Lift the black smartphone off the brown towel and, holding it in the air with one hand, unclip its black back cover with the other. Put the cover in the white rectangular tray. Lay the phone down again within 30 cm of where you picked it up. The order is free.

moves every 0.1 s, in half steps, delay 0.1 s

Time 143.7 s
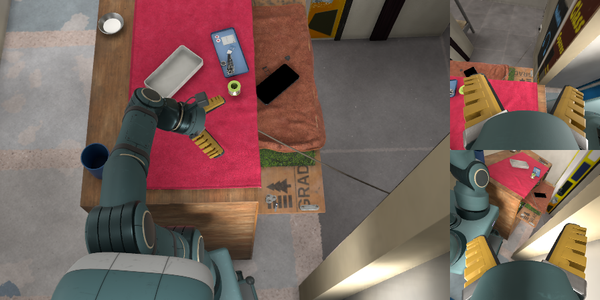C569 R547754255472551582575459551087e489703178 L492763367582557501499503400087e454697291

hold
L506504509498496502500
L513512524495492507500
L523522542492486512500
L531530561489478517500
L538534574488474521500
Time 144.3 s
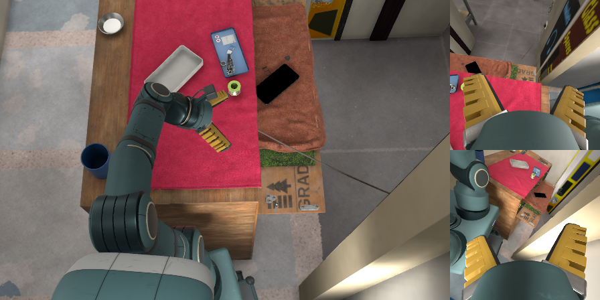C569 R547754255473551582575459551087e489703178 L497767375577564506509498400087e456696298

L540536575486474523500
L540536575486472523500
L540536575486472521500
L543538577486472521500
L543538577486472523500
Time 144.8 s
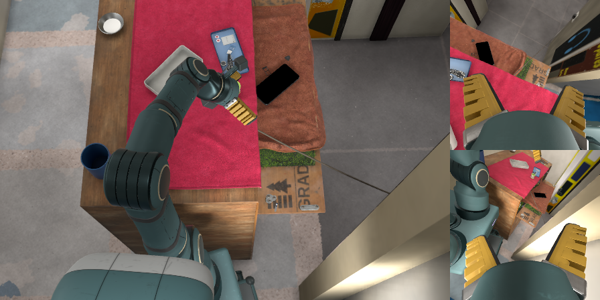C569 R547754255473551582575459551087e489703178 L507776394561578512532489406087e459697314

L541536577486472523500
L541536579488472523500
L541536577488472523500
L541536577486472521500
L543536577486472521500
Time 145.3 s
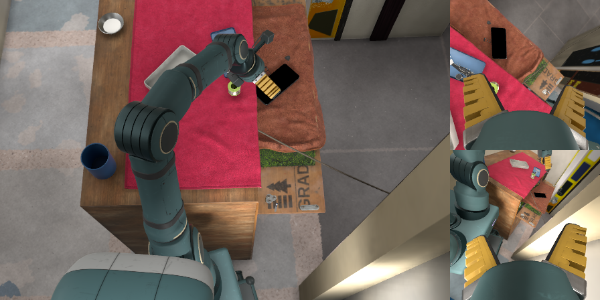C569 R547754255473551582575459551087e489703178 L518786415539591513557487419087e460705340

L543538577488472523500
L534534566490476520500e552556571
L526526548491482516500e565536539
L522518538494486511500e572524522
L520514537494488511500e571526516
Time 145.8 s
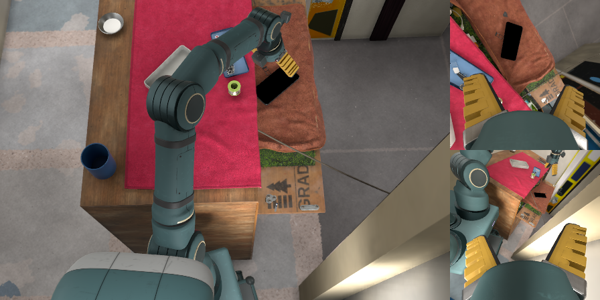C569 R547754255473551582575459551087e489703178 L528796434519598509576491436087e475721362

L522520545493484514500e582540522
L528528555491480516500e602562528
L533534559489480517500e611588532
L530554557489480517500e602614538
L522576548493484514500e581620536
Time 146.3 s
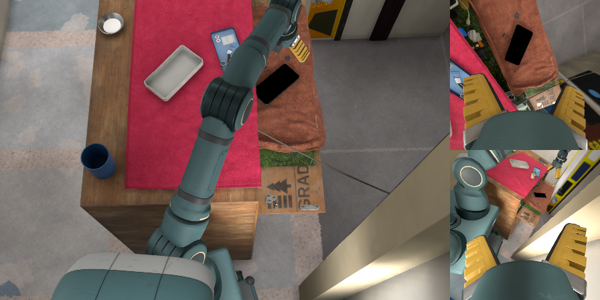C569 R548754255473551582575459551087e489703178 L535802446505600502586496449087e496735368

L508594527498490509500e548586525
L498598509e521546512
L488596501
L488598501
L490598502
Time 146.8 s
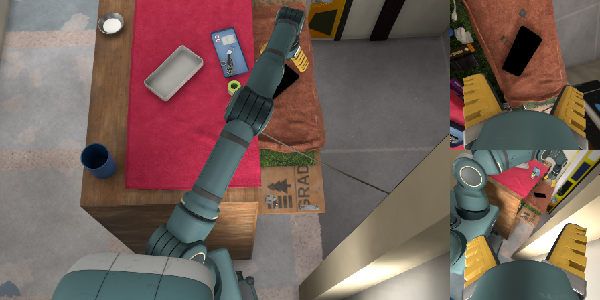C569 R547754255473551582575459551087e489703178 L536831451500600500589500454087e508758375

L492592502500500500500
L494570499
L496546499
L498522498
L500506500
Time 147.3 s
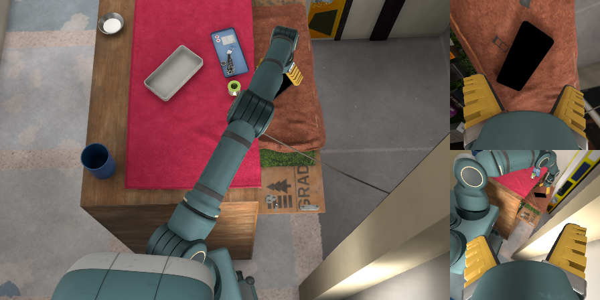C569 R547754255473551582575459551087e489703178 L534848451500600500589500454087e509766377

hold
hold
L494518499
L487538499
L481556498
L479562498
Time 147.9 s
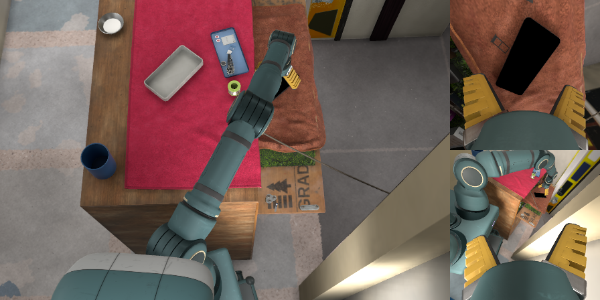C569 R547754255473551582575459551087e489703178 L533853451500600500589500454087e509768378

L484560499
L487552499
L492540500
L498526500
L500512500
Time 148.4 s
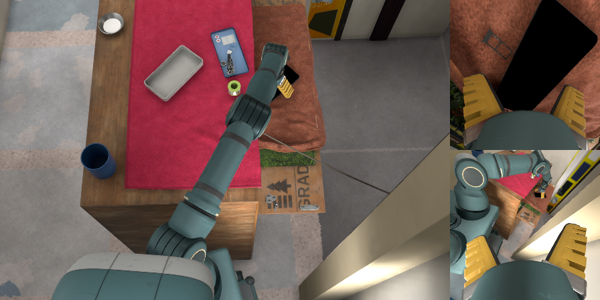C569 R547754255473551582575459551087e489703178 L529868450500600500589500454087e508777380

hold
hold
L500500500500500500490
L500500500500500500490
L500500500500500500490
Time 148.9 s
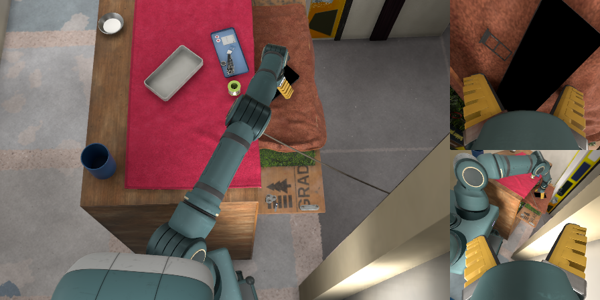C569 R547754255473551582575459551087e489703178 L529868451500600500589500454084e508777380

L500500500500500500490
L500506498500500500490
L500506498500500500490
L500504500498500500490
L500508498498500500490
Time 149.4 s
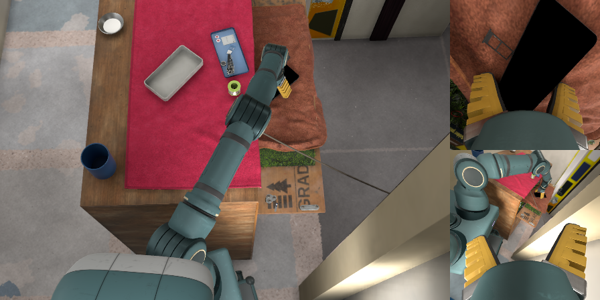C569 R547754255473551582575459551087e489703178 L529867450500600501589500454076e508776380

L500508500500500500490
L500508500500500500490
hold
hold
hold
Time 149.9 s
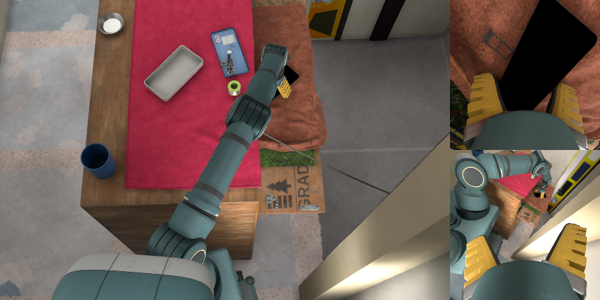C569 R547754255473551582575459551087e489703178 L529867451500600500589500454076e508777380

hold
L500498498
L500488498
L500476500
L504468501
L508458500
L513452501500500500490
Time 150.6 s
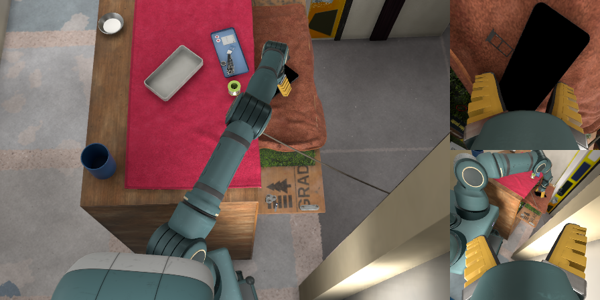C569 R547754255473551582575459551087e489703178 L530862450500600500589500454071e508772379

L513458501500500500460
L508474500500500500460
L504490499498500500460
L500498500498500500460
L500500500500500500467
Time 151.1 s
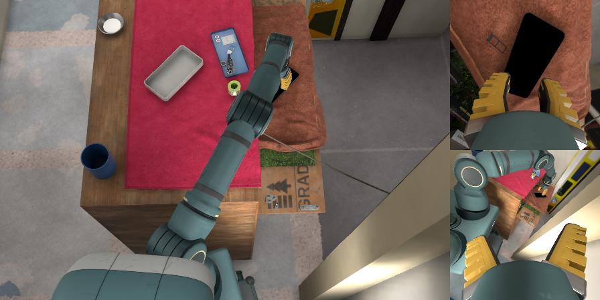C569 R547754255473551582575459551087e489703178 L532854451500600500589500454034e508768378

hold
L500500500
hold
hold
hold
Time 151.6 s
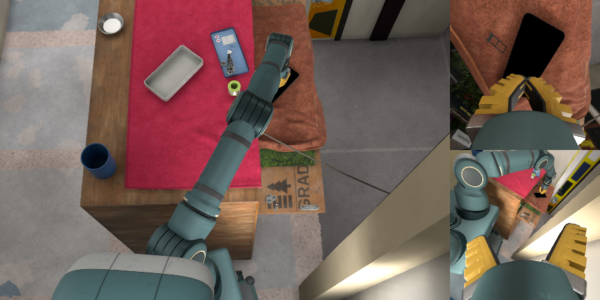C569 R547754255473551582575459551087e489703178 L532854451500600500589500454000e508768378

hold
L500500500500500500540
L500500500500500500540
L500500500500500500540
L500500500500500500540
L500500500500500500540
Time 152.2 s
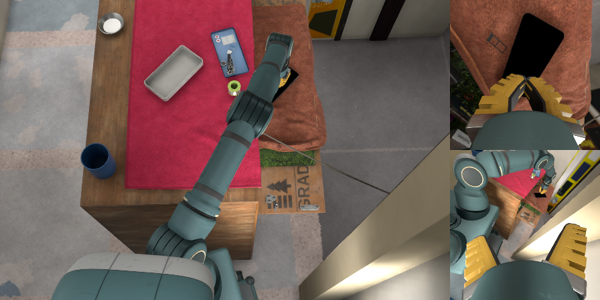C569 R547754255473551582575459551087e489703178 L532854451500600500589500454000e508768378

L500500500500500500540
L500500500500500500540
L500500500500500500534
hold
hold
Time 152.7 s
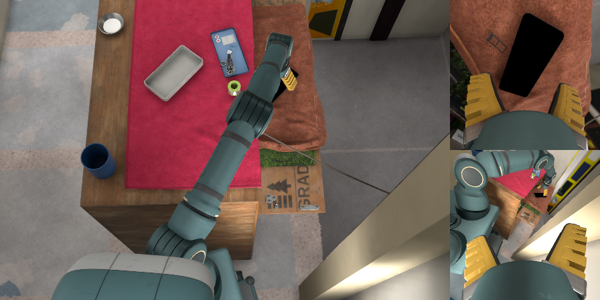C569 R547754255473551582575459551087e489703178 L532854451500600500589500454086e508768378

hold
L500504500500506500500
L498508498500512500500
L496510499500514500500
L496510499500516500500
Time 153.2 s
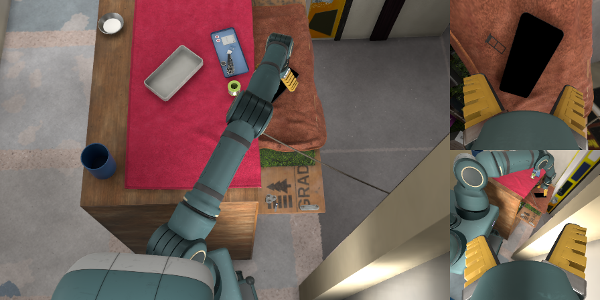C569 R547754255473551582575459551087e489703178 L531855450500600500586500449087e508769378

L496512499500518500500
L496512499500516500500
L495512497500516500500
L495516497500516500500
L498528498500512500500
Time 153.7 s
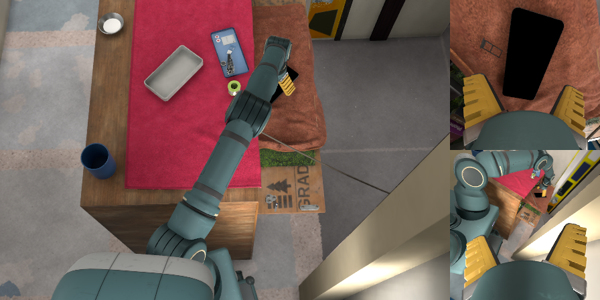C569 R547754255473551582575459551087e489703178 L530858450500600500578500437087e507770379

L500540500500506500500
L500538500
L500528500
L500516500
hold
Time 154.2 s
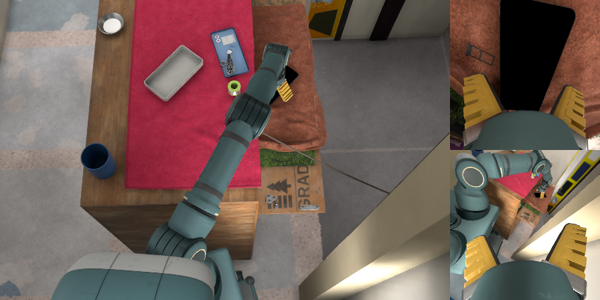C569 R547754255473551582575459551087e489703178 L530867450500600500574500433087e507776380

hold
L500500498500500500460
L500500500500500500460
L500500500500500500460
L500500500500500500460
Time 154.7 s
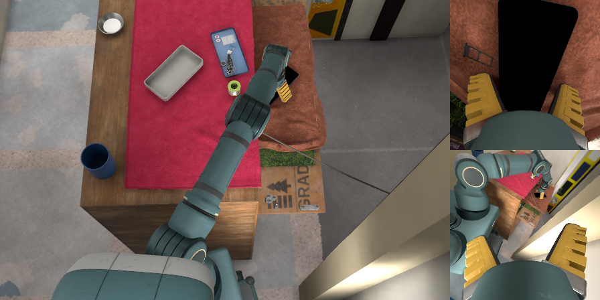C569 R547754255473551582575459551087e489703178 L530867450500600500574500433075e507776380

L500508498500500500490
L500508500500500500490
L500508498498500500490
L500508498498500500490
hold
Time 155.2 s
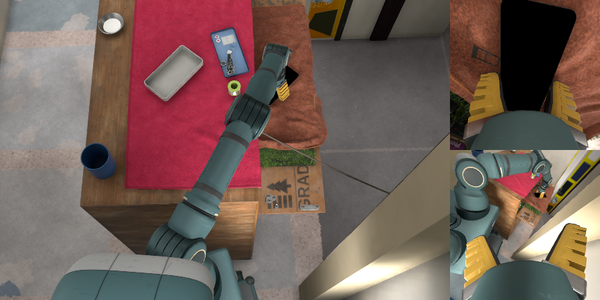C569 R547754255473551582575459551087e489703178 L530866450500600500574500433067e507776380

hold
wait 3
L500496500
L500486500
L500476500
L504468499
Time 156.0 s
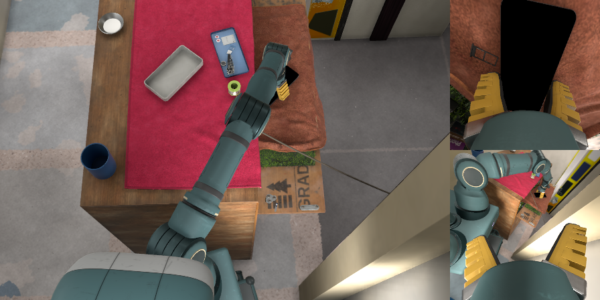C569 R548754255473551582575459551087e489703178 L530865450500600499574500433067e507775380

L508456500
L513450501
L513454501
L510466500
L506480501
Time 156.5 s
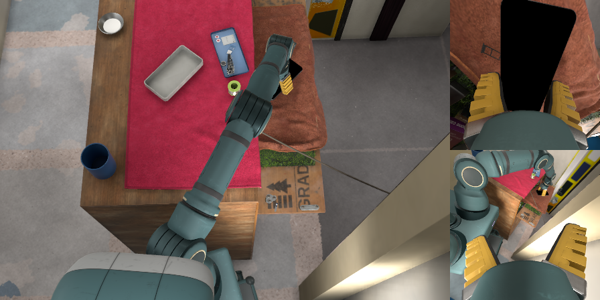C569 R547754255473551582575459551087e489703178 L532855450500600500574500433067e508768378

hold
hold
hold
R488490513500496502500 L506480501
R473476528501492504500 L516458501
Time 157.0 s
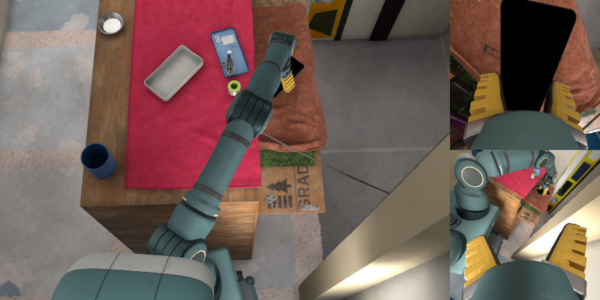C569 R547754255472551581575459551087e489703178 L533852450500600499574500433067e508767378

R458464544499488506500 L525432501
R444452555498482509500 L527412501
R435448561498480511500 L522400499
R429446562499480513500 L515392501
R424448559497480513500 L504392501
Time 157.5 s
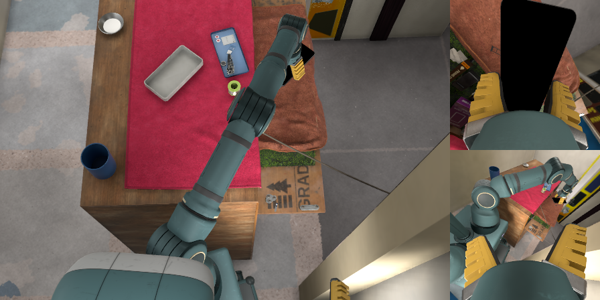C569 R533742269457549575570465563087e490702179 L539830450500600500574500433067e509759375

R424452557495478513500 L496396499
R423452559493478516500 L490394492499500496500
R422454557490480519500 L482398481496498493500
R423458559488480519500 L467414460490494484500
R423460563484480522500 L456432444485492477500
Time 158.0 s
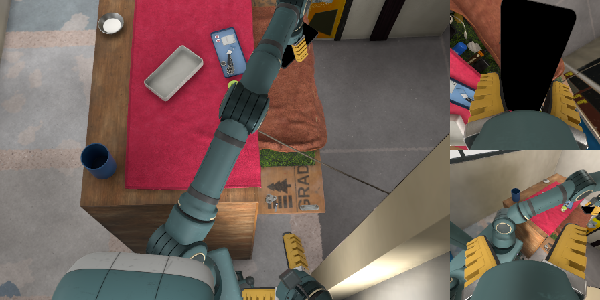C569 R510728287434547559558483579087e499700186 L535800446507600497575493434067e502740369

R430466568482482522500 L452458435484490473500
R441472570481484525500 L449478431484490471500
R452480573479484525500 L446486428481490469500
R463488577477486525500 L444486428481490467500
R472498580475490526500 L446486428481490467500
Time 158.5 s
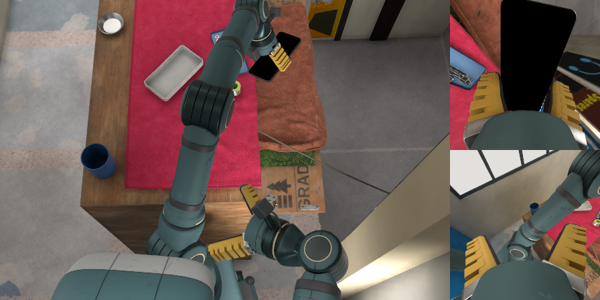C569 R495721305417541539546509588087e511699201 L522793428532593485575465444067e486722360

R480504578477492525500 L448488429481490469500
R486510581477494527500 L446486428481490469500
R493518583475496528500 L444486428481490469500
R501528582475496526500 L446488430483490469500
R505534583475496526500 L446488428483490469500
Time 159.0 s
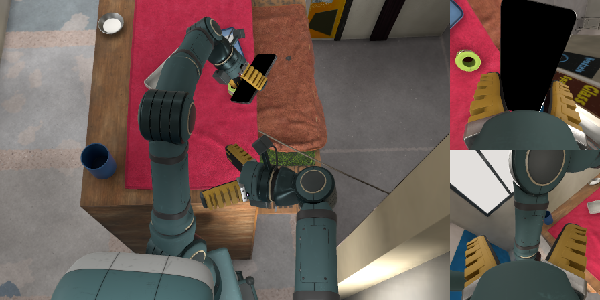C569 R490724329406525523532543584087e528706234 L506789407562574475563433461067e465709347

R509540582475498526500 L446488428481490469500
R511548580475500526500 L446486430481492469500
R514556577475500528500 L447486431481492469500
R518562574475500528500 L444488430481490469500
R519566572475502526500 L449488433484490471500
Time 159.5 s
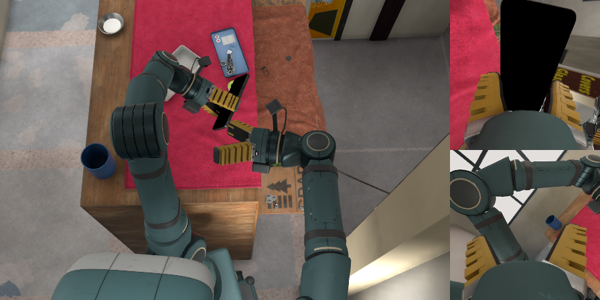C569 R493737349402507518518567572087e534718255 L493785389581551471546414477067e457705340

R519572570475502526500 L452488437486492472500
R520580565475502526500 L461492451487494478500
R521586563474502524500 L473496467491496486500
R520590557474502524500 L486498482494498493500
R519592549475504526500
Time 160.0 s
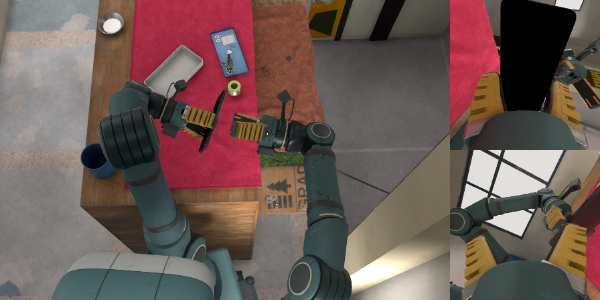C569 R499758368402489519500584554087e539740275 L483783376591531473529405490067e453704336

R518596545475504526500
R515594544476504523500
R505586544478504521500
R493576544479502519500
R476540532488502511500
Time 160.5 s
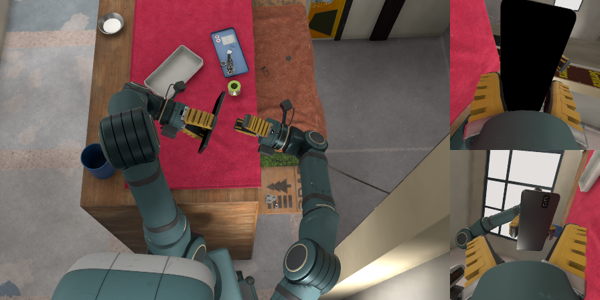C569 R501785382408471526480593531087e538770290 L483783375591530472529405490067e453704336

R467506519495502505500
R477492507
hold
hold
hold
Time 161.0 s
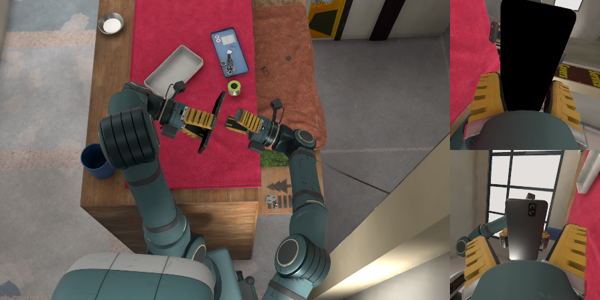C569 R497786384409470528478593529087e536771292 L482783375591530472529405490067e453704336

R481494506
R464490512
R454488514
R455486511
R465488509
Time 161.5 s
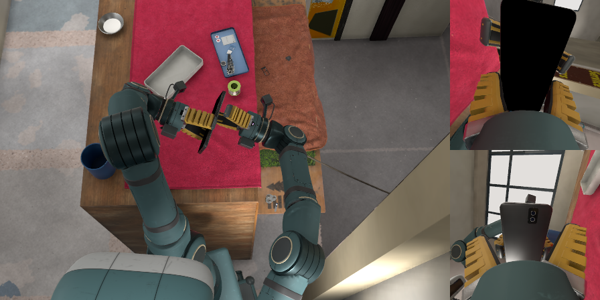C569 R489784387409470528478593529087e533770293 L483783375591530472529405490067e453704336

R475492507
R489496504
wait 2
R500500500500500500460
R500500500500500500460
R500500500500500500460
hold
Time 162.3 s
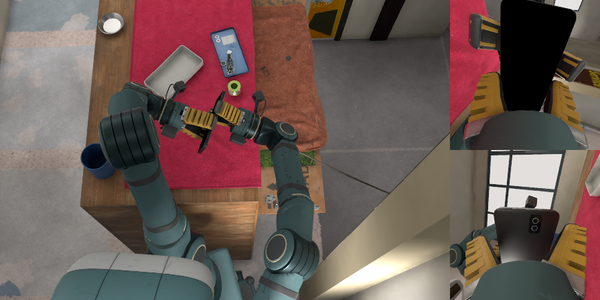C569 R485782388409470528478593529087e530770294 L482783375591530472529405490067e453704336

hold
R500500500500500500460
R500500500500500500490
R500500500500500500490
R500500498500500500490
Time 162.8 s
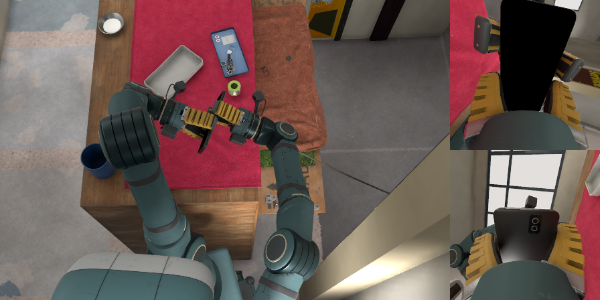C569 R485782388409470528478593529077e530770294 L483783375591530472529405490067e453704336

hold
hold
R500500500
hold
hold
R500500500500500500510
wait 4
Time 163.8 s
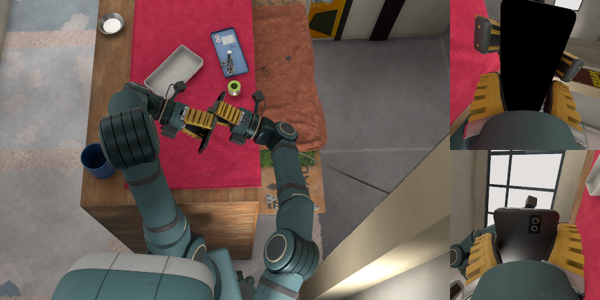C569 R485782388409470528478593529077e530770294 L482783375591530472529405490067e453704336

hold
R505498503502504500500 L502498502504500499500
R512494508506510499500 L505498505509500496500
R519490514508516500500 L509498506517502494500
R525486521510522500500e507490494 L514498509523502493500
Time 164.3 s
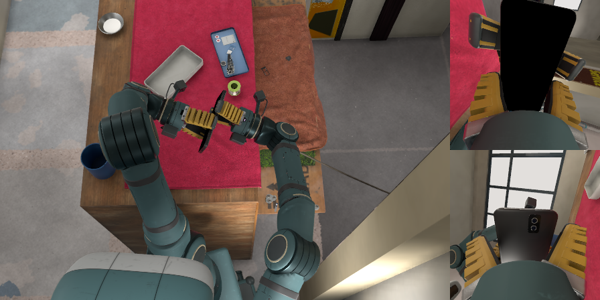C569 R486782389410470530480593532087e530769294 L483783376592530473527405487067e453704336

R530482524513528501500 L519498510527500492500
R530480524513530505500 L519498512529500492500
R529480522514528507500 L517498513529500494500
R527478523516528509500 L517498515531500493500
R527474523519528510500 L517496515531502491500
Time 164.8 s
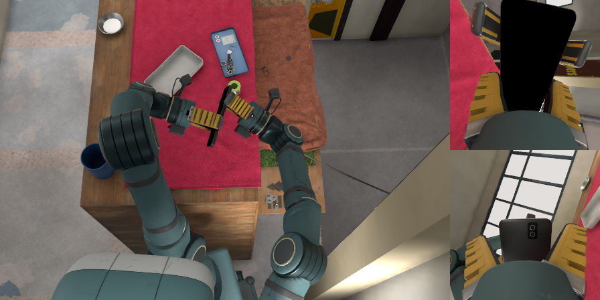C569 R494777395420462547486587547087e534768292 L488782379593530480521409463067e453704335

R527472521517526513500 L519496514529502492500
R527470521517524515500 L520498516529500492500
R524468517520522516500 L519498514531500491500
R521470514520520516500 L517498513529502492500
R521470512518518517500 L515496513525502493500
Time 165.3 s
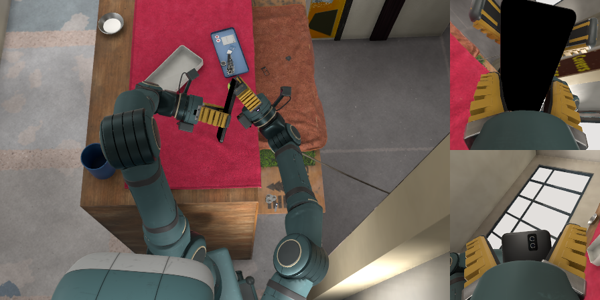C569 R501769401439444556489576564087e535773292 L493782383595527487514423438067e453704335

R516480509513514514500 L512496510519500494500
R507490503 L505498505
hold
hold
R500500500500500500460
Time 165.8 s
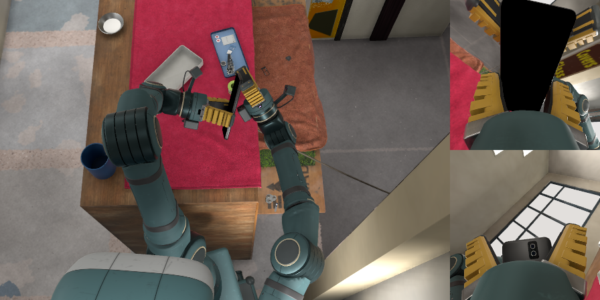C569 R504764403450434556490569572087e534776294 L496781385596525490510431428067e454704336

R500500500500500500460
R500500500500500500460
hold
R500500500500500500460
R500500500500500500490
R500500500500500500490
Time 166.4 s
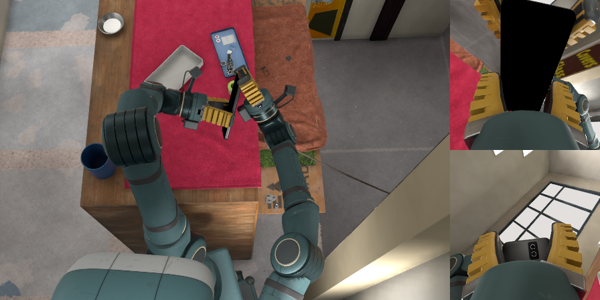C569 R504764403450434556490569572070e534776294 L495781385596525490510431428067e454704336

R500500500500500500490
hold
hold
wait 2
R500500498500500500516
hold
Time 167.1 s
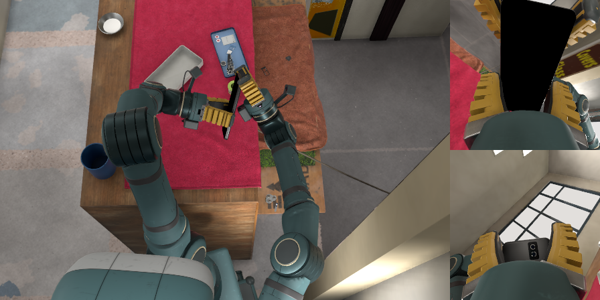C569 R504764403450434556490569572085e534776294 L495781385596525490510431428067e454704336

hold
hold
R498502498
R495506495
R495506495
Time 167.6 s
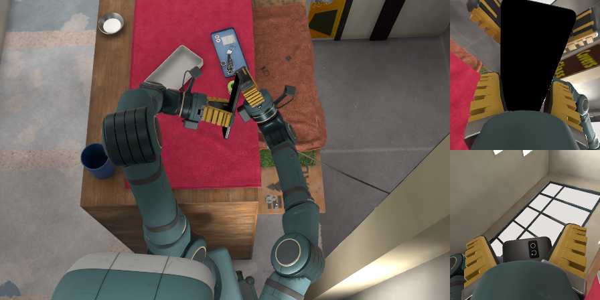C569 R504765402450434556490569572087e534776293 L495781385596525490510431428067e454704336

hold
R500500500502500500500
R500500500502500500460
R500500500500500500460
R500498500500500500460
hold
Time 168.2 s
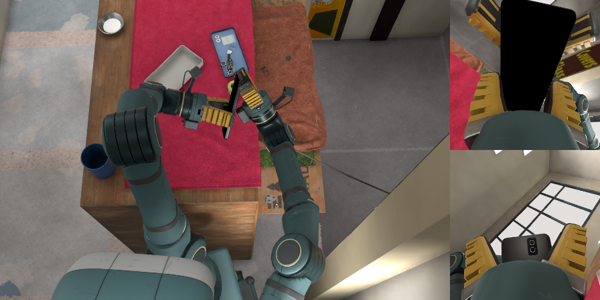C569 R503765402450434556490568572087e534776293 L495781385596525490510431428067e454704336

hold
R500500498500500500460
R500502498500500500490
R500502500500500500490
R500502500500500500490
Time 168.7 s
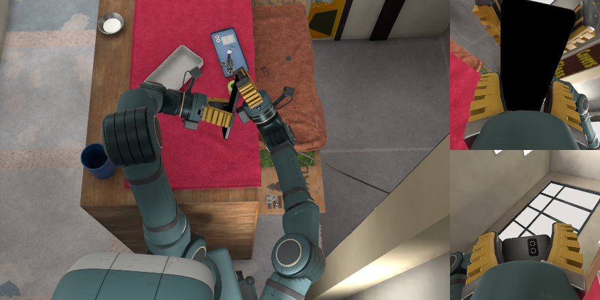C569 R503765402450434555490568572071e534776293 L495781385596525490510431428067e454704336

hold
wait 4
L500500500500500500523
hold
hold
L500498500
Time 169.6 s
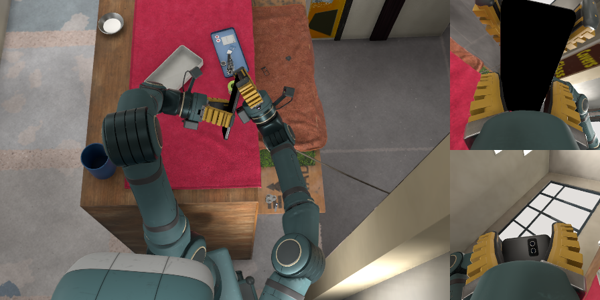C569 R503765402450434555490568572071e534776293 L495782385596525490510431428067e454704336

hold
hold
R500496500 L500498502501502504500
L501496506500508510500
L504492507497516517500
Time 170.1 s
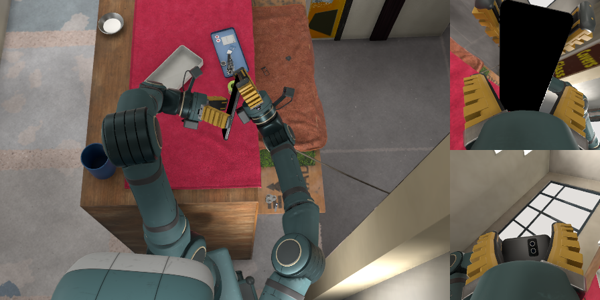C569 R503766402449434555490568573071e534776293 L496781386596526489511432428087e454704336

L506488511496522521500
L507486515495524526500
L508486517496526527500
L507484515496526527500
L505486515497526525500
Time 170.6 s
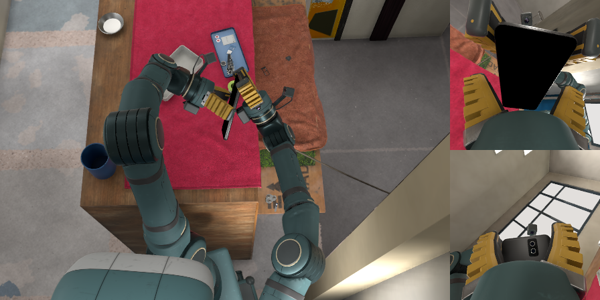C569 R503765402450434555490568573071e534776293 L497778389584545470511431428087e455704337

L505486513497526525500
L505486513495524526500
L505486513495524526500
L505488513497522523500
L504492509497516517500
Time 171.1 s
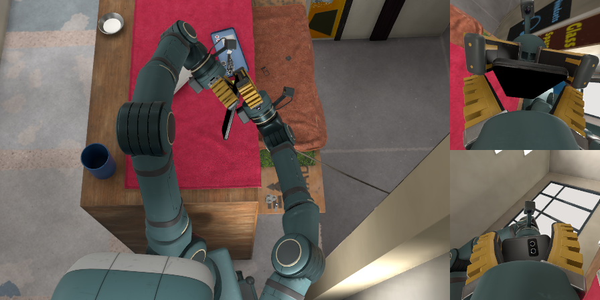C569 R503765402450434555490568573071e534776293 L498774393559563449510431428087e461707343

L504492507498510511500
L501494504499506506500
L500498502
hold
L500500500500500500460
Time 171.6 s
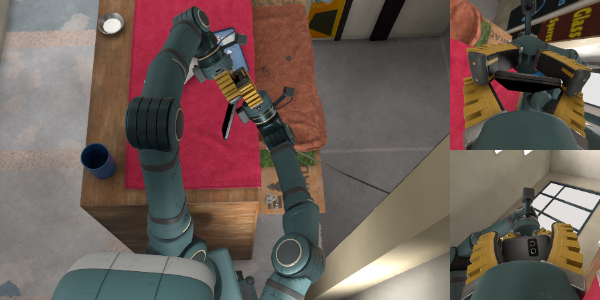C569 R503765402450434555490568573071e534776293 L499772395550566444511431428087e463707345

L500500500500500500460
L500500500500500500460
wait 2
L500500500500500500460
L500500500500500500490
L500498500500500500490
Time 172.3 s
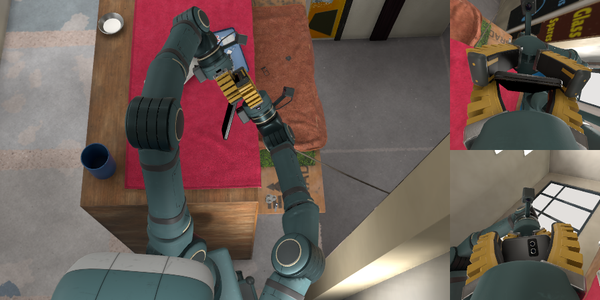C569 R503765402450434555490568573071e534776293 L499772395550566444510431428071e463708345

L500498500500500500490
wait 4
R502500500 L498500500
L496500499
R504500501
R506500501 L494498499
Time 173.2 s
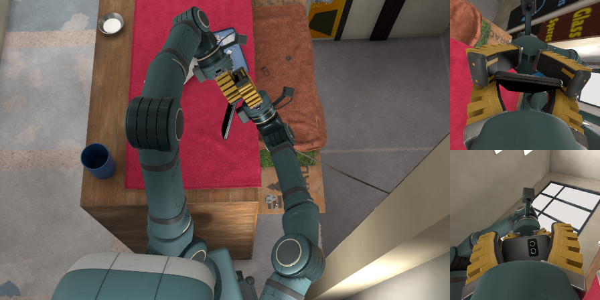C569 R503765402450434555490568573071e534776293 L499772395550566444510431428071e463707345

hold
hold
L494500499
L492500500
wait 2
R510500500
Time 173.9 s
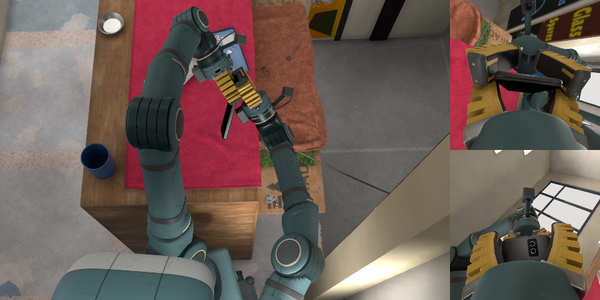C569 R503765402450434555490568573071e534776293 L499772395550566444510431428071e463708345

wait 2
L490498500
L489500498
L490500500
R513500501
hold
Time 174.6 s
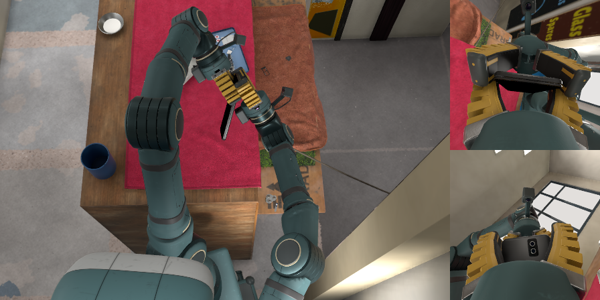C569 R502766402450433555490568573071e534776294 L498772395550566444510431428071e463708345

hold
R513500501 L489498498
L487500499
hold
R513500501
hold
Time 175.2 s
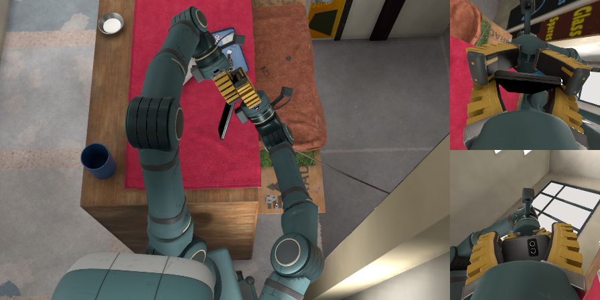C569 R502766402449434555489568572071e534777294 L498772395550566444510431428070e463708345

hold
R513500501 L489500498
L487500499
R513500501
R509500502500500500460 L493498497500500500490
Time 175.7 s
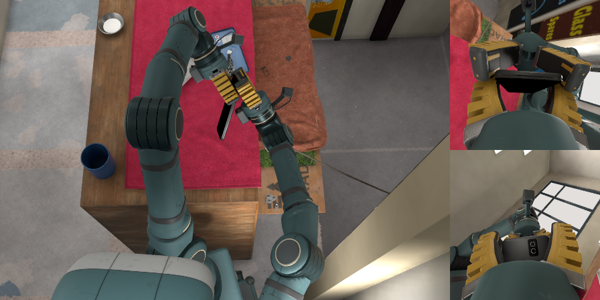C569 R503766402450434555489568572069e534777293 L496773395550566444510431428068e463708345

R505500503500500500490 L497498496500500500490
R498502502498500500460 L500498498500500498460
R496502501498500498460 L502498498502500498460
R500502500500500500460 L500500500500500500460
R496508501500500500460 L502494498500502500460
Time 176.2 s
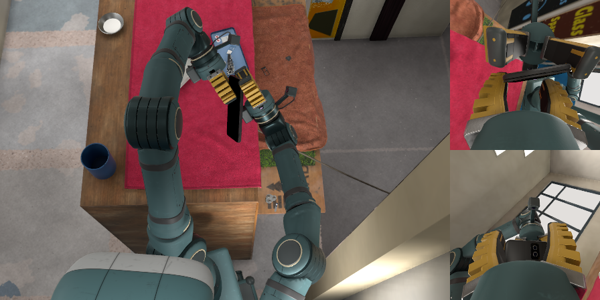C569 R505764402450433555489568572063e535776293 L495774395550567445512431428043e462708345

R491518504500500498460
R487522505499500496461
hold
hold
hold
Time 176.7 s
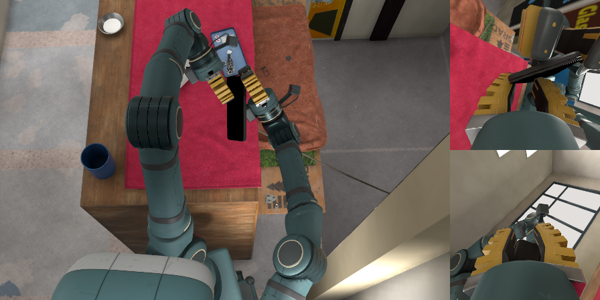C569 R507761401451432554487567573026e535775293 L493775395549567445514431429025e463708345

R477534505 L515480495
R475536507 L517478494
R475538509 L517476494
R473540510 L517474494
R469542509 L519472494
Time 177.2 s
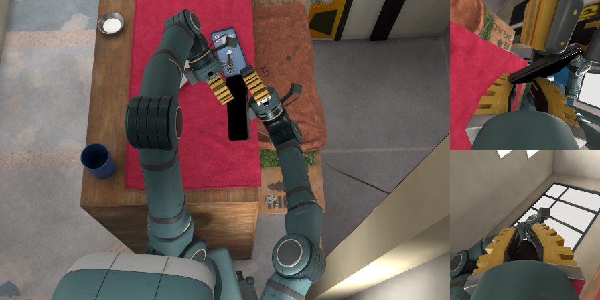C569 R508761402451431554487567573016e534776293 L493775395549567444515430430020e462708345

R467542507 L519472494
R464544505
L522474499
hold
hold
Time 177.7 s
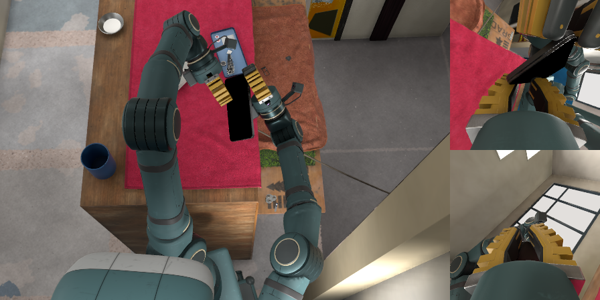C569 R509761403452431554487567573012e533777294 L492775394549567444516430430017e462707344

R460542502 L524472499
R458544505 L526472499
R456546505 L527470501
R500500500500500500500 L500500500500500500500
R500500500
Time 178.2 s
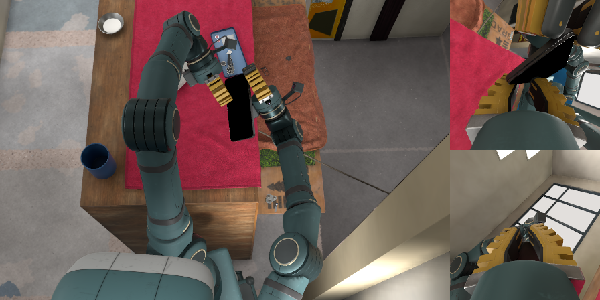C569 R509761403452431554486567573011e533777294 L493774393548567444516430431017e461707344

hold
hold
hold
R494506501498500498514
hold
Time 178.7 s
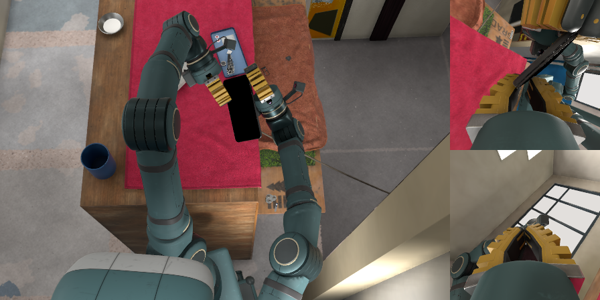C569 R510760403452430554486566574000e533777294 L492775393548567444517430431008e462707344

hold
hold
R494502499500500500513
hold
R496500501498500500515
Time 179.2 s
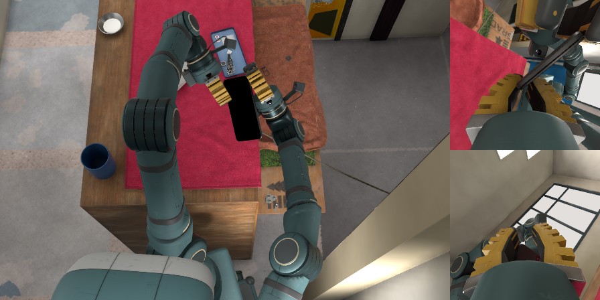C569 R510761403452431554486566573030e533778294 L492775393548567444516430430008e461707344

R496500501
hold
hold
R496498499501502494500
R495498497501504487500
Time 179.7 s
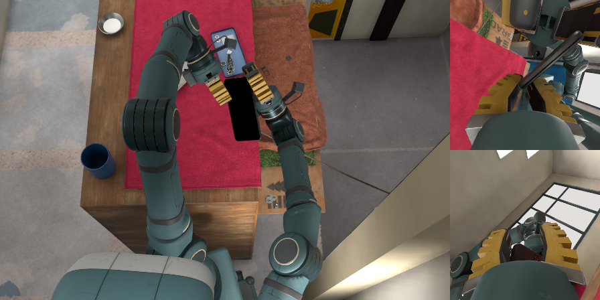C569 R510762403451431554486567573047e533778294 L492774393548567444516430430007e461707344

R496496493500504480500
R496496491500504471500
R496498491501504467500
R494498491501504465500
R494498489501504465500
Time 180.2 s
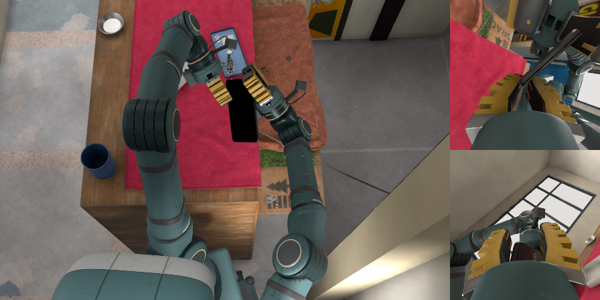C569 R508761401439442554503566575047e535772292 L493774393548567444516430430007e462707344

R496498489499504467500
R499500494498502480500
hold
hold
R500498498500500500500
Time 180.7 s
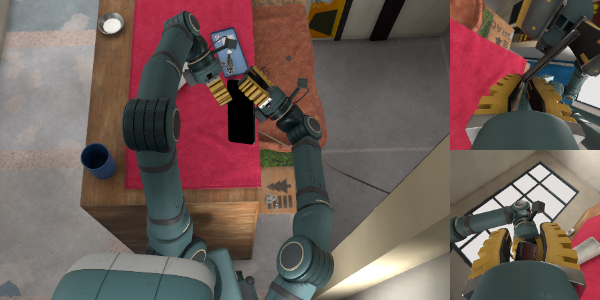C569 R507761399429456555520563575047e536765290 L493775393548567444516430430006e462707344

R500498498
hold
hold
R498504498489498488491
R497510495480494474500
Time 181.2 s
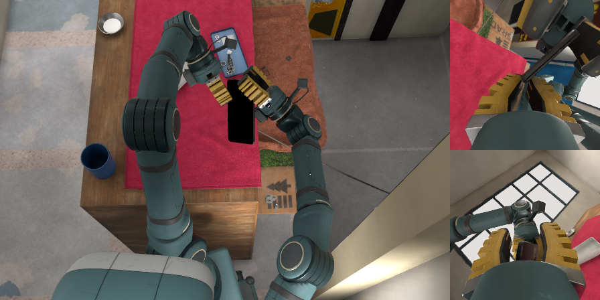C569 R507761399428457555521563575047e536765290 L493775393548567444516430430006e461707344

R496512489479492468500
R493516485479492470500
R489516486479492470460
R487514488480492472460
R492508493488496482500
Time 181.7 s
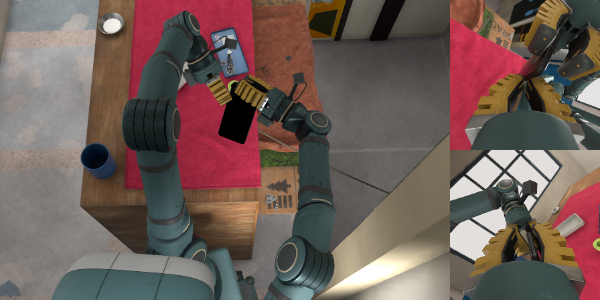C569 R505765396417491555535569564015e535755287 L493775393548567444516430430003e461707344

R496502499496498493500
hold
hold
hold
L488496501504498497500
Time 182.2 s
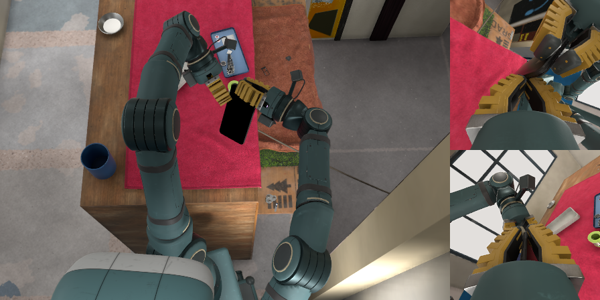C569 R505765396416498554538569562007e533752287 L492775393548567444517430430000e461707344

L476496501509496496500
R496500503502502500500 L465498501512494498500
R495498507504506499500 L465500499514492497500
R495498513504510497500 L473502499513492495500
R493498516505514497500 L479502498517492494500
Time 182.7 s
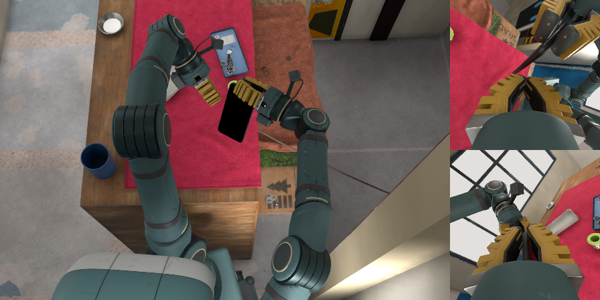C569 R504766397417497556540567562006e533752287 L485774393553571453518437425000e458705340

R491498516507514494500 L485504497520490496500
R491498516507514494500 L487504497522488495500
R491498516507514494500 L489506496525488493500
R491498516505514495500 L489508496525486493500
R491498516505514497500 L489510498523486495500
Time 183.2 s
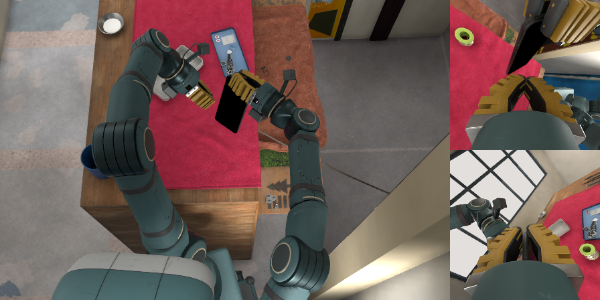C569 R501766402426497567553560560006e531750287 L481776392562575477524453415000e449702328

R493498516507514496500 L493514504523488495540
R492500518507514494500 L498520509525488493540
R492498518505514495500e490494502 L501524512525488493540
R491498516505514495500e490494502 L503528516523488493540
R491498516507514494500e494498501 L506532519523486493540
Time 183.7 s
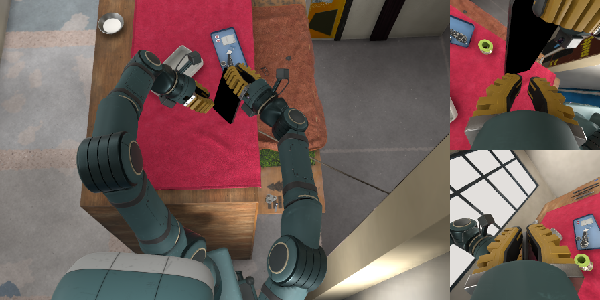C569 R499765407435496576562554557006e530749287 L480781394568574499531470410025e446701323

R493500516507514494500 L506534519525486493540
R493500516505514497500 L506532519525488493533
R493498516505514497500 L506532517525488495500
R491498516507514494500 L506532519523486495500
R494500511505510495500 L506530517523486493500
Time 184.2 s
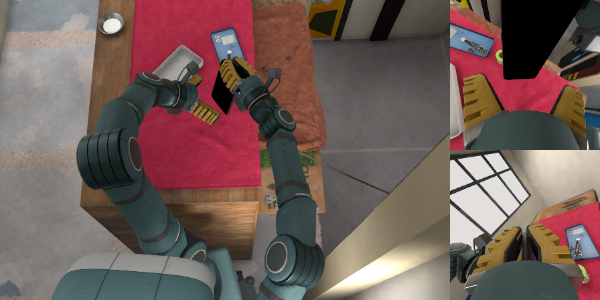C569 R497765411445494583572547551006e529750288 L482790400571567524541489410087e446701325

R495500507502506498500 L503528516521488494500
R497500505502504500500 L504522511518492496500
L502514510512494498500
L501508504
hold
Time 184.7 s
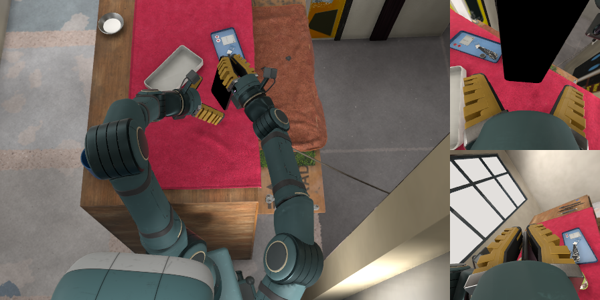C569 R496766413449493586575545549006e529751289 L483796403571559539548500413087e448703330

L500500500502500500500
hold
hold
L509508504500496500500
L519516510502494500500
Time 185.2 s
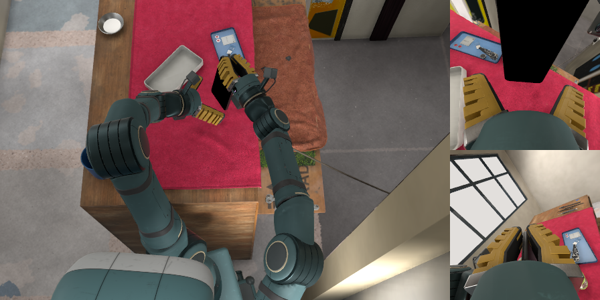C569 R496766413449493586575545549006e529751289 L483797404571558540549501413087e448703330

L523522514502494500500
L523522514502494500500
L519518512
L514510507
L507504505
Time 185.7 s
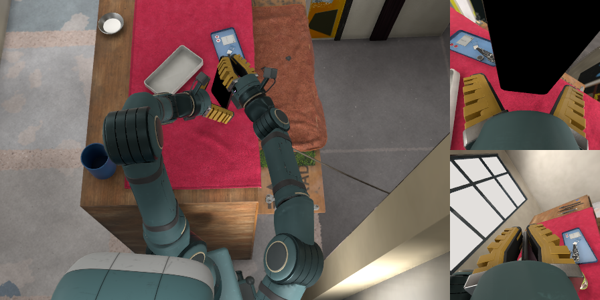C569 R496765413449493586575545549006e529751289 L489802407569557544553502415087e454704337

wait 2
L500500500500500500460
L500500500500500500460
L500500500500500500460
hold
L500500500500500500460
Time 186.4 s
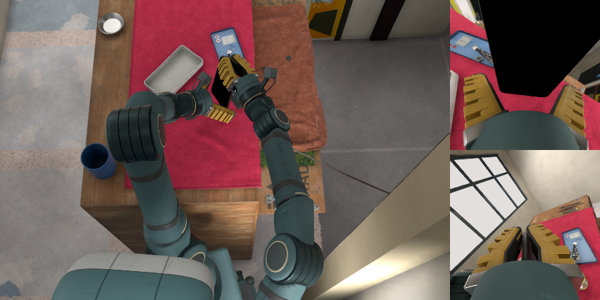C569 R496765413449493586575545549006e529751289 L490802407569557544553502415073e455705338

L500500500500500500490
L500500498500500500490
L500500498500500500490
hold
hold
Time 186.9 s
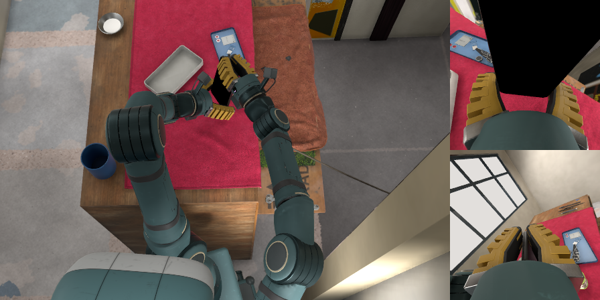C569 R496766413449493586575545549006e529751289 L490803407569557544553502415072e455705338

hold
R500498500
hold
hold
R500498500500500500530
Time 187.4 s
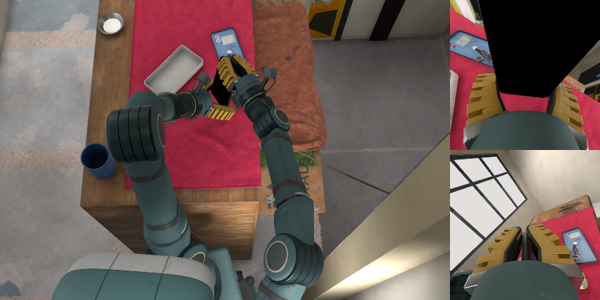C569 R496765413449493586575545549006e529751289 L490802407569557544553502415072e455705338

L500500500
hold
hold
hold
hold
R506494501500498500500 L500498498
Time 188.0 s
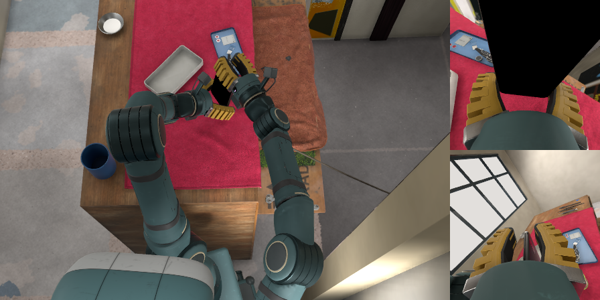C569 R496765413449493586575545549033e529751289 L490803407569558544553502415072e455705338

R515482501500494502500 L499496496498502498500
R525478503502490502500 L498496492495506495500
R530488508504486501500 L496496489494508493500
R531498510505484503500 L495496487492510493500
R530504506505482503500 L496494482490512492500
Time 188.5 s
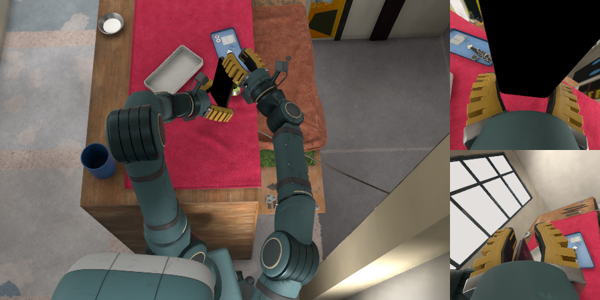C569 R503762414440490580569545557032e526756292 L489802405574556538548496412072e455705338

R526506499502482502500 L495492478488514490500
R517512492500484502500 L493490477488516490500
R505520485500484502500 L494490479490516490500
R494528479502484502500 L494492479489514488500
R487530476502484502500 L495494478487514488500
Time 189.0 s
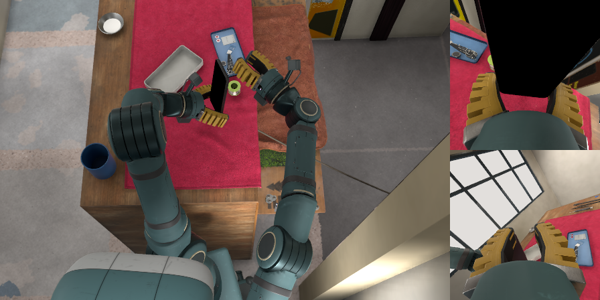C569 R506766411429488569558545568032e526764295 L487800399583552521534482408071e456706340

R484532473501484504500 L495492478488516490500
R484534471499484504540 L494490479490516490500
R483532469498484502540 L494490479490514490500
R485532466500484502540 L494492479488514490500
R487532466501484504540 L494492479488516490500
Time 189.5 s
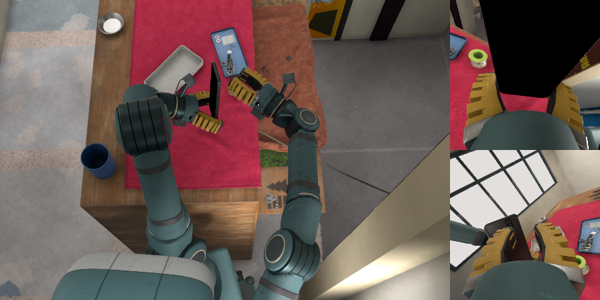C569 R502774404420486559547546575041e530765293 L486798393589546505521471407071e458707343

R487532466499484504534 L494492479490514490500
R486532462499484504500 L491490477490514490500
R484526461499484504500 L491490477488516490500
R482522461499484506500 L493490477488516490500
R478516464499484506500 L494490479490514490500
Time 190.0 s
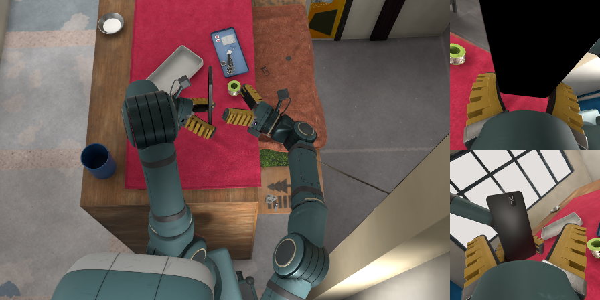C569 R498782394413482547533549581087e534765291 L484795387592537487504459409071e461709347

R472512463499484506500 L492490479490514490500
R473510467499484506500 L492490481490512490500
R476512472500484508500 L495492485492510491500
R479510478502484508500 L496494489495510495500
R482508483501488506500 L496496491495508497500
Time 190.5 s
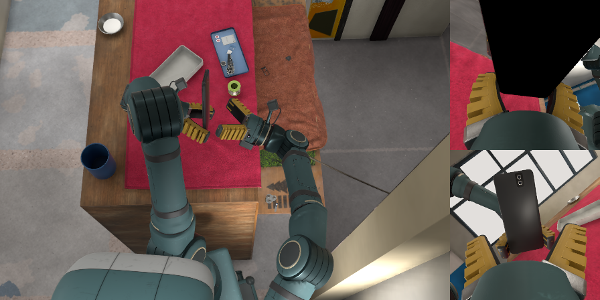C569 R490786385409475532516551585087e536767290 L482793382592527473489451414071e462712352

R490504490501494504500
L500498498
L500498498500500498500
hold
L500500500
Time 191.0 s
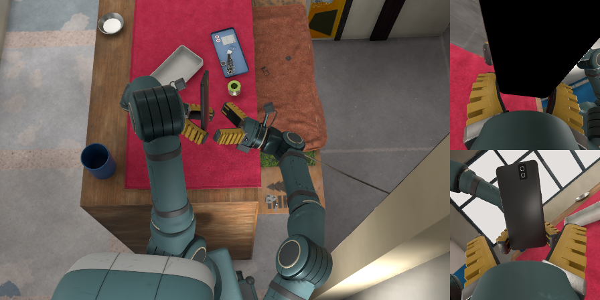C569 R489787383408473529513551585087e536768291 L481792381592525471487450415071e463712352

R493498504
R479494506
R467490509500498498500
R462490512
R465494509
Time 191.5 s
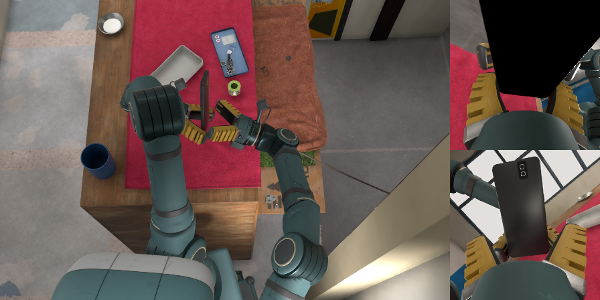C569 R484785385408474529513551585087e534767292 L481792381592525471487450415071e463712352

R475498505
R486500503
R492500500
R494502499500500500500
hold
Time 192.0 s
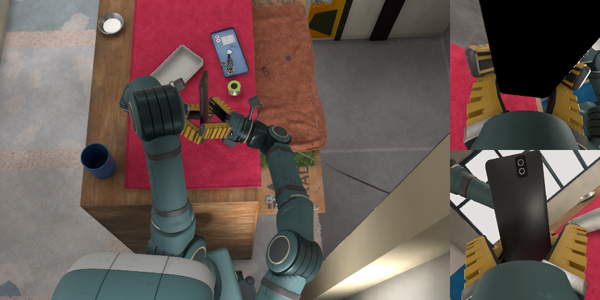C569 R480785386408475529513551585087e531767293 L481793381592525471487450415071e463712352

hold
R498498500
R500496502
R498496500
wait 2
R500500500
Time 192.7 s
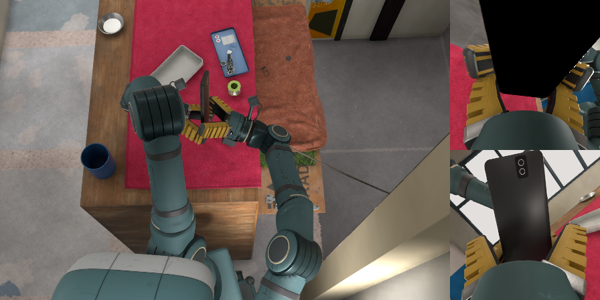C569 R479784386408475529513551585087e531767293 L481792381592525471487450415071e463712352

hold
hold
R500500500500500500460
R500500500500500500460
R500500500500500500460
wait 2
R500500500500500500460
R500500500500500500490
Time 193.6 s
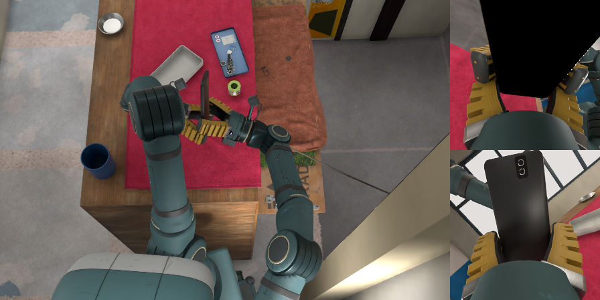C569 R480784386408475529513551585071e531767293 L481792381592526471487450415071e463712352

R500500500500500500490
R500500500500500500490
hold
hold
hold
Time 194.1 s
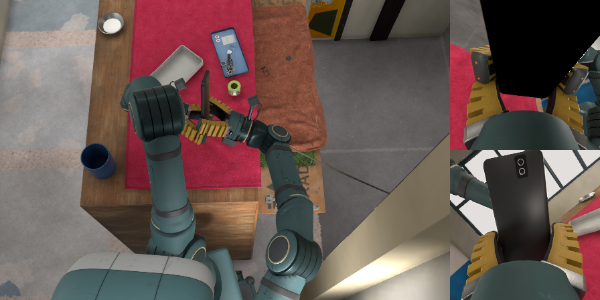C569 R479784387408475529513551585071e531767293 L481792381592526471487450415071e463712352

hold
R502500500 L498500500
R504498499 L496500501
R508498498 L494500499
R510498498 L492500500
hold
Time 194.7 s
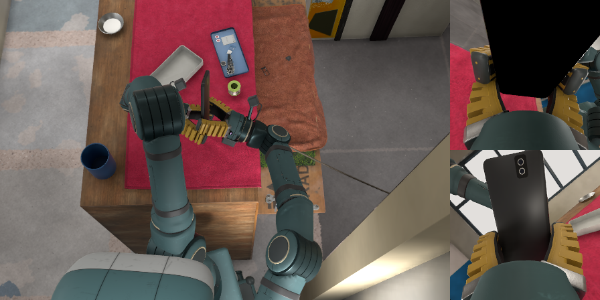C569 R479784386408475529513551585071e531767293 L481793381592526471487450415071e463712352

hold
R512496499 L490502502
hold
hold
L490500502
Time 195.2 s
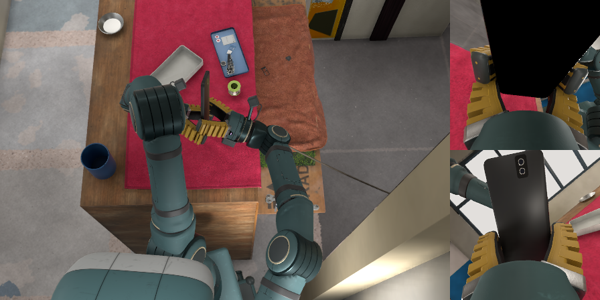C569 R479784386408474529513550585071e531767293 L481793381592526471487450415071e463713353

hold
hold
R515496501
L488502501
hold
hold
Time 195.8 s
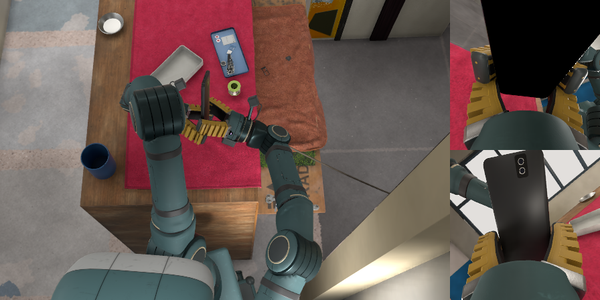C569 R479784386408474529513551585071e531767293 L481793381592526470487449415071e463713353

hold
R516494501
hold
R516494501
hold
hold
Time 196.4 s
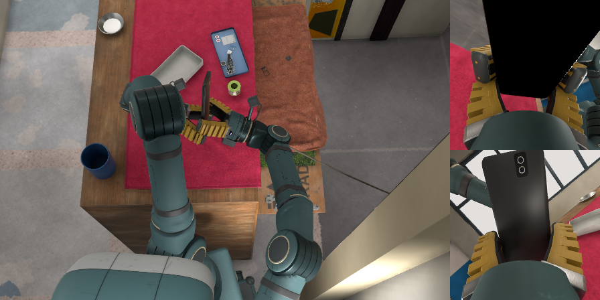C569 R479784386408474529513551585071e531767293 L481793381592526470487449415071e463713353

R516494501 L488500502
hold
hold
R516494501 L488502501
hold
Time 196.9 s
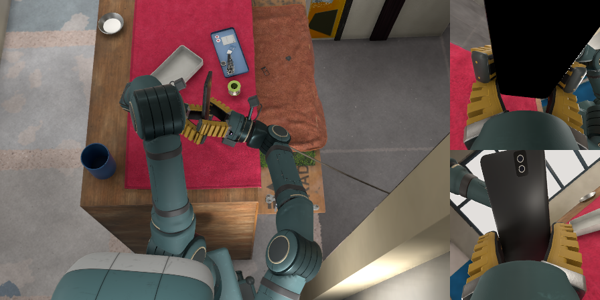C569 R480784386408474529512550585071e531767293 L481793381592526470486449415071e463713353

R516492501 L488502501
hold
hold
R517492503 L488504501
hold
R515490503
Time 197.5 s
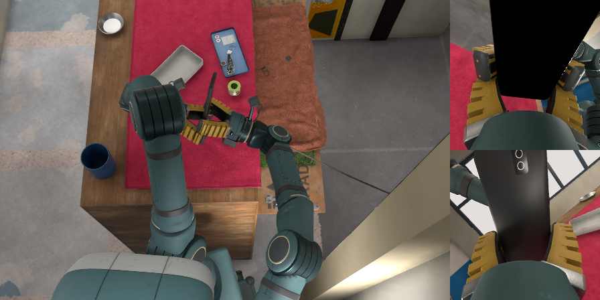C569 R480785386408475529513551585071e531767293 L480793381592526470487450415071e463713353

hold
hold
R513490501500500500490
R513490501
R509492502502502500490
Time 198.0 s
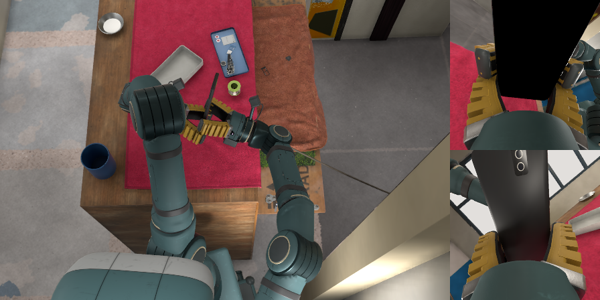C569 R481784386407475529512551585070e531767293 L480793381592526471487450415071e463713353

R506492501502502500490
R506494501500500500490 L496502499
R506494501500500502490
R504494501500500502490
R502496502 L498500500
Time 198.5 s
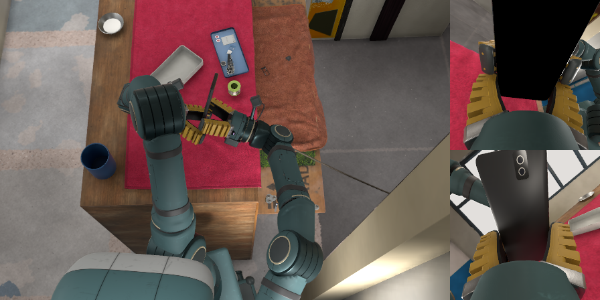C569 R481784386408475529513551585068e531767293 L480793381592526471487450415071e463713353

R500498500502500498500 L500500500
R498498500500496492500
R496498501499490484500 L500500500
R495498503497488478500
R492496502497486476500
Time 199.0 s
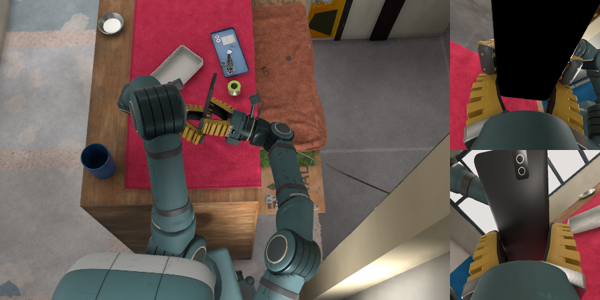C569 R481784386405481526513551585068e529766294 L480793381592525471487450414071e463713353

R494498501497486476500
R494498501497486478500
R494498501496490482500
R496498501498494488500
R498498500499496494500
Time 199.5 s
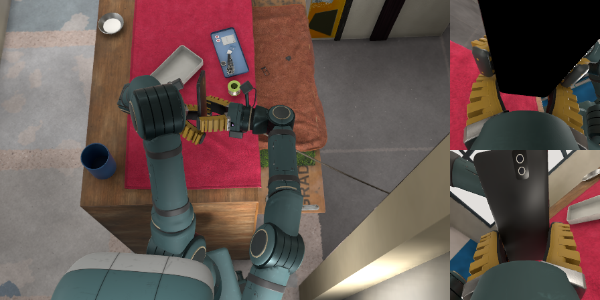C569 R479784387401503514513551585067e521767298 L480793381592525471487450415071e463713353

R500500500
hold
hold
R500498500500500500522
hold
hold
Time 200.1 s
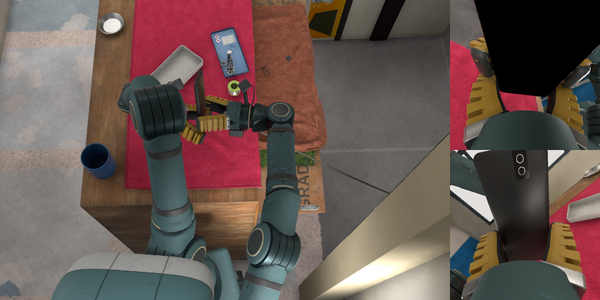C569 R479784387401504512513551585067e520767298 L480793381592525471487450415071e463713353

hold
L500498500
R500502498501502504500
R498502498502506512500
R498500500504512518500
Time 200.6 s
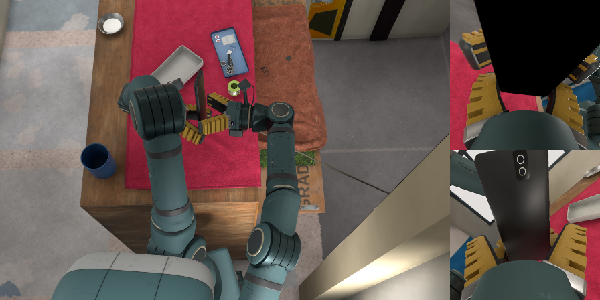C569 R479784387401503513513551585087e521767298 L480793381592525471487450415071e463713353

R498500500503514522500
R498500500503512522500
R496500501505512522500e517500492
R496502499504510518500
R495502497501508512500
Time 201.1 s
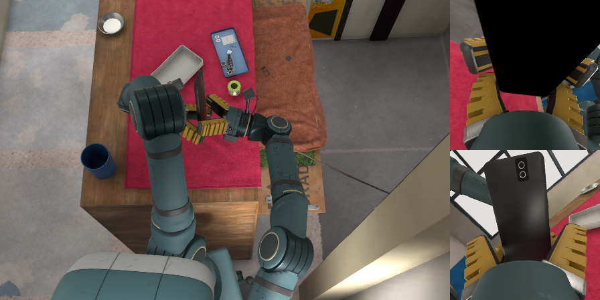C569 R478784387405482525513550585087e527766295 L480793382592525471487450415071e463713353

R498504498500506510500
R498504498502504508500
R498502498501502504500
hold
hold
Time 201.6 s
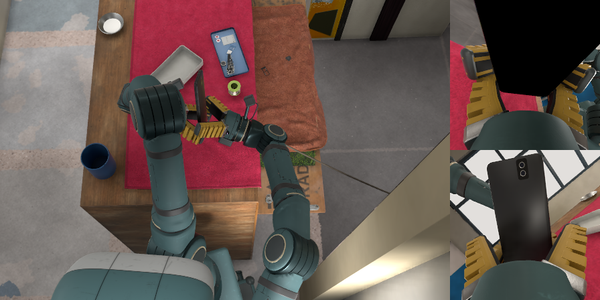C569 R477784387408475529513551585087e529766294 L480793381592525471487450415071e463713353

hold
R498502500
R498502500500500500460
R498502500500500500460
R498502500500500500460
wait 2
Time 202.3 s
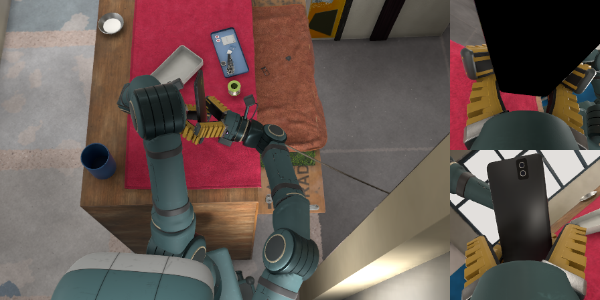C569 R477785387407475529513551585081e529766294 L479793381592525471487450415071e463713353

R498500498500500502460
R500500498500500502490
R498500500500500500490
R498502500500500500490
hold
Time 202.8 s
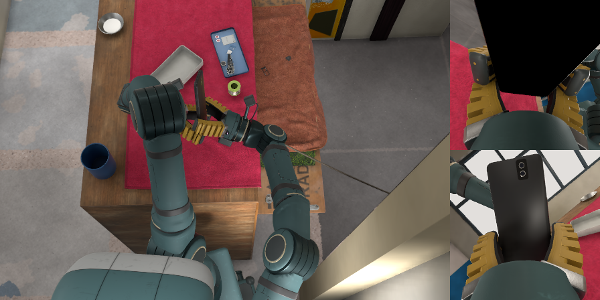C569 R477784387408475529513550585071e529766294 L479793381592526471487450415071e463713353

hold
hold
hold
R500500500 L500500500
R504500499 L498500500
R506498499 L496500499
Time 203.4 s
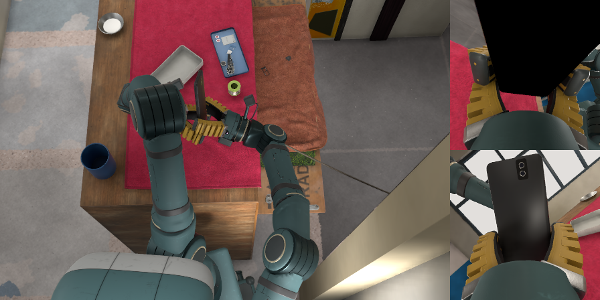C569 R477785387408475529513550585071e529766294 L479793381592525471487450415071e463713354

R508498500 L492500500
R510496500 L490500500
L490502500
R513496501
hold
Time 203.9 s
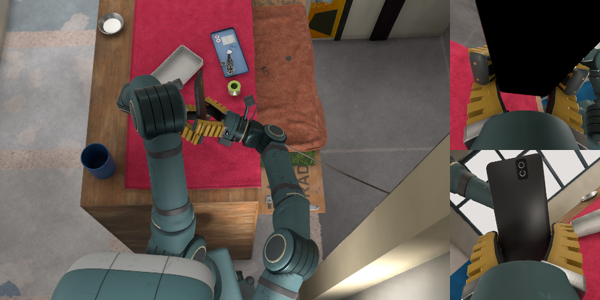C569 R477785387408475529513550585071e529767294 L479793381592526471487450415071e463713354

hold
hold
R515494501 L490502500
hold
hold
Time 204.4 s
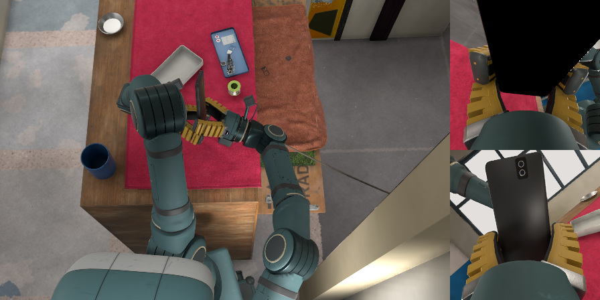C569 R477785387408475528512550585071e529767294 L479793381592525471487449415071e463713354

hold
L490502500
hold
R516494501
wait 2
L488502501
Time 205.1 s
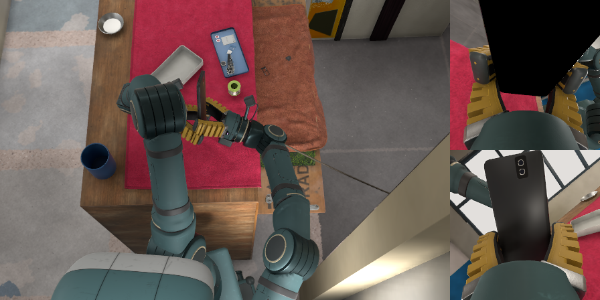C569 R477785387408474528512550585071e529767294 L479793381592525470487450415071e463713354

hold
hold
hold
L488502501
R517492503
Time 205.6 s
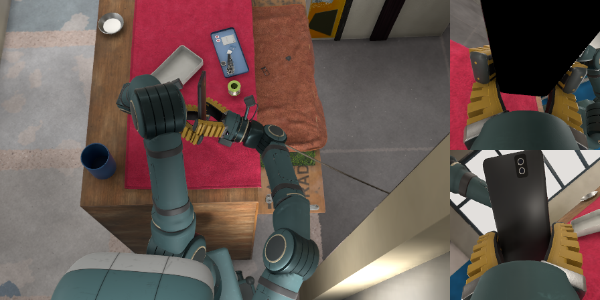C569 R477785387408474528512551585071e529767294 L479793381592525470487450415071e463713354

hold
hold
R515492503 L491504498
R513490503 L491506498
L493506497
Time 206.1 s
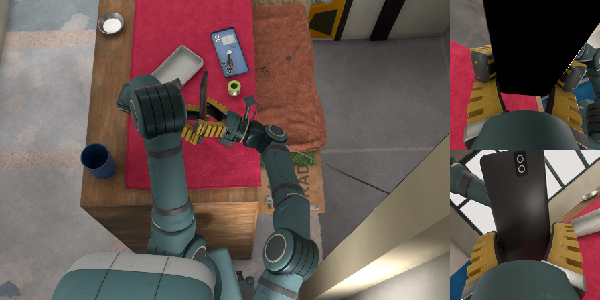C569 R477785387408475528512551585071e529767294 L479793381592525471486450415071e463713354

hold
hold
R511488504
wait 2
L493508495
R511486506
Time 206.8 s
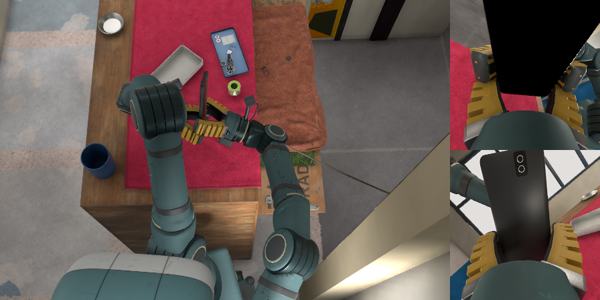C569 R477785387407475528512551585071e529767294 L479793381592525471487450414071e463714354

R511486506
L493506495500500502500
L493506495
hold
hold
hold
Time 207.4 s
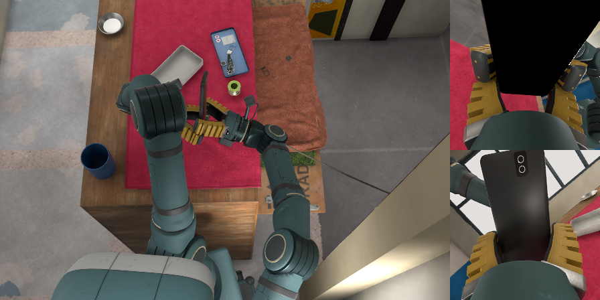C569 R477785387407475528512551585071e529767294 L479793381592526470486450414071e463714354

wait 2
L495506497
R509490502 L497504496
R507490503 L498502498
R504494501 L498500498
R502496502 L500500500
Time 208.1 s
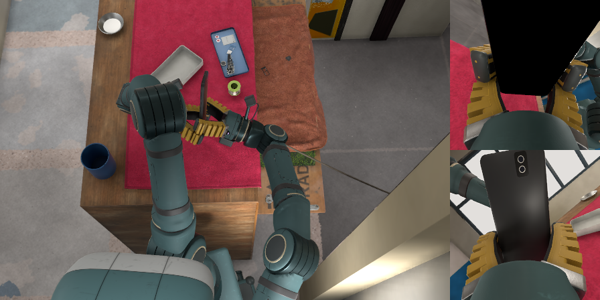C569 R478785387408475528512551585071e529767294 L479793381592526470486450414071e463713354

R502498500 L500498500
L500498500
R500500500
hold
L500500502498498500500
hold
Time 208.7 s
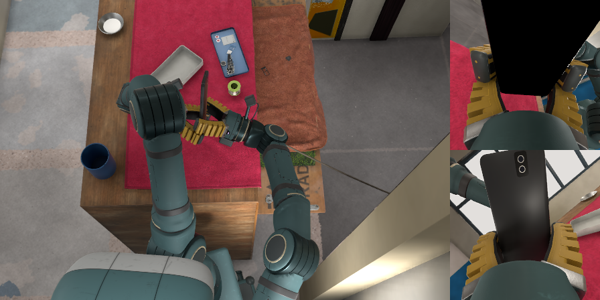C569 R478785387408475529512551585071e529767294 L479793381592526471487450414071e463713354

L500498500
R500500500 L498498498
R500502502 L497498496
R503502504 L499498496
R503504505 L499496494
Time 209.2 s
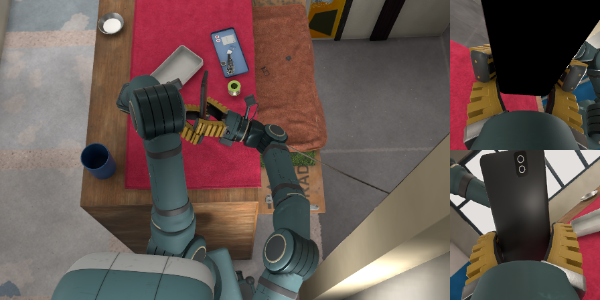C569 R477785387408475528512551585071e529767294 L479793381592526471487450414070e463713353

R504504507
L496496493
hold
hold
L500496492
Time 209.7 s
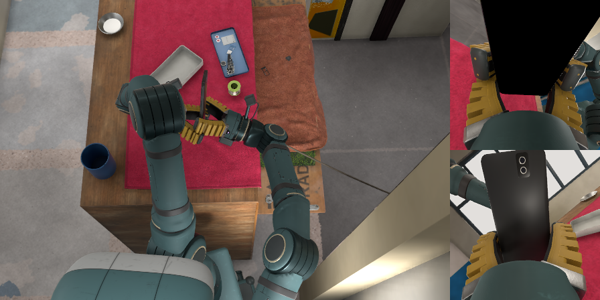C569 R478784387408475528512551585070e529767294 L478793381592526471488449415070e463713353

hold
R504506507
L498494490
R504508509
L500494490
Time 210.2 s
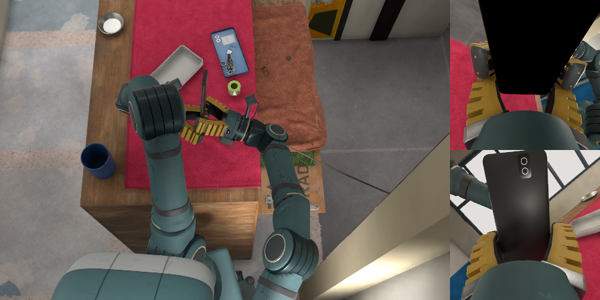C569 R478784387408474528512551585070e529767294 L478793381592526471488449415070e463713353

hold
hold
R499510504 L501494494
R500508502 L501498496
R500504500 L502500500
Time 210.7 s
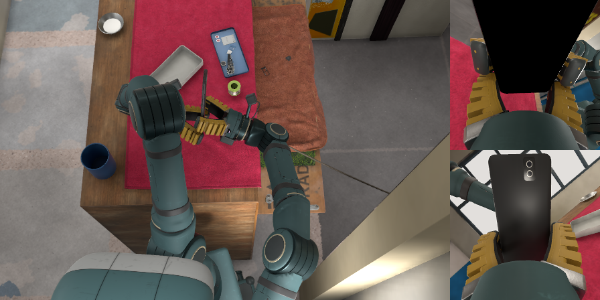C569 R478784387408475529512551585070e529767294 L478793381592526471488448415070e463713353

R500502498 L500500500504502499490
R500500498500500500490 L500500500
hold
hold
hold
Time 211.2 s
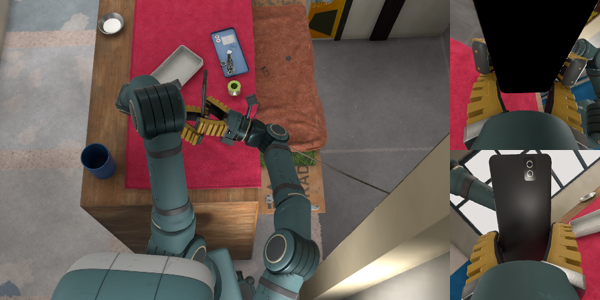C569 R478784387408475529513550585070e529767294 L478794381592526471487449415069e463713354

hold
hold
L500500500502500500506
hold
hold
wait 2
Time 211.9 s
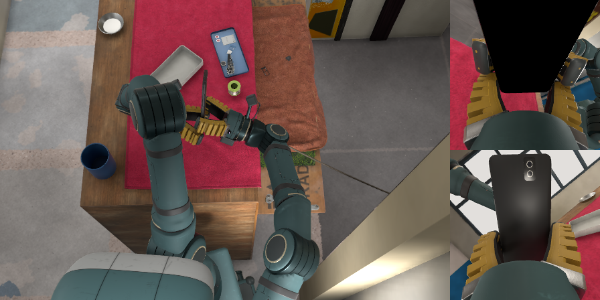C569 R478784387408475529513550585070e529767294 L478794381592526471488450415070e463713354

hold
L500500500500500500510
hold
hold
hold
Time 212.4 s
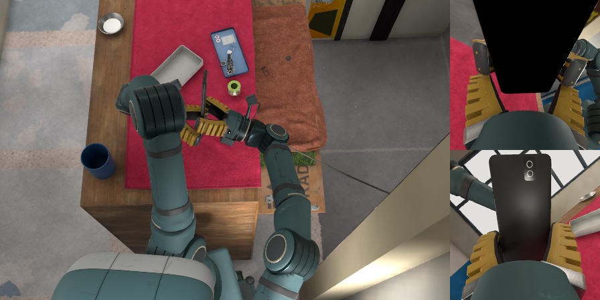C569 R478784387408475529513551585070e529767294 L478794381592526471488449415081e463713354

hold
L500500500500502500489
hold
hold
hold
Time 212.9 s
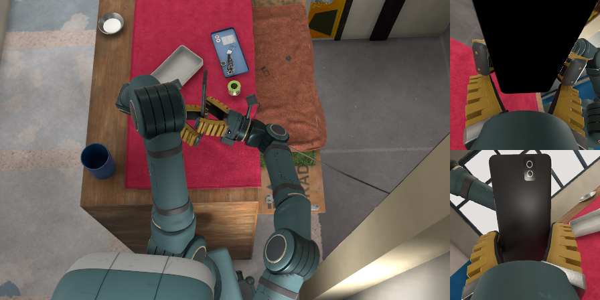C569 R478784387408475529513551585070e529767294 L478794381592526471487450415081e463714354

hold
hold
hold
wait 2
L500500500500498500503
hold
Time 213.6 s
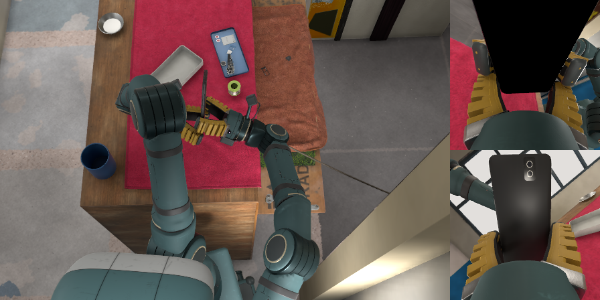C569 R478784387408475529513551585070e529767294 L478794381592526471487450415071e463714354

hold
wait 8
L500500500500500500512
hold
hold
hold
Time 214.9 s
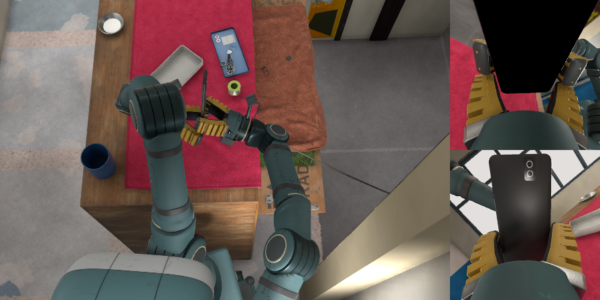C569 R478784387408475529513551585070e529767294 L478794381592526471488450415075e463713354

hold
hold
L490496502
L475494505
L460488513500502502500
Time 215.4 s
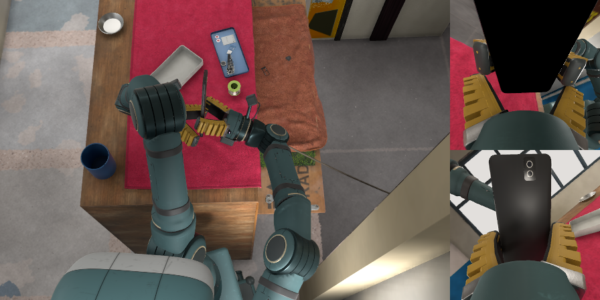C569 R478784387408475529513551585070e529767294 L477793381592526471488450415087e463713354

L451482519501504504500
L458472525502504510500
L478460531504508520500
R502500498502500498500 L493452534506512527500
R505506497503498493500 L501450533506514529500
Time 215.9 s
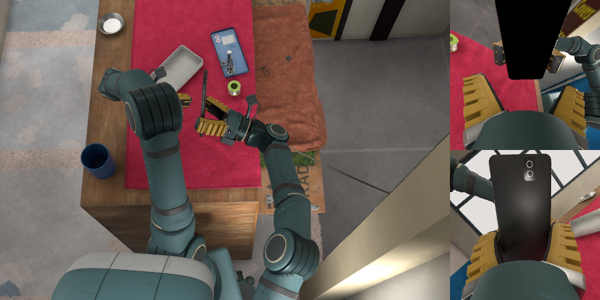C569 R478784387408475529513551585070e529767294 L467785388587537467489450414087e460711351

R507510496504496491500 L504454530506516529500
R507510494504496489500 L509462525506518529500
R507508494506496489500 L514472518506516527500
R509508496506496489500 L517478511505516525500
R507510496504496489500 L516480509505516523500
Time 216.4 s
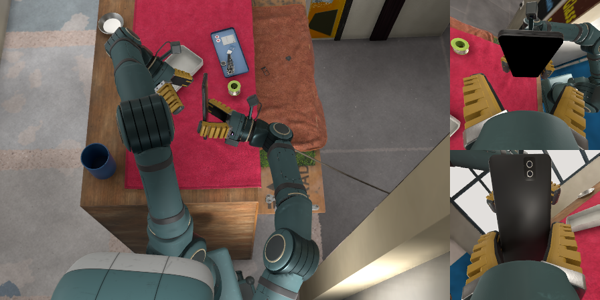C569 R481787386405483525515546588070e529766294 L469775395567561458489452413087e458707343

R507510496504496489500 L518482508505516523500
R509510494506496489500 L518484506505516522500
R509512494506496489500 L518482506503516524500
R509510496504496489500 L518482508503516524500
R507508496504498491500 L518484508505516523500
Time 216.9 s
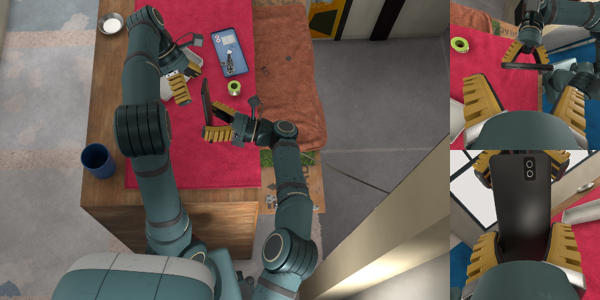C569 R483790384403491521516541590070e528766294 L474770397547574452487453413087e458706341

R505506497503498493500 L518484506505516523500
L518482506505516523500
L514484507504514520500
L511488506501510514500
L507492503500506510500
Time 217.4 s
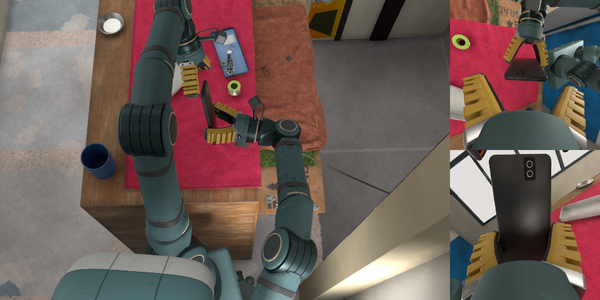C569 R484791384402496519516539591070e528766294 L478766399523584451484454413087e460706341

hold
L502500500
hold
hold
L500510492500500502500
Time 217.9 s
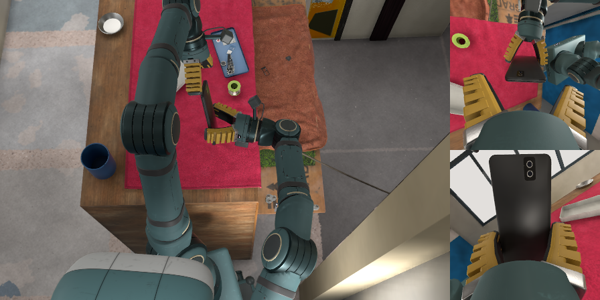C569 R484791384402496519516539591070e528766294 L479765400518585450484453413087e462706342

L503520485501498504500
L505526483
L505526485500500502500
L505522487500500502500
L504516489
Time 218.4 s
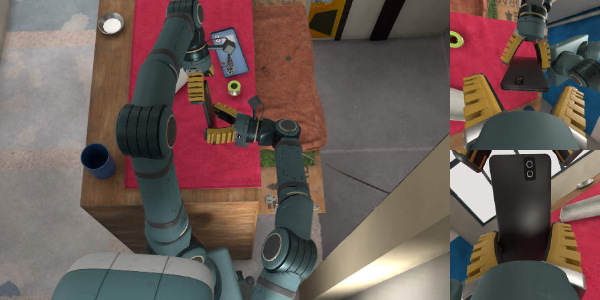C569 R484791384402496519516539591070e528766294 L480771396516586451485453413087e460705340

hold
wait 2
L500500500500500500460
L500500500500500500460
L500500500500500500460
hold
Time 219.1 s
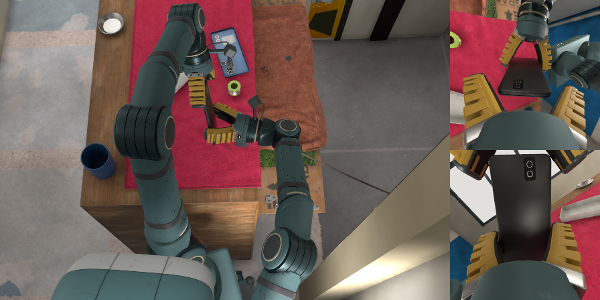C569 R484791384402496519516539591070e528766294 L481772395516586451486453413087e459705339

L500500500500500500460
L500500500500500500460
L500500500500500500460
L500500500500500500490
L500500500500500500490
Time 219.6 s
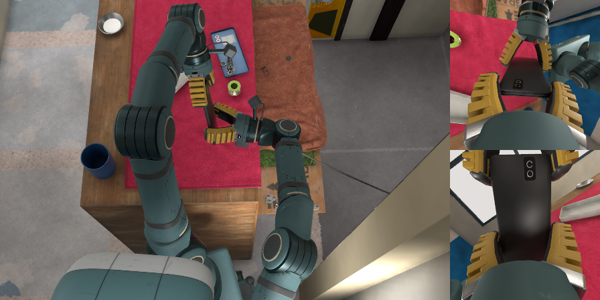C569 R484791384402496520516539591070e528766294 L481772395516586451486453413069e459705339

L500500500500500500490
hold
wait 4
R500500500502500500517
hold
hold
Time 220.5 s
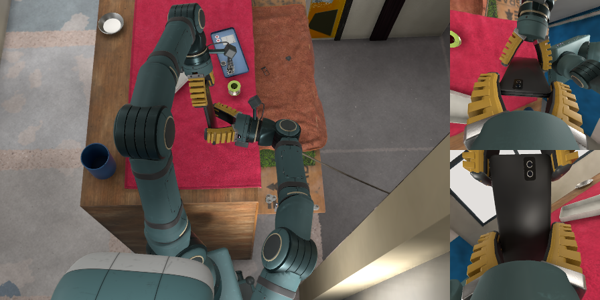C569 R484791384402496520517539591070e528766294 L481772395516586451486453413069e459705339

hold
hold
hold
hold
hold
R520500496
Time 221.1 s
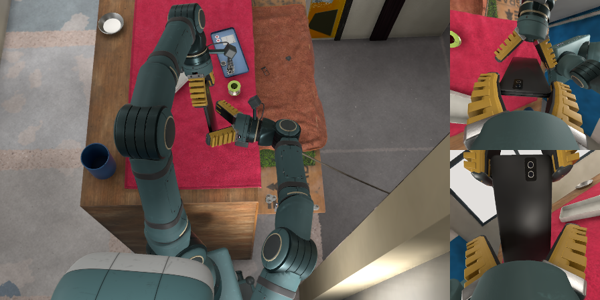C569 R484791384402496519517538591087e528766294 L481772395516586451486453413069e459705339

R541498491
R557496488 L500498498498496498500
R559496488496498501500 L497500496493488495500
R549498490489498504500 L492502493488480492500
R533500491481496508500 L492504491486476493500
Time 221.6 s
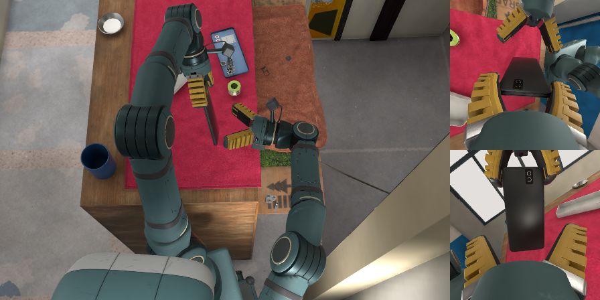C569 R497790381402495519515542589087e534768292 L480773394523583449492449414069e459705340

R519500494475494509500 L492504491484474493500
R509500496471494510500 L492504491484474491500
R505502497472494512500 L490504492484474491500
R505500497472494512500 L490502492486474491500
R507500496472496512500 L492502491486474491500
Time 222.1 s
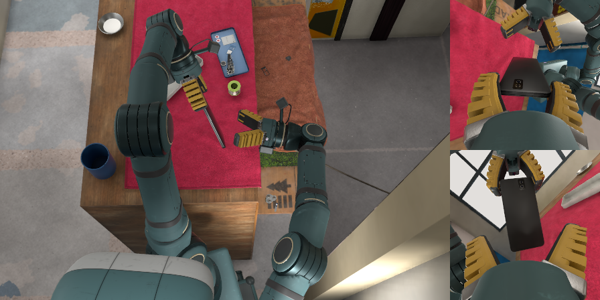C569 R500791380402490516506562578087e534771292 L478774392540574446507439421069e459705341

R507500496474496512500 L492502491484474491500
R505500497473494510500 L492504491484472491500
R505500497471494510500 L492504491484472491500
R505500497472494512500 L490504492484474491500
R507500496472494512500 L490504492484474491500
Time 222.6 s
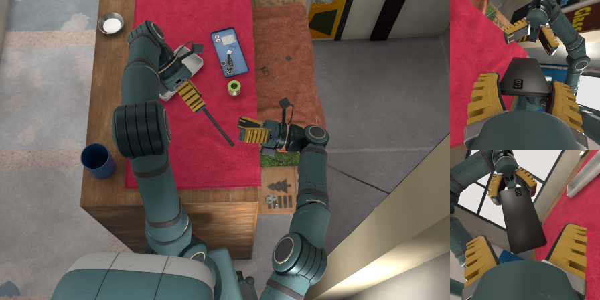C569 R502790379402484514496581559087e534773293 L476775390560562449520427435069e457706341

R505500497473496510500 L492504491484474491500
R505500497473496510500 L492502491486474491500
R507500496472494512500 L492502491486474491500
R507500496472494512500 L490504492483474489500
R507500496473494510500 L490504492484474491500
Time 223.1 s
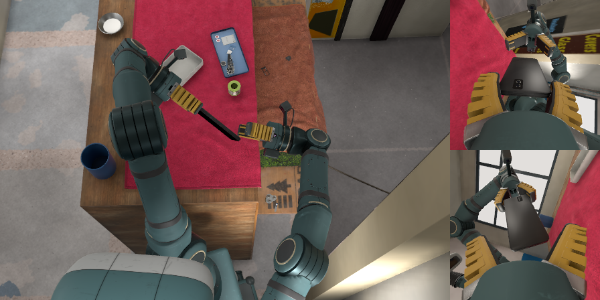C569 R504790378404478514484592535087e535775292 L473776388576549458528416452069e456706340

R507500496471494510500 L492504491484474491500
R505500497472496512500 L492502491484474491500
R505500497472496512500 L492504491484474491500
R505500497473494510500 L492504491486474491500
R507500496473494510500 L490502492486476491500
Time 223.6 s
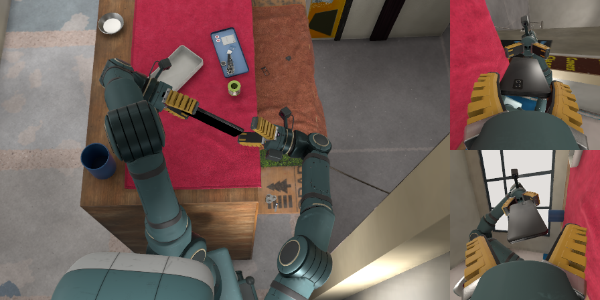C569 R506790377406472517473596508087e537775291 L471778385589537472530408473069e455705340

R505500497479496508500 L493502495489480494500
R504500499485498507500 L497502496493486495500
R502500500
hold
hold
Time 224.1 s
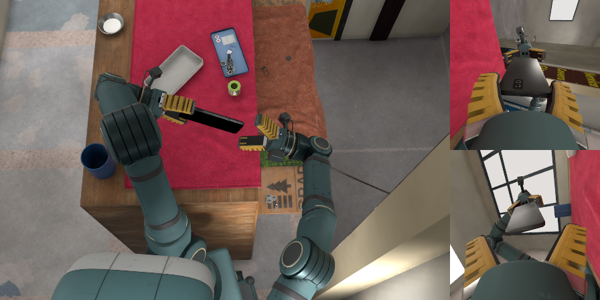C569 R507791377407468518467594493087e539775291 L470778384593531483528406484069e453705338

R492498502510502498500 L500500500508504498500
R484494501520506496500 L500500500518506496500
R478492503525510495500 L498500500523508493500
R476492503529510492500 L500500500527510492500
R478492505523508493500e489486504 L500500500522508495500
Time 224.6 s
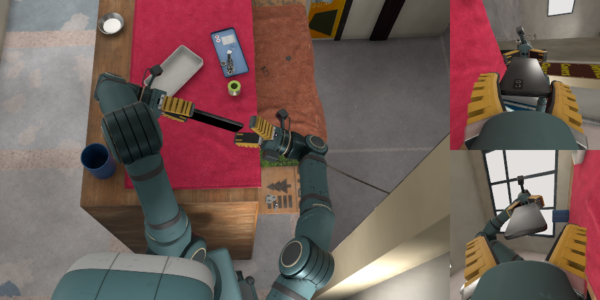C569 R503789378407469518470595510087e538774291 L470778384593531482524408469069e453705339

R482494504516506497500 L500500500516504497500
R484496501
R488496502
hold
L500498500
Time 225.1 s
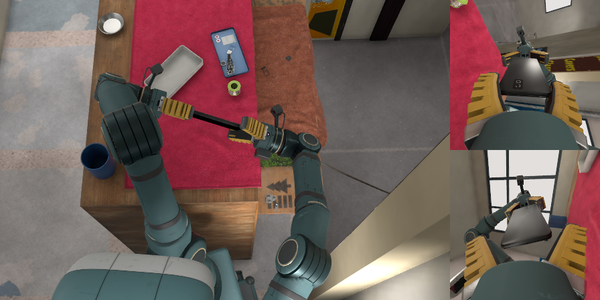C569 R499788379407469519473594520087e536771291 L470778384593531482522411460069e453705339

R500500498500500500460
R500500500500500500460
R502500500500500500460
R500500500500500500460
R500498500500500500460
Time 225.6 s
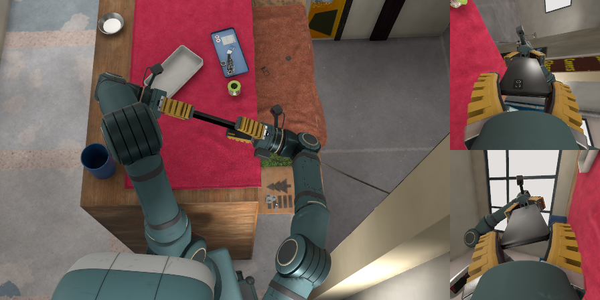C569 R499788378407469518473594520069e536771291 L470778384594531482522411460069e453705339

R500500500500500500490
R500500500500500500490
R500500500500500500490
hold
hold
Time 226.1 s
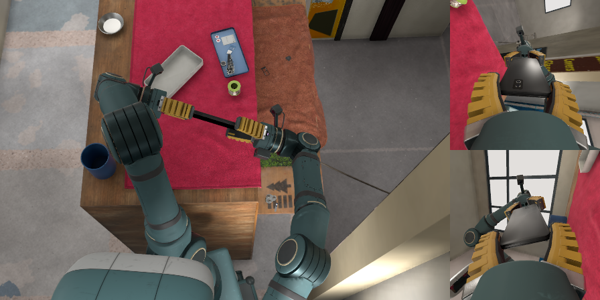C569 R499788378407469518473594521068e536771292 L470778384594531482522411460069e453705339

hold
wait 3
R500498500494498501500 L500500500
R498498500488498502500 L502500500
R496498501486496503500 L504502499
R496498501484494503500 L506502499
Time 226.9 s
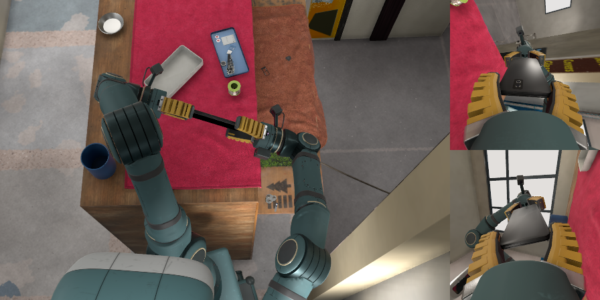C569 R499788378407469519472594517068e536771291 L470778384594530482522410462069e453705339

R494498501482494504500
R492498500484494503500 L506500499
R490498500488496502500
R492498500 L508500498
hold
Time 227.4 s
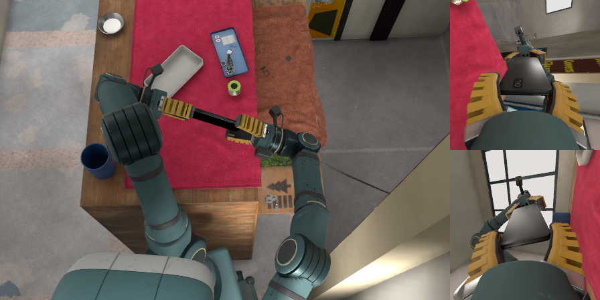C569 R499788379407469519470595510068e536771292 L470778384593531482523410463069e453705339

hold
R492498500496498501500 L504500499
R494500499500500500500 L502500500
R498500498502500500500 L500498500
R500500500504500499500
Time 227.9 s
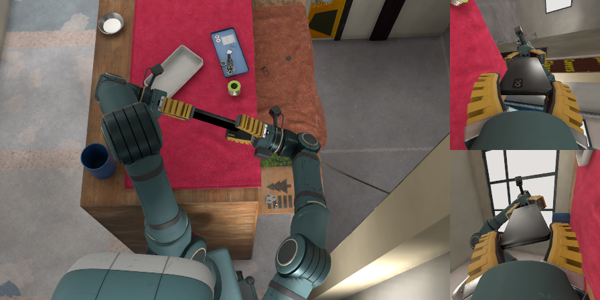C569 R499788378407469519471595511068e536771291 L470778384593531482522411461068e453705339

L500498500
hold
hold
R500500498 L500500500502500500516
hold
hold
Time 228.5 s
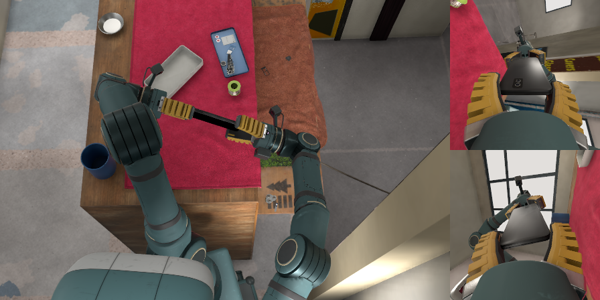C569 R499788378407469518471595513068e536771292 L470778384593531482522411460068e453705338

hold
hold
hold
hold
hold
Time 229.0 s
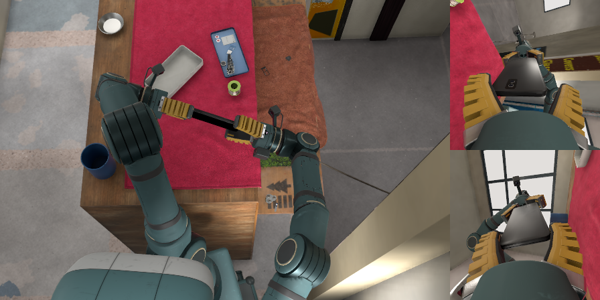C569 R498788379406470519472595512068e536771292 L470778384594530482521411460084e453705339

L498500500
L500500500500500500500
L504500499
L510502500498502500500
L515504501496502501500
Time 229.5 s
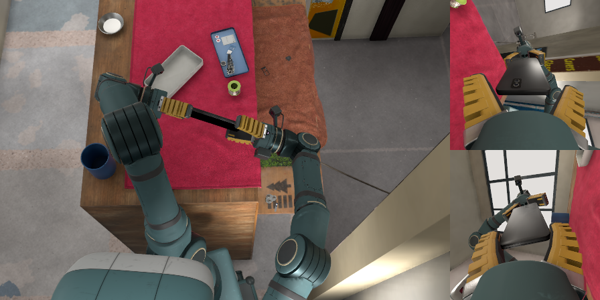C569 R499788378407469518471595512068e536771291 L470778384594531482521411460087e453705339

L515504501496502503500
L510502500
L504500499498500500500
hold
hold
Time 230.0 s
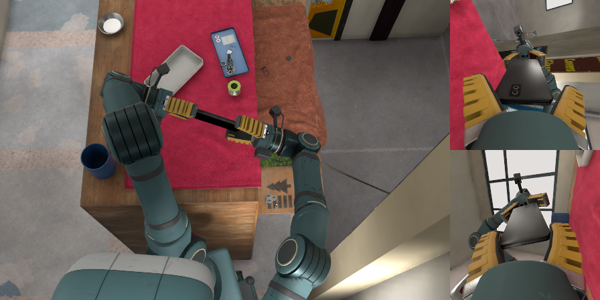C569 R499788378407469518471595512068e536771291 L473779384593531480522410462087e454705339

L500502500500500500460
L500504500500500500460
L498502500500500500460
hold
L500500500
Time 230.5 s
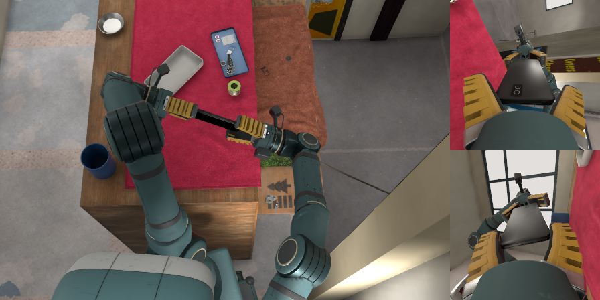C569 R499788378407470518471595512068e536771291 L473779385593531480522410462079e454706339

L502500500502500500490
R498498500 L502500500502500500490
R496498501 L504500499502500500490
R492498502 L506502499
R490498502 L508502498
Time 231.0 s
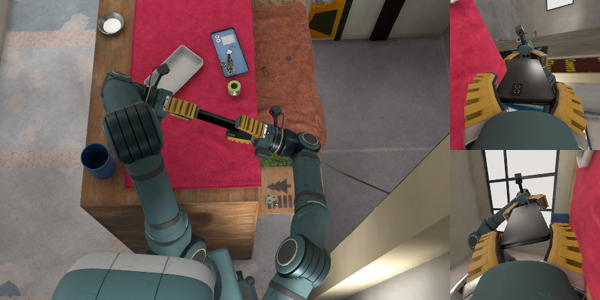C569 R499788378407469518472595513068e536771292 L473779385593532480523410462074e454705339

hold
R490496500 L508502498
hold
hold
R486496503498498500513
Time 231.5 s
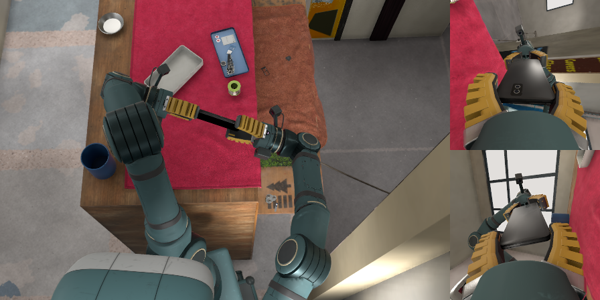C569 R499788378407469519471595513068e536771291 L473780385593531480522410462074e454706339

R482494502
R478494503
R476492503
R478492505
R482492504
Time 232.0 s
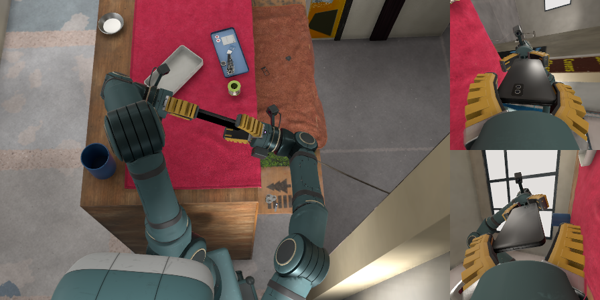C569 R497787379407469518471595513082e535771292 L473779385593530480520410462074e454706340

hold
hold
R486494503
hold
hold
hold
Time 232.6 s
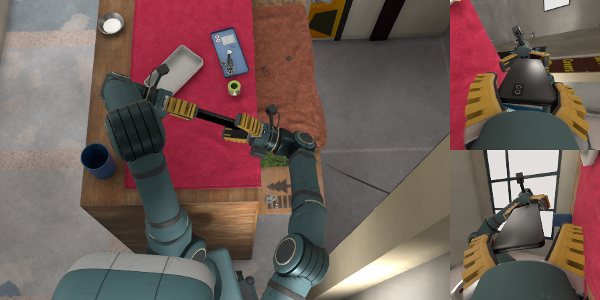C569 R496787379407468518469594513083e535771292 L473779385594529480520410462074e455706340

R486496503499500496460
R486496503499500496460
R486496501499500496460
hold
R484498501497500495460
R480498504496500493490
R480498504498498492490
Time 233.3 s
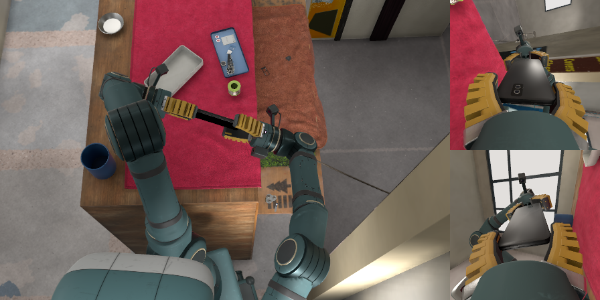C569 R497786379408466519468594513069e536771292 L472780385593530480521410462074e455706340

R480500502499498494490
R480500502
hold
hold
hold
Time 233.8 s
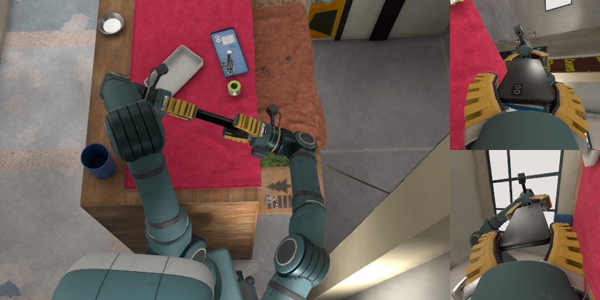C569 R497786379408466518468594513069e535771292 L472780385593530480521410462074e455706340

hold
R486498501 L510502498
R492498500499500496513 L506500499
R496500501500500498500 L502500500500500500500
R500500500500500500500 L500500500
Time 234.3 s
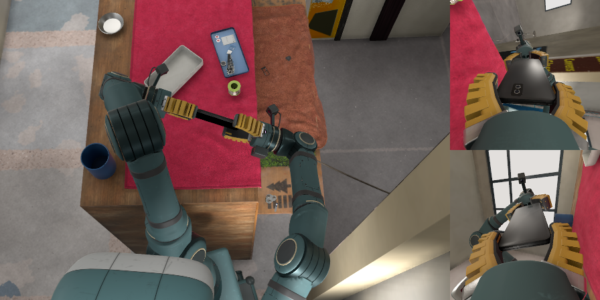C569 R497786379408466518468594513068e536771292 L472779385593530480521410462074e455706340

L498502500502500502500
L496502501
hold
R506496501
hold
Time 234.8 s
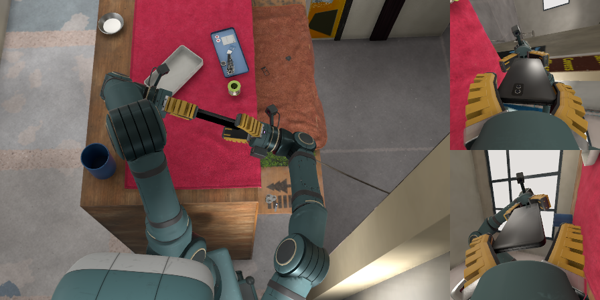C569 R496787379407467518469594513082e535771292 L473779385594529480519410461074e455706341

hold
R504494499500502498500
R502492500499502496500
R502490500499502496500
R500490500499502494500
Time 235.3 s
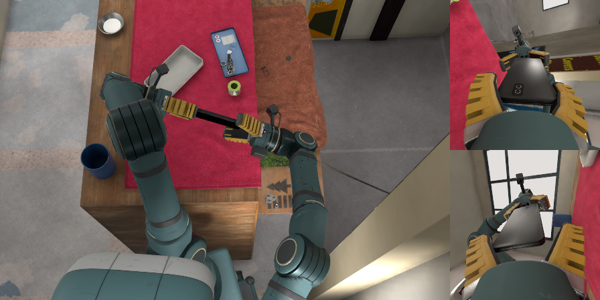C569 R497786379407469519471595513084e536770291 L473779385594528480519410461074e455706341

R500490500499502494500
R498490500499502494500
R498490502499502494500
R496492501499502494500
R498498498499502496500
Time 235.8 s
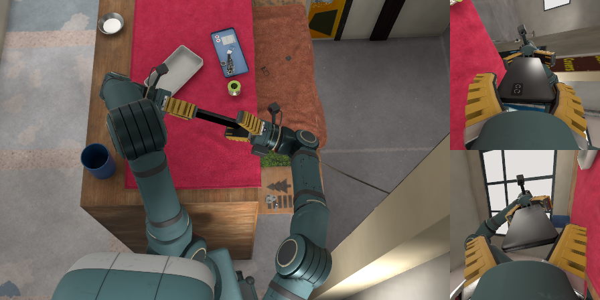C569 R497784379406473521475596512087e536767291 L472780385593530480520410461074e455706341

hold
hold
R495504503502498500500
R491508506502496502500
R493508506 L500500500
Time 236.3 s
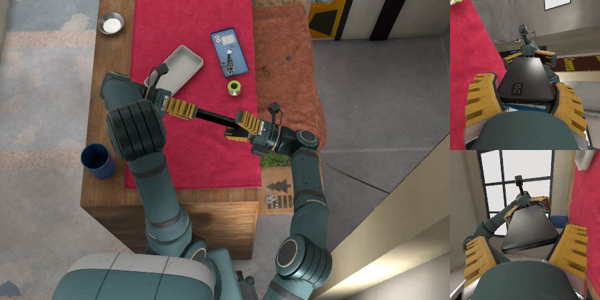C569 R496784379406475521477597513087e535766291 L472779385593530480521410461074e455706341

R494504501500498500500
hold
hold
R502502502
R506502501
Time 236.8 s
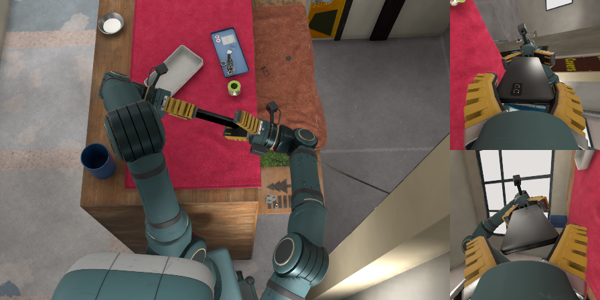C569 R496785380405475520477596512087e534768292 L472780385593531480522411461074e454706340

R508504500
hold
R502502500
hold
hold
R500504500501498504500
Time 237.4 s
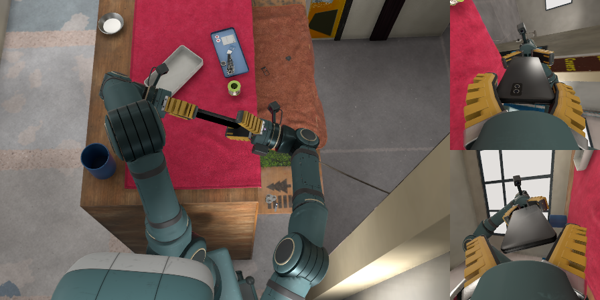C569 R497786380405474519476596512087e535769292 L472780385593531480521411461074e455706340

R498508502503498505500
R495506503503498504500
R492498502
R494498499
R496498501
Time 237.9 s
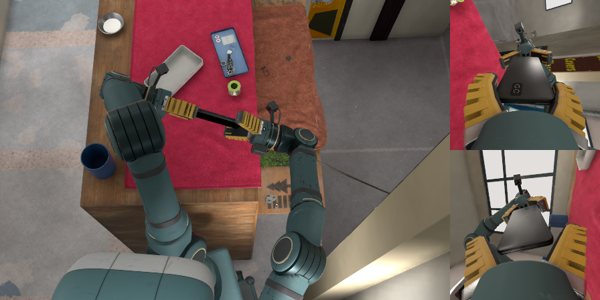C569 R496787380406472518474596514087e533771293 L472780385593531480521411461074e455706340

hold
hold
hold
R500500498500500500460
R500500498500500500460
R500500500500500500460
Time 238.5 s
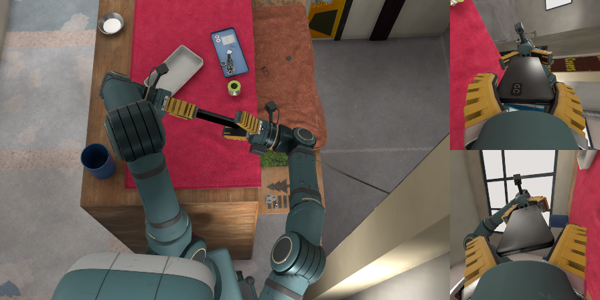C569 R495787380406472518474596513087e533771293 L472780385593531480521411461074e455706340

hold
hold
R500500500500500502490
R500500500500500500490
R500500500500500500490
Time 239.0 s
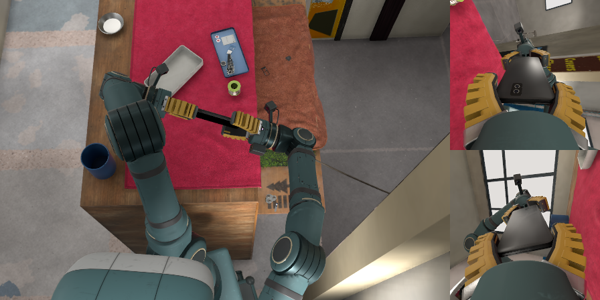C569 R495787381406471517473595514074e533772293 L472780385593531480521411461074e455706340

hold
hold
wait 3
R498498500 L502500500
R496498501 L504500499
R492498502 L508502498
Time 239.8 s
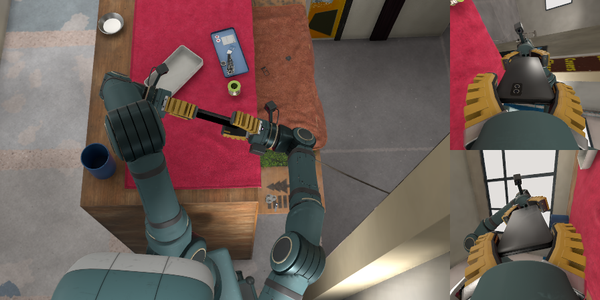C569 R495787381406471517473595513073e533772293 L472780385593531480521411461074e455706340

hold
hold
R490496500496498501500 L510502498
R488496501490498502500
R488496501488496502500
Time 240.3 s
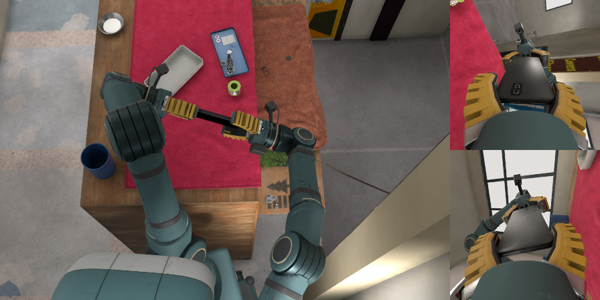C569 R496787381406471518473595513073e533772293 L473780385593531480522410461074e455706340

R486496501486496503500 L510502498
R486496501484494503500 L512502498
R484496501484494503500
R484498501486494503500
hold
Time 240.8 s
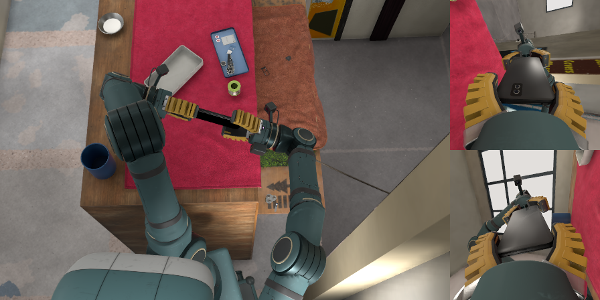C569 R496786381406471518472596507073e533771293 L473780385593531480523409465074e455706340

R484496501488496502500
R484496501
L514502497
R484498501486496503500
R482496502482494504500 L514504497
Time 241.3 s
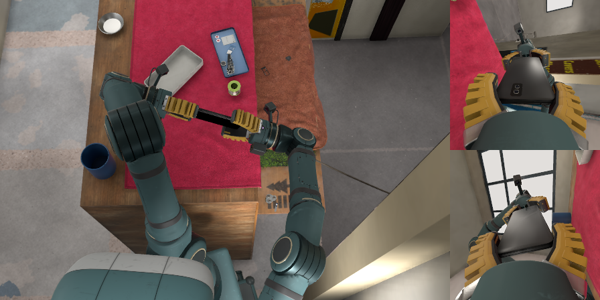C569 R496786381406471518472596506073e533771293 L473780385593531480523409465074e455706340

R482496502480494504500 L516504497
R480496502478492505500
hold
hold
R484498501490498502500 L512500498516506497500
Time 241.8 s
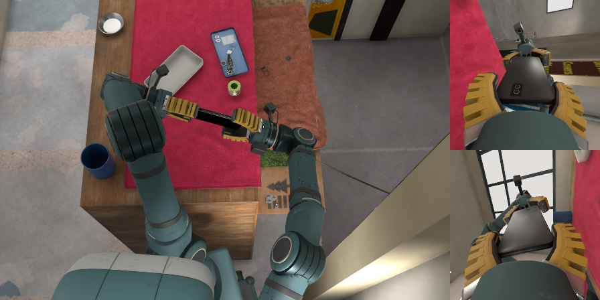C569 R496786381406471518471596502073e533772293 L473780385593531481523408468074e455706340

R488498501500500500500 L508500498
R494498499506502499500 L504498499
R498500498510502498500 L500498500
L500498500
R498500500502500500500
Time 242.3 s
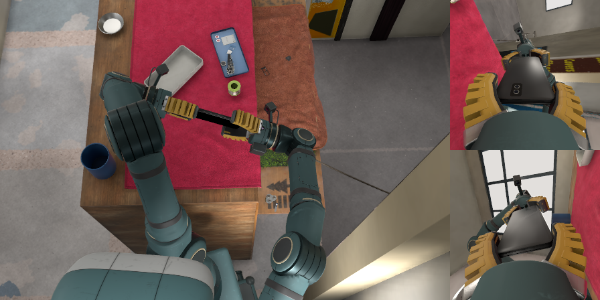C569 R495787381406471518472596510073e534772293 L473780385593531480521410461074e455706340

L500500500
L500500500
R500500500500500500510
hold
hold
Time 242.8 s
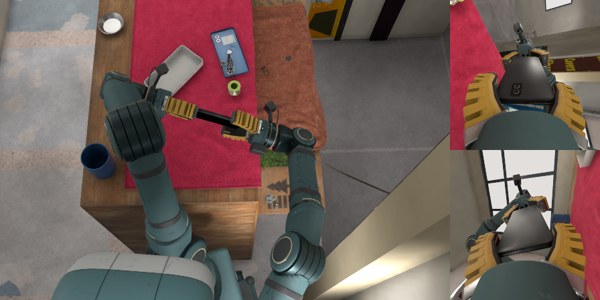C569 R495787381406471518472595511073e533772293 L472780385593531480521410461074e455706340

hold
hold
hold
hold
hold
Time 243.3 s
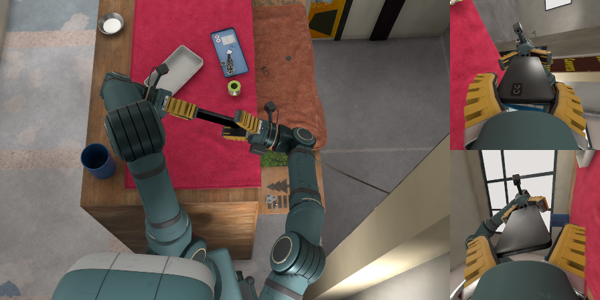C569 R495787381406471517473596511086e533772293 L473780385593530480521410461074e455706340

R500498500496500501500
R500498498488496502500
R500498498479494506500
R500500498475492505500
R500500498475492505500
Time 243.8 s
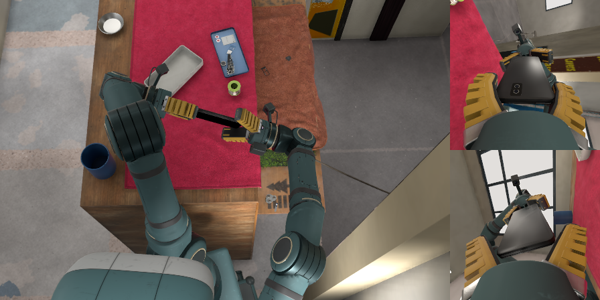C569 R495787380406471517470595497087e533771293 L472780385593531480521410461074e454706340

R500500498484496503500
hold
hold
hold
R500500502504500499500
R501500504506500499500
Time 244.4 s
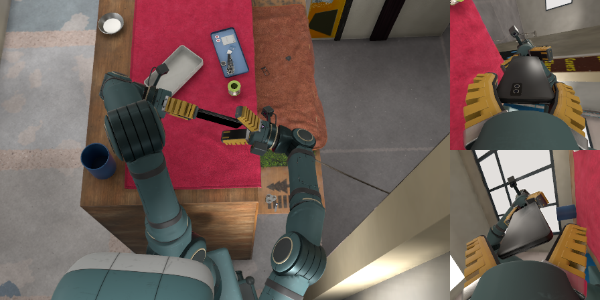C569 R495786380406471518469595490087e534771293 L473780385593531480521410461074e455706340

R501502504
R500500502502500500500
hold
hold
R500500500500500500460
R500500500500500500460
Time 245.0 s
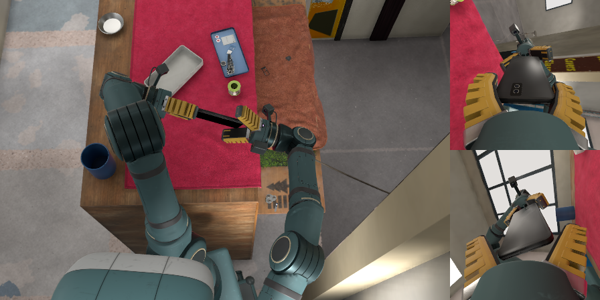C569 R495787381406471517469595493087e533772293 L473780385593531480521410461074e455706340

R500500500500500500460
hold
R500500500500500500460
R500502500500500500460
R500500500500500500460
R500500500500500500460
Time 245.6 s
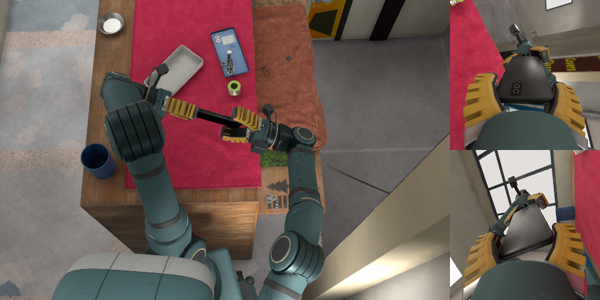C569 R495787381406471517469595493073e533772293 L473780385593531480522411461074e454706340

hold
hold
hold
hold
hold
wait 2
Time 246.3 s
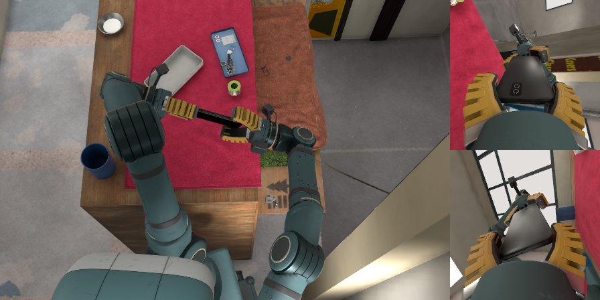C569 R495787381406471517469595492072e533772293 L473780385593531480522411460074e454706340

hold
hold
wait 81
R498500498498500500500 L502500500
R496500499494498501500 L504500499
R494498501492498502500 L506500499
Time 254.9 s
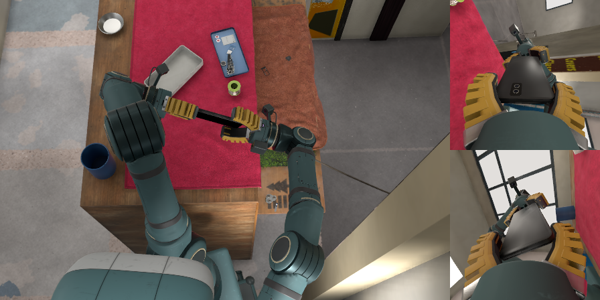C569 R495787381406471517469595490070e533772293 L472780385593531480522411460074e454706340

R492498502494498501460 L508500498
R490498502492498502460 L510502498
R488498501492496502460
R486502501496498499460 L509500496
R488502502500498498460 L509498496497502496490
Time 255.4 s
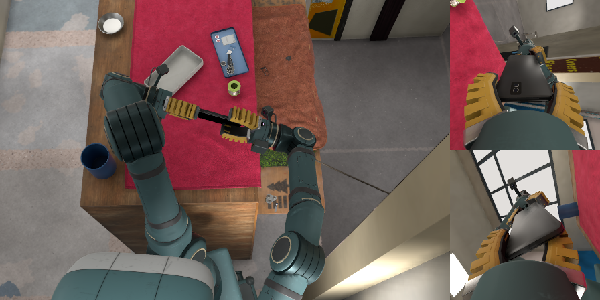C569 R495786381406471517468593483044e533771293 L473780385593532481523411460073e454706340

R488502502500498498490 L509498496497502496460
R488502502500500498490 L510500498497502496460
R488500502502500498490 L509500496497502496460
R486502503502500498490 L511500494497502496490
R486502503502500498490 L511500494497502496490
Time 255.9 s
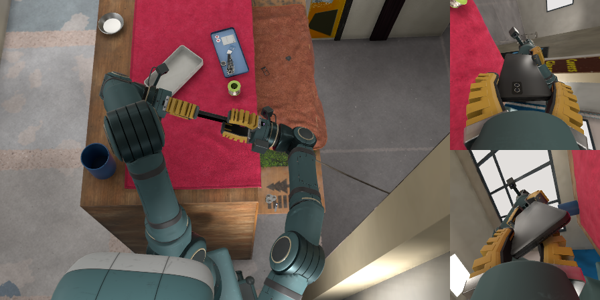C569 R496786381406471517468593482032e533772293 L473780385593532482523411460071e454706340

R488502502502500498490 L511498496495504497490
R486502503502500498490 L511498496495504497500
R486502503502500498490
R486502503502500498490
R486502503502502498490
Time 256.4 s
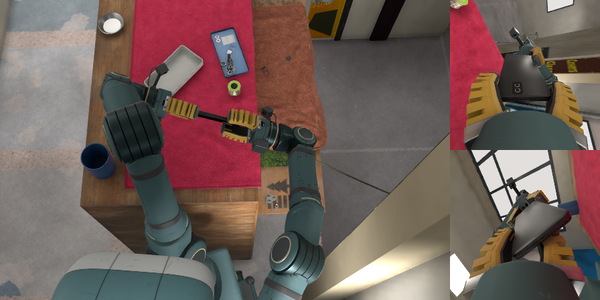C569 R496786381406471517468593482031e533772293 L473780385593532482523411460071e454706339

hold
hold
hold
R490500502500500500500 L507500496497502496500
R494500501 L505498497498502498500
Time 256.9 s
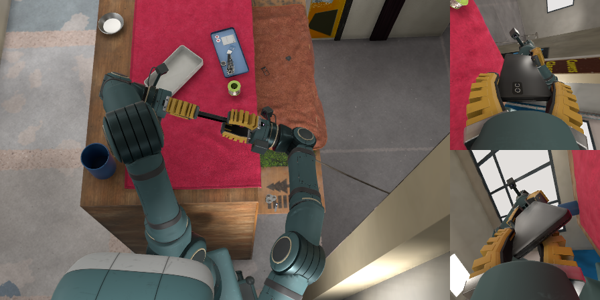C569 R496786381406471517468593482030e533771293 L473780385593532482523411460071e454706339

R496500501 L504498497
R498502500500502500540 L502500498498500498500
R500502500500502500540 L502500500
R500500500502500498540
R498500502502500498540
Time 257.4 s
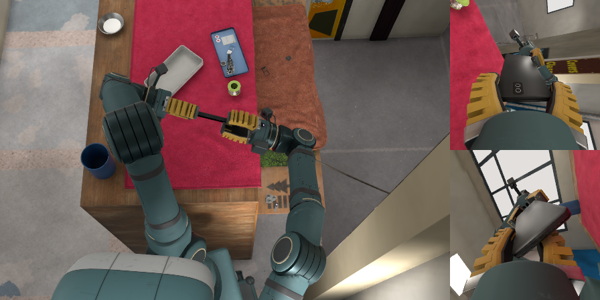C569 R496786380406470518466592481028e533771293 L472780385593532483523411460070e454706339

R498500502502502500540
R500500500502502500532 L498500500500500500500
hold
L500498498
hold
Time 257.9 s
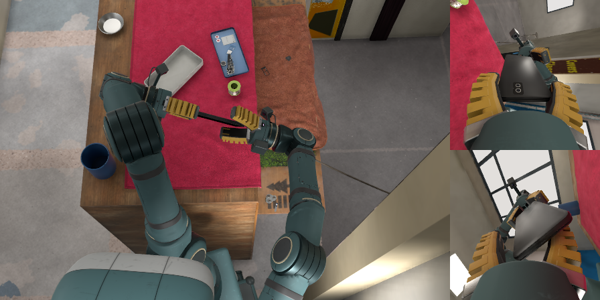C569 R495786380406470518467593482075e533771293 L472780385593532482523411461070e454705339

hold
R502500500
R514504497
R525508495
R529510494
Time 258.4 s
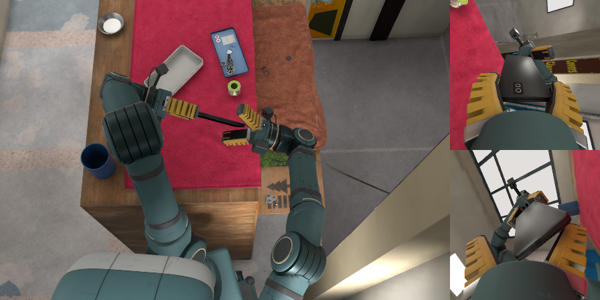C569 R497787380406470518467593482087e535772292 L473780385593532482523411461070e454705339

R527510494
R516506497
hold
hold
hold
R500500500504500499500 L498498500499502496500
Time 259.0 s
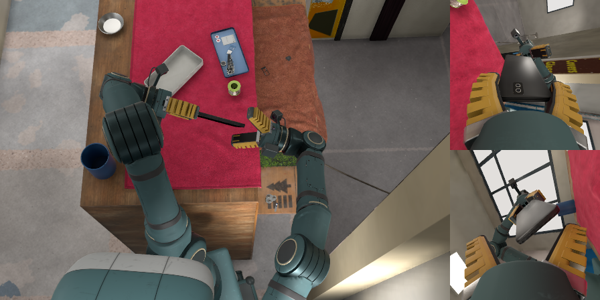C569 R502788379406470518467593482087e536773292 L473780385593532482523411461070e454705339

R500500498508502498500 L498496498496504493500
R498500498510504498500 L498496498496504493500
R498500498512504499500 L497496496496506493500
R498500498512504499500e495496503 L497496496496506491500
R500502500510504498500 L498496498494504491500
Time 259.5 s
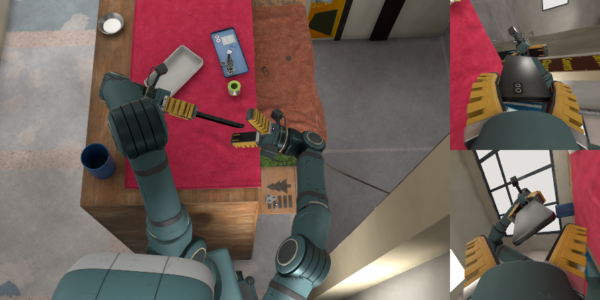C569 R502788379406470518468594490087e536773292 L472779385594527479518409462070e456707343

R498500498510504498500 L495496497494504493500
R497502496512504498500 L497496496496504493500
R500500498512504498500 L500498498
R500500500512502498500
R498500498512502499500
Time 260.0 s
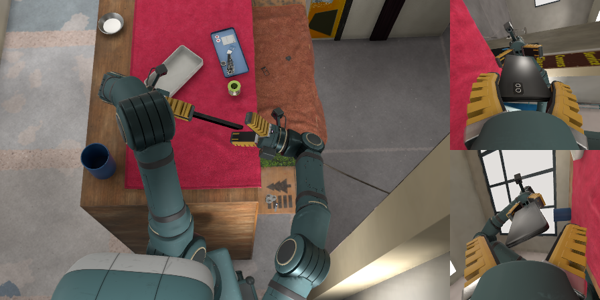C569 R501788379406470518470595502087e536772292 L471779384594520474511407465070e458709347

R498500498510504500500
R498502498510504498500
R496500499510504498500
R488496501508502498500
R482494502
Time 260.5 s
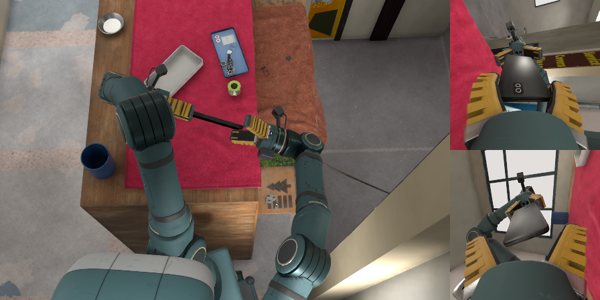C569 R501789378407469518471595512087e536772292 L471779384594520474511407465070e458709347

R486496503
hold
hold
hold
R494500501502500502500
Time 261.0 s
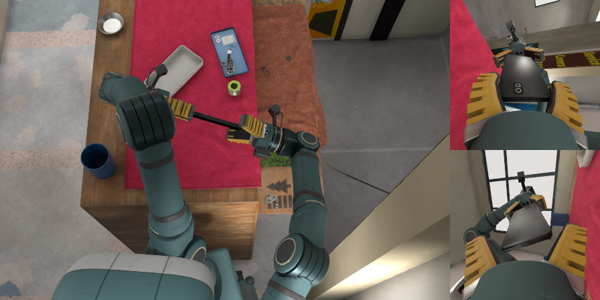C569 R498788379406469518472595514087e535771292 L471779384594520474511407465070e458709347

R488498502505500503500
R486498503
R488496502
R492498502
hold
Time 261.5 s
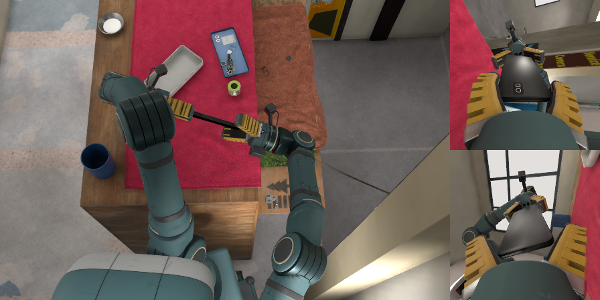C569 R495787379407468517470594515087e534772293 L471778384594520474511407465070e458709347

R500500500500500500460
R500498500500500500460
R500500500500500500460
hold
R500500498500500500460
R502500498500502500490
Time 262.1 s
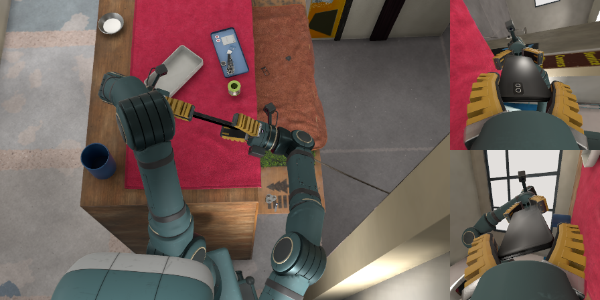C569 R495787379407468517470594515078e534772293 L471779384594521474511407465070e458709347

R502500500500502500490 L498498500500500498500
R502500500500500500490
hold
hold
hold
hold
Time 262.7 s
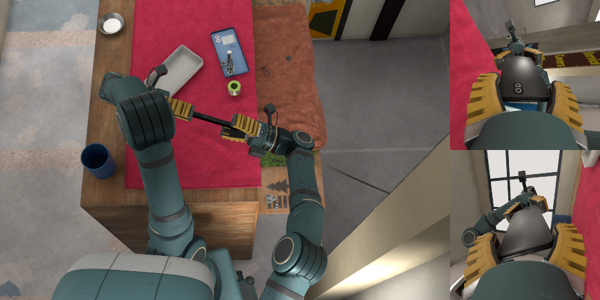C569 R495787379407468517470594515076e534771293 L471779384594520474510407465070e458709347

L500500500500500500513
hold
hold
hold
hold
hold
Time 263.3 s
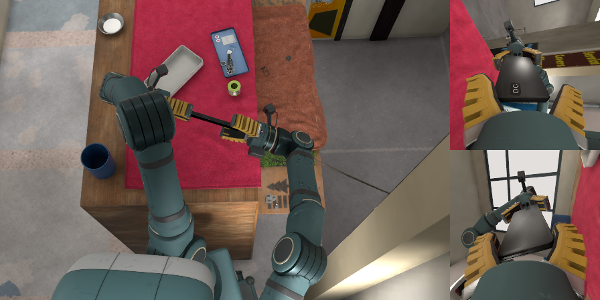C569 R495787379407468517470594515076e534772293 L472778384595519474510407465085e459709347

hold
hold
hold
hold
hold
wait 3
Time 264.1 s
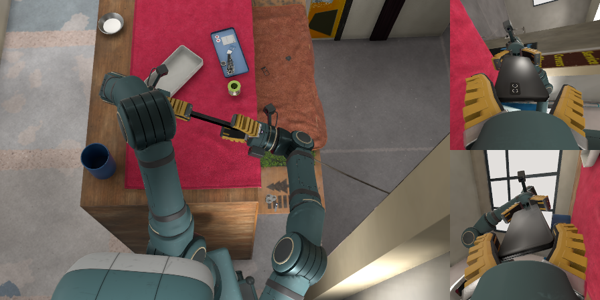C569 R495787379407468517470594515076e534771293 L472778384595519474509407465085e459709347

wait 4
L496502501503498504500
L496502501507498505500
L496500501511498506500
L496500503511498506500
L495502503513498505500
L495502503513498505500
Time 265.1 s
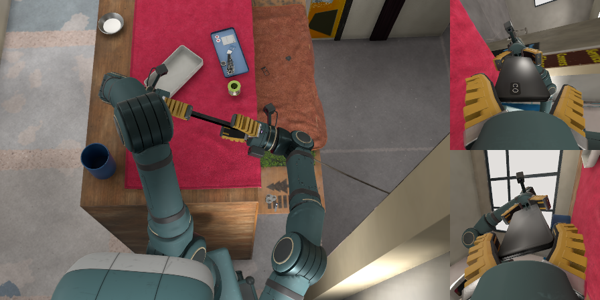C569 R495787379407468517470594516076e534771293 L472778384594522475510409460085e458708345

R504498499 L495500503513498505500
L495500503516498507500
L495500503516498507500
L493500504515498505500
L493500504517496505500
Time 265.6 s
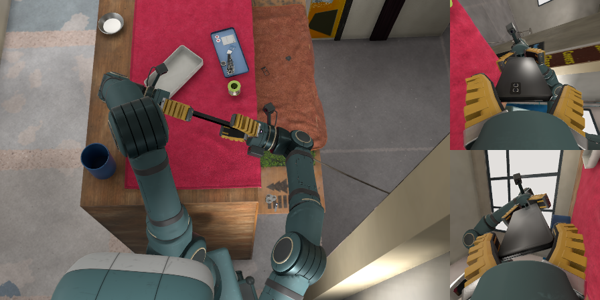C569 R494787380407467517470594517076e534772293 L472779384594527477513414452085e456707342

L493500504517496505500
L493500504513498505500
hold
R500498500500500500500
hold
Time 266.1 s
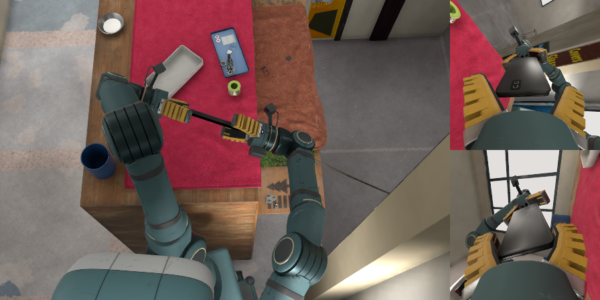C569 R495787379407468518471594515075e534771293 L471779384593531481516419444087e454705339

hold
L504502501502502500500
L509504502
L513506501502502500500
L512504499
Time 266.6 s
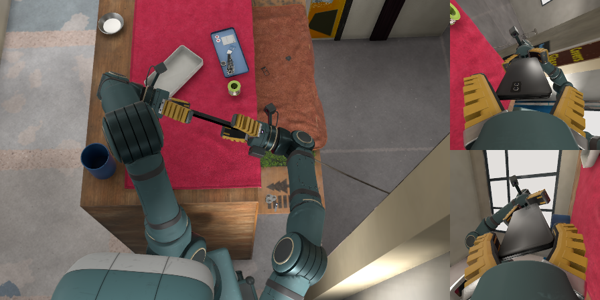C569 R495787379407468517471594515075e534771293 L471779385593532481516420443087e454705339

L508502498
hold
hold
L500500500500500500460
L500500500500500500460
L500500500500500500460
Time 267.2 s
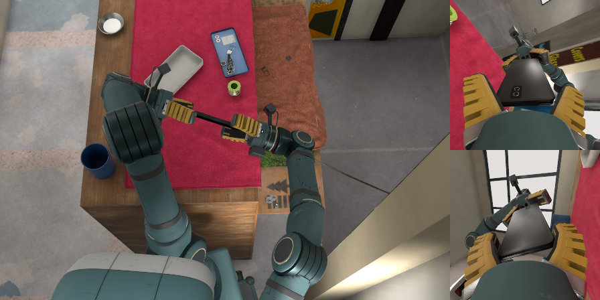C569 R495787379407468517471594515075e534771293 L473780384593532481515420442087e454705339

hold
L500500500500500500490
L500500500500500500490
L500500500500500498490
hold
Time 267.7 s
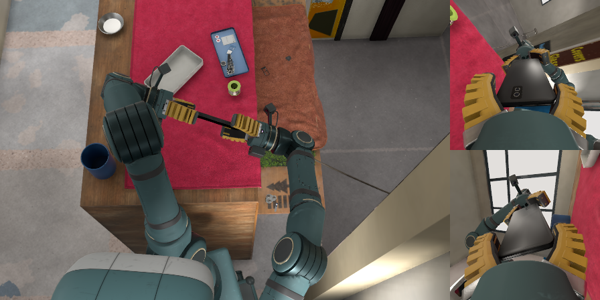C569 R495787379407468518471594515075e534771293 L473780384593532481515420442077e454705339

L500500500500500500500
hold
hold
hold
R498498500496498501500 L502500500
R496498501494498501500 L504500499
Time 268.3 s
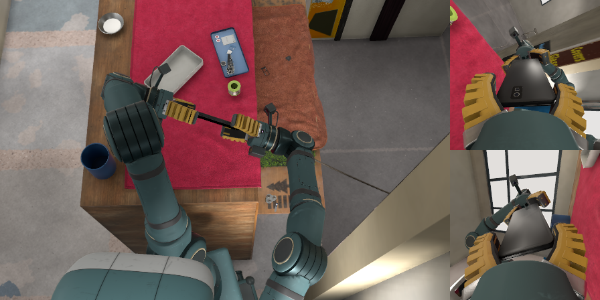C569 R495787379407468518471594515075e534771293 L473780384593532481515420442077e454705339

R494498501490496502500 L506500499
R492498500488496502500 L508502498
R490496500486496503500 L510502498
R488496501487494505500 L510502498
R486496501 L509502496
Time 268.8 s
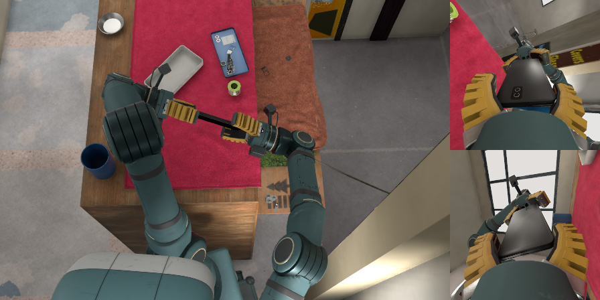C569 R495787379407469518470595510075e534771292 L474780384593532481516418445076e454705339

R486496501490496502500
hold
hold
R490498502 L508502498
R494498501498498502500 L504502499
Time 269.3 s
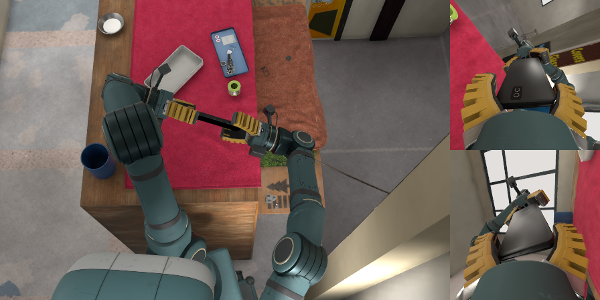C569 R495787379407469518469595507075e534771292 L474780384593532481516420443076e454705339

R496500499 L502500500
R498500498 L500500500502502500510
hold
hold
hold
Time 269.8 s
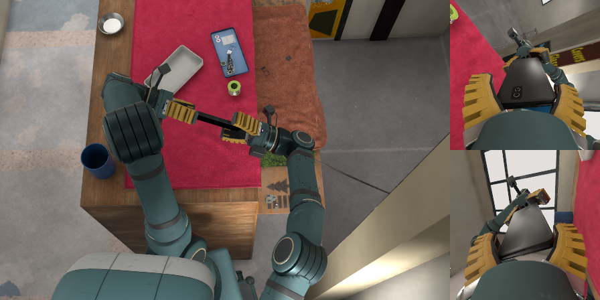C569 R495787379407468517469595506075e534771293 L473780384593532481516420442086e454705339

R500500500502500500500
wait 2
R500498500
hold
L500498500
hold
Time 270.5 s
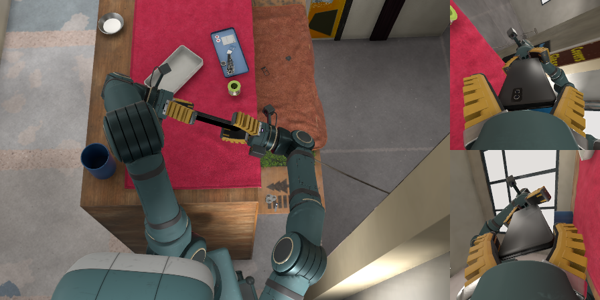C569 R495787379407468517469595506075e534771293 L474780384593532481515420442087e454705339

hold
L496498501
L490498502
L488496501494496501500
L491496498488494502500
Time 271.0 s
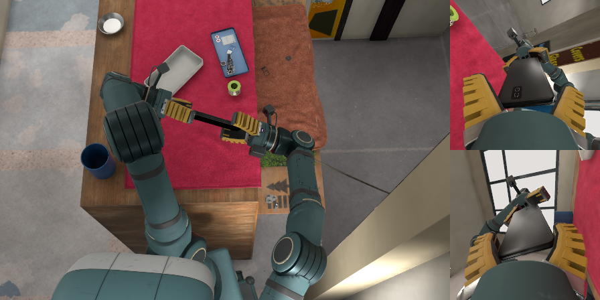C569 R495787379407468517469595506075e534771293 L472779385593532481516419444087e454705339

L495496495486492503500
L497498495488492502500
L498498498492496502500
hold
L500500500
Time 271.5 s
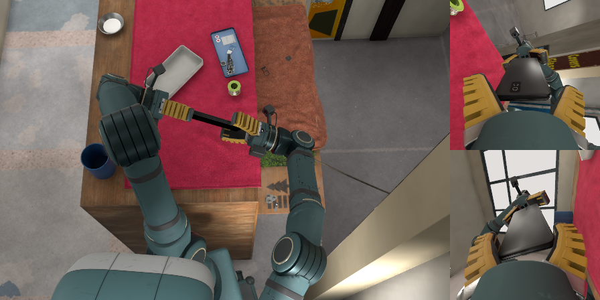C569 R495787379407468517469595506075e534771293 L471779384593532483520415452087e453705338

hold
L498500498
L487498497
L476498493
R498492502501504504500 L467494491504500497500
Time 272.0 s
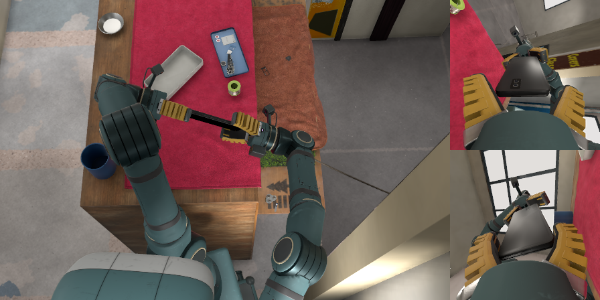C569 R495787379407468517469595506075e534771293 L469779383593532483520415452087e453705338

R497484505502508508500 L467490491505500495500
R495476505504512511500 L480488494507502494500
R493466508507516515500 L495486497509502494500
R494460509508520517500 L504486499511502494500
R494458509508520519500 L508486500509502494500
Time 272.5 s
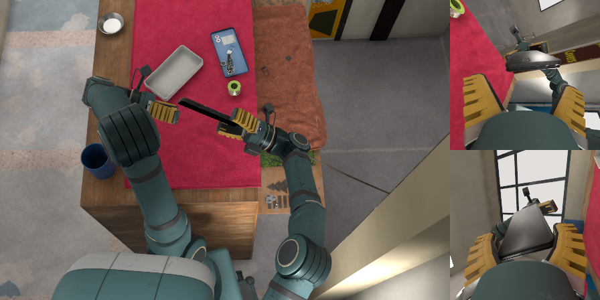C569 R494780381414457527460590515075e537767290 L464775382595528484515418445087e452705337

R492458510510522520500 L509486502509502494500
R492460510510522518500 L509486502509502494500
R494460509510522518500 L509486502511502492500
R496460509512520518500 L510486500511502492500
R496466509512520516460 L511488502509502494500
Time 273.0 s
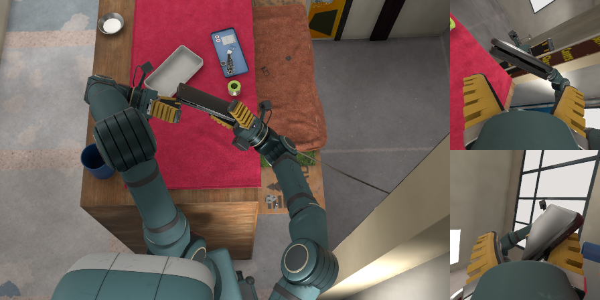C569 R492769384430440538450580533074e539766288 L467771382596523484509422438087e450704335

R497480505508514511460
R498494500503504504460 L502498500502500498500
hold
R498498500500500500460
R500498500500500500460
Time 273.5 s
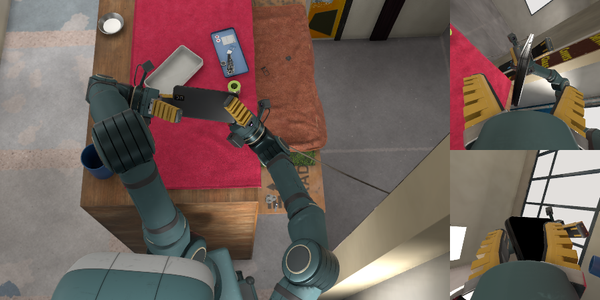C569 R492766385434436540449577539042e539766288 L467770382596522485507424436087e450704334

R500500500500500502465
hold
hold
R500500500500500500500
L500500500
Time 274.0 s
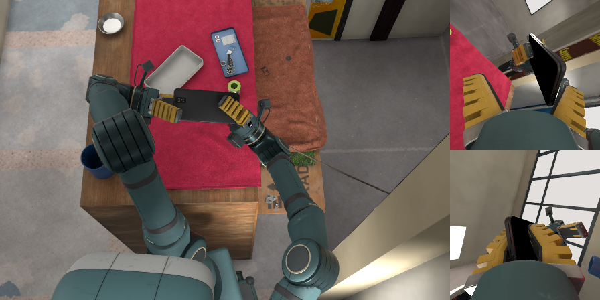C569 R492766385434436540449577539011e539766288 L467770382596522485507424436087e450704334

hold
hold
hold
R500496498504502501500 L485490497
R500492498511504502500 L473480496498500500500
R497490496516508501500 L471476496494500501500
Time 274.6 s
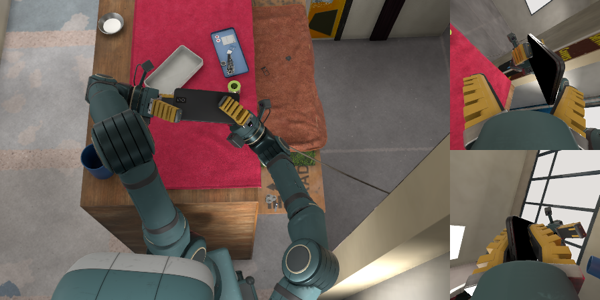C569 R492766385434436539450576542007e539766289 L465769382596522485507423436087e449703333

R497490495520510500500 L478478501491500504500
R499488496524512499500 L486482503489500504500
R497488496526514497500 L495488503488500502500
R497488495526514497500 L499492504488500502500
R497486495526514499500 L499490504491500504500
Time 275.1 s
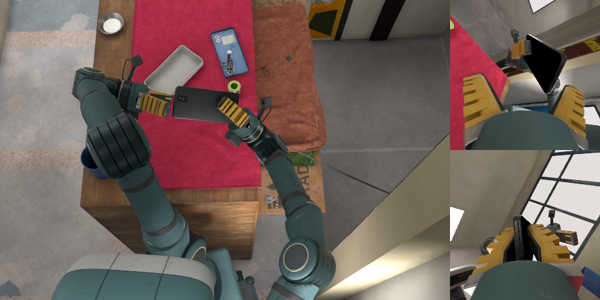C569 R491763383437430533457567560006e538768290 L461764382596523483510419443087e449703332

R499486494528514498500 L496490503491498504500
R499488494528514496500 L496490503490498502500
R497490496526514499500 L497490505490500502500
R497492496526514499500 L499492504489500504500
R497492495526514499500 L499492504489500504500
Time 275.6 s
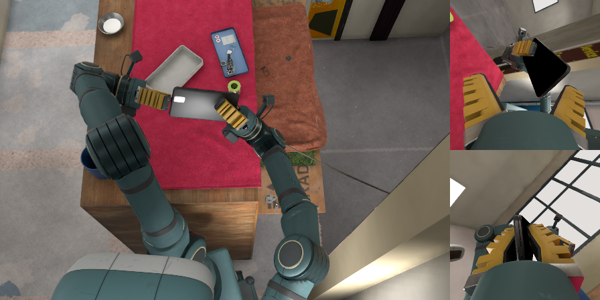C569 R491760382438424522468550581006e535771292 L460762383595525481513414451087e448703331

R496492493526514499500 L496490503490500502500
R497496495526514497500 L496490503490500502500
R497496496528516496500 L497490505491500504500
R497496495528514498500 L499490504491500504500
R494498493526514499500 L498490502491498504500
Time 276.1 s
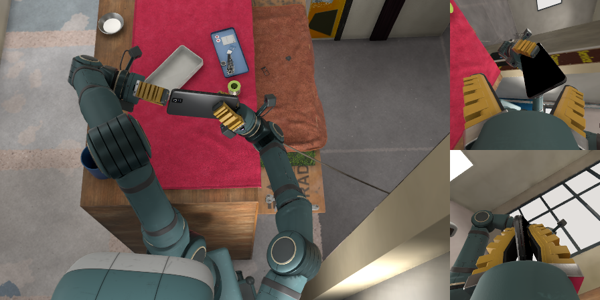C569 R490759381438422511482527594006e531774295 L460759385594526479516410460087e449703331

R497500495526514499500 L496490503490498502500
R497500495526514497500 L496490503490500502500
R495500495526514497500 L499492504489500504500
R496500493526514499500 L499492504489500504500
R497500495526512499500 L496490503490500502500
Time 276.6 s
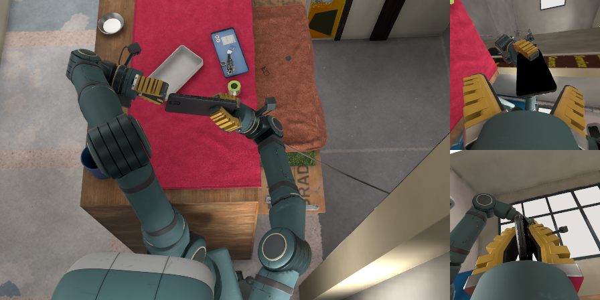C569 R489759379437423499495503600006e526778297 L459756386593527477520407469087e449703331

R497500496522512497500 L496490503490500502500
R495500497516508499500 L497490505491500504500
R499498496512506499500 L499490504493500504500
L500496502494498501500
L500500500
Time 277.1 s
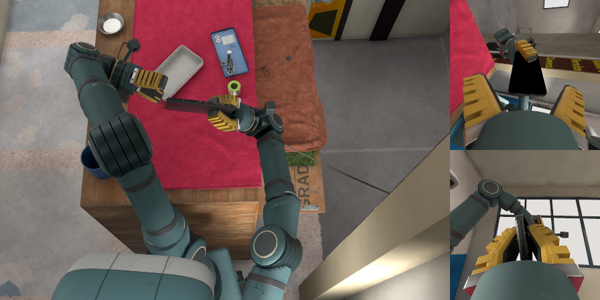C569 R488759378435425491505484599006e522781299 L458754387592528474523405477087e449703332

R498500500 L500500498500500500500
hold
L500500500
hold
R500500500500502500500 L502500500
R502500500498504500500 L506502499500498500500
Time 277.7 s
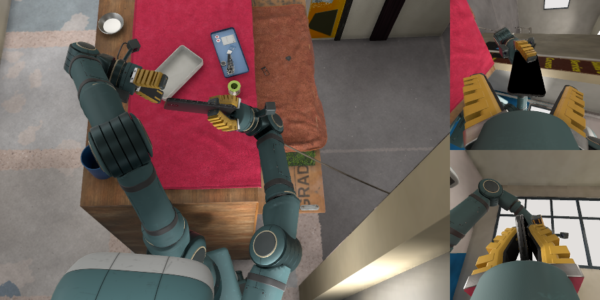C569 R488759378435425491505484599006e522781299 L458754387593528475523405479087e449703332

R506502501496508501500 L511504496498496500500
R508504500496510501500 L515506495496496501500
R508504500494512501500 L517506494496496501500
R509504502494512501500 L515506495496494501500
R509504502494512501500 L515506495496494501500
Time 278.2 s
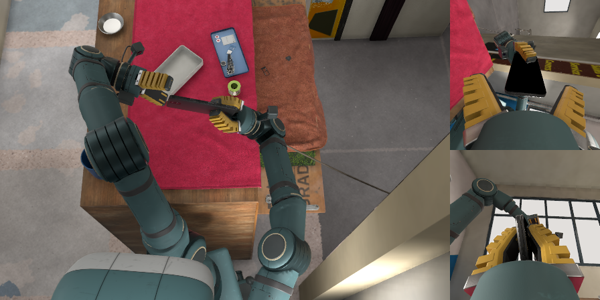C569 R490761378435424500514488598006e529777296 L462755386593528477524405482087e447702328

R506506501494512501500 L517508494496494501500
R508506500494510501500e518484488 L516508497498496500500
R508502500494508501500 L514506497498496500500
R504502501496508501500 L510504498498496500500
hold
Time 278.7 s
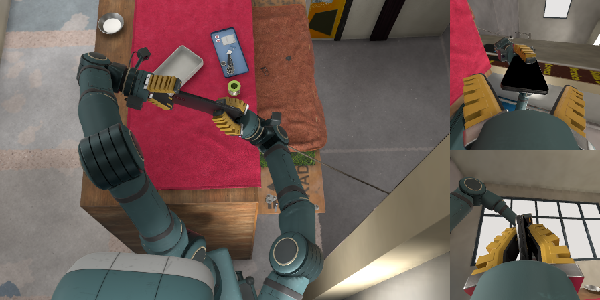C569 R492762379436424510524493597006e534774293 L466757385594527481525404486087e446701325

hold
hold
hold
hold
hold
R500500500 L508502498500502500500
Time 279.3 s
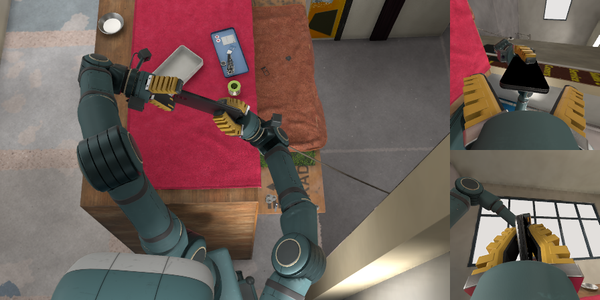C569 R492762379436424511525493597006e534774293 L466757384594527481525404486087e446701325

L518504496498502500500
L520506496498502500500
L517506494498504500500
L512504498
hold
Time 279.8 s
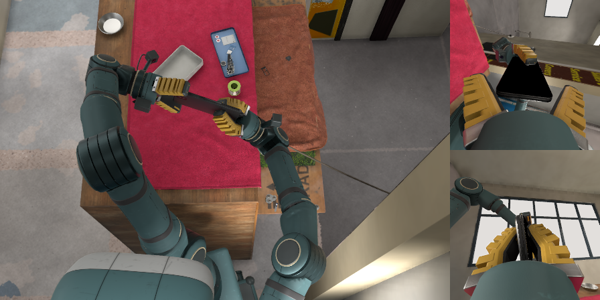C569 R492762379436424511525493597006e534774293 L470758383594527478525404487087e445701325

hold
L498500498500500500460
L500500498500500500460
L500500500500500500460
hold
L500498500500500500460
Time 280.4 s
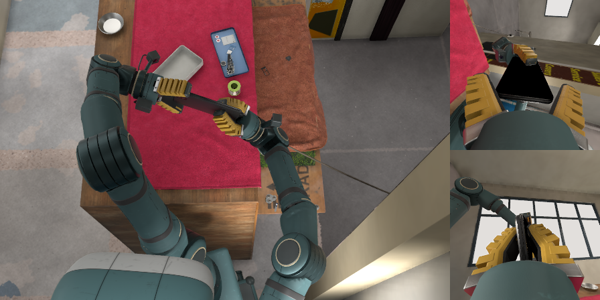C569 R492762378436424511525493597006e534774293 L471759383594528478525404487077e446701325

L500498500500500500490
L500500500500500500490
L500500500500500500490
hold
hold
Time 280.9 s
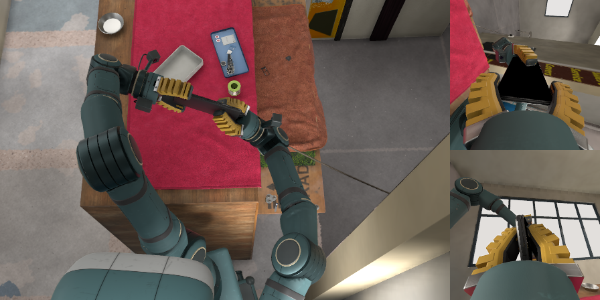C569 R492762379436424511525494597006e534774293 L471758384594528478525404487070e445701325

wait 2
R500500500500500500540
R500498500500500500540
R500498500500500500540
R500500500500500500540
R500502500500500500540
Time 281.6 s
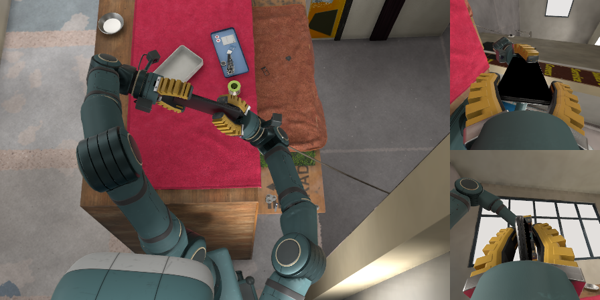C569 R492762379436424511524494597036e534774293 L471759384593528478526404487070e445701325

R500500500500500500540
R500500500500500500540
R500500500500500500540
R500500500500500500520
hold
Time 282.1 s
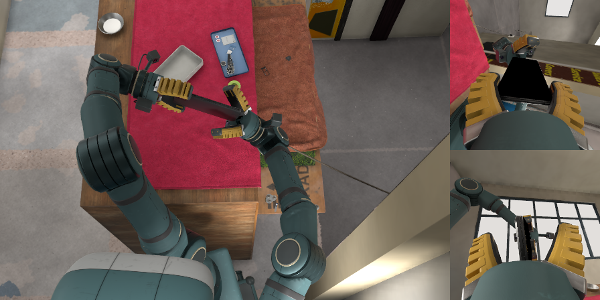C569 R492762379436424511524494597086e534774293 L471758384593528478526404487070e445701325

hold
hold
R502502498498498498500
R507504496491496498500
R514506497485492497500
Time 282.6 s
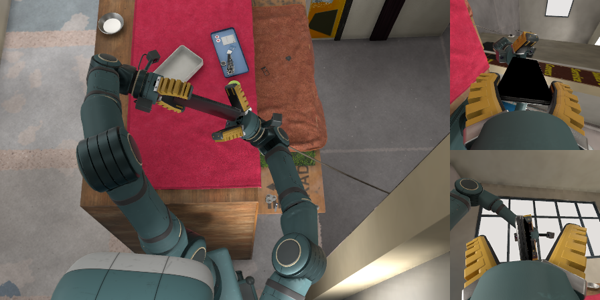C569 R492762378435425512523495597087e534774293 L471758384593528478526404487070e445701325

R520510496479488496500
R522512495474486495500
R521510494474484495500
R521510494472484494500
R522512495474486493500
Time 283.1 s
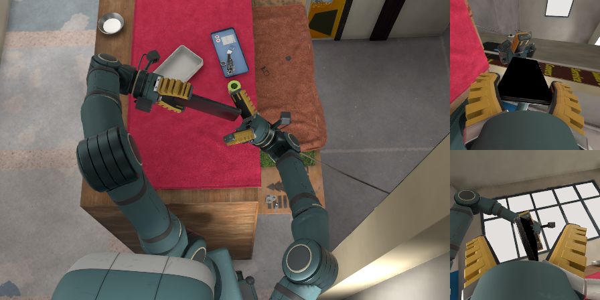C569 R498765377430432520510519598087e541769288 L471758384593528478526404487070e445701325

R519510494474484495500
R517508494474484495500
R512506498472484494500
R504504499470484494500
R500500500468482494500
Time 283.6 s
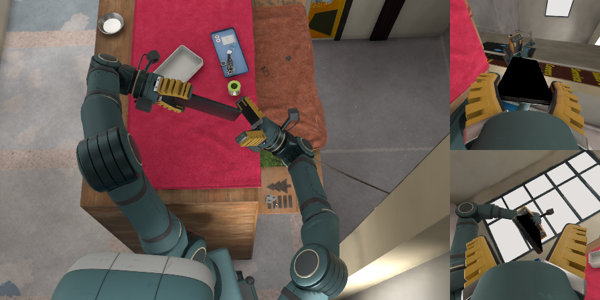C569 R502767376423442526497543590087e544765285 L471758384593528478526404487070e445701325

R500500500468480492500
R500500500470480492500
R498500500470482494500
R498500500468482494500
R500498500468482492500
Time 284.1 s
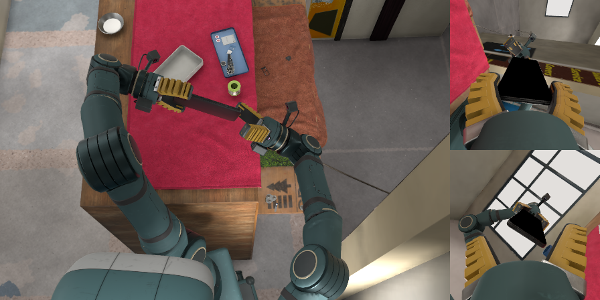C569 R502768376416453526486566574087e543761284 L471758384593528478526404487070e445701325

R500500500468482492500
R498500500468482494500
R498500500470482494500
R498500498470482492500
R500500498474484493500
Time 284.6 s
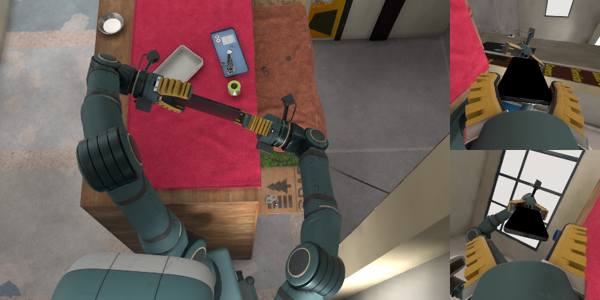C569 R502768376409467523481586547087e540757285 L471758384593528478526404487070e445701325

R500500500481488498500
R500500500489494498500
R500500500496498499500
hold
hold
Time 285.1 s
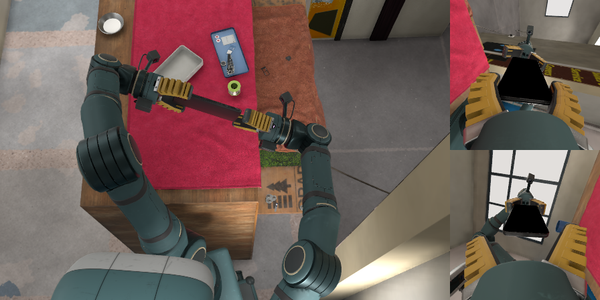C569 R502768376406472520480592534087e538757286 L471758384593528478526404487070e445701325

hold
R488498502
R477496505
R471492508500502498500
R473492508
R477494505
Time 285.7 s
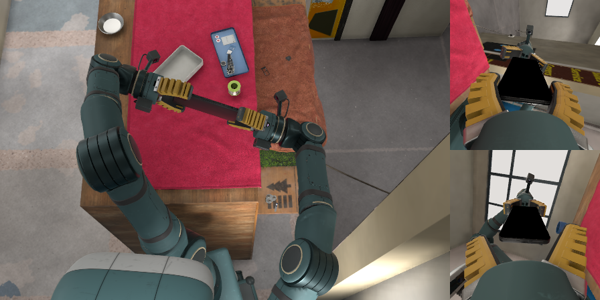C569 R497766377406472521481592535087e536755286 L471758384593528478526404487070e445701325

R482496504
R490498502
hold
hold
R500500500500500500460
R500500500500500500460
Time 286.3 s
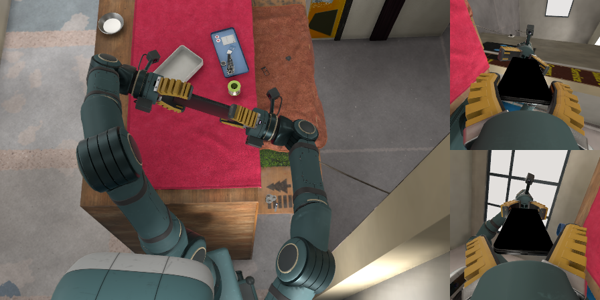C569 R494766378406473521481592534087e535755287 L471758384593528478526404487070e445701325

R500498500500500500460
hold
hold
R500500498500500500490
R500502498500500500490
R502500500500500500490
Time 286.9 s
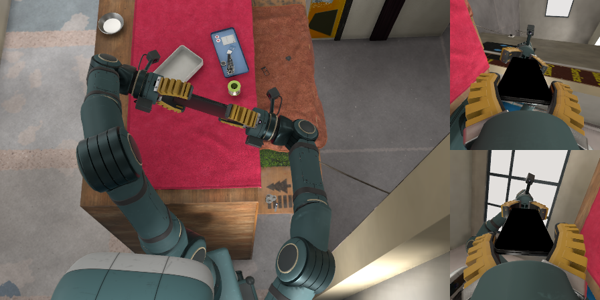C569 R494766378406473521481592535077e535754287 L471759384593528478526404487070e445701325

hold
hold
hold
hold
hold
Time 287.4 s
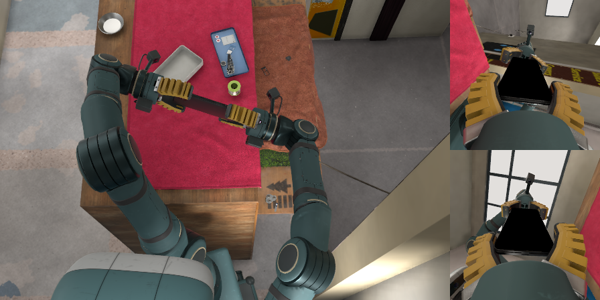C569 R494766378406473521481592535077e535755287 L471759384593528478526404487070e445701325

R500500500502500500500
R498500500504502499500 L500500500
R498500500506502499500 L502500500
R498500500506502499500e492496502
R496498501508502498500 L504500497
R494498501510502498500 L504500497
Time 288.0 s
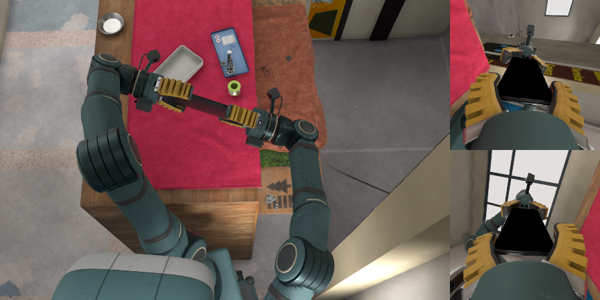C569 R494766378406472521482591537076e534754287 L471759384593528478525405485070e445702324

R494496499510502498500 L506500499
R492496500510502498500
L506502499
R492498502508502498500
hold
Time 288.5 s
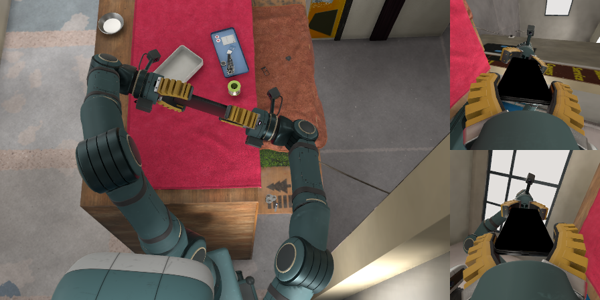C569 R494766378406472521482590539076e534754287 L471759384593528479525405484070e445702324

hold
R490496502510502498500
R490496500512502498500 L507502496
R488494501512502498500 L509502496
R488494501514504497500
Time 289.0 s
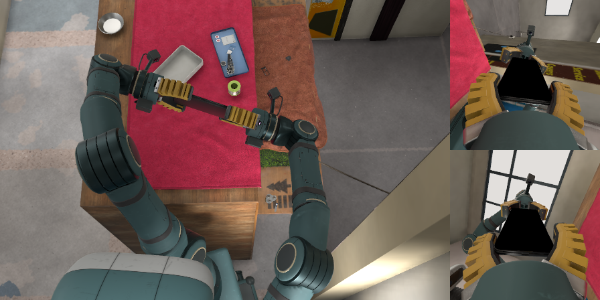C569 R494766378406472521483590541076e534754287 L471759383593529479525405483070e445701324

L510502498
hold
hold
R490496502502498500500 L505502497
R494496501496496501500 L502500498
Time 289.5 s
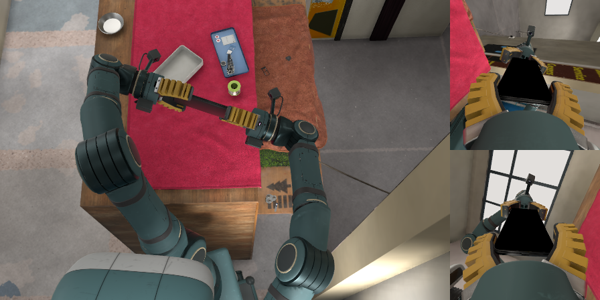C569 R494766378406472522483589541076e534754287 L471758384593529479525405483070e445701324

R498498500492498502500 L500500500
R500500498492498502500 L500500500496500499510
R502500500494498501500
hold
R500500500 L498498500
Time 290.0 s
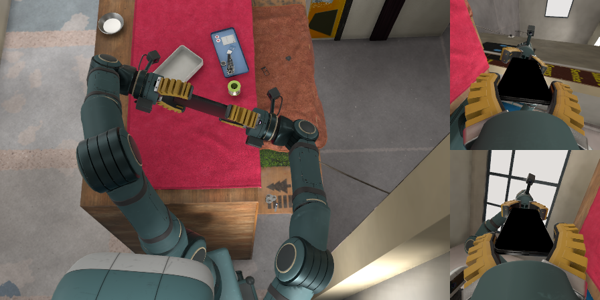C569 R494766378406473521482591536076e534754287 L471759384594528479526404487071e445702324

hold
hold
hold
hold
hold
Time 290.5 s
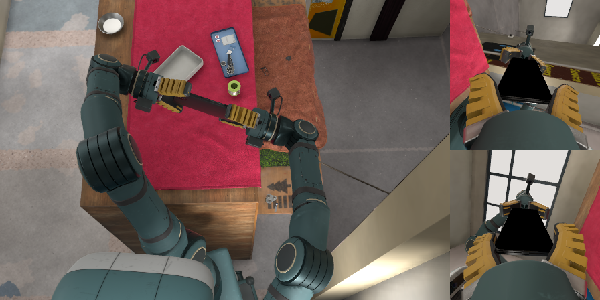C569 R494766378406473521481592536076e534754287 L471758384594527479525404487082e445702325

hold
hold
hold
hold
hold
hold
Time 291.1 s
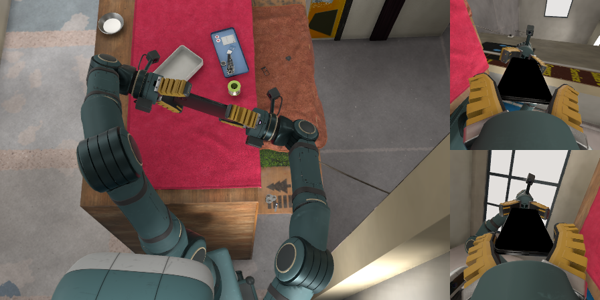C569 R494766378406473521481592536076e534754287 L471758384594527478525404487083e445702325

L498500498500500502500
L498500500498500502500
L500502500489496504500
L502502500477492507500
L502502498473492508500
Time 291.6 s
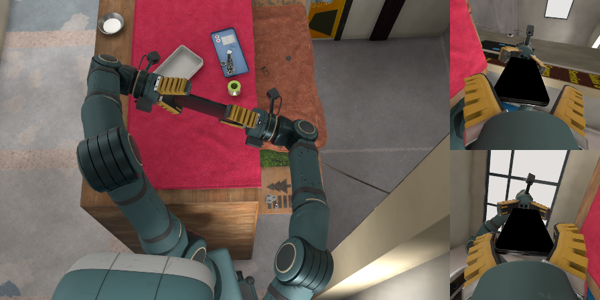C569 R494766378406473521481592534076e534754287 L471759384594527479526404493087e446702325

L502502498473492508500
L502502500483496506500
hold
L500498500498500500500
L500498500498500500460
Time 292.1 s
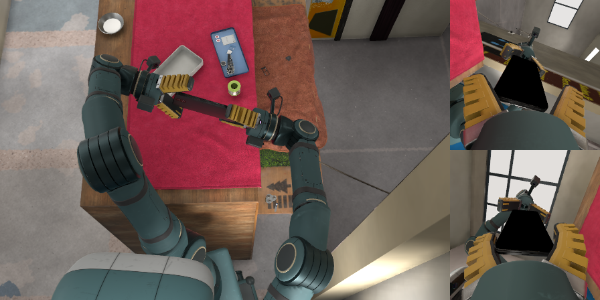C569 R494766378406473521482592535076e534754287 L471759383594528478530405509087e446701324

L500500500500500500460
L500500500500500500460
L500500500500500500460
L502500500502500500490
L504500497504500497460
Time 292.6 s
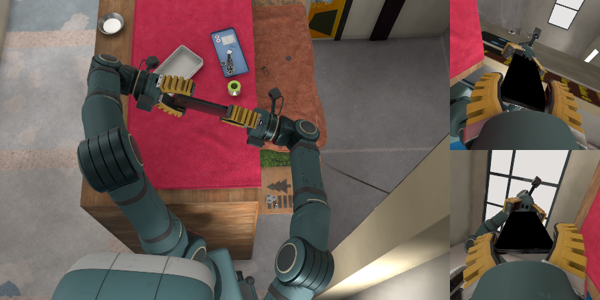C569 R495766378406472521482591537076e535754287 L471759384594528479531406511058e446701324

R494500499496498501500 L505500497504502497460
R492500500496498501490 L506498499502502498490
R492500502496498501490 L506498499502502500490
R494500501498498498490 L504500499502502500460
L504500499502502500490
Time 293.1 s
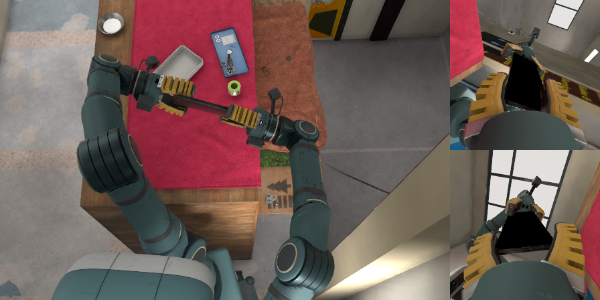C569 R494766378406472521481591536075e535755287 L471759383594528479531405510050e446701324

L504500499502502498490
L504500499502502498490
L504500499504502499490
L504498497504502499490
L504498497504500499490
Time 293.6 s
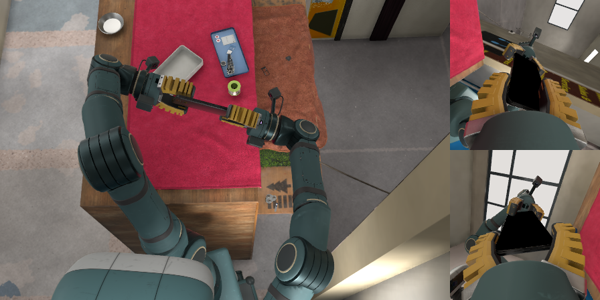C569 R494765378406472521481591537073e534755287 L471759384594528478531406511046e446701325

L504500499504502497490
L506500499504502497490
R496502501 L506498499504502499490
L504498499504502499490
hold
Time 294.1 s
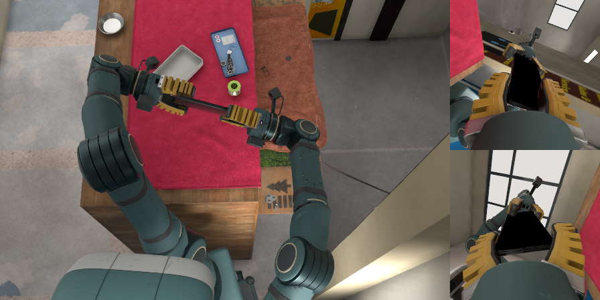C569 R494765378406472521481591537073e535755287 L471759383594528479531406511045e446701324

L504500499504502499540
L504498499504502499540
L504498497504502497540
hold
L500500500502500500500
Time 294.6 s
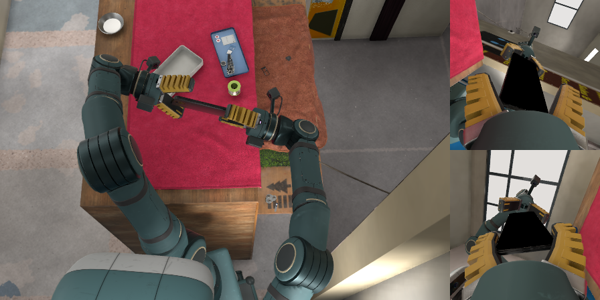C569 R494766378406473521481592535073e534754287 L471759383594527478530405510083e446701324

hold
L500500500
hold
L492496502
L480486504
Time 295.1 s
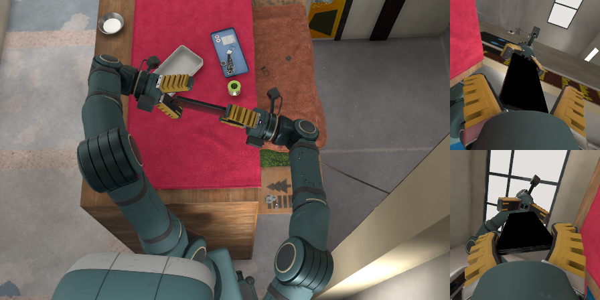C569 R494766378406473521481592535073e534754287 L471759383594528478530405509087e446701324

L477482505504498501500
L484486499509498502500
L492492493513498503500
L496496493515496503500
L498496492513496503500
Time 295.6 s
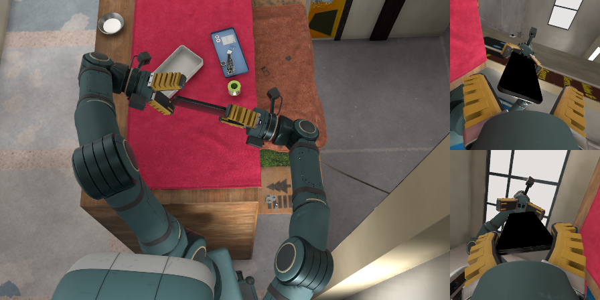C569 R494766378406473521481592535073e534754287 L467755383593531482532405503087e444701321

L498496490513496503500
L498498490513496503500
L498498492513498503500
L499498496509498502500
hold
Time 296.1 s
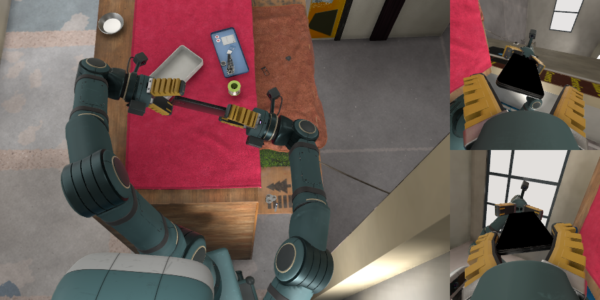C569 R494766378406473521481592535073e534754287 L467754381593535489535407492087e441700313

hold
R500500500496502501500 L502502502496500499500
R500500500492502502500 L503504504490502500500
R500500500490502500500 L501506506487502499500
R500500502488502501500 L501508506485500499500
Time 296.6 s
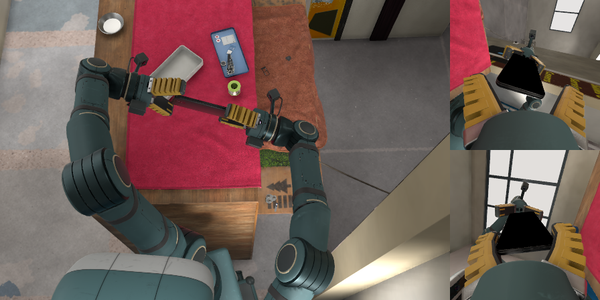C569 R494766378406474523481593531073e534753286 L467755382593535487535406496087e441700314

R500500502488502501500 L501506506485500499500
R502500500488500501500 L501504506487502499500
R502500500488500501500 L504506507487502499500
R500500502488502501500 L504508507485502499500
R500498502488502501500 L501506506487500499500
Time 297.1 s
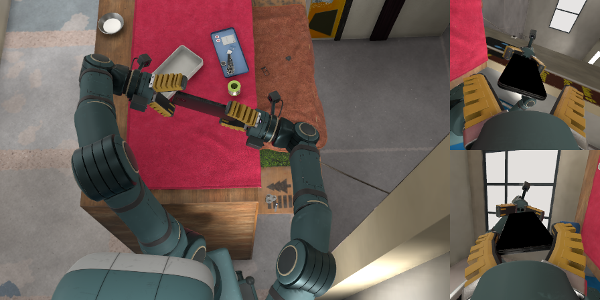C569 R494766378406477527482596520073e535751285 L468757383593532482533406508087e444701321

R500498500490502500500 L501504504489500498500
hold
L500502500498500500500
hold
L500500500
hold
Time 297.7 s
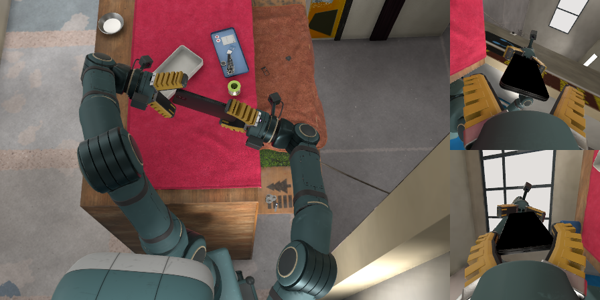C569 R494766378407479529482597515073e535749284 L468758384593530480533407514087e446701324

L508502498500502500500
L514502497
L516504497
L514504497
hold
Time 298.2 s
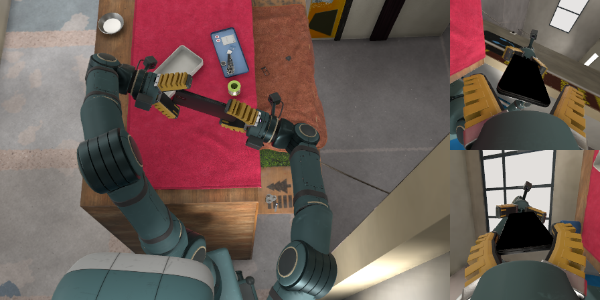C569 R494766378407479529482597515073e535749284 L470759384593530479533407514087e446701324

L502500500
L500500500500500500460
L500500500498500500460
L500500500498500500460
hold
L500500500502500500490
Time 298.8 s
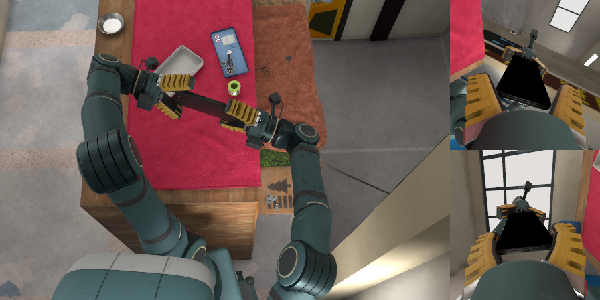C569 R494766378407479529482597515073e535749284 L471759384593530479533407515080e446701324

R500500500 L500500500502500500490
L500498500500500500490
hold
hold
hold
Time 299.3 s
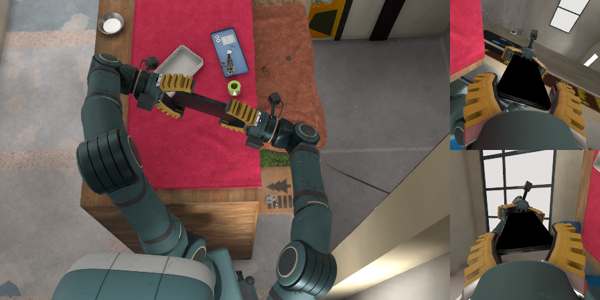C569 R494766378407478529482597515073e535749284 L471759384593530479533407515074e446701324

hold
hold
R500500500500500500510
hold
hold
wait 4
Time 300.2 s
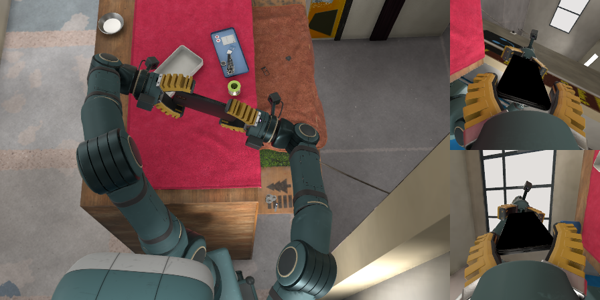C569 R494766378407478529482597515086e535749284 L471759384593530479534407515074e446701324

L500500500
R506502499
R514508497502498500500
R516508497506498501500
R509504496511498504500
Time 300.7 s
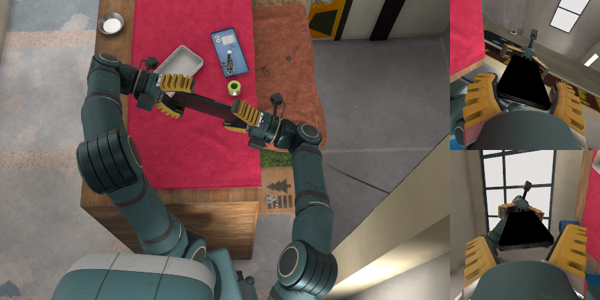C569 R496767378407478528482597516087e535750284 L471759384593530479534407515074e446701324

R504502497515496505500
R502500498515496503500
R502500498515496503500
R502500498513496503500
R500500500509498502500
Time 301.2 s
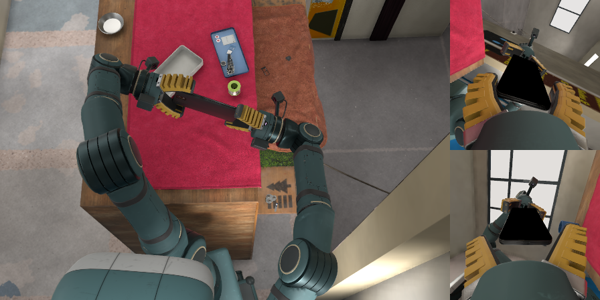C569 R497767377407471521478593529087e536756287 L471759384593530479534407515074e446701324

R500498500504500501500
hold
hold
hold
R492500502500500502500
R484498503
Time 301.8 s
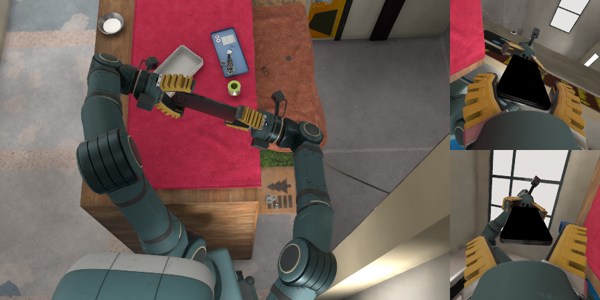C569 R497767377407470521477592531087e536756287 L471759384593530479534407515074e446701324

R482498504
R488496502
R494496501
R498498500502500500500
hold
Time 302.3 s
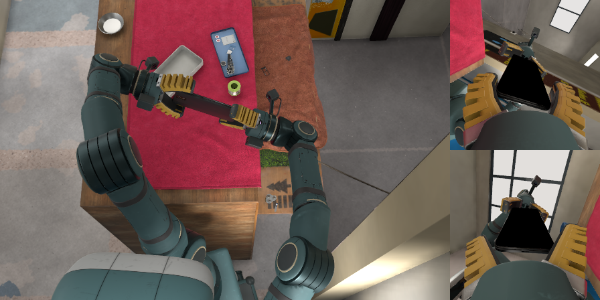C569 R494766378407469520477592531087e535756287 L471759384593530479534407515074e446701324

R500500500500500500460
R500500500500500500460
R500500500500500500460
hold
hold
R502500500500500500490
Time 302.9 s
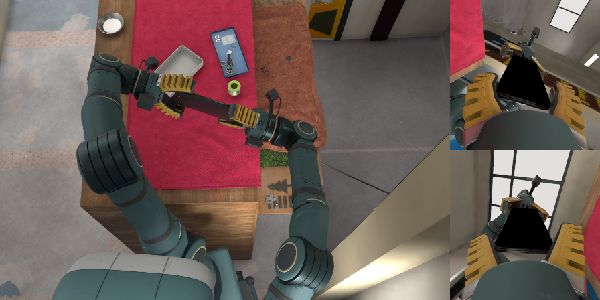C569 R494766378407469520477592532080e535756288 L471759384593530479534407515074e446701324

R502500500500500500490
R502500500500500500490
hold
hold
hold
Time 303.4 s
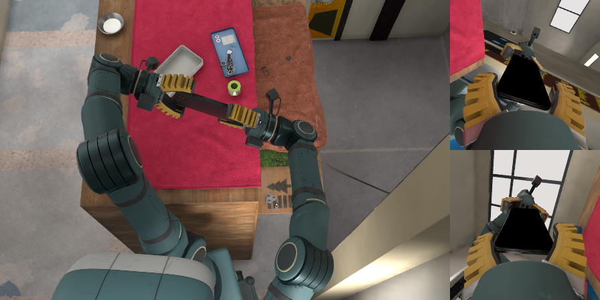C569 R494766378407469520477592532075e535756288 L471759384593530479534407515074e446701324

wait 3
R500500500502500500500
R498500500504502499500 L502500500
R496500501506502499500
R496498501506502499500 L504500497
R494498501508502498500
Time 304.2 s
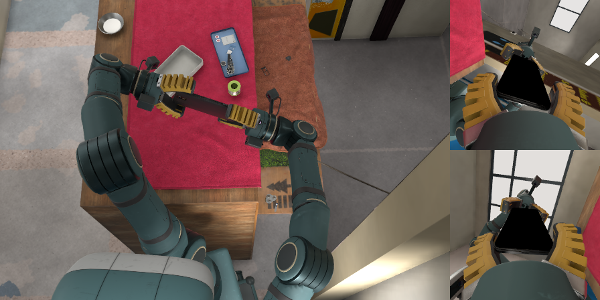C569 R494766378407469520477591533075e535756288 L471759384593530479533407513074e446701324

R492496502508502498500 L506502499
R492496502510504498500 L508502498
R490496502510504498500
R490496500510502498500
L508502498
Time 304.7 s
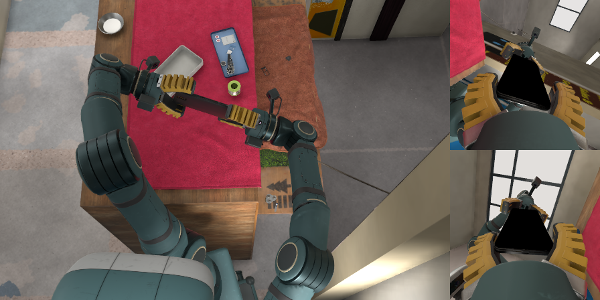C569 R494766378407469521478591536075e535756288 L471759383593530479533406511074e445701323

hold
hold
R488496501508502498500
R488496501510502498500
R488494501512502498500 L510504498
hold
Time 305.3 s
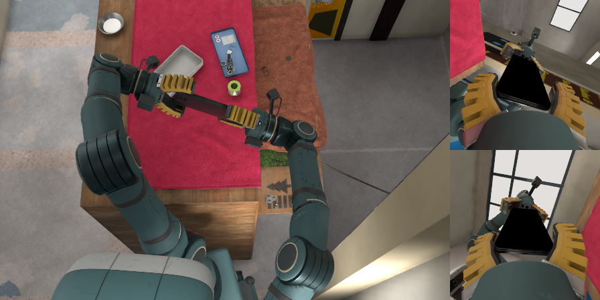C569 R494767378407469521478590537075e535756287 L471759384593531479533406511074e445701323

hold
hold
R486494503512502498500
R486494503516504497500 L511504496
hold
hold
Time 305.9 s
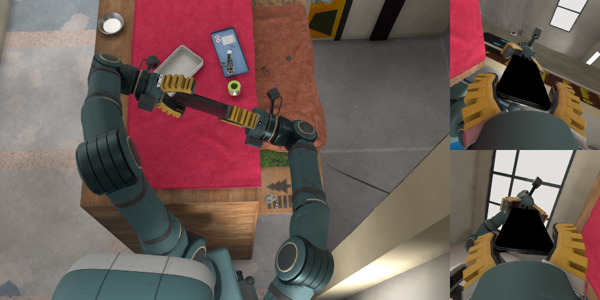C569 R494767378407469521480589541074e535757288 L472759384593530480533406512074e445701323

R484492499504500501490
R484492501502498502490
R486494501500498500460
R492494500500498500460 L506502499
R494494499500498502490
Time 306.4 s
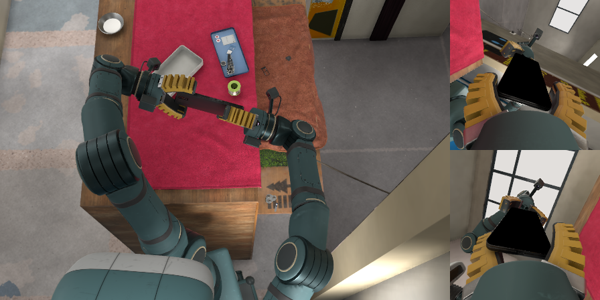C569 R493767379407470521481588544070e535756288 L472759383593529479533407515074e445701323

R494494499500500502460
R492494500500500500490
R492492500500498500490 L506504499502502502460
R494494501500498502460 L504504499502502502490
R494494501500498502460 L504504499500500500490
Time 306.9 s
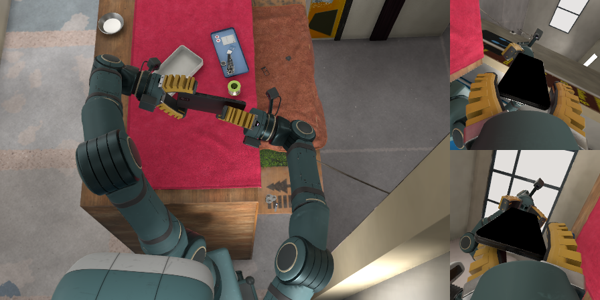C569 R493766378407470521481588545063e535757288 L472759383593530479533407515073e445701323

R494494499500498500460 L504502499500500500490
R491494498500500500460
R494494499500500502490
R494494499498498502490
R494492499498498500490
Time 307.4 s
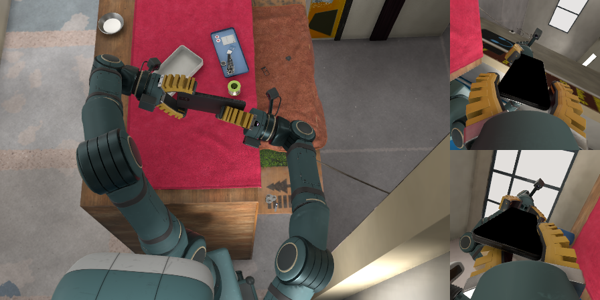C569 R493767378407469521481587545038e535756288 L472759383593529479532407516071e446701323

R500500500500500500490 L500500500500500500500
R500500500500500502490
R500500500498500502490
R500498500498500500490
hold
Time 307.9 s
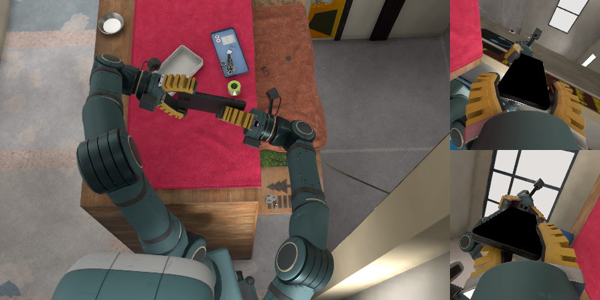C569 R493767379407469521481587545037e535757288 L472759383593529479532407517070e446701324

R500498500500500500540
R500498500498500500540
R500498500498500500540
R500498500498500500540
R500498500498498500540
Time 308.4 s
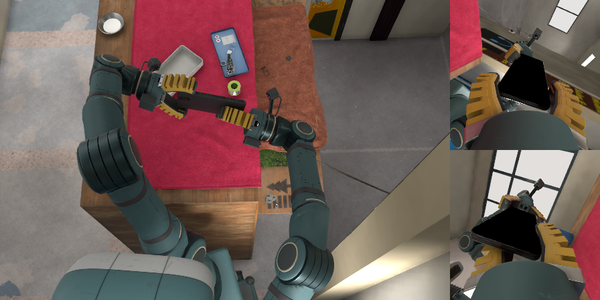C569 R493767379407470521482587546046e535756288 L472759383593529479532407517070e446701324

R500500500498498500529
hold
hold
hold
R511500494
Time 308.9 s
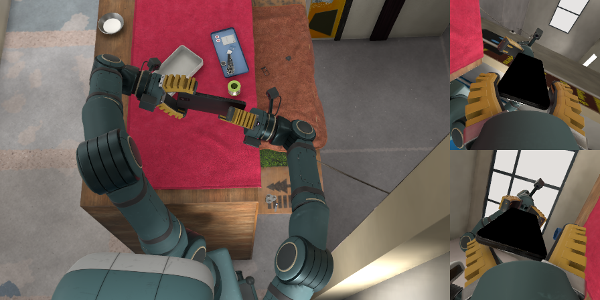C569 R493767379407470520481587545087e535757288 L472759383593529479533407516071e446701323

R526500488
R538498488
R539498490496498499500
R525498495491496498500
R508498500489494498500 L498500500500502502500
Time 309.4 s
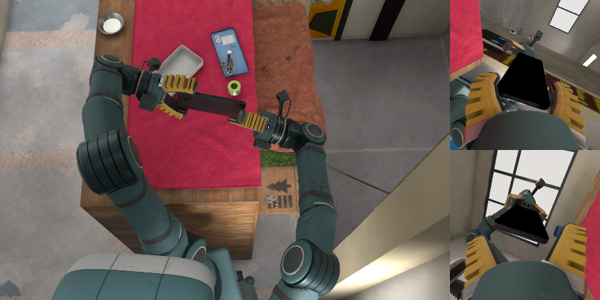C569 R500766376407470520481588544087e538756286 L472759383593529479533407516071e446701323

R496500503490494500500 L496500499501504504500
R495502503490496500500 L494498501503504504500
R494502501490498502500 L494498501503506504500
R494502501491498504500 L494500499501506506500
R494504501490498502500 L494500501501506506500
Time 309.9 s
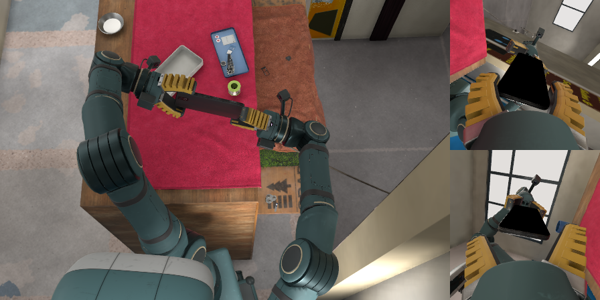C569 R500766377406472519479592533087e537757286 L471759383591533475537408513071e446701324

R494502501490496502500 L494500501503506504500
R496500503490496502500 L494500501503504504500
R498500502492496500500 L496500501500502502500
hold
R500500500498498500500
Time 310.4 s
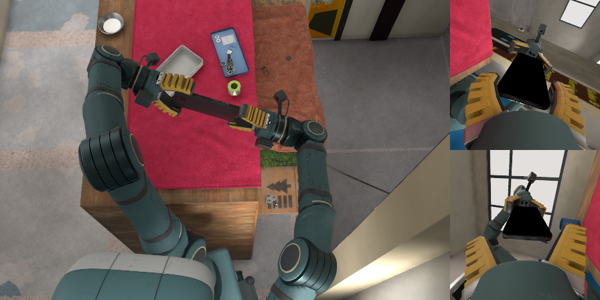C569 R499767377406472519477594525087e536757287 L470759384589537473541409510071e446701325

L500498500500500500500
R498500500500500500500
hold
R492498502
R484498503500500502500
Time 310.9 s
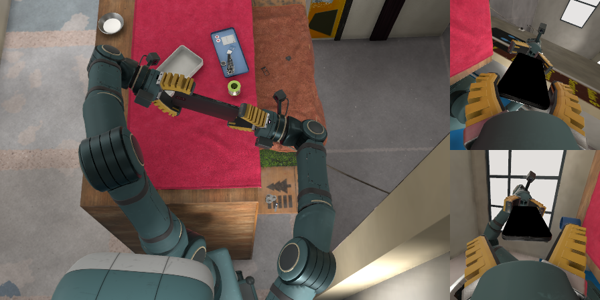C569 R499767377406472518477594524087e536757287 L470759384589538473542410510071e446701325

R478496505
R479498506502500502500
R483496506
R486496503
hold
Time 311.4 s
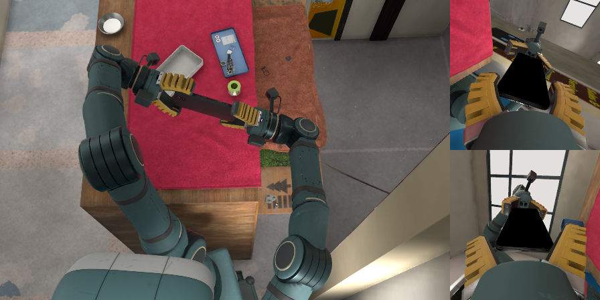C569 R494766379406471518476594525087e534757289 L470759384589538473542410510071e446701325

hold
R500500500500500500460
R500500500500500500460
R498500500500500500460
L500500498
R500500500500500500490
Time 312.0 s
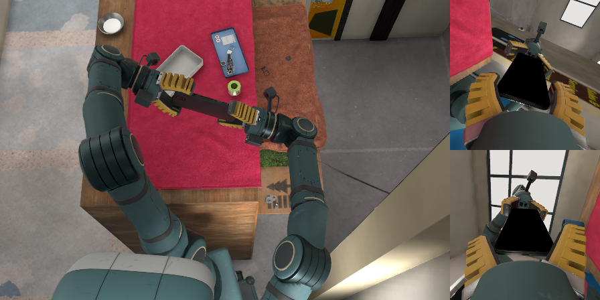C569 R493766379406471518476594525081e533757289 L470759384589538473542410510071e446701325

R500500500500500500490
R500500500500500500490
hold
hold
hold
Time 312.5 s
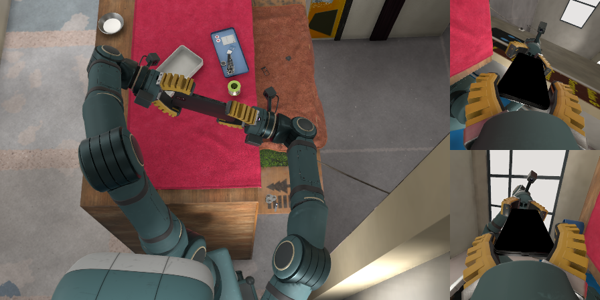C569 R493766379406471518476594525078e533757289 L470759384589538473541410510071e446701325

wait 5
L500498500500502500510
hold
L500500500
hold
L496500501500498498500
L486498503500496498500
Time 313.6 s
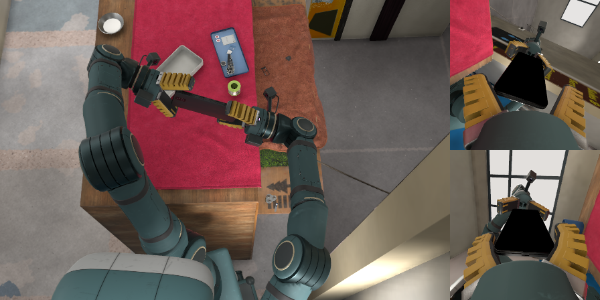C569 R493766379406471518476594525078e533757289 L470759384588538472542410510087e446701325

L482496502499494496500
L490498500496490493500
L498500498496488493500
L500498500496488493500
L500498500497492495500
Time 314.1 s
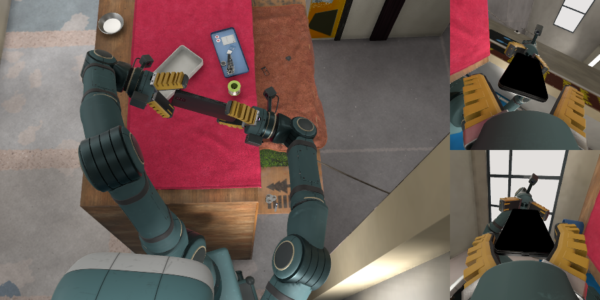C569 R493766379406471518476594525078e533757289 L467758384592533478536408515087e446701325

L500500500499496496500
L500500500
hold
hold
L509504496498498500500
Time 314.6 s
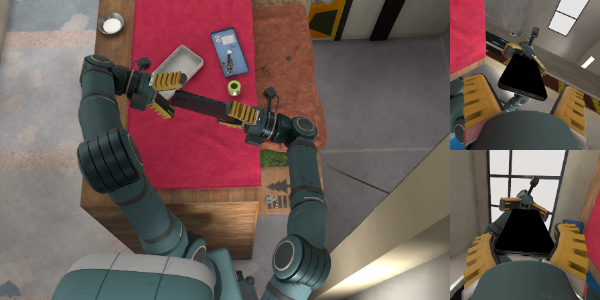C569 R493766379406471518476594525078e533757289 L467758384594530481533407517087e446701324

L519508494
L521508494
L516506497
L508502498500500498500
L502500500
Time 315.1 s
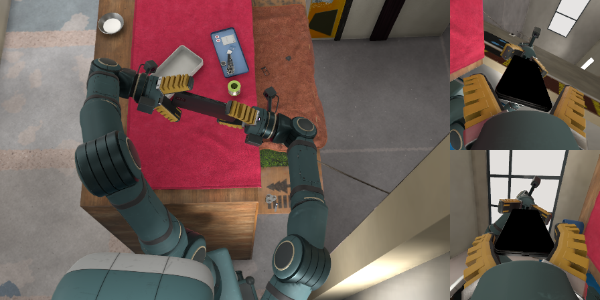C569 R493766379406471518476594525078e533757289 L471760383594529482532407518087e445701322

hold
L500500500500500500460
L500500500500500500460
L500500500500500500460
hold
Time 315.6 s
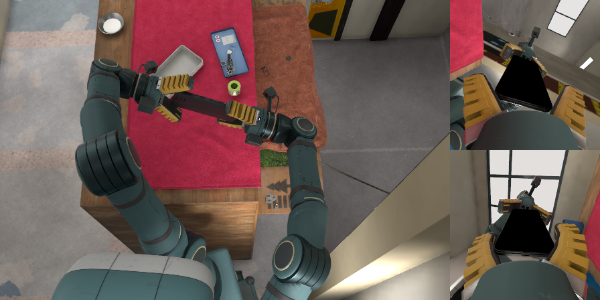C569 R493766379406471518476594525078e533757289 L471760383594529482532407518085e445701323

L500500500500500500490
R500498500498500502500 L500500500500500500490
L500500500500500500490
hold
hold
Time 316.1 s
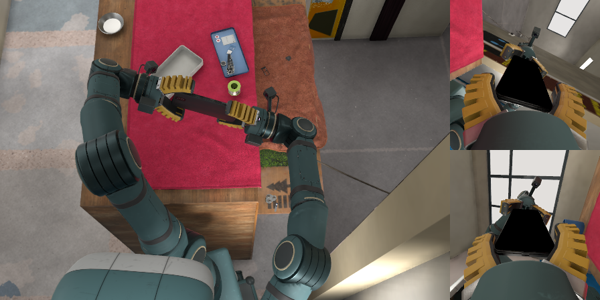C569 R493766379406471518476594525078e533757289 L471760383594529482532407519078e445701323

hold
hold
hold
R498500498502500500500 L502500500
R496498499506502499500 L504502499
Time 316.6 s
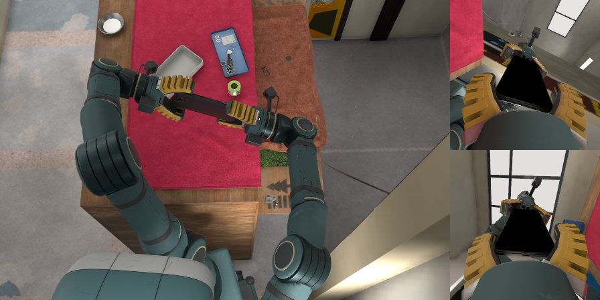C569 R493766379406471518476594525078e533757289 L471760383594529482532407519077e445701323

R494498501506502501500 L506502499
R492496502508502500500 L508502498
R490496502510502498500 L510502498
R488494501510502498500 L510504498
R484494501512502499500 L512504498
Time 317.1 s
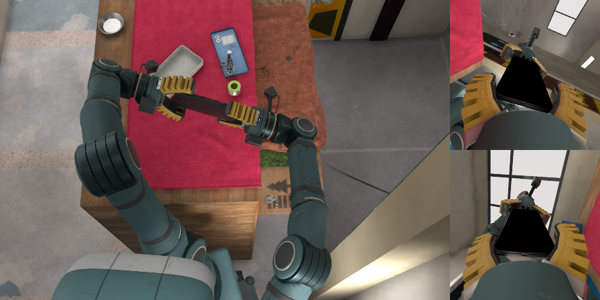C569 R493766379406471519477593528077e534757288 L472760383594529482532406516077e445701322

R484494501512504499500 L514506497
R484494501
R482492502510502498500
R482492504
hold
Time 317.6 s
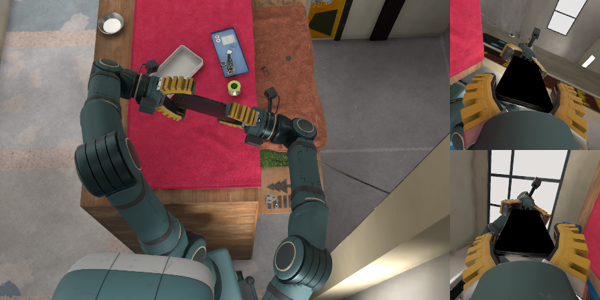C569 R493766379406471519478593530077e534757288 L472760383594529483531406515077e445701322

hold
hold
R480492502510502500500 L516506497
R478492503512502499500
L518506496
R476492503512502498500 L520506496
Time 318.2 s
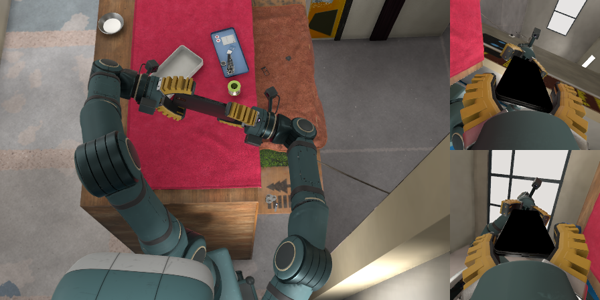C569 R493766379406471519478592531077e534757288 L472760383594529483531406514077e445701322

hold
hold
R474490501514502497500 L520508496
hold
R472490504516502499500 L522508495
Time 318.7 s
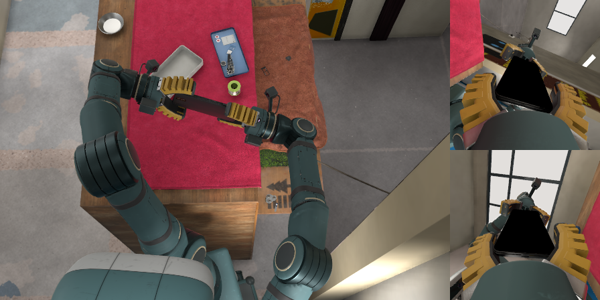C569 R493766379406471520478592532077e534757288 L472760383594529483531406513076e445701322

R472490504
hold
R472488502514502497500
hold
hold
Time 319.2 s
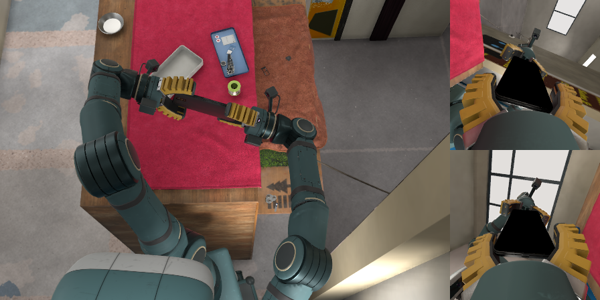C569 R493766379406471520479592533077e534757288 L472760383594529483531406512076e445701322

R472490504516502497500 L523508495
hold
R472490502518502498500
hold
R470490504516502497500
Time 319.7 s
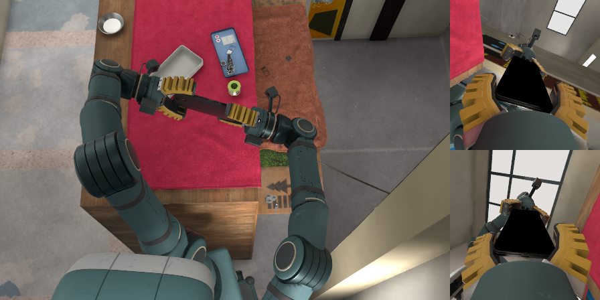C569 R493766379406471519480591537077e534757288 L472760383594529483532406514076e445701322

hold
R476490501504498501460
R480488500502498502490
R480488500500498502460
R480490500500498502490
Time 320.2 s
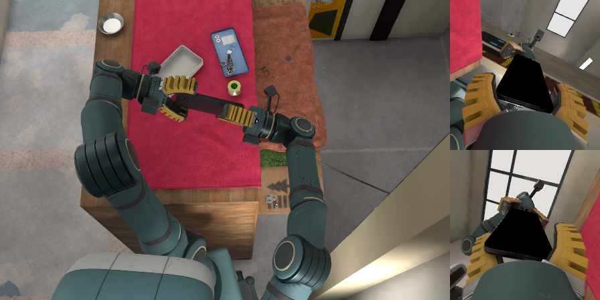C569 R492766379406472519482589541072e533757289 L473760383594528483531407519077e445701322

R480490500503498504490
R480488500501498504490
R480486500501498504490
R480486500500496502490
R482490502498496502490
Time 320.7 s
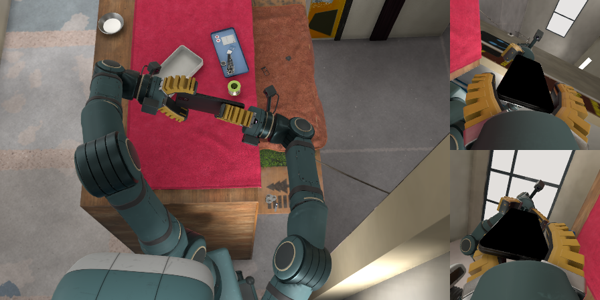C569 R492766379406472519482589542055e534757288 L473760383595528483531407519077e445701322

R482490502498498502490
R482488500500498502490
R482488500500498502490
hold
R500500500500500500500 L500500500500500500500
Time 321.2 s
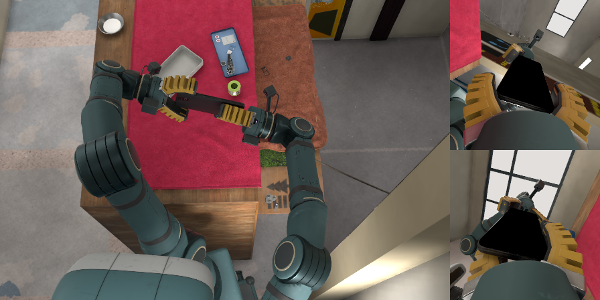C569 R492766379406472519482589542054e534757288 L473760383595528483531407519077e445701322

R500500500500500500490
R498498500498500500490
R496498501498500500490
R496498501498500502490 L502502500500500500490
R496498501498500502536
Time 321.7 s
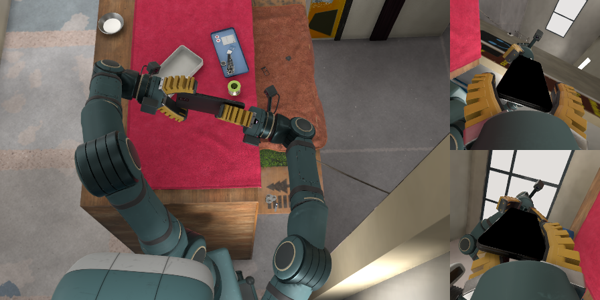C569 R492767379406472519483589542051e534757288 L473760383595527483530407520077e445701322

hold
hold
hold
hold
hold
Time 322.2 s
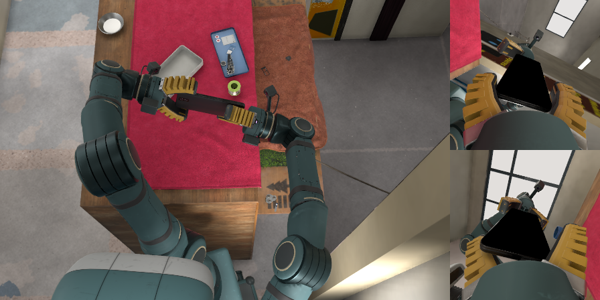C569 R492766379406472520482589542087e534757288 L473760383595527483531407520075e445701322

R502498498
R511498496
R525500493 L502500500
R532502489
R530500490496498499500
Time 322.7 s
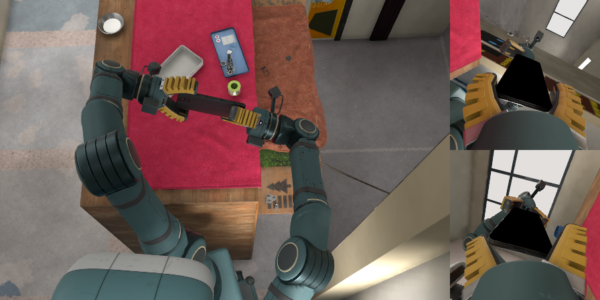C569 R496766378406471520482589542087e536757287 L473760383595528483531407520075e445701322

R517498494492496500500
R506500499489494498500
R502502502489494498500
R502500502490494500500
R500498500490494500500
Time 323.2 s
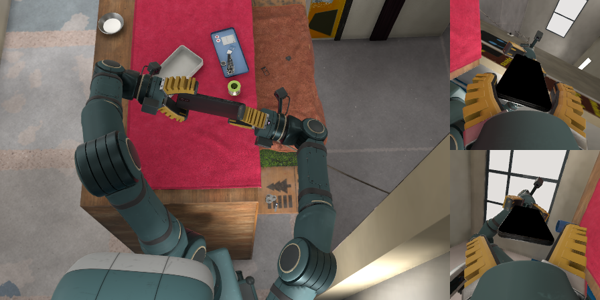C569 R499766377405474518481592534087e536757287 L473760383595528483531407520075e445701322

R500498500487494499500
R500500502487494499500
R502500502490494500500
R502500500490494500500
R502500500489494498500
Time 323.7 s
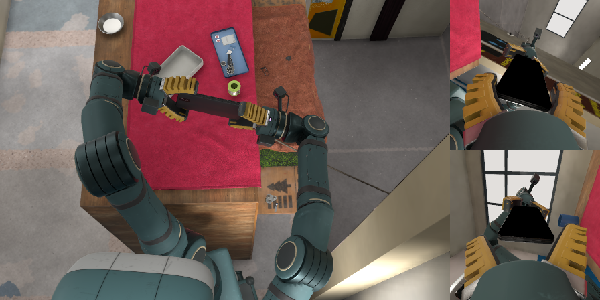C569 R499766377404476514480596521087e535758289 L473760383595528483531407520075e445701322

R500500500489496498500
R500498502490496500500
hold
hold
hold
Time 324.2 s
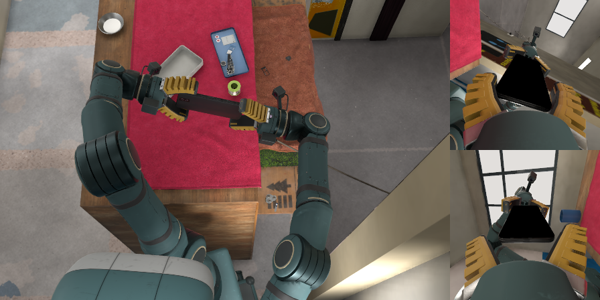C569 R499766378403478513480597514087e534759289 L473760383595528483531407520075e445701322

R501500504504500499500
R502502508508500498500
R500504510510502500500
R500502510508502500500
R496500509506502501500
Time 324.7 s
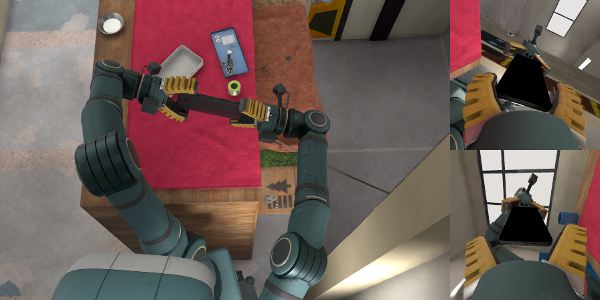C569 R499766379403478513480596520087e533762291 L473760383595528483531407520075e445701322

R491498506506500501500
R493498504
hold
R500500500
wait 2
R496500501
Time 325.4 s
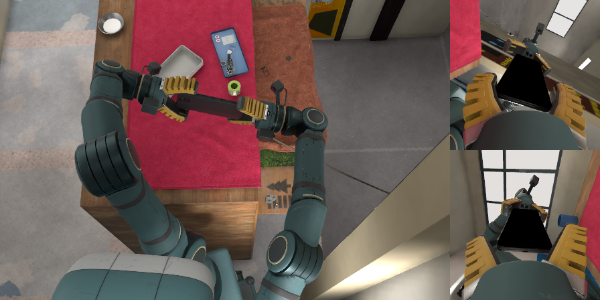C569 R498766380403477512480595523087e531764292 L473760383595528483531407520075e445701322

R494498501
R492498502
R494498501
hold
hold
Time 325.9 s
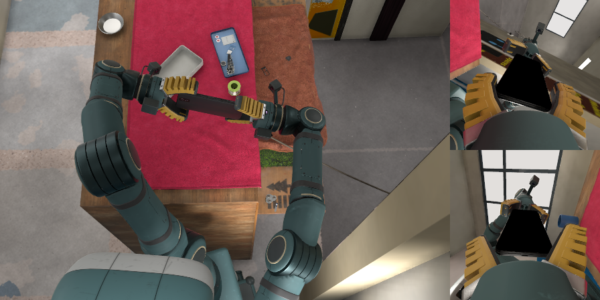C569 R497766381403477512480595523087e530764293 L473760383595528483531407520075e445701322

R500500500500500500460
R498500500500500500460
R498500500500500500460
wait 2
R502500500500500500460
R502502500500500498490
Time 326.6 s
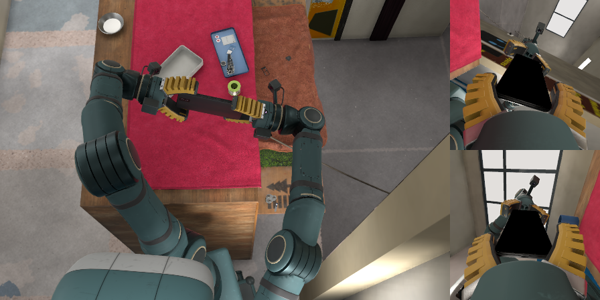C569 R497765381403477512480595523077e530764293 L473760383595527483531407520075e445701322

R502502500500500498490
R502500498500500500490
hold
R502500500
L498498500502500500500
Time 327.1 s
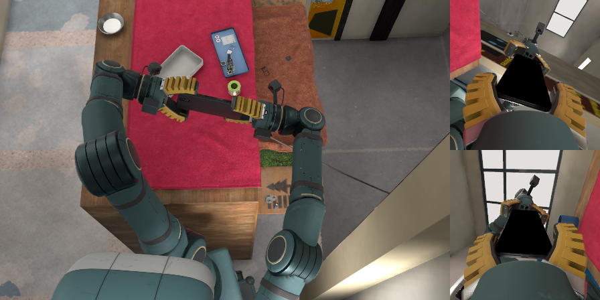C569 R497766381403477512480595523076e530763292 L473760383595527483531407520075e445701322

hold
hold
hold
R498500500502502500500 L500500500
R496500501504502499500 L504500499
R494500501508502498500 L506500499
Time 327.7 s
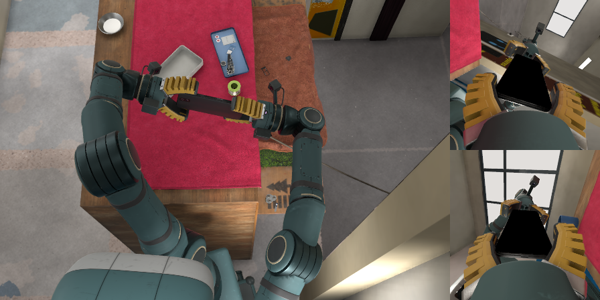C569 R496766381404477512480595524076e530763293 L473760383595528483531407519075e445701322

R492500500510502498500 L507502496498500500500
R490498500510502498500 L507502496
R488496502511502496500 L510502498
hold
L510502498
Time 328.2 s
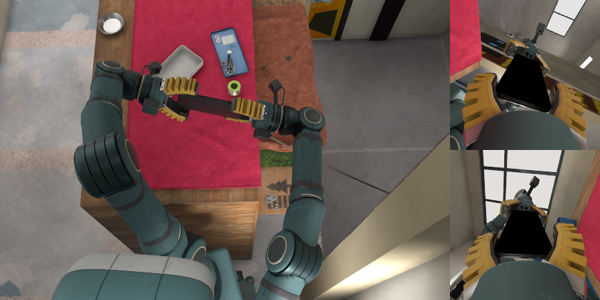C569 R497766381403477512481594529075e530764293 L474760383595528483530406517075e445701322

R486498501
hold
hold
R486496501506502499500 L512502498
R484496501508502498500 L514502497
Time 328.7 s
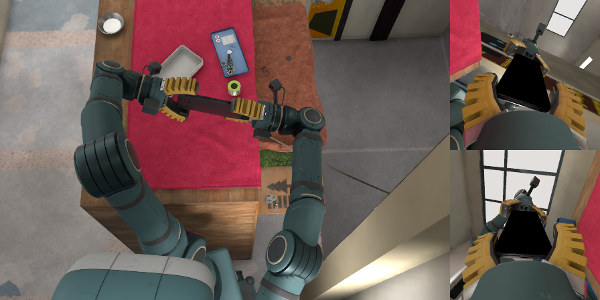C569 R497766381404477512481594529075e530764293 L474760383595528483531406517075e445701322

R482496502509502496500 L516504497
R480496502511502496500 L518504496494500501500
R478494503511502496500 L518504496
R476494503509500496500 L520504496
hold
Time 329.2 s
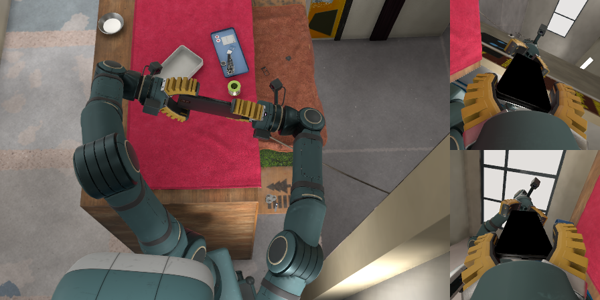C569 R497766381403478513483593534075e531763292 L474760382595528483531406517075e445701321

hold
R476494501504500499500
hold
hold
R478494503
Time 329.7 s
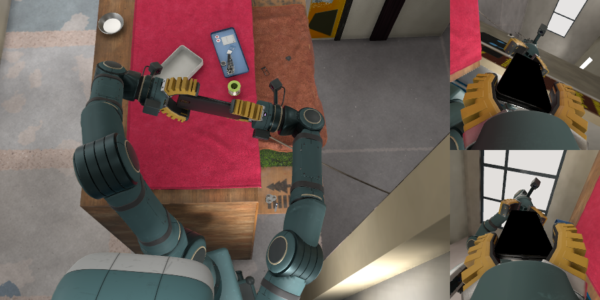C569 R496766381403477513483592534075e531763292 L474760382595528483531406517075e445701321

hold
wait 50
R480494502 L514504499
R484494501502500500500 L512502499
R486496501500498500500 L508502498
R490498500 L506502499
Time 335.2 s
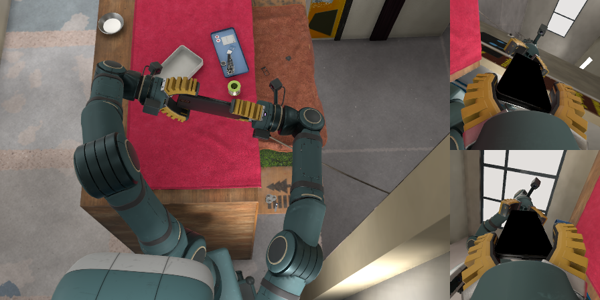C569 R496766381404477513483592534075e531763292 L474760383594528483531407518075e445701322

R494498499 L504500499
R496498499500500498510 L502500500
R498498498 L502500500
hold
hold
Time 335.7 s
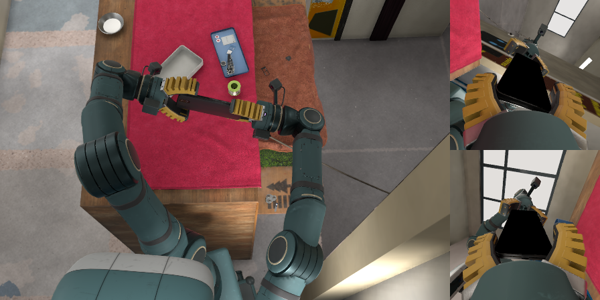C569 R496766381403478513483593533076e531763292 L474760383594528483531407519075e445701322

hold
hold
R500498500
R510502500
R520506498498500502500
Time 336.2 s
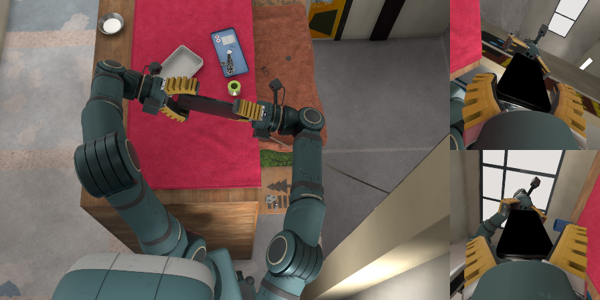C569 R496766381403478513483593534087e531763292 L474760383594528483531407519076e445701322

R520504498495502503500
R512502498491506504500
R505502497489506504500
R504502497487506505500
R504502499487506505500
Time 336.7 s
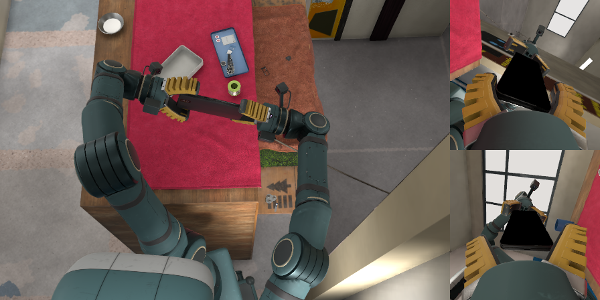C569 R500767380404476517481594528087e534762290 L474760383594528482531407519076e445701322

R504502499486506503500
R502502500486508503500
R502500498489508504500
R502502498489506504500
R504500499489506504500
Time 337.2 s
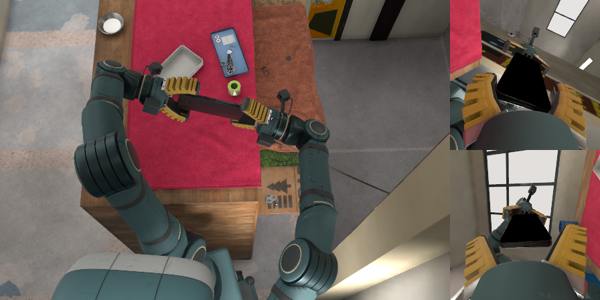C569 R501767380407475526479596518087e537757286 L474760383594528483531407519076e445701322

R504502499489506504500
R502500500490504502500
R500500500494502501500
hold
hold
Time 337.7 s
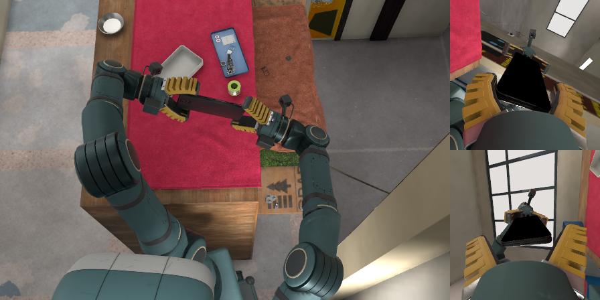C569 R501767380409475533477597510087e539754284 L474760383594528483531407519076e445701322

hold
R500500498502496500500
R498500498502492500500
R496500501502490500500
R496498501502488500500
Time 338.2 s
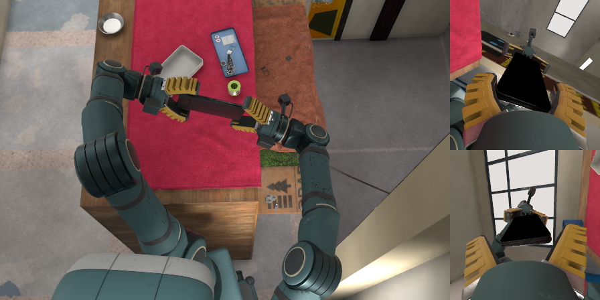C569 R501767380407474528476597510087e538756286 L474760383594528483531407519076e445701322

R496500501504488499500
R496500499504488501500
R496500499502488502500
R494500499502490500500
R490498500502492500500
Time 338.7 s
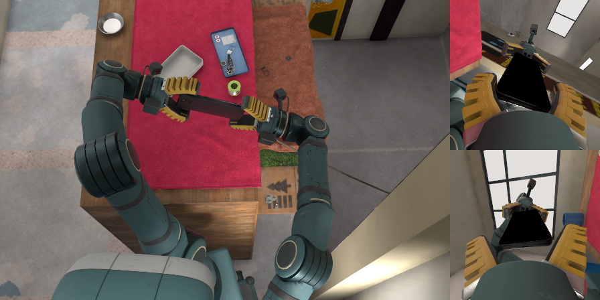C569 R500767380405474518475596510087e535761289 L474760383594528483531407519076e445701322

R488496501
R492498502500498500500
R496498501
hold
R500500500500500500460
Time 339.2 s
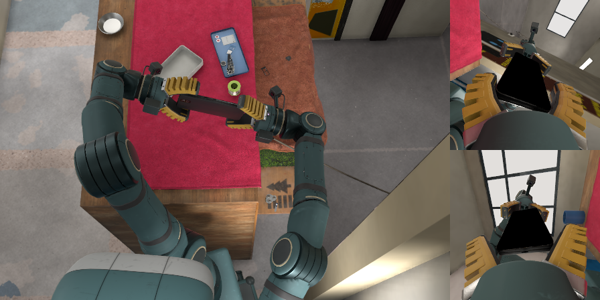C569 R498767380405474514475596510087e533762291 L474760383594528483531407519076e445701322

R500500500500500500460
R500500500500500500460
hold
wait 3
R500500500500500500490
R500500500500500500490
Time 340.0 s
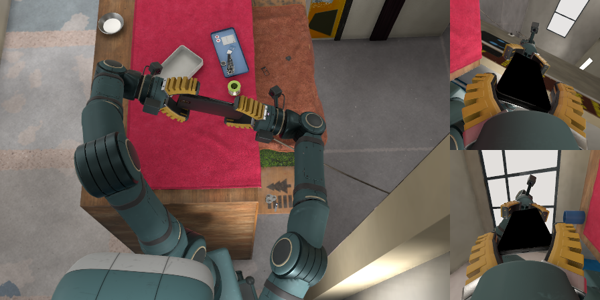C569 R498767380405474514475596510072e533763291 L474760383594529482532407519076e445701322

R500500500500500500490
hold
hold
hold
hold
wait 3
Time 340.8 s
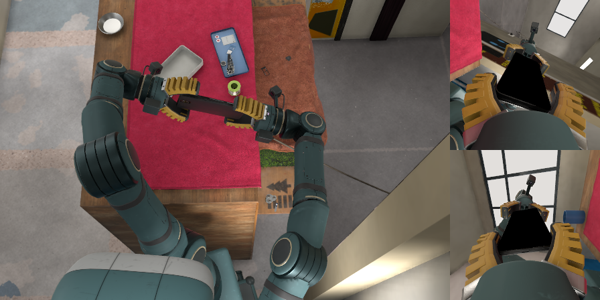C569 R498767380404474514475596509071e533763291 L474760383594529483532407518076e445701322

hold
hold
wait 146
L500498500498500498510
hold
hold
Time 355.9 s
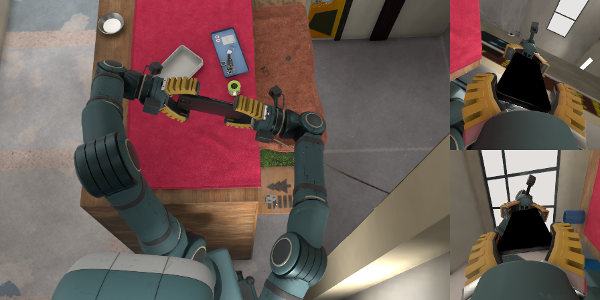C569 R498767380404474514475596509070e533763291 L474760383594528482531407519076e445701322

hold
hold
R502500498 L490498500
R502502498 L476494503
R505504493 L468490505
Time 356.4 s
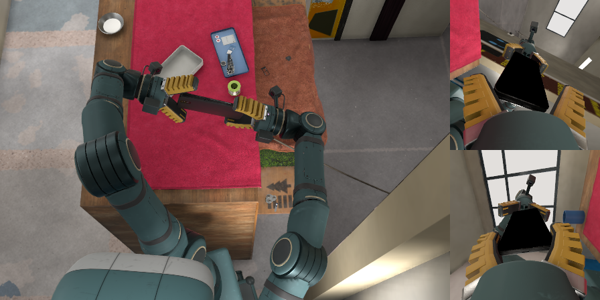C569 R498767380404474514475596510070e533762291 L473760383594528482531407519087e445701322

R506508491 L467490507
R509510486 L473494506502500500500
R512512481500500498500 L483498506505502497500
R516514478497500495500 L506508501510506490500
R517516476496500491500 L533520499515510485500
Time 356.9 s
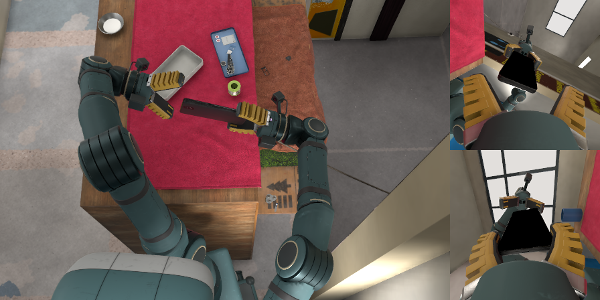C569 R500770376404476515477597509070e537759288 L466758384595526482529406516087e447702327

R519514474495498487500 L553528497518514480500
R519514472494498481500 L561532497520516477500
R517512474493496475500 L561534497522516477500
R517508476492494473500 L558534496522514477500
R517506476492494471500 L554532495522514477500
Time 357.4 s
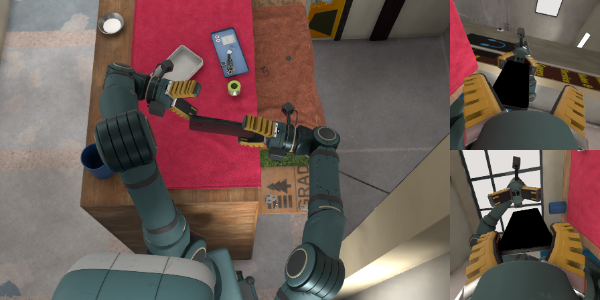C569 R505774369401494514495600503070e539751282 L481766384595511472510401495087e454705338

R518508478493494469500 L550530494524516477500
R516508478493492469500 L541528489524516477500
R516508480492490471500 L528524488522514479500
R514506481494490471500 L519518484520514479500
R514506481496488470500 L515516483518514480500
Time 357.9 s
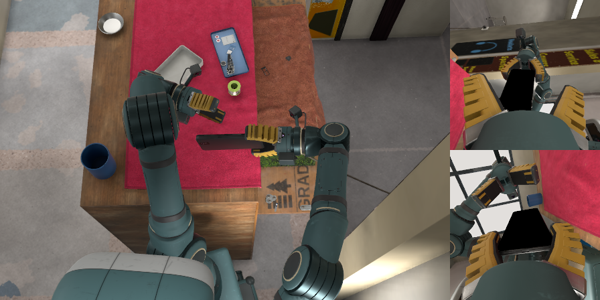C569 R510777363403524506524597497070e536744281 L492774381592498460487404474087e463710349

R514506481496488470500 L511516483518514480500e509516525
R515508483496486470500 L509516484519512482500e498514519
R515508485496486470500 L509514484519512482500e493512516
R511504485498486470500 L511514483519514482500e494512518
R508502488498484470500 L511514483518514480500e496514519
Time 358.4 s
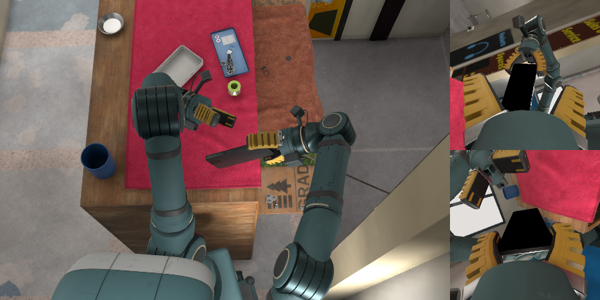C569 R514779358414551493551586498070e530741282 L495778376585490448466414461087e463714355

R505500493500482469500 L511514483518512480500e497514517
R502498498500482471500 L509516484519512482500e501512516
R500494498502482471500 L511516483519514482500e503512516
R496492501504482471500 L511514483519514482500
R493490504504482471500 L511514483519512482500
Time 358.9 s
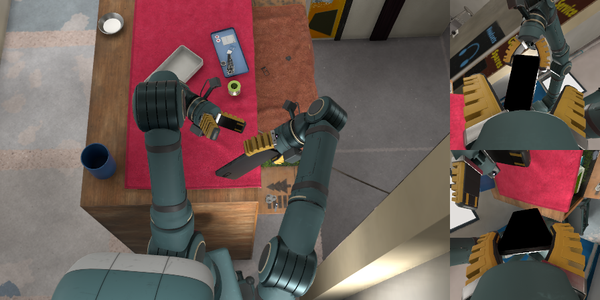C569 R515778357435574481573567509070e522740285 L498782372575485435445431453087e463718359

R491490506506480470500 L509514484517512482500
R489490506508478470500 L511516483519514482500
R489490504510480471500 L511516483519514482500
R488490502510478471500 L510516481518514480500
R490490500511480475500 L511514483518512480500
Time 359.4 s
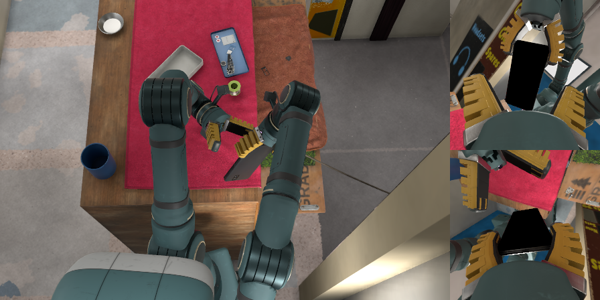C569 R512776358463590477586543529070e511736287 L501787367563485424429451451087e466721363

R492492500512480477500 L511516485519512482500
R493494497510484480500 L511514483519512482500
R493496497509486484500 L508514482519512482500
R494496499506490489500 L507512486515510485500
R496498501503494493500 L508510490512508489500
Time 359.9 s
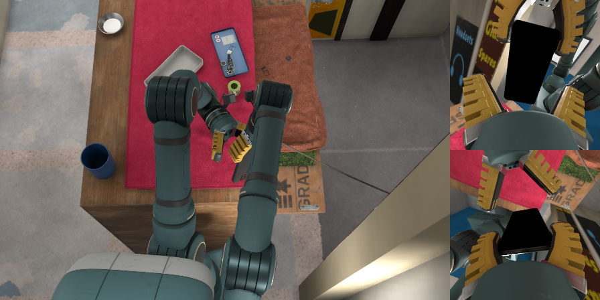C569 R510774358483597481586524545070e505730283 L503790363553488416417471452087e468722364

L505506495507506494500
hold
L500500500500500500500
hold
R500498500
L503492495500498500500
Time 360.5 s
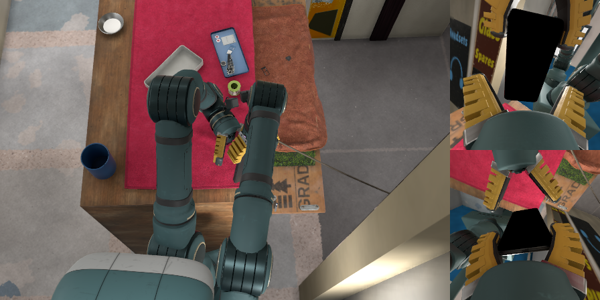C569 R510774358487597482586521547070e504729283 L504792362548490413413479455087e469723364

L508480490500496498500
L511472485500494498500
L513470483500494498500
L513478483
L511490485500498500500
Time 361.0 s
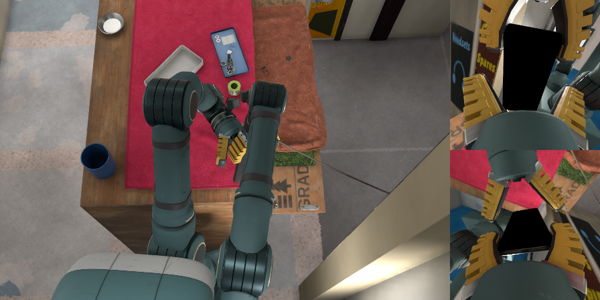C569 R510774358486597482586521547070e504729283 L507786359551489415415479451087e468719360

L506498491
L501500496
hold
L500500500500500500460
L500500500500500500460
L500500500500500500460
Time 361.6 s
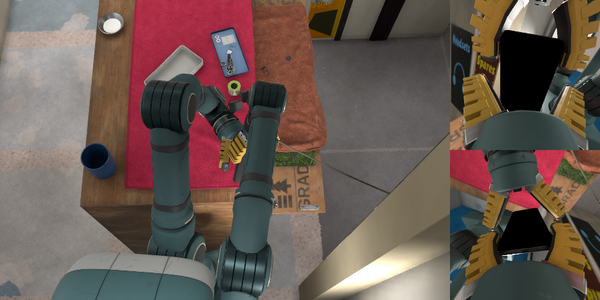C569 R510774358486597482586521547070e504729283 L508785357552489415415479451087e467717358

L500500500500500500460
L500500500500500500490
L500500500500500500490
L500500500500500500490
L500500500500500500490
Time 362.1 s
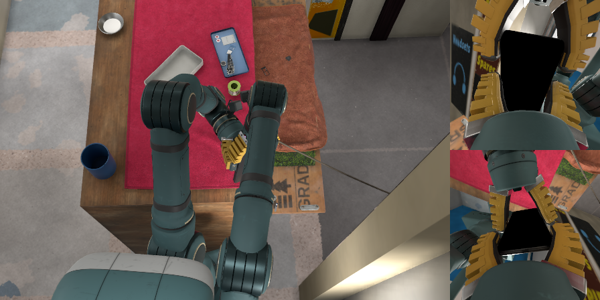C569 R510774358486597482586521547070e504729283 L508785357552489415416479451066e467717358

hold
hold
hold
hold
R500498500500500500510
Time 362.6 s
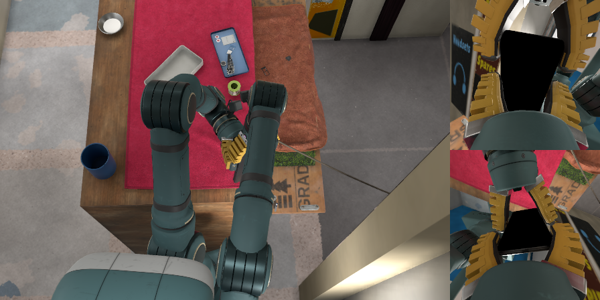C569 R510774358486597482586521547070e504729283 L508785357552489415416480450066e467717358

hold
hold
hold
hold
hold
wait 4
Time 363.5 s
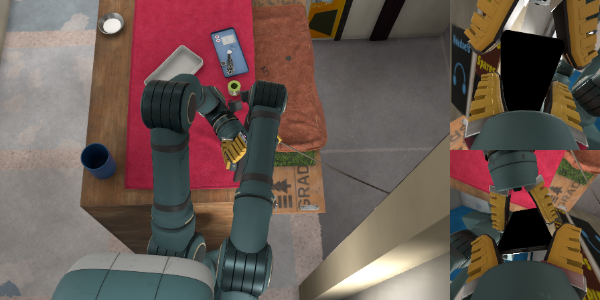C569 R510774358486597482586521547082e504729283 L508785357552489415416480450066e467717358

hold
hold
hold
hold
hold
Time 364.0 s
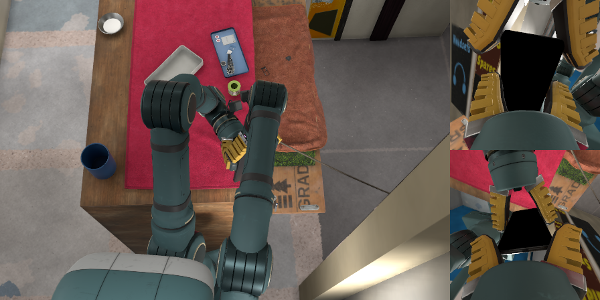C569 R510774358486597482586521547083e504729283 L508785357552489415416480450066e467717358

hold
hold
hold
hold
hold
R504496501502500500500
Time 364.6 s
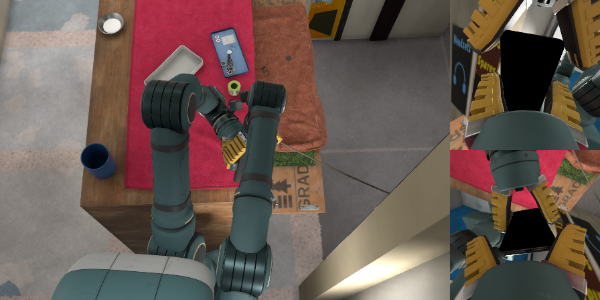C569 R509774358486597482586521547087e504729283 L508785357553489416416479450066e468717358

R507486503504500499500
R507478503507502503500
R507480503516504507500
R508484500524506509500
R508486500529508512500
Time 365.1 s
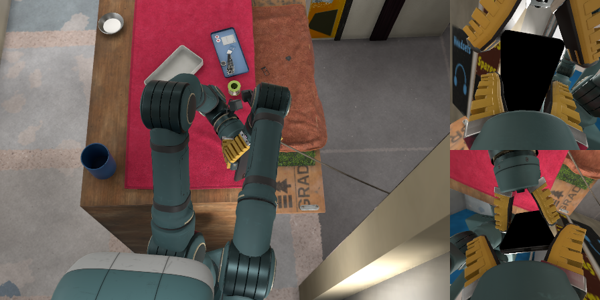C569 R510773358480598491585522547087e506725279 L508784357552489415415481450066e467717358

R508486500533508513500
R504494499534508515500
R504498497532508516500
R502498498532508518500e518468449
R502500498530508518500
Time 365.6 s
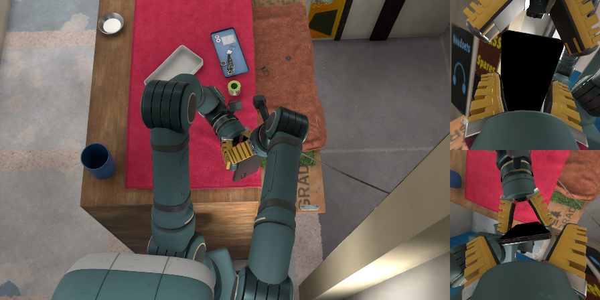C569 R511771358467593519586520547087e511716267 L508785357552489415416479451066e467717358

R502500498530508518500
R504498497530508518500
R504500497530508516500
R502502498530506516500
R499502496530506516500
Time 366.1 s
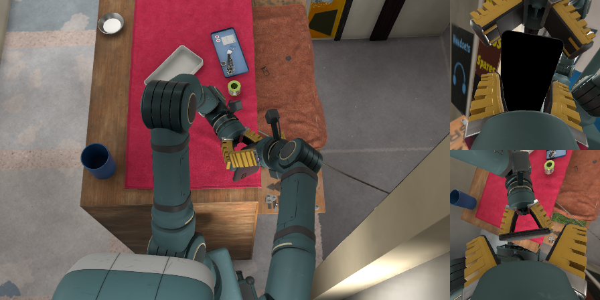C569 R511771357455574549586521547087e520710253 L508785357552489415416479451066e467717358

R501502496526506515500
R501504496524506515500
R500504498526506515500
R502504498526506515500
R501504496526506515500
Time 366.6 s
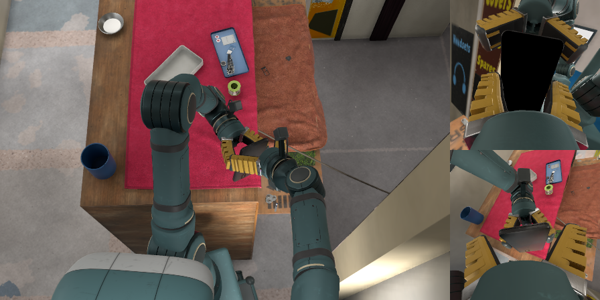C569 R511772356450555566586521547087e530712247 L508785357552489415416479451066e467717358

R501506496526506515500
R502506498525506513500
R502504498525506513500
R499504496525506513500e608596479
R502504498521506512500
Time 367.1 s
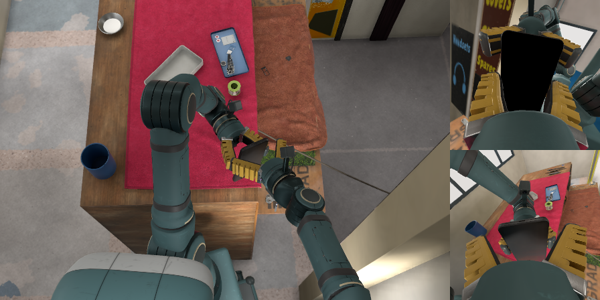C569 R511773356449531580586522547087e550723241 L508785357552489415416479450066e467717358

R500504498514502509500
R494504499512502508500
R496500499513502505500
R507498496514502507500
R505496497511502506500e527618504
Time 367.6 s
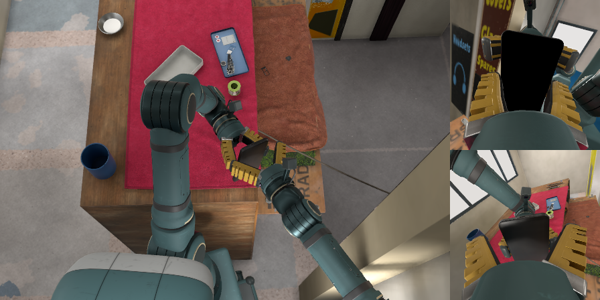C569 R512774355449516585586522547087e574759239 L508785357552489415416479450066e467717358

R500498498507502503500
hold
hold
hold
Re498488500
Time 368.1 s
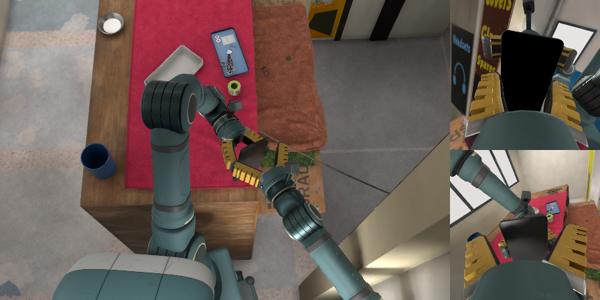C569 R512774354450512586586522547087e578776239 L508785357552489415416479451066e467717358

Re495466497
Re493454495
Re493458495
Re494472499
Re495476497
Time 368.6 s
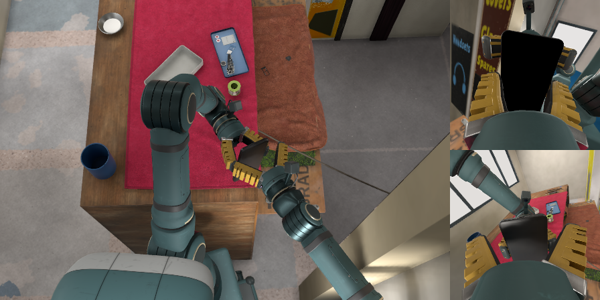C569 R512774355450512586586522547087e576767238 L508785357552489415416479451066e467717358

Re496482499
Re496484499
Re496488501
Re496488501
hold
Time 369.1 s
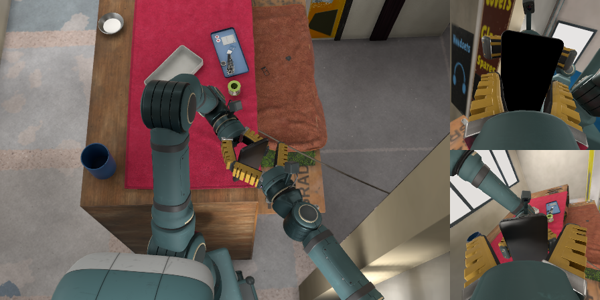C569 R512774355450512586586522547087e576763238 L508785357552489415416479451066e467717358

Re496490501
hold
Re498490498
hold
Re498494500
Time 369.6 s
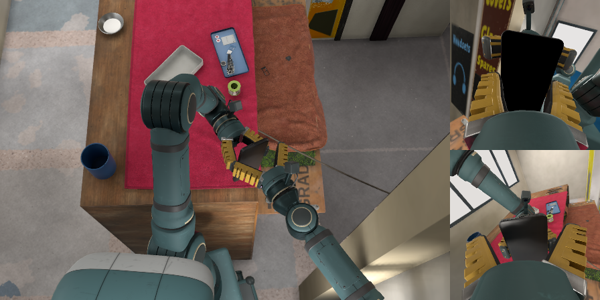C569 R512774355450512586586522547087e575761238 L508785357552489415416479451066e467717358

Re496490501
hold
Re496492501
hold
Re496490501
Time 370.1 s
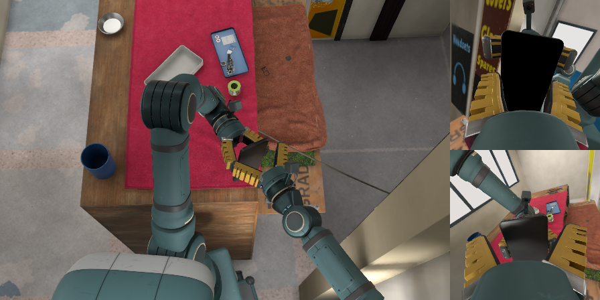C569 R512774355450512586586522547087e574759238 L508785357552489415416479451066e467717358

hold
hold
R500500500
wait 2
R497500505502500502500
R494502509504500501500
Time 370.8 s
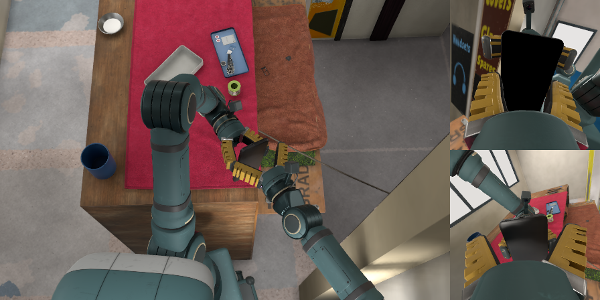C569 R512774355450512586586522547087e574757238 L508785357552489415416479451066e467717358

R492502512504500501500
R492502512
R495502507502502500500
hold
hold
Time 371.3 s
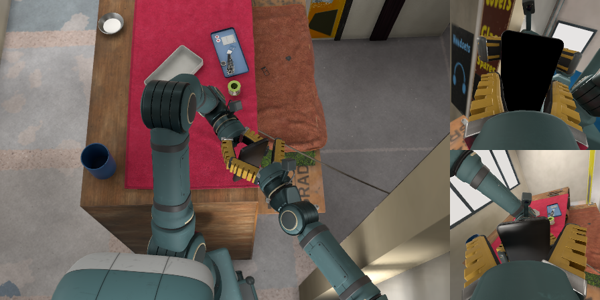C569 R510774357451509586586521547087e573759241 L508785357552489415416479451066e467717358

R500500500500500500472
R500500500
hold
hold
hold
hold
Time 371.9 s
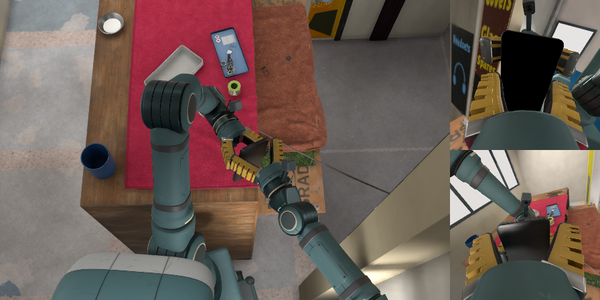C569 R510774357451509587586521547069e573759241 L508785357552489415416479451066e467717358

hold
hold
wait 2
R502500498
hold
R503498495500500500490
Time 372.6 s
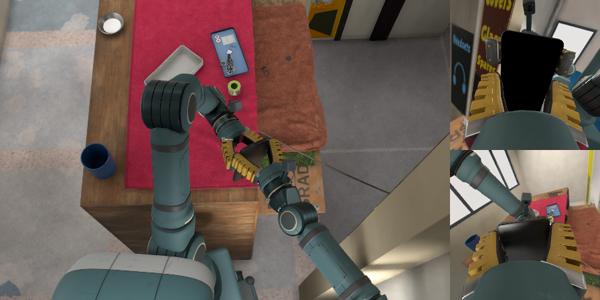C569 R510774357451508587586521547068e573759241 L508785357552489415416479450066e467717358

hold
hold
R502500498
hold
hold
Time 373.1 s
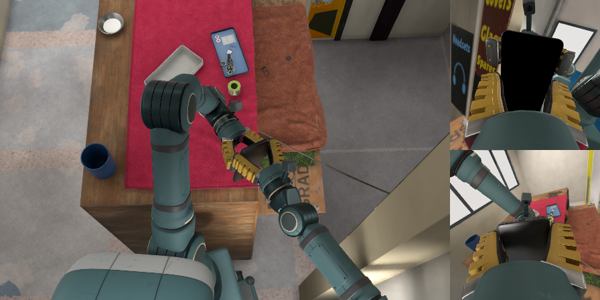C569 R511774357451508587586521547068e574759240 L508785356552489415416479451066e467717358

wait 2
R500500500498498498500
hold
R500498500495498497500
R502498500493498497500
hold
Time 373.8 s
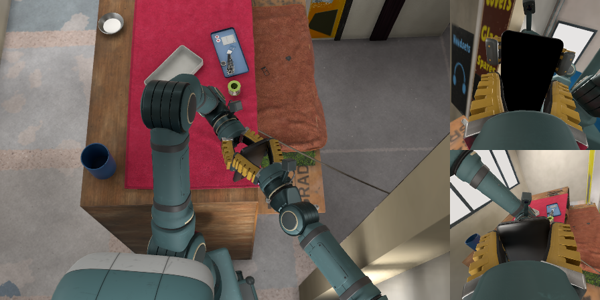C569 R511774357450510586586521547068e573758240 L508785357552489416416479450066e467717358

R502500498498500498500
hold
hold
R502498498496498499500
R502498498491498496500
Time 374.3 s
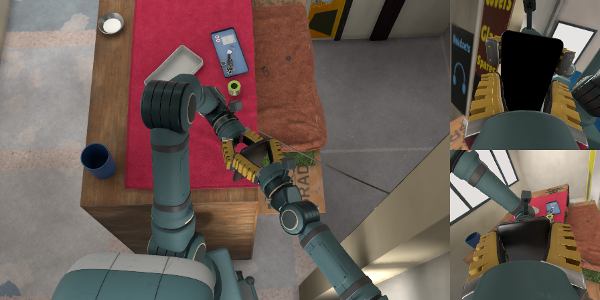C569 R511774357450513586586521547068e572756240 L508785357552489415416479450066e467717358

R502496498489498494500
R502496498489496494500 L498500500
R504496497491498494500
R504496497493498495500
R504494497
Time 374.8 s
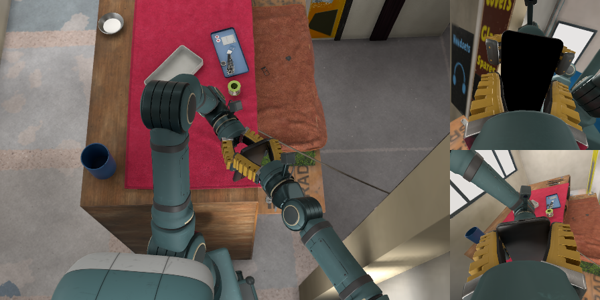C569 R511774356449523583586521547068e570749240 L508785356552489415416479450066e467717358

hold
R502496500500500500500
R502496500
hold
R502498500
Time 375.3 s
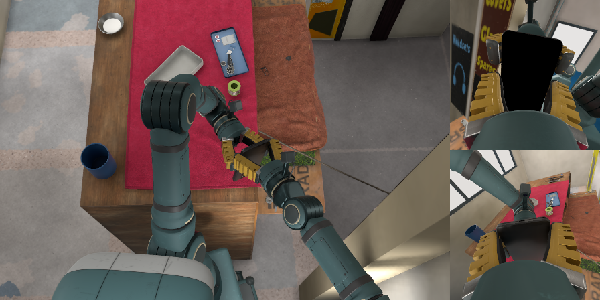C569 R511774356449525582586521547068e569748239 L508785356552489415416479450066e467717358

R500500500500500500522
hold
R500500500
hold
hold
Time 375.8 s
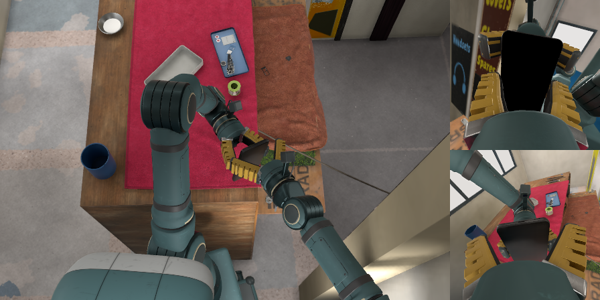C569 R511774356449525582586521547087e569748239 L508785357552489415416479450066e467717358

hold
hold
R501496496496500499500
R505494493491498496500
R503494495483496489500e477458499
R502496500475494487500
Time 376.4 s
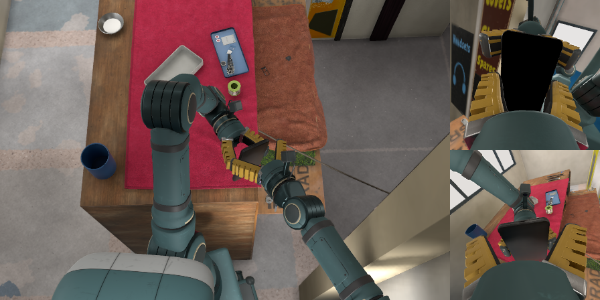C569 R512773355449529581586521547087e568746239 L508785357552489415416479451066e467717358

R500496502470492484500e456438513
R500496502470492482500e444434518
R498494500470492484500
R498494500468492482500
R500494502468492482500
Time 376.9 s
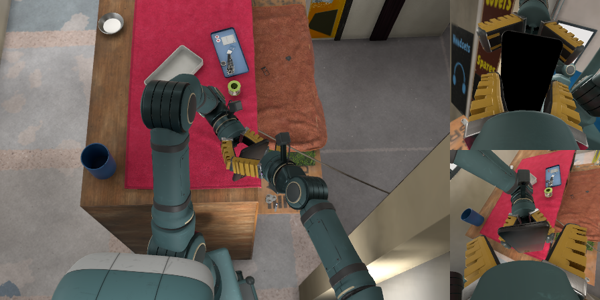C569 R512772356450556566585521547087e556731243 L508785357552489415416479451066e467717358

R500494502470492482500
R500496502470492482500
R498498502470494482500
R498500502472494483500
R498500500472494485500
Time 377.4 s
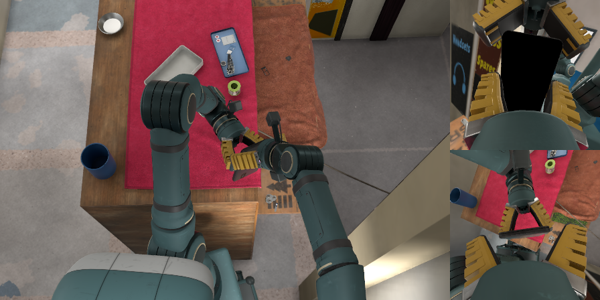C569 R512771356458582540586521547087e543724254 L508785357552489415416479451066e467717358

R498500500472494485500
R498500502474494485500
R498500502474494485500
R498500502475494487500
R498500502475492487500
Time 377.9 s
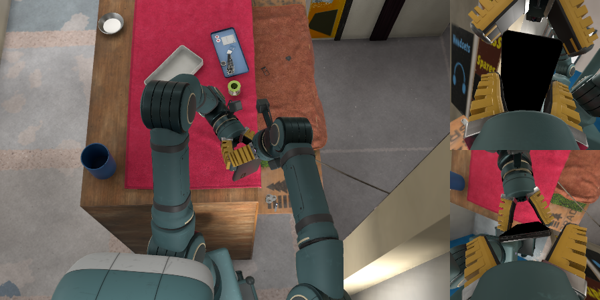C569 R511771356468594515586521547087e533726266 L508785357552489415416479451066e467717358

R498502502474492485500
R498500502474494485500
R498500502475494487500
R500500502479496488500
R498500502486496491500
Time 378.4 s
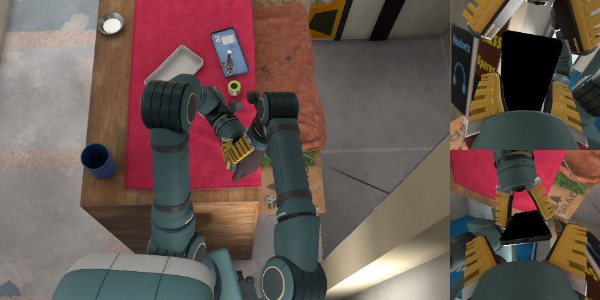C569 R511771357479598493585522547087e525731276 L508785357552489415416479451066e467717358

R498500500493498495500
hold
hold
R500508500500498500500
R498516500e510504500
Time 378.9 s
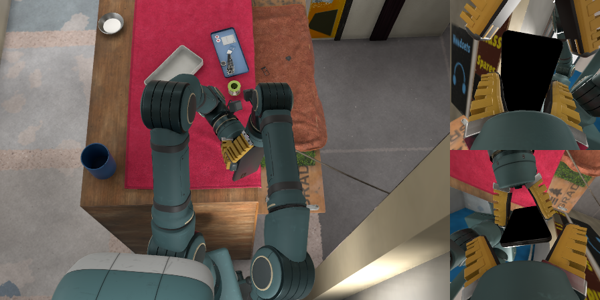C569 R511771357484598486585521547087e522733280 L508785357552489415416479451066e467717358

R498516498e510504500
R500512498e506500499
R500506498500500498500e502500500
hold
hold
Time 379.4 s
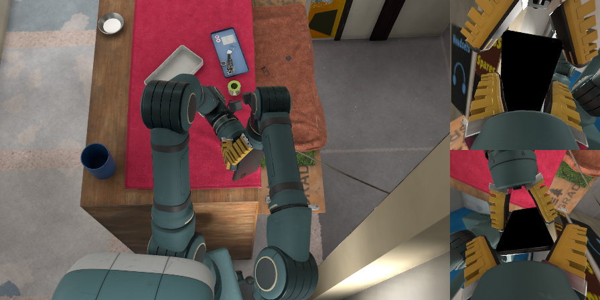C569 R511774357484598485585521548087e523734280 L508785357552489415416479451066e467717358

R500500500500500500460
R500500500500500500460
R500500500500500500460
hold
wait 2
R500500500500500502460
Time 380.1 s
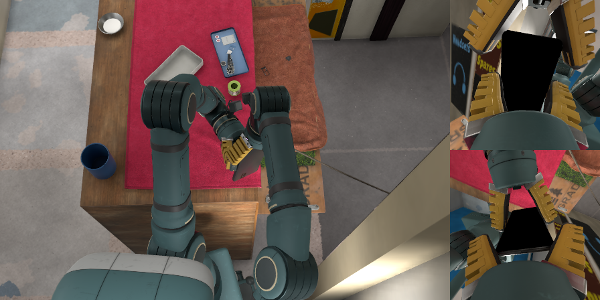C569 R511774357485598485585521548078e523734280 L508785357552489415416479450066e467717358

R500500500500500500490
R500500500500500500490
R500500500500500500490
hold
hold
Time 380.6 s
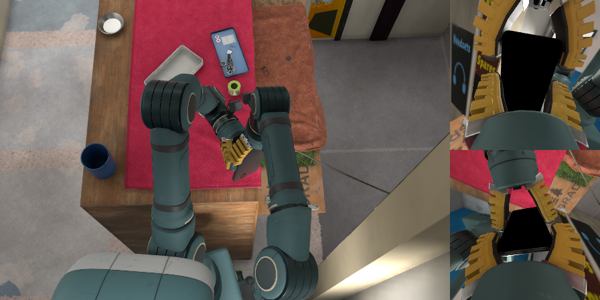C569 R510774357484598485585521548071e523734280 L508785357552489416416479450066e467717358

hold
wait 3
L500500500500502500525
hold
hold
hold
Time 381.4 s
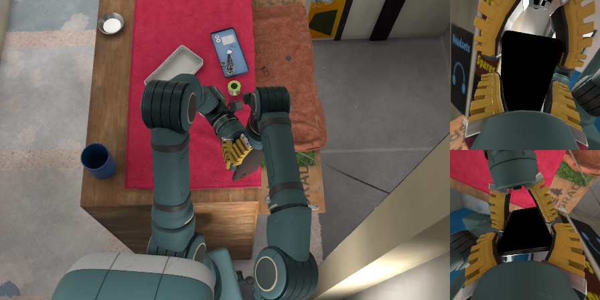C569 R511774357484598485585521547071e523734280 L508785357552489415415479451066e468717358

hold
hold
L497500505
L489502517
L485502524498498502500
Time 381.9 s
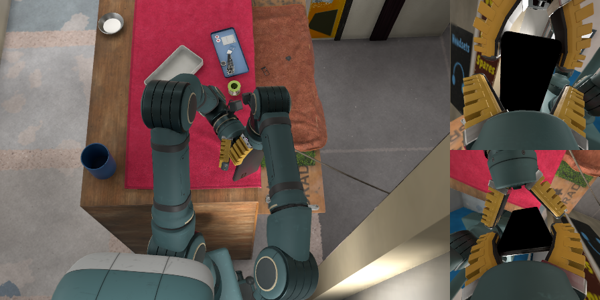C569 R511775357484598485585521548071e523734280 L508785357552489415415479451087e468717359

L483502526497496505500
R500498500498500502500 L485500517493492508500
R502498500497502505500 L488498511488488513500
R504500499496506509500 L489496504485486515500
R504502501494508511500 L490494502485486517500
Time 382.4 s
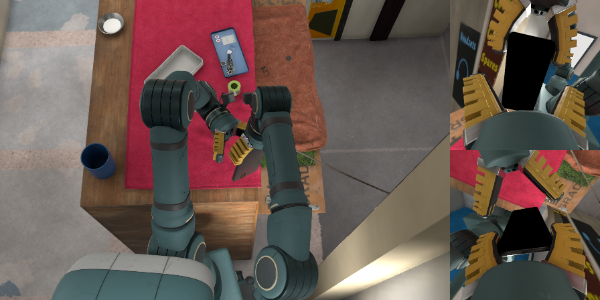C569 R511774357482597484585524546071e524735281 L503785363559488420421469447087e466718359

R507502503491510516500 L493494504486486519500
R507502503488512521500 L491496504486486519500
R507504503489514525500 L491498504485486517500
R505502505489514527500 L493496504485484517500
R504500509489514527500 L490494502486484519500
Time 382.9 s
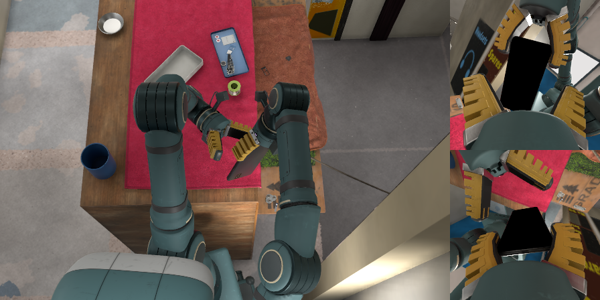C569 R512775358464591479584541535071e526741284 L501784363570489429434451443087e464716357

R498498511489514527500 L490494502485486517500
R495496513489516527500 L491496504485486517500
R493494516490516529500 L491496504484484520500
R489494517490514529500 L487494505483484518500
R487494517492514528500 L481490508485486517500
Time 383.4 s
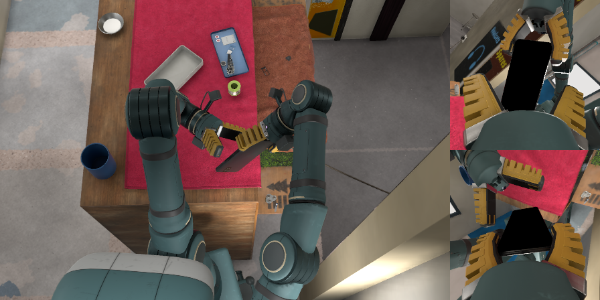C569 R512775361439576477574565518071e527752290 L499783364581493442453432443087e460712352

R487494517492516530500 L474486514486486519500
R489494517494516530500 L468482515486486519500
R487494517496516529500 L461478518485484517500
R485492515496514529500e498494498 L456476524485486517500
R487492515496516529500e502488498 L452474526485486517500
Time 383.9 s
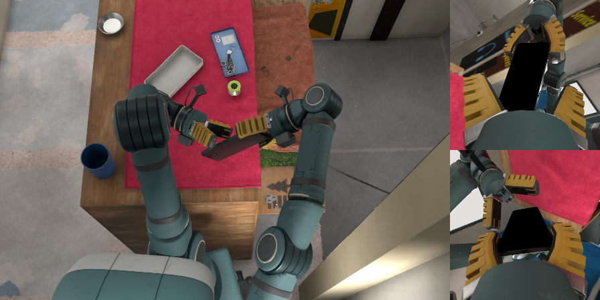C569 R508773366418555483555583504071e525760294 L491779368589500455475418449087e456708344

R487492517496516529500e510488488 L450474525485486517500
R487494515498516531500e518486490 L452472524485484517500
R485494515498516531500 L452472526485484517500
R485496515498516531500 L450472527485486517500
R482494514500514531500 L450472527486486519500
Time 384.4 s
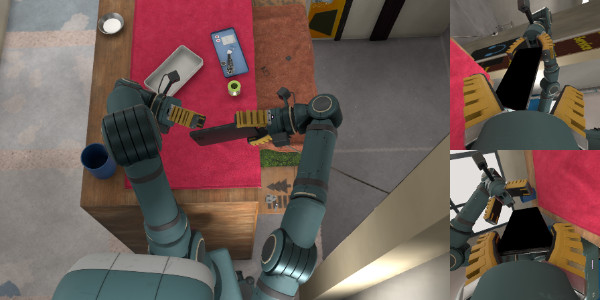C569 R504772370405529495530595495071e528756291 L477771375594511467496409460087e453705337

R484496513502514530500 L450474525484486520500
R484496512502514528500 L454474522485486517500
R486500509500516531500 L465478520489488515500
R487502507502516530500 L486488513492490510500
R493504504504514528500 L505496505495494505500
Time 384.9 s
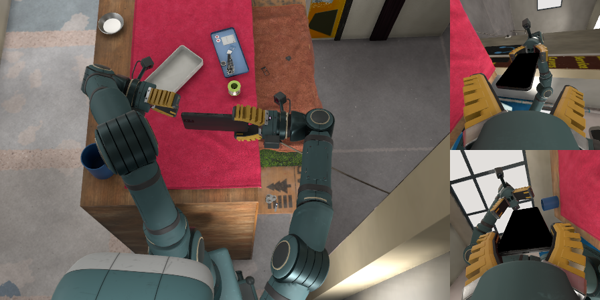C569 R500771374400501509500600493071e533754288 L465764382595523477517405473087e452703333

R494504501503512526500 L514500499
R496506499503510522500 L516504497
R497506496503508516500 L516504497500500500500
R500504498502506512500 L516504497
R500502500502504508500 L514504497
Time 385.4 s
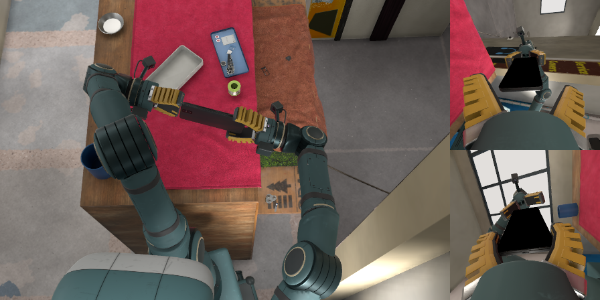C569 R498773374404479520478598498071e539755284 L468764382595525479520405476087e452703331

L510504498
R500500498500500502500
hold
R500498500
hold
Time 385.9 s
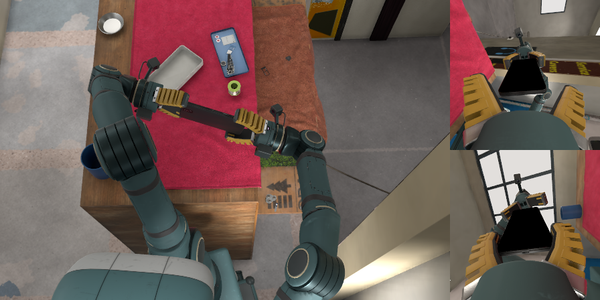C569 R498773374405476521475597499071e540756284 L470765382595525479520405476087e452702330

L504502497498500500500
L511506494496500501500
L515508493
L515506495498502498500
L511504496
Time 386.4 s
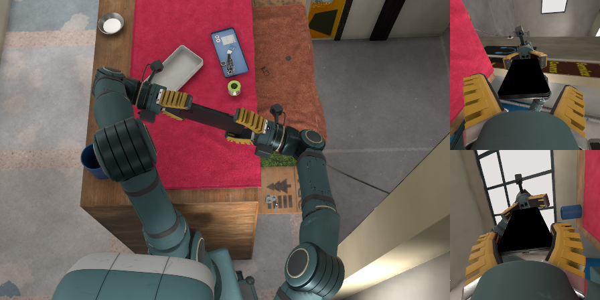C569 R498773374405476521475597499071e540756284 L473766380594524478519404478087e452702330

L504502499500500500500
L500500500
L500500500
hold
L502500500
L506502499
L508502498
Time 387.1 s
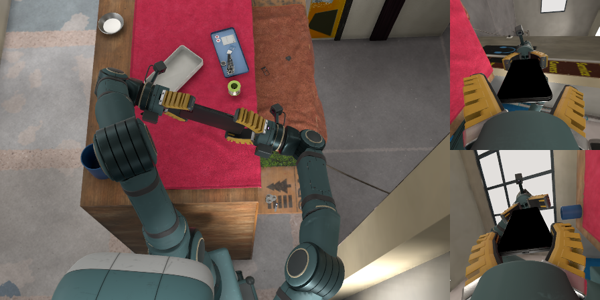C569 R498773374405476521475597499071e540756284 L473767380594524478519404478087e452702330

L506502499
L504500499
hold
hold
L500500500500500500460
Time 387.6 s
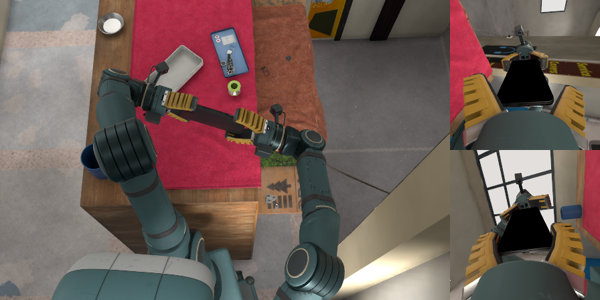C569 R498773374405476521475597499071e540756284 L475767380594524478519404478087e452702329

L500500500500500500460
L500500500500500500460
L500500500500500500460
L500500500500500500460
L500500500500500500460
L500500500500500500460
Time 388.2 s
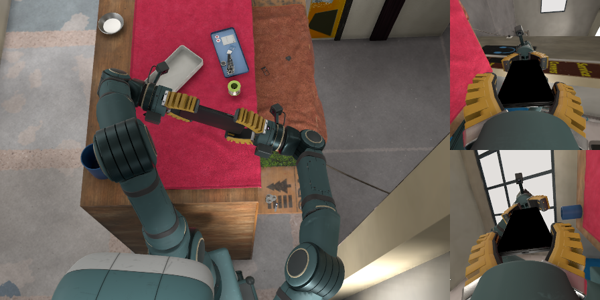C569 R498773374405475521475597499071e540756284 L475767380594524478519404478075e452702329

hold
hold
hold
R494498501 L504502499502500502500
R490498502 L510502498504500501500
R486496503 L514504497508502500500
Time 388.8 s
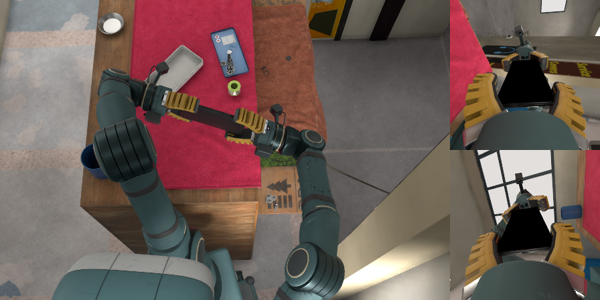C569 R498773374405476521475597499071e540756284 L475767380594524478520404478075e452702329

R480494502498500498500 L518506496510504500500
R476494503498498498500 L517506494514504499500
R474492503 L519506494516506499500
R472492504 L519504494518506496500
L520504496518506496500
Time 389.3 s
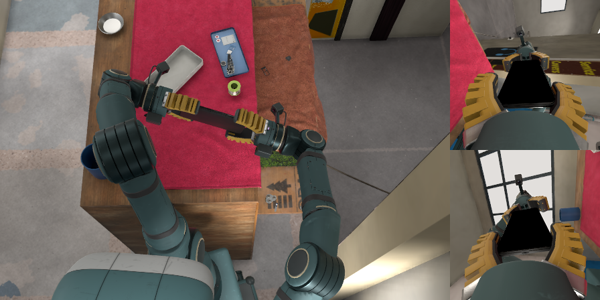C569 R498773374405476522476597503071e540756284 L475767380594525479519406472073e452702329

L516506497506502501460
L513508495500500502460
L513508495500500502460
L513508495498500502490
L513508495499500504490
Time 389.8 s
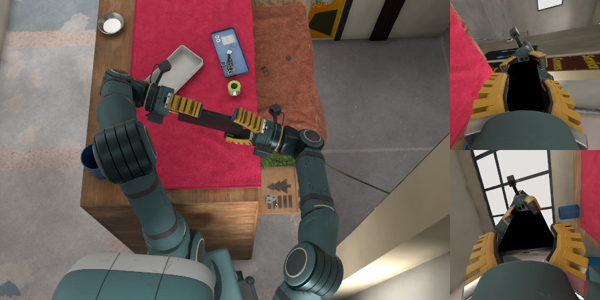C569 R497774374405478521477597497072e539755284 L476767380595524479515408464049e452702328

L513510495497500505490
L511510496496500503500
hold
hold
hold
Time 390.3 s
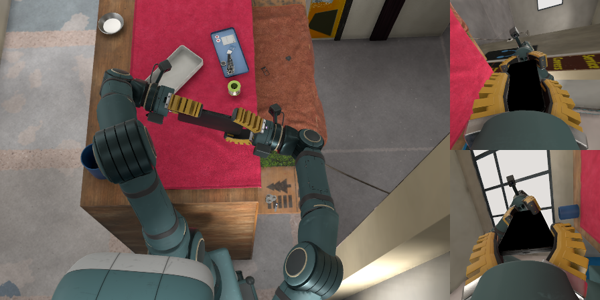C569 R497774374405478521477597497072e539755284 L476767380595524478515408464048e452702329

hold
R486486503 L509508496
R488486501 L507508496497500505538
hold
R490486502
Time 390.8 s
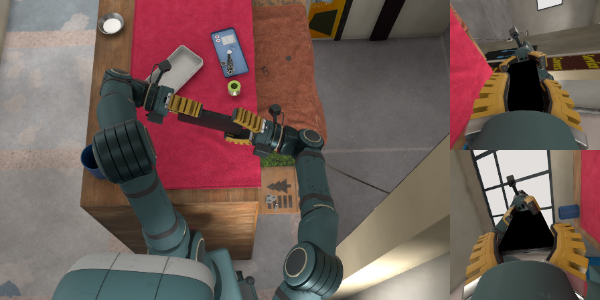C569 R497774374405478521477597497072e539755284 L476767380595524478515408464047e452702329

R490488502
hold
R492496500500500502500 L504502499
R494494501 L502502500
R498496500 L486504501500500500500
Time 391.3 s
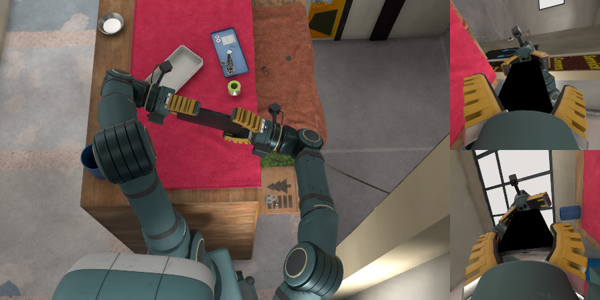C569 R496773374405477522477597499071e539755284 L477767380594526478517408465087e452702328

R504498497 L472506502
R510500498501500506500 L470504502494498501500
R510502498 L482502500488496502500
R508502498 L492500500484494503500
L498498498482494502500
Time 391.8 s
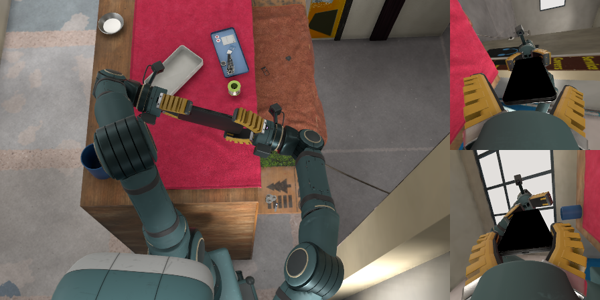C569 R498773374405476521475597499071e540756284 L471768380594525478519406471087e452703331

L500498498482494502500
L500500498482494504500
L500498498484494503500
L498498498484494501500
L498498498482494502500
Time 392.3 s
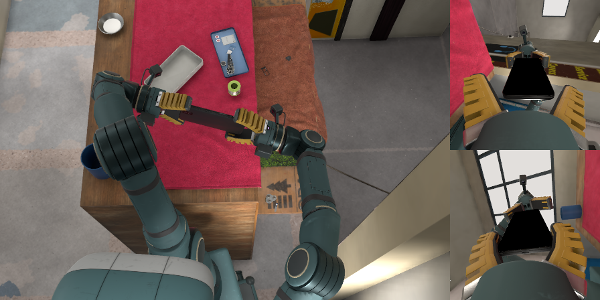C569 R498773374405476521475597499071e540756284 L471768380595525480522403486087e452702330

L500500498482496504500
L500500498482496504500
L500498498482494502500
L500498498484494501500
L500498498484494503500
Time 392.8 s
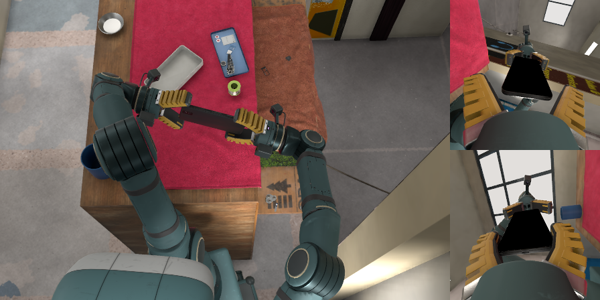C569 R498773374405476521475597499071e540756284 L471768379595523481524403504087e452702330

L500498498482494504500
L498500498482494502500
L498500498484496501500
L500500498488496502500
L500498500494498501500
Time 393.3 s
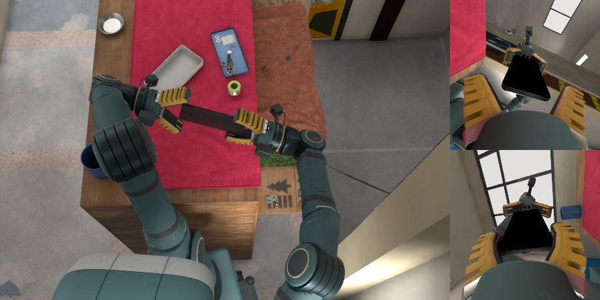C569 R498773374405476521475597499071e540756284 L470768379596523482526406521087e452702329

hold
hold
hold
L509500496
L517502494
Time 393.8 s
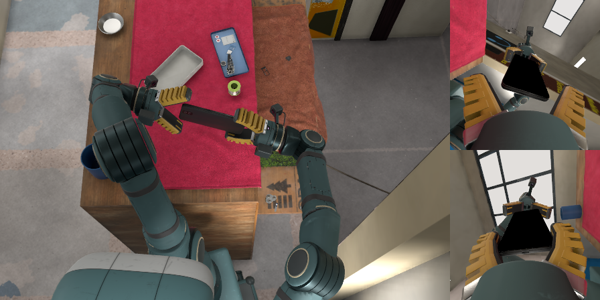C569 R498773374405476521475597499071e540756284 L470767379596523482526406523087e451702329

L520502496502500502500
L516502499
L510500498
L504500497500502500500
hold
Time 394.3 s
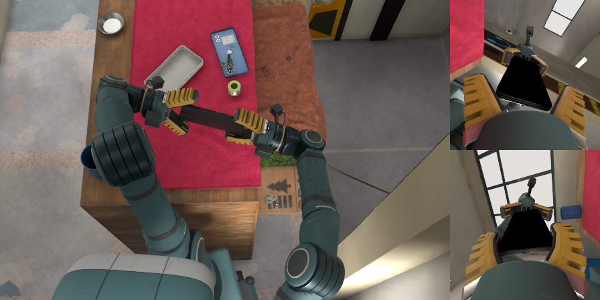C569 R498773374405476521475597499071e540756284 L474768378596523482527406522087e451701327

L500500500500500500460
L500500500500500500460
L500500500500500500460
hold
L500500500500500500490
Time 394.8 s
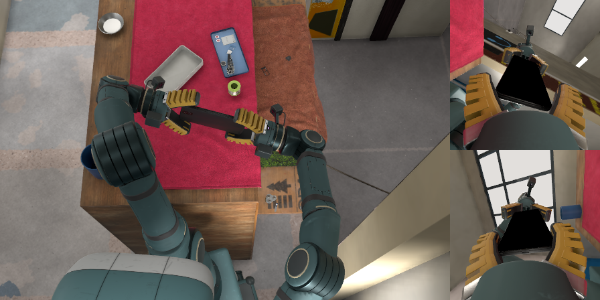C569 R498773374405476521475597499071e540756284 L474768378595523482527406522079e451701327

L500500500500500500490
L500500500500500500490
R500498500500500502500
hold
hold
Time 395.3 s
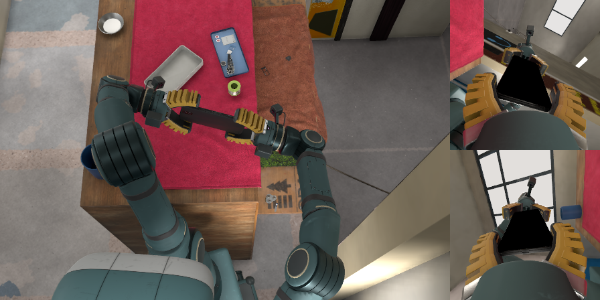C569 R498773374405476521475597499071e540756284 L474768378595523482527406522076e451701327

hold
hold
R500500500500500500510
hold
hold
hold
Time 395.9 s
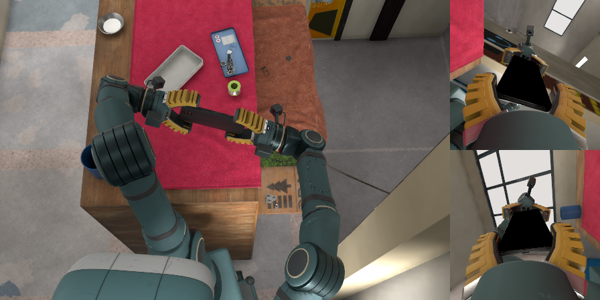C569 R498773374405476521475597499072e540756284 L474768378596523482527406522076e451701327

hold
hold
hold
hold
hold
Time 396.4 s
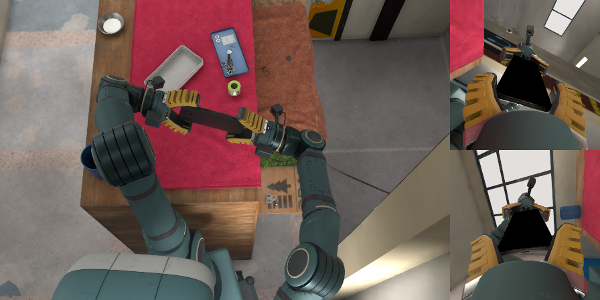C569 R498773374405476521475597499082e540756284 L474768378595523482527406522075e451701327

hold
hold
L500500500
hold
hold
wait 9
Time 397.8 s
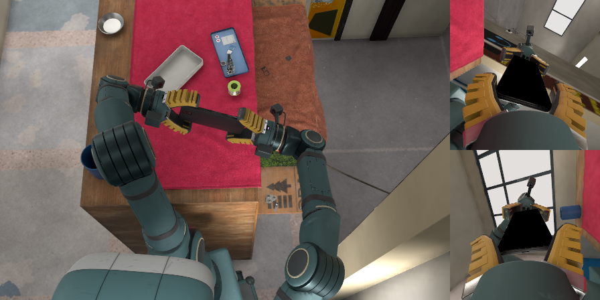C569 R498773374405476521475597499083e540756284 L474768378595523482527406522075e451701327

hold
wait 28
R510502498
R520504496502500502500
R520504496508500500500
R512502498516502497500 L498498500502500500490
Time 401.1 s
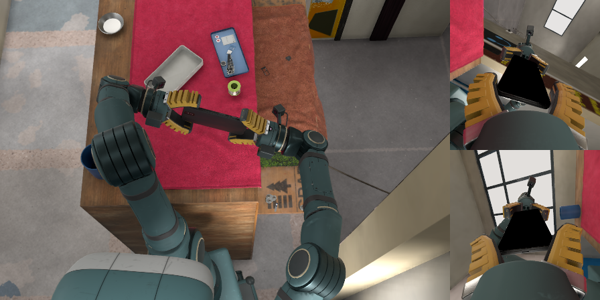C569 R500774373405476521475597500083e540756284 L475768378595523481527406522073e451701327

R504500501520502496500 L496498501500500500490
R500500502518502496500 L498500498500500500460
L500500500500500500460
L500500500500500500460
L500500500500500500460
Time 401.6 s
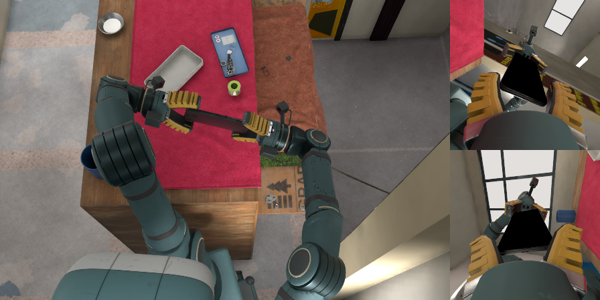C569 R501774374405476519478597513083e541758284 L474768378595523482527406522068e451701327

hold
hold
hold
L500498500502500500460
L500498500502500500460
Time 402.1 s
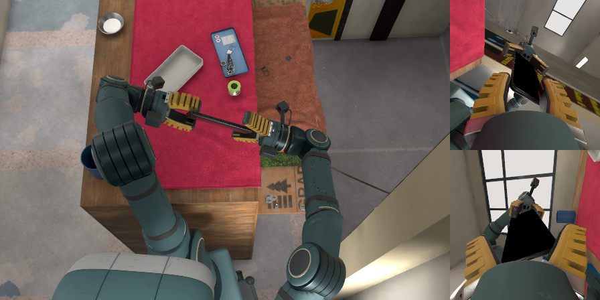C569 R501774374405476519478597513087e541758284 L474768378595524482528406522033e451701327

L500500498500500500479
hold
hold
hold
hold
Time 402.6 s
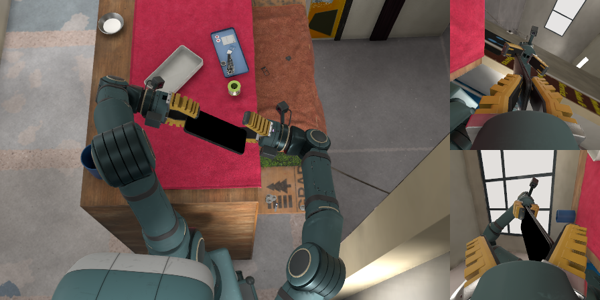C569 R501774374405476519478597513087e541758284 L474768378595524482528406522006e451701327

hold
R508502498506502499500 L500500500500500498500
R516504497510502498500 L500500502
R520504496512504498500 L498498502498500498500
R516504497516504497500 L497498505495498497500
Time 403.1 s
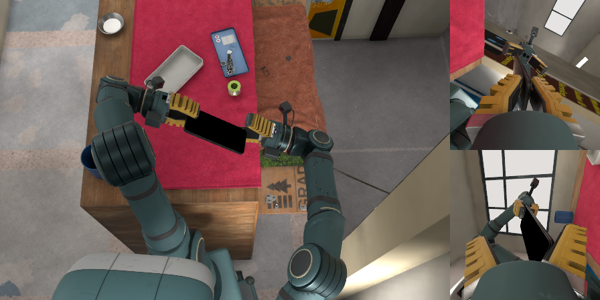C569 R503774373405476519480596518087e541759284 L474768378595524482527406522006e451701327

R508500498520506496500 L495500505491496496500
R498500500523506495500 L495500507489496494500
R494498501529508494500 L494500509489496494500
R494498501533510493500 L494500509489496494500
R494498499536510495500 L494498509489494494500
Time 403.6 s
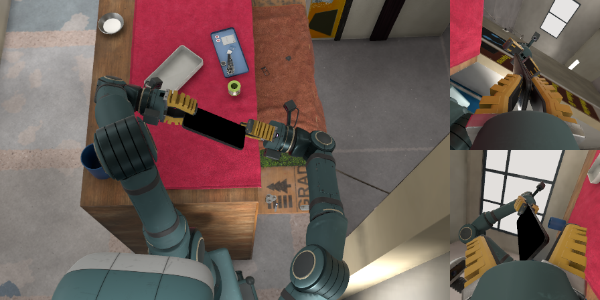C569 R504774373405476520487589544087e543759283 L473768380597518483522408532006e452703331

R494498499534508495500 L494498509489494494500
R494498501533510493500 L494498509488496492500
R494498501533510493500 L494500509488496492500
R494496499533510493500 L494500509489494494500
R494498501533510493500 L494500509489494494500
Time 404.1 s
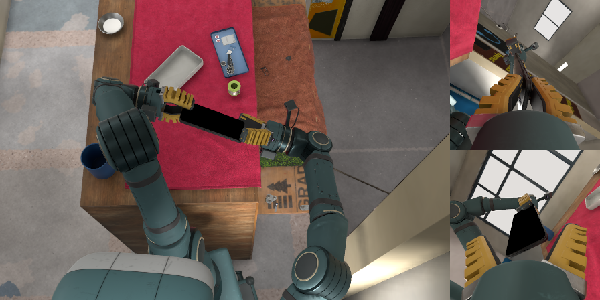C569 R502774373405475521496573568087e543759283 L471768383598512486516411542006e452704335

R494498501533508493500 L495500507491496494500
R494498501531508493500 L495500507491496496500
R496498501523506495500 L497500505493498497500
R498498498516504497500 L498498502
hold
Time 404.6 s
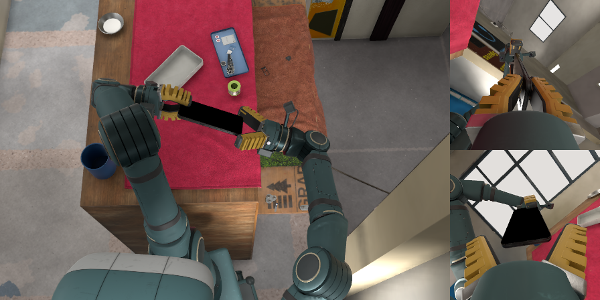C569 R501773373405475521505552585087e544760283 L470768385599508489512413549006e452705338

R500500500 L500498500500500498500
hold
L500500500
R498500500
R492498502500502500500
R487498505
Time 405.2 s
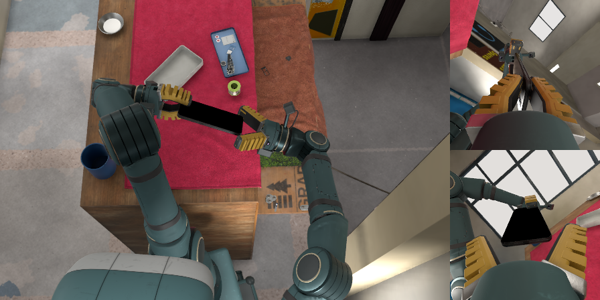C569 R501773373405475521506550586087e544760282 L470768385599507489512413549006e452706338

R485496505
R487498505500502498500
R492498502
hold
hold
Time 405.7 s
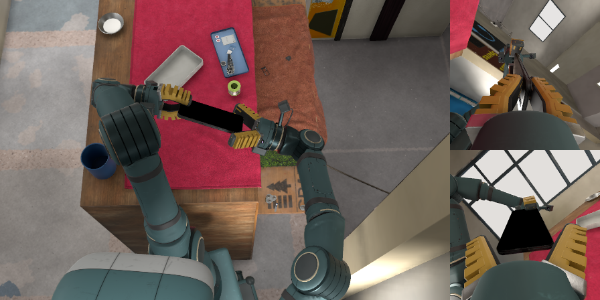C569 R497773374406476523508550586087e543758283 L470768385599507489512413549006e452706338

R500500500500500500460
R500500500500500500460
R500500500500500500460
R500500500500500500460
R500500500500500500490
R500500500500500500490
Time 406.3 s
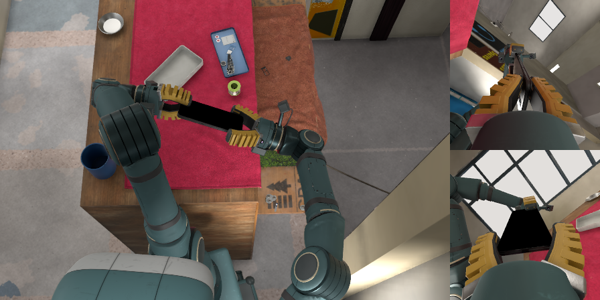C569 R497773374406476523508550586072e543758283 L470768385599507489512413549006e452705338

R500500500502500500490
hold
hold
hold
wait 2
L500498500498500498540
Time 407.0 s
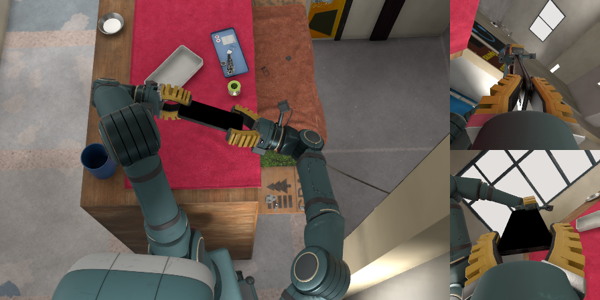C569 R497773374406476523508550586071e543758283 L470768385599507489512413548006e452705338

L500498500498500498540
L500500498498500500540
L500500498498500500540
L500500500498500498540
L500500500500500498540
L500500500500500500537
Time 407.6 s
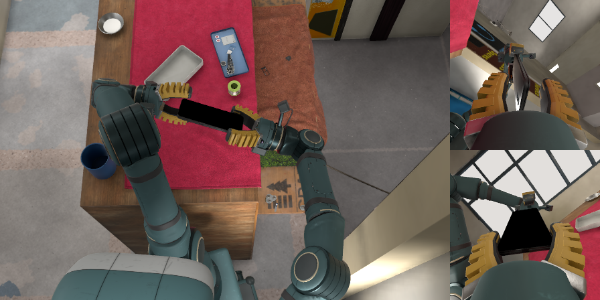C569 R497773374406476523508550586070e543758283 L470768385599507489511414549056e452705338

hold
hold
hold
hold
hold
R500498498493498504500 L500500500502500500500
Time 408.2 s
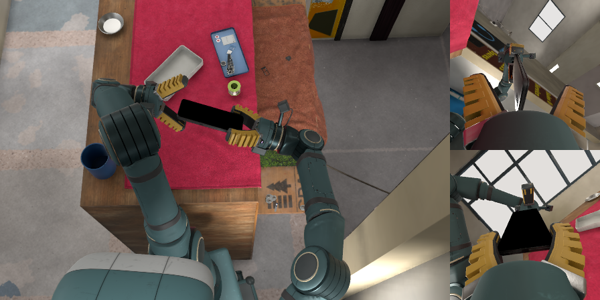C569 R497773374406476523508550586070e543758283 L470768385599507489511414549087e452705338

R500498500485496505500 L500500498504502501500
R500500500477494507500 L499498496507504503500
R500500500471492508500 L499496494509504504500
R502500500465492509500 L499496494511506506500
R502500500465492509500 L501496494512506508500
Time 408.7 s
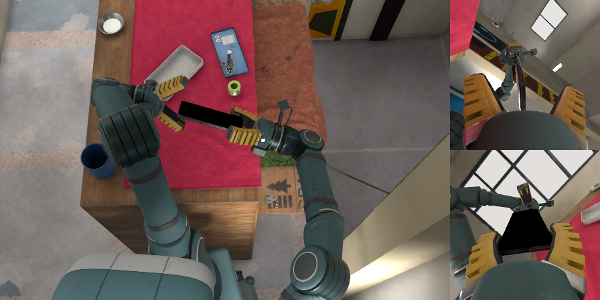C569 R497773374406476522502564577070e543758283 L470767384599509487514412545087e452705337

R500500500465492509500 L501496494512506508500
R500498500467492509500 L498496492514508507500
R500498500465492509500 L498496492514508507500
R502500500465490509500 L501496494513506505500
R502500500465490509500 L501496494513506505500
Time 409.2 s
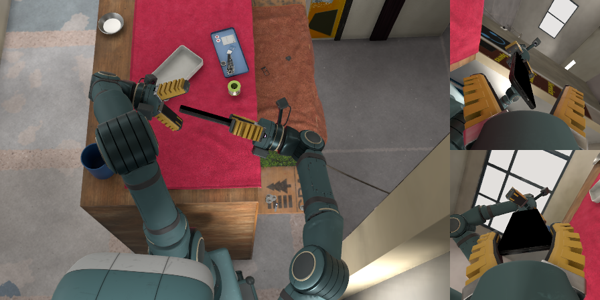C569 R498773374406476523491585551070e542757283 L470766382597518482523408532087e452703333

R500500502465492509500 L500496492511508506500
R500498500465492509500 L499496494509506506500
R502498500465492509500 L499498496509504504500
R502500500467492509500
R500500500469492509500
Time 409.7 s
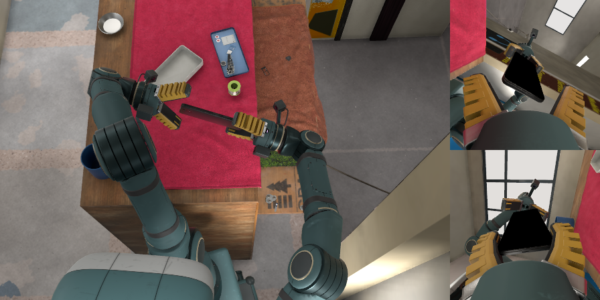C569 R498773374406476524480596519070e541756283 L470765381595524479529407521087e452702330

R500498500477494507500
R500498500485496505500
R500500500490498502500
R500500500
hold
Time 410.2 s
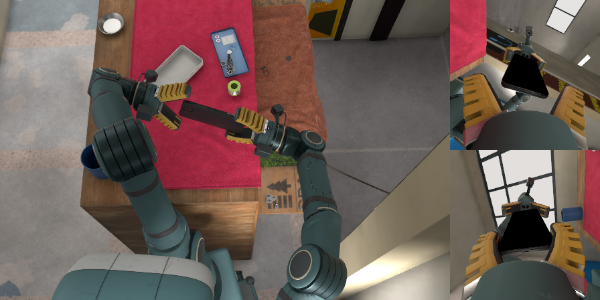C569 R498773374406476524475597498070e541756283 L470765381595525479529406521087e452702330

hold
L510502498500502502500
L520504496
L523504495
L522504495
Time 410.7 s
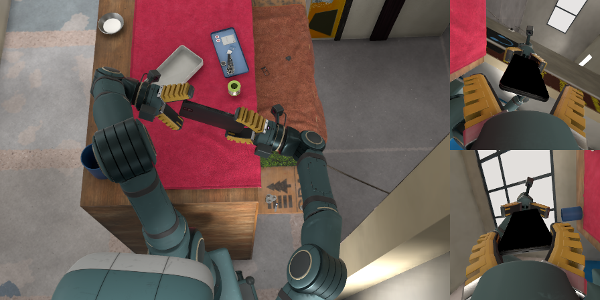C569 R498773374406476524475597498070e541756283 L472766380594525478530407520087e451702329

hold
L504500499
hold
L500500500500502500460
L500500500500500500460
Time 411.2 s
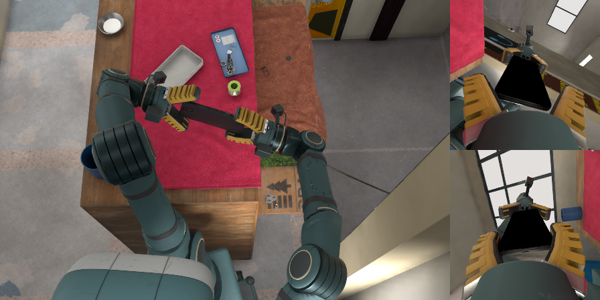C569 R498773374406476524475597498070e541756283 L475766380594525478530407520087e451702328

L500500500500500500460
hold
hold
L500500500500500500490
L500500500500500500490
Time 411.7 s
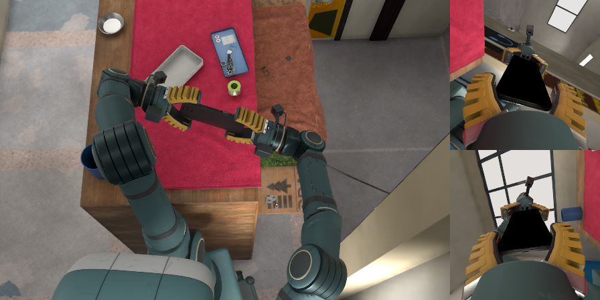C569 R498773374406476524475597498070e541756283 L475766380594525478530407520076e451702328

L500500500500500500490
hold
hold
hold
hold
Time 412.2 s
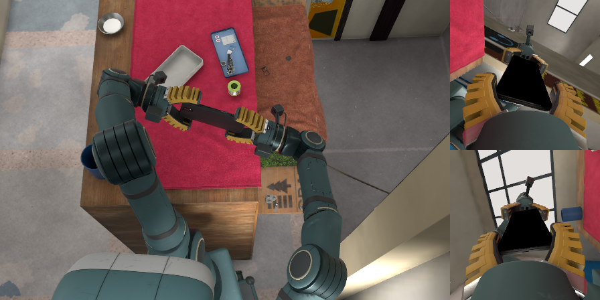C569 R498773374406476524475597498070e541756283 L475767380594525478530407520076e451702328

hold
hold
R500498500500500502510
hold
hold
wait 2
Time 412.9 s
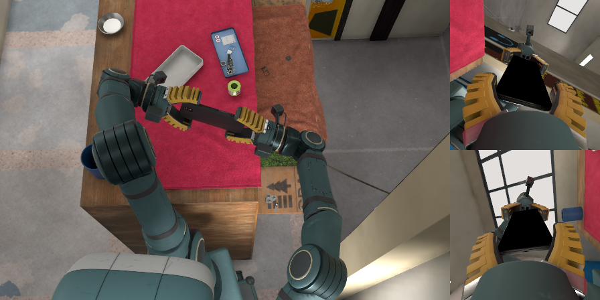C569 R498773374406475524474597498077e541756283 L475766380594526478530407520076e451702328

hold
hold
hold
hold
hold
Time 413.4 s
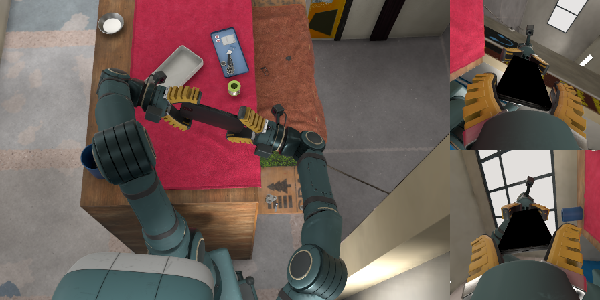C569 R498773374406475524474597498082e541756283 L475766380594526478530407520075e451702328

hold
hold
hold
hold
hold
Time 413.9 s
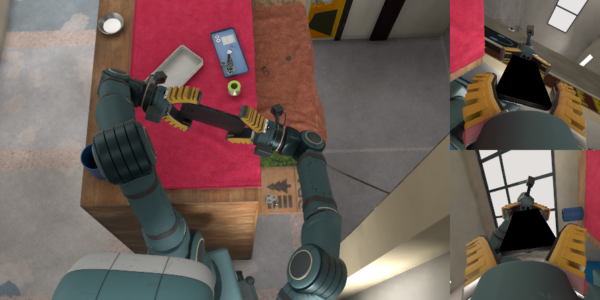C569 R498772374406475524474596499087e541756283 L475767380594526478530407520075e452702328

hold
hold
hold
R510506498
R517512494502500500500
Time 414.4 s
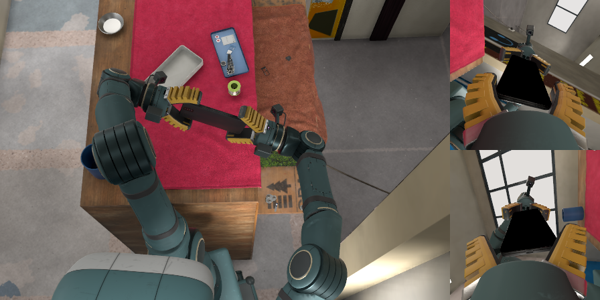C569 R498773374406475524474596499087e541756283 L475767380594525478530407520075e452702328

R518510496507502496500
R512506499513502495500 L496498501500500500490
R504502499518502496500 L496498499500500500460
R500500500514502497500 L498500500500500502460
R500500500506502499500 L500500500500500502460
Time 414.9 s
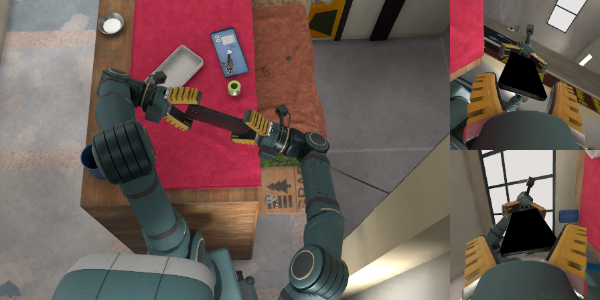C569 R501774374406474523476597509087e542758283 L475766380594525478530407520074e451702328

L500500500500500500500
L500500500500500500460
R500500500 L500500500500500500463
hold
hold
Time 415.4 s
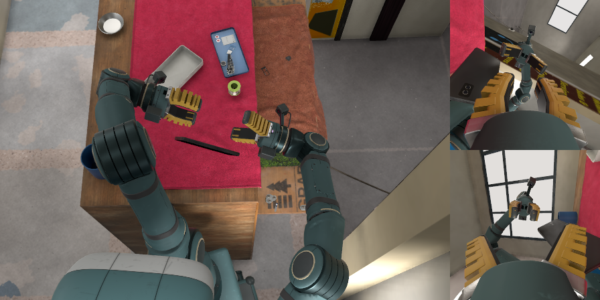C569 R501774374406474523476597510087e542758283 L475766380594526478530407520036e451702328

hold
hold
hold
hold
hold
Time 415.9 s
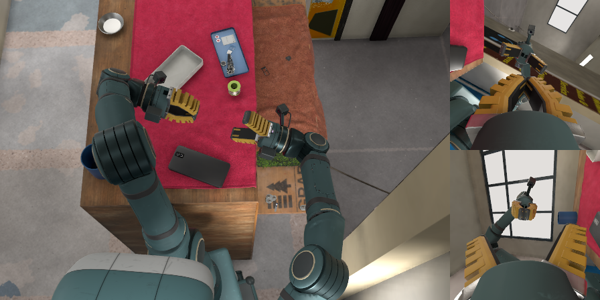C569 R501774374406474523476597510087e542758283 L475766380594526478530407520000e451702328

hold
R498504498503498495500 L491500504500496500540
R495506495506494489500 L482500510502494500540
R491510494508488480500 L473500516504490499540
R488514492511486475500 L465500520504486499540
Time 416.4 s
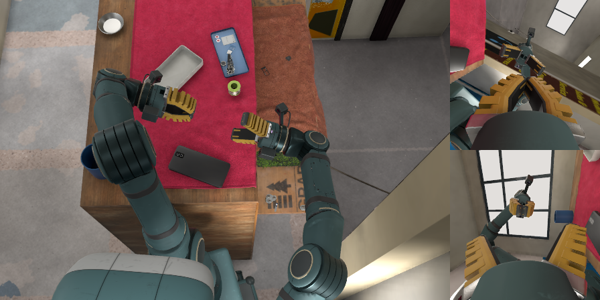C569 R500775373404479519481597512087e541758284 L472766381595526481529407520004e451702328

R486518491515484472500 L457500521504482499540
R486516491514484470500 L453500520506480499540
R486516491514484470500 L451500519506478499532
R486516491514484470500 L450500517504480499500
R486518491514484470500 L460500513504482499500
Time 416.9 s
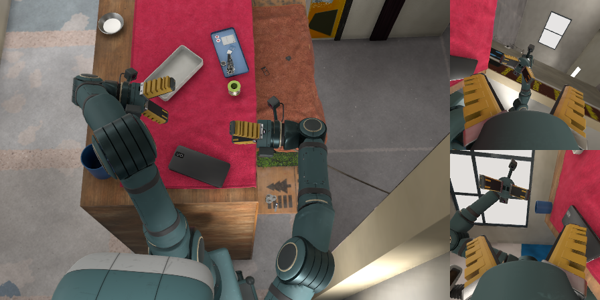C569 R496781370400507502507596526087e534757288 L458766387597525502524405521087e451703332

R486518491514484470500 L469500509504486499500
R486518491514484470500 L477500505504490499500
R486518491514482470500 L484500501502492500500
R486518493514482470500 L492500502
R486518493515484472500 L498500500
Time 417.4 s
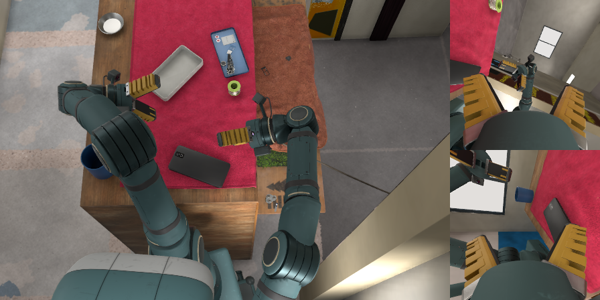C569 R492786368407535490528587541087e526754291 L452766388596525511522405521087e451703333

R486518493515484472500
R486520493514484470500
R484518493514484470500
R486518493514484470500
R486520493514484470500
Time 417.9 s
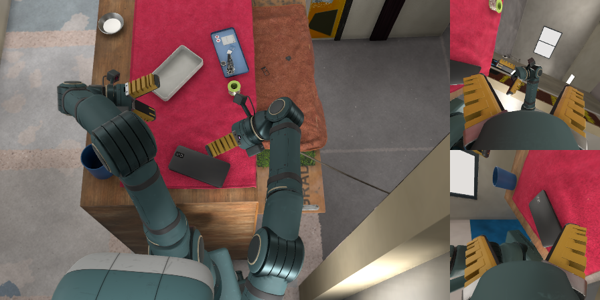C569 R489790366420558483541572556087e520749291 L452766388596525511522405521087e451703333

R486520493514484470500
R486520493514484470500
R487520495514484470500
R485522495515486472500
R485520495515484472500
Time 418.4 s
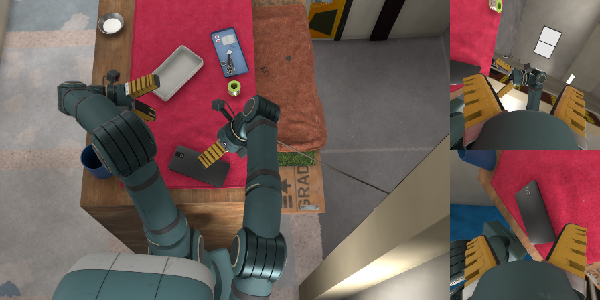C569 R485796364442580482548551572087e511742290 L452766388596525511522405521087e451703333

R487520495514484470500
R487522495514484468500
R485522495514484470500
R485520495514484470500
R485522495514484470500
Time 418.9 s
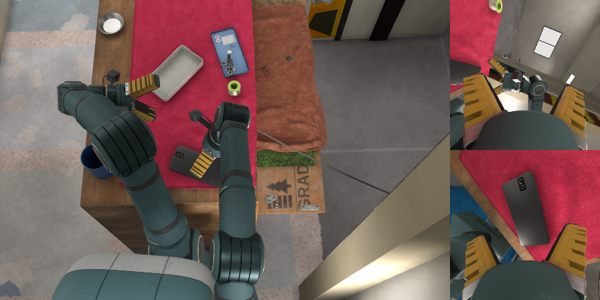C569 R481802363469594488547527584087e501735288 L452766388596525511522405521087e451703333

R485522495514484470500
R485522497515484472500
R487520497515486474500
R491514498510490480500
R494510499507492484500
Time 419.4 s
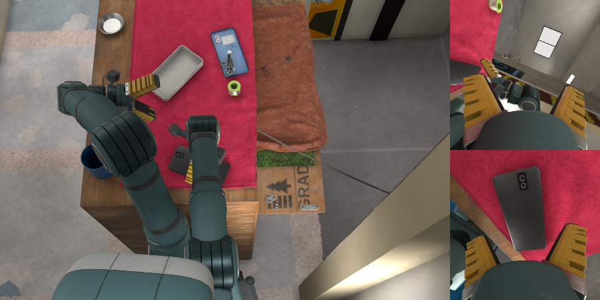C569 R477808362497600499537503593087e487729284 L452766388596525511522405521087e451703333

R496506499
hold
hold
R496514503
R495526503500502500500
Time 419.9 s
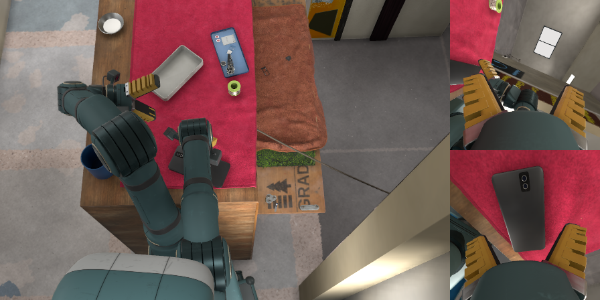C569 R477809362500600500536500593087e486729284 L452766388596525511522405521087e451703333

R493532504
R494530501502502500500
R498526500
R500518500e508508507
R500510500e511504504
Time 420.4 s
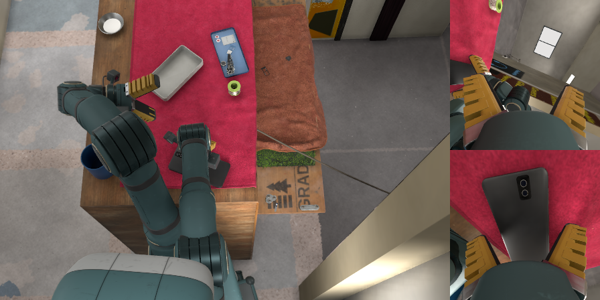C569 R475817362500600501537499593087e484732286 L452766388596525511522405521087e451703333

hold
hold
R500500500500500500460
R500500500500500500460
R500500500500500500460
hold
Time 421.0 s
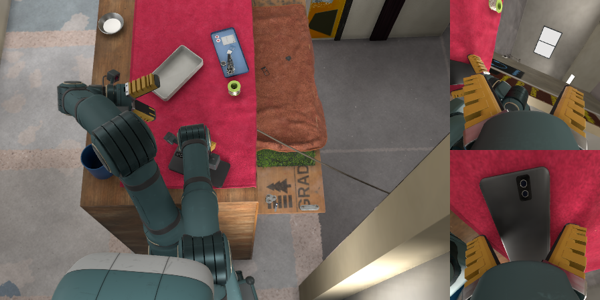C569 R475818362500600501537499593086e486733286 L452766388596525511522405521087e451704333

R500500500500500500460
R502504502500500500490
R502504502500500500490
R500504500500500500490
hold
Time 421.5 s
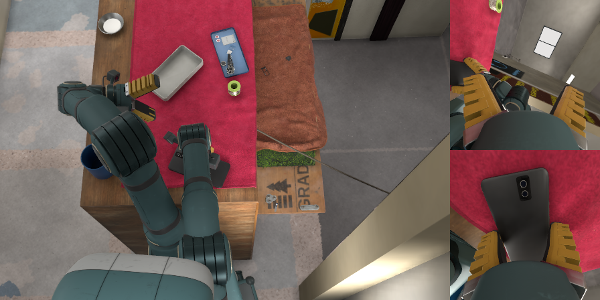C569 R475817362500600500537500593066e486733286 L452766388596525511522405521087e451704333

hold
hold
hold
hold
R498494502
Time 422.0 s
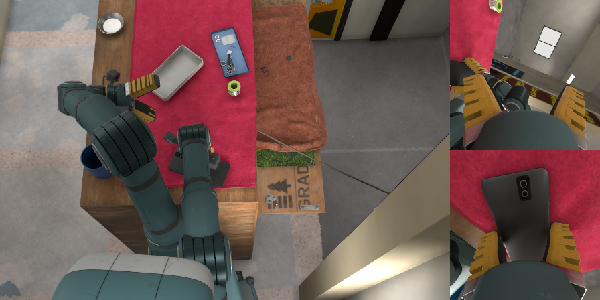C569 R475817362500600500537500593066e486732286 L452766388596525511522405521087e451704333

R497482505
R495474507
R497474505
R498482502
hold
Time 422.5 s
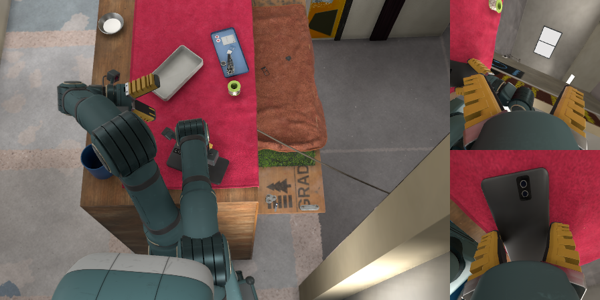C569 R474812364500600500537500593066e485732286 L452766388596525511522405521087e451704333

hold
hold
R498486509
R497472515502500500500
R497466517506500499500
R501466516512498499500
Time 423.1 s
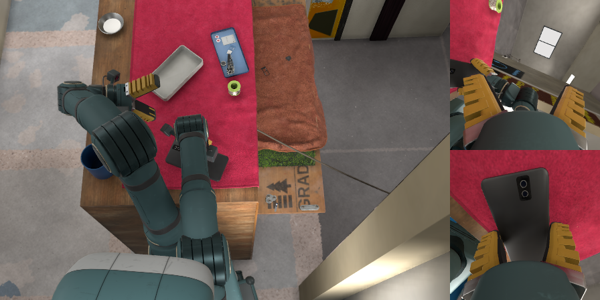C569 R474808366500600501537499593066e485732286 L452766388596525511522405521087e451704333

R505470515518498500500
R507476515525498501500
R509478514529496500500
R509478514529496500500
R509478514529496500500
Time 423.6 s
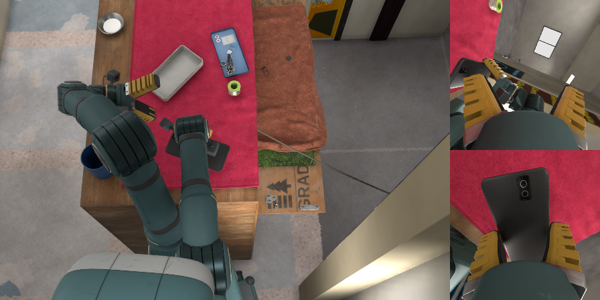C569 R476801370500598522535479592066e486724280 L452766388596525511522405521087e451704333

R509480514529496500500
R509478514529496500500
R509478514528496498500
R511478514530496498500
R509478514531496500500
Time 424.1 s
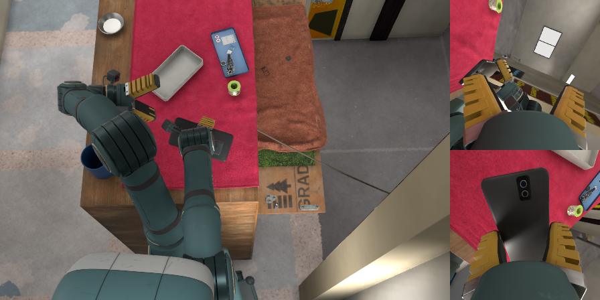C569 R478796374499588548531455584066e487718273 L452766388596525511522405521087e451704333

R509478514529496500500
R509478514529496500500
R509480512529496500500
R509480514529498500500
R509478514529498500500 L502500500
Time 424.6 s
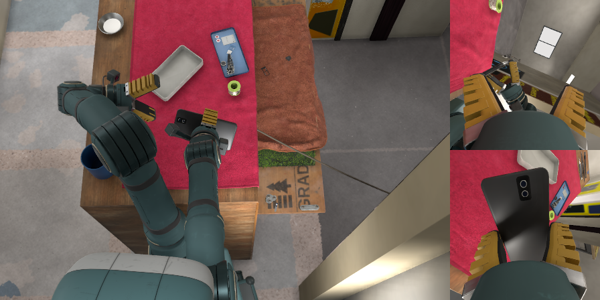C569 R481791378497573568528435571066e488716270 L452766388596525511522405521087e451704333

R509478514529496500500 L506502501
R509478514529496500500 L513502501
R511478514529496500500 L518504500
R509480514529496500500 L523506501500500498500
R509480514529496500500 L525504501
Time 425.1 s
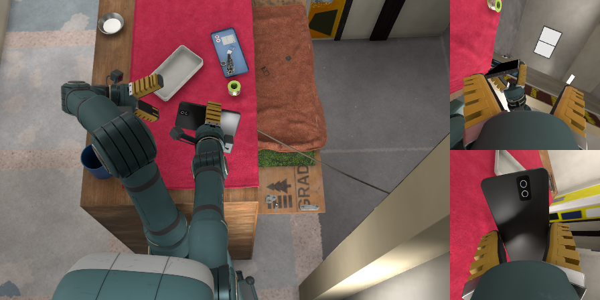C569 R483785382494552585526418552066e489715269 L455767388596524511522405521087e451703332

R511480514529498500500e495504507 L525504503
R511478514529498500500e494506509 L525506501
R507478515530496498500 L527506501500502500500
R509480514530496498500 L525506503
R509480514529496500500 L527506502498500500500
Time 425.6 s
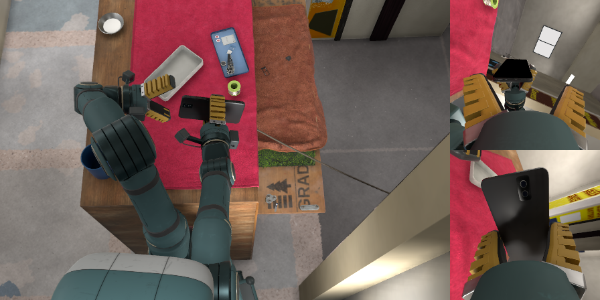C569 R486779386492527596524407528066e489716271 L462769389597524510521404521087e451702330

R509480512527496501500 L527506501
R506482509523498501500 L523504501
R506488507516498501500 L519504502
L513504501
L508502500
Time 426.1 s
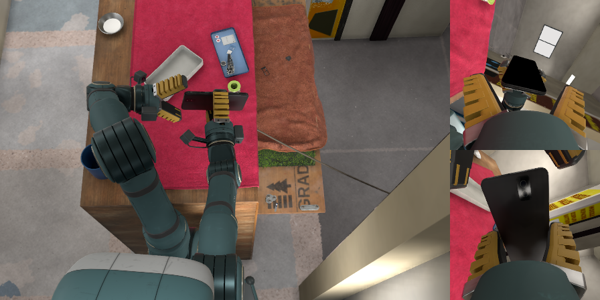C569 R488774389489505599524403507066e492719275 L469770389597524510521405521087e451702329

R500498500502500500500
hold
hold
hold
L504500499498500500500
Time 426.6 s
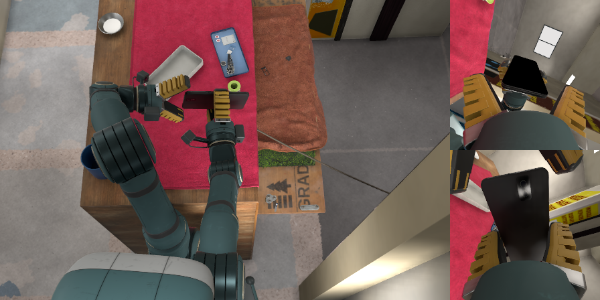C569 R488774390489503599524403506066e492720275 L470770390597524510521405521087e451702329

L510500500494500501500
L515502501492500502500
L515502501494500501500
L512502499496500501500
L512504499
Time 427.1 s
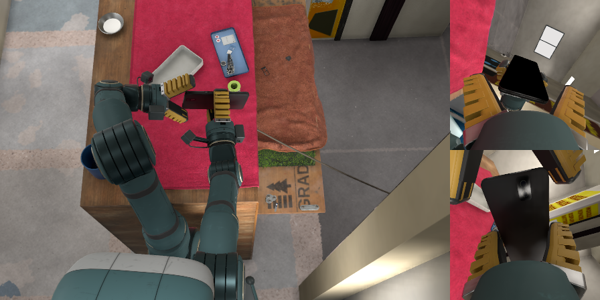C569 R488774390489503599524403506066e492720275 L473771390596525509522406526087e451702328

L508502500
hold
L500500500
L500500500500500500460
L500500500500500500460
L500500500500500500460
hold
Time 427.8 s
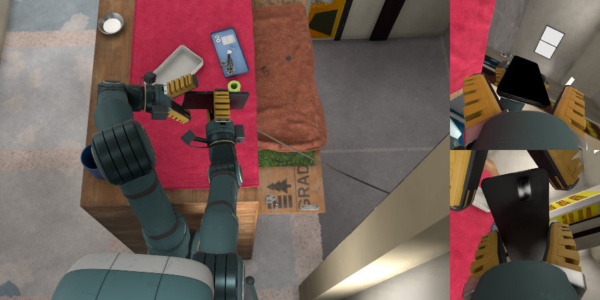C569 R488774389489503599524403506066e492720275 L474771390596526509522406526087e451702328

L500500500500500500460
L500500500500500500490
L500500500500500500490
L500500498500500500490
hold
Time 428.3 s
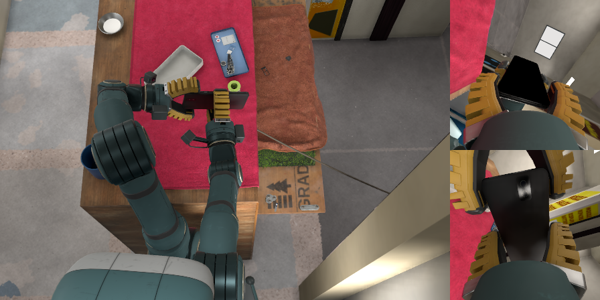C569 R488774390488503599524403506066e492720275 L474771390596526509523406526071e451702328

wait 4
R500500500500500500510
R500500500500500500507
hold
hold
hold
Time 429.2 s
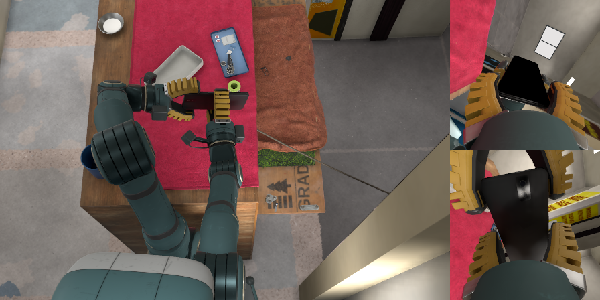C569 R488774389488503599524403506074e492720275 L474771390596526509523406527071e451701328

hold
hold
hold
R507500486498500500516
R519500474498502502500e503486483
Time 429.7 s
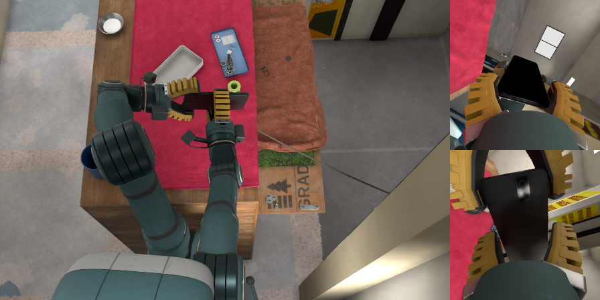C569 R488774389488504599524403506071e492720275 L474771390596526509523406527071e451701328

R534492477495508505500 L500498500
R541486491492512510500
R559476506487518515500
R568472510483524518500
R574468511482526520500
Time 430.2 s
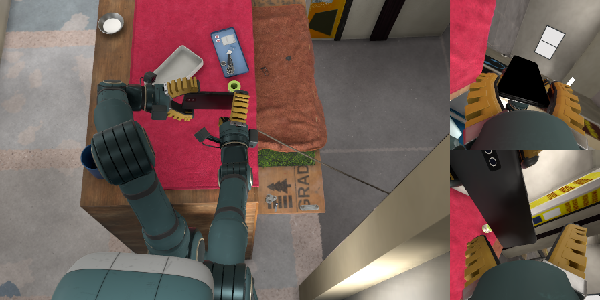C569 R500770386499511599533406511087e495716270 L474771390596526509523406527071e451702328

R574468511482526520500e503492487
R574468513482526520500e496494493 L500500500
R570470512482526520500e496498499
R565470509480524523500e496500501
R558470504481522525500
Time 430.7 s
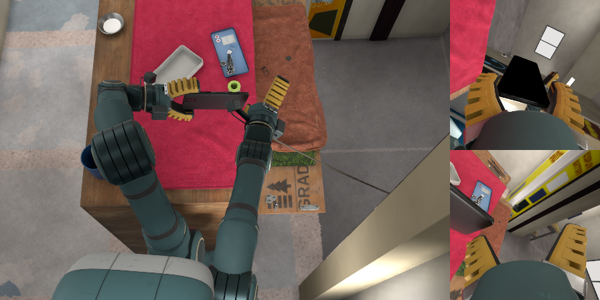C569 R522761390520532592557419516087e497714268 L474771390596526509523406527070e451702328

R547472500483520526500
R534476495483516528500
R521480492484512530500
R514480489484510532500
R510482488485510534500
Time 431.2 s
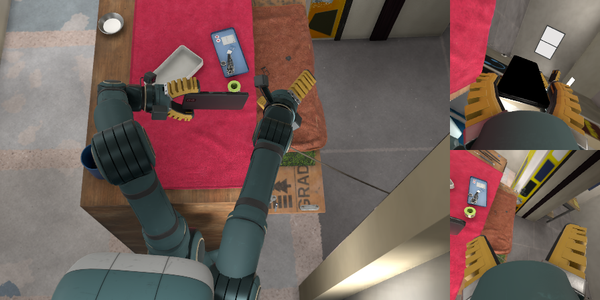C569 R530755388520552583579441518087e498714268 L474771390596526509523406527070e451702328

R507482486485508534500
R505486487485508534500
R502490489485506534500
R494496489485502534500
R488504490485500534500
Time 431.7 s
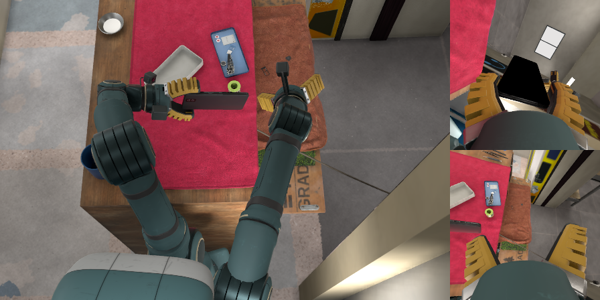C569 R531751385505568573594472519087e504715269 L474771390596526509523406527070e451702328

R481510490485498534500
R474514491485494534500
R472516492485494534500
R472516492485494534500
R472518494485492534500
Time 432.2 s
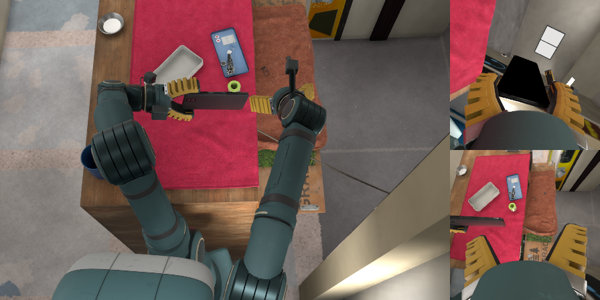C569 R525755383482576563597504524087e509718271 L474771390596526509523406527070e451702328

R476516493488494531500
R485510495494496520500
hold
hold
hold
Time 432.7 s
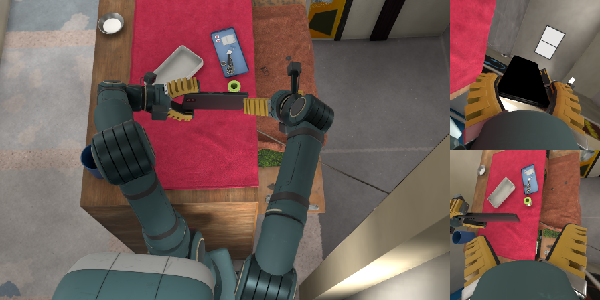C569 R520757382465575556594523527087e513722273 L474771390596526509523406527070e451702328

R489510498493496514500
R478520494488492529500
R476526493489492535500
R474526493489492535500 L500498498500502498500
R474526493489492535500 L499496494500506498500
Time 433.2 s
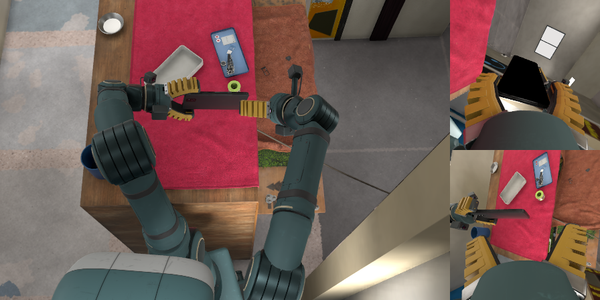C569 R515762380445569547583547529087e518726276 L474771390596526508523406527070e451702328

R476528495489490535500 L499496494500506500500
R476528493489490535500 L500496492500508500500
R476528493489490535500 L500494490500510500500
R476524493489492537500 L498494488500510500500
R480522494491492537500 L498494490500510498500
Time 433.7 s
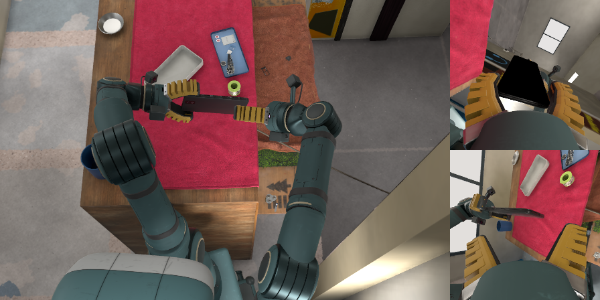C569 R508770379421550535560575529087e526735280 L474770387596526500525406525070e451702328

R486518493493492536500 L499494488500512498500
R488514492493492536500 L499494488500512498500
R492508493495494536500 L500494490500512498500
R496506493496494538500 L498494490500510500500
R496506493498494537500 L498494488500510500500
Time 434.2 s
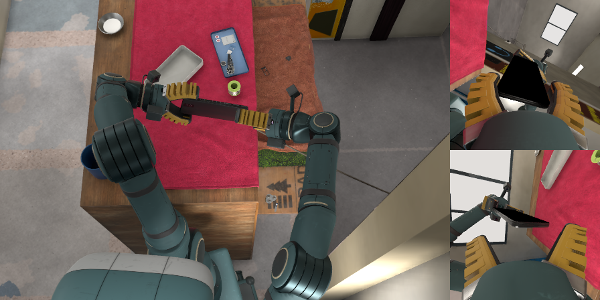C569 R506773377407525528533591527087e531743282 L474769384596525490527406522070e451702329

R496506493498496537500 L499492488500510500500
R496504493495496536500 L500494490500512498500
R496504493495494536500 L498494490500510498500
R497504495497494535500 L498496492498508500500
R496504493497496533500 L498496492500508500500
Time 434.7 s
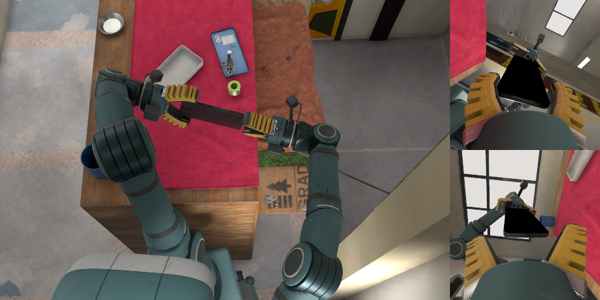C569 R505774375403492523498597524087e538752284 L473767382595526481529406520070e451702329

R499502494498496527500 L501496494
R499502496500498518500 L499498496500502498500
R500502498500500508500
L500500500
hold
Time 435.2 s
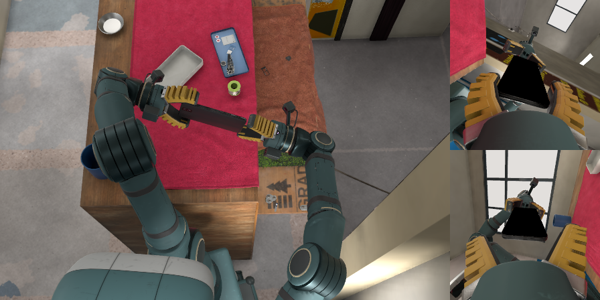C569 R504775374406475522480595523087e541758284 L473767380594525478530406519070e451702329

hold
R488496502500498500500
R477492505
R473492506502498498500
R478492505502498498500
hold
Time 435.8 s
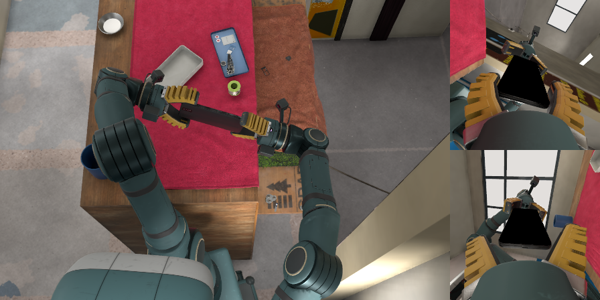C569 R500773375405476520481595523087e539758285 L473767380594525478529406519070e451702329

R496498501
hold
R500500500
hold
R498500500
R496500501
R494500501
R494500501
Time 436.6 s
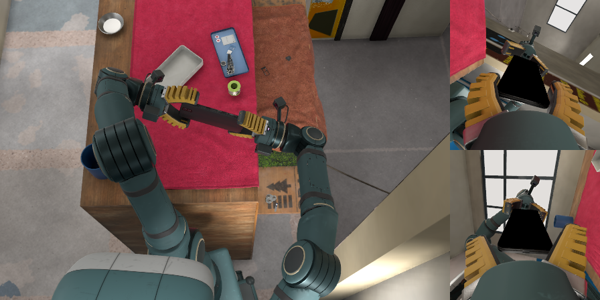C569 R498773375405476520481595523087e538757286 L473767380594525478530406519070e451702329

R498500500500500500460
R500500500500500500460
R500500500500500500460
hold
hold
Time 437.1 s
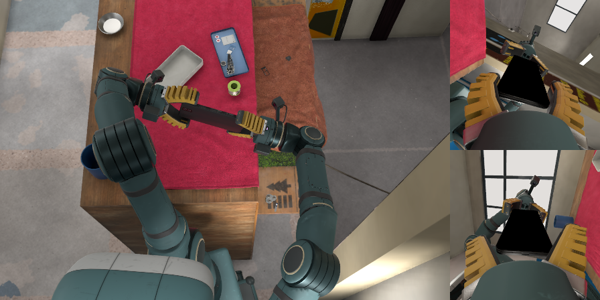C569 R498773375405476520481595523081e538757286 L473767380594525478530406519070e451702329

R500500500500500500460
R502500500500500500490
R502500500500500500490
R502500500500500500490
hold
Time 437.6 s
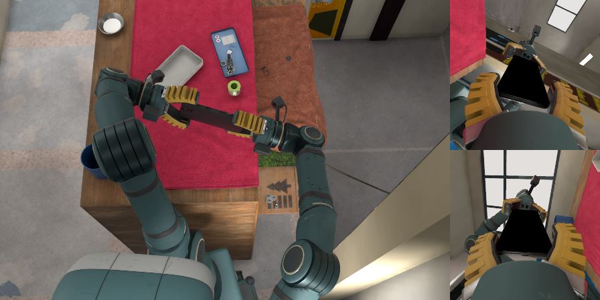C569 R498773375405476520481595523074e538757286 L473767380594525478529406519071e451702329

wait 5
R498498500 L502500500
R494498501502500500500 L506500499
R490498502506502499500 L510502498500500500500
R486498503510502498500 L512502498
R482496502512502498500 L513502495
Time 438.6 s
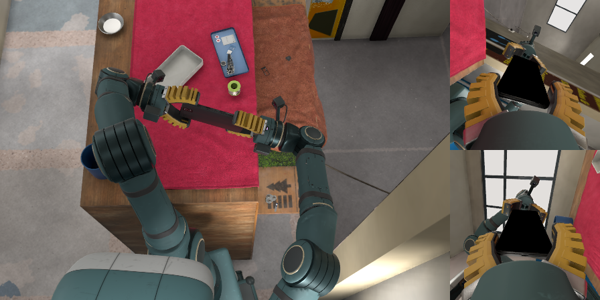C569 R498773376405476520481595525073e538757286 L474767380594526478530406518070e451702329

R480496502514502497500 L513504495494500501500
hold
hold
hold
R482494502502500498500 L512502498
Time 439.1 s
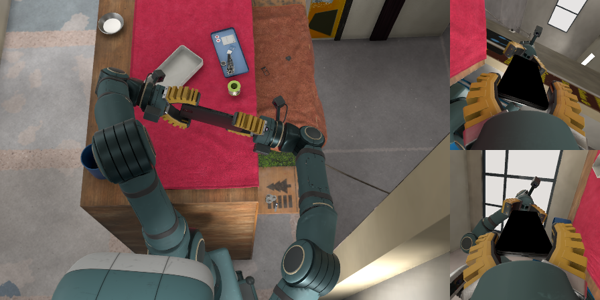C569 R498773376405476520482594530073e538758286 L474767380594526478530406518069e451702329

R486496501498498498500 L510500498498500498490
R488498501494498501500 L508500498
R492500500 L504500499
R496500499 L500498500
R498500498492498502500 L498498500
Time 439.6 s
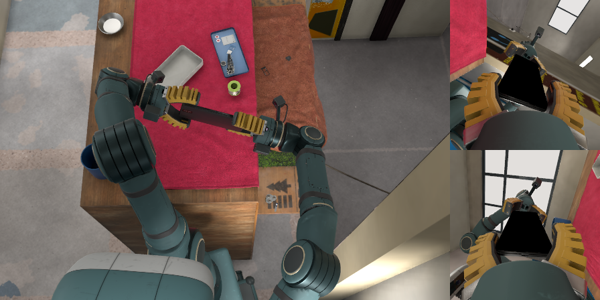C569 R498773376405476520483594530074e538757286 L473767380594526478531407521068e451702329

hold
hold
hold
R500502500
L500498500505502497512
hold
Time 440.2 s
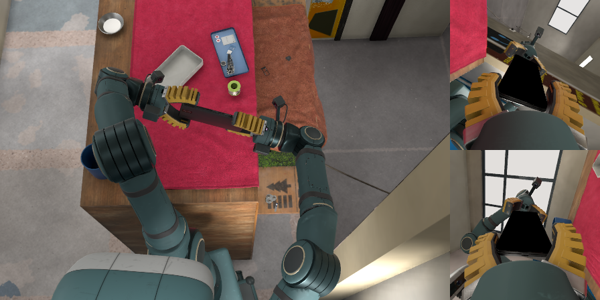C569 R498773376405476520482594529074e538757286 L473767380594526478531407521068e451702329

hold
hold
hold
hold
L500502498502498500500
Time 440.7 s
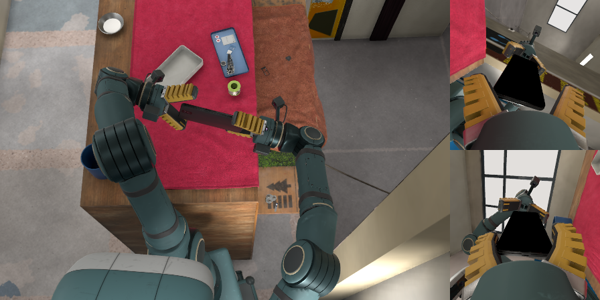C569 R498773375405476520482595526074e538757286 L473767380594525478530406519087e451702329

L500502498504496499500
L500504498504494499500
L498504498504492499500
R500498500 L497504496504492497500
L499502496504496497500
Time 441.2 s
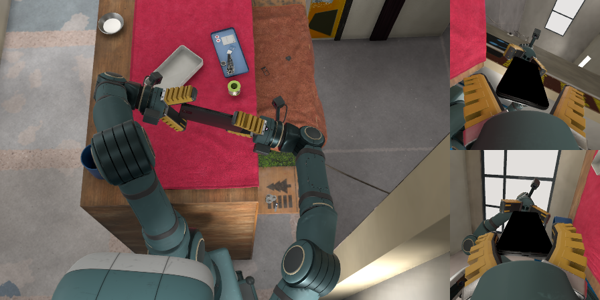C569 R498773376405476520482595526074e538757286 L473768380596525484527405518087e451701327

L500500500502498500500
L500500500
hold
hold
L502500500
L506500499
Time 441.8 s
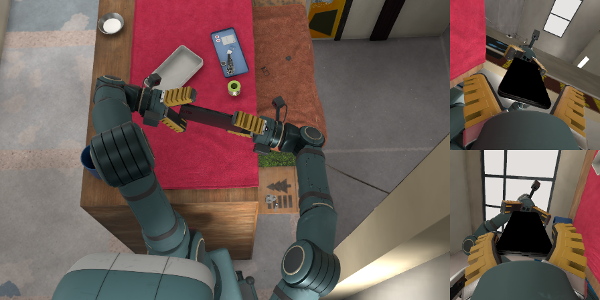C569 R498773375405476520482595526074e538757286 L473768380596525485527405517087e451701327

L506500499
L504500499
hold
L502500500502500500460
L500500500502500500460
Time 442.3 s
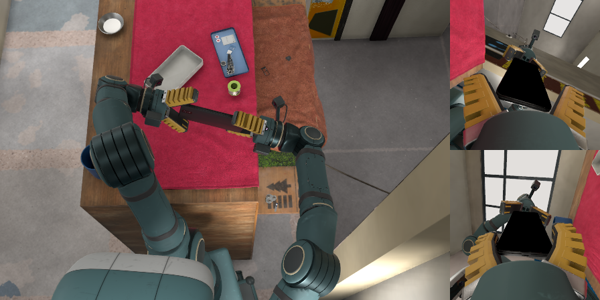C569 R498773376405476520482595526074e538757286 L474768380596525485527405517087e451701326

L500498500500500500460
hold
L500500500500500500460
L500500500500500500490
L500500500500500500490
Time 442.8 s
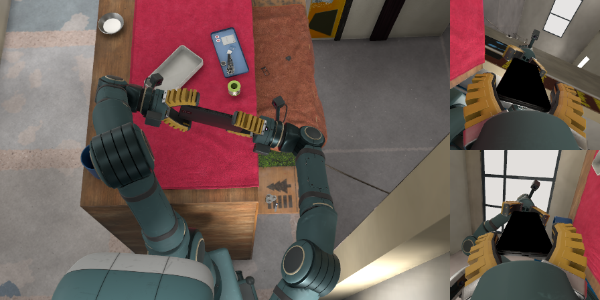C569 R498773375405476520482595526074e538757286 L474768379596525485527405517076e451701326

L500500500500500500490
hold
hold
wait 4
R496498501 L504502499
R492498502 L508502498
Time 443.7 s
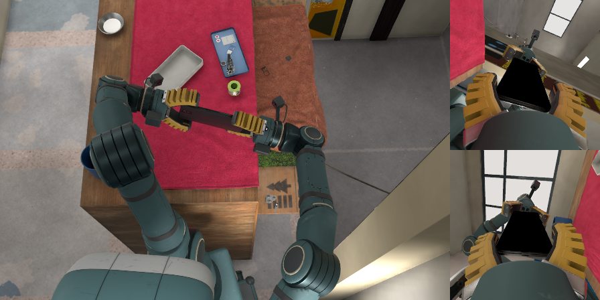C569 R498773376405476520482595526074e538757286 L474768380596525485527405517075e451701326

R488498501502500500500 L512502498500500502500
R482496502504500499500 L514504497
R478494503506500499500 L518504496
R476494503510500498500 L520506496
R474494503512502498500 L520506496
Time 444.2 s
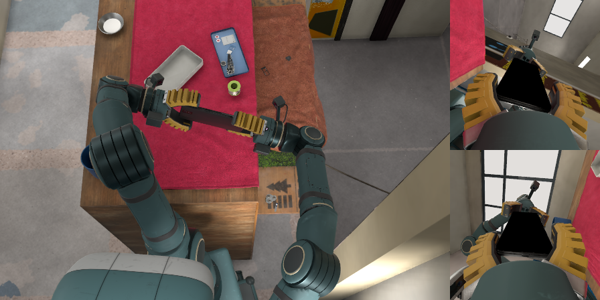C569 R498773376405477520483594528073e538757286 L475768379596525486527405515074e451701326

R472494504512502498500 L522504495
R472492502
R472492502510500498500
hold
L520506496
hold
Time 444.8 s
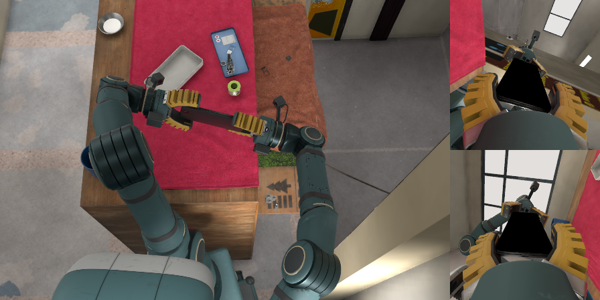C569 R498773376405476521483594530073e538757286 L475768379596526486527405513074e451701325

R472492502510500498500 L522506495492500502500
R472492502512500498500
R470492502512500498500
hold
R470492504510500498500
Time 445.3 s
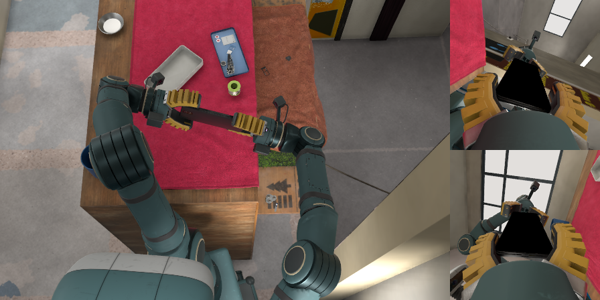C569 R498773376405476521484593532073e538757286 L475768380596526486528405513074e451701325

hold
R472492502
R474492501504498499500 L517504494
R476492501498498500500 L515504495
R480494500496496501500 L512502498
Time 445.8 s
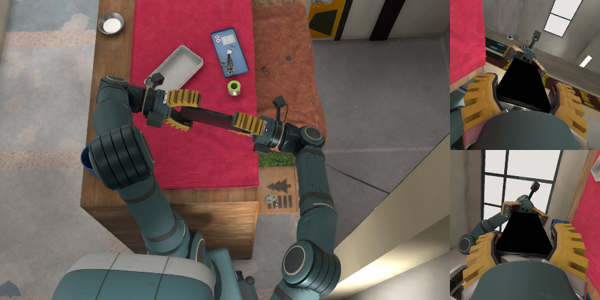C569 R498773376405476521483594531073e538757286 L475768379596526486528405515074e451701325

R486496501496496501500 L508502498
R490498500 L504502499498500498500
R494498499498498502500 L502500500
R498498498 L500498500
R500498498 L500498500
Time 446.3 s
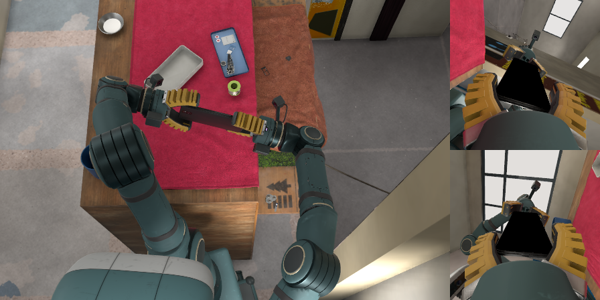C569 R498773376405476520482594529074e538757286 L474768379596525486527405517075e451701326

hold
hold
L500500500500500500510
hold
hold
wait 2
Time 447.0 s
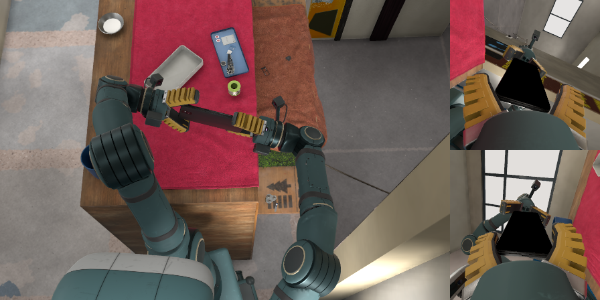C569 R498773375405476520482594528074e538757286 L474768379596525486527405517087e451701326

hold
L496500501
L492502500
L491500498
L495498497498502502500
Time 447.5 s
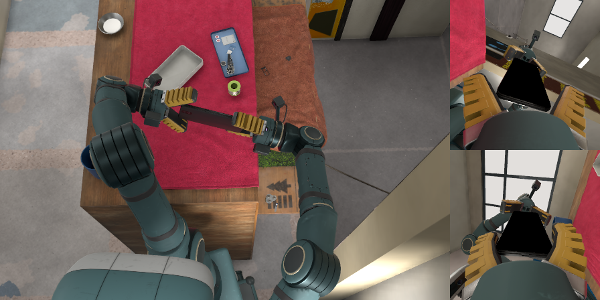C569 R498773375405476520482594528074e538757286 L473768379596525486527405517087e451701326

L497498496496502503500
hold
hold
hold
L502500500
L506500499498498500500
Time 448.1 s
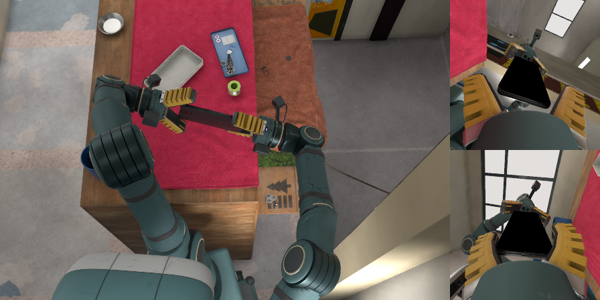C569 R498773375405476520482594528074e538757286 L473768379595526485528406518087e451701326

hold
L504500497
L502500500500500500460
L502500500500500500460
L500500500500500500460
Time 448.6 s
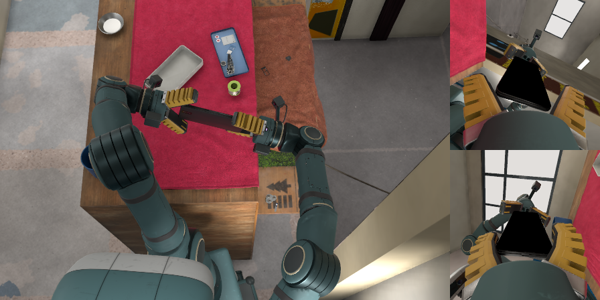C569 R498773375405476520482594528074e538757286 L474768379595526485528406519087e451701325

hold
hold
L500500500500500500490
L500500500502500500490
L500498500502500500490
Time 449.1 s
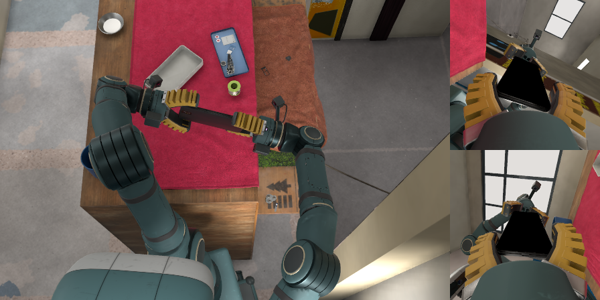C569 R498773375405476520482594528074e538757286 L474768379595526485528406520074e451701325

hold
hold
hold
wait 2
R496500501 L504502499
R492498502 L508502498
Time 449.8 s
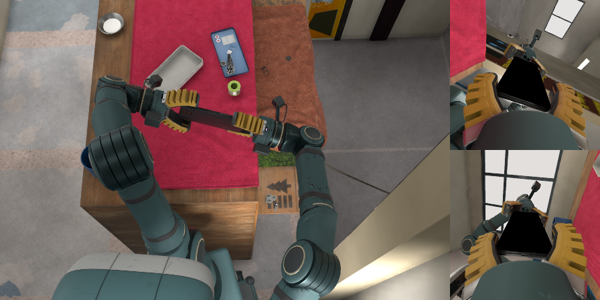C569 R498773375405476520482594529074e538757286 L474767379595526485529406519074e451701325

R488498502500500500500 L512502498
R482496504502500500500 L514504497
R478494503506502499500 L518504496500502502500
R476494503508502498500 L520504496
R474492501509502496500 L521504494
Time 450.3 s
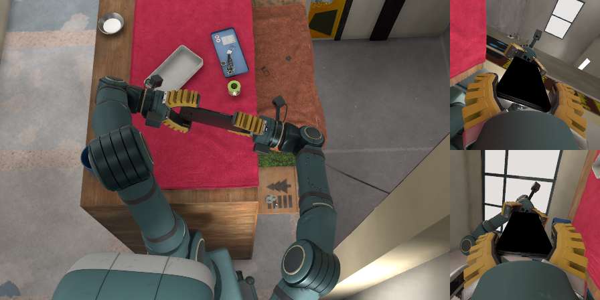C569 R498773376405476521483594530073e538758286 L474768379595527486529406518073e451701325

R472494502511500496500
L520506496
R472494504508500498500
hold
R472492502
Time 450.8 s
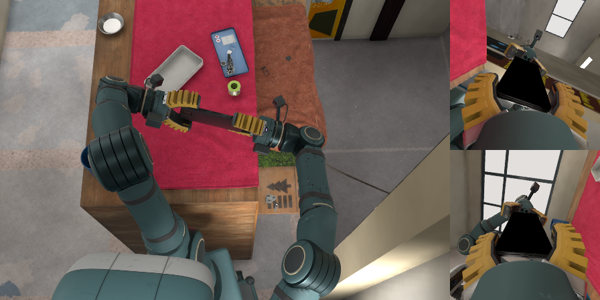C569 R498773376405476521484593532073e538758286 L474768379595527486529406516073e451701325

hold
R472492502510500498500 L522504495
R470492502511500496500
R470492502511500496500
L522506495
hold
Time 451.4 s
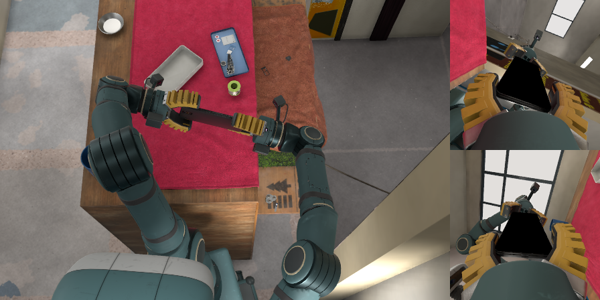C569 R498773376405476521484593534073e538758286 L475768379595527486529406515073e451701324

hold
L521504494490504500500
R470492502508500498500 L521504492490506500500
L521506494490508502500
L521506494490510502500
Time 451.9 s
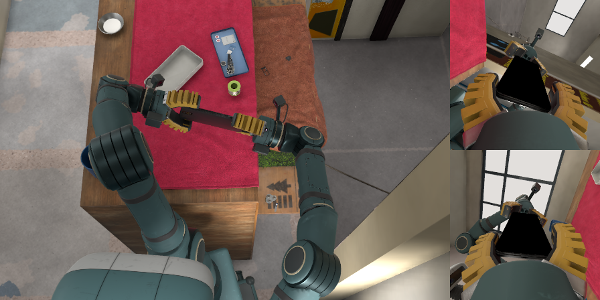C569 R498773376405476521485592535073e538758286 L474768378595527483529406517073e451701325

R472492502505500497500
hold
R470492502508498498490 L521504494
hold
R470494504505500497500
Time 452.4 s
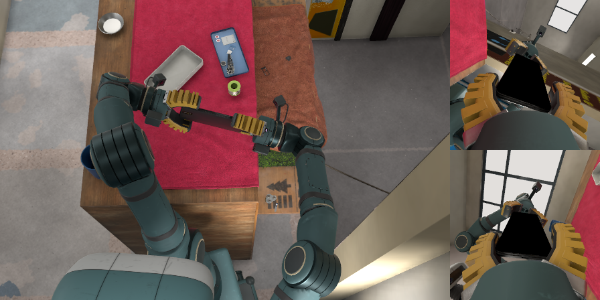C569 R498773376405476520484592536072e538758286 L474768378594527480530406516073e451701327

L522504495494502499500
hold
hold
hold
hold
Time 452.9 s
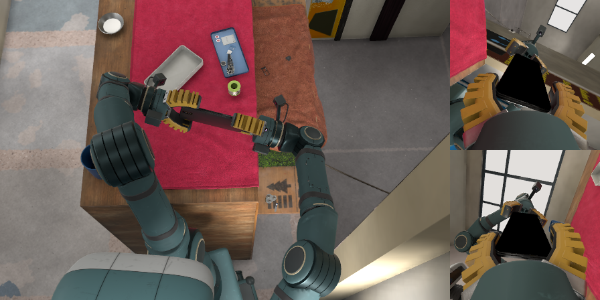C569 R498773376405476521485592536071e538758286 L475768378594526479530406516073e451701327

R472494502502498500500 L519504494
R476494501498498500500 L518504496
R480494500498496500500 L514502497
R484496499498496500500 L510502498
R488498501 L504500497
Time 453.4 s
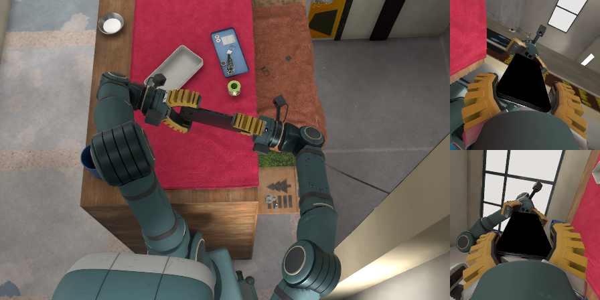C569 R498773376405476520484592535071e538758286 L474768378594526479530406518074e451701327

R494498499498498500500 L502500500
R498498498 L500498500500500498500
L500498500
R500500498
hold
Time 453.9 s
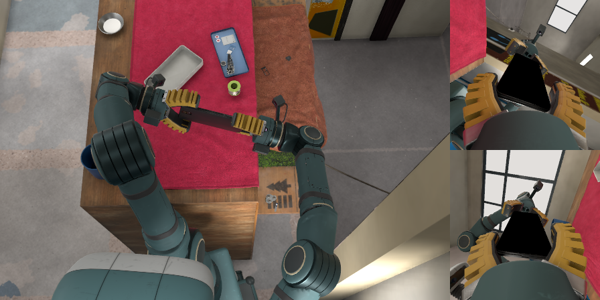C569 R497773376405476520483593534072e538758286 L474768378594525478530406520074e451702328

R500500500
hold
R498500500500500500510
hold
R500500500
hold
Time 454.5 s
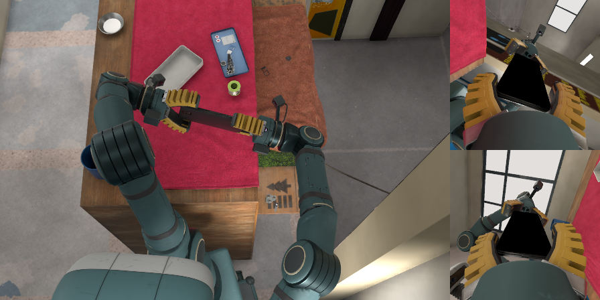C569 R497773376405475520483592534082e538758286 L474768378594525478530406519074e451702328

hold
hold
R504500499498500500500
R506502499496498499500
R504502499492496500500
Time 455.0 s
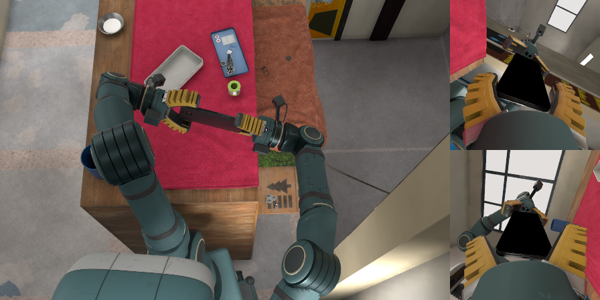C569 R498773376405476520483593533087e538758286 L474768378594526478530406519074e451701328

R500500500490496500500
R500500500
R500500500496498501500
hold
R500500500
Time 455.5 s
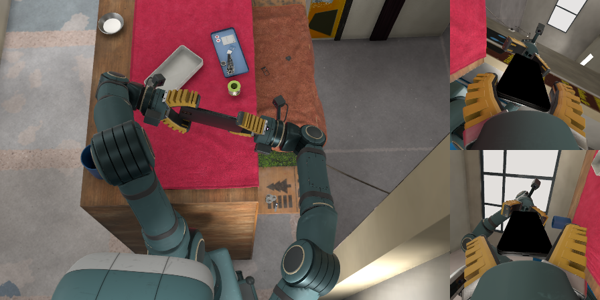C569 R498773375404477518482595527087e538758286 L474768378594526478530406519074e451701328

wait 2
R498500500
R496498501
R496498501
R496498501
R498500500500502500460
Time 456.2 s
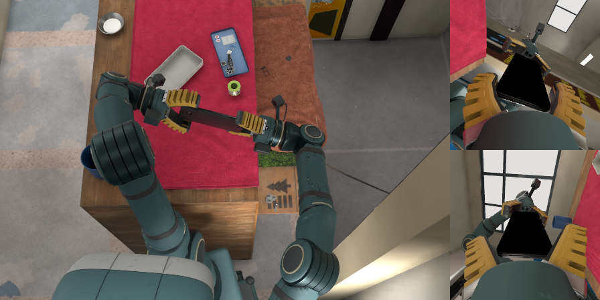C569 R498773376404477518482595527087e537758287 L474768378594525478530406519074e451701328

R500500500500502500460
R502500500500500500460
R500500500500500500460
R500500500502500500490
R500500500502500498490
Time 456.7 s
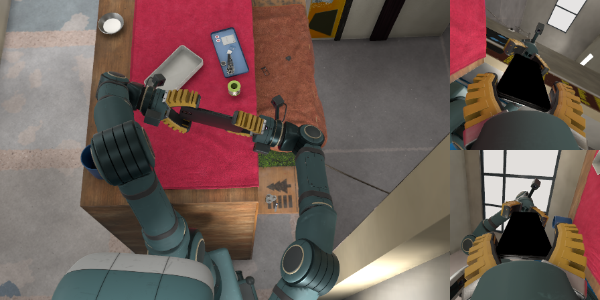C569 R497773376405477519482595527076e538758286 L474768378594525478529406519074e451702328

R500500500500500498490
hold
hold
R502500500502500500500
hold
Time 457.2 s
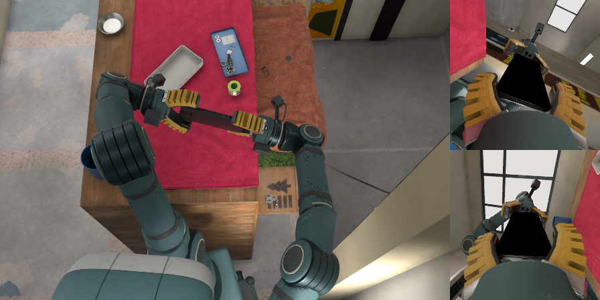C569 R497773376405477519482595526075e538758286 L474768378594525478529406519074e451702328

hold
R496500501 L502500500
R492498500 L506500499
R488498501502500498500 L510502498
R484496501504500497500 L514502497
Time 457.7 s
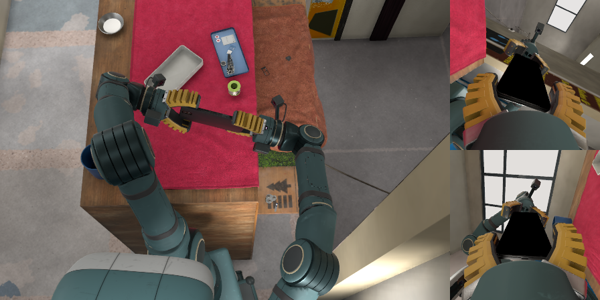C569 R497773376405476519482595527075e538758286 L474768378594525479529406518074e451701327

R478496503505500497500 L518504496498500502500
R474494503505502497500 L520504496
R474494503507502496500 L522504495
R472492502509500496500
R472494502
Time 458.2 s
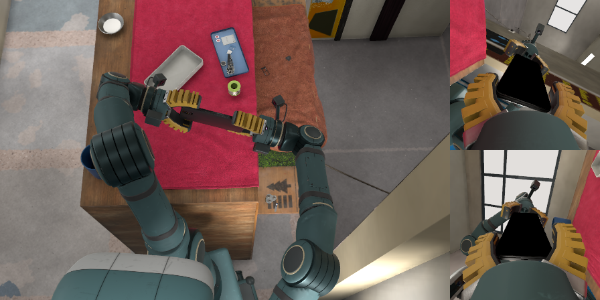C569 R498773376405477520483594528074e538758286 L475768378594526479530406517073e451701327

hold
R472494502505500497500
hold
hold
R472492504507500496500
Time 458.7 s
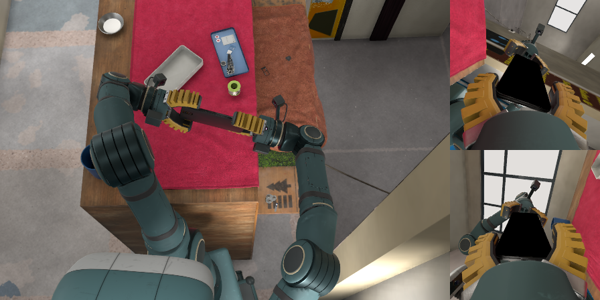C569 R497773376405477520483594530074e538758286 L475768378594526479530406517073e451701327

R472492502511500496500
L520506496
R472494502505500497490
R472496504502500498490 L520504496
R472496502501498496460
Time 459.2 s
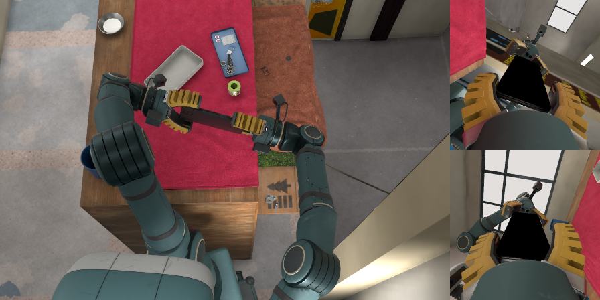C569 R497772376405476520484593534072e538758286 L475768378594526479530406519073e451701327

R472496502501498496490
R472498502501498496490
R472498504499498494490
R472498502
hold
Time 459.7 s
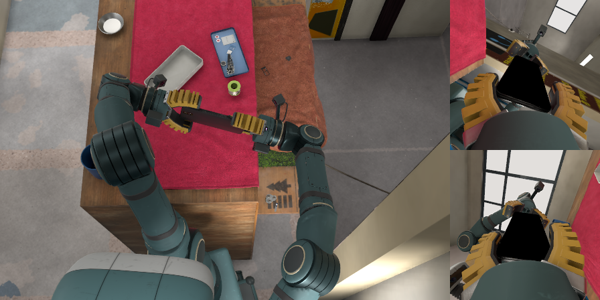C569 R498772376405476519483592535067e538758286 L475768378594525479529406519073e451701327

R470500502499500494490
R470498504499500494490
R470500504497498495490
R470500502497498495490
R472500502496500493519
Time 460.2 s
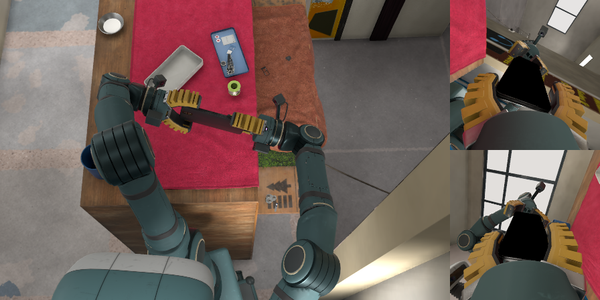C569 R498772376405475519483592536063e538758286 L475768378594525479530407520073e451701328

R476500503497500495500 L517500494
R482500502 L512500498
R488502502497500496500 L506500499
R496498501 L502500500498500500500
R506498499502502498500 L496498501
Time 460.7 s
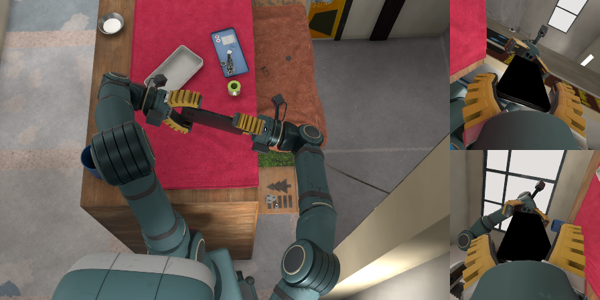C569 R497772376405475519483592536087e538758286 L475768378594526479530407519074e451701327

R508498498 L494498501
hold
hold
hold
R512506498
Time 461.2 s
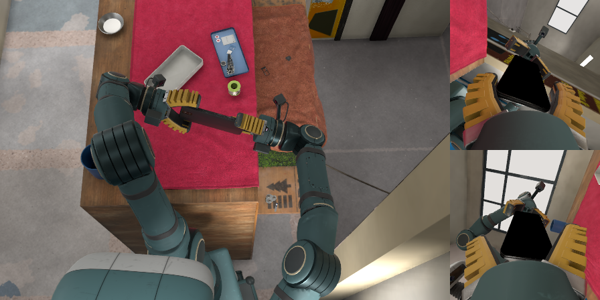C569 R498772376405476519484592537087e538758286 L474768378594526479530407520074e451701328

R520510498498500500500
R516508499490498502500
R504504501484496503500
R498504502482496504500
R498504502480496504500
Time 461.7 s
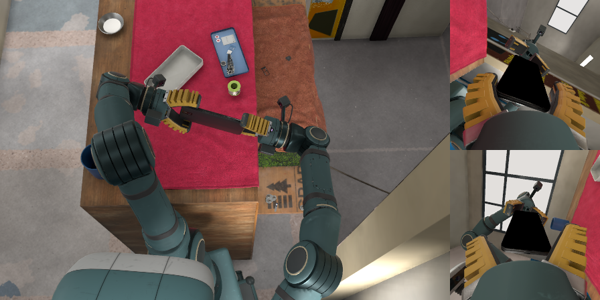C569 R501773376405476520482594531087e539759286 L474768378594526479530407520074e451702328

R500502500480494502500
R500502500480494502500
R500502502480496504500
R498504502482496504500
R494502501488498501500
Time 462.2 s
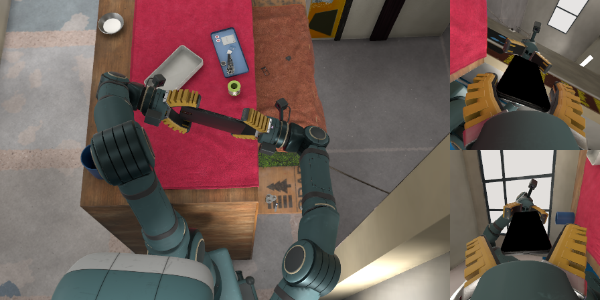C569 R501774376405476520478597512087e539759286 L474768378594526479530407520074e451701328

R490498502492498500500
hold
hold
hold
R498500500
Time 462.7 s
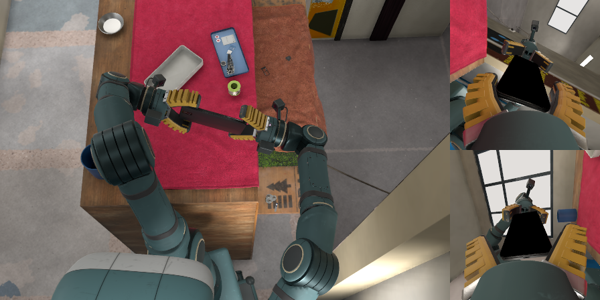C569 R499774376405477520478597505087e538759287 L474768378594526479530407520074e451702328

R494498501e492494502
R494498501
R496498501
hold
R500500500500502500460
R500500500500502500460
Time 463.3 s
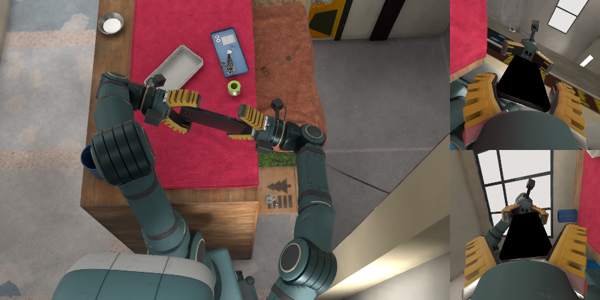C569 R498774377405477520478597505087e537758287 L474768378594526479530407520074e451701328

R500500498500500500460
R500500498500500500460
R500500500500500500490
R500500500500500500460
R500500500500500500460
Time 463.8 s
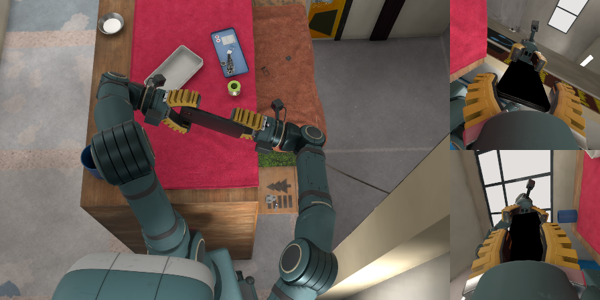C569 R498774377405477520478597505047e537758287 L474768378594526479530407520074e451701328

R500500500500500500460
R500500500500500500460
R500500500500500500469
hold
hold
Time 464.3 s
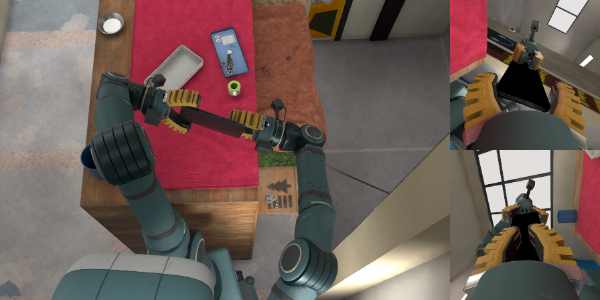C569 R498774377405477520478597505019e537758287 L474768378594526479530407520074e451701328

hold
hold
hold
hold
hold
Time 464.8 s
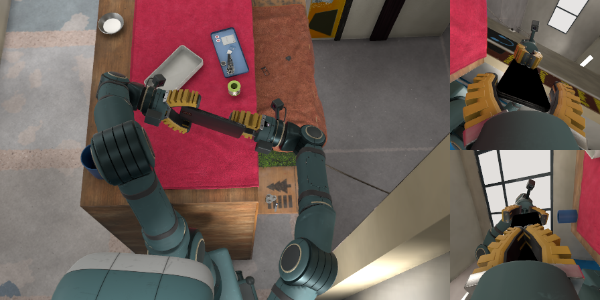C569 R498774377405477520478597505000e537758287 L474768378594526479530407520074e451701328

hold
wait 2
R500500502500500500540
R500500502500500500540
R498500502500500500540
R500500502500500500540
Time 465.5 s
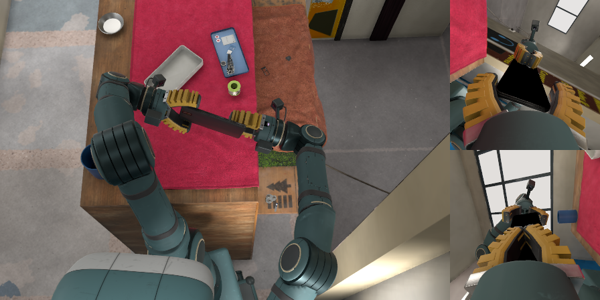C569 R498774377405477520478597505000e537758287 L474768378594526479530407520074e451701328

R500500500500500500540
R500500500500500500540
R500500500500500500540
R500500500500500500524
hold
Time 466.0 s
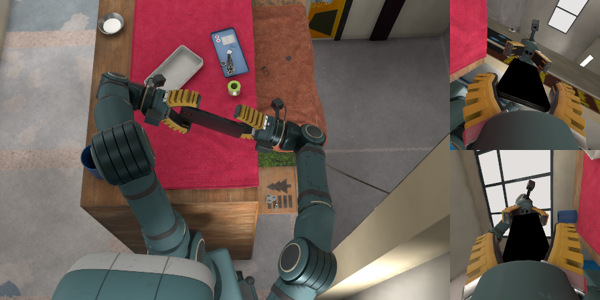C569 R498774377405477520478597505085e537758287 L474768378594526479530407520074e451701328

hold
R511502496
R523504493502500500500
R518504490506502499500
R506502489510506498500
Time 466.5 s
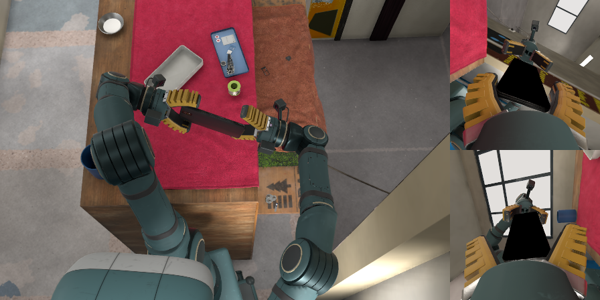C569 R501774376405477520478597506087e538758286 L474768378594526479530407520074e451701328

R498500488514506497500
R498498488514506497500
R498500488512506498500
R498498488512506498500
R496496489513506495500
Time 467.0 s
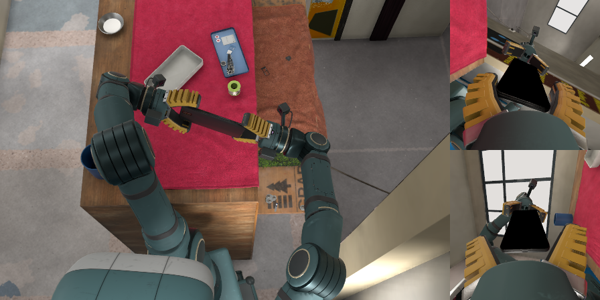C569 R501775373406477523481596519087e541754283 L474768378594526479530407520074e451701328

R494498491511506496500
R487496497508504498500
R480496502
R484496503
hold
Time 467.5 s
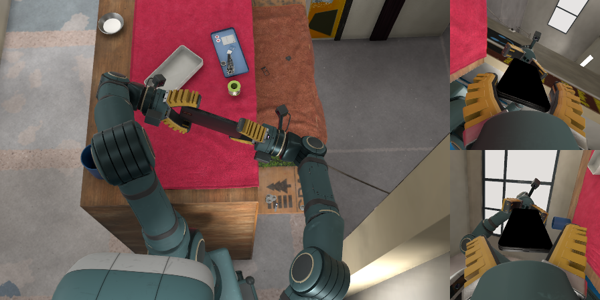C569 R498773372406477525484595527087e541752281 L474768378594526479530407520074e451701328

hold
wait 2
R498502500
R496502503
R496500503
R496498501
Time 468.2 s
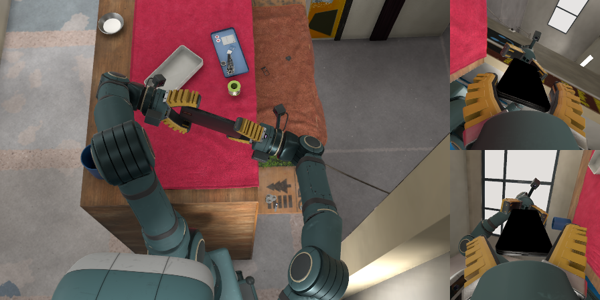C569 R497774372406477525484595526087e541752282 L474768378594526479530407520074e451701328

R498500500500502500460
R500500500500502500460
R502500500500500500460
R500500500500500500460
R500500500500500500490
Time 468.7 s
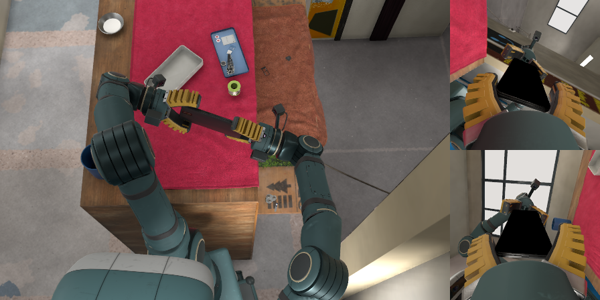C569 R497773372406477526484595527078e541752282 L474768378594526479530407520074e451701328

R500500500500500500490
R500500500500500500490
hold
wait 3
R498500500 L502500500
R496500501 L506500499500500498510
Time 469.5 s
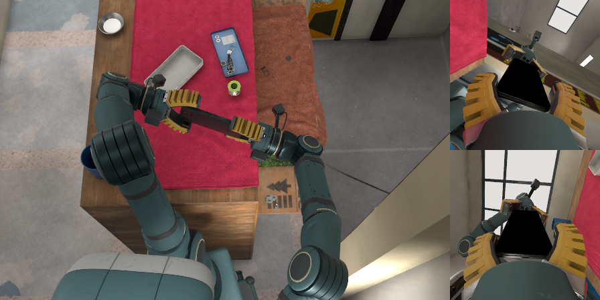C569 R497773372406477526484595527076e540752282 L474768378594526479530407520074e451701328

L506500499500500498503
hold
R494498499 L504500497500500500500
hold
L504500497500504498500
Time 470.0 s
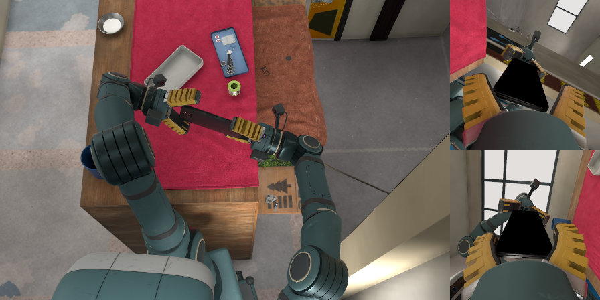C569 R497774372406477526484595527076e541752282 L475768378594526479530407520085e451701327

L504502499500508498500
L504502499500510498500
L504502497500510498500
L505502495500508498500
L505500497500506498500
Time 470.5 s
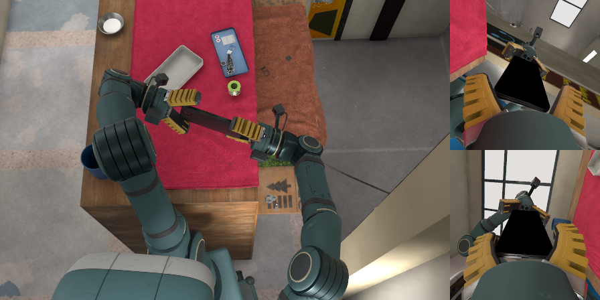C569 R497774372406477526484595527076e541752282 L475768378593525472531407518085e452702330

L504500499500504498500
hold
hold
L504500499500500498460
L504500499500500500460
L504500499500500500460
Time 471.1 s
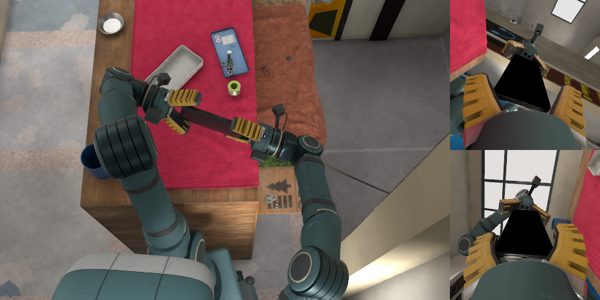C569 R497773372406477526484595527076e541752282 L475768378592525470531406518085e452702331

hold
hold
L502502500500500498490
L502500500502500498490
L502500500502500498490
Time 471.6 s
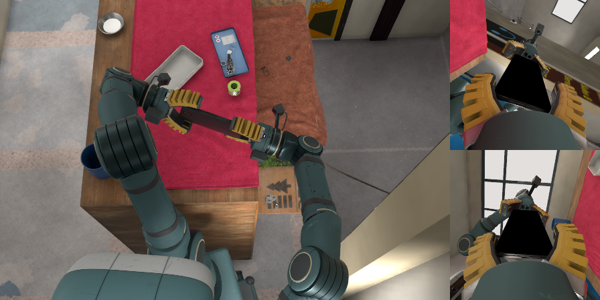C569 R497773372406477526484595527076e541752282 L475768378592525470531407518077e452702331

hold
hold
L504500499500500500500
R494498501 L506500499
R490498502502500500500 L507500496
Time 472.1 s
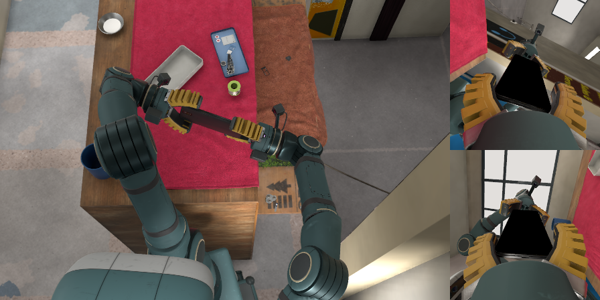C569 R497773372406477526484595527076e541752282 L475768378592525470531407518077e452702331

R486498503504500499500 L509502496
R484498503505500497500 L511502496
R484496501509502496500
L512502498
R484496501508500498500
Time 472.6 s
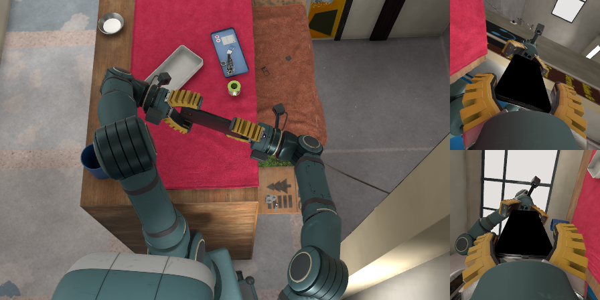C569 R497774372406478526486594529076e541752282 L475768378592525470531406515076e452702330

R484496503
L511502496
hold
R482494502 L513502495
R478494505507502496500 L515504495494500501500
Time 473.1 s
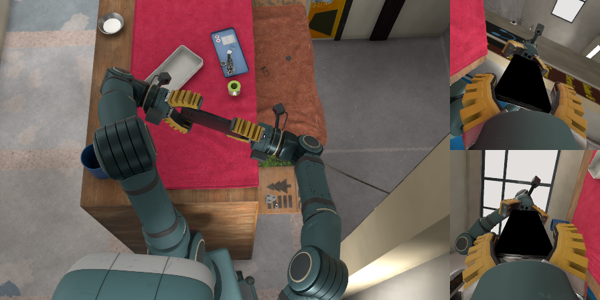C569 R497774372406477526485594530076e541752282 L475768378592525471531406515076e452702330

R475494505511502496500 L519504494
R472492504513502495500 L521504494
R470492504515502495500 L523506493
R472496504509500496500 L521504494500502498460
L517502494500502498460
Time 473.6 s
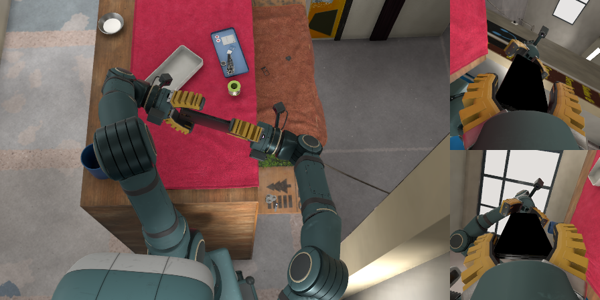C569 R496773373406478526489592538075e540752282 L476769377592526470532407517074e452702330

R478498503502500500500 L515500495500500498460
L513500495500500498460
L515500495499502496460
R478500503 L513500495499502496490
L513500495502502498490
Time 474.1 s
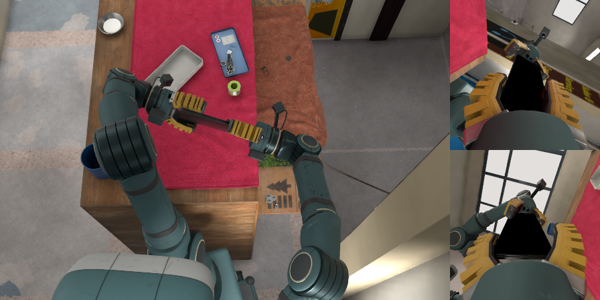C569 R496773373406477526489590541076e541752282 L476769377592526470532407518056e452702330

R500500500500500500500 L500500500500500500490
L502500500500500500490
L504500499502502500490
L502498498504502497490
L502498498504502497490
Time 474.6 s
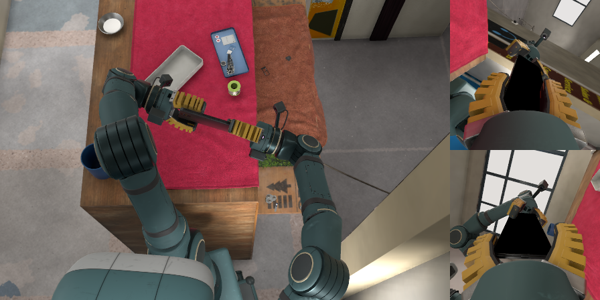C569 R496772373407476526489590543076e541752282 L476769378592526471532407519051e452702331

L502498498504502499508
hold
L502496500504502499518
L500494500
L498492500502502500509
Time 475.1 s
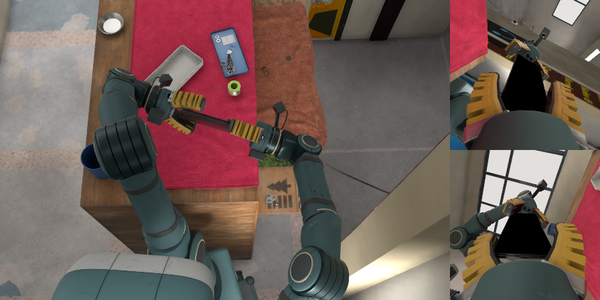C569 R496772373407476526488590542076e541753282 L476769378592526471532407518069e452702330

L498492500
L498492500500500500508
L496492501
L496492503
L496494503
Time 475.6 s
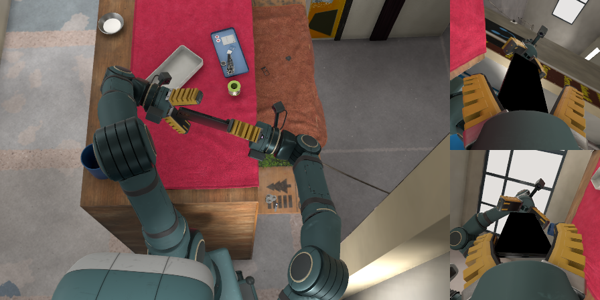C569 R496773373407476526488590542076e541753282 L475767378592525470532407518087e452702330

L498496500
R500500500500500498490
hold
hold
hold
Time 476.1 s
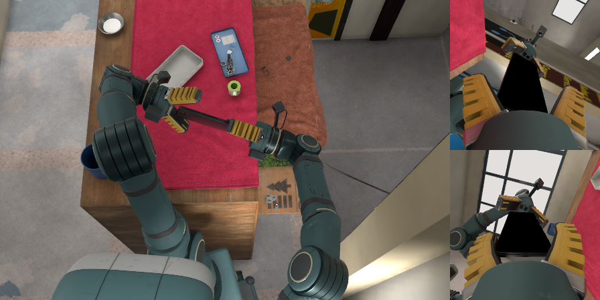C569 R496773373406476526489590542075e541752282 L475767378592526470532407518087e451702329

hold
hold
L496498501
L494496501
L492496502
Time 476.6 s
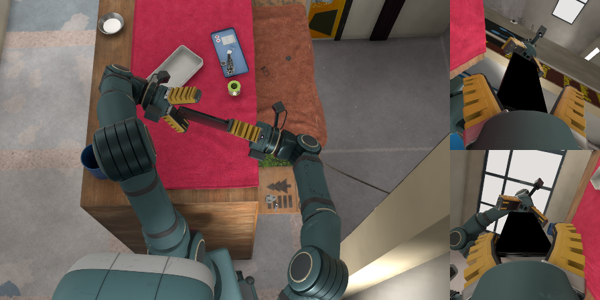C569 R496773373406476526489590541074e541752282 L475766378592526470532407518087e451702330

L492496502502500500500
L494496501508498500500
L495496497516494501500
L496496493520492500500
L496496493521494502500
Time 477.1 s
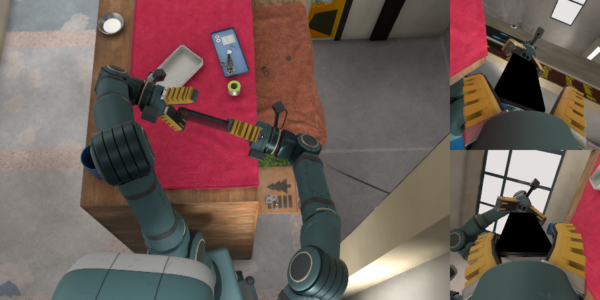C569 R496773373406477526489590541074e541752282 L473765378593528475531406511087e451701327

L497496496519494502500
L499496496515496501500
L500498498508498500500
L500500500
R500500500
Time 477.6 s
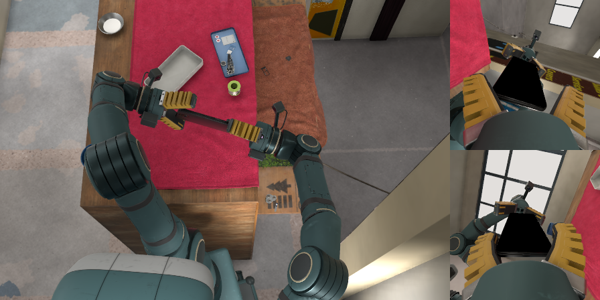C569 R496773373406477526489590541074e541752282 L473765377593531482532405500087e450700321

hold
hold
L500502498
L500506498
L498506500
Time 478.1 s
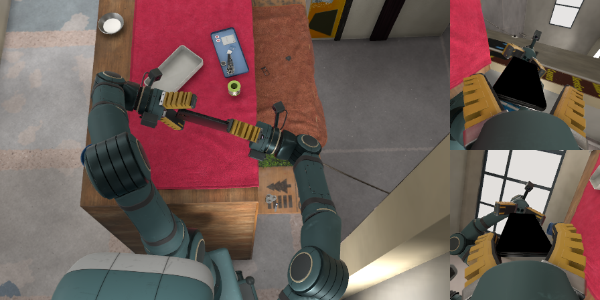C569 R496773373406477526489590541074e541752282 L473765377593531482532405500087e450700321

L498504500
L500502500
hold
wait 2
L500502498
L500504498
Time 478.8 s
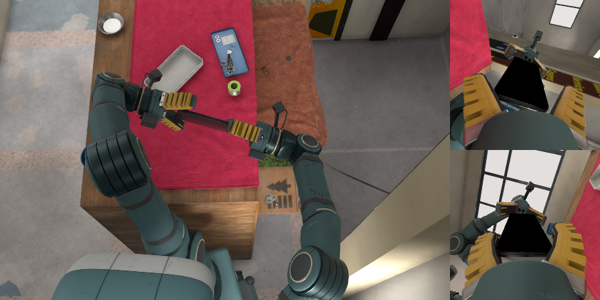C569 R496773373406477526490590541074e541752282 L472766377593531482532405500087e450700322

L500504498
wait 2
L500500500500500500460
L500500500500500500460
L500500500500500500460
hold
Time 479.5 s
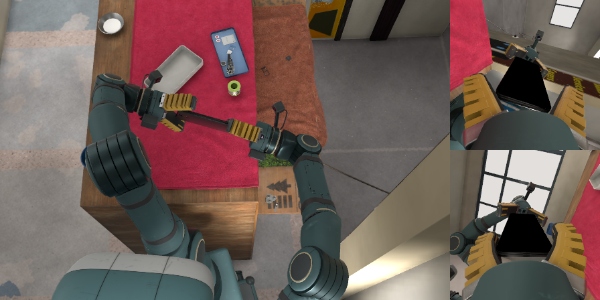C569 R496773373406477526490590541074e541752282 L472767377593531482532405500084e450700322

L500500500500500500460
L500500500500500500490
L500500500500500498490
L500500498500500498490
hold
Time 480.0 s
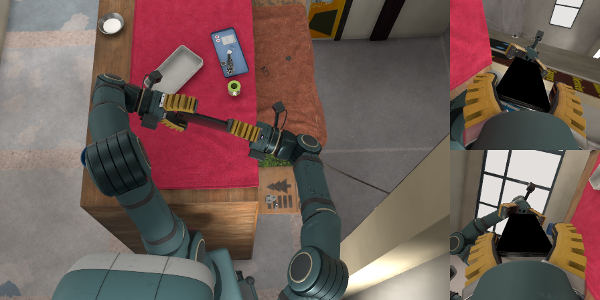C569 R496773373406478526490590541074e541752282 L472767377593531482531405500075e450700322

hold
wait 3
R500500500500500502510
R500500500500500502506
hold
hold
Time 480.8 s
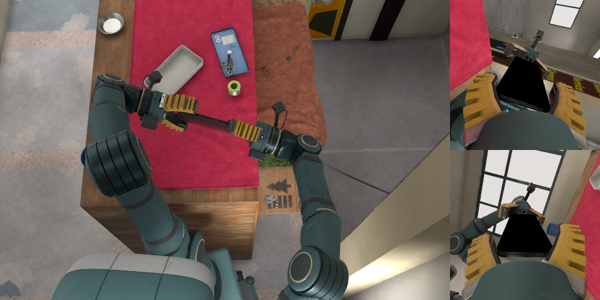C569 R496773373406477526489590542085e541752282 L472767377593531482532405500075e450700322

hold
hold
hold
R500500498500498502500
R498500498500496502500
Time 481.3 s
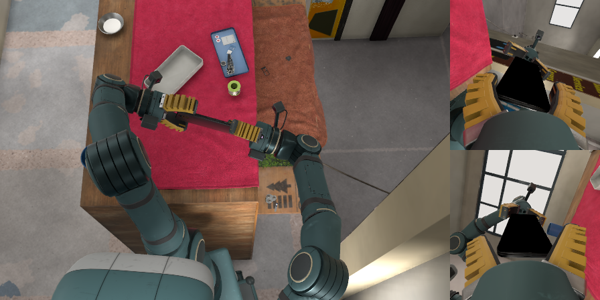C569 R496773373406476526489590542087e541752282 L472767377593531482531405500075e450700322

R498500500498496502500
R498500498498496502500
R500500498500496502500
L500498500
hold
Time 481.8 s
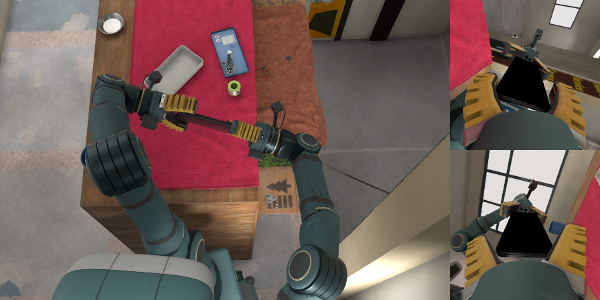C569 R495773372406475523485590541087e540754283 L472767376593531482531405500075e450700322

hold
R500502500
R498502500500500502460
R498502500500500500460
R500500500500500500460
hold
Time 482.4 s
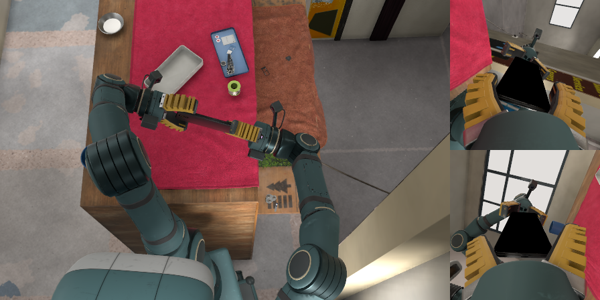C569 R495773373406474523485590541085e540754283 L472767377593531482531405500075e450700322

R500500500500500500490
R500500500500500500490
R500500500500500500490
hold
hold
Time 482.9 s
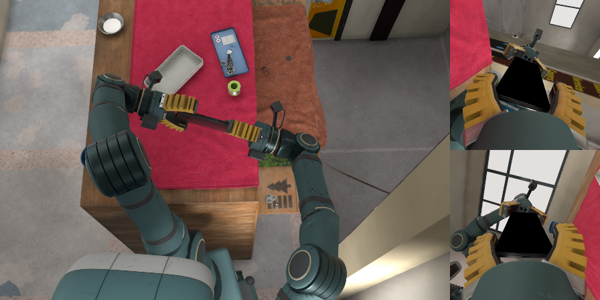C569 R495773373406474522485590541076e540754283 L472767377593531482532405500075e450700322

hold
hold
R498500500 L502500502502496500500
R494500501 L504502501504492499500
R490498502 L508502498
R484496503 L512502498
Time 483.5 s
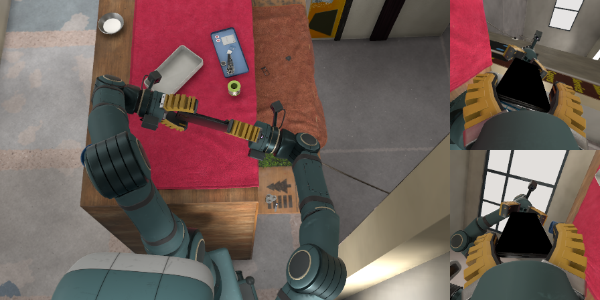C569 R495773373406474523485590542075e540754283 L473767377594531485532405500074e450700321

R480496502500500500500 L516504499500500500500
R478494503504502499500 L520504498
R476492503508502498500 L522504495
R474492501511502496500 L522506495
R472492502
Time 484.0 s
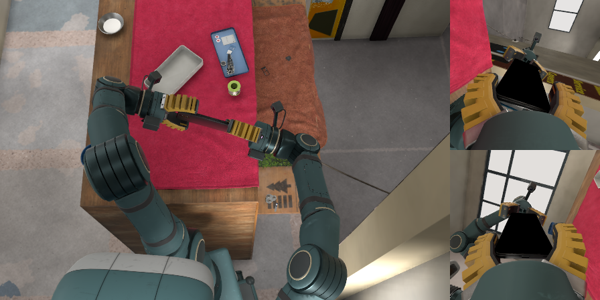C569 R495773373406474524486589543075e540755283 L473767377594532487532405499074e449700320

L520506496494500501500
hold
hold
R470490504508500498500 L522506495
R468490505 L523508495
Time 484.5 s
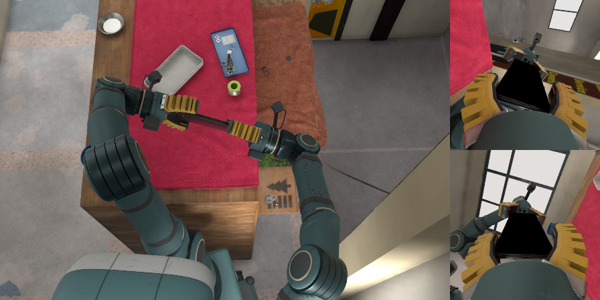C569 R495773373406474524487589544074e541754283 L473767377594532487532405497074e449700320

R468490503512500498500
R466490503513502495500 L525506493
hold
R468490503510500498500
L523508495
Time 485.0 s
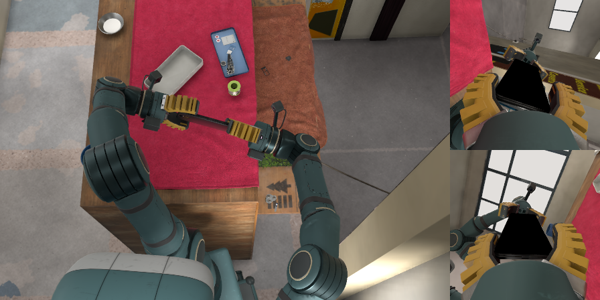C569 R495773373406474524488587547074e541754283 L473767377594532487532405496073e449700320

hold
hold
R468490503502498498500 L521506494
R472492502496496499500 L520506496
R476492501494496501500 L516504497
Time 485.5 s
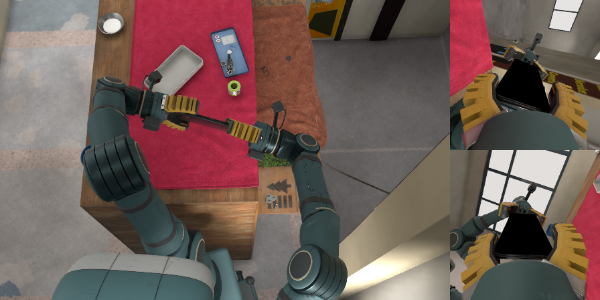C569 R495773373406474524487588546074e541755283 L473767377594532487532405498074e449700320

R482494500494496501500 L510502498
R487496499 L505500497
R493498497 L502500500
R498498498 L500498500502502498500
R500498500498498500500 L498498500
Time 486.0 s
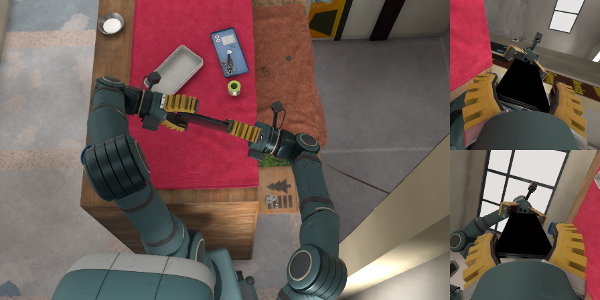C569 R495773373406474523486589544075e541754283 L473767377594532486532405501074e450700320

hold
hold
hold
R500500498498500500510
hold
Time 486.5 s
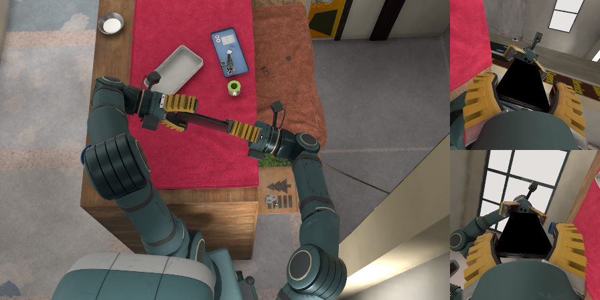C569 R495773373406474523486589544075e540754283 L473767377594531486532405501075e450700321

hold
hold
hold
hold
hold
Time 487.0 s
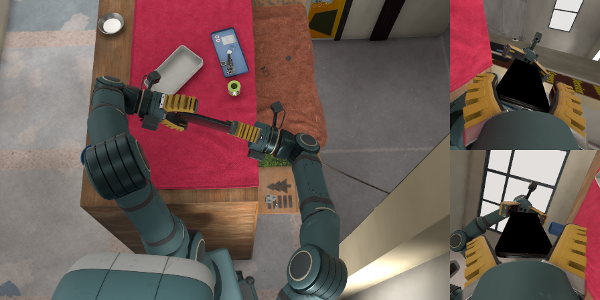C569 R495773373406474523486589543087e541754283 L473767377594531486532405500075e450700321

hold
R502502500
R502502500500502500500
R502502500500504500500
R502500498502504500500
hold
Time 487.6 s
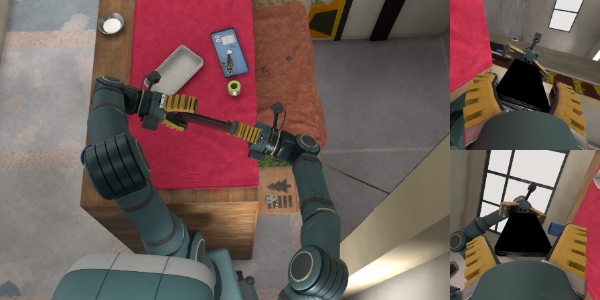C569 R495773372407474525487589543087e541754282 L473767377594531486532405500075e450700321

hold
hold
R498500500500502502500
R498500500502504502500
hold
hold
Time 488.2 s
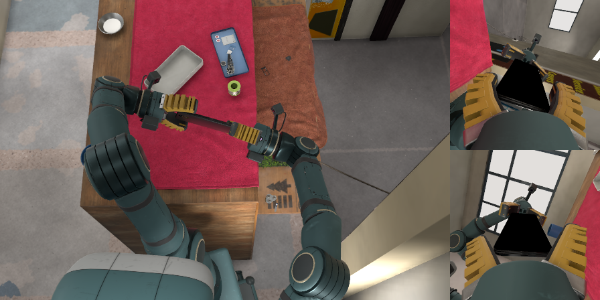C569 R495773372407473526487588545087e542754282 L473767377594531486532405500075e450700321

hold
R500498500500500500460
R500498500500500500460
R500500500500500500460
hold
R500500498500500500490
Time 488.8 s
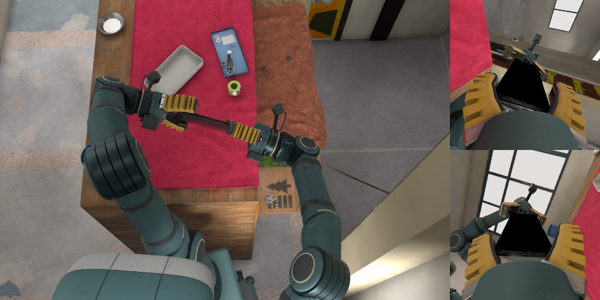C569 R495773372407473526487588545078e542753282 L473767377594532486532405500075e450700321

R502500498500500500490
R502500500500500500490
hold
hold
hold
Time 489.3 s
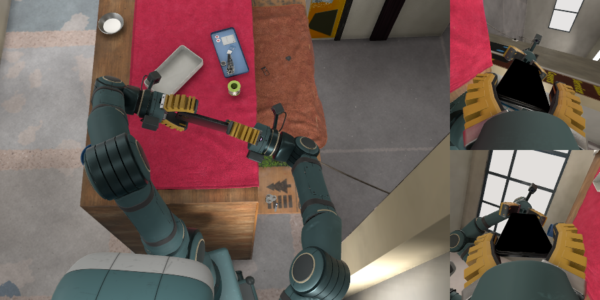C569 R495773372407473526488588545075e542753282 L473767377594532486532405500075e450700321

hold
hold
L498498500500500498510
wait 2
L498500500500500500500
hold
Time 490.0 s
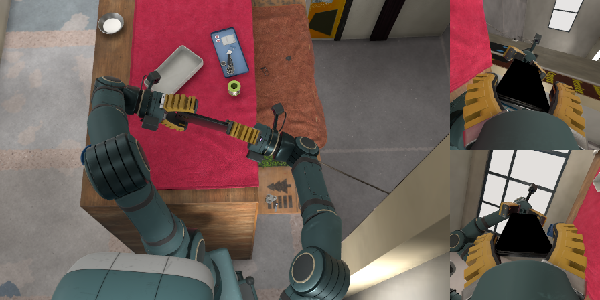C569 R495773372407474526488588545075e542753282 L473767377594531486531405500075e450700321

hold
hold
hold
hold
L500500498500498500500
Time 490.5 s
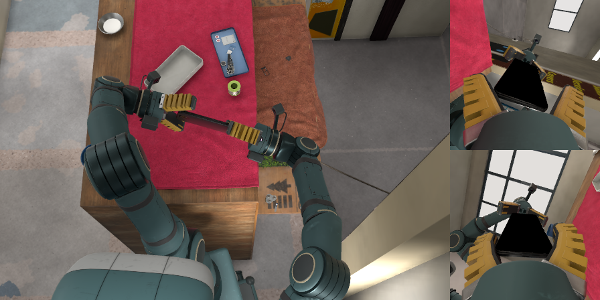C569 R495773372407474526488588545075e542753281 L472767377594531486531405500087e450700321

hold
L500500498500498500500
L500500498498498500500
hold
hold
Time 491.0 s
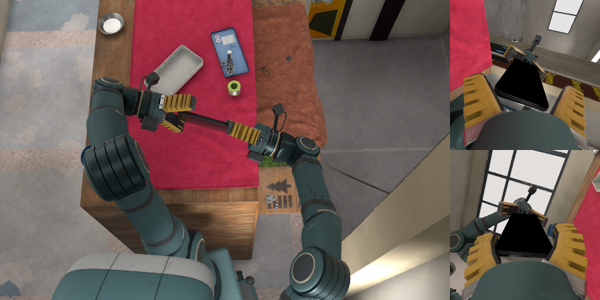C569 R495773372407474526488588545075e542753281 L472767377594531488532405501087e449700320

L500500500
hold
L500502500
L502504500502500498500
hold
L502502500
hold
L500500500500500500460
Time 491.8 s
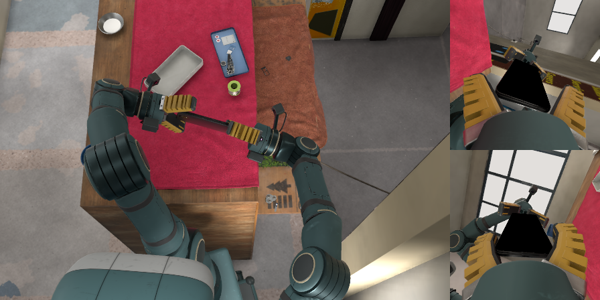C569 R495773372407474526488588545075e542753281 L473767377594530488531405501087e449700321

L500500500500500500460
L500500500500500500460
L500500500
hold
L500500500500500500490
L500500500500500500490
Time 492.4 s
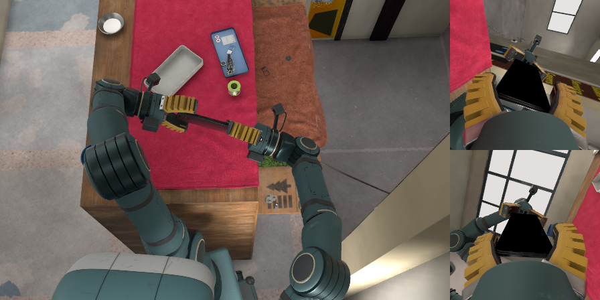C569 R495773372407474526488588545075e542753281 L473767377594530488531405501075e450700321

L500500500502500500490
hold
hold
L500500500500500500500
hold
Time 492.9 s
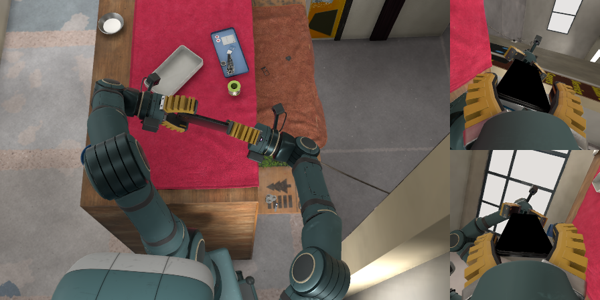C569 R495773372407474526488588545075e542753281 L473768377594530488531405501074e450700321

hold
R496498501 L504500499
R492498502500500500500 L508502498
R486496503 L512502498
R482494502502500500500 L514504497
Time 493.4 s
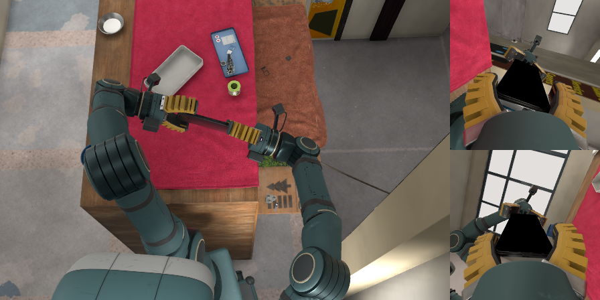C569 R496773373407474527488588545075e542753282 L473767377594531488531405501074e449700320

R478494503504502499500 L518506496
R474492503506502499500 L522506495500500502500
R470490504508500498500 L523506495
R468490505510500498500 L523506493
R466490505512502498500 L525508495
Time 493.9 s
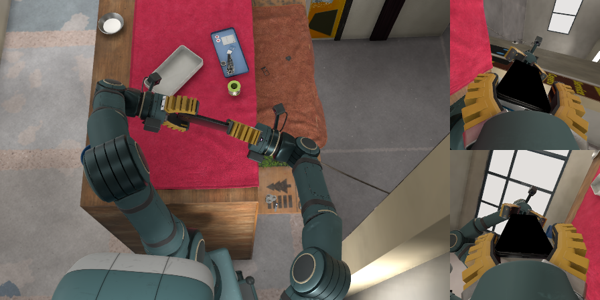C569 R496773373407474527489587548074e542753281 L473768377594531489531405498073e449700320

R466490505512502498500
R466488503510500498490
R466490503506500499490
R466490503506500499490
hold
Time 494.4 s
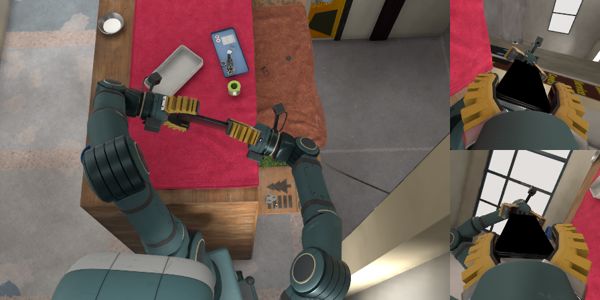C569 R495774373407474528491586550074e542753281 L474768377594532489532405498073e449700319

hold
hold
hold
hold
R470490504502498502500 L521506494
R472490504498498502500 L519506494
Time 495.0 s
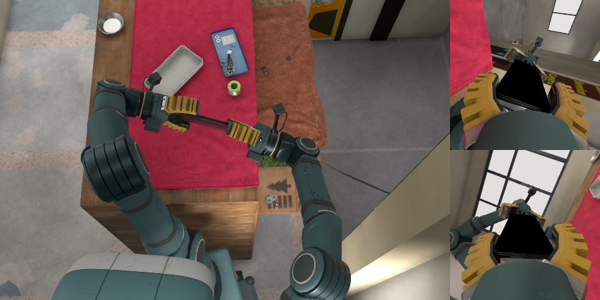C569 R495774373407474528491586550074e542753281 L474768377594532489532405498073e449700320

R474492501498498502500 L517506494
R476492501498496500500 L515504495496502499500
R476494501499490496500 L515504495496506499500
R476496501502486491500 L515504495496512499500
R476496501503488493500
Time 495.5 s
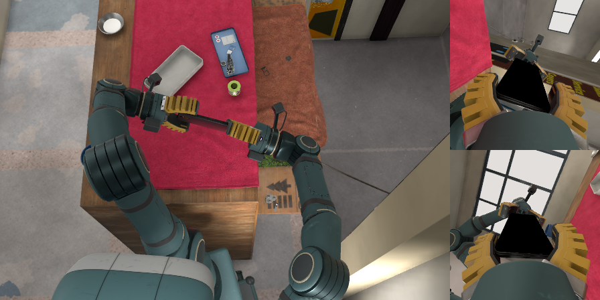C569 R495774372405477523491587548075e541754282 L473768376594531485532405500074e450700321

R476494501504494497500 L517506494498504498500
R475494499506498499500
R474494501510500498500
R472494504512502498500 L520504496
R472494504514502497500
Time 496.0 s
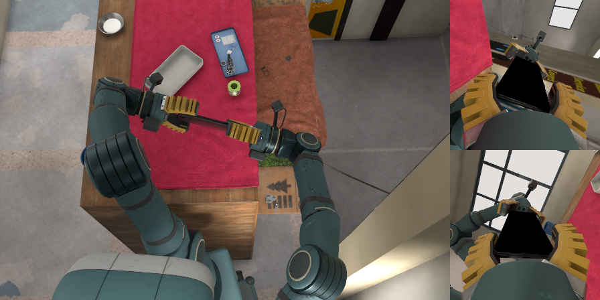C569 R495774372405478522492586550074e540754283 L473768376594531484531405498073e450700322

hold
L520506496
hold
L520504496496502499490
hold
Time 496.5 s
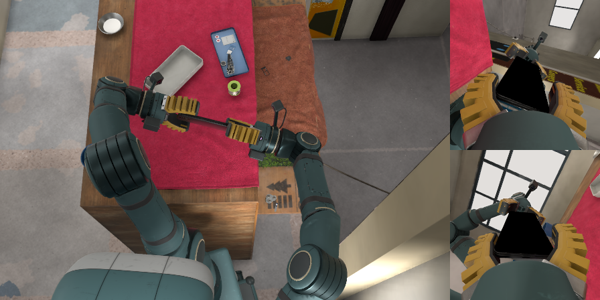C569 R495774372405478522493584553074e540754283 L473768376594531484531405499073e450700322

R474494501500498500500 L517504494
R476494501496496501500
R480496502494496501500 L511502496
R486500501 L506498499501502496490
R492502500 L502496500503502495490
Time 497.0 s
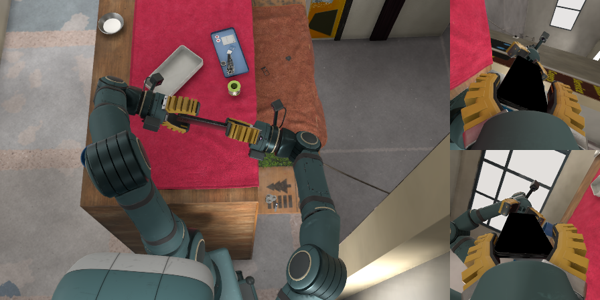C569 R495773372405478521493585553075e540754283 L473768376593531483532405503068e450700322

R498504498 L498496500504502497490
L500496498504502497490
R498504498494498501500 L500496500505502497490
L500496500505502497490
L500498500504502497490
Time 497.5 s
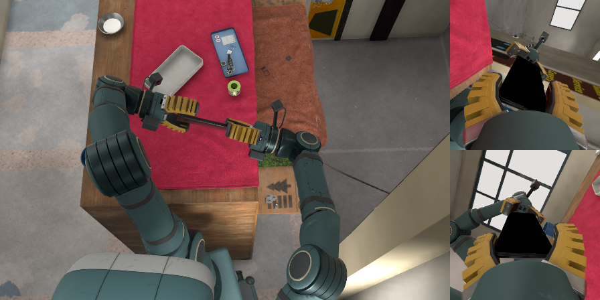C569 R495773372405478521492585553076e540754283 L473768376593531483532405502064e450700322

L502498500504500497490
L502498500504500497490
L502498498504502497490
L502498500505502497490
L502498500505502497490
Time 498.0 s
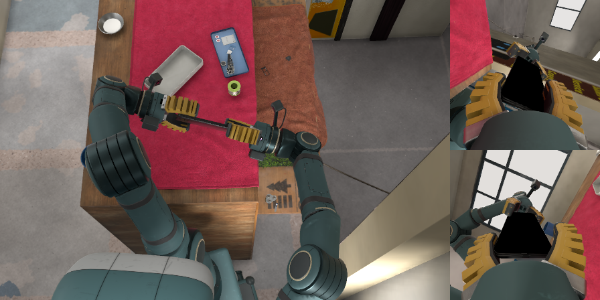C569 R495773372405478521492584553075e540754283 L473768376593531483532405503060e450700322

L502496500505502497522
hold
hold
R496504501
hold
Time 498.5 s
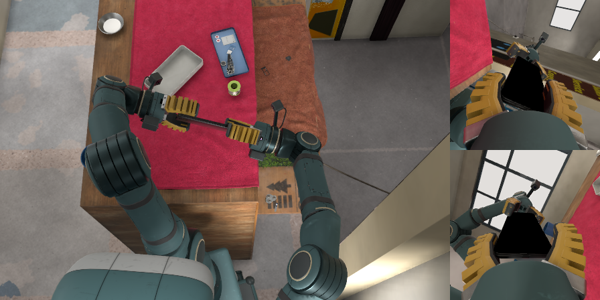C569 R495773372405477521491585552075e540754283 L473768376593531483532405502070e450700322

hold
hold
hold
L498502498505502497500
L497502495511504496500
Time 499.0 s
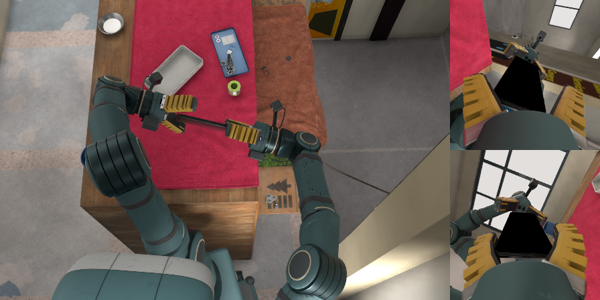C569 R495774372405478521492586551076e540754283 L473767376594530483531405500087e450700322

L497500495514504497500
L497500495514504497500
L497502495511504496500
L497502495511504496500
L497500496508502498500
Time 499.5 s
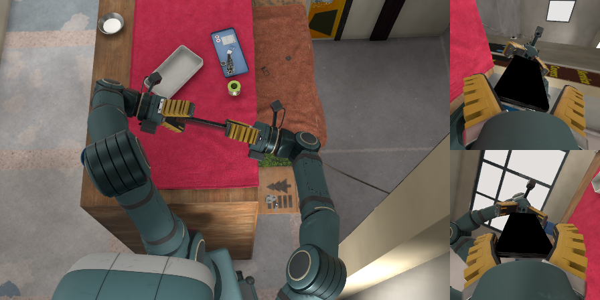C569 R495774372405479521492586551076e540754283 L472768375594529483527404487087e449700322

hold
hold
hold
L500504500
L500504500500500498500
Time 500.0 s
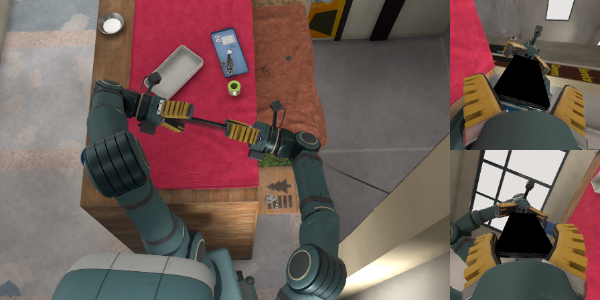C569 R495774372405479521492586551076e540754283 L472768375594529483526405485087e449700322

hold
hold
L500500500500500500460
L500502500500500500460
L500502500500500500460
L500500500
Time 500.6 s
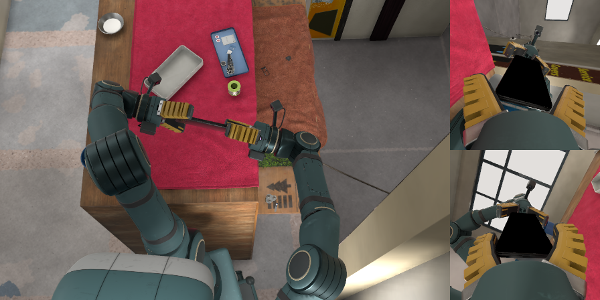C569 R495774372405479521492586551076e540754283 L472769375595528483525404485086e449700323

L500500500500500500460
L500500500500500500490
L500500500500500500490
L500498500500500500490
hold
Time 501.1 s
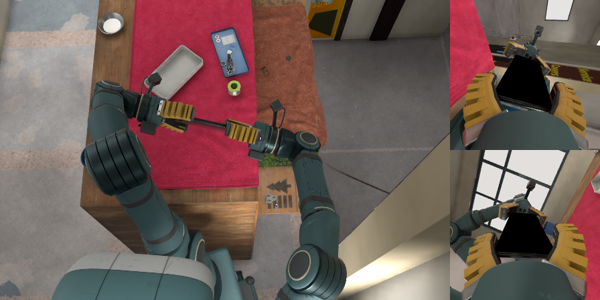C569 R495774372405479521492586551076e540754283 L472769375595528483526405485075e449700323

hold
L498500500
hold
hold
R502500500500500500510
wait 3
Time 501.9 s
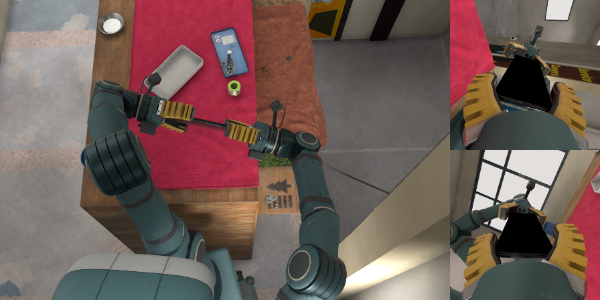C569 R495774372405479521492586551079e540754283 L472769375595528483526405485075e449700323

R500500500
hold
R498500500498498500500
R500500498496494501500
R501502496492490502500
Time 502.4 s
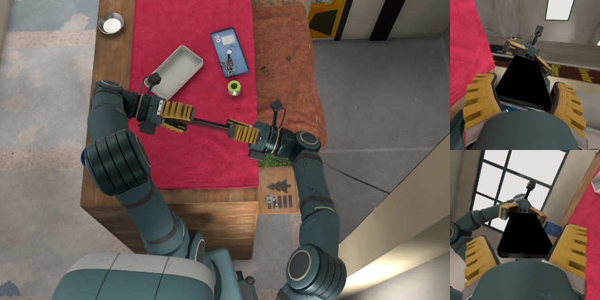C569 R495773372405479521492586550087e540754283 L471769375594528483526405485075e449700323

R503504495490488500500
R502504498490488500500
R502502498494492501500
hold
R500500500
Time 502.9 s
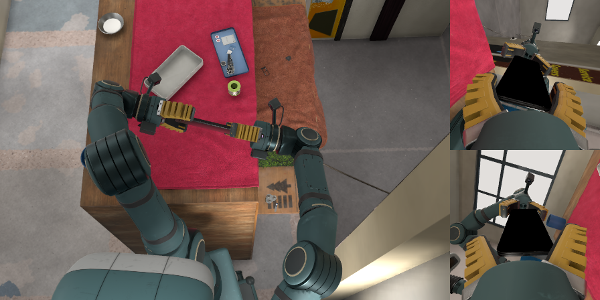C569 R495774371403479513487589543087e539756285 L471769375594528483526405485075e449700323

hold
R498500500
R496500499500502500500
R495502497
R498502498500502502500
hold
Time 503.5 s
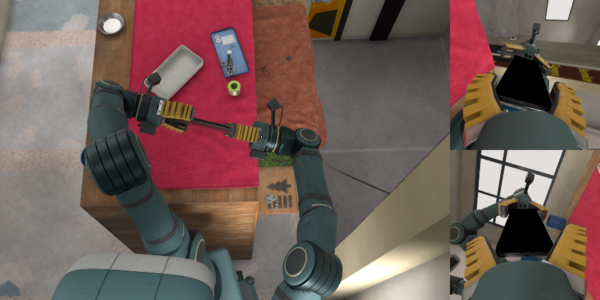C569 R494775371403479514487589543087e539756285 L471768375594528483526405485075e449700323

R500500500
R500500500500500500460
R500500500500500500460
R500500500500500500460
hold
R500500500500500500460
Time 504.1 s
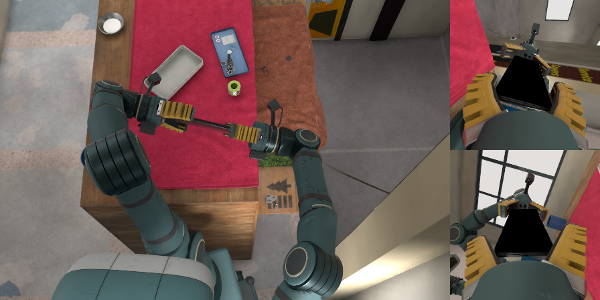C569 R494775371403478514486589543083e539756285 L471769375594528483526405485075e449700323

R500500500500500500490
R500500500500500500490
R500500500500500500490
hold
hold
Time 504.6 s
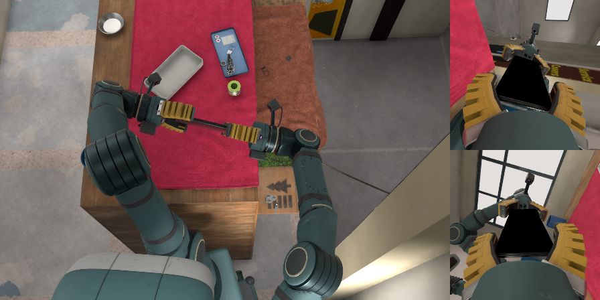C569 R494775371403478514486589543076e539756285 L472769375594528483526405485075e449700323

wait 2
R498498500 L504500499
R494498499 L508502498
R488496501 L512502498
R482496502502500500500 L516504497
R478494503506500499500 L518504496
R474494503508500498500 L520504496
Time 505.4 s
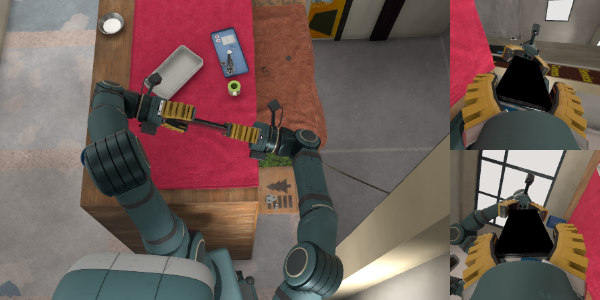C569 R495775371404478515487589543075e539756285 L472769375595528484526405484075e449700322

R472492502512502498500 L522504495
R472492502514502497500
R472490502516502497500 L521506494
R472492502516502497500
R472492502512500499500
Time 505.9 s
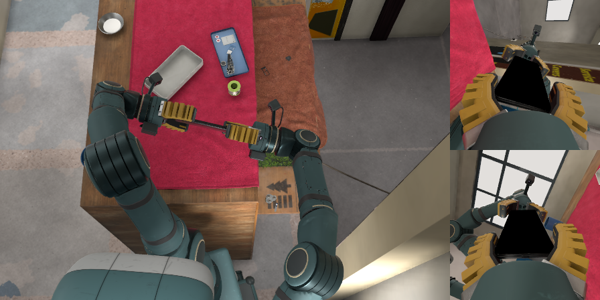C569 R494775371403479516489586549075e539756284 L472769375594529484526405483075e449700322

hold
hold
R474492501500498500500
R474494501494496501500 L520504496
R478494501494496501500 L516502497
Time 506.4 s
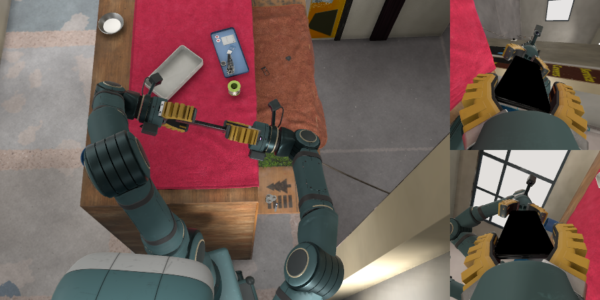C569 R494775371404479516489586550075e539756284 L472769375594529484526405484074e449700322

R482496502 L510500498500502498500
R488496501 L505500497
R494498499 L502498498
R498500498 L500498498
R500500498 L498498500
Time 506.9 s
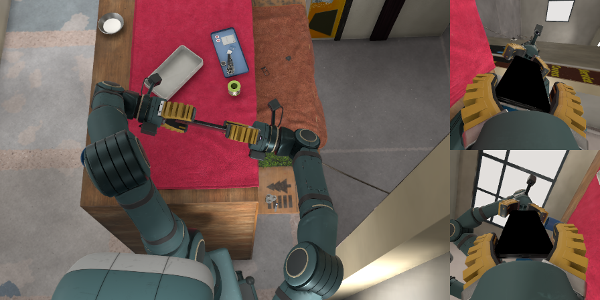C569 R494774371403479515488586549076e539756285 L472769375594529484526405485075e449700322

hold
hold
hold
L500498500502500498510
hold
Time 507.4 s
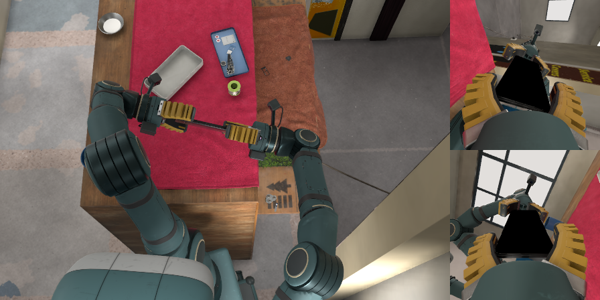C569 R494774371403479515488586549076e539756285 L472769375594529484526405485076e449700322

hold
hold
hold
hold
L500500498
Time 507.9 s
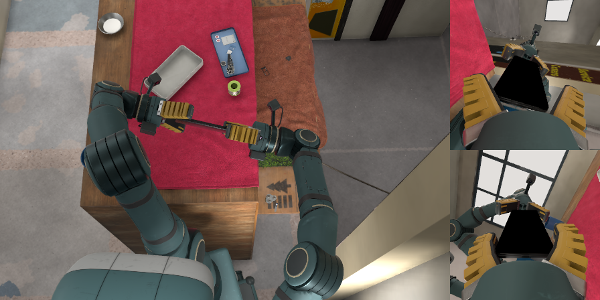C569 R494775371403479515488587548076e539756285 L472769375595528484525404485087e449700323

L498500498498502500500
L497500496496502501500
L497502496496500499500
L497500496496500499500
hold
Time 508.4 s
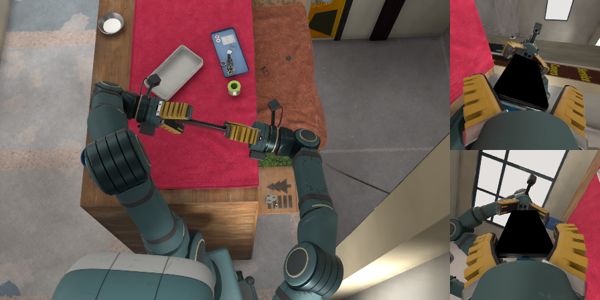C569 R494774371403479514488587548076e539756285 L471769374595527482525404487087e450700323

hold
hold
L500504500
L502506500498498500500
L502506500
hold
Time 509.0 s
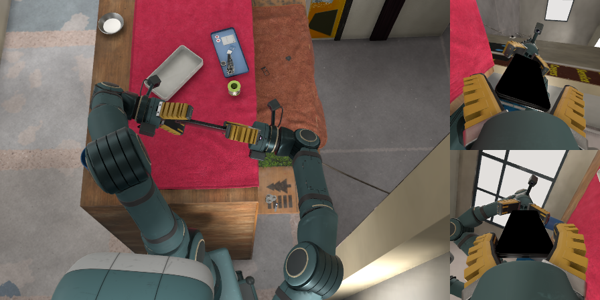C569 R494774371403479514488587548076e539756285 L471770374595527483525404489087e450701324

hold
L498498500500500500460
L500498500500500500460
L500500500500500500460
hold
L500500500500500500490
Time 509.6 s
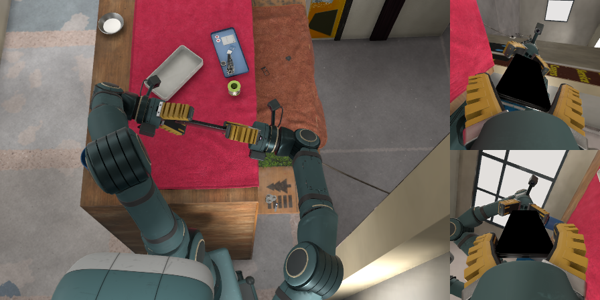C569 R494774371403479515488587549076e539756285 L471770374595527483525404489077e450701324

L500500498500500500490
L500500498500500500490
hold
hold
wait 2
R500500500498500500510
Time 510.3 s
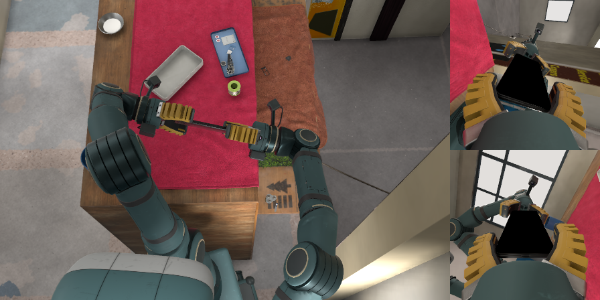C569 R494774371403479514488587548076e539756285 L471770374595527483526404489075e450700323

hold
hold
hold
R500500500502500502500
R502500500506500501500
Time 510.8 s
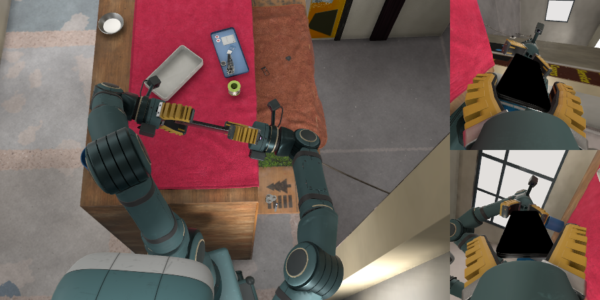C569 R494774371403479515488587548087e539756285 L471770374595527483526404489075e450701324

R502500500508500498500
R502500500508500498500
hold
hold
R500502498502498500500
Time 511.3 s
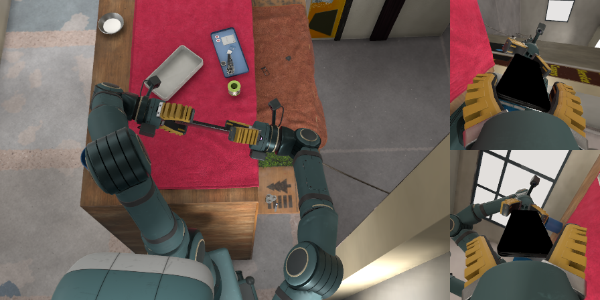C569 R495774371403478514489584553087e539757285 L471770374595527483526404489075e450700323

R500504498504498501500
R500504498502500502500
hold
hold
hold
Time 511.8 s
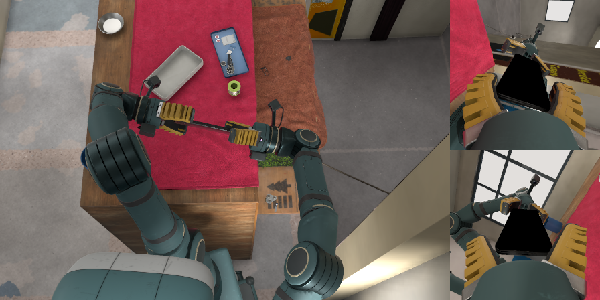C569 R495775371403478513488583554087e539757285 L471770374595527483526404489075e450700323

R500500500500500500460
R500500500500500500460
R500500500500500500460
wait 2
R500500500500500500490
R500500500500500500490
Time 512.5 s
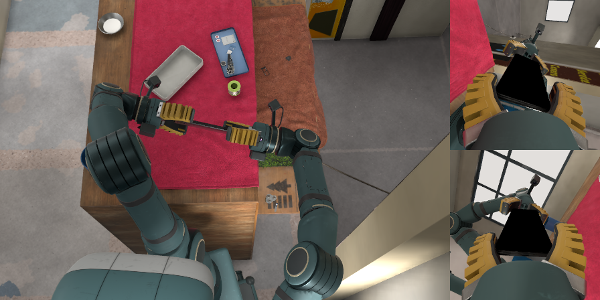C569 R495775371403478513488583554075e539757285 L471770374595527483526404489075e450700323

R500500500500500500490
hold
hold
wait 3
R498500500504500499500 L502500500
R496498501506502499500 L504500499
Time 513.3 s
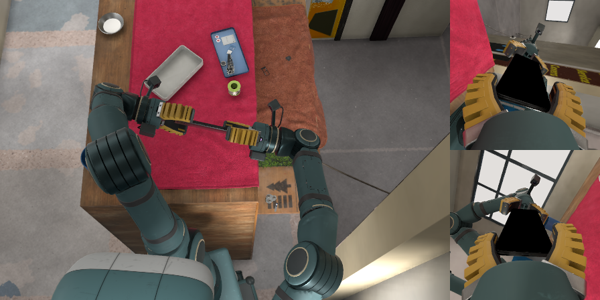C569 R495775371403478513488583554074e539757285 L471770374595527483526404489075e450700323

R494498501508502498500 L506500499
R492498502512502498500 L508500498498500498500
R488498502514502499500 L508502498
R486498501512504499500 L510504498
R486496501510502498500
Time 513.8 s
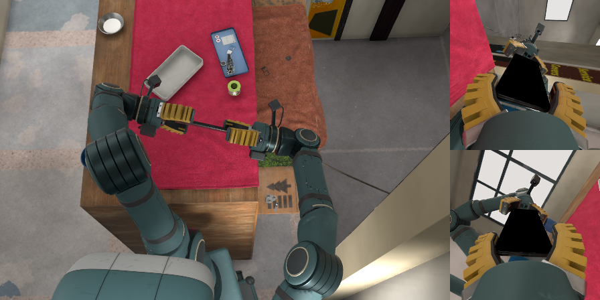C569 R494775371403477513489580558074e539758285 L471770374595527483525404486074e450700323

hold
L510502498496500499490
L510500498500502498460
R488500501498500500500 L509500496500502498460
L509500496500502500490
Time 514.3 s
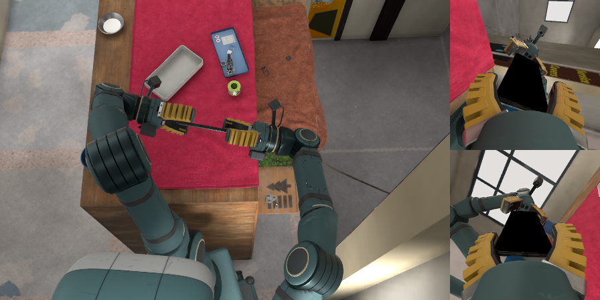C569 R494775371403477513490577562074e540758285 L471770374595527483526404490073e450701324

L510500498502502500490
L510500498502502498460
L510502498504502497490
L510500498504502497460
L509500496502502500490
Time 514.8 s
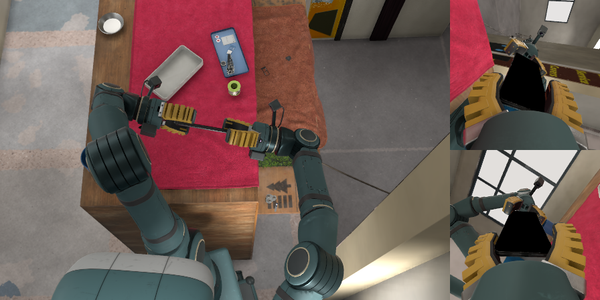C569 R494775371404477513490577564074e540758285 L472770374595527483525404490064e450701324

L509500496504502499490
L509500496504502499490
L510500498504502499490
L510500498504502499490
hold
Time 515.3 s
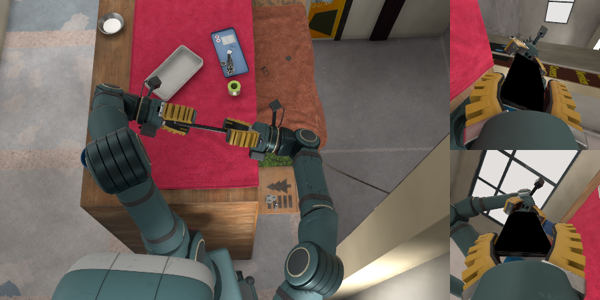C569 R495775371404477513490576564074e540758285 L472770374595527483526404491061e450701324

hold
hold
R490500500493498497500 L505500497
R492500500491498498500 L502498498504504499524
R496502501 L500498498
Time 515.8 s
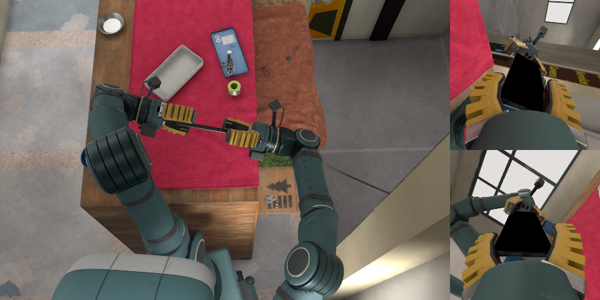C569 R495775371404477512490577563074e540758285 L471770374595527483526404491061e450701324

R500502500489498498500 L500498500
L500498500
R502498500 L498498500
hold
hold
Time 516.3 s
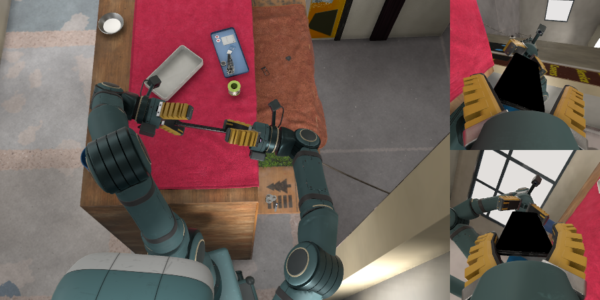C569 R495775371403478513490580559074e539757285 L471769374595527482525404489087e450701324

hold
L500500498504496497500
L499502496507492496500
L497502495509492496500
L497502495507492496500
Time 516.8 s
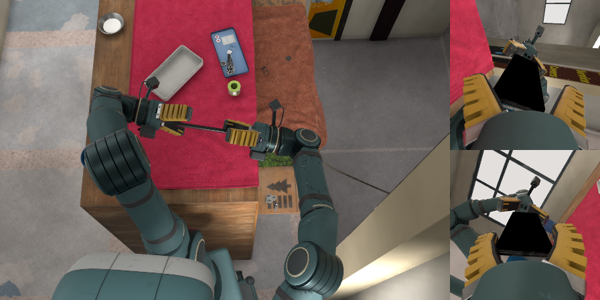C569 R495775371403478513490580559074e539758285 L471770373596526487524404486087e449700323

L499502496507492496500
L499502496507494496500
hold
hold
hold
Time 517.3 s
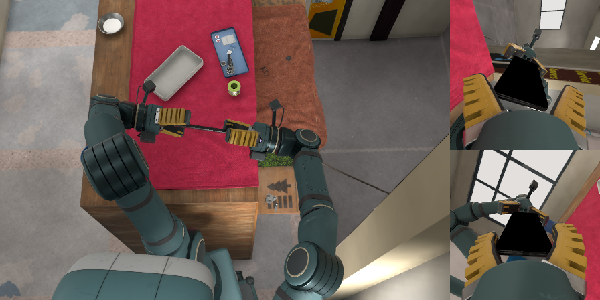C569 R495775371403478513490580559074e539758285 L471770373597524493522404482087e449700321

L500504500500498498500
L502506500
L502504500500498500500
hold
hold
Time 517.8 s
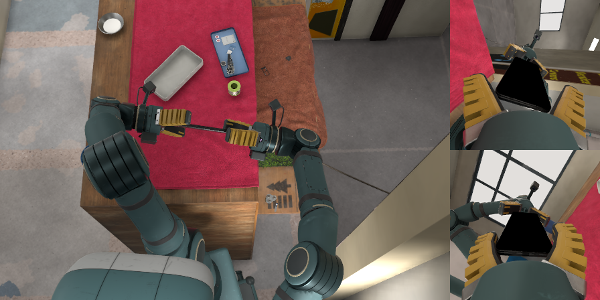C569 R495775371403478513490580559074e539758285 L471771373597523494522404483087e449700321

L498500500500500500460
L498500500500500500460
L500500500500500500460
hold
L500500500500500500460
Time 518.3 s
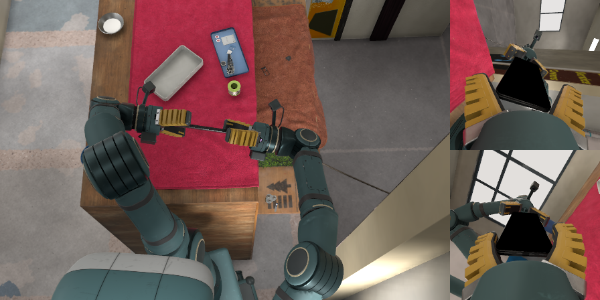C569 R495775371403478513490580559074e539758285 L471771373597523494522404483081e449700321

L500500500500500500490
L500500498500500500490
L500500498500500500490
L500500500
hold
hold
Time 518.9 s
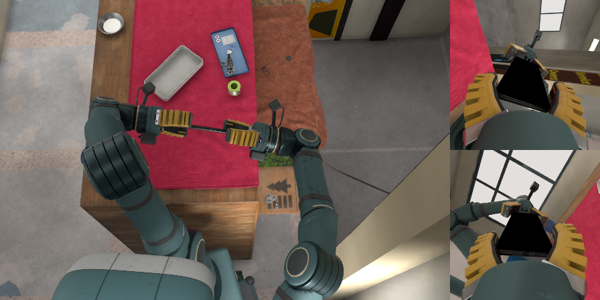C569 R495775371403478513490580560074e539757285 L471771372597523494522404483074e449700321

hold
hold
R496500499502496498500 L502500500
R494500499501492496500 L506500499
R489498498503494495500 L508502500
R485498499506498499500 L512502499
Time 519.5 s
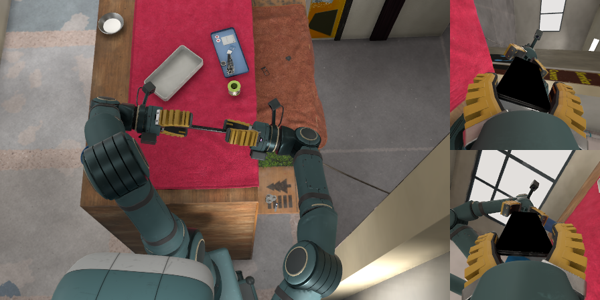C569 R495775371403480510490580560074e539758286 L471771372597523495522404483074e449700321

R484496499508498498500
R482496502510500498500 L514502497
R482496500510500500500
R482496500512502499500
L514504499
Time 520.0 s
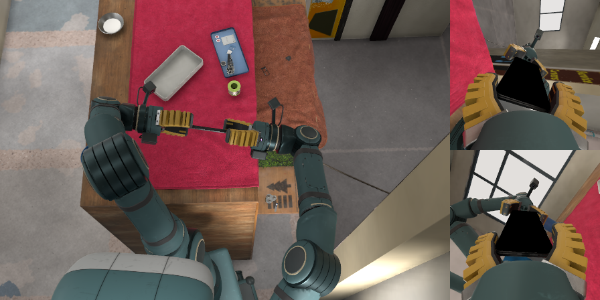C569 R495775371402481509490578562074e538758286 L471771372597523495522404480074e449700321

hold
hold
hold
R480494500510500500500 L514502497
R480494500512500499500
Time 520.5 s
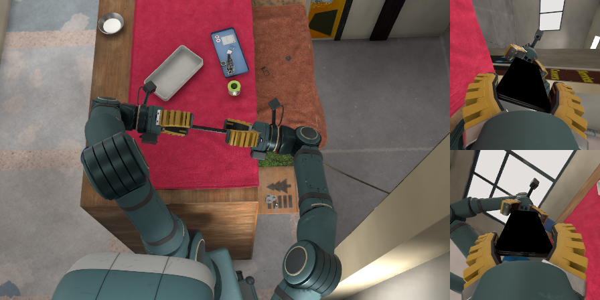C569 R495775371402480510491577563074e539758286 L471771373597523495522405479074e449700321

hold
hold
R480496502 L516504499
R478496503512500499500 L518504498
hold
hold
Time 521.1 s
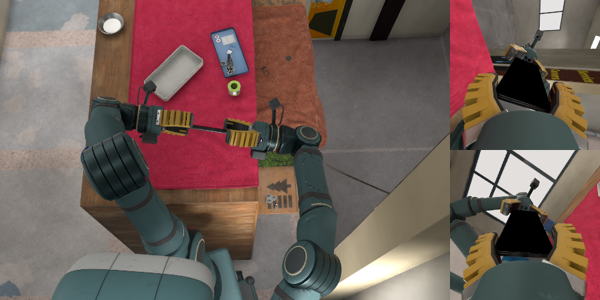C569 R495776371402480509491576565073e539759286 L471771373597523495522405479074e449700321

R475494499 L518504496489500498500
R473494499510500500500
R474494501 L520504496489500498500
R474494501511498502500 L520504496491500498500
hold
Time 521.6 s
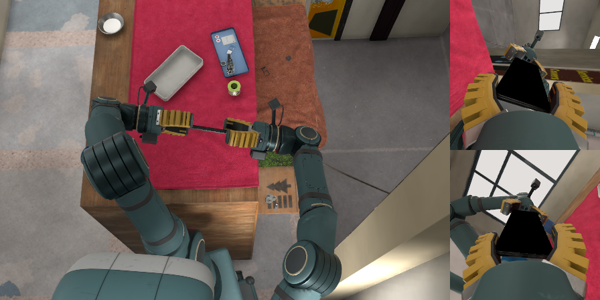C569 R495775371403480509491575566073e539759286 L471771373597523495521404480073e449700321

L520504498
L520504498
R473494499506498499490
hold
hold
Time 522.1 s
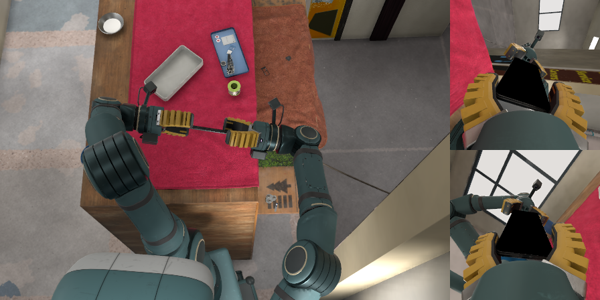C569 R495775371403479509490574567073e539759286 L472771373597522495521404480073e449700321

R472496502506500501500
hold
hold
hold
hold
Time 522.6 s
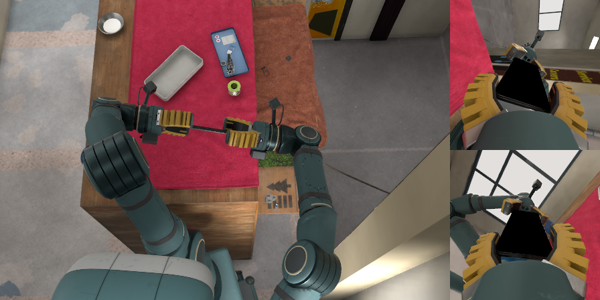C569 R495775371403479509491573567071e539759286 L471771373597522495521404480073e449700321

hold
R473494499508500500500
R473494499510500500500
hold
hold
R474496501510500498500
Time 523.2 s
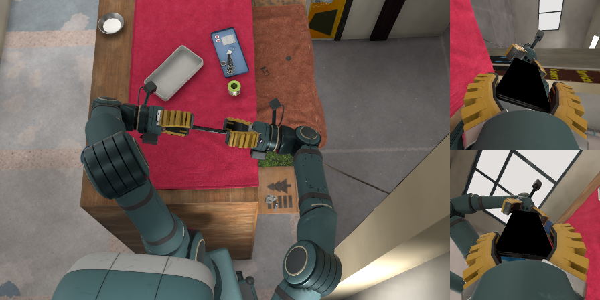C569 R495775371403479509491573568071e539759286 L472771373597522495521404479073e449700321

R474496501512500498500
hold
R474496501504498501460 L518502498496500501460
R474496501502498502460 L518504498496500501460
R473494499502500502460 L518504496496500499460
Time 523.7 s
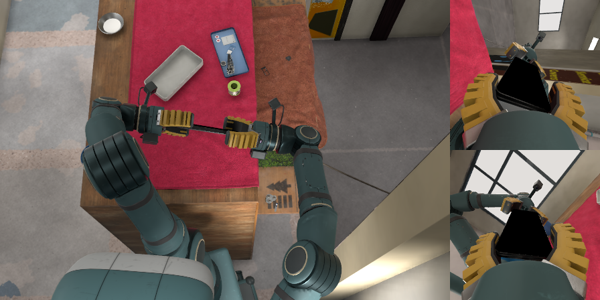C569 R495775371402480509492570571072e539759286 L472771373597522495521404481074e449700321

hold
R476494501504498499500
hold
hold
hold
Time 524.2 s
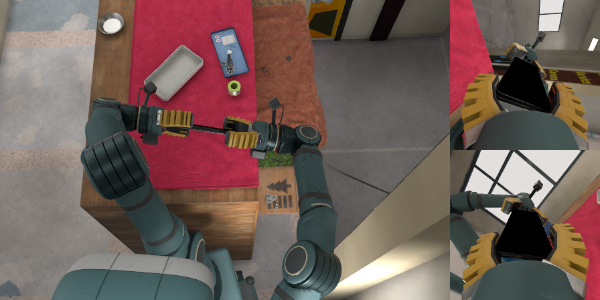C569 R494775371402480509492570571071e539759286 L472771373597522495521404482073e449700321

hold
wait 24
R478496501 L516502499
R480496500 L512502498496502501500
R484498499502500500500 L510502498
R485498499 L508502498
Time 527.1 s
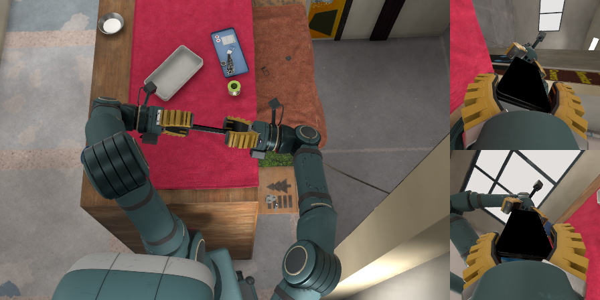C569 R494775371402480509492570571072e539759286 L471771373597523494521404482074e449700321

R490498500 L506500499
L506500499498500500500
hold
hold
hold
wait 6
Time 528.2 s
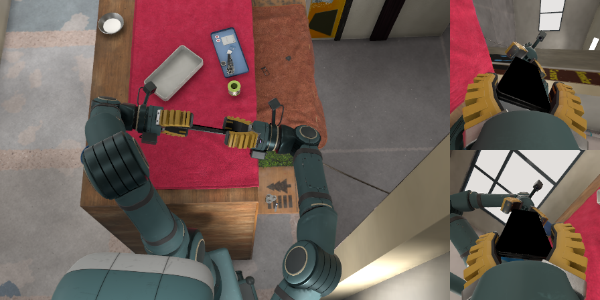C569 R494775371402480509492570571072e539759286 L471771372597523494521404482074e449700321

hold
hold
hold
hold
hold
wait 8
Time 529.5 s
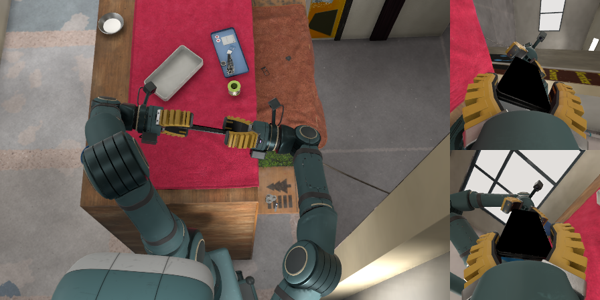C569 R494775371402480509492569572071e539759286 L471771372597523494522404483074e449700321

hold
hold
hold
hold
hold
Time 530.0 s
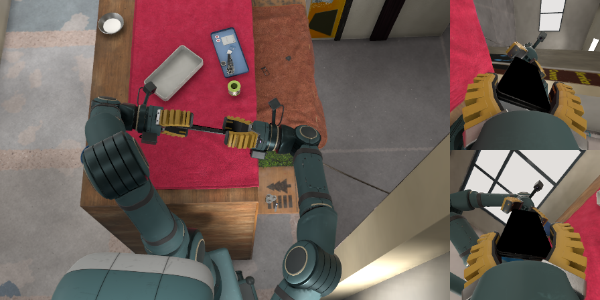C569 R494775371402480509493569572070e539759286 L471771372597523494522404483074e449700321

R490500500498500500510
hold
hold
hold
hold
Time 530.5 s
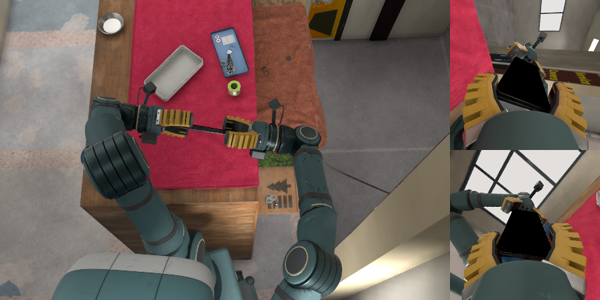C569 R494775371402480509492569572079e539759286 L471771372597523494522404483075e449700321

hold
hold
hold
hold
R502502500 L500498500
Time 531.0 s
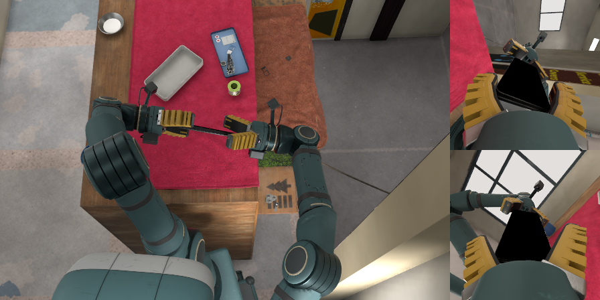C569 R494775371402480509492569572087e539759286 L472771372597523494522404483075e449700321

R508502498 L498498500
R510502498 L496498501
R508502498 L496498499
hold
R502502500
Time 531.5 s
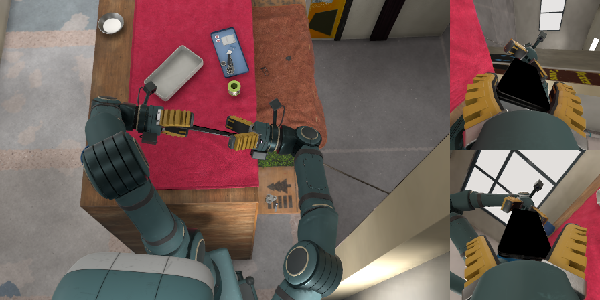C569 R495775370402480509492570571087e539759286 L471771372597523494522404483075e449700321

hold
hold
hold
hold
hold
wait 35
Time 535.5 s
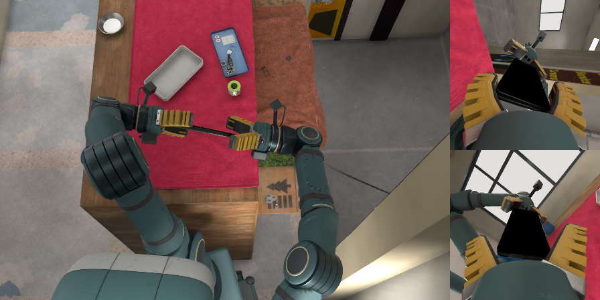C569 R495775370402480509492570571087e539759286 L471771372597523494522404483075e449700321

hold
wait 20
R502502500490498500500
R505504497480498502500
R505504493474500503500e501484494
R505506493472500504500
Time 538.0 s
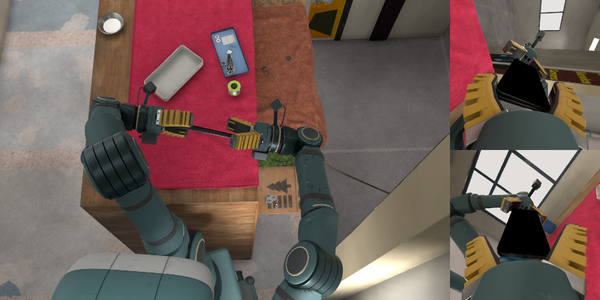C569 R496776370403480510491576564087e540757285 L471771372597523494522404483075e449700321

R501504494472498504500
R499504496475498505500
R499504496480500504500
R500502498488500501500
hold
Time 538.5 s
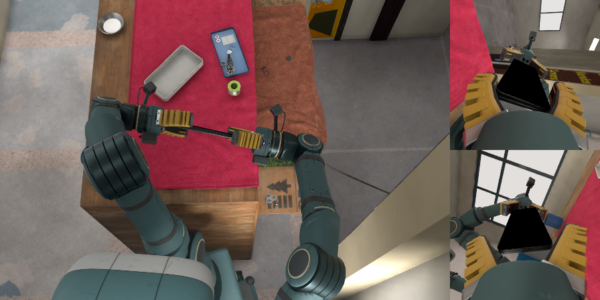C569 R496777369403479514488588546087e540756284 L471771372597523494522404483075e449700321

hold
hold
hold
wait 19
R498500498
R495500497498502502500
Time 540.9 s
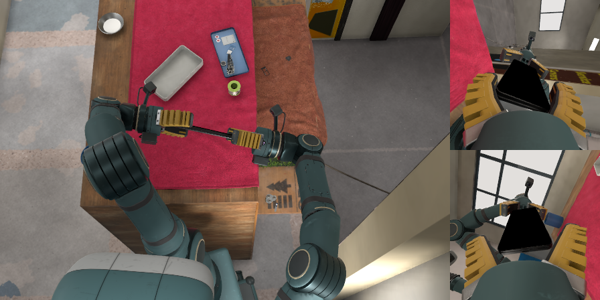C569 R496777369403480514488589544087e540755284 L471771372597523494522404483075e449700321

R495500495
R497500496
hold
R498500500
R498500500500500500460
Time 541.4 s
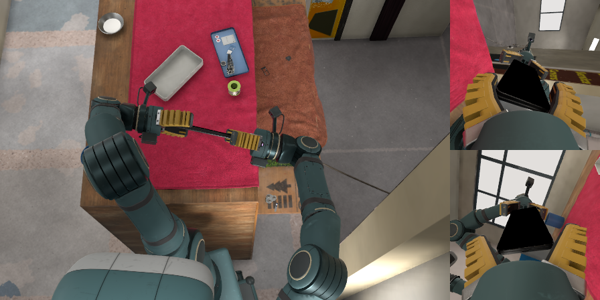C569 R495777368403479515487589544087e541754283 L471771372597523494522404483075e449700321

R500500500500500500460
R500500500500502500460
hold
R500500500500500500460
R500500500500498500490
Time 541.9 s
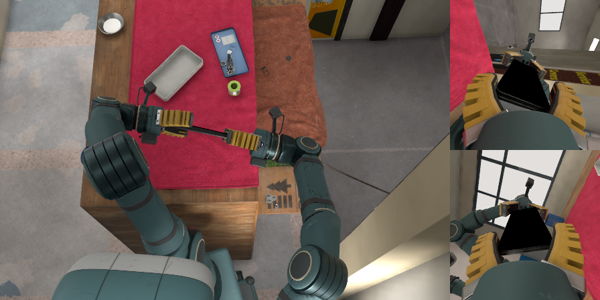C569 R495777368404479516488589544071e541754283 L471771372597523494522404483075e449700321

R500500500500500500490
R500500500500500500490
hold
hold
hold
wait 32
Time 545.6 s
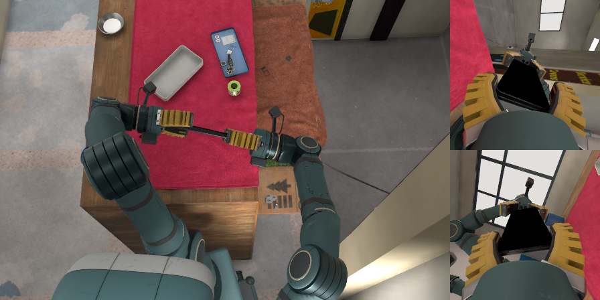C569 R495777368404479516487589544070e541754283 L471771372597523494522404483075e449700321

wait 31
L498500500500500500510
L498500500500500500504
hold
L500498500
hold
L504500499
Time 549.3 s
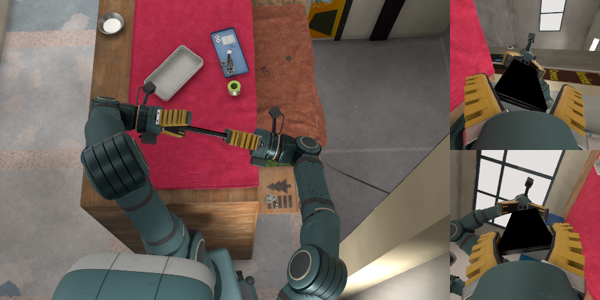C569 R495778368403479515488589544070e541754283 L471771372597523494522404483086e449700321

L506502499
L508502498
L508502498498500498500
L505502497494498499500
L503502495490498500500
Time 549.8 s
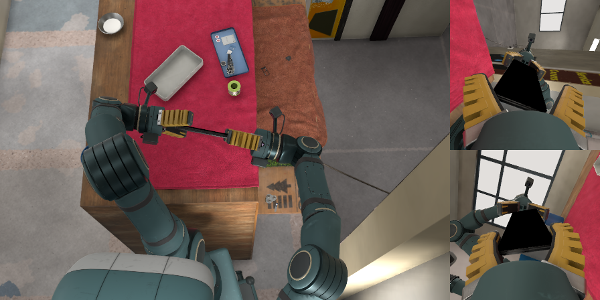C569 R496777368403479516488589544070e541754283 L472771372597523494522404483086e449700321

L503502493486498501500
L503502493484496501500
L501502494484496501500
L501500494486498501500
L501500496488498502500
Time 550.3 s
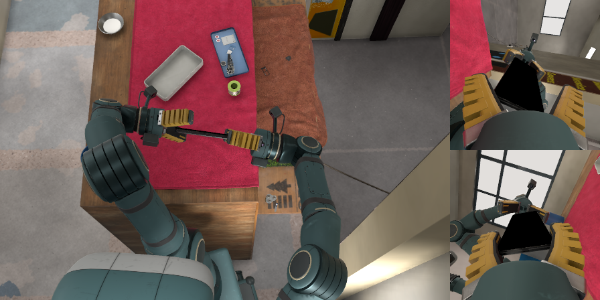C569 R496777368403479515487589544070e541755283 L472772371597524495524403496086e449700320

L501500496490498502500
hold
hold
L502500500
hold
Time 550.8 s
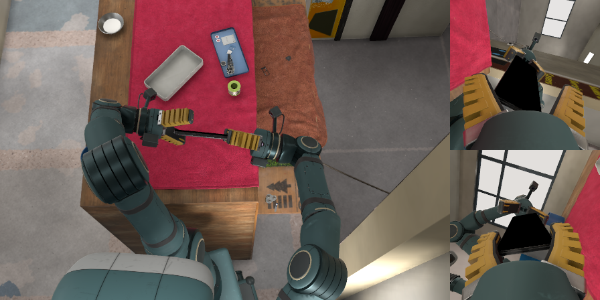C569 R495777368404478515487589544070e541755283 L472772371597525494525403502086e449700319

L500500498
L494500499
L488500501498500500500
R500500502498502500500 L486500503496500501500
R502500502494502501500 L491500506494500501500
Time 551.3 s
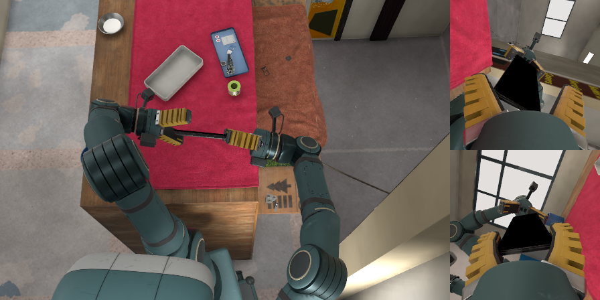C569 R495777368404479516488589544070e541754283 L470772371597525494525403503086e449700320

R505500503488502502500 L500500508490502502500
R505500505482502504500 L504500509488502502500
R506502507478502505500 L506502511486504503500
R506502507477504505500 L509502512486504503500
R508500509477504505500 L509502512488504502500
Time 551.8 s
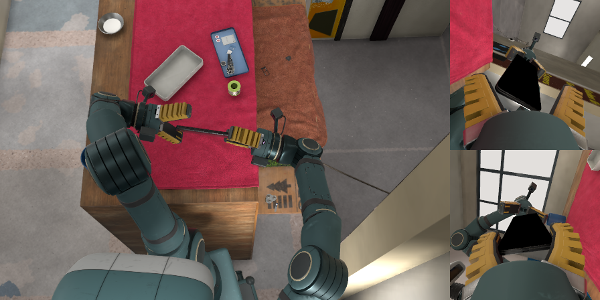C569 R497778370405479522486595528070e541753282 L470772374596526488528405514086e450701324

R508500507477504505500 L508500511490504502500
R506500507478504503500 L508500511490504502500
R506500507476504503500 L509500512490504502500
R508500509477504505500 L507500513490504502500
R508500507478504505500 L506500511490504500500
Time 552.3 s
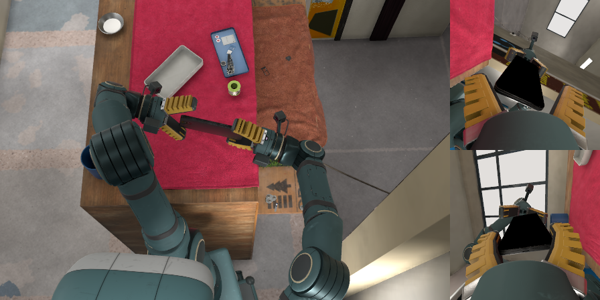C569 R499778372406482530483598507070e541751281 L473772377595527482531407521086e451702328

R505500505480502504500 L506500509492502500500
R503500505484502503500 L506500507494502501500
R503500505488502502500 L503498505
L503500504498502500500
R500500500498500500500
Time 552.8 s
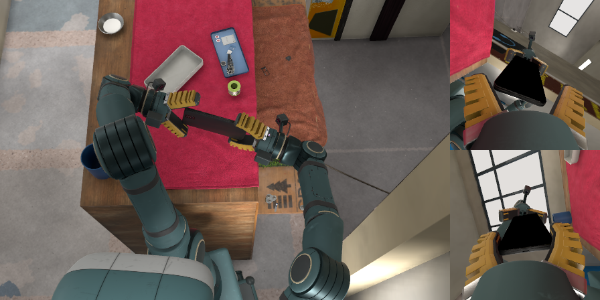C569 R500778373407484534481598494070e541750280 L474772379594526478532409526086e451703331

R500500500 L500500500
hold
hold
L500502500500498498500
L502506502
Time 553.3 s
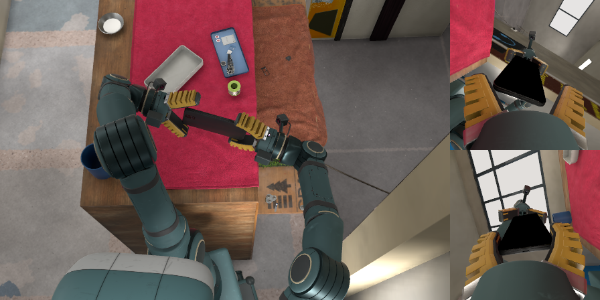C569 R500778373407485534481598494070e541750280 L474772379594526478531409526086e451703331

L504508499500500498500
L506508499500500498500
hold
L502502500
hold
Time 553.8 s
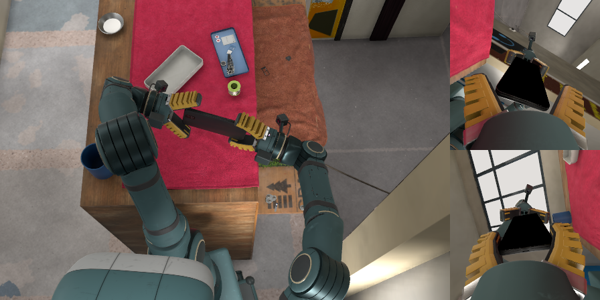C569 R500779373407485534481598494070e541750280 L475774379595525479530408526086e452703333

L500500500
hold
L500500500
L502500498502500498500
hold
L502500500
hold
L500500500500500500460
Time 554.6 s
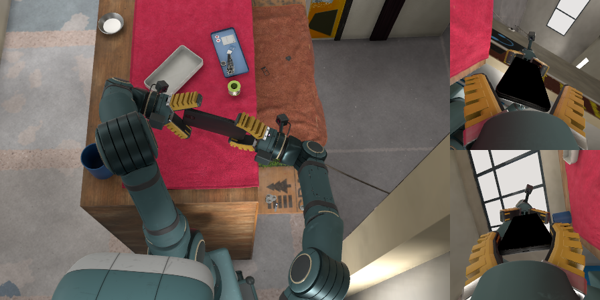C569 R500779373407485534481598494070e541750280 L475774379595524479529408526086e452703333

L500500500500500500460
L500500500500500500460
hold
L500500500500500500460
L500500500500500500490
L500500500500500500490
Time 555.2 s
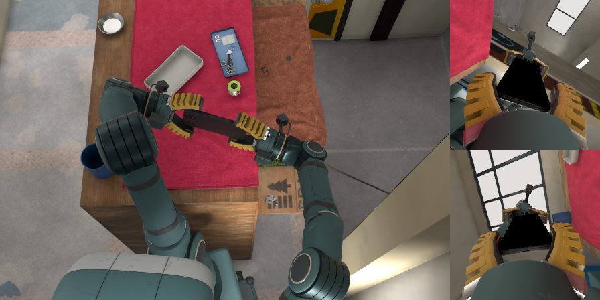C569 R500779373407485534482598494070e541750280 L475774379595524479529408526075e452703333

L500500500500500500490
hold
hold
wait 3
R500498500500500502510
hold
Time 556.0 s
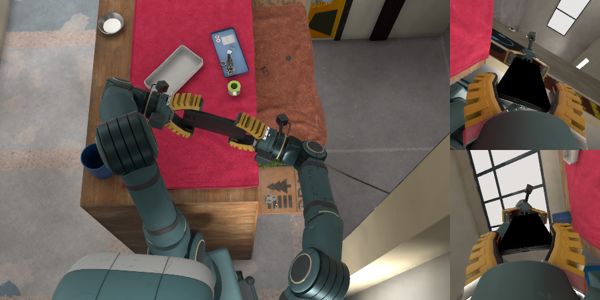C569 R500779373407485534481598494070e541750280 L475774379595524479529408526074e452703333

hold
hold
hold
hold
hold
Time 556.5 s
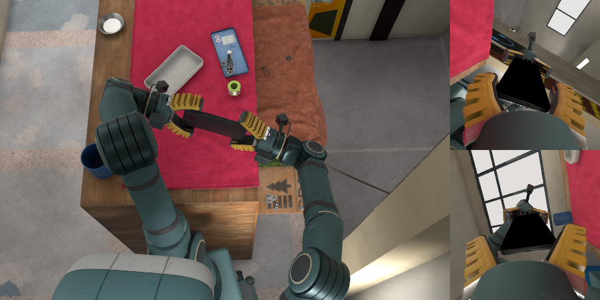C569 R500778373407484534481598494087e541750280 L475774379595524479529408526074e452703333

hold
R502500498506498499500
R502502498514496497500
R502502500518496496500
R500500500516496497500
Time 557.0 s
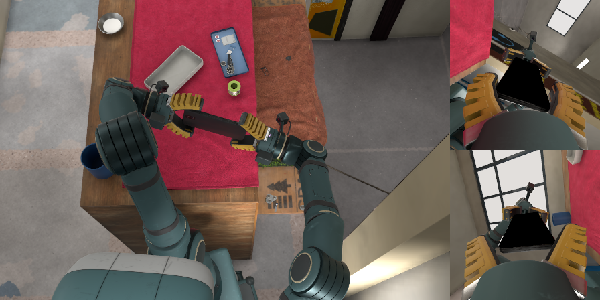C569 R500779373406483531482598502087e541752281 L475774379595524479529408526074e452703333

R498498500516496497500
R496500501518496496500
R496500501518496496500
R496498501516496497500
R498498500510498498500
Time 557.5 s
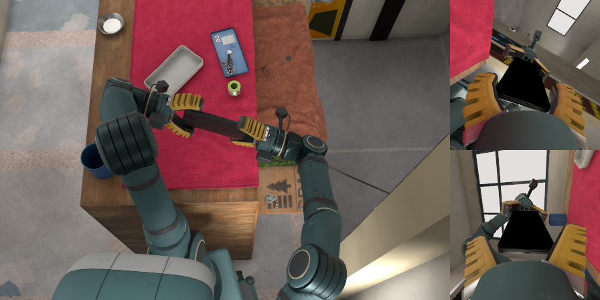C569 R499778373405482525485598515087e540754283 L475774379595524479529408526074e452703333

hold
hold
R500504500
R498504502502500500500
R498504502
hold
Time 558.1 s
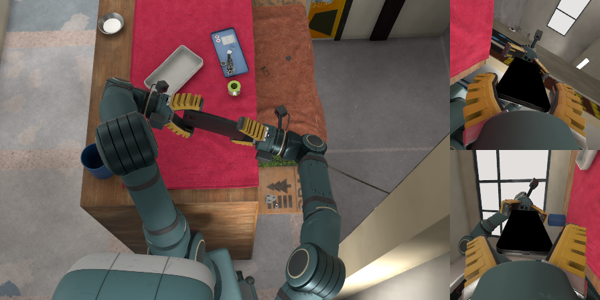C569 R499779373405482524486597519087e540756284 L475774379595524479529408526074e452703333

hold
R500498500500500500460
R500498500500500500460
R500500500500500500460
R500500500500500500460
R500500500500500500490
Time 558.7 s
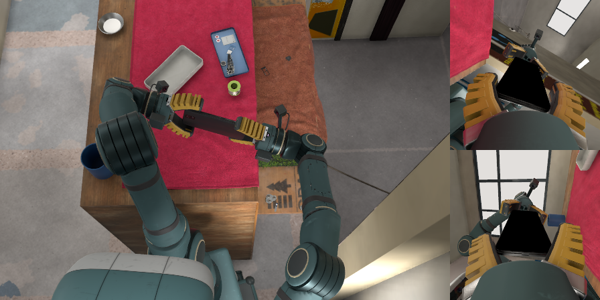C569 R499779373405482523486597519078e540756284 L475774379595524479529408526074e452703333

R502500500500500500490
R502500500500500500490
hold
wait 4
R498500500 L500500500
R494500501 L504500499
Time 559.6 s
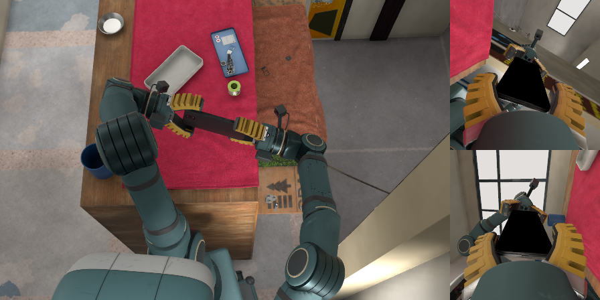C569 R499779374405482523486597519074e540756284 L476774379595524479529408526074e452703333

R492498502502500500500 L508500498
R488498501504500499500 L509502496
R486496501508502498500 L511502496
R484496501510502498500
L512502498
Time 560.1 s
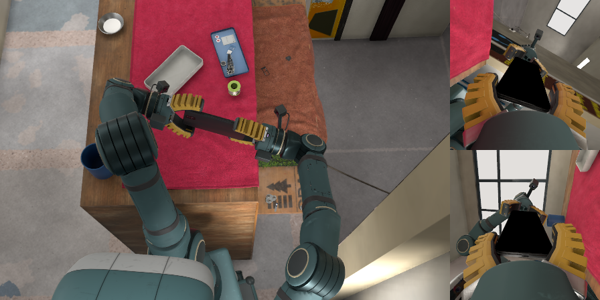C569 R499779374405481524486597521074e540756284 L476774379595524479529408524074e452703333

hold
hold
R484494501508500498500 L513502495
R482494502512500498500
R480494504 L515502495
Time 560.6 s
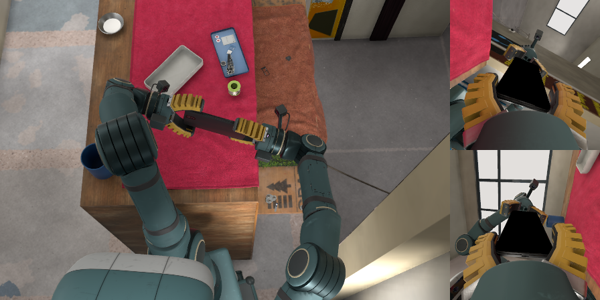C569 R499779374405481524487596523074e540756284 L476774379595524479529407522074e452703332

R478496505512500499500
R478494503 L518504496491500498500
R476494503512502499500
hold
hold
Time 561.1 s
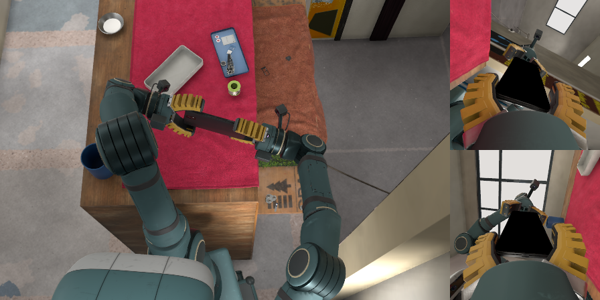C569 R499779374405480524486596525073e540756284 L476774379595524479528407522073e452703333

hold
hold
R476492503512500498500 L519502494
hold
hold
R476494503506498501460 L515504495494500499460
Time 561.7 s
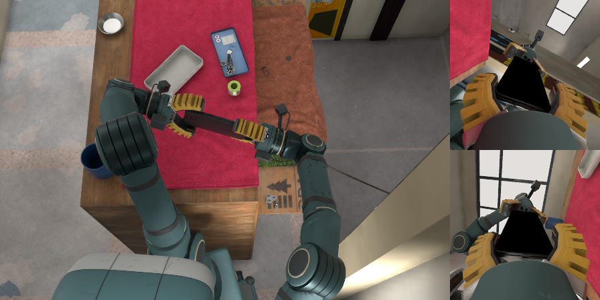C569 R499779374405481524488595528074e540756284 L476774379595524479529407524075e452703333

R476494503504498501460 L515504495496500499460
R478494503504498501460 L515504495496500499460
hold
hold
hold
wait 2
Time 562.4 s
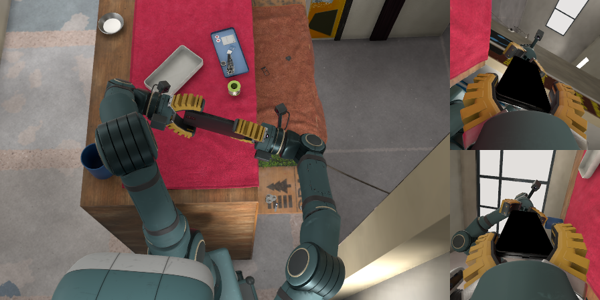C569 R499779374405480523487595529073e540757284 L476774378595524480528407524074e452703333

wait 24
R480494500504500499500 L511504496
R482494500 L509502496496502501500
R486494501502500500500 L508502498
R490494500 L506502499496500501500
R492496500502498498500 L506502499
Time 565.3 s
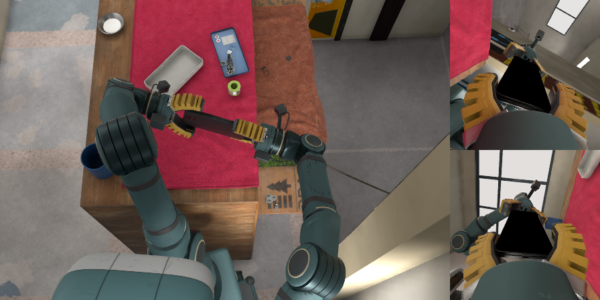C569 R499779374405481524488595528074e540756284 L476774379595524479529407524074e452703333

R494496499 L504500497
L504500499498500502500
hold
hold
hold
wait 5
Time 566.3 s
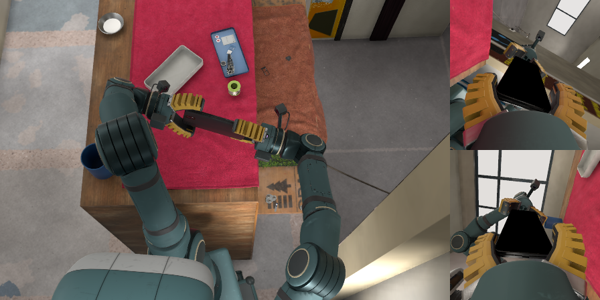C569 R499779374405482523489595528074e540756284 L476774379595524479529408525075e452703333

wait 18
L504502497
hold
hold
R496498501500500500500 L502500500
R498498500498500500510 L500500500
hold
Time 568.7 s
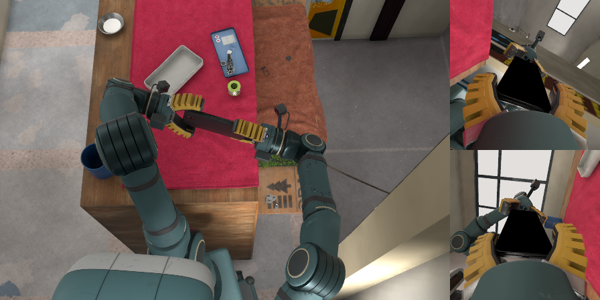C569 R499779374404482523489595528074e540756284 L476774379595524479529408525075e452703333

hold
L500500500
hold
hold
hold
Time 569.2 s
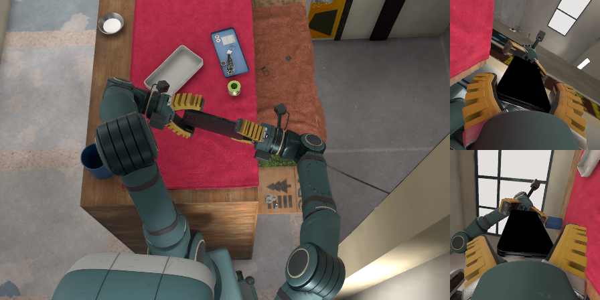C569 R498779374405482524488596527087e540756284 L476774379595525479530408525075e452703333

R502500500495498503500
R504502497487496505500
R505504497480496504500
R506504499478496505500
R504504499477494507500
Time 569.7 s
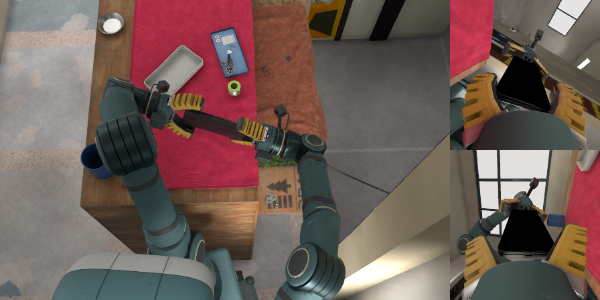C569 R499779373404482523486597518087e540756284 L476774379594525479530408525075e452703333

R502504500479494506500
R502502500483496506500
R500502498488498502500
R500502498
hold
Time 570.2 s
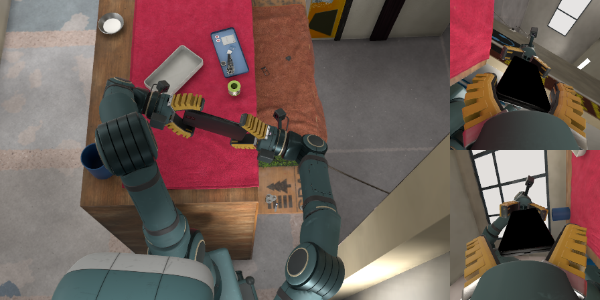C569 R500780373404481522480598501087e540757284 L476774379594525479530408525075e452703333

R500500500500500500460
R500500500500500500460
R500500500500500500460
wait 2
R500500500500500500460
R500498500500500500490
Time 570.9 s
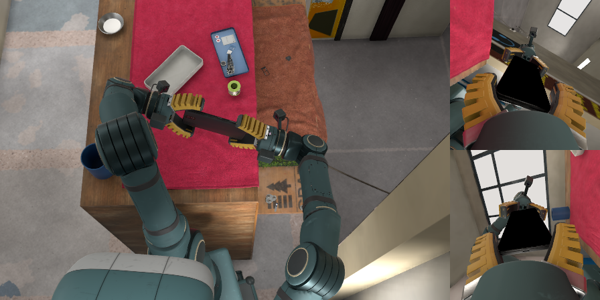C569 R500780373404481523481598500073e540757284 L476774379594525479530408525075e452703332

R500498500502500502490
R500500500502500502490
L500500498498500498500
hold
hold
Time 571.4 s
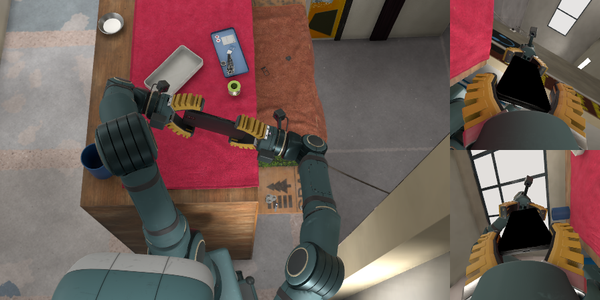C569 R500780373404481522480598500070e540757284 L476774379594525479530408525075e452703332

hold
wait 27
R498498500 L502500500498500500505
R494498501 L506500499
R492498502 L508502498496498499500
R488496502 L510502498492498500500
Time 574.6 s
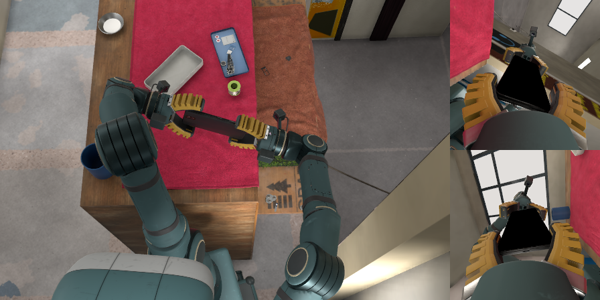C569 R500780373404481522480598500069e540757284 L476774378594525478530408525075e452703332

R486496503502500500500 L512502498488498501500
L511502496488498501500
L509502496486498503500
L510502498486498503500
hold
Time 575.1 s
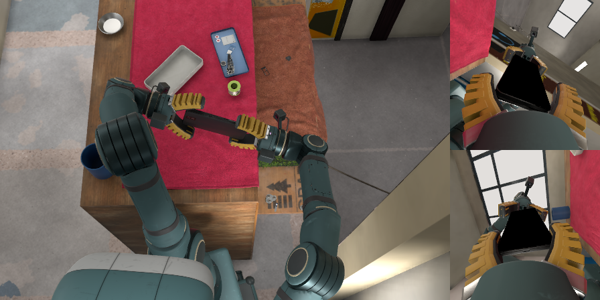C569 R500780373404481523480598499069e540757284 L476774378594525478531410532079e452703332

R486496501
hold
hold
L510502498492498500500
L510502498488496502500
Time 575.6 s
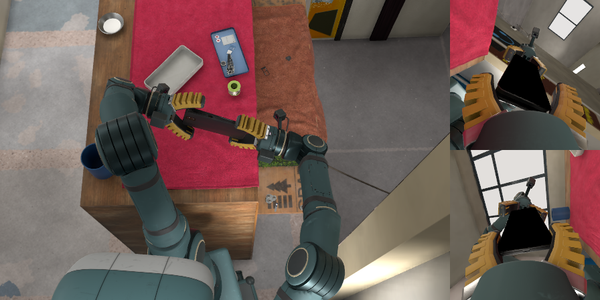C569 R500780373405481523480598500069e540757284 L476774379594525478531412535079e452703333

R488496501 L509502496486496503500
L507502496486498501500
R490498502 L506502499488498501500
R492498502 L504502499494500501490
L504502497496500501500
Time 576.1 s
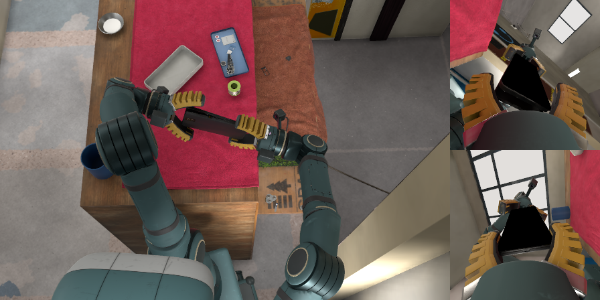C569 R500780373404481523480598499069e540757284 L476774379595524478532416543079e452703333

R494496499
hold
hold
hold
L506500499496500501504
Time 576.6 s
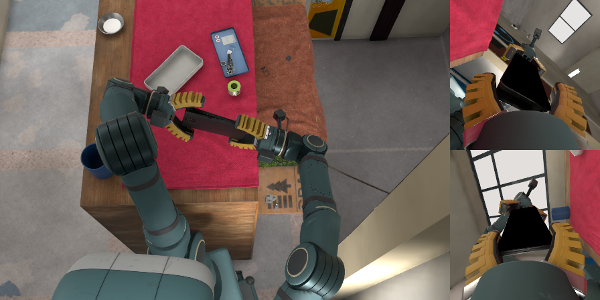C569 R500780373404481523480598499069e540757284 L476774378594524478532416543077e452703333

hold
hold
L504502499498500500510
hold
hold
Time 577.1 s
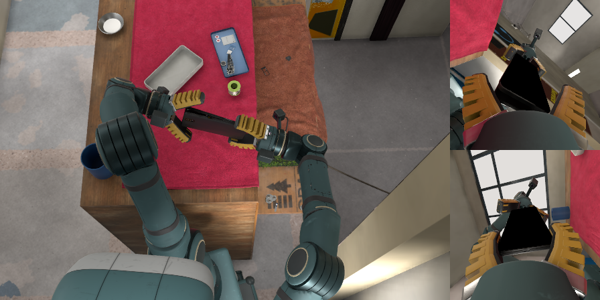C569 R499780373404481522481598500069e540757284 L476775378594525478532416544087e452703333

L502500500
R498500500
R500500500 L498498500
R502500500 L496498501502500498500
L494498501
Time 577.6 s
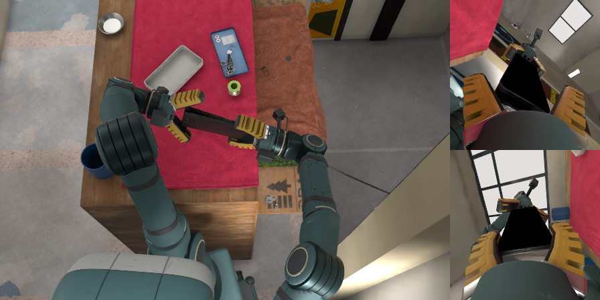C569 R499780373404481522481598500069e540757284 L476774378594524478532416544087e452703333

L494500501
R502498500
hold
hold
hold
L492498502
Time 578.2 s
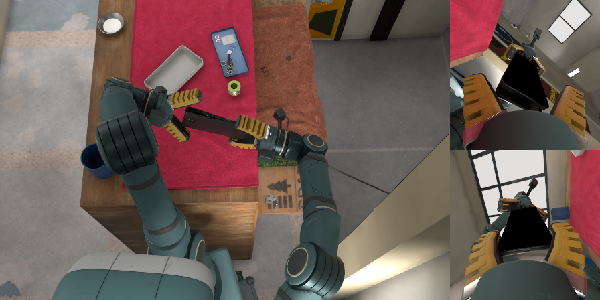C569 R500780373404481522481598500069e540757284 L475774379595524478531416544087e452703333

L484494503
L473492506
R500500498 L465492507
R501502496500498500500 L469492509
R503504493500496500500 L480494504
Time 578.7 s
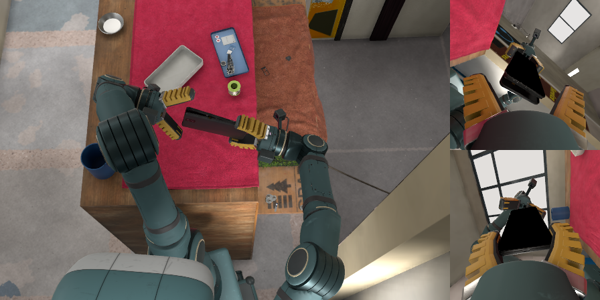C569 R500780373404481522481598500069e540757284 L469773380595524478532416544087e452704335

R505506487500492498500 L492498500500502500500
R508510480499490496500 L500502498502504498500
R509514476499488496500 L509508492501512494500
R510516471499484496500 L519514484502520491500
R513520465499480494500 L529524473504528489500
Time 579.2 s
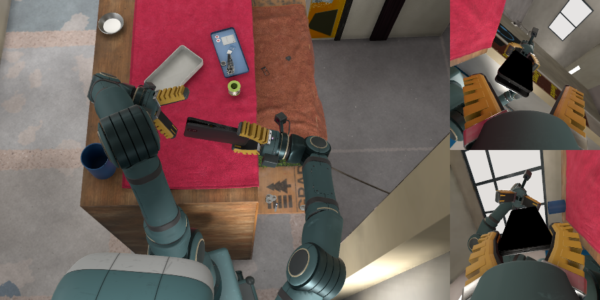C569 R501782369402484515484599498069e541757284 L468773380594522474532415542087e452705338

R514522460498478492500 L537532464503534485500
R514522460498478492500 L548540455503534485500
R513522463501480494500 L553546450503534485500
R513520465501480494500 L554546446503536485500
R510516469499484494500 L551542450503536485500
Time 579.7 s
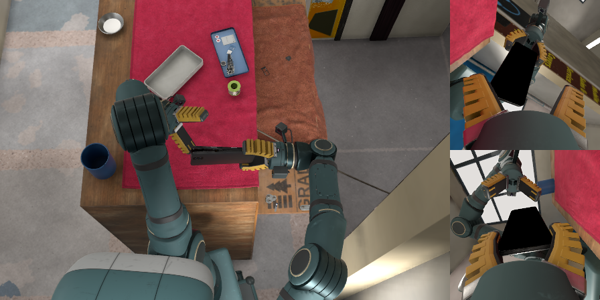C569 R505789357401492494492600495069e542759284 L480784368583510445530409529087e458711349

R507512476499486496500 L548538455503536485500
R504510481500490498500 L541532461503534485500
R503508487500494498500 L532524467503534485500
R502504491500496498500 L527516472505536485500
L520508477505534485500e516514519
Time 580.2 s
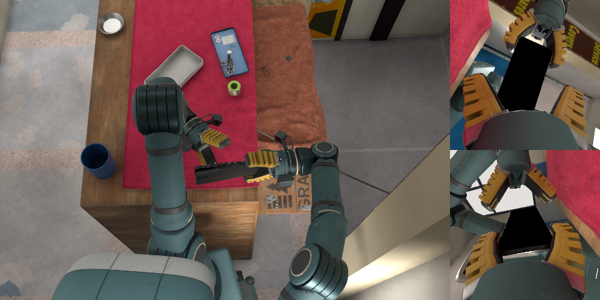C569 R507792352401495485496600494069e542759284 L491792357563502422525405518087e464716356

L515504483503534485500e516514517
L508502488503536485500e519512514
L507498492503536485500
L503496495503532485500
L501496496503530487500
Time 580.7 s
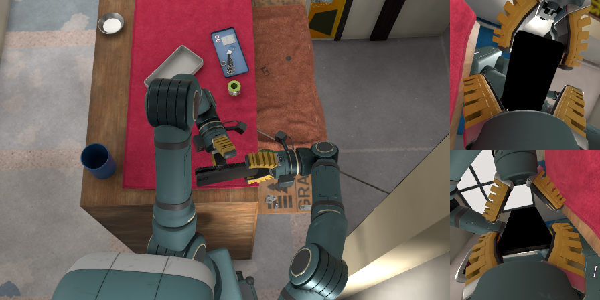C569 R507792352401496484497600494069e542759284 L495793353534498406515401508087e469719361

L500498498502522489500
L502498500501512494500
L500498500500506498500
L500500498500502500500
hold
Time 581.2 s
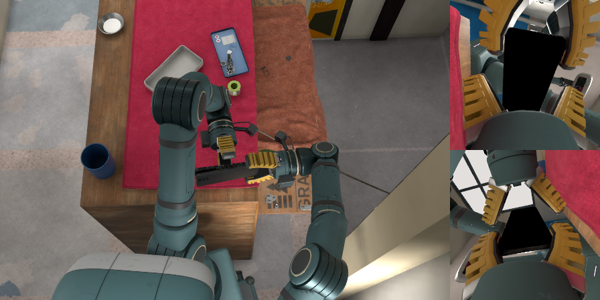C569 R507792352401496484497600494069e542759284 L495792352516497401507400504087e472720361

L500500500
hold
L499498496
L498496492498502498500
L498494490
L498496492498502498500
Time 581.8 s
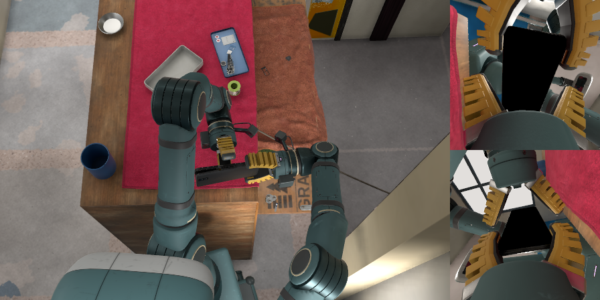C569 R507792352401496484497600494069e542759284 L495792351516496401507400505087e472720361

L497498496498500498500
hold
L500500500
L500500500500500500460
L500500500500500500460
L500500500500500500460
hold
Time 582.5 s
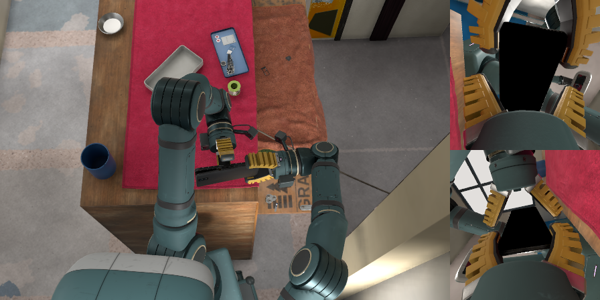C569 R507792352401496484497600494069e542759284 L494791350516495401506400506087e472720361

hold
L500500500500500500460
L500500500500500500490
L500500498500500500490
L500500498500500500490
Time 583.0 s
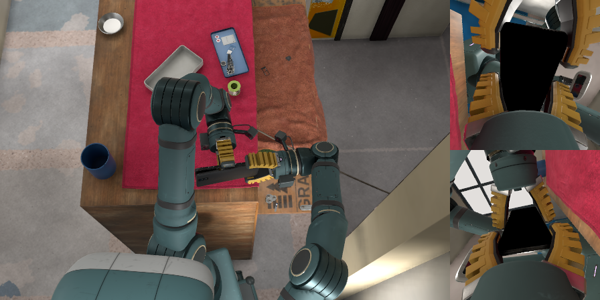C569 R507792352401496484497600494069e542759284 L494791350516495401506400506067e472720361

L500498500500502500490
hold
hold
L502500498
hold
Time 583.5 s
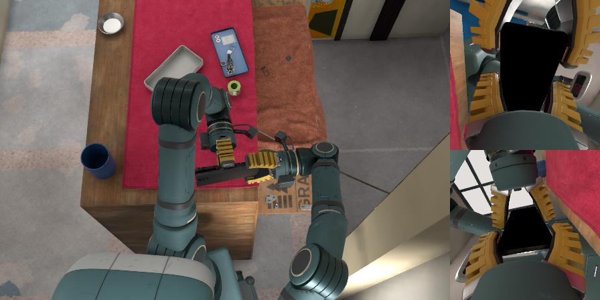C569 R507792352401496484497600494069e542759284 L494791351515495401507400506067e472720361

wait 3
R500500502 L498500498
R502500502
R504500501 L498498498
L498498498
hold
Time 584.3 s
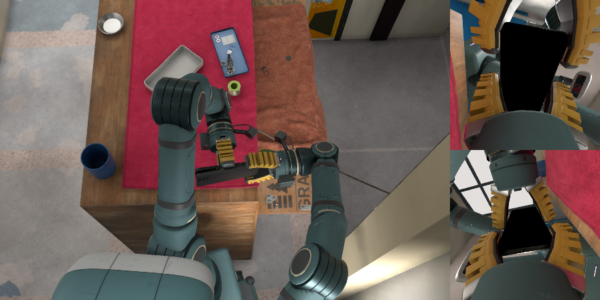C569 R507792352401496484497600494069e542759284 L494791351516495401506400506067e472720361

hold
R504500501500500500507
hold
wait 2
R506502501500500500500
hold
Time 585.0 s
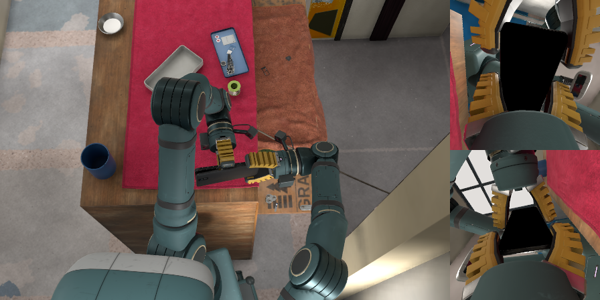C569 R507792352401495484496600493071e542759284 L494791351516495401506400506067e472720361

hold
hold
R506500501500500500500 L496498499
hold
hold
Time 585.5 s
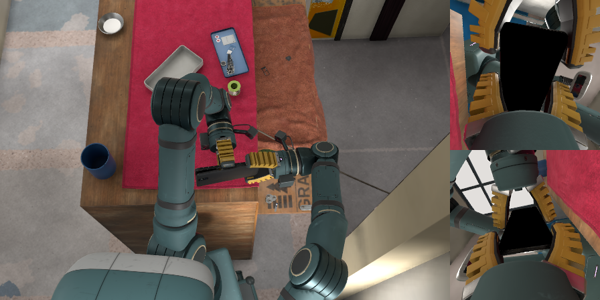C569 R507792352401495484496600493072e542759284 L494791351516495401506400506067e472720361

R508500500 L495500497
hold
hold
hold
R511500502 L494498499
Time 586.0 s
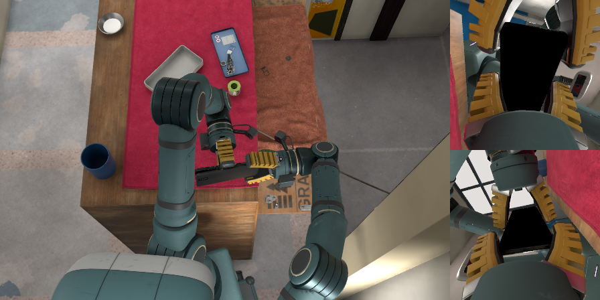C569 R507792352402495483496600493073e542759284 L494791350516495401506400506067e472720361

hold
hold
L493500497
hold
hold
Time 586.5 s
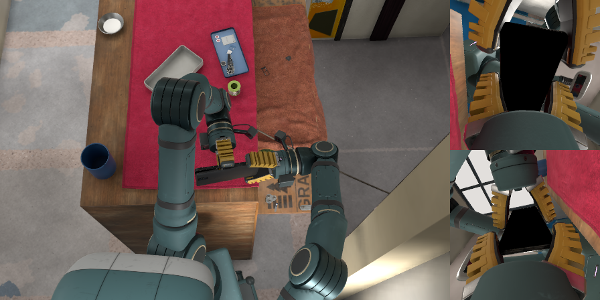C569 R507792352402495483496600493073e542759284 L494791350516495401506400506067e472720361

R513500501500502502510
hold
hold
hold
R513500501500500500503
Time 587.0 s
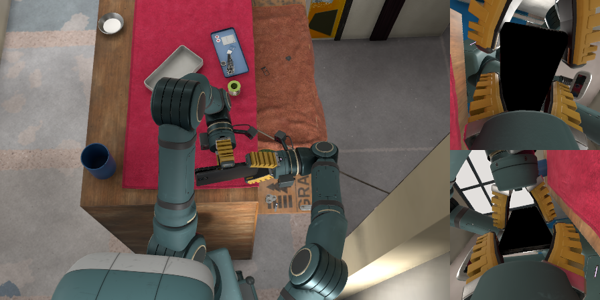C569 R507792352402494484495600493077e542760284 L494791350515495401506400506067e472719361

hold
hold
hold
hold
hold
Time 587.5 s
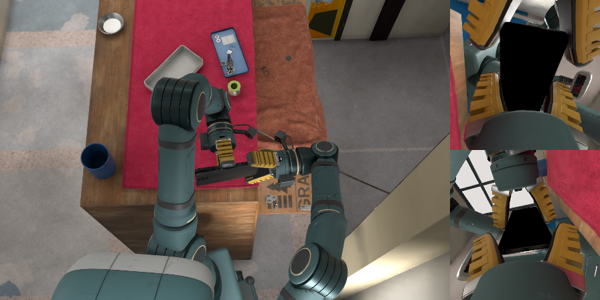C569 R507792352402495483496600493078e542760284 L494791350515495401506400506067e472719361

R510500500500500502496
hold
R510500500500496500500
R512498499500490502500
R512498498500486502500
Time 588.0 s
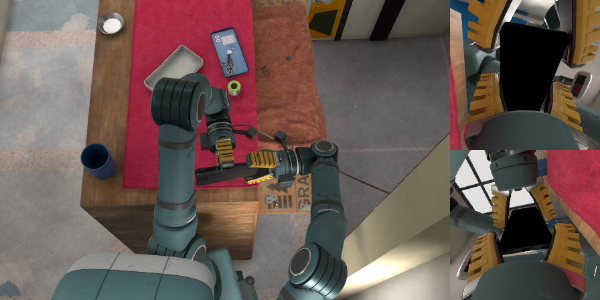C569 R507792352402495482496600493073e542760285 L494791350515495401506400506067e472719361

R512500498500482502500
R511500496500482502500 L496500499500500500500
R511500496500486502500e504534507
Re511526502
R510500500500498502500 L496500501
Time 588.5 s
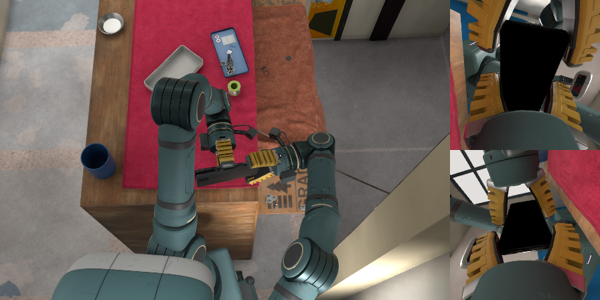C569 R508792351406494468496600493073e539767288 L494791350515495401506400506067e472719361

hold
L494500501
R508498500500502500510
hold
R509500502
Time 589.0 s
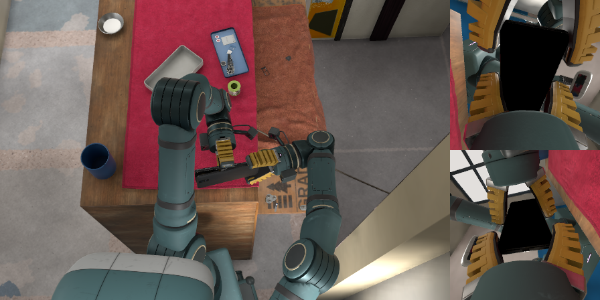C569 R508792351406493467495600493073e540768288 L494791350515495401506400506067e472720361

R507502503500500502500
R500502502
R500500502500500500492 L498498500
hold
R502500500
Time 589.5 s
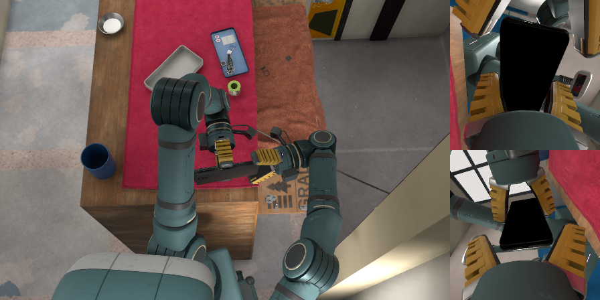C569 R509792352406493467494600493086e540769289 L493791350515495401506400506067e472719361

L500500498
hold
hold
hold
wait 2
R500500500500502500505
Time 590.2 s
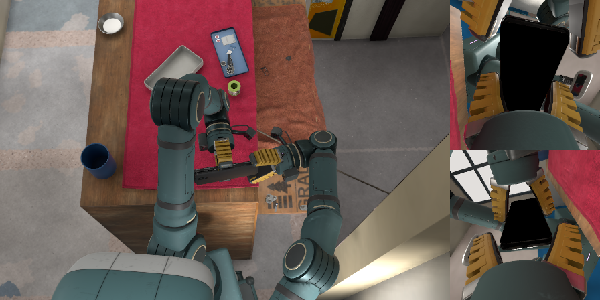C569 R509792352406493467495600493079e540769289 L493791350515495401506400506067e471719361

hold
R499498496500502500500
R496498493500504498500
R496500491500506498500
R498500490500508498500
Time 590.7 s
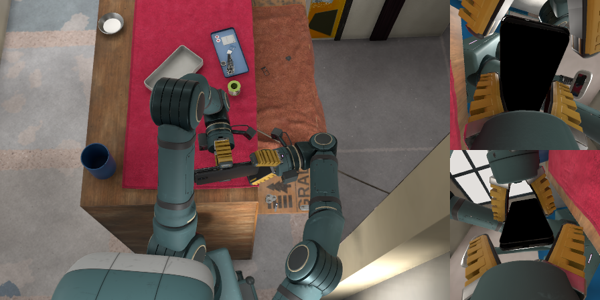C569 R509792351405493470495600493084e541767287 L493791350515495401506400506067e471719361

R498500492
R499500494500504498500
hold
hold
hold
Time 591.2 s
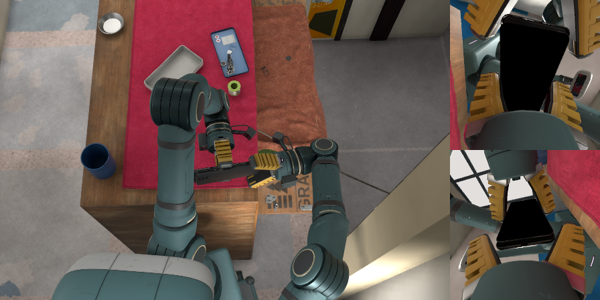C569 R508792349404494474496600493084e543763284 L493791350515495401506400506067e471719361

R498500498
R498500498500500500486
hold
hold
hold
hold
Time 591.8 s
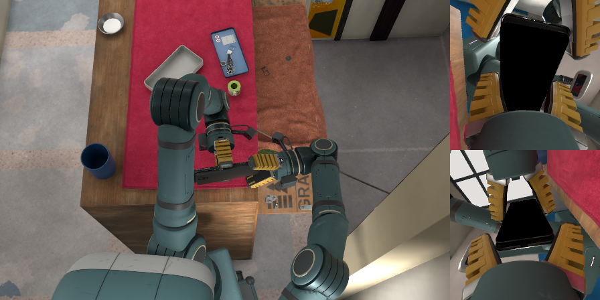C569 R508792349404494474496600493079e543763284 L493791350515495401506400506067e471719361

hold
hold
hold
R500500498 L498500500
L496500501
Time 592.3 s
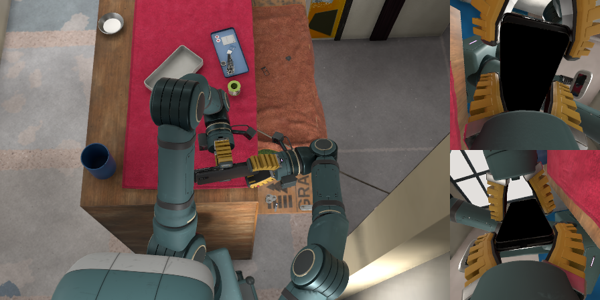C569 R508792349404494474496600493074e543763284 L493791350515495401506400506067e471719361

L492500502
R500498498 L490498502
R501498496 L486498503
R501500496 L484500503
R501500496 L482500504
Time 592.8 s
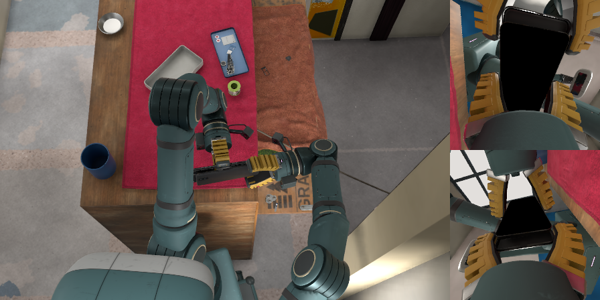C569 R508792348404494474496600493074e544762284 L491791351515495401506400506067e471719361

R501500496 L482498504
R501500494 L484498503
L489498504
R502500498 L493500504
hold
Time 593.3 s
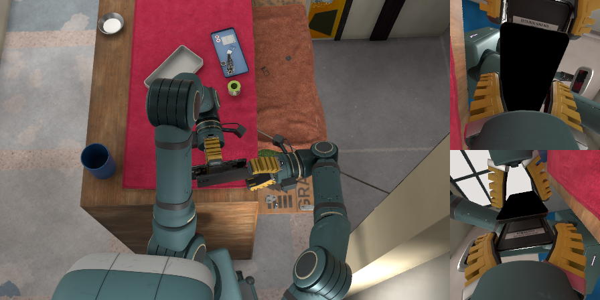C569 R508792347404494474496600493074e544761283 L486791352515495401506400506067e469719361

hold
hold
R500498498502500498500 L498502502505498503500
R501498496501500496500 L497504505511496506500
R504494491502498489500 L497506505516496509500
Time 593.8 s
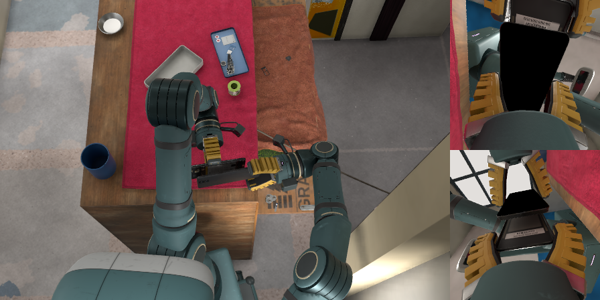C569 R508792347404496474497600494074e544760283 L486792352516497401508400504067e469719360

R505492487505498483500 L497508507518494508500
R506490482505498474500 L501506514520494508500
R508490478506496470500 L507502523520494510500
R511486473508496468500 L517498543523492512500
R512484471505496466500 L525496562527492513500
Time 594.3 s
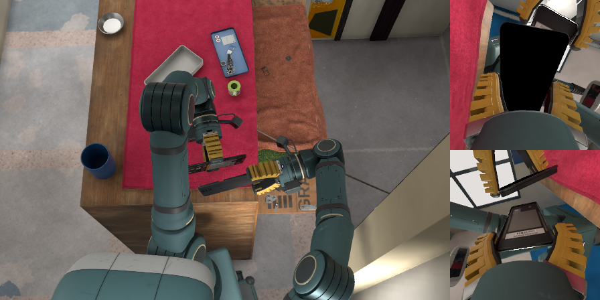C569 R510789342406517472518598498074e543751279 L487793357521517404517402486067e467716356

R512484471505496466500 L531494571530492514500
R512484469507496466500 L535494579532490516500
R512484469508496468500 L533492579532488516500
R514484468505496466500e484448464 L533492579532488516500
R512484469505496466500 L537494578532490516500
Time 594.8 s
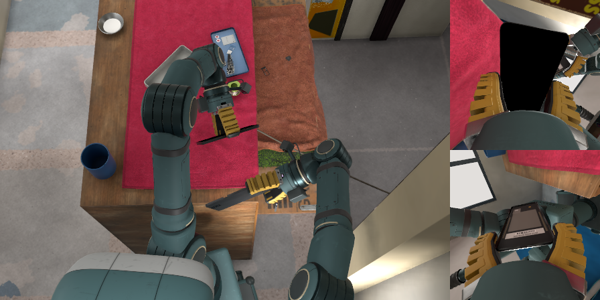C569 R514785333417547471548587505074e539734271 L495791378525547415533414461067e468715355

R512484471507496466500 L539496580534490515500
R512482471507496466500 L544500581534490515500
R512482471505496466500 L547506580534490515500
R511486473506496468500 L553512579534490515500
R511488475508496468500 L560516579534490515500
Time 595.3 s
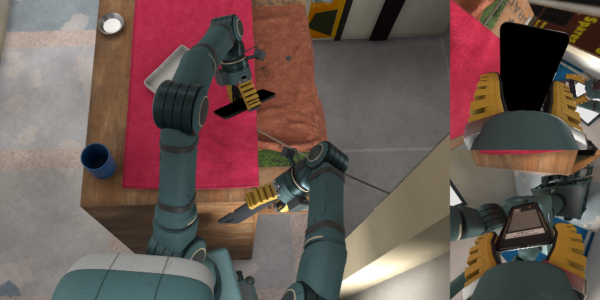C569 R517780324439575472575565512074e530718259 L509792402522576439550438440067e475718359

R508490480507496466500 L565520578534490515500
R505492487506498468500 L567522576532490516500e540532524
R504494491503498475500 L567524578532488516500
R503496495502498481500 L568526580534488515500
R502498498503498487500 L572528579534490515500
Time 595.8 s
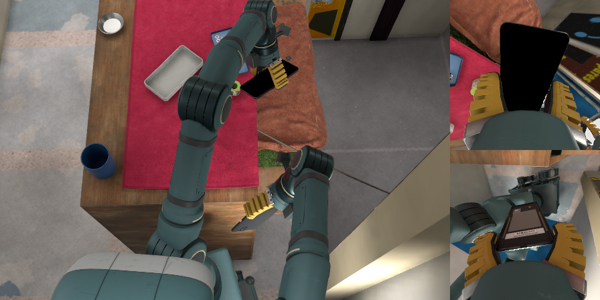C569 R519778321462589475589543517074e523711253 L527798423514593467564466431067e488727365

R500500498502498491500 L572530579534490517500
L567538576534490517500
L558552572532492514500
L543574558525494511500
L525592542518496508500
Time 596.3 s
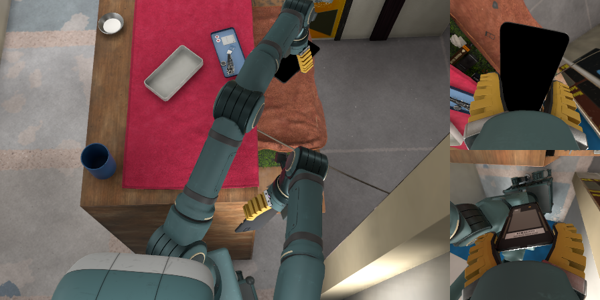C569 R519778321466591476590539518074e522710252 L542808442503600494572494431067e502742370

L505598522511498504500
L491602508
L484600503
L484600501
L486598501
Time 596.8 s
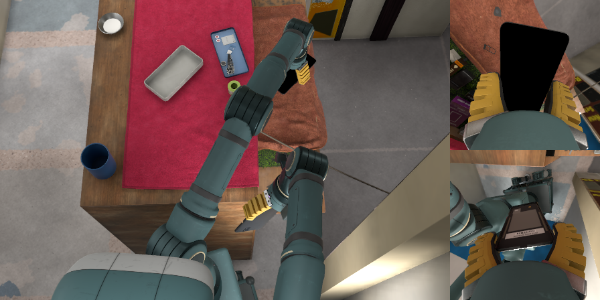C569 R519778321466591476590539518074e522710252 L542838446500600500573500432067e508758375

L485596499
R500500500 L488584501
L492572502
L496550501
L498534498
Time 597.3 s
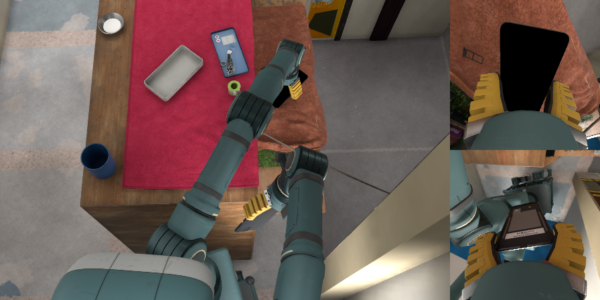C569 R519778321466591476590539518074e522710252 L539859446500600500573500432067e508769378

L500514500
hold
L500498500
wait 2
L500504500500500502500
L498510498
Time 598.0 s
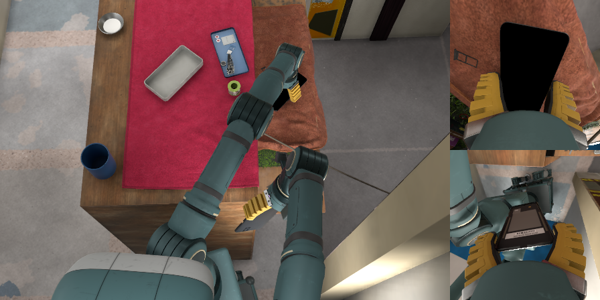C569 R519778321466591476590539518074e522710253 L539862446500600500573500432067e509773379

L497512496498500502500
L495512497498500502500
L497512496501500504500
L498510498
hold
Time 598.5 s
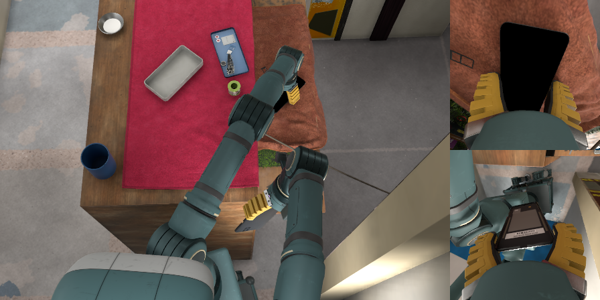C569 R519778321466591476590539518074e522710253 L538866445497600500573502432067e510775379

L498502500498498500500
hold
L500500500500500500500
hold
L500502500500500500523
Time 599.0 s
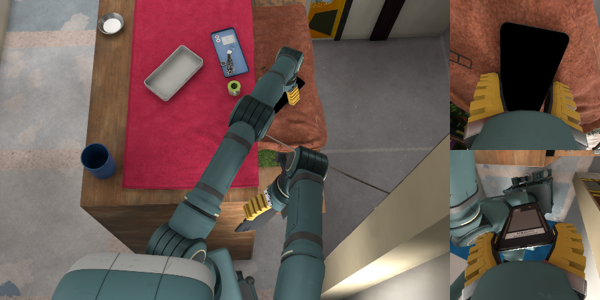C569 R519778321466591476590539518074e522710253 L538866446497600499574501432067e510776379

hold
hold
hold
hold
hold
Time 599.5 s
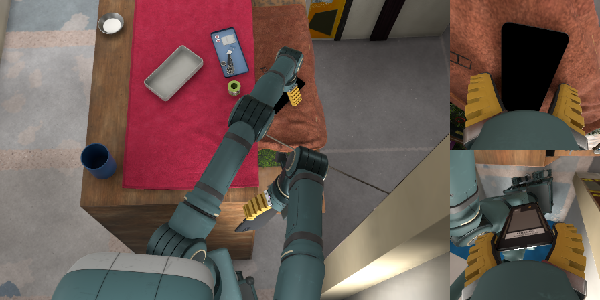C569 R519778321466591476590539518074e522710253 L538866446497600499574501432087e509776379

hold
hold
L500480500
L500458498
L500442498e491454496
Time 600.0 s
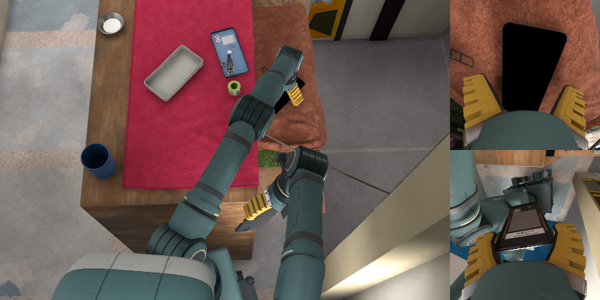C569 R519778321466591476590539518074e522711253 L538864446497600499574501432087e510775379

L500434498498502500500
R505500503502500502500 L500416500498504498500
R511500506504498507500 L502400500498504498500
R514500507507494515500 L502388498496502499500
R512500508510492520500 L502392498496502499500
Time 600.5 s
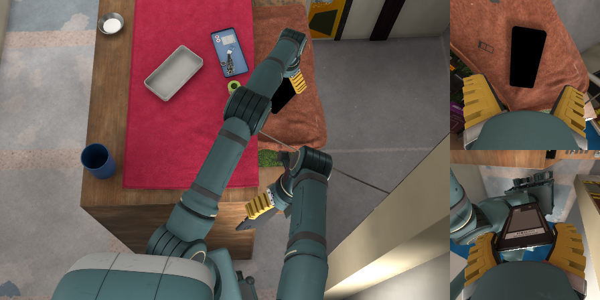C569 R521778322461589478588543521074e524712253 L538838445498600497572499431087e506757376

R509502512512490526500 L500392498495504497500
R503504514512486530500 L494392491495506497500
R496506519515486532500 L479398480493506495500
R487508525515488534500 L462412465491508496500
R478512533515488534500 L443432451489510494500
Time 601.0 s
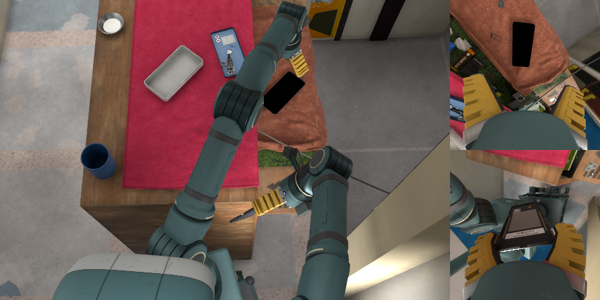C569 R521779326442579482572560535074e531716255 L535812442501600493569494428087e501744371

R471514539515488532500 L430454439488510492500
R464518542515486532500 L420468431488510492500
R457520546515486532500 L417476427488512492500e426432460
R455520546515488532500 L418480431488512492500e429444462
R453520547515488534500 L416480430486512493500e434450459
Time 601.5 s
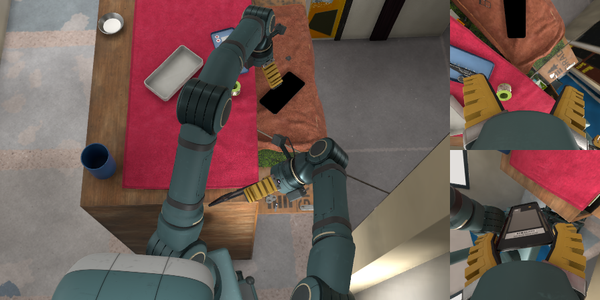C569 R512784337423561483545572552074e538728264 L515801424507598483560482422087e485722361

R452518545515488534500 L415480428486512493500e438454456
R452518543515488532500 L420480429488512492500
R450520543515488532500 L420480429488512492500
R447520542515488532500 L419480427487510495500
R445520540515488532500 L421482427487510495500
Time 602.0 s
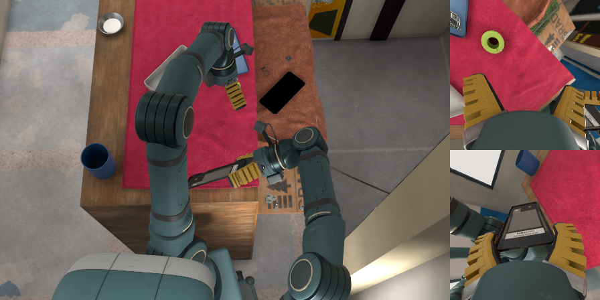C569 R498789350409537479515573567074e540744277 L492795404512595471549469419087e467710348

R447520538515488532500 L425482424488512492500
R450518535515488532500 L424480422488512492500
R453514528515488532500 L426480421489510494500
R459512521512490528500 L428480421489510494500
R466510515509492525500 L426482420489510494500
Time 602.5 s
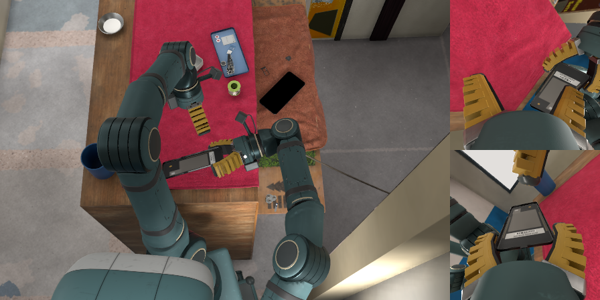C569 R483794359405510471483562577074e533767292 L470788381515590459537456418087e451702328

R473506506507494515500 L428482419489510494500
R478504501504496509500 L429482417487512495500
R487500499 L438494417489510494500
R498500500500500502500 L452510426491508496500
L474524444
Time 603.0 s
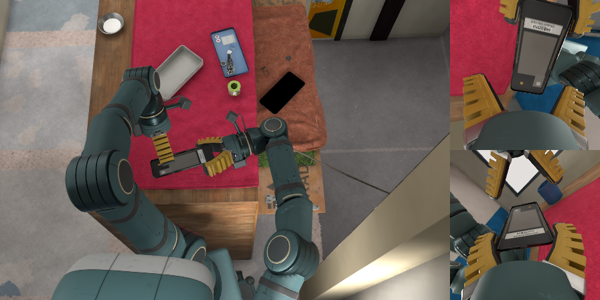C569 R478795360405504468475557578074e530771295 L454786360516585450528448419087e443700314

R500500500 L495530468
L503522485498500500500
hold
hold
hold
L498504500
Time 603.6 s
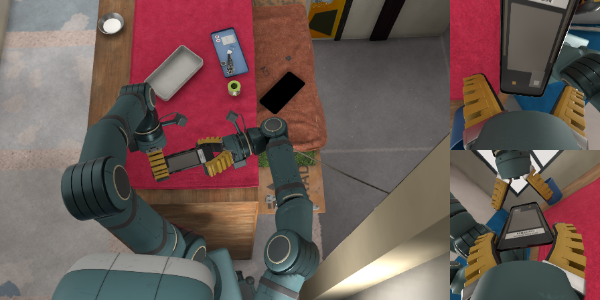C569 R478795360405503468475557578074e530771294 L452791354516584448526446420087e441700311

L496508499502502502500
L495508497
L498506498502502502500
hold
hold
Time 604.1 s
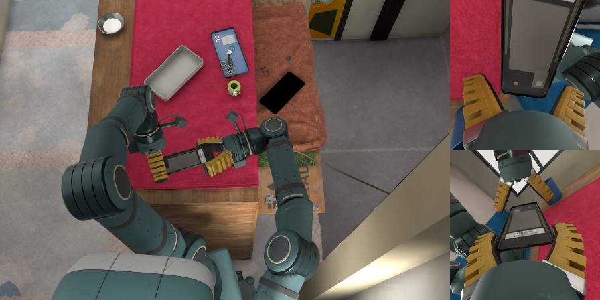C569 R478795360405503468475557578074e530771294 L451792354514585449526447419087e442700311

L500500500500500500473
hold
hold
hold
hold
hold
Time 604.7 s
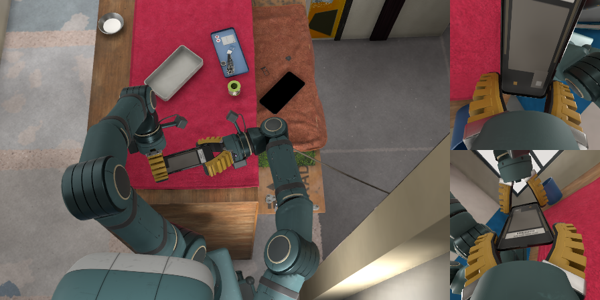C569 R478795360405503468475557578074e530771294 L451792354514585449526447419067e442700311

hold
L500500500500500500493
L500500500500500500504
hold
hold
hold
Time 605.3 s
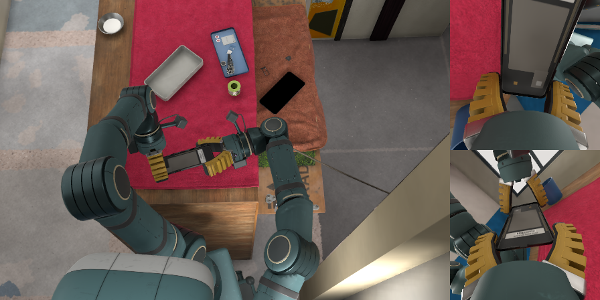C569 R478795360405503468475557578074e530771294 L451792354514585450526448419067e442700311

hold
hold
R500500500500498500510
hold
hold
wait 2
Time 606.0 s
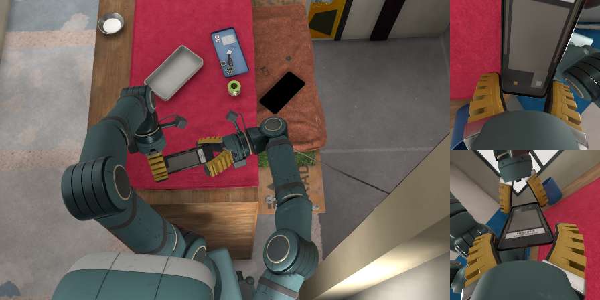C569 R478795360406503467475557578086e530771295 L451792354514585450526448419067e442700311

hold
hold
hold
R506500501
R513500503 L498500500
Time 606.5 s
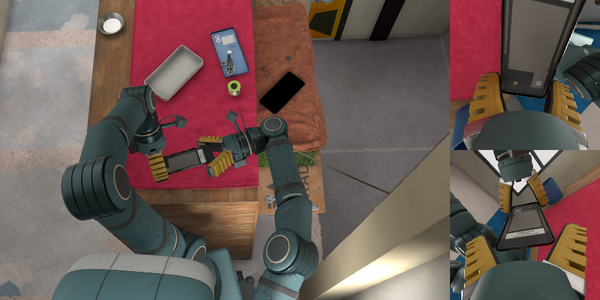C569 R479795360406503467475557578087e530771295 L451792354514585449526447419067e442700311

R520500508 L487496507500498502500
R527500511 L479492519503496504500
R533500511 L485498546508490507500
R537498513 L493504573511484512500
R535498513 L499508594514480518500
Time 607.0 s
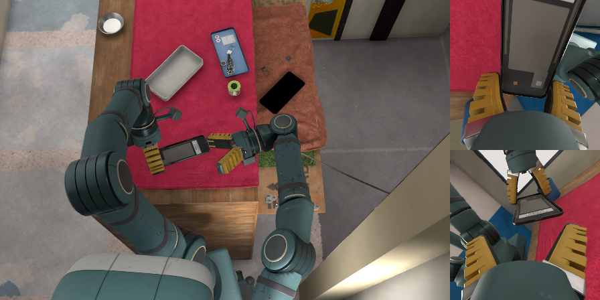C569 R487794363406504467475557578087e528776296 L448792363513588455534453419067e444700317

R527500511500500500500 L499510602518478519500
R518500506 L497512605518478519500
R511500502 L497514605518478517500
L496516607518476517500
L496518605518478519500
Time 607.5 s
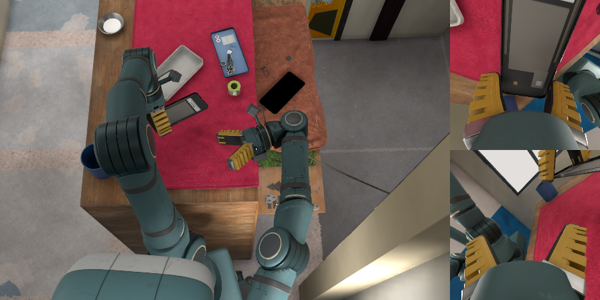C569 R492794365406504467475557578087e526780298 L448795389507595469555471422067e452703331

L495520603518478519500
L494522599518478517500
R500500502 L491524596518478517500
L491522586515482515500
L494518569513486512500
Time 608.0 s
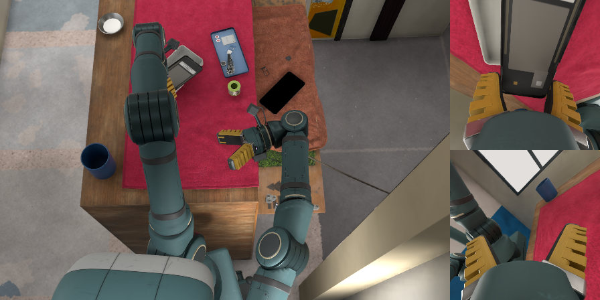C569 R492794365406504467475557578087e526780298 L446800416495599484573492433067e461711349

L498514547508490509500
L499506523505494505500
hold
hold
L500500500
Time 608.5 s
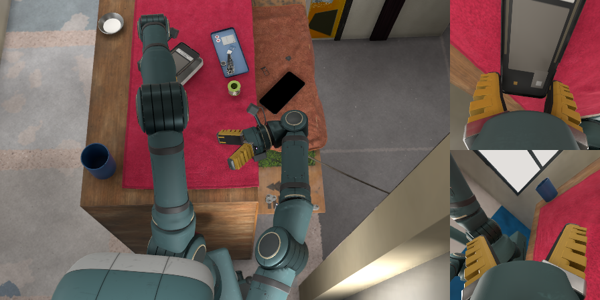C569 R491794365406504467475557578087e526781298 L445803425491599489578500437067e465716356

R500500500 L500502500
L498506498496500503500
L497512496495502503500
L498518498495502503500
L498522500
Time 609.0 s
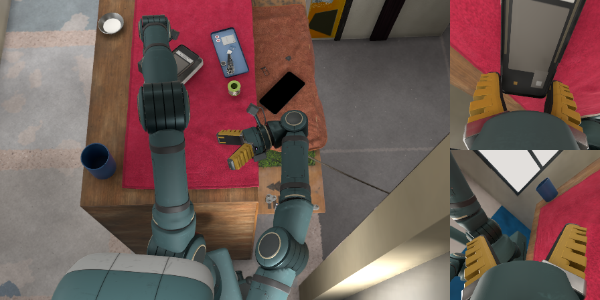C569 R491794365406504467475557578087e526780298 L445805424489598486577500437067e465717358

L500520500
L500516500
L500516500
L502516502
hold
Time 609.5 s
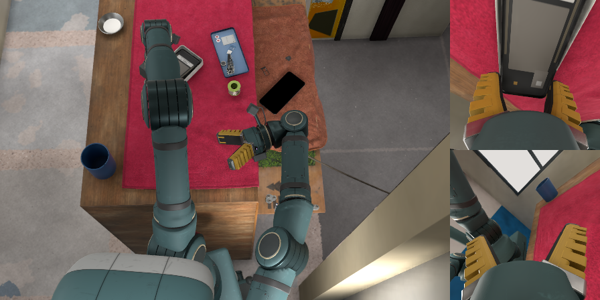C569 R491794365406504467475557578087e526780298 L445810424489598486577500437067e466719360

L500502500
hold
hold
L500500500500500502522
hold
hold
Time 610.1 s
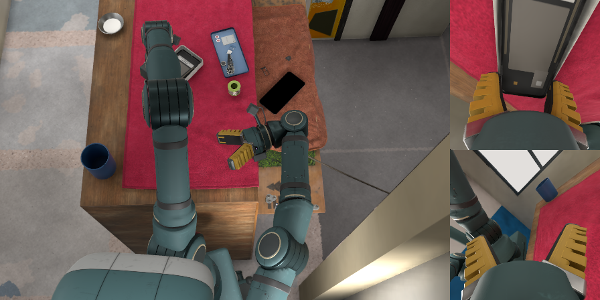C569 R491794365406504467475557578087e526781298 L445811425488598486577500437067e467719361

hold
hold
hold
hold
hold
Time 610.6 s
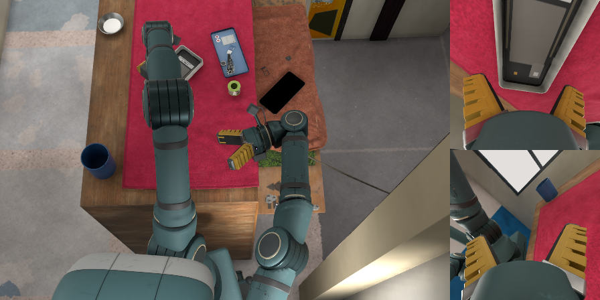C569 R491794365406504467475557578087e526781298 L445810425488598486577500437087e467719361

L500484500
L500468498
L499454494
L500446490
L500438482
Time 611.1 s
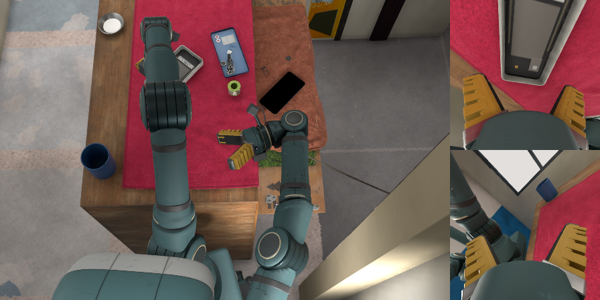C569 R491794365406504467475557578087e526781298 L445803424488598486577501437087e465715356

L500432471
L499432467
L500436469
L500452480
L499466486
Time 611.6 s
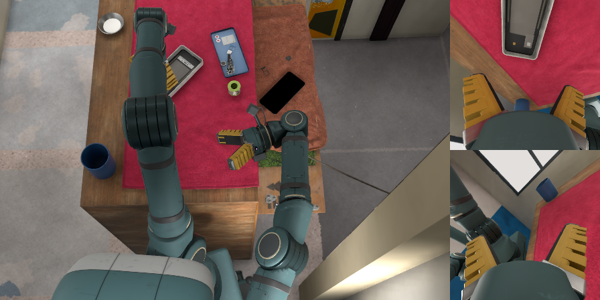C569 R491794365406504467475557578087e526781298 L445786417488598486577501437087e460708345

L501482494
hold
hold
hold
hold
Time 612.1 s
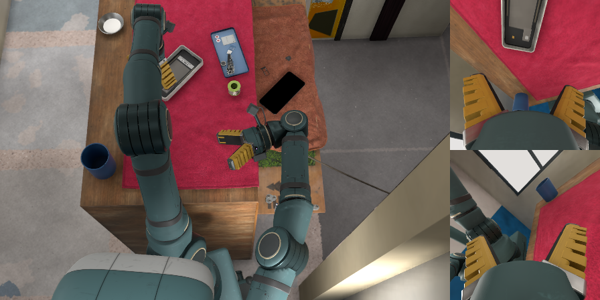C569 R491794365406504467475557578087e526780298 L445782415488598486577500437087e458707342

hold
hold
hold
hold
hold
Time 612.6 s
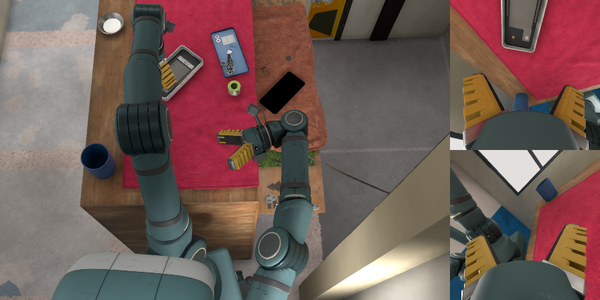C569 R491794365406504467475557578087e526780298 L445782415488598486577500437087e458707342

hold
hold
hold
hold
hold
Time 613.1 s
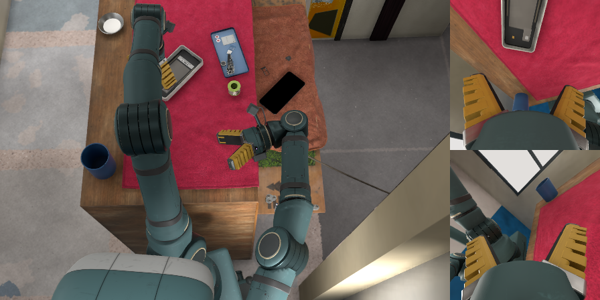C569 R491794365406504467475557578087e526780298 L445782415488598486577500437087e458707342

done
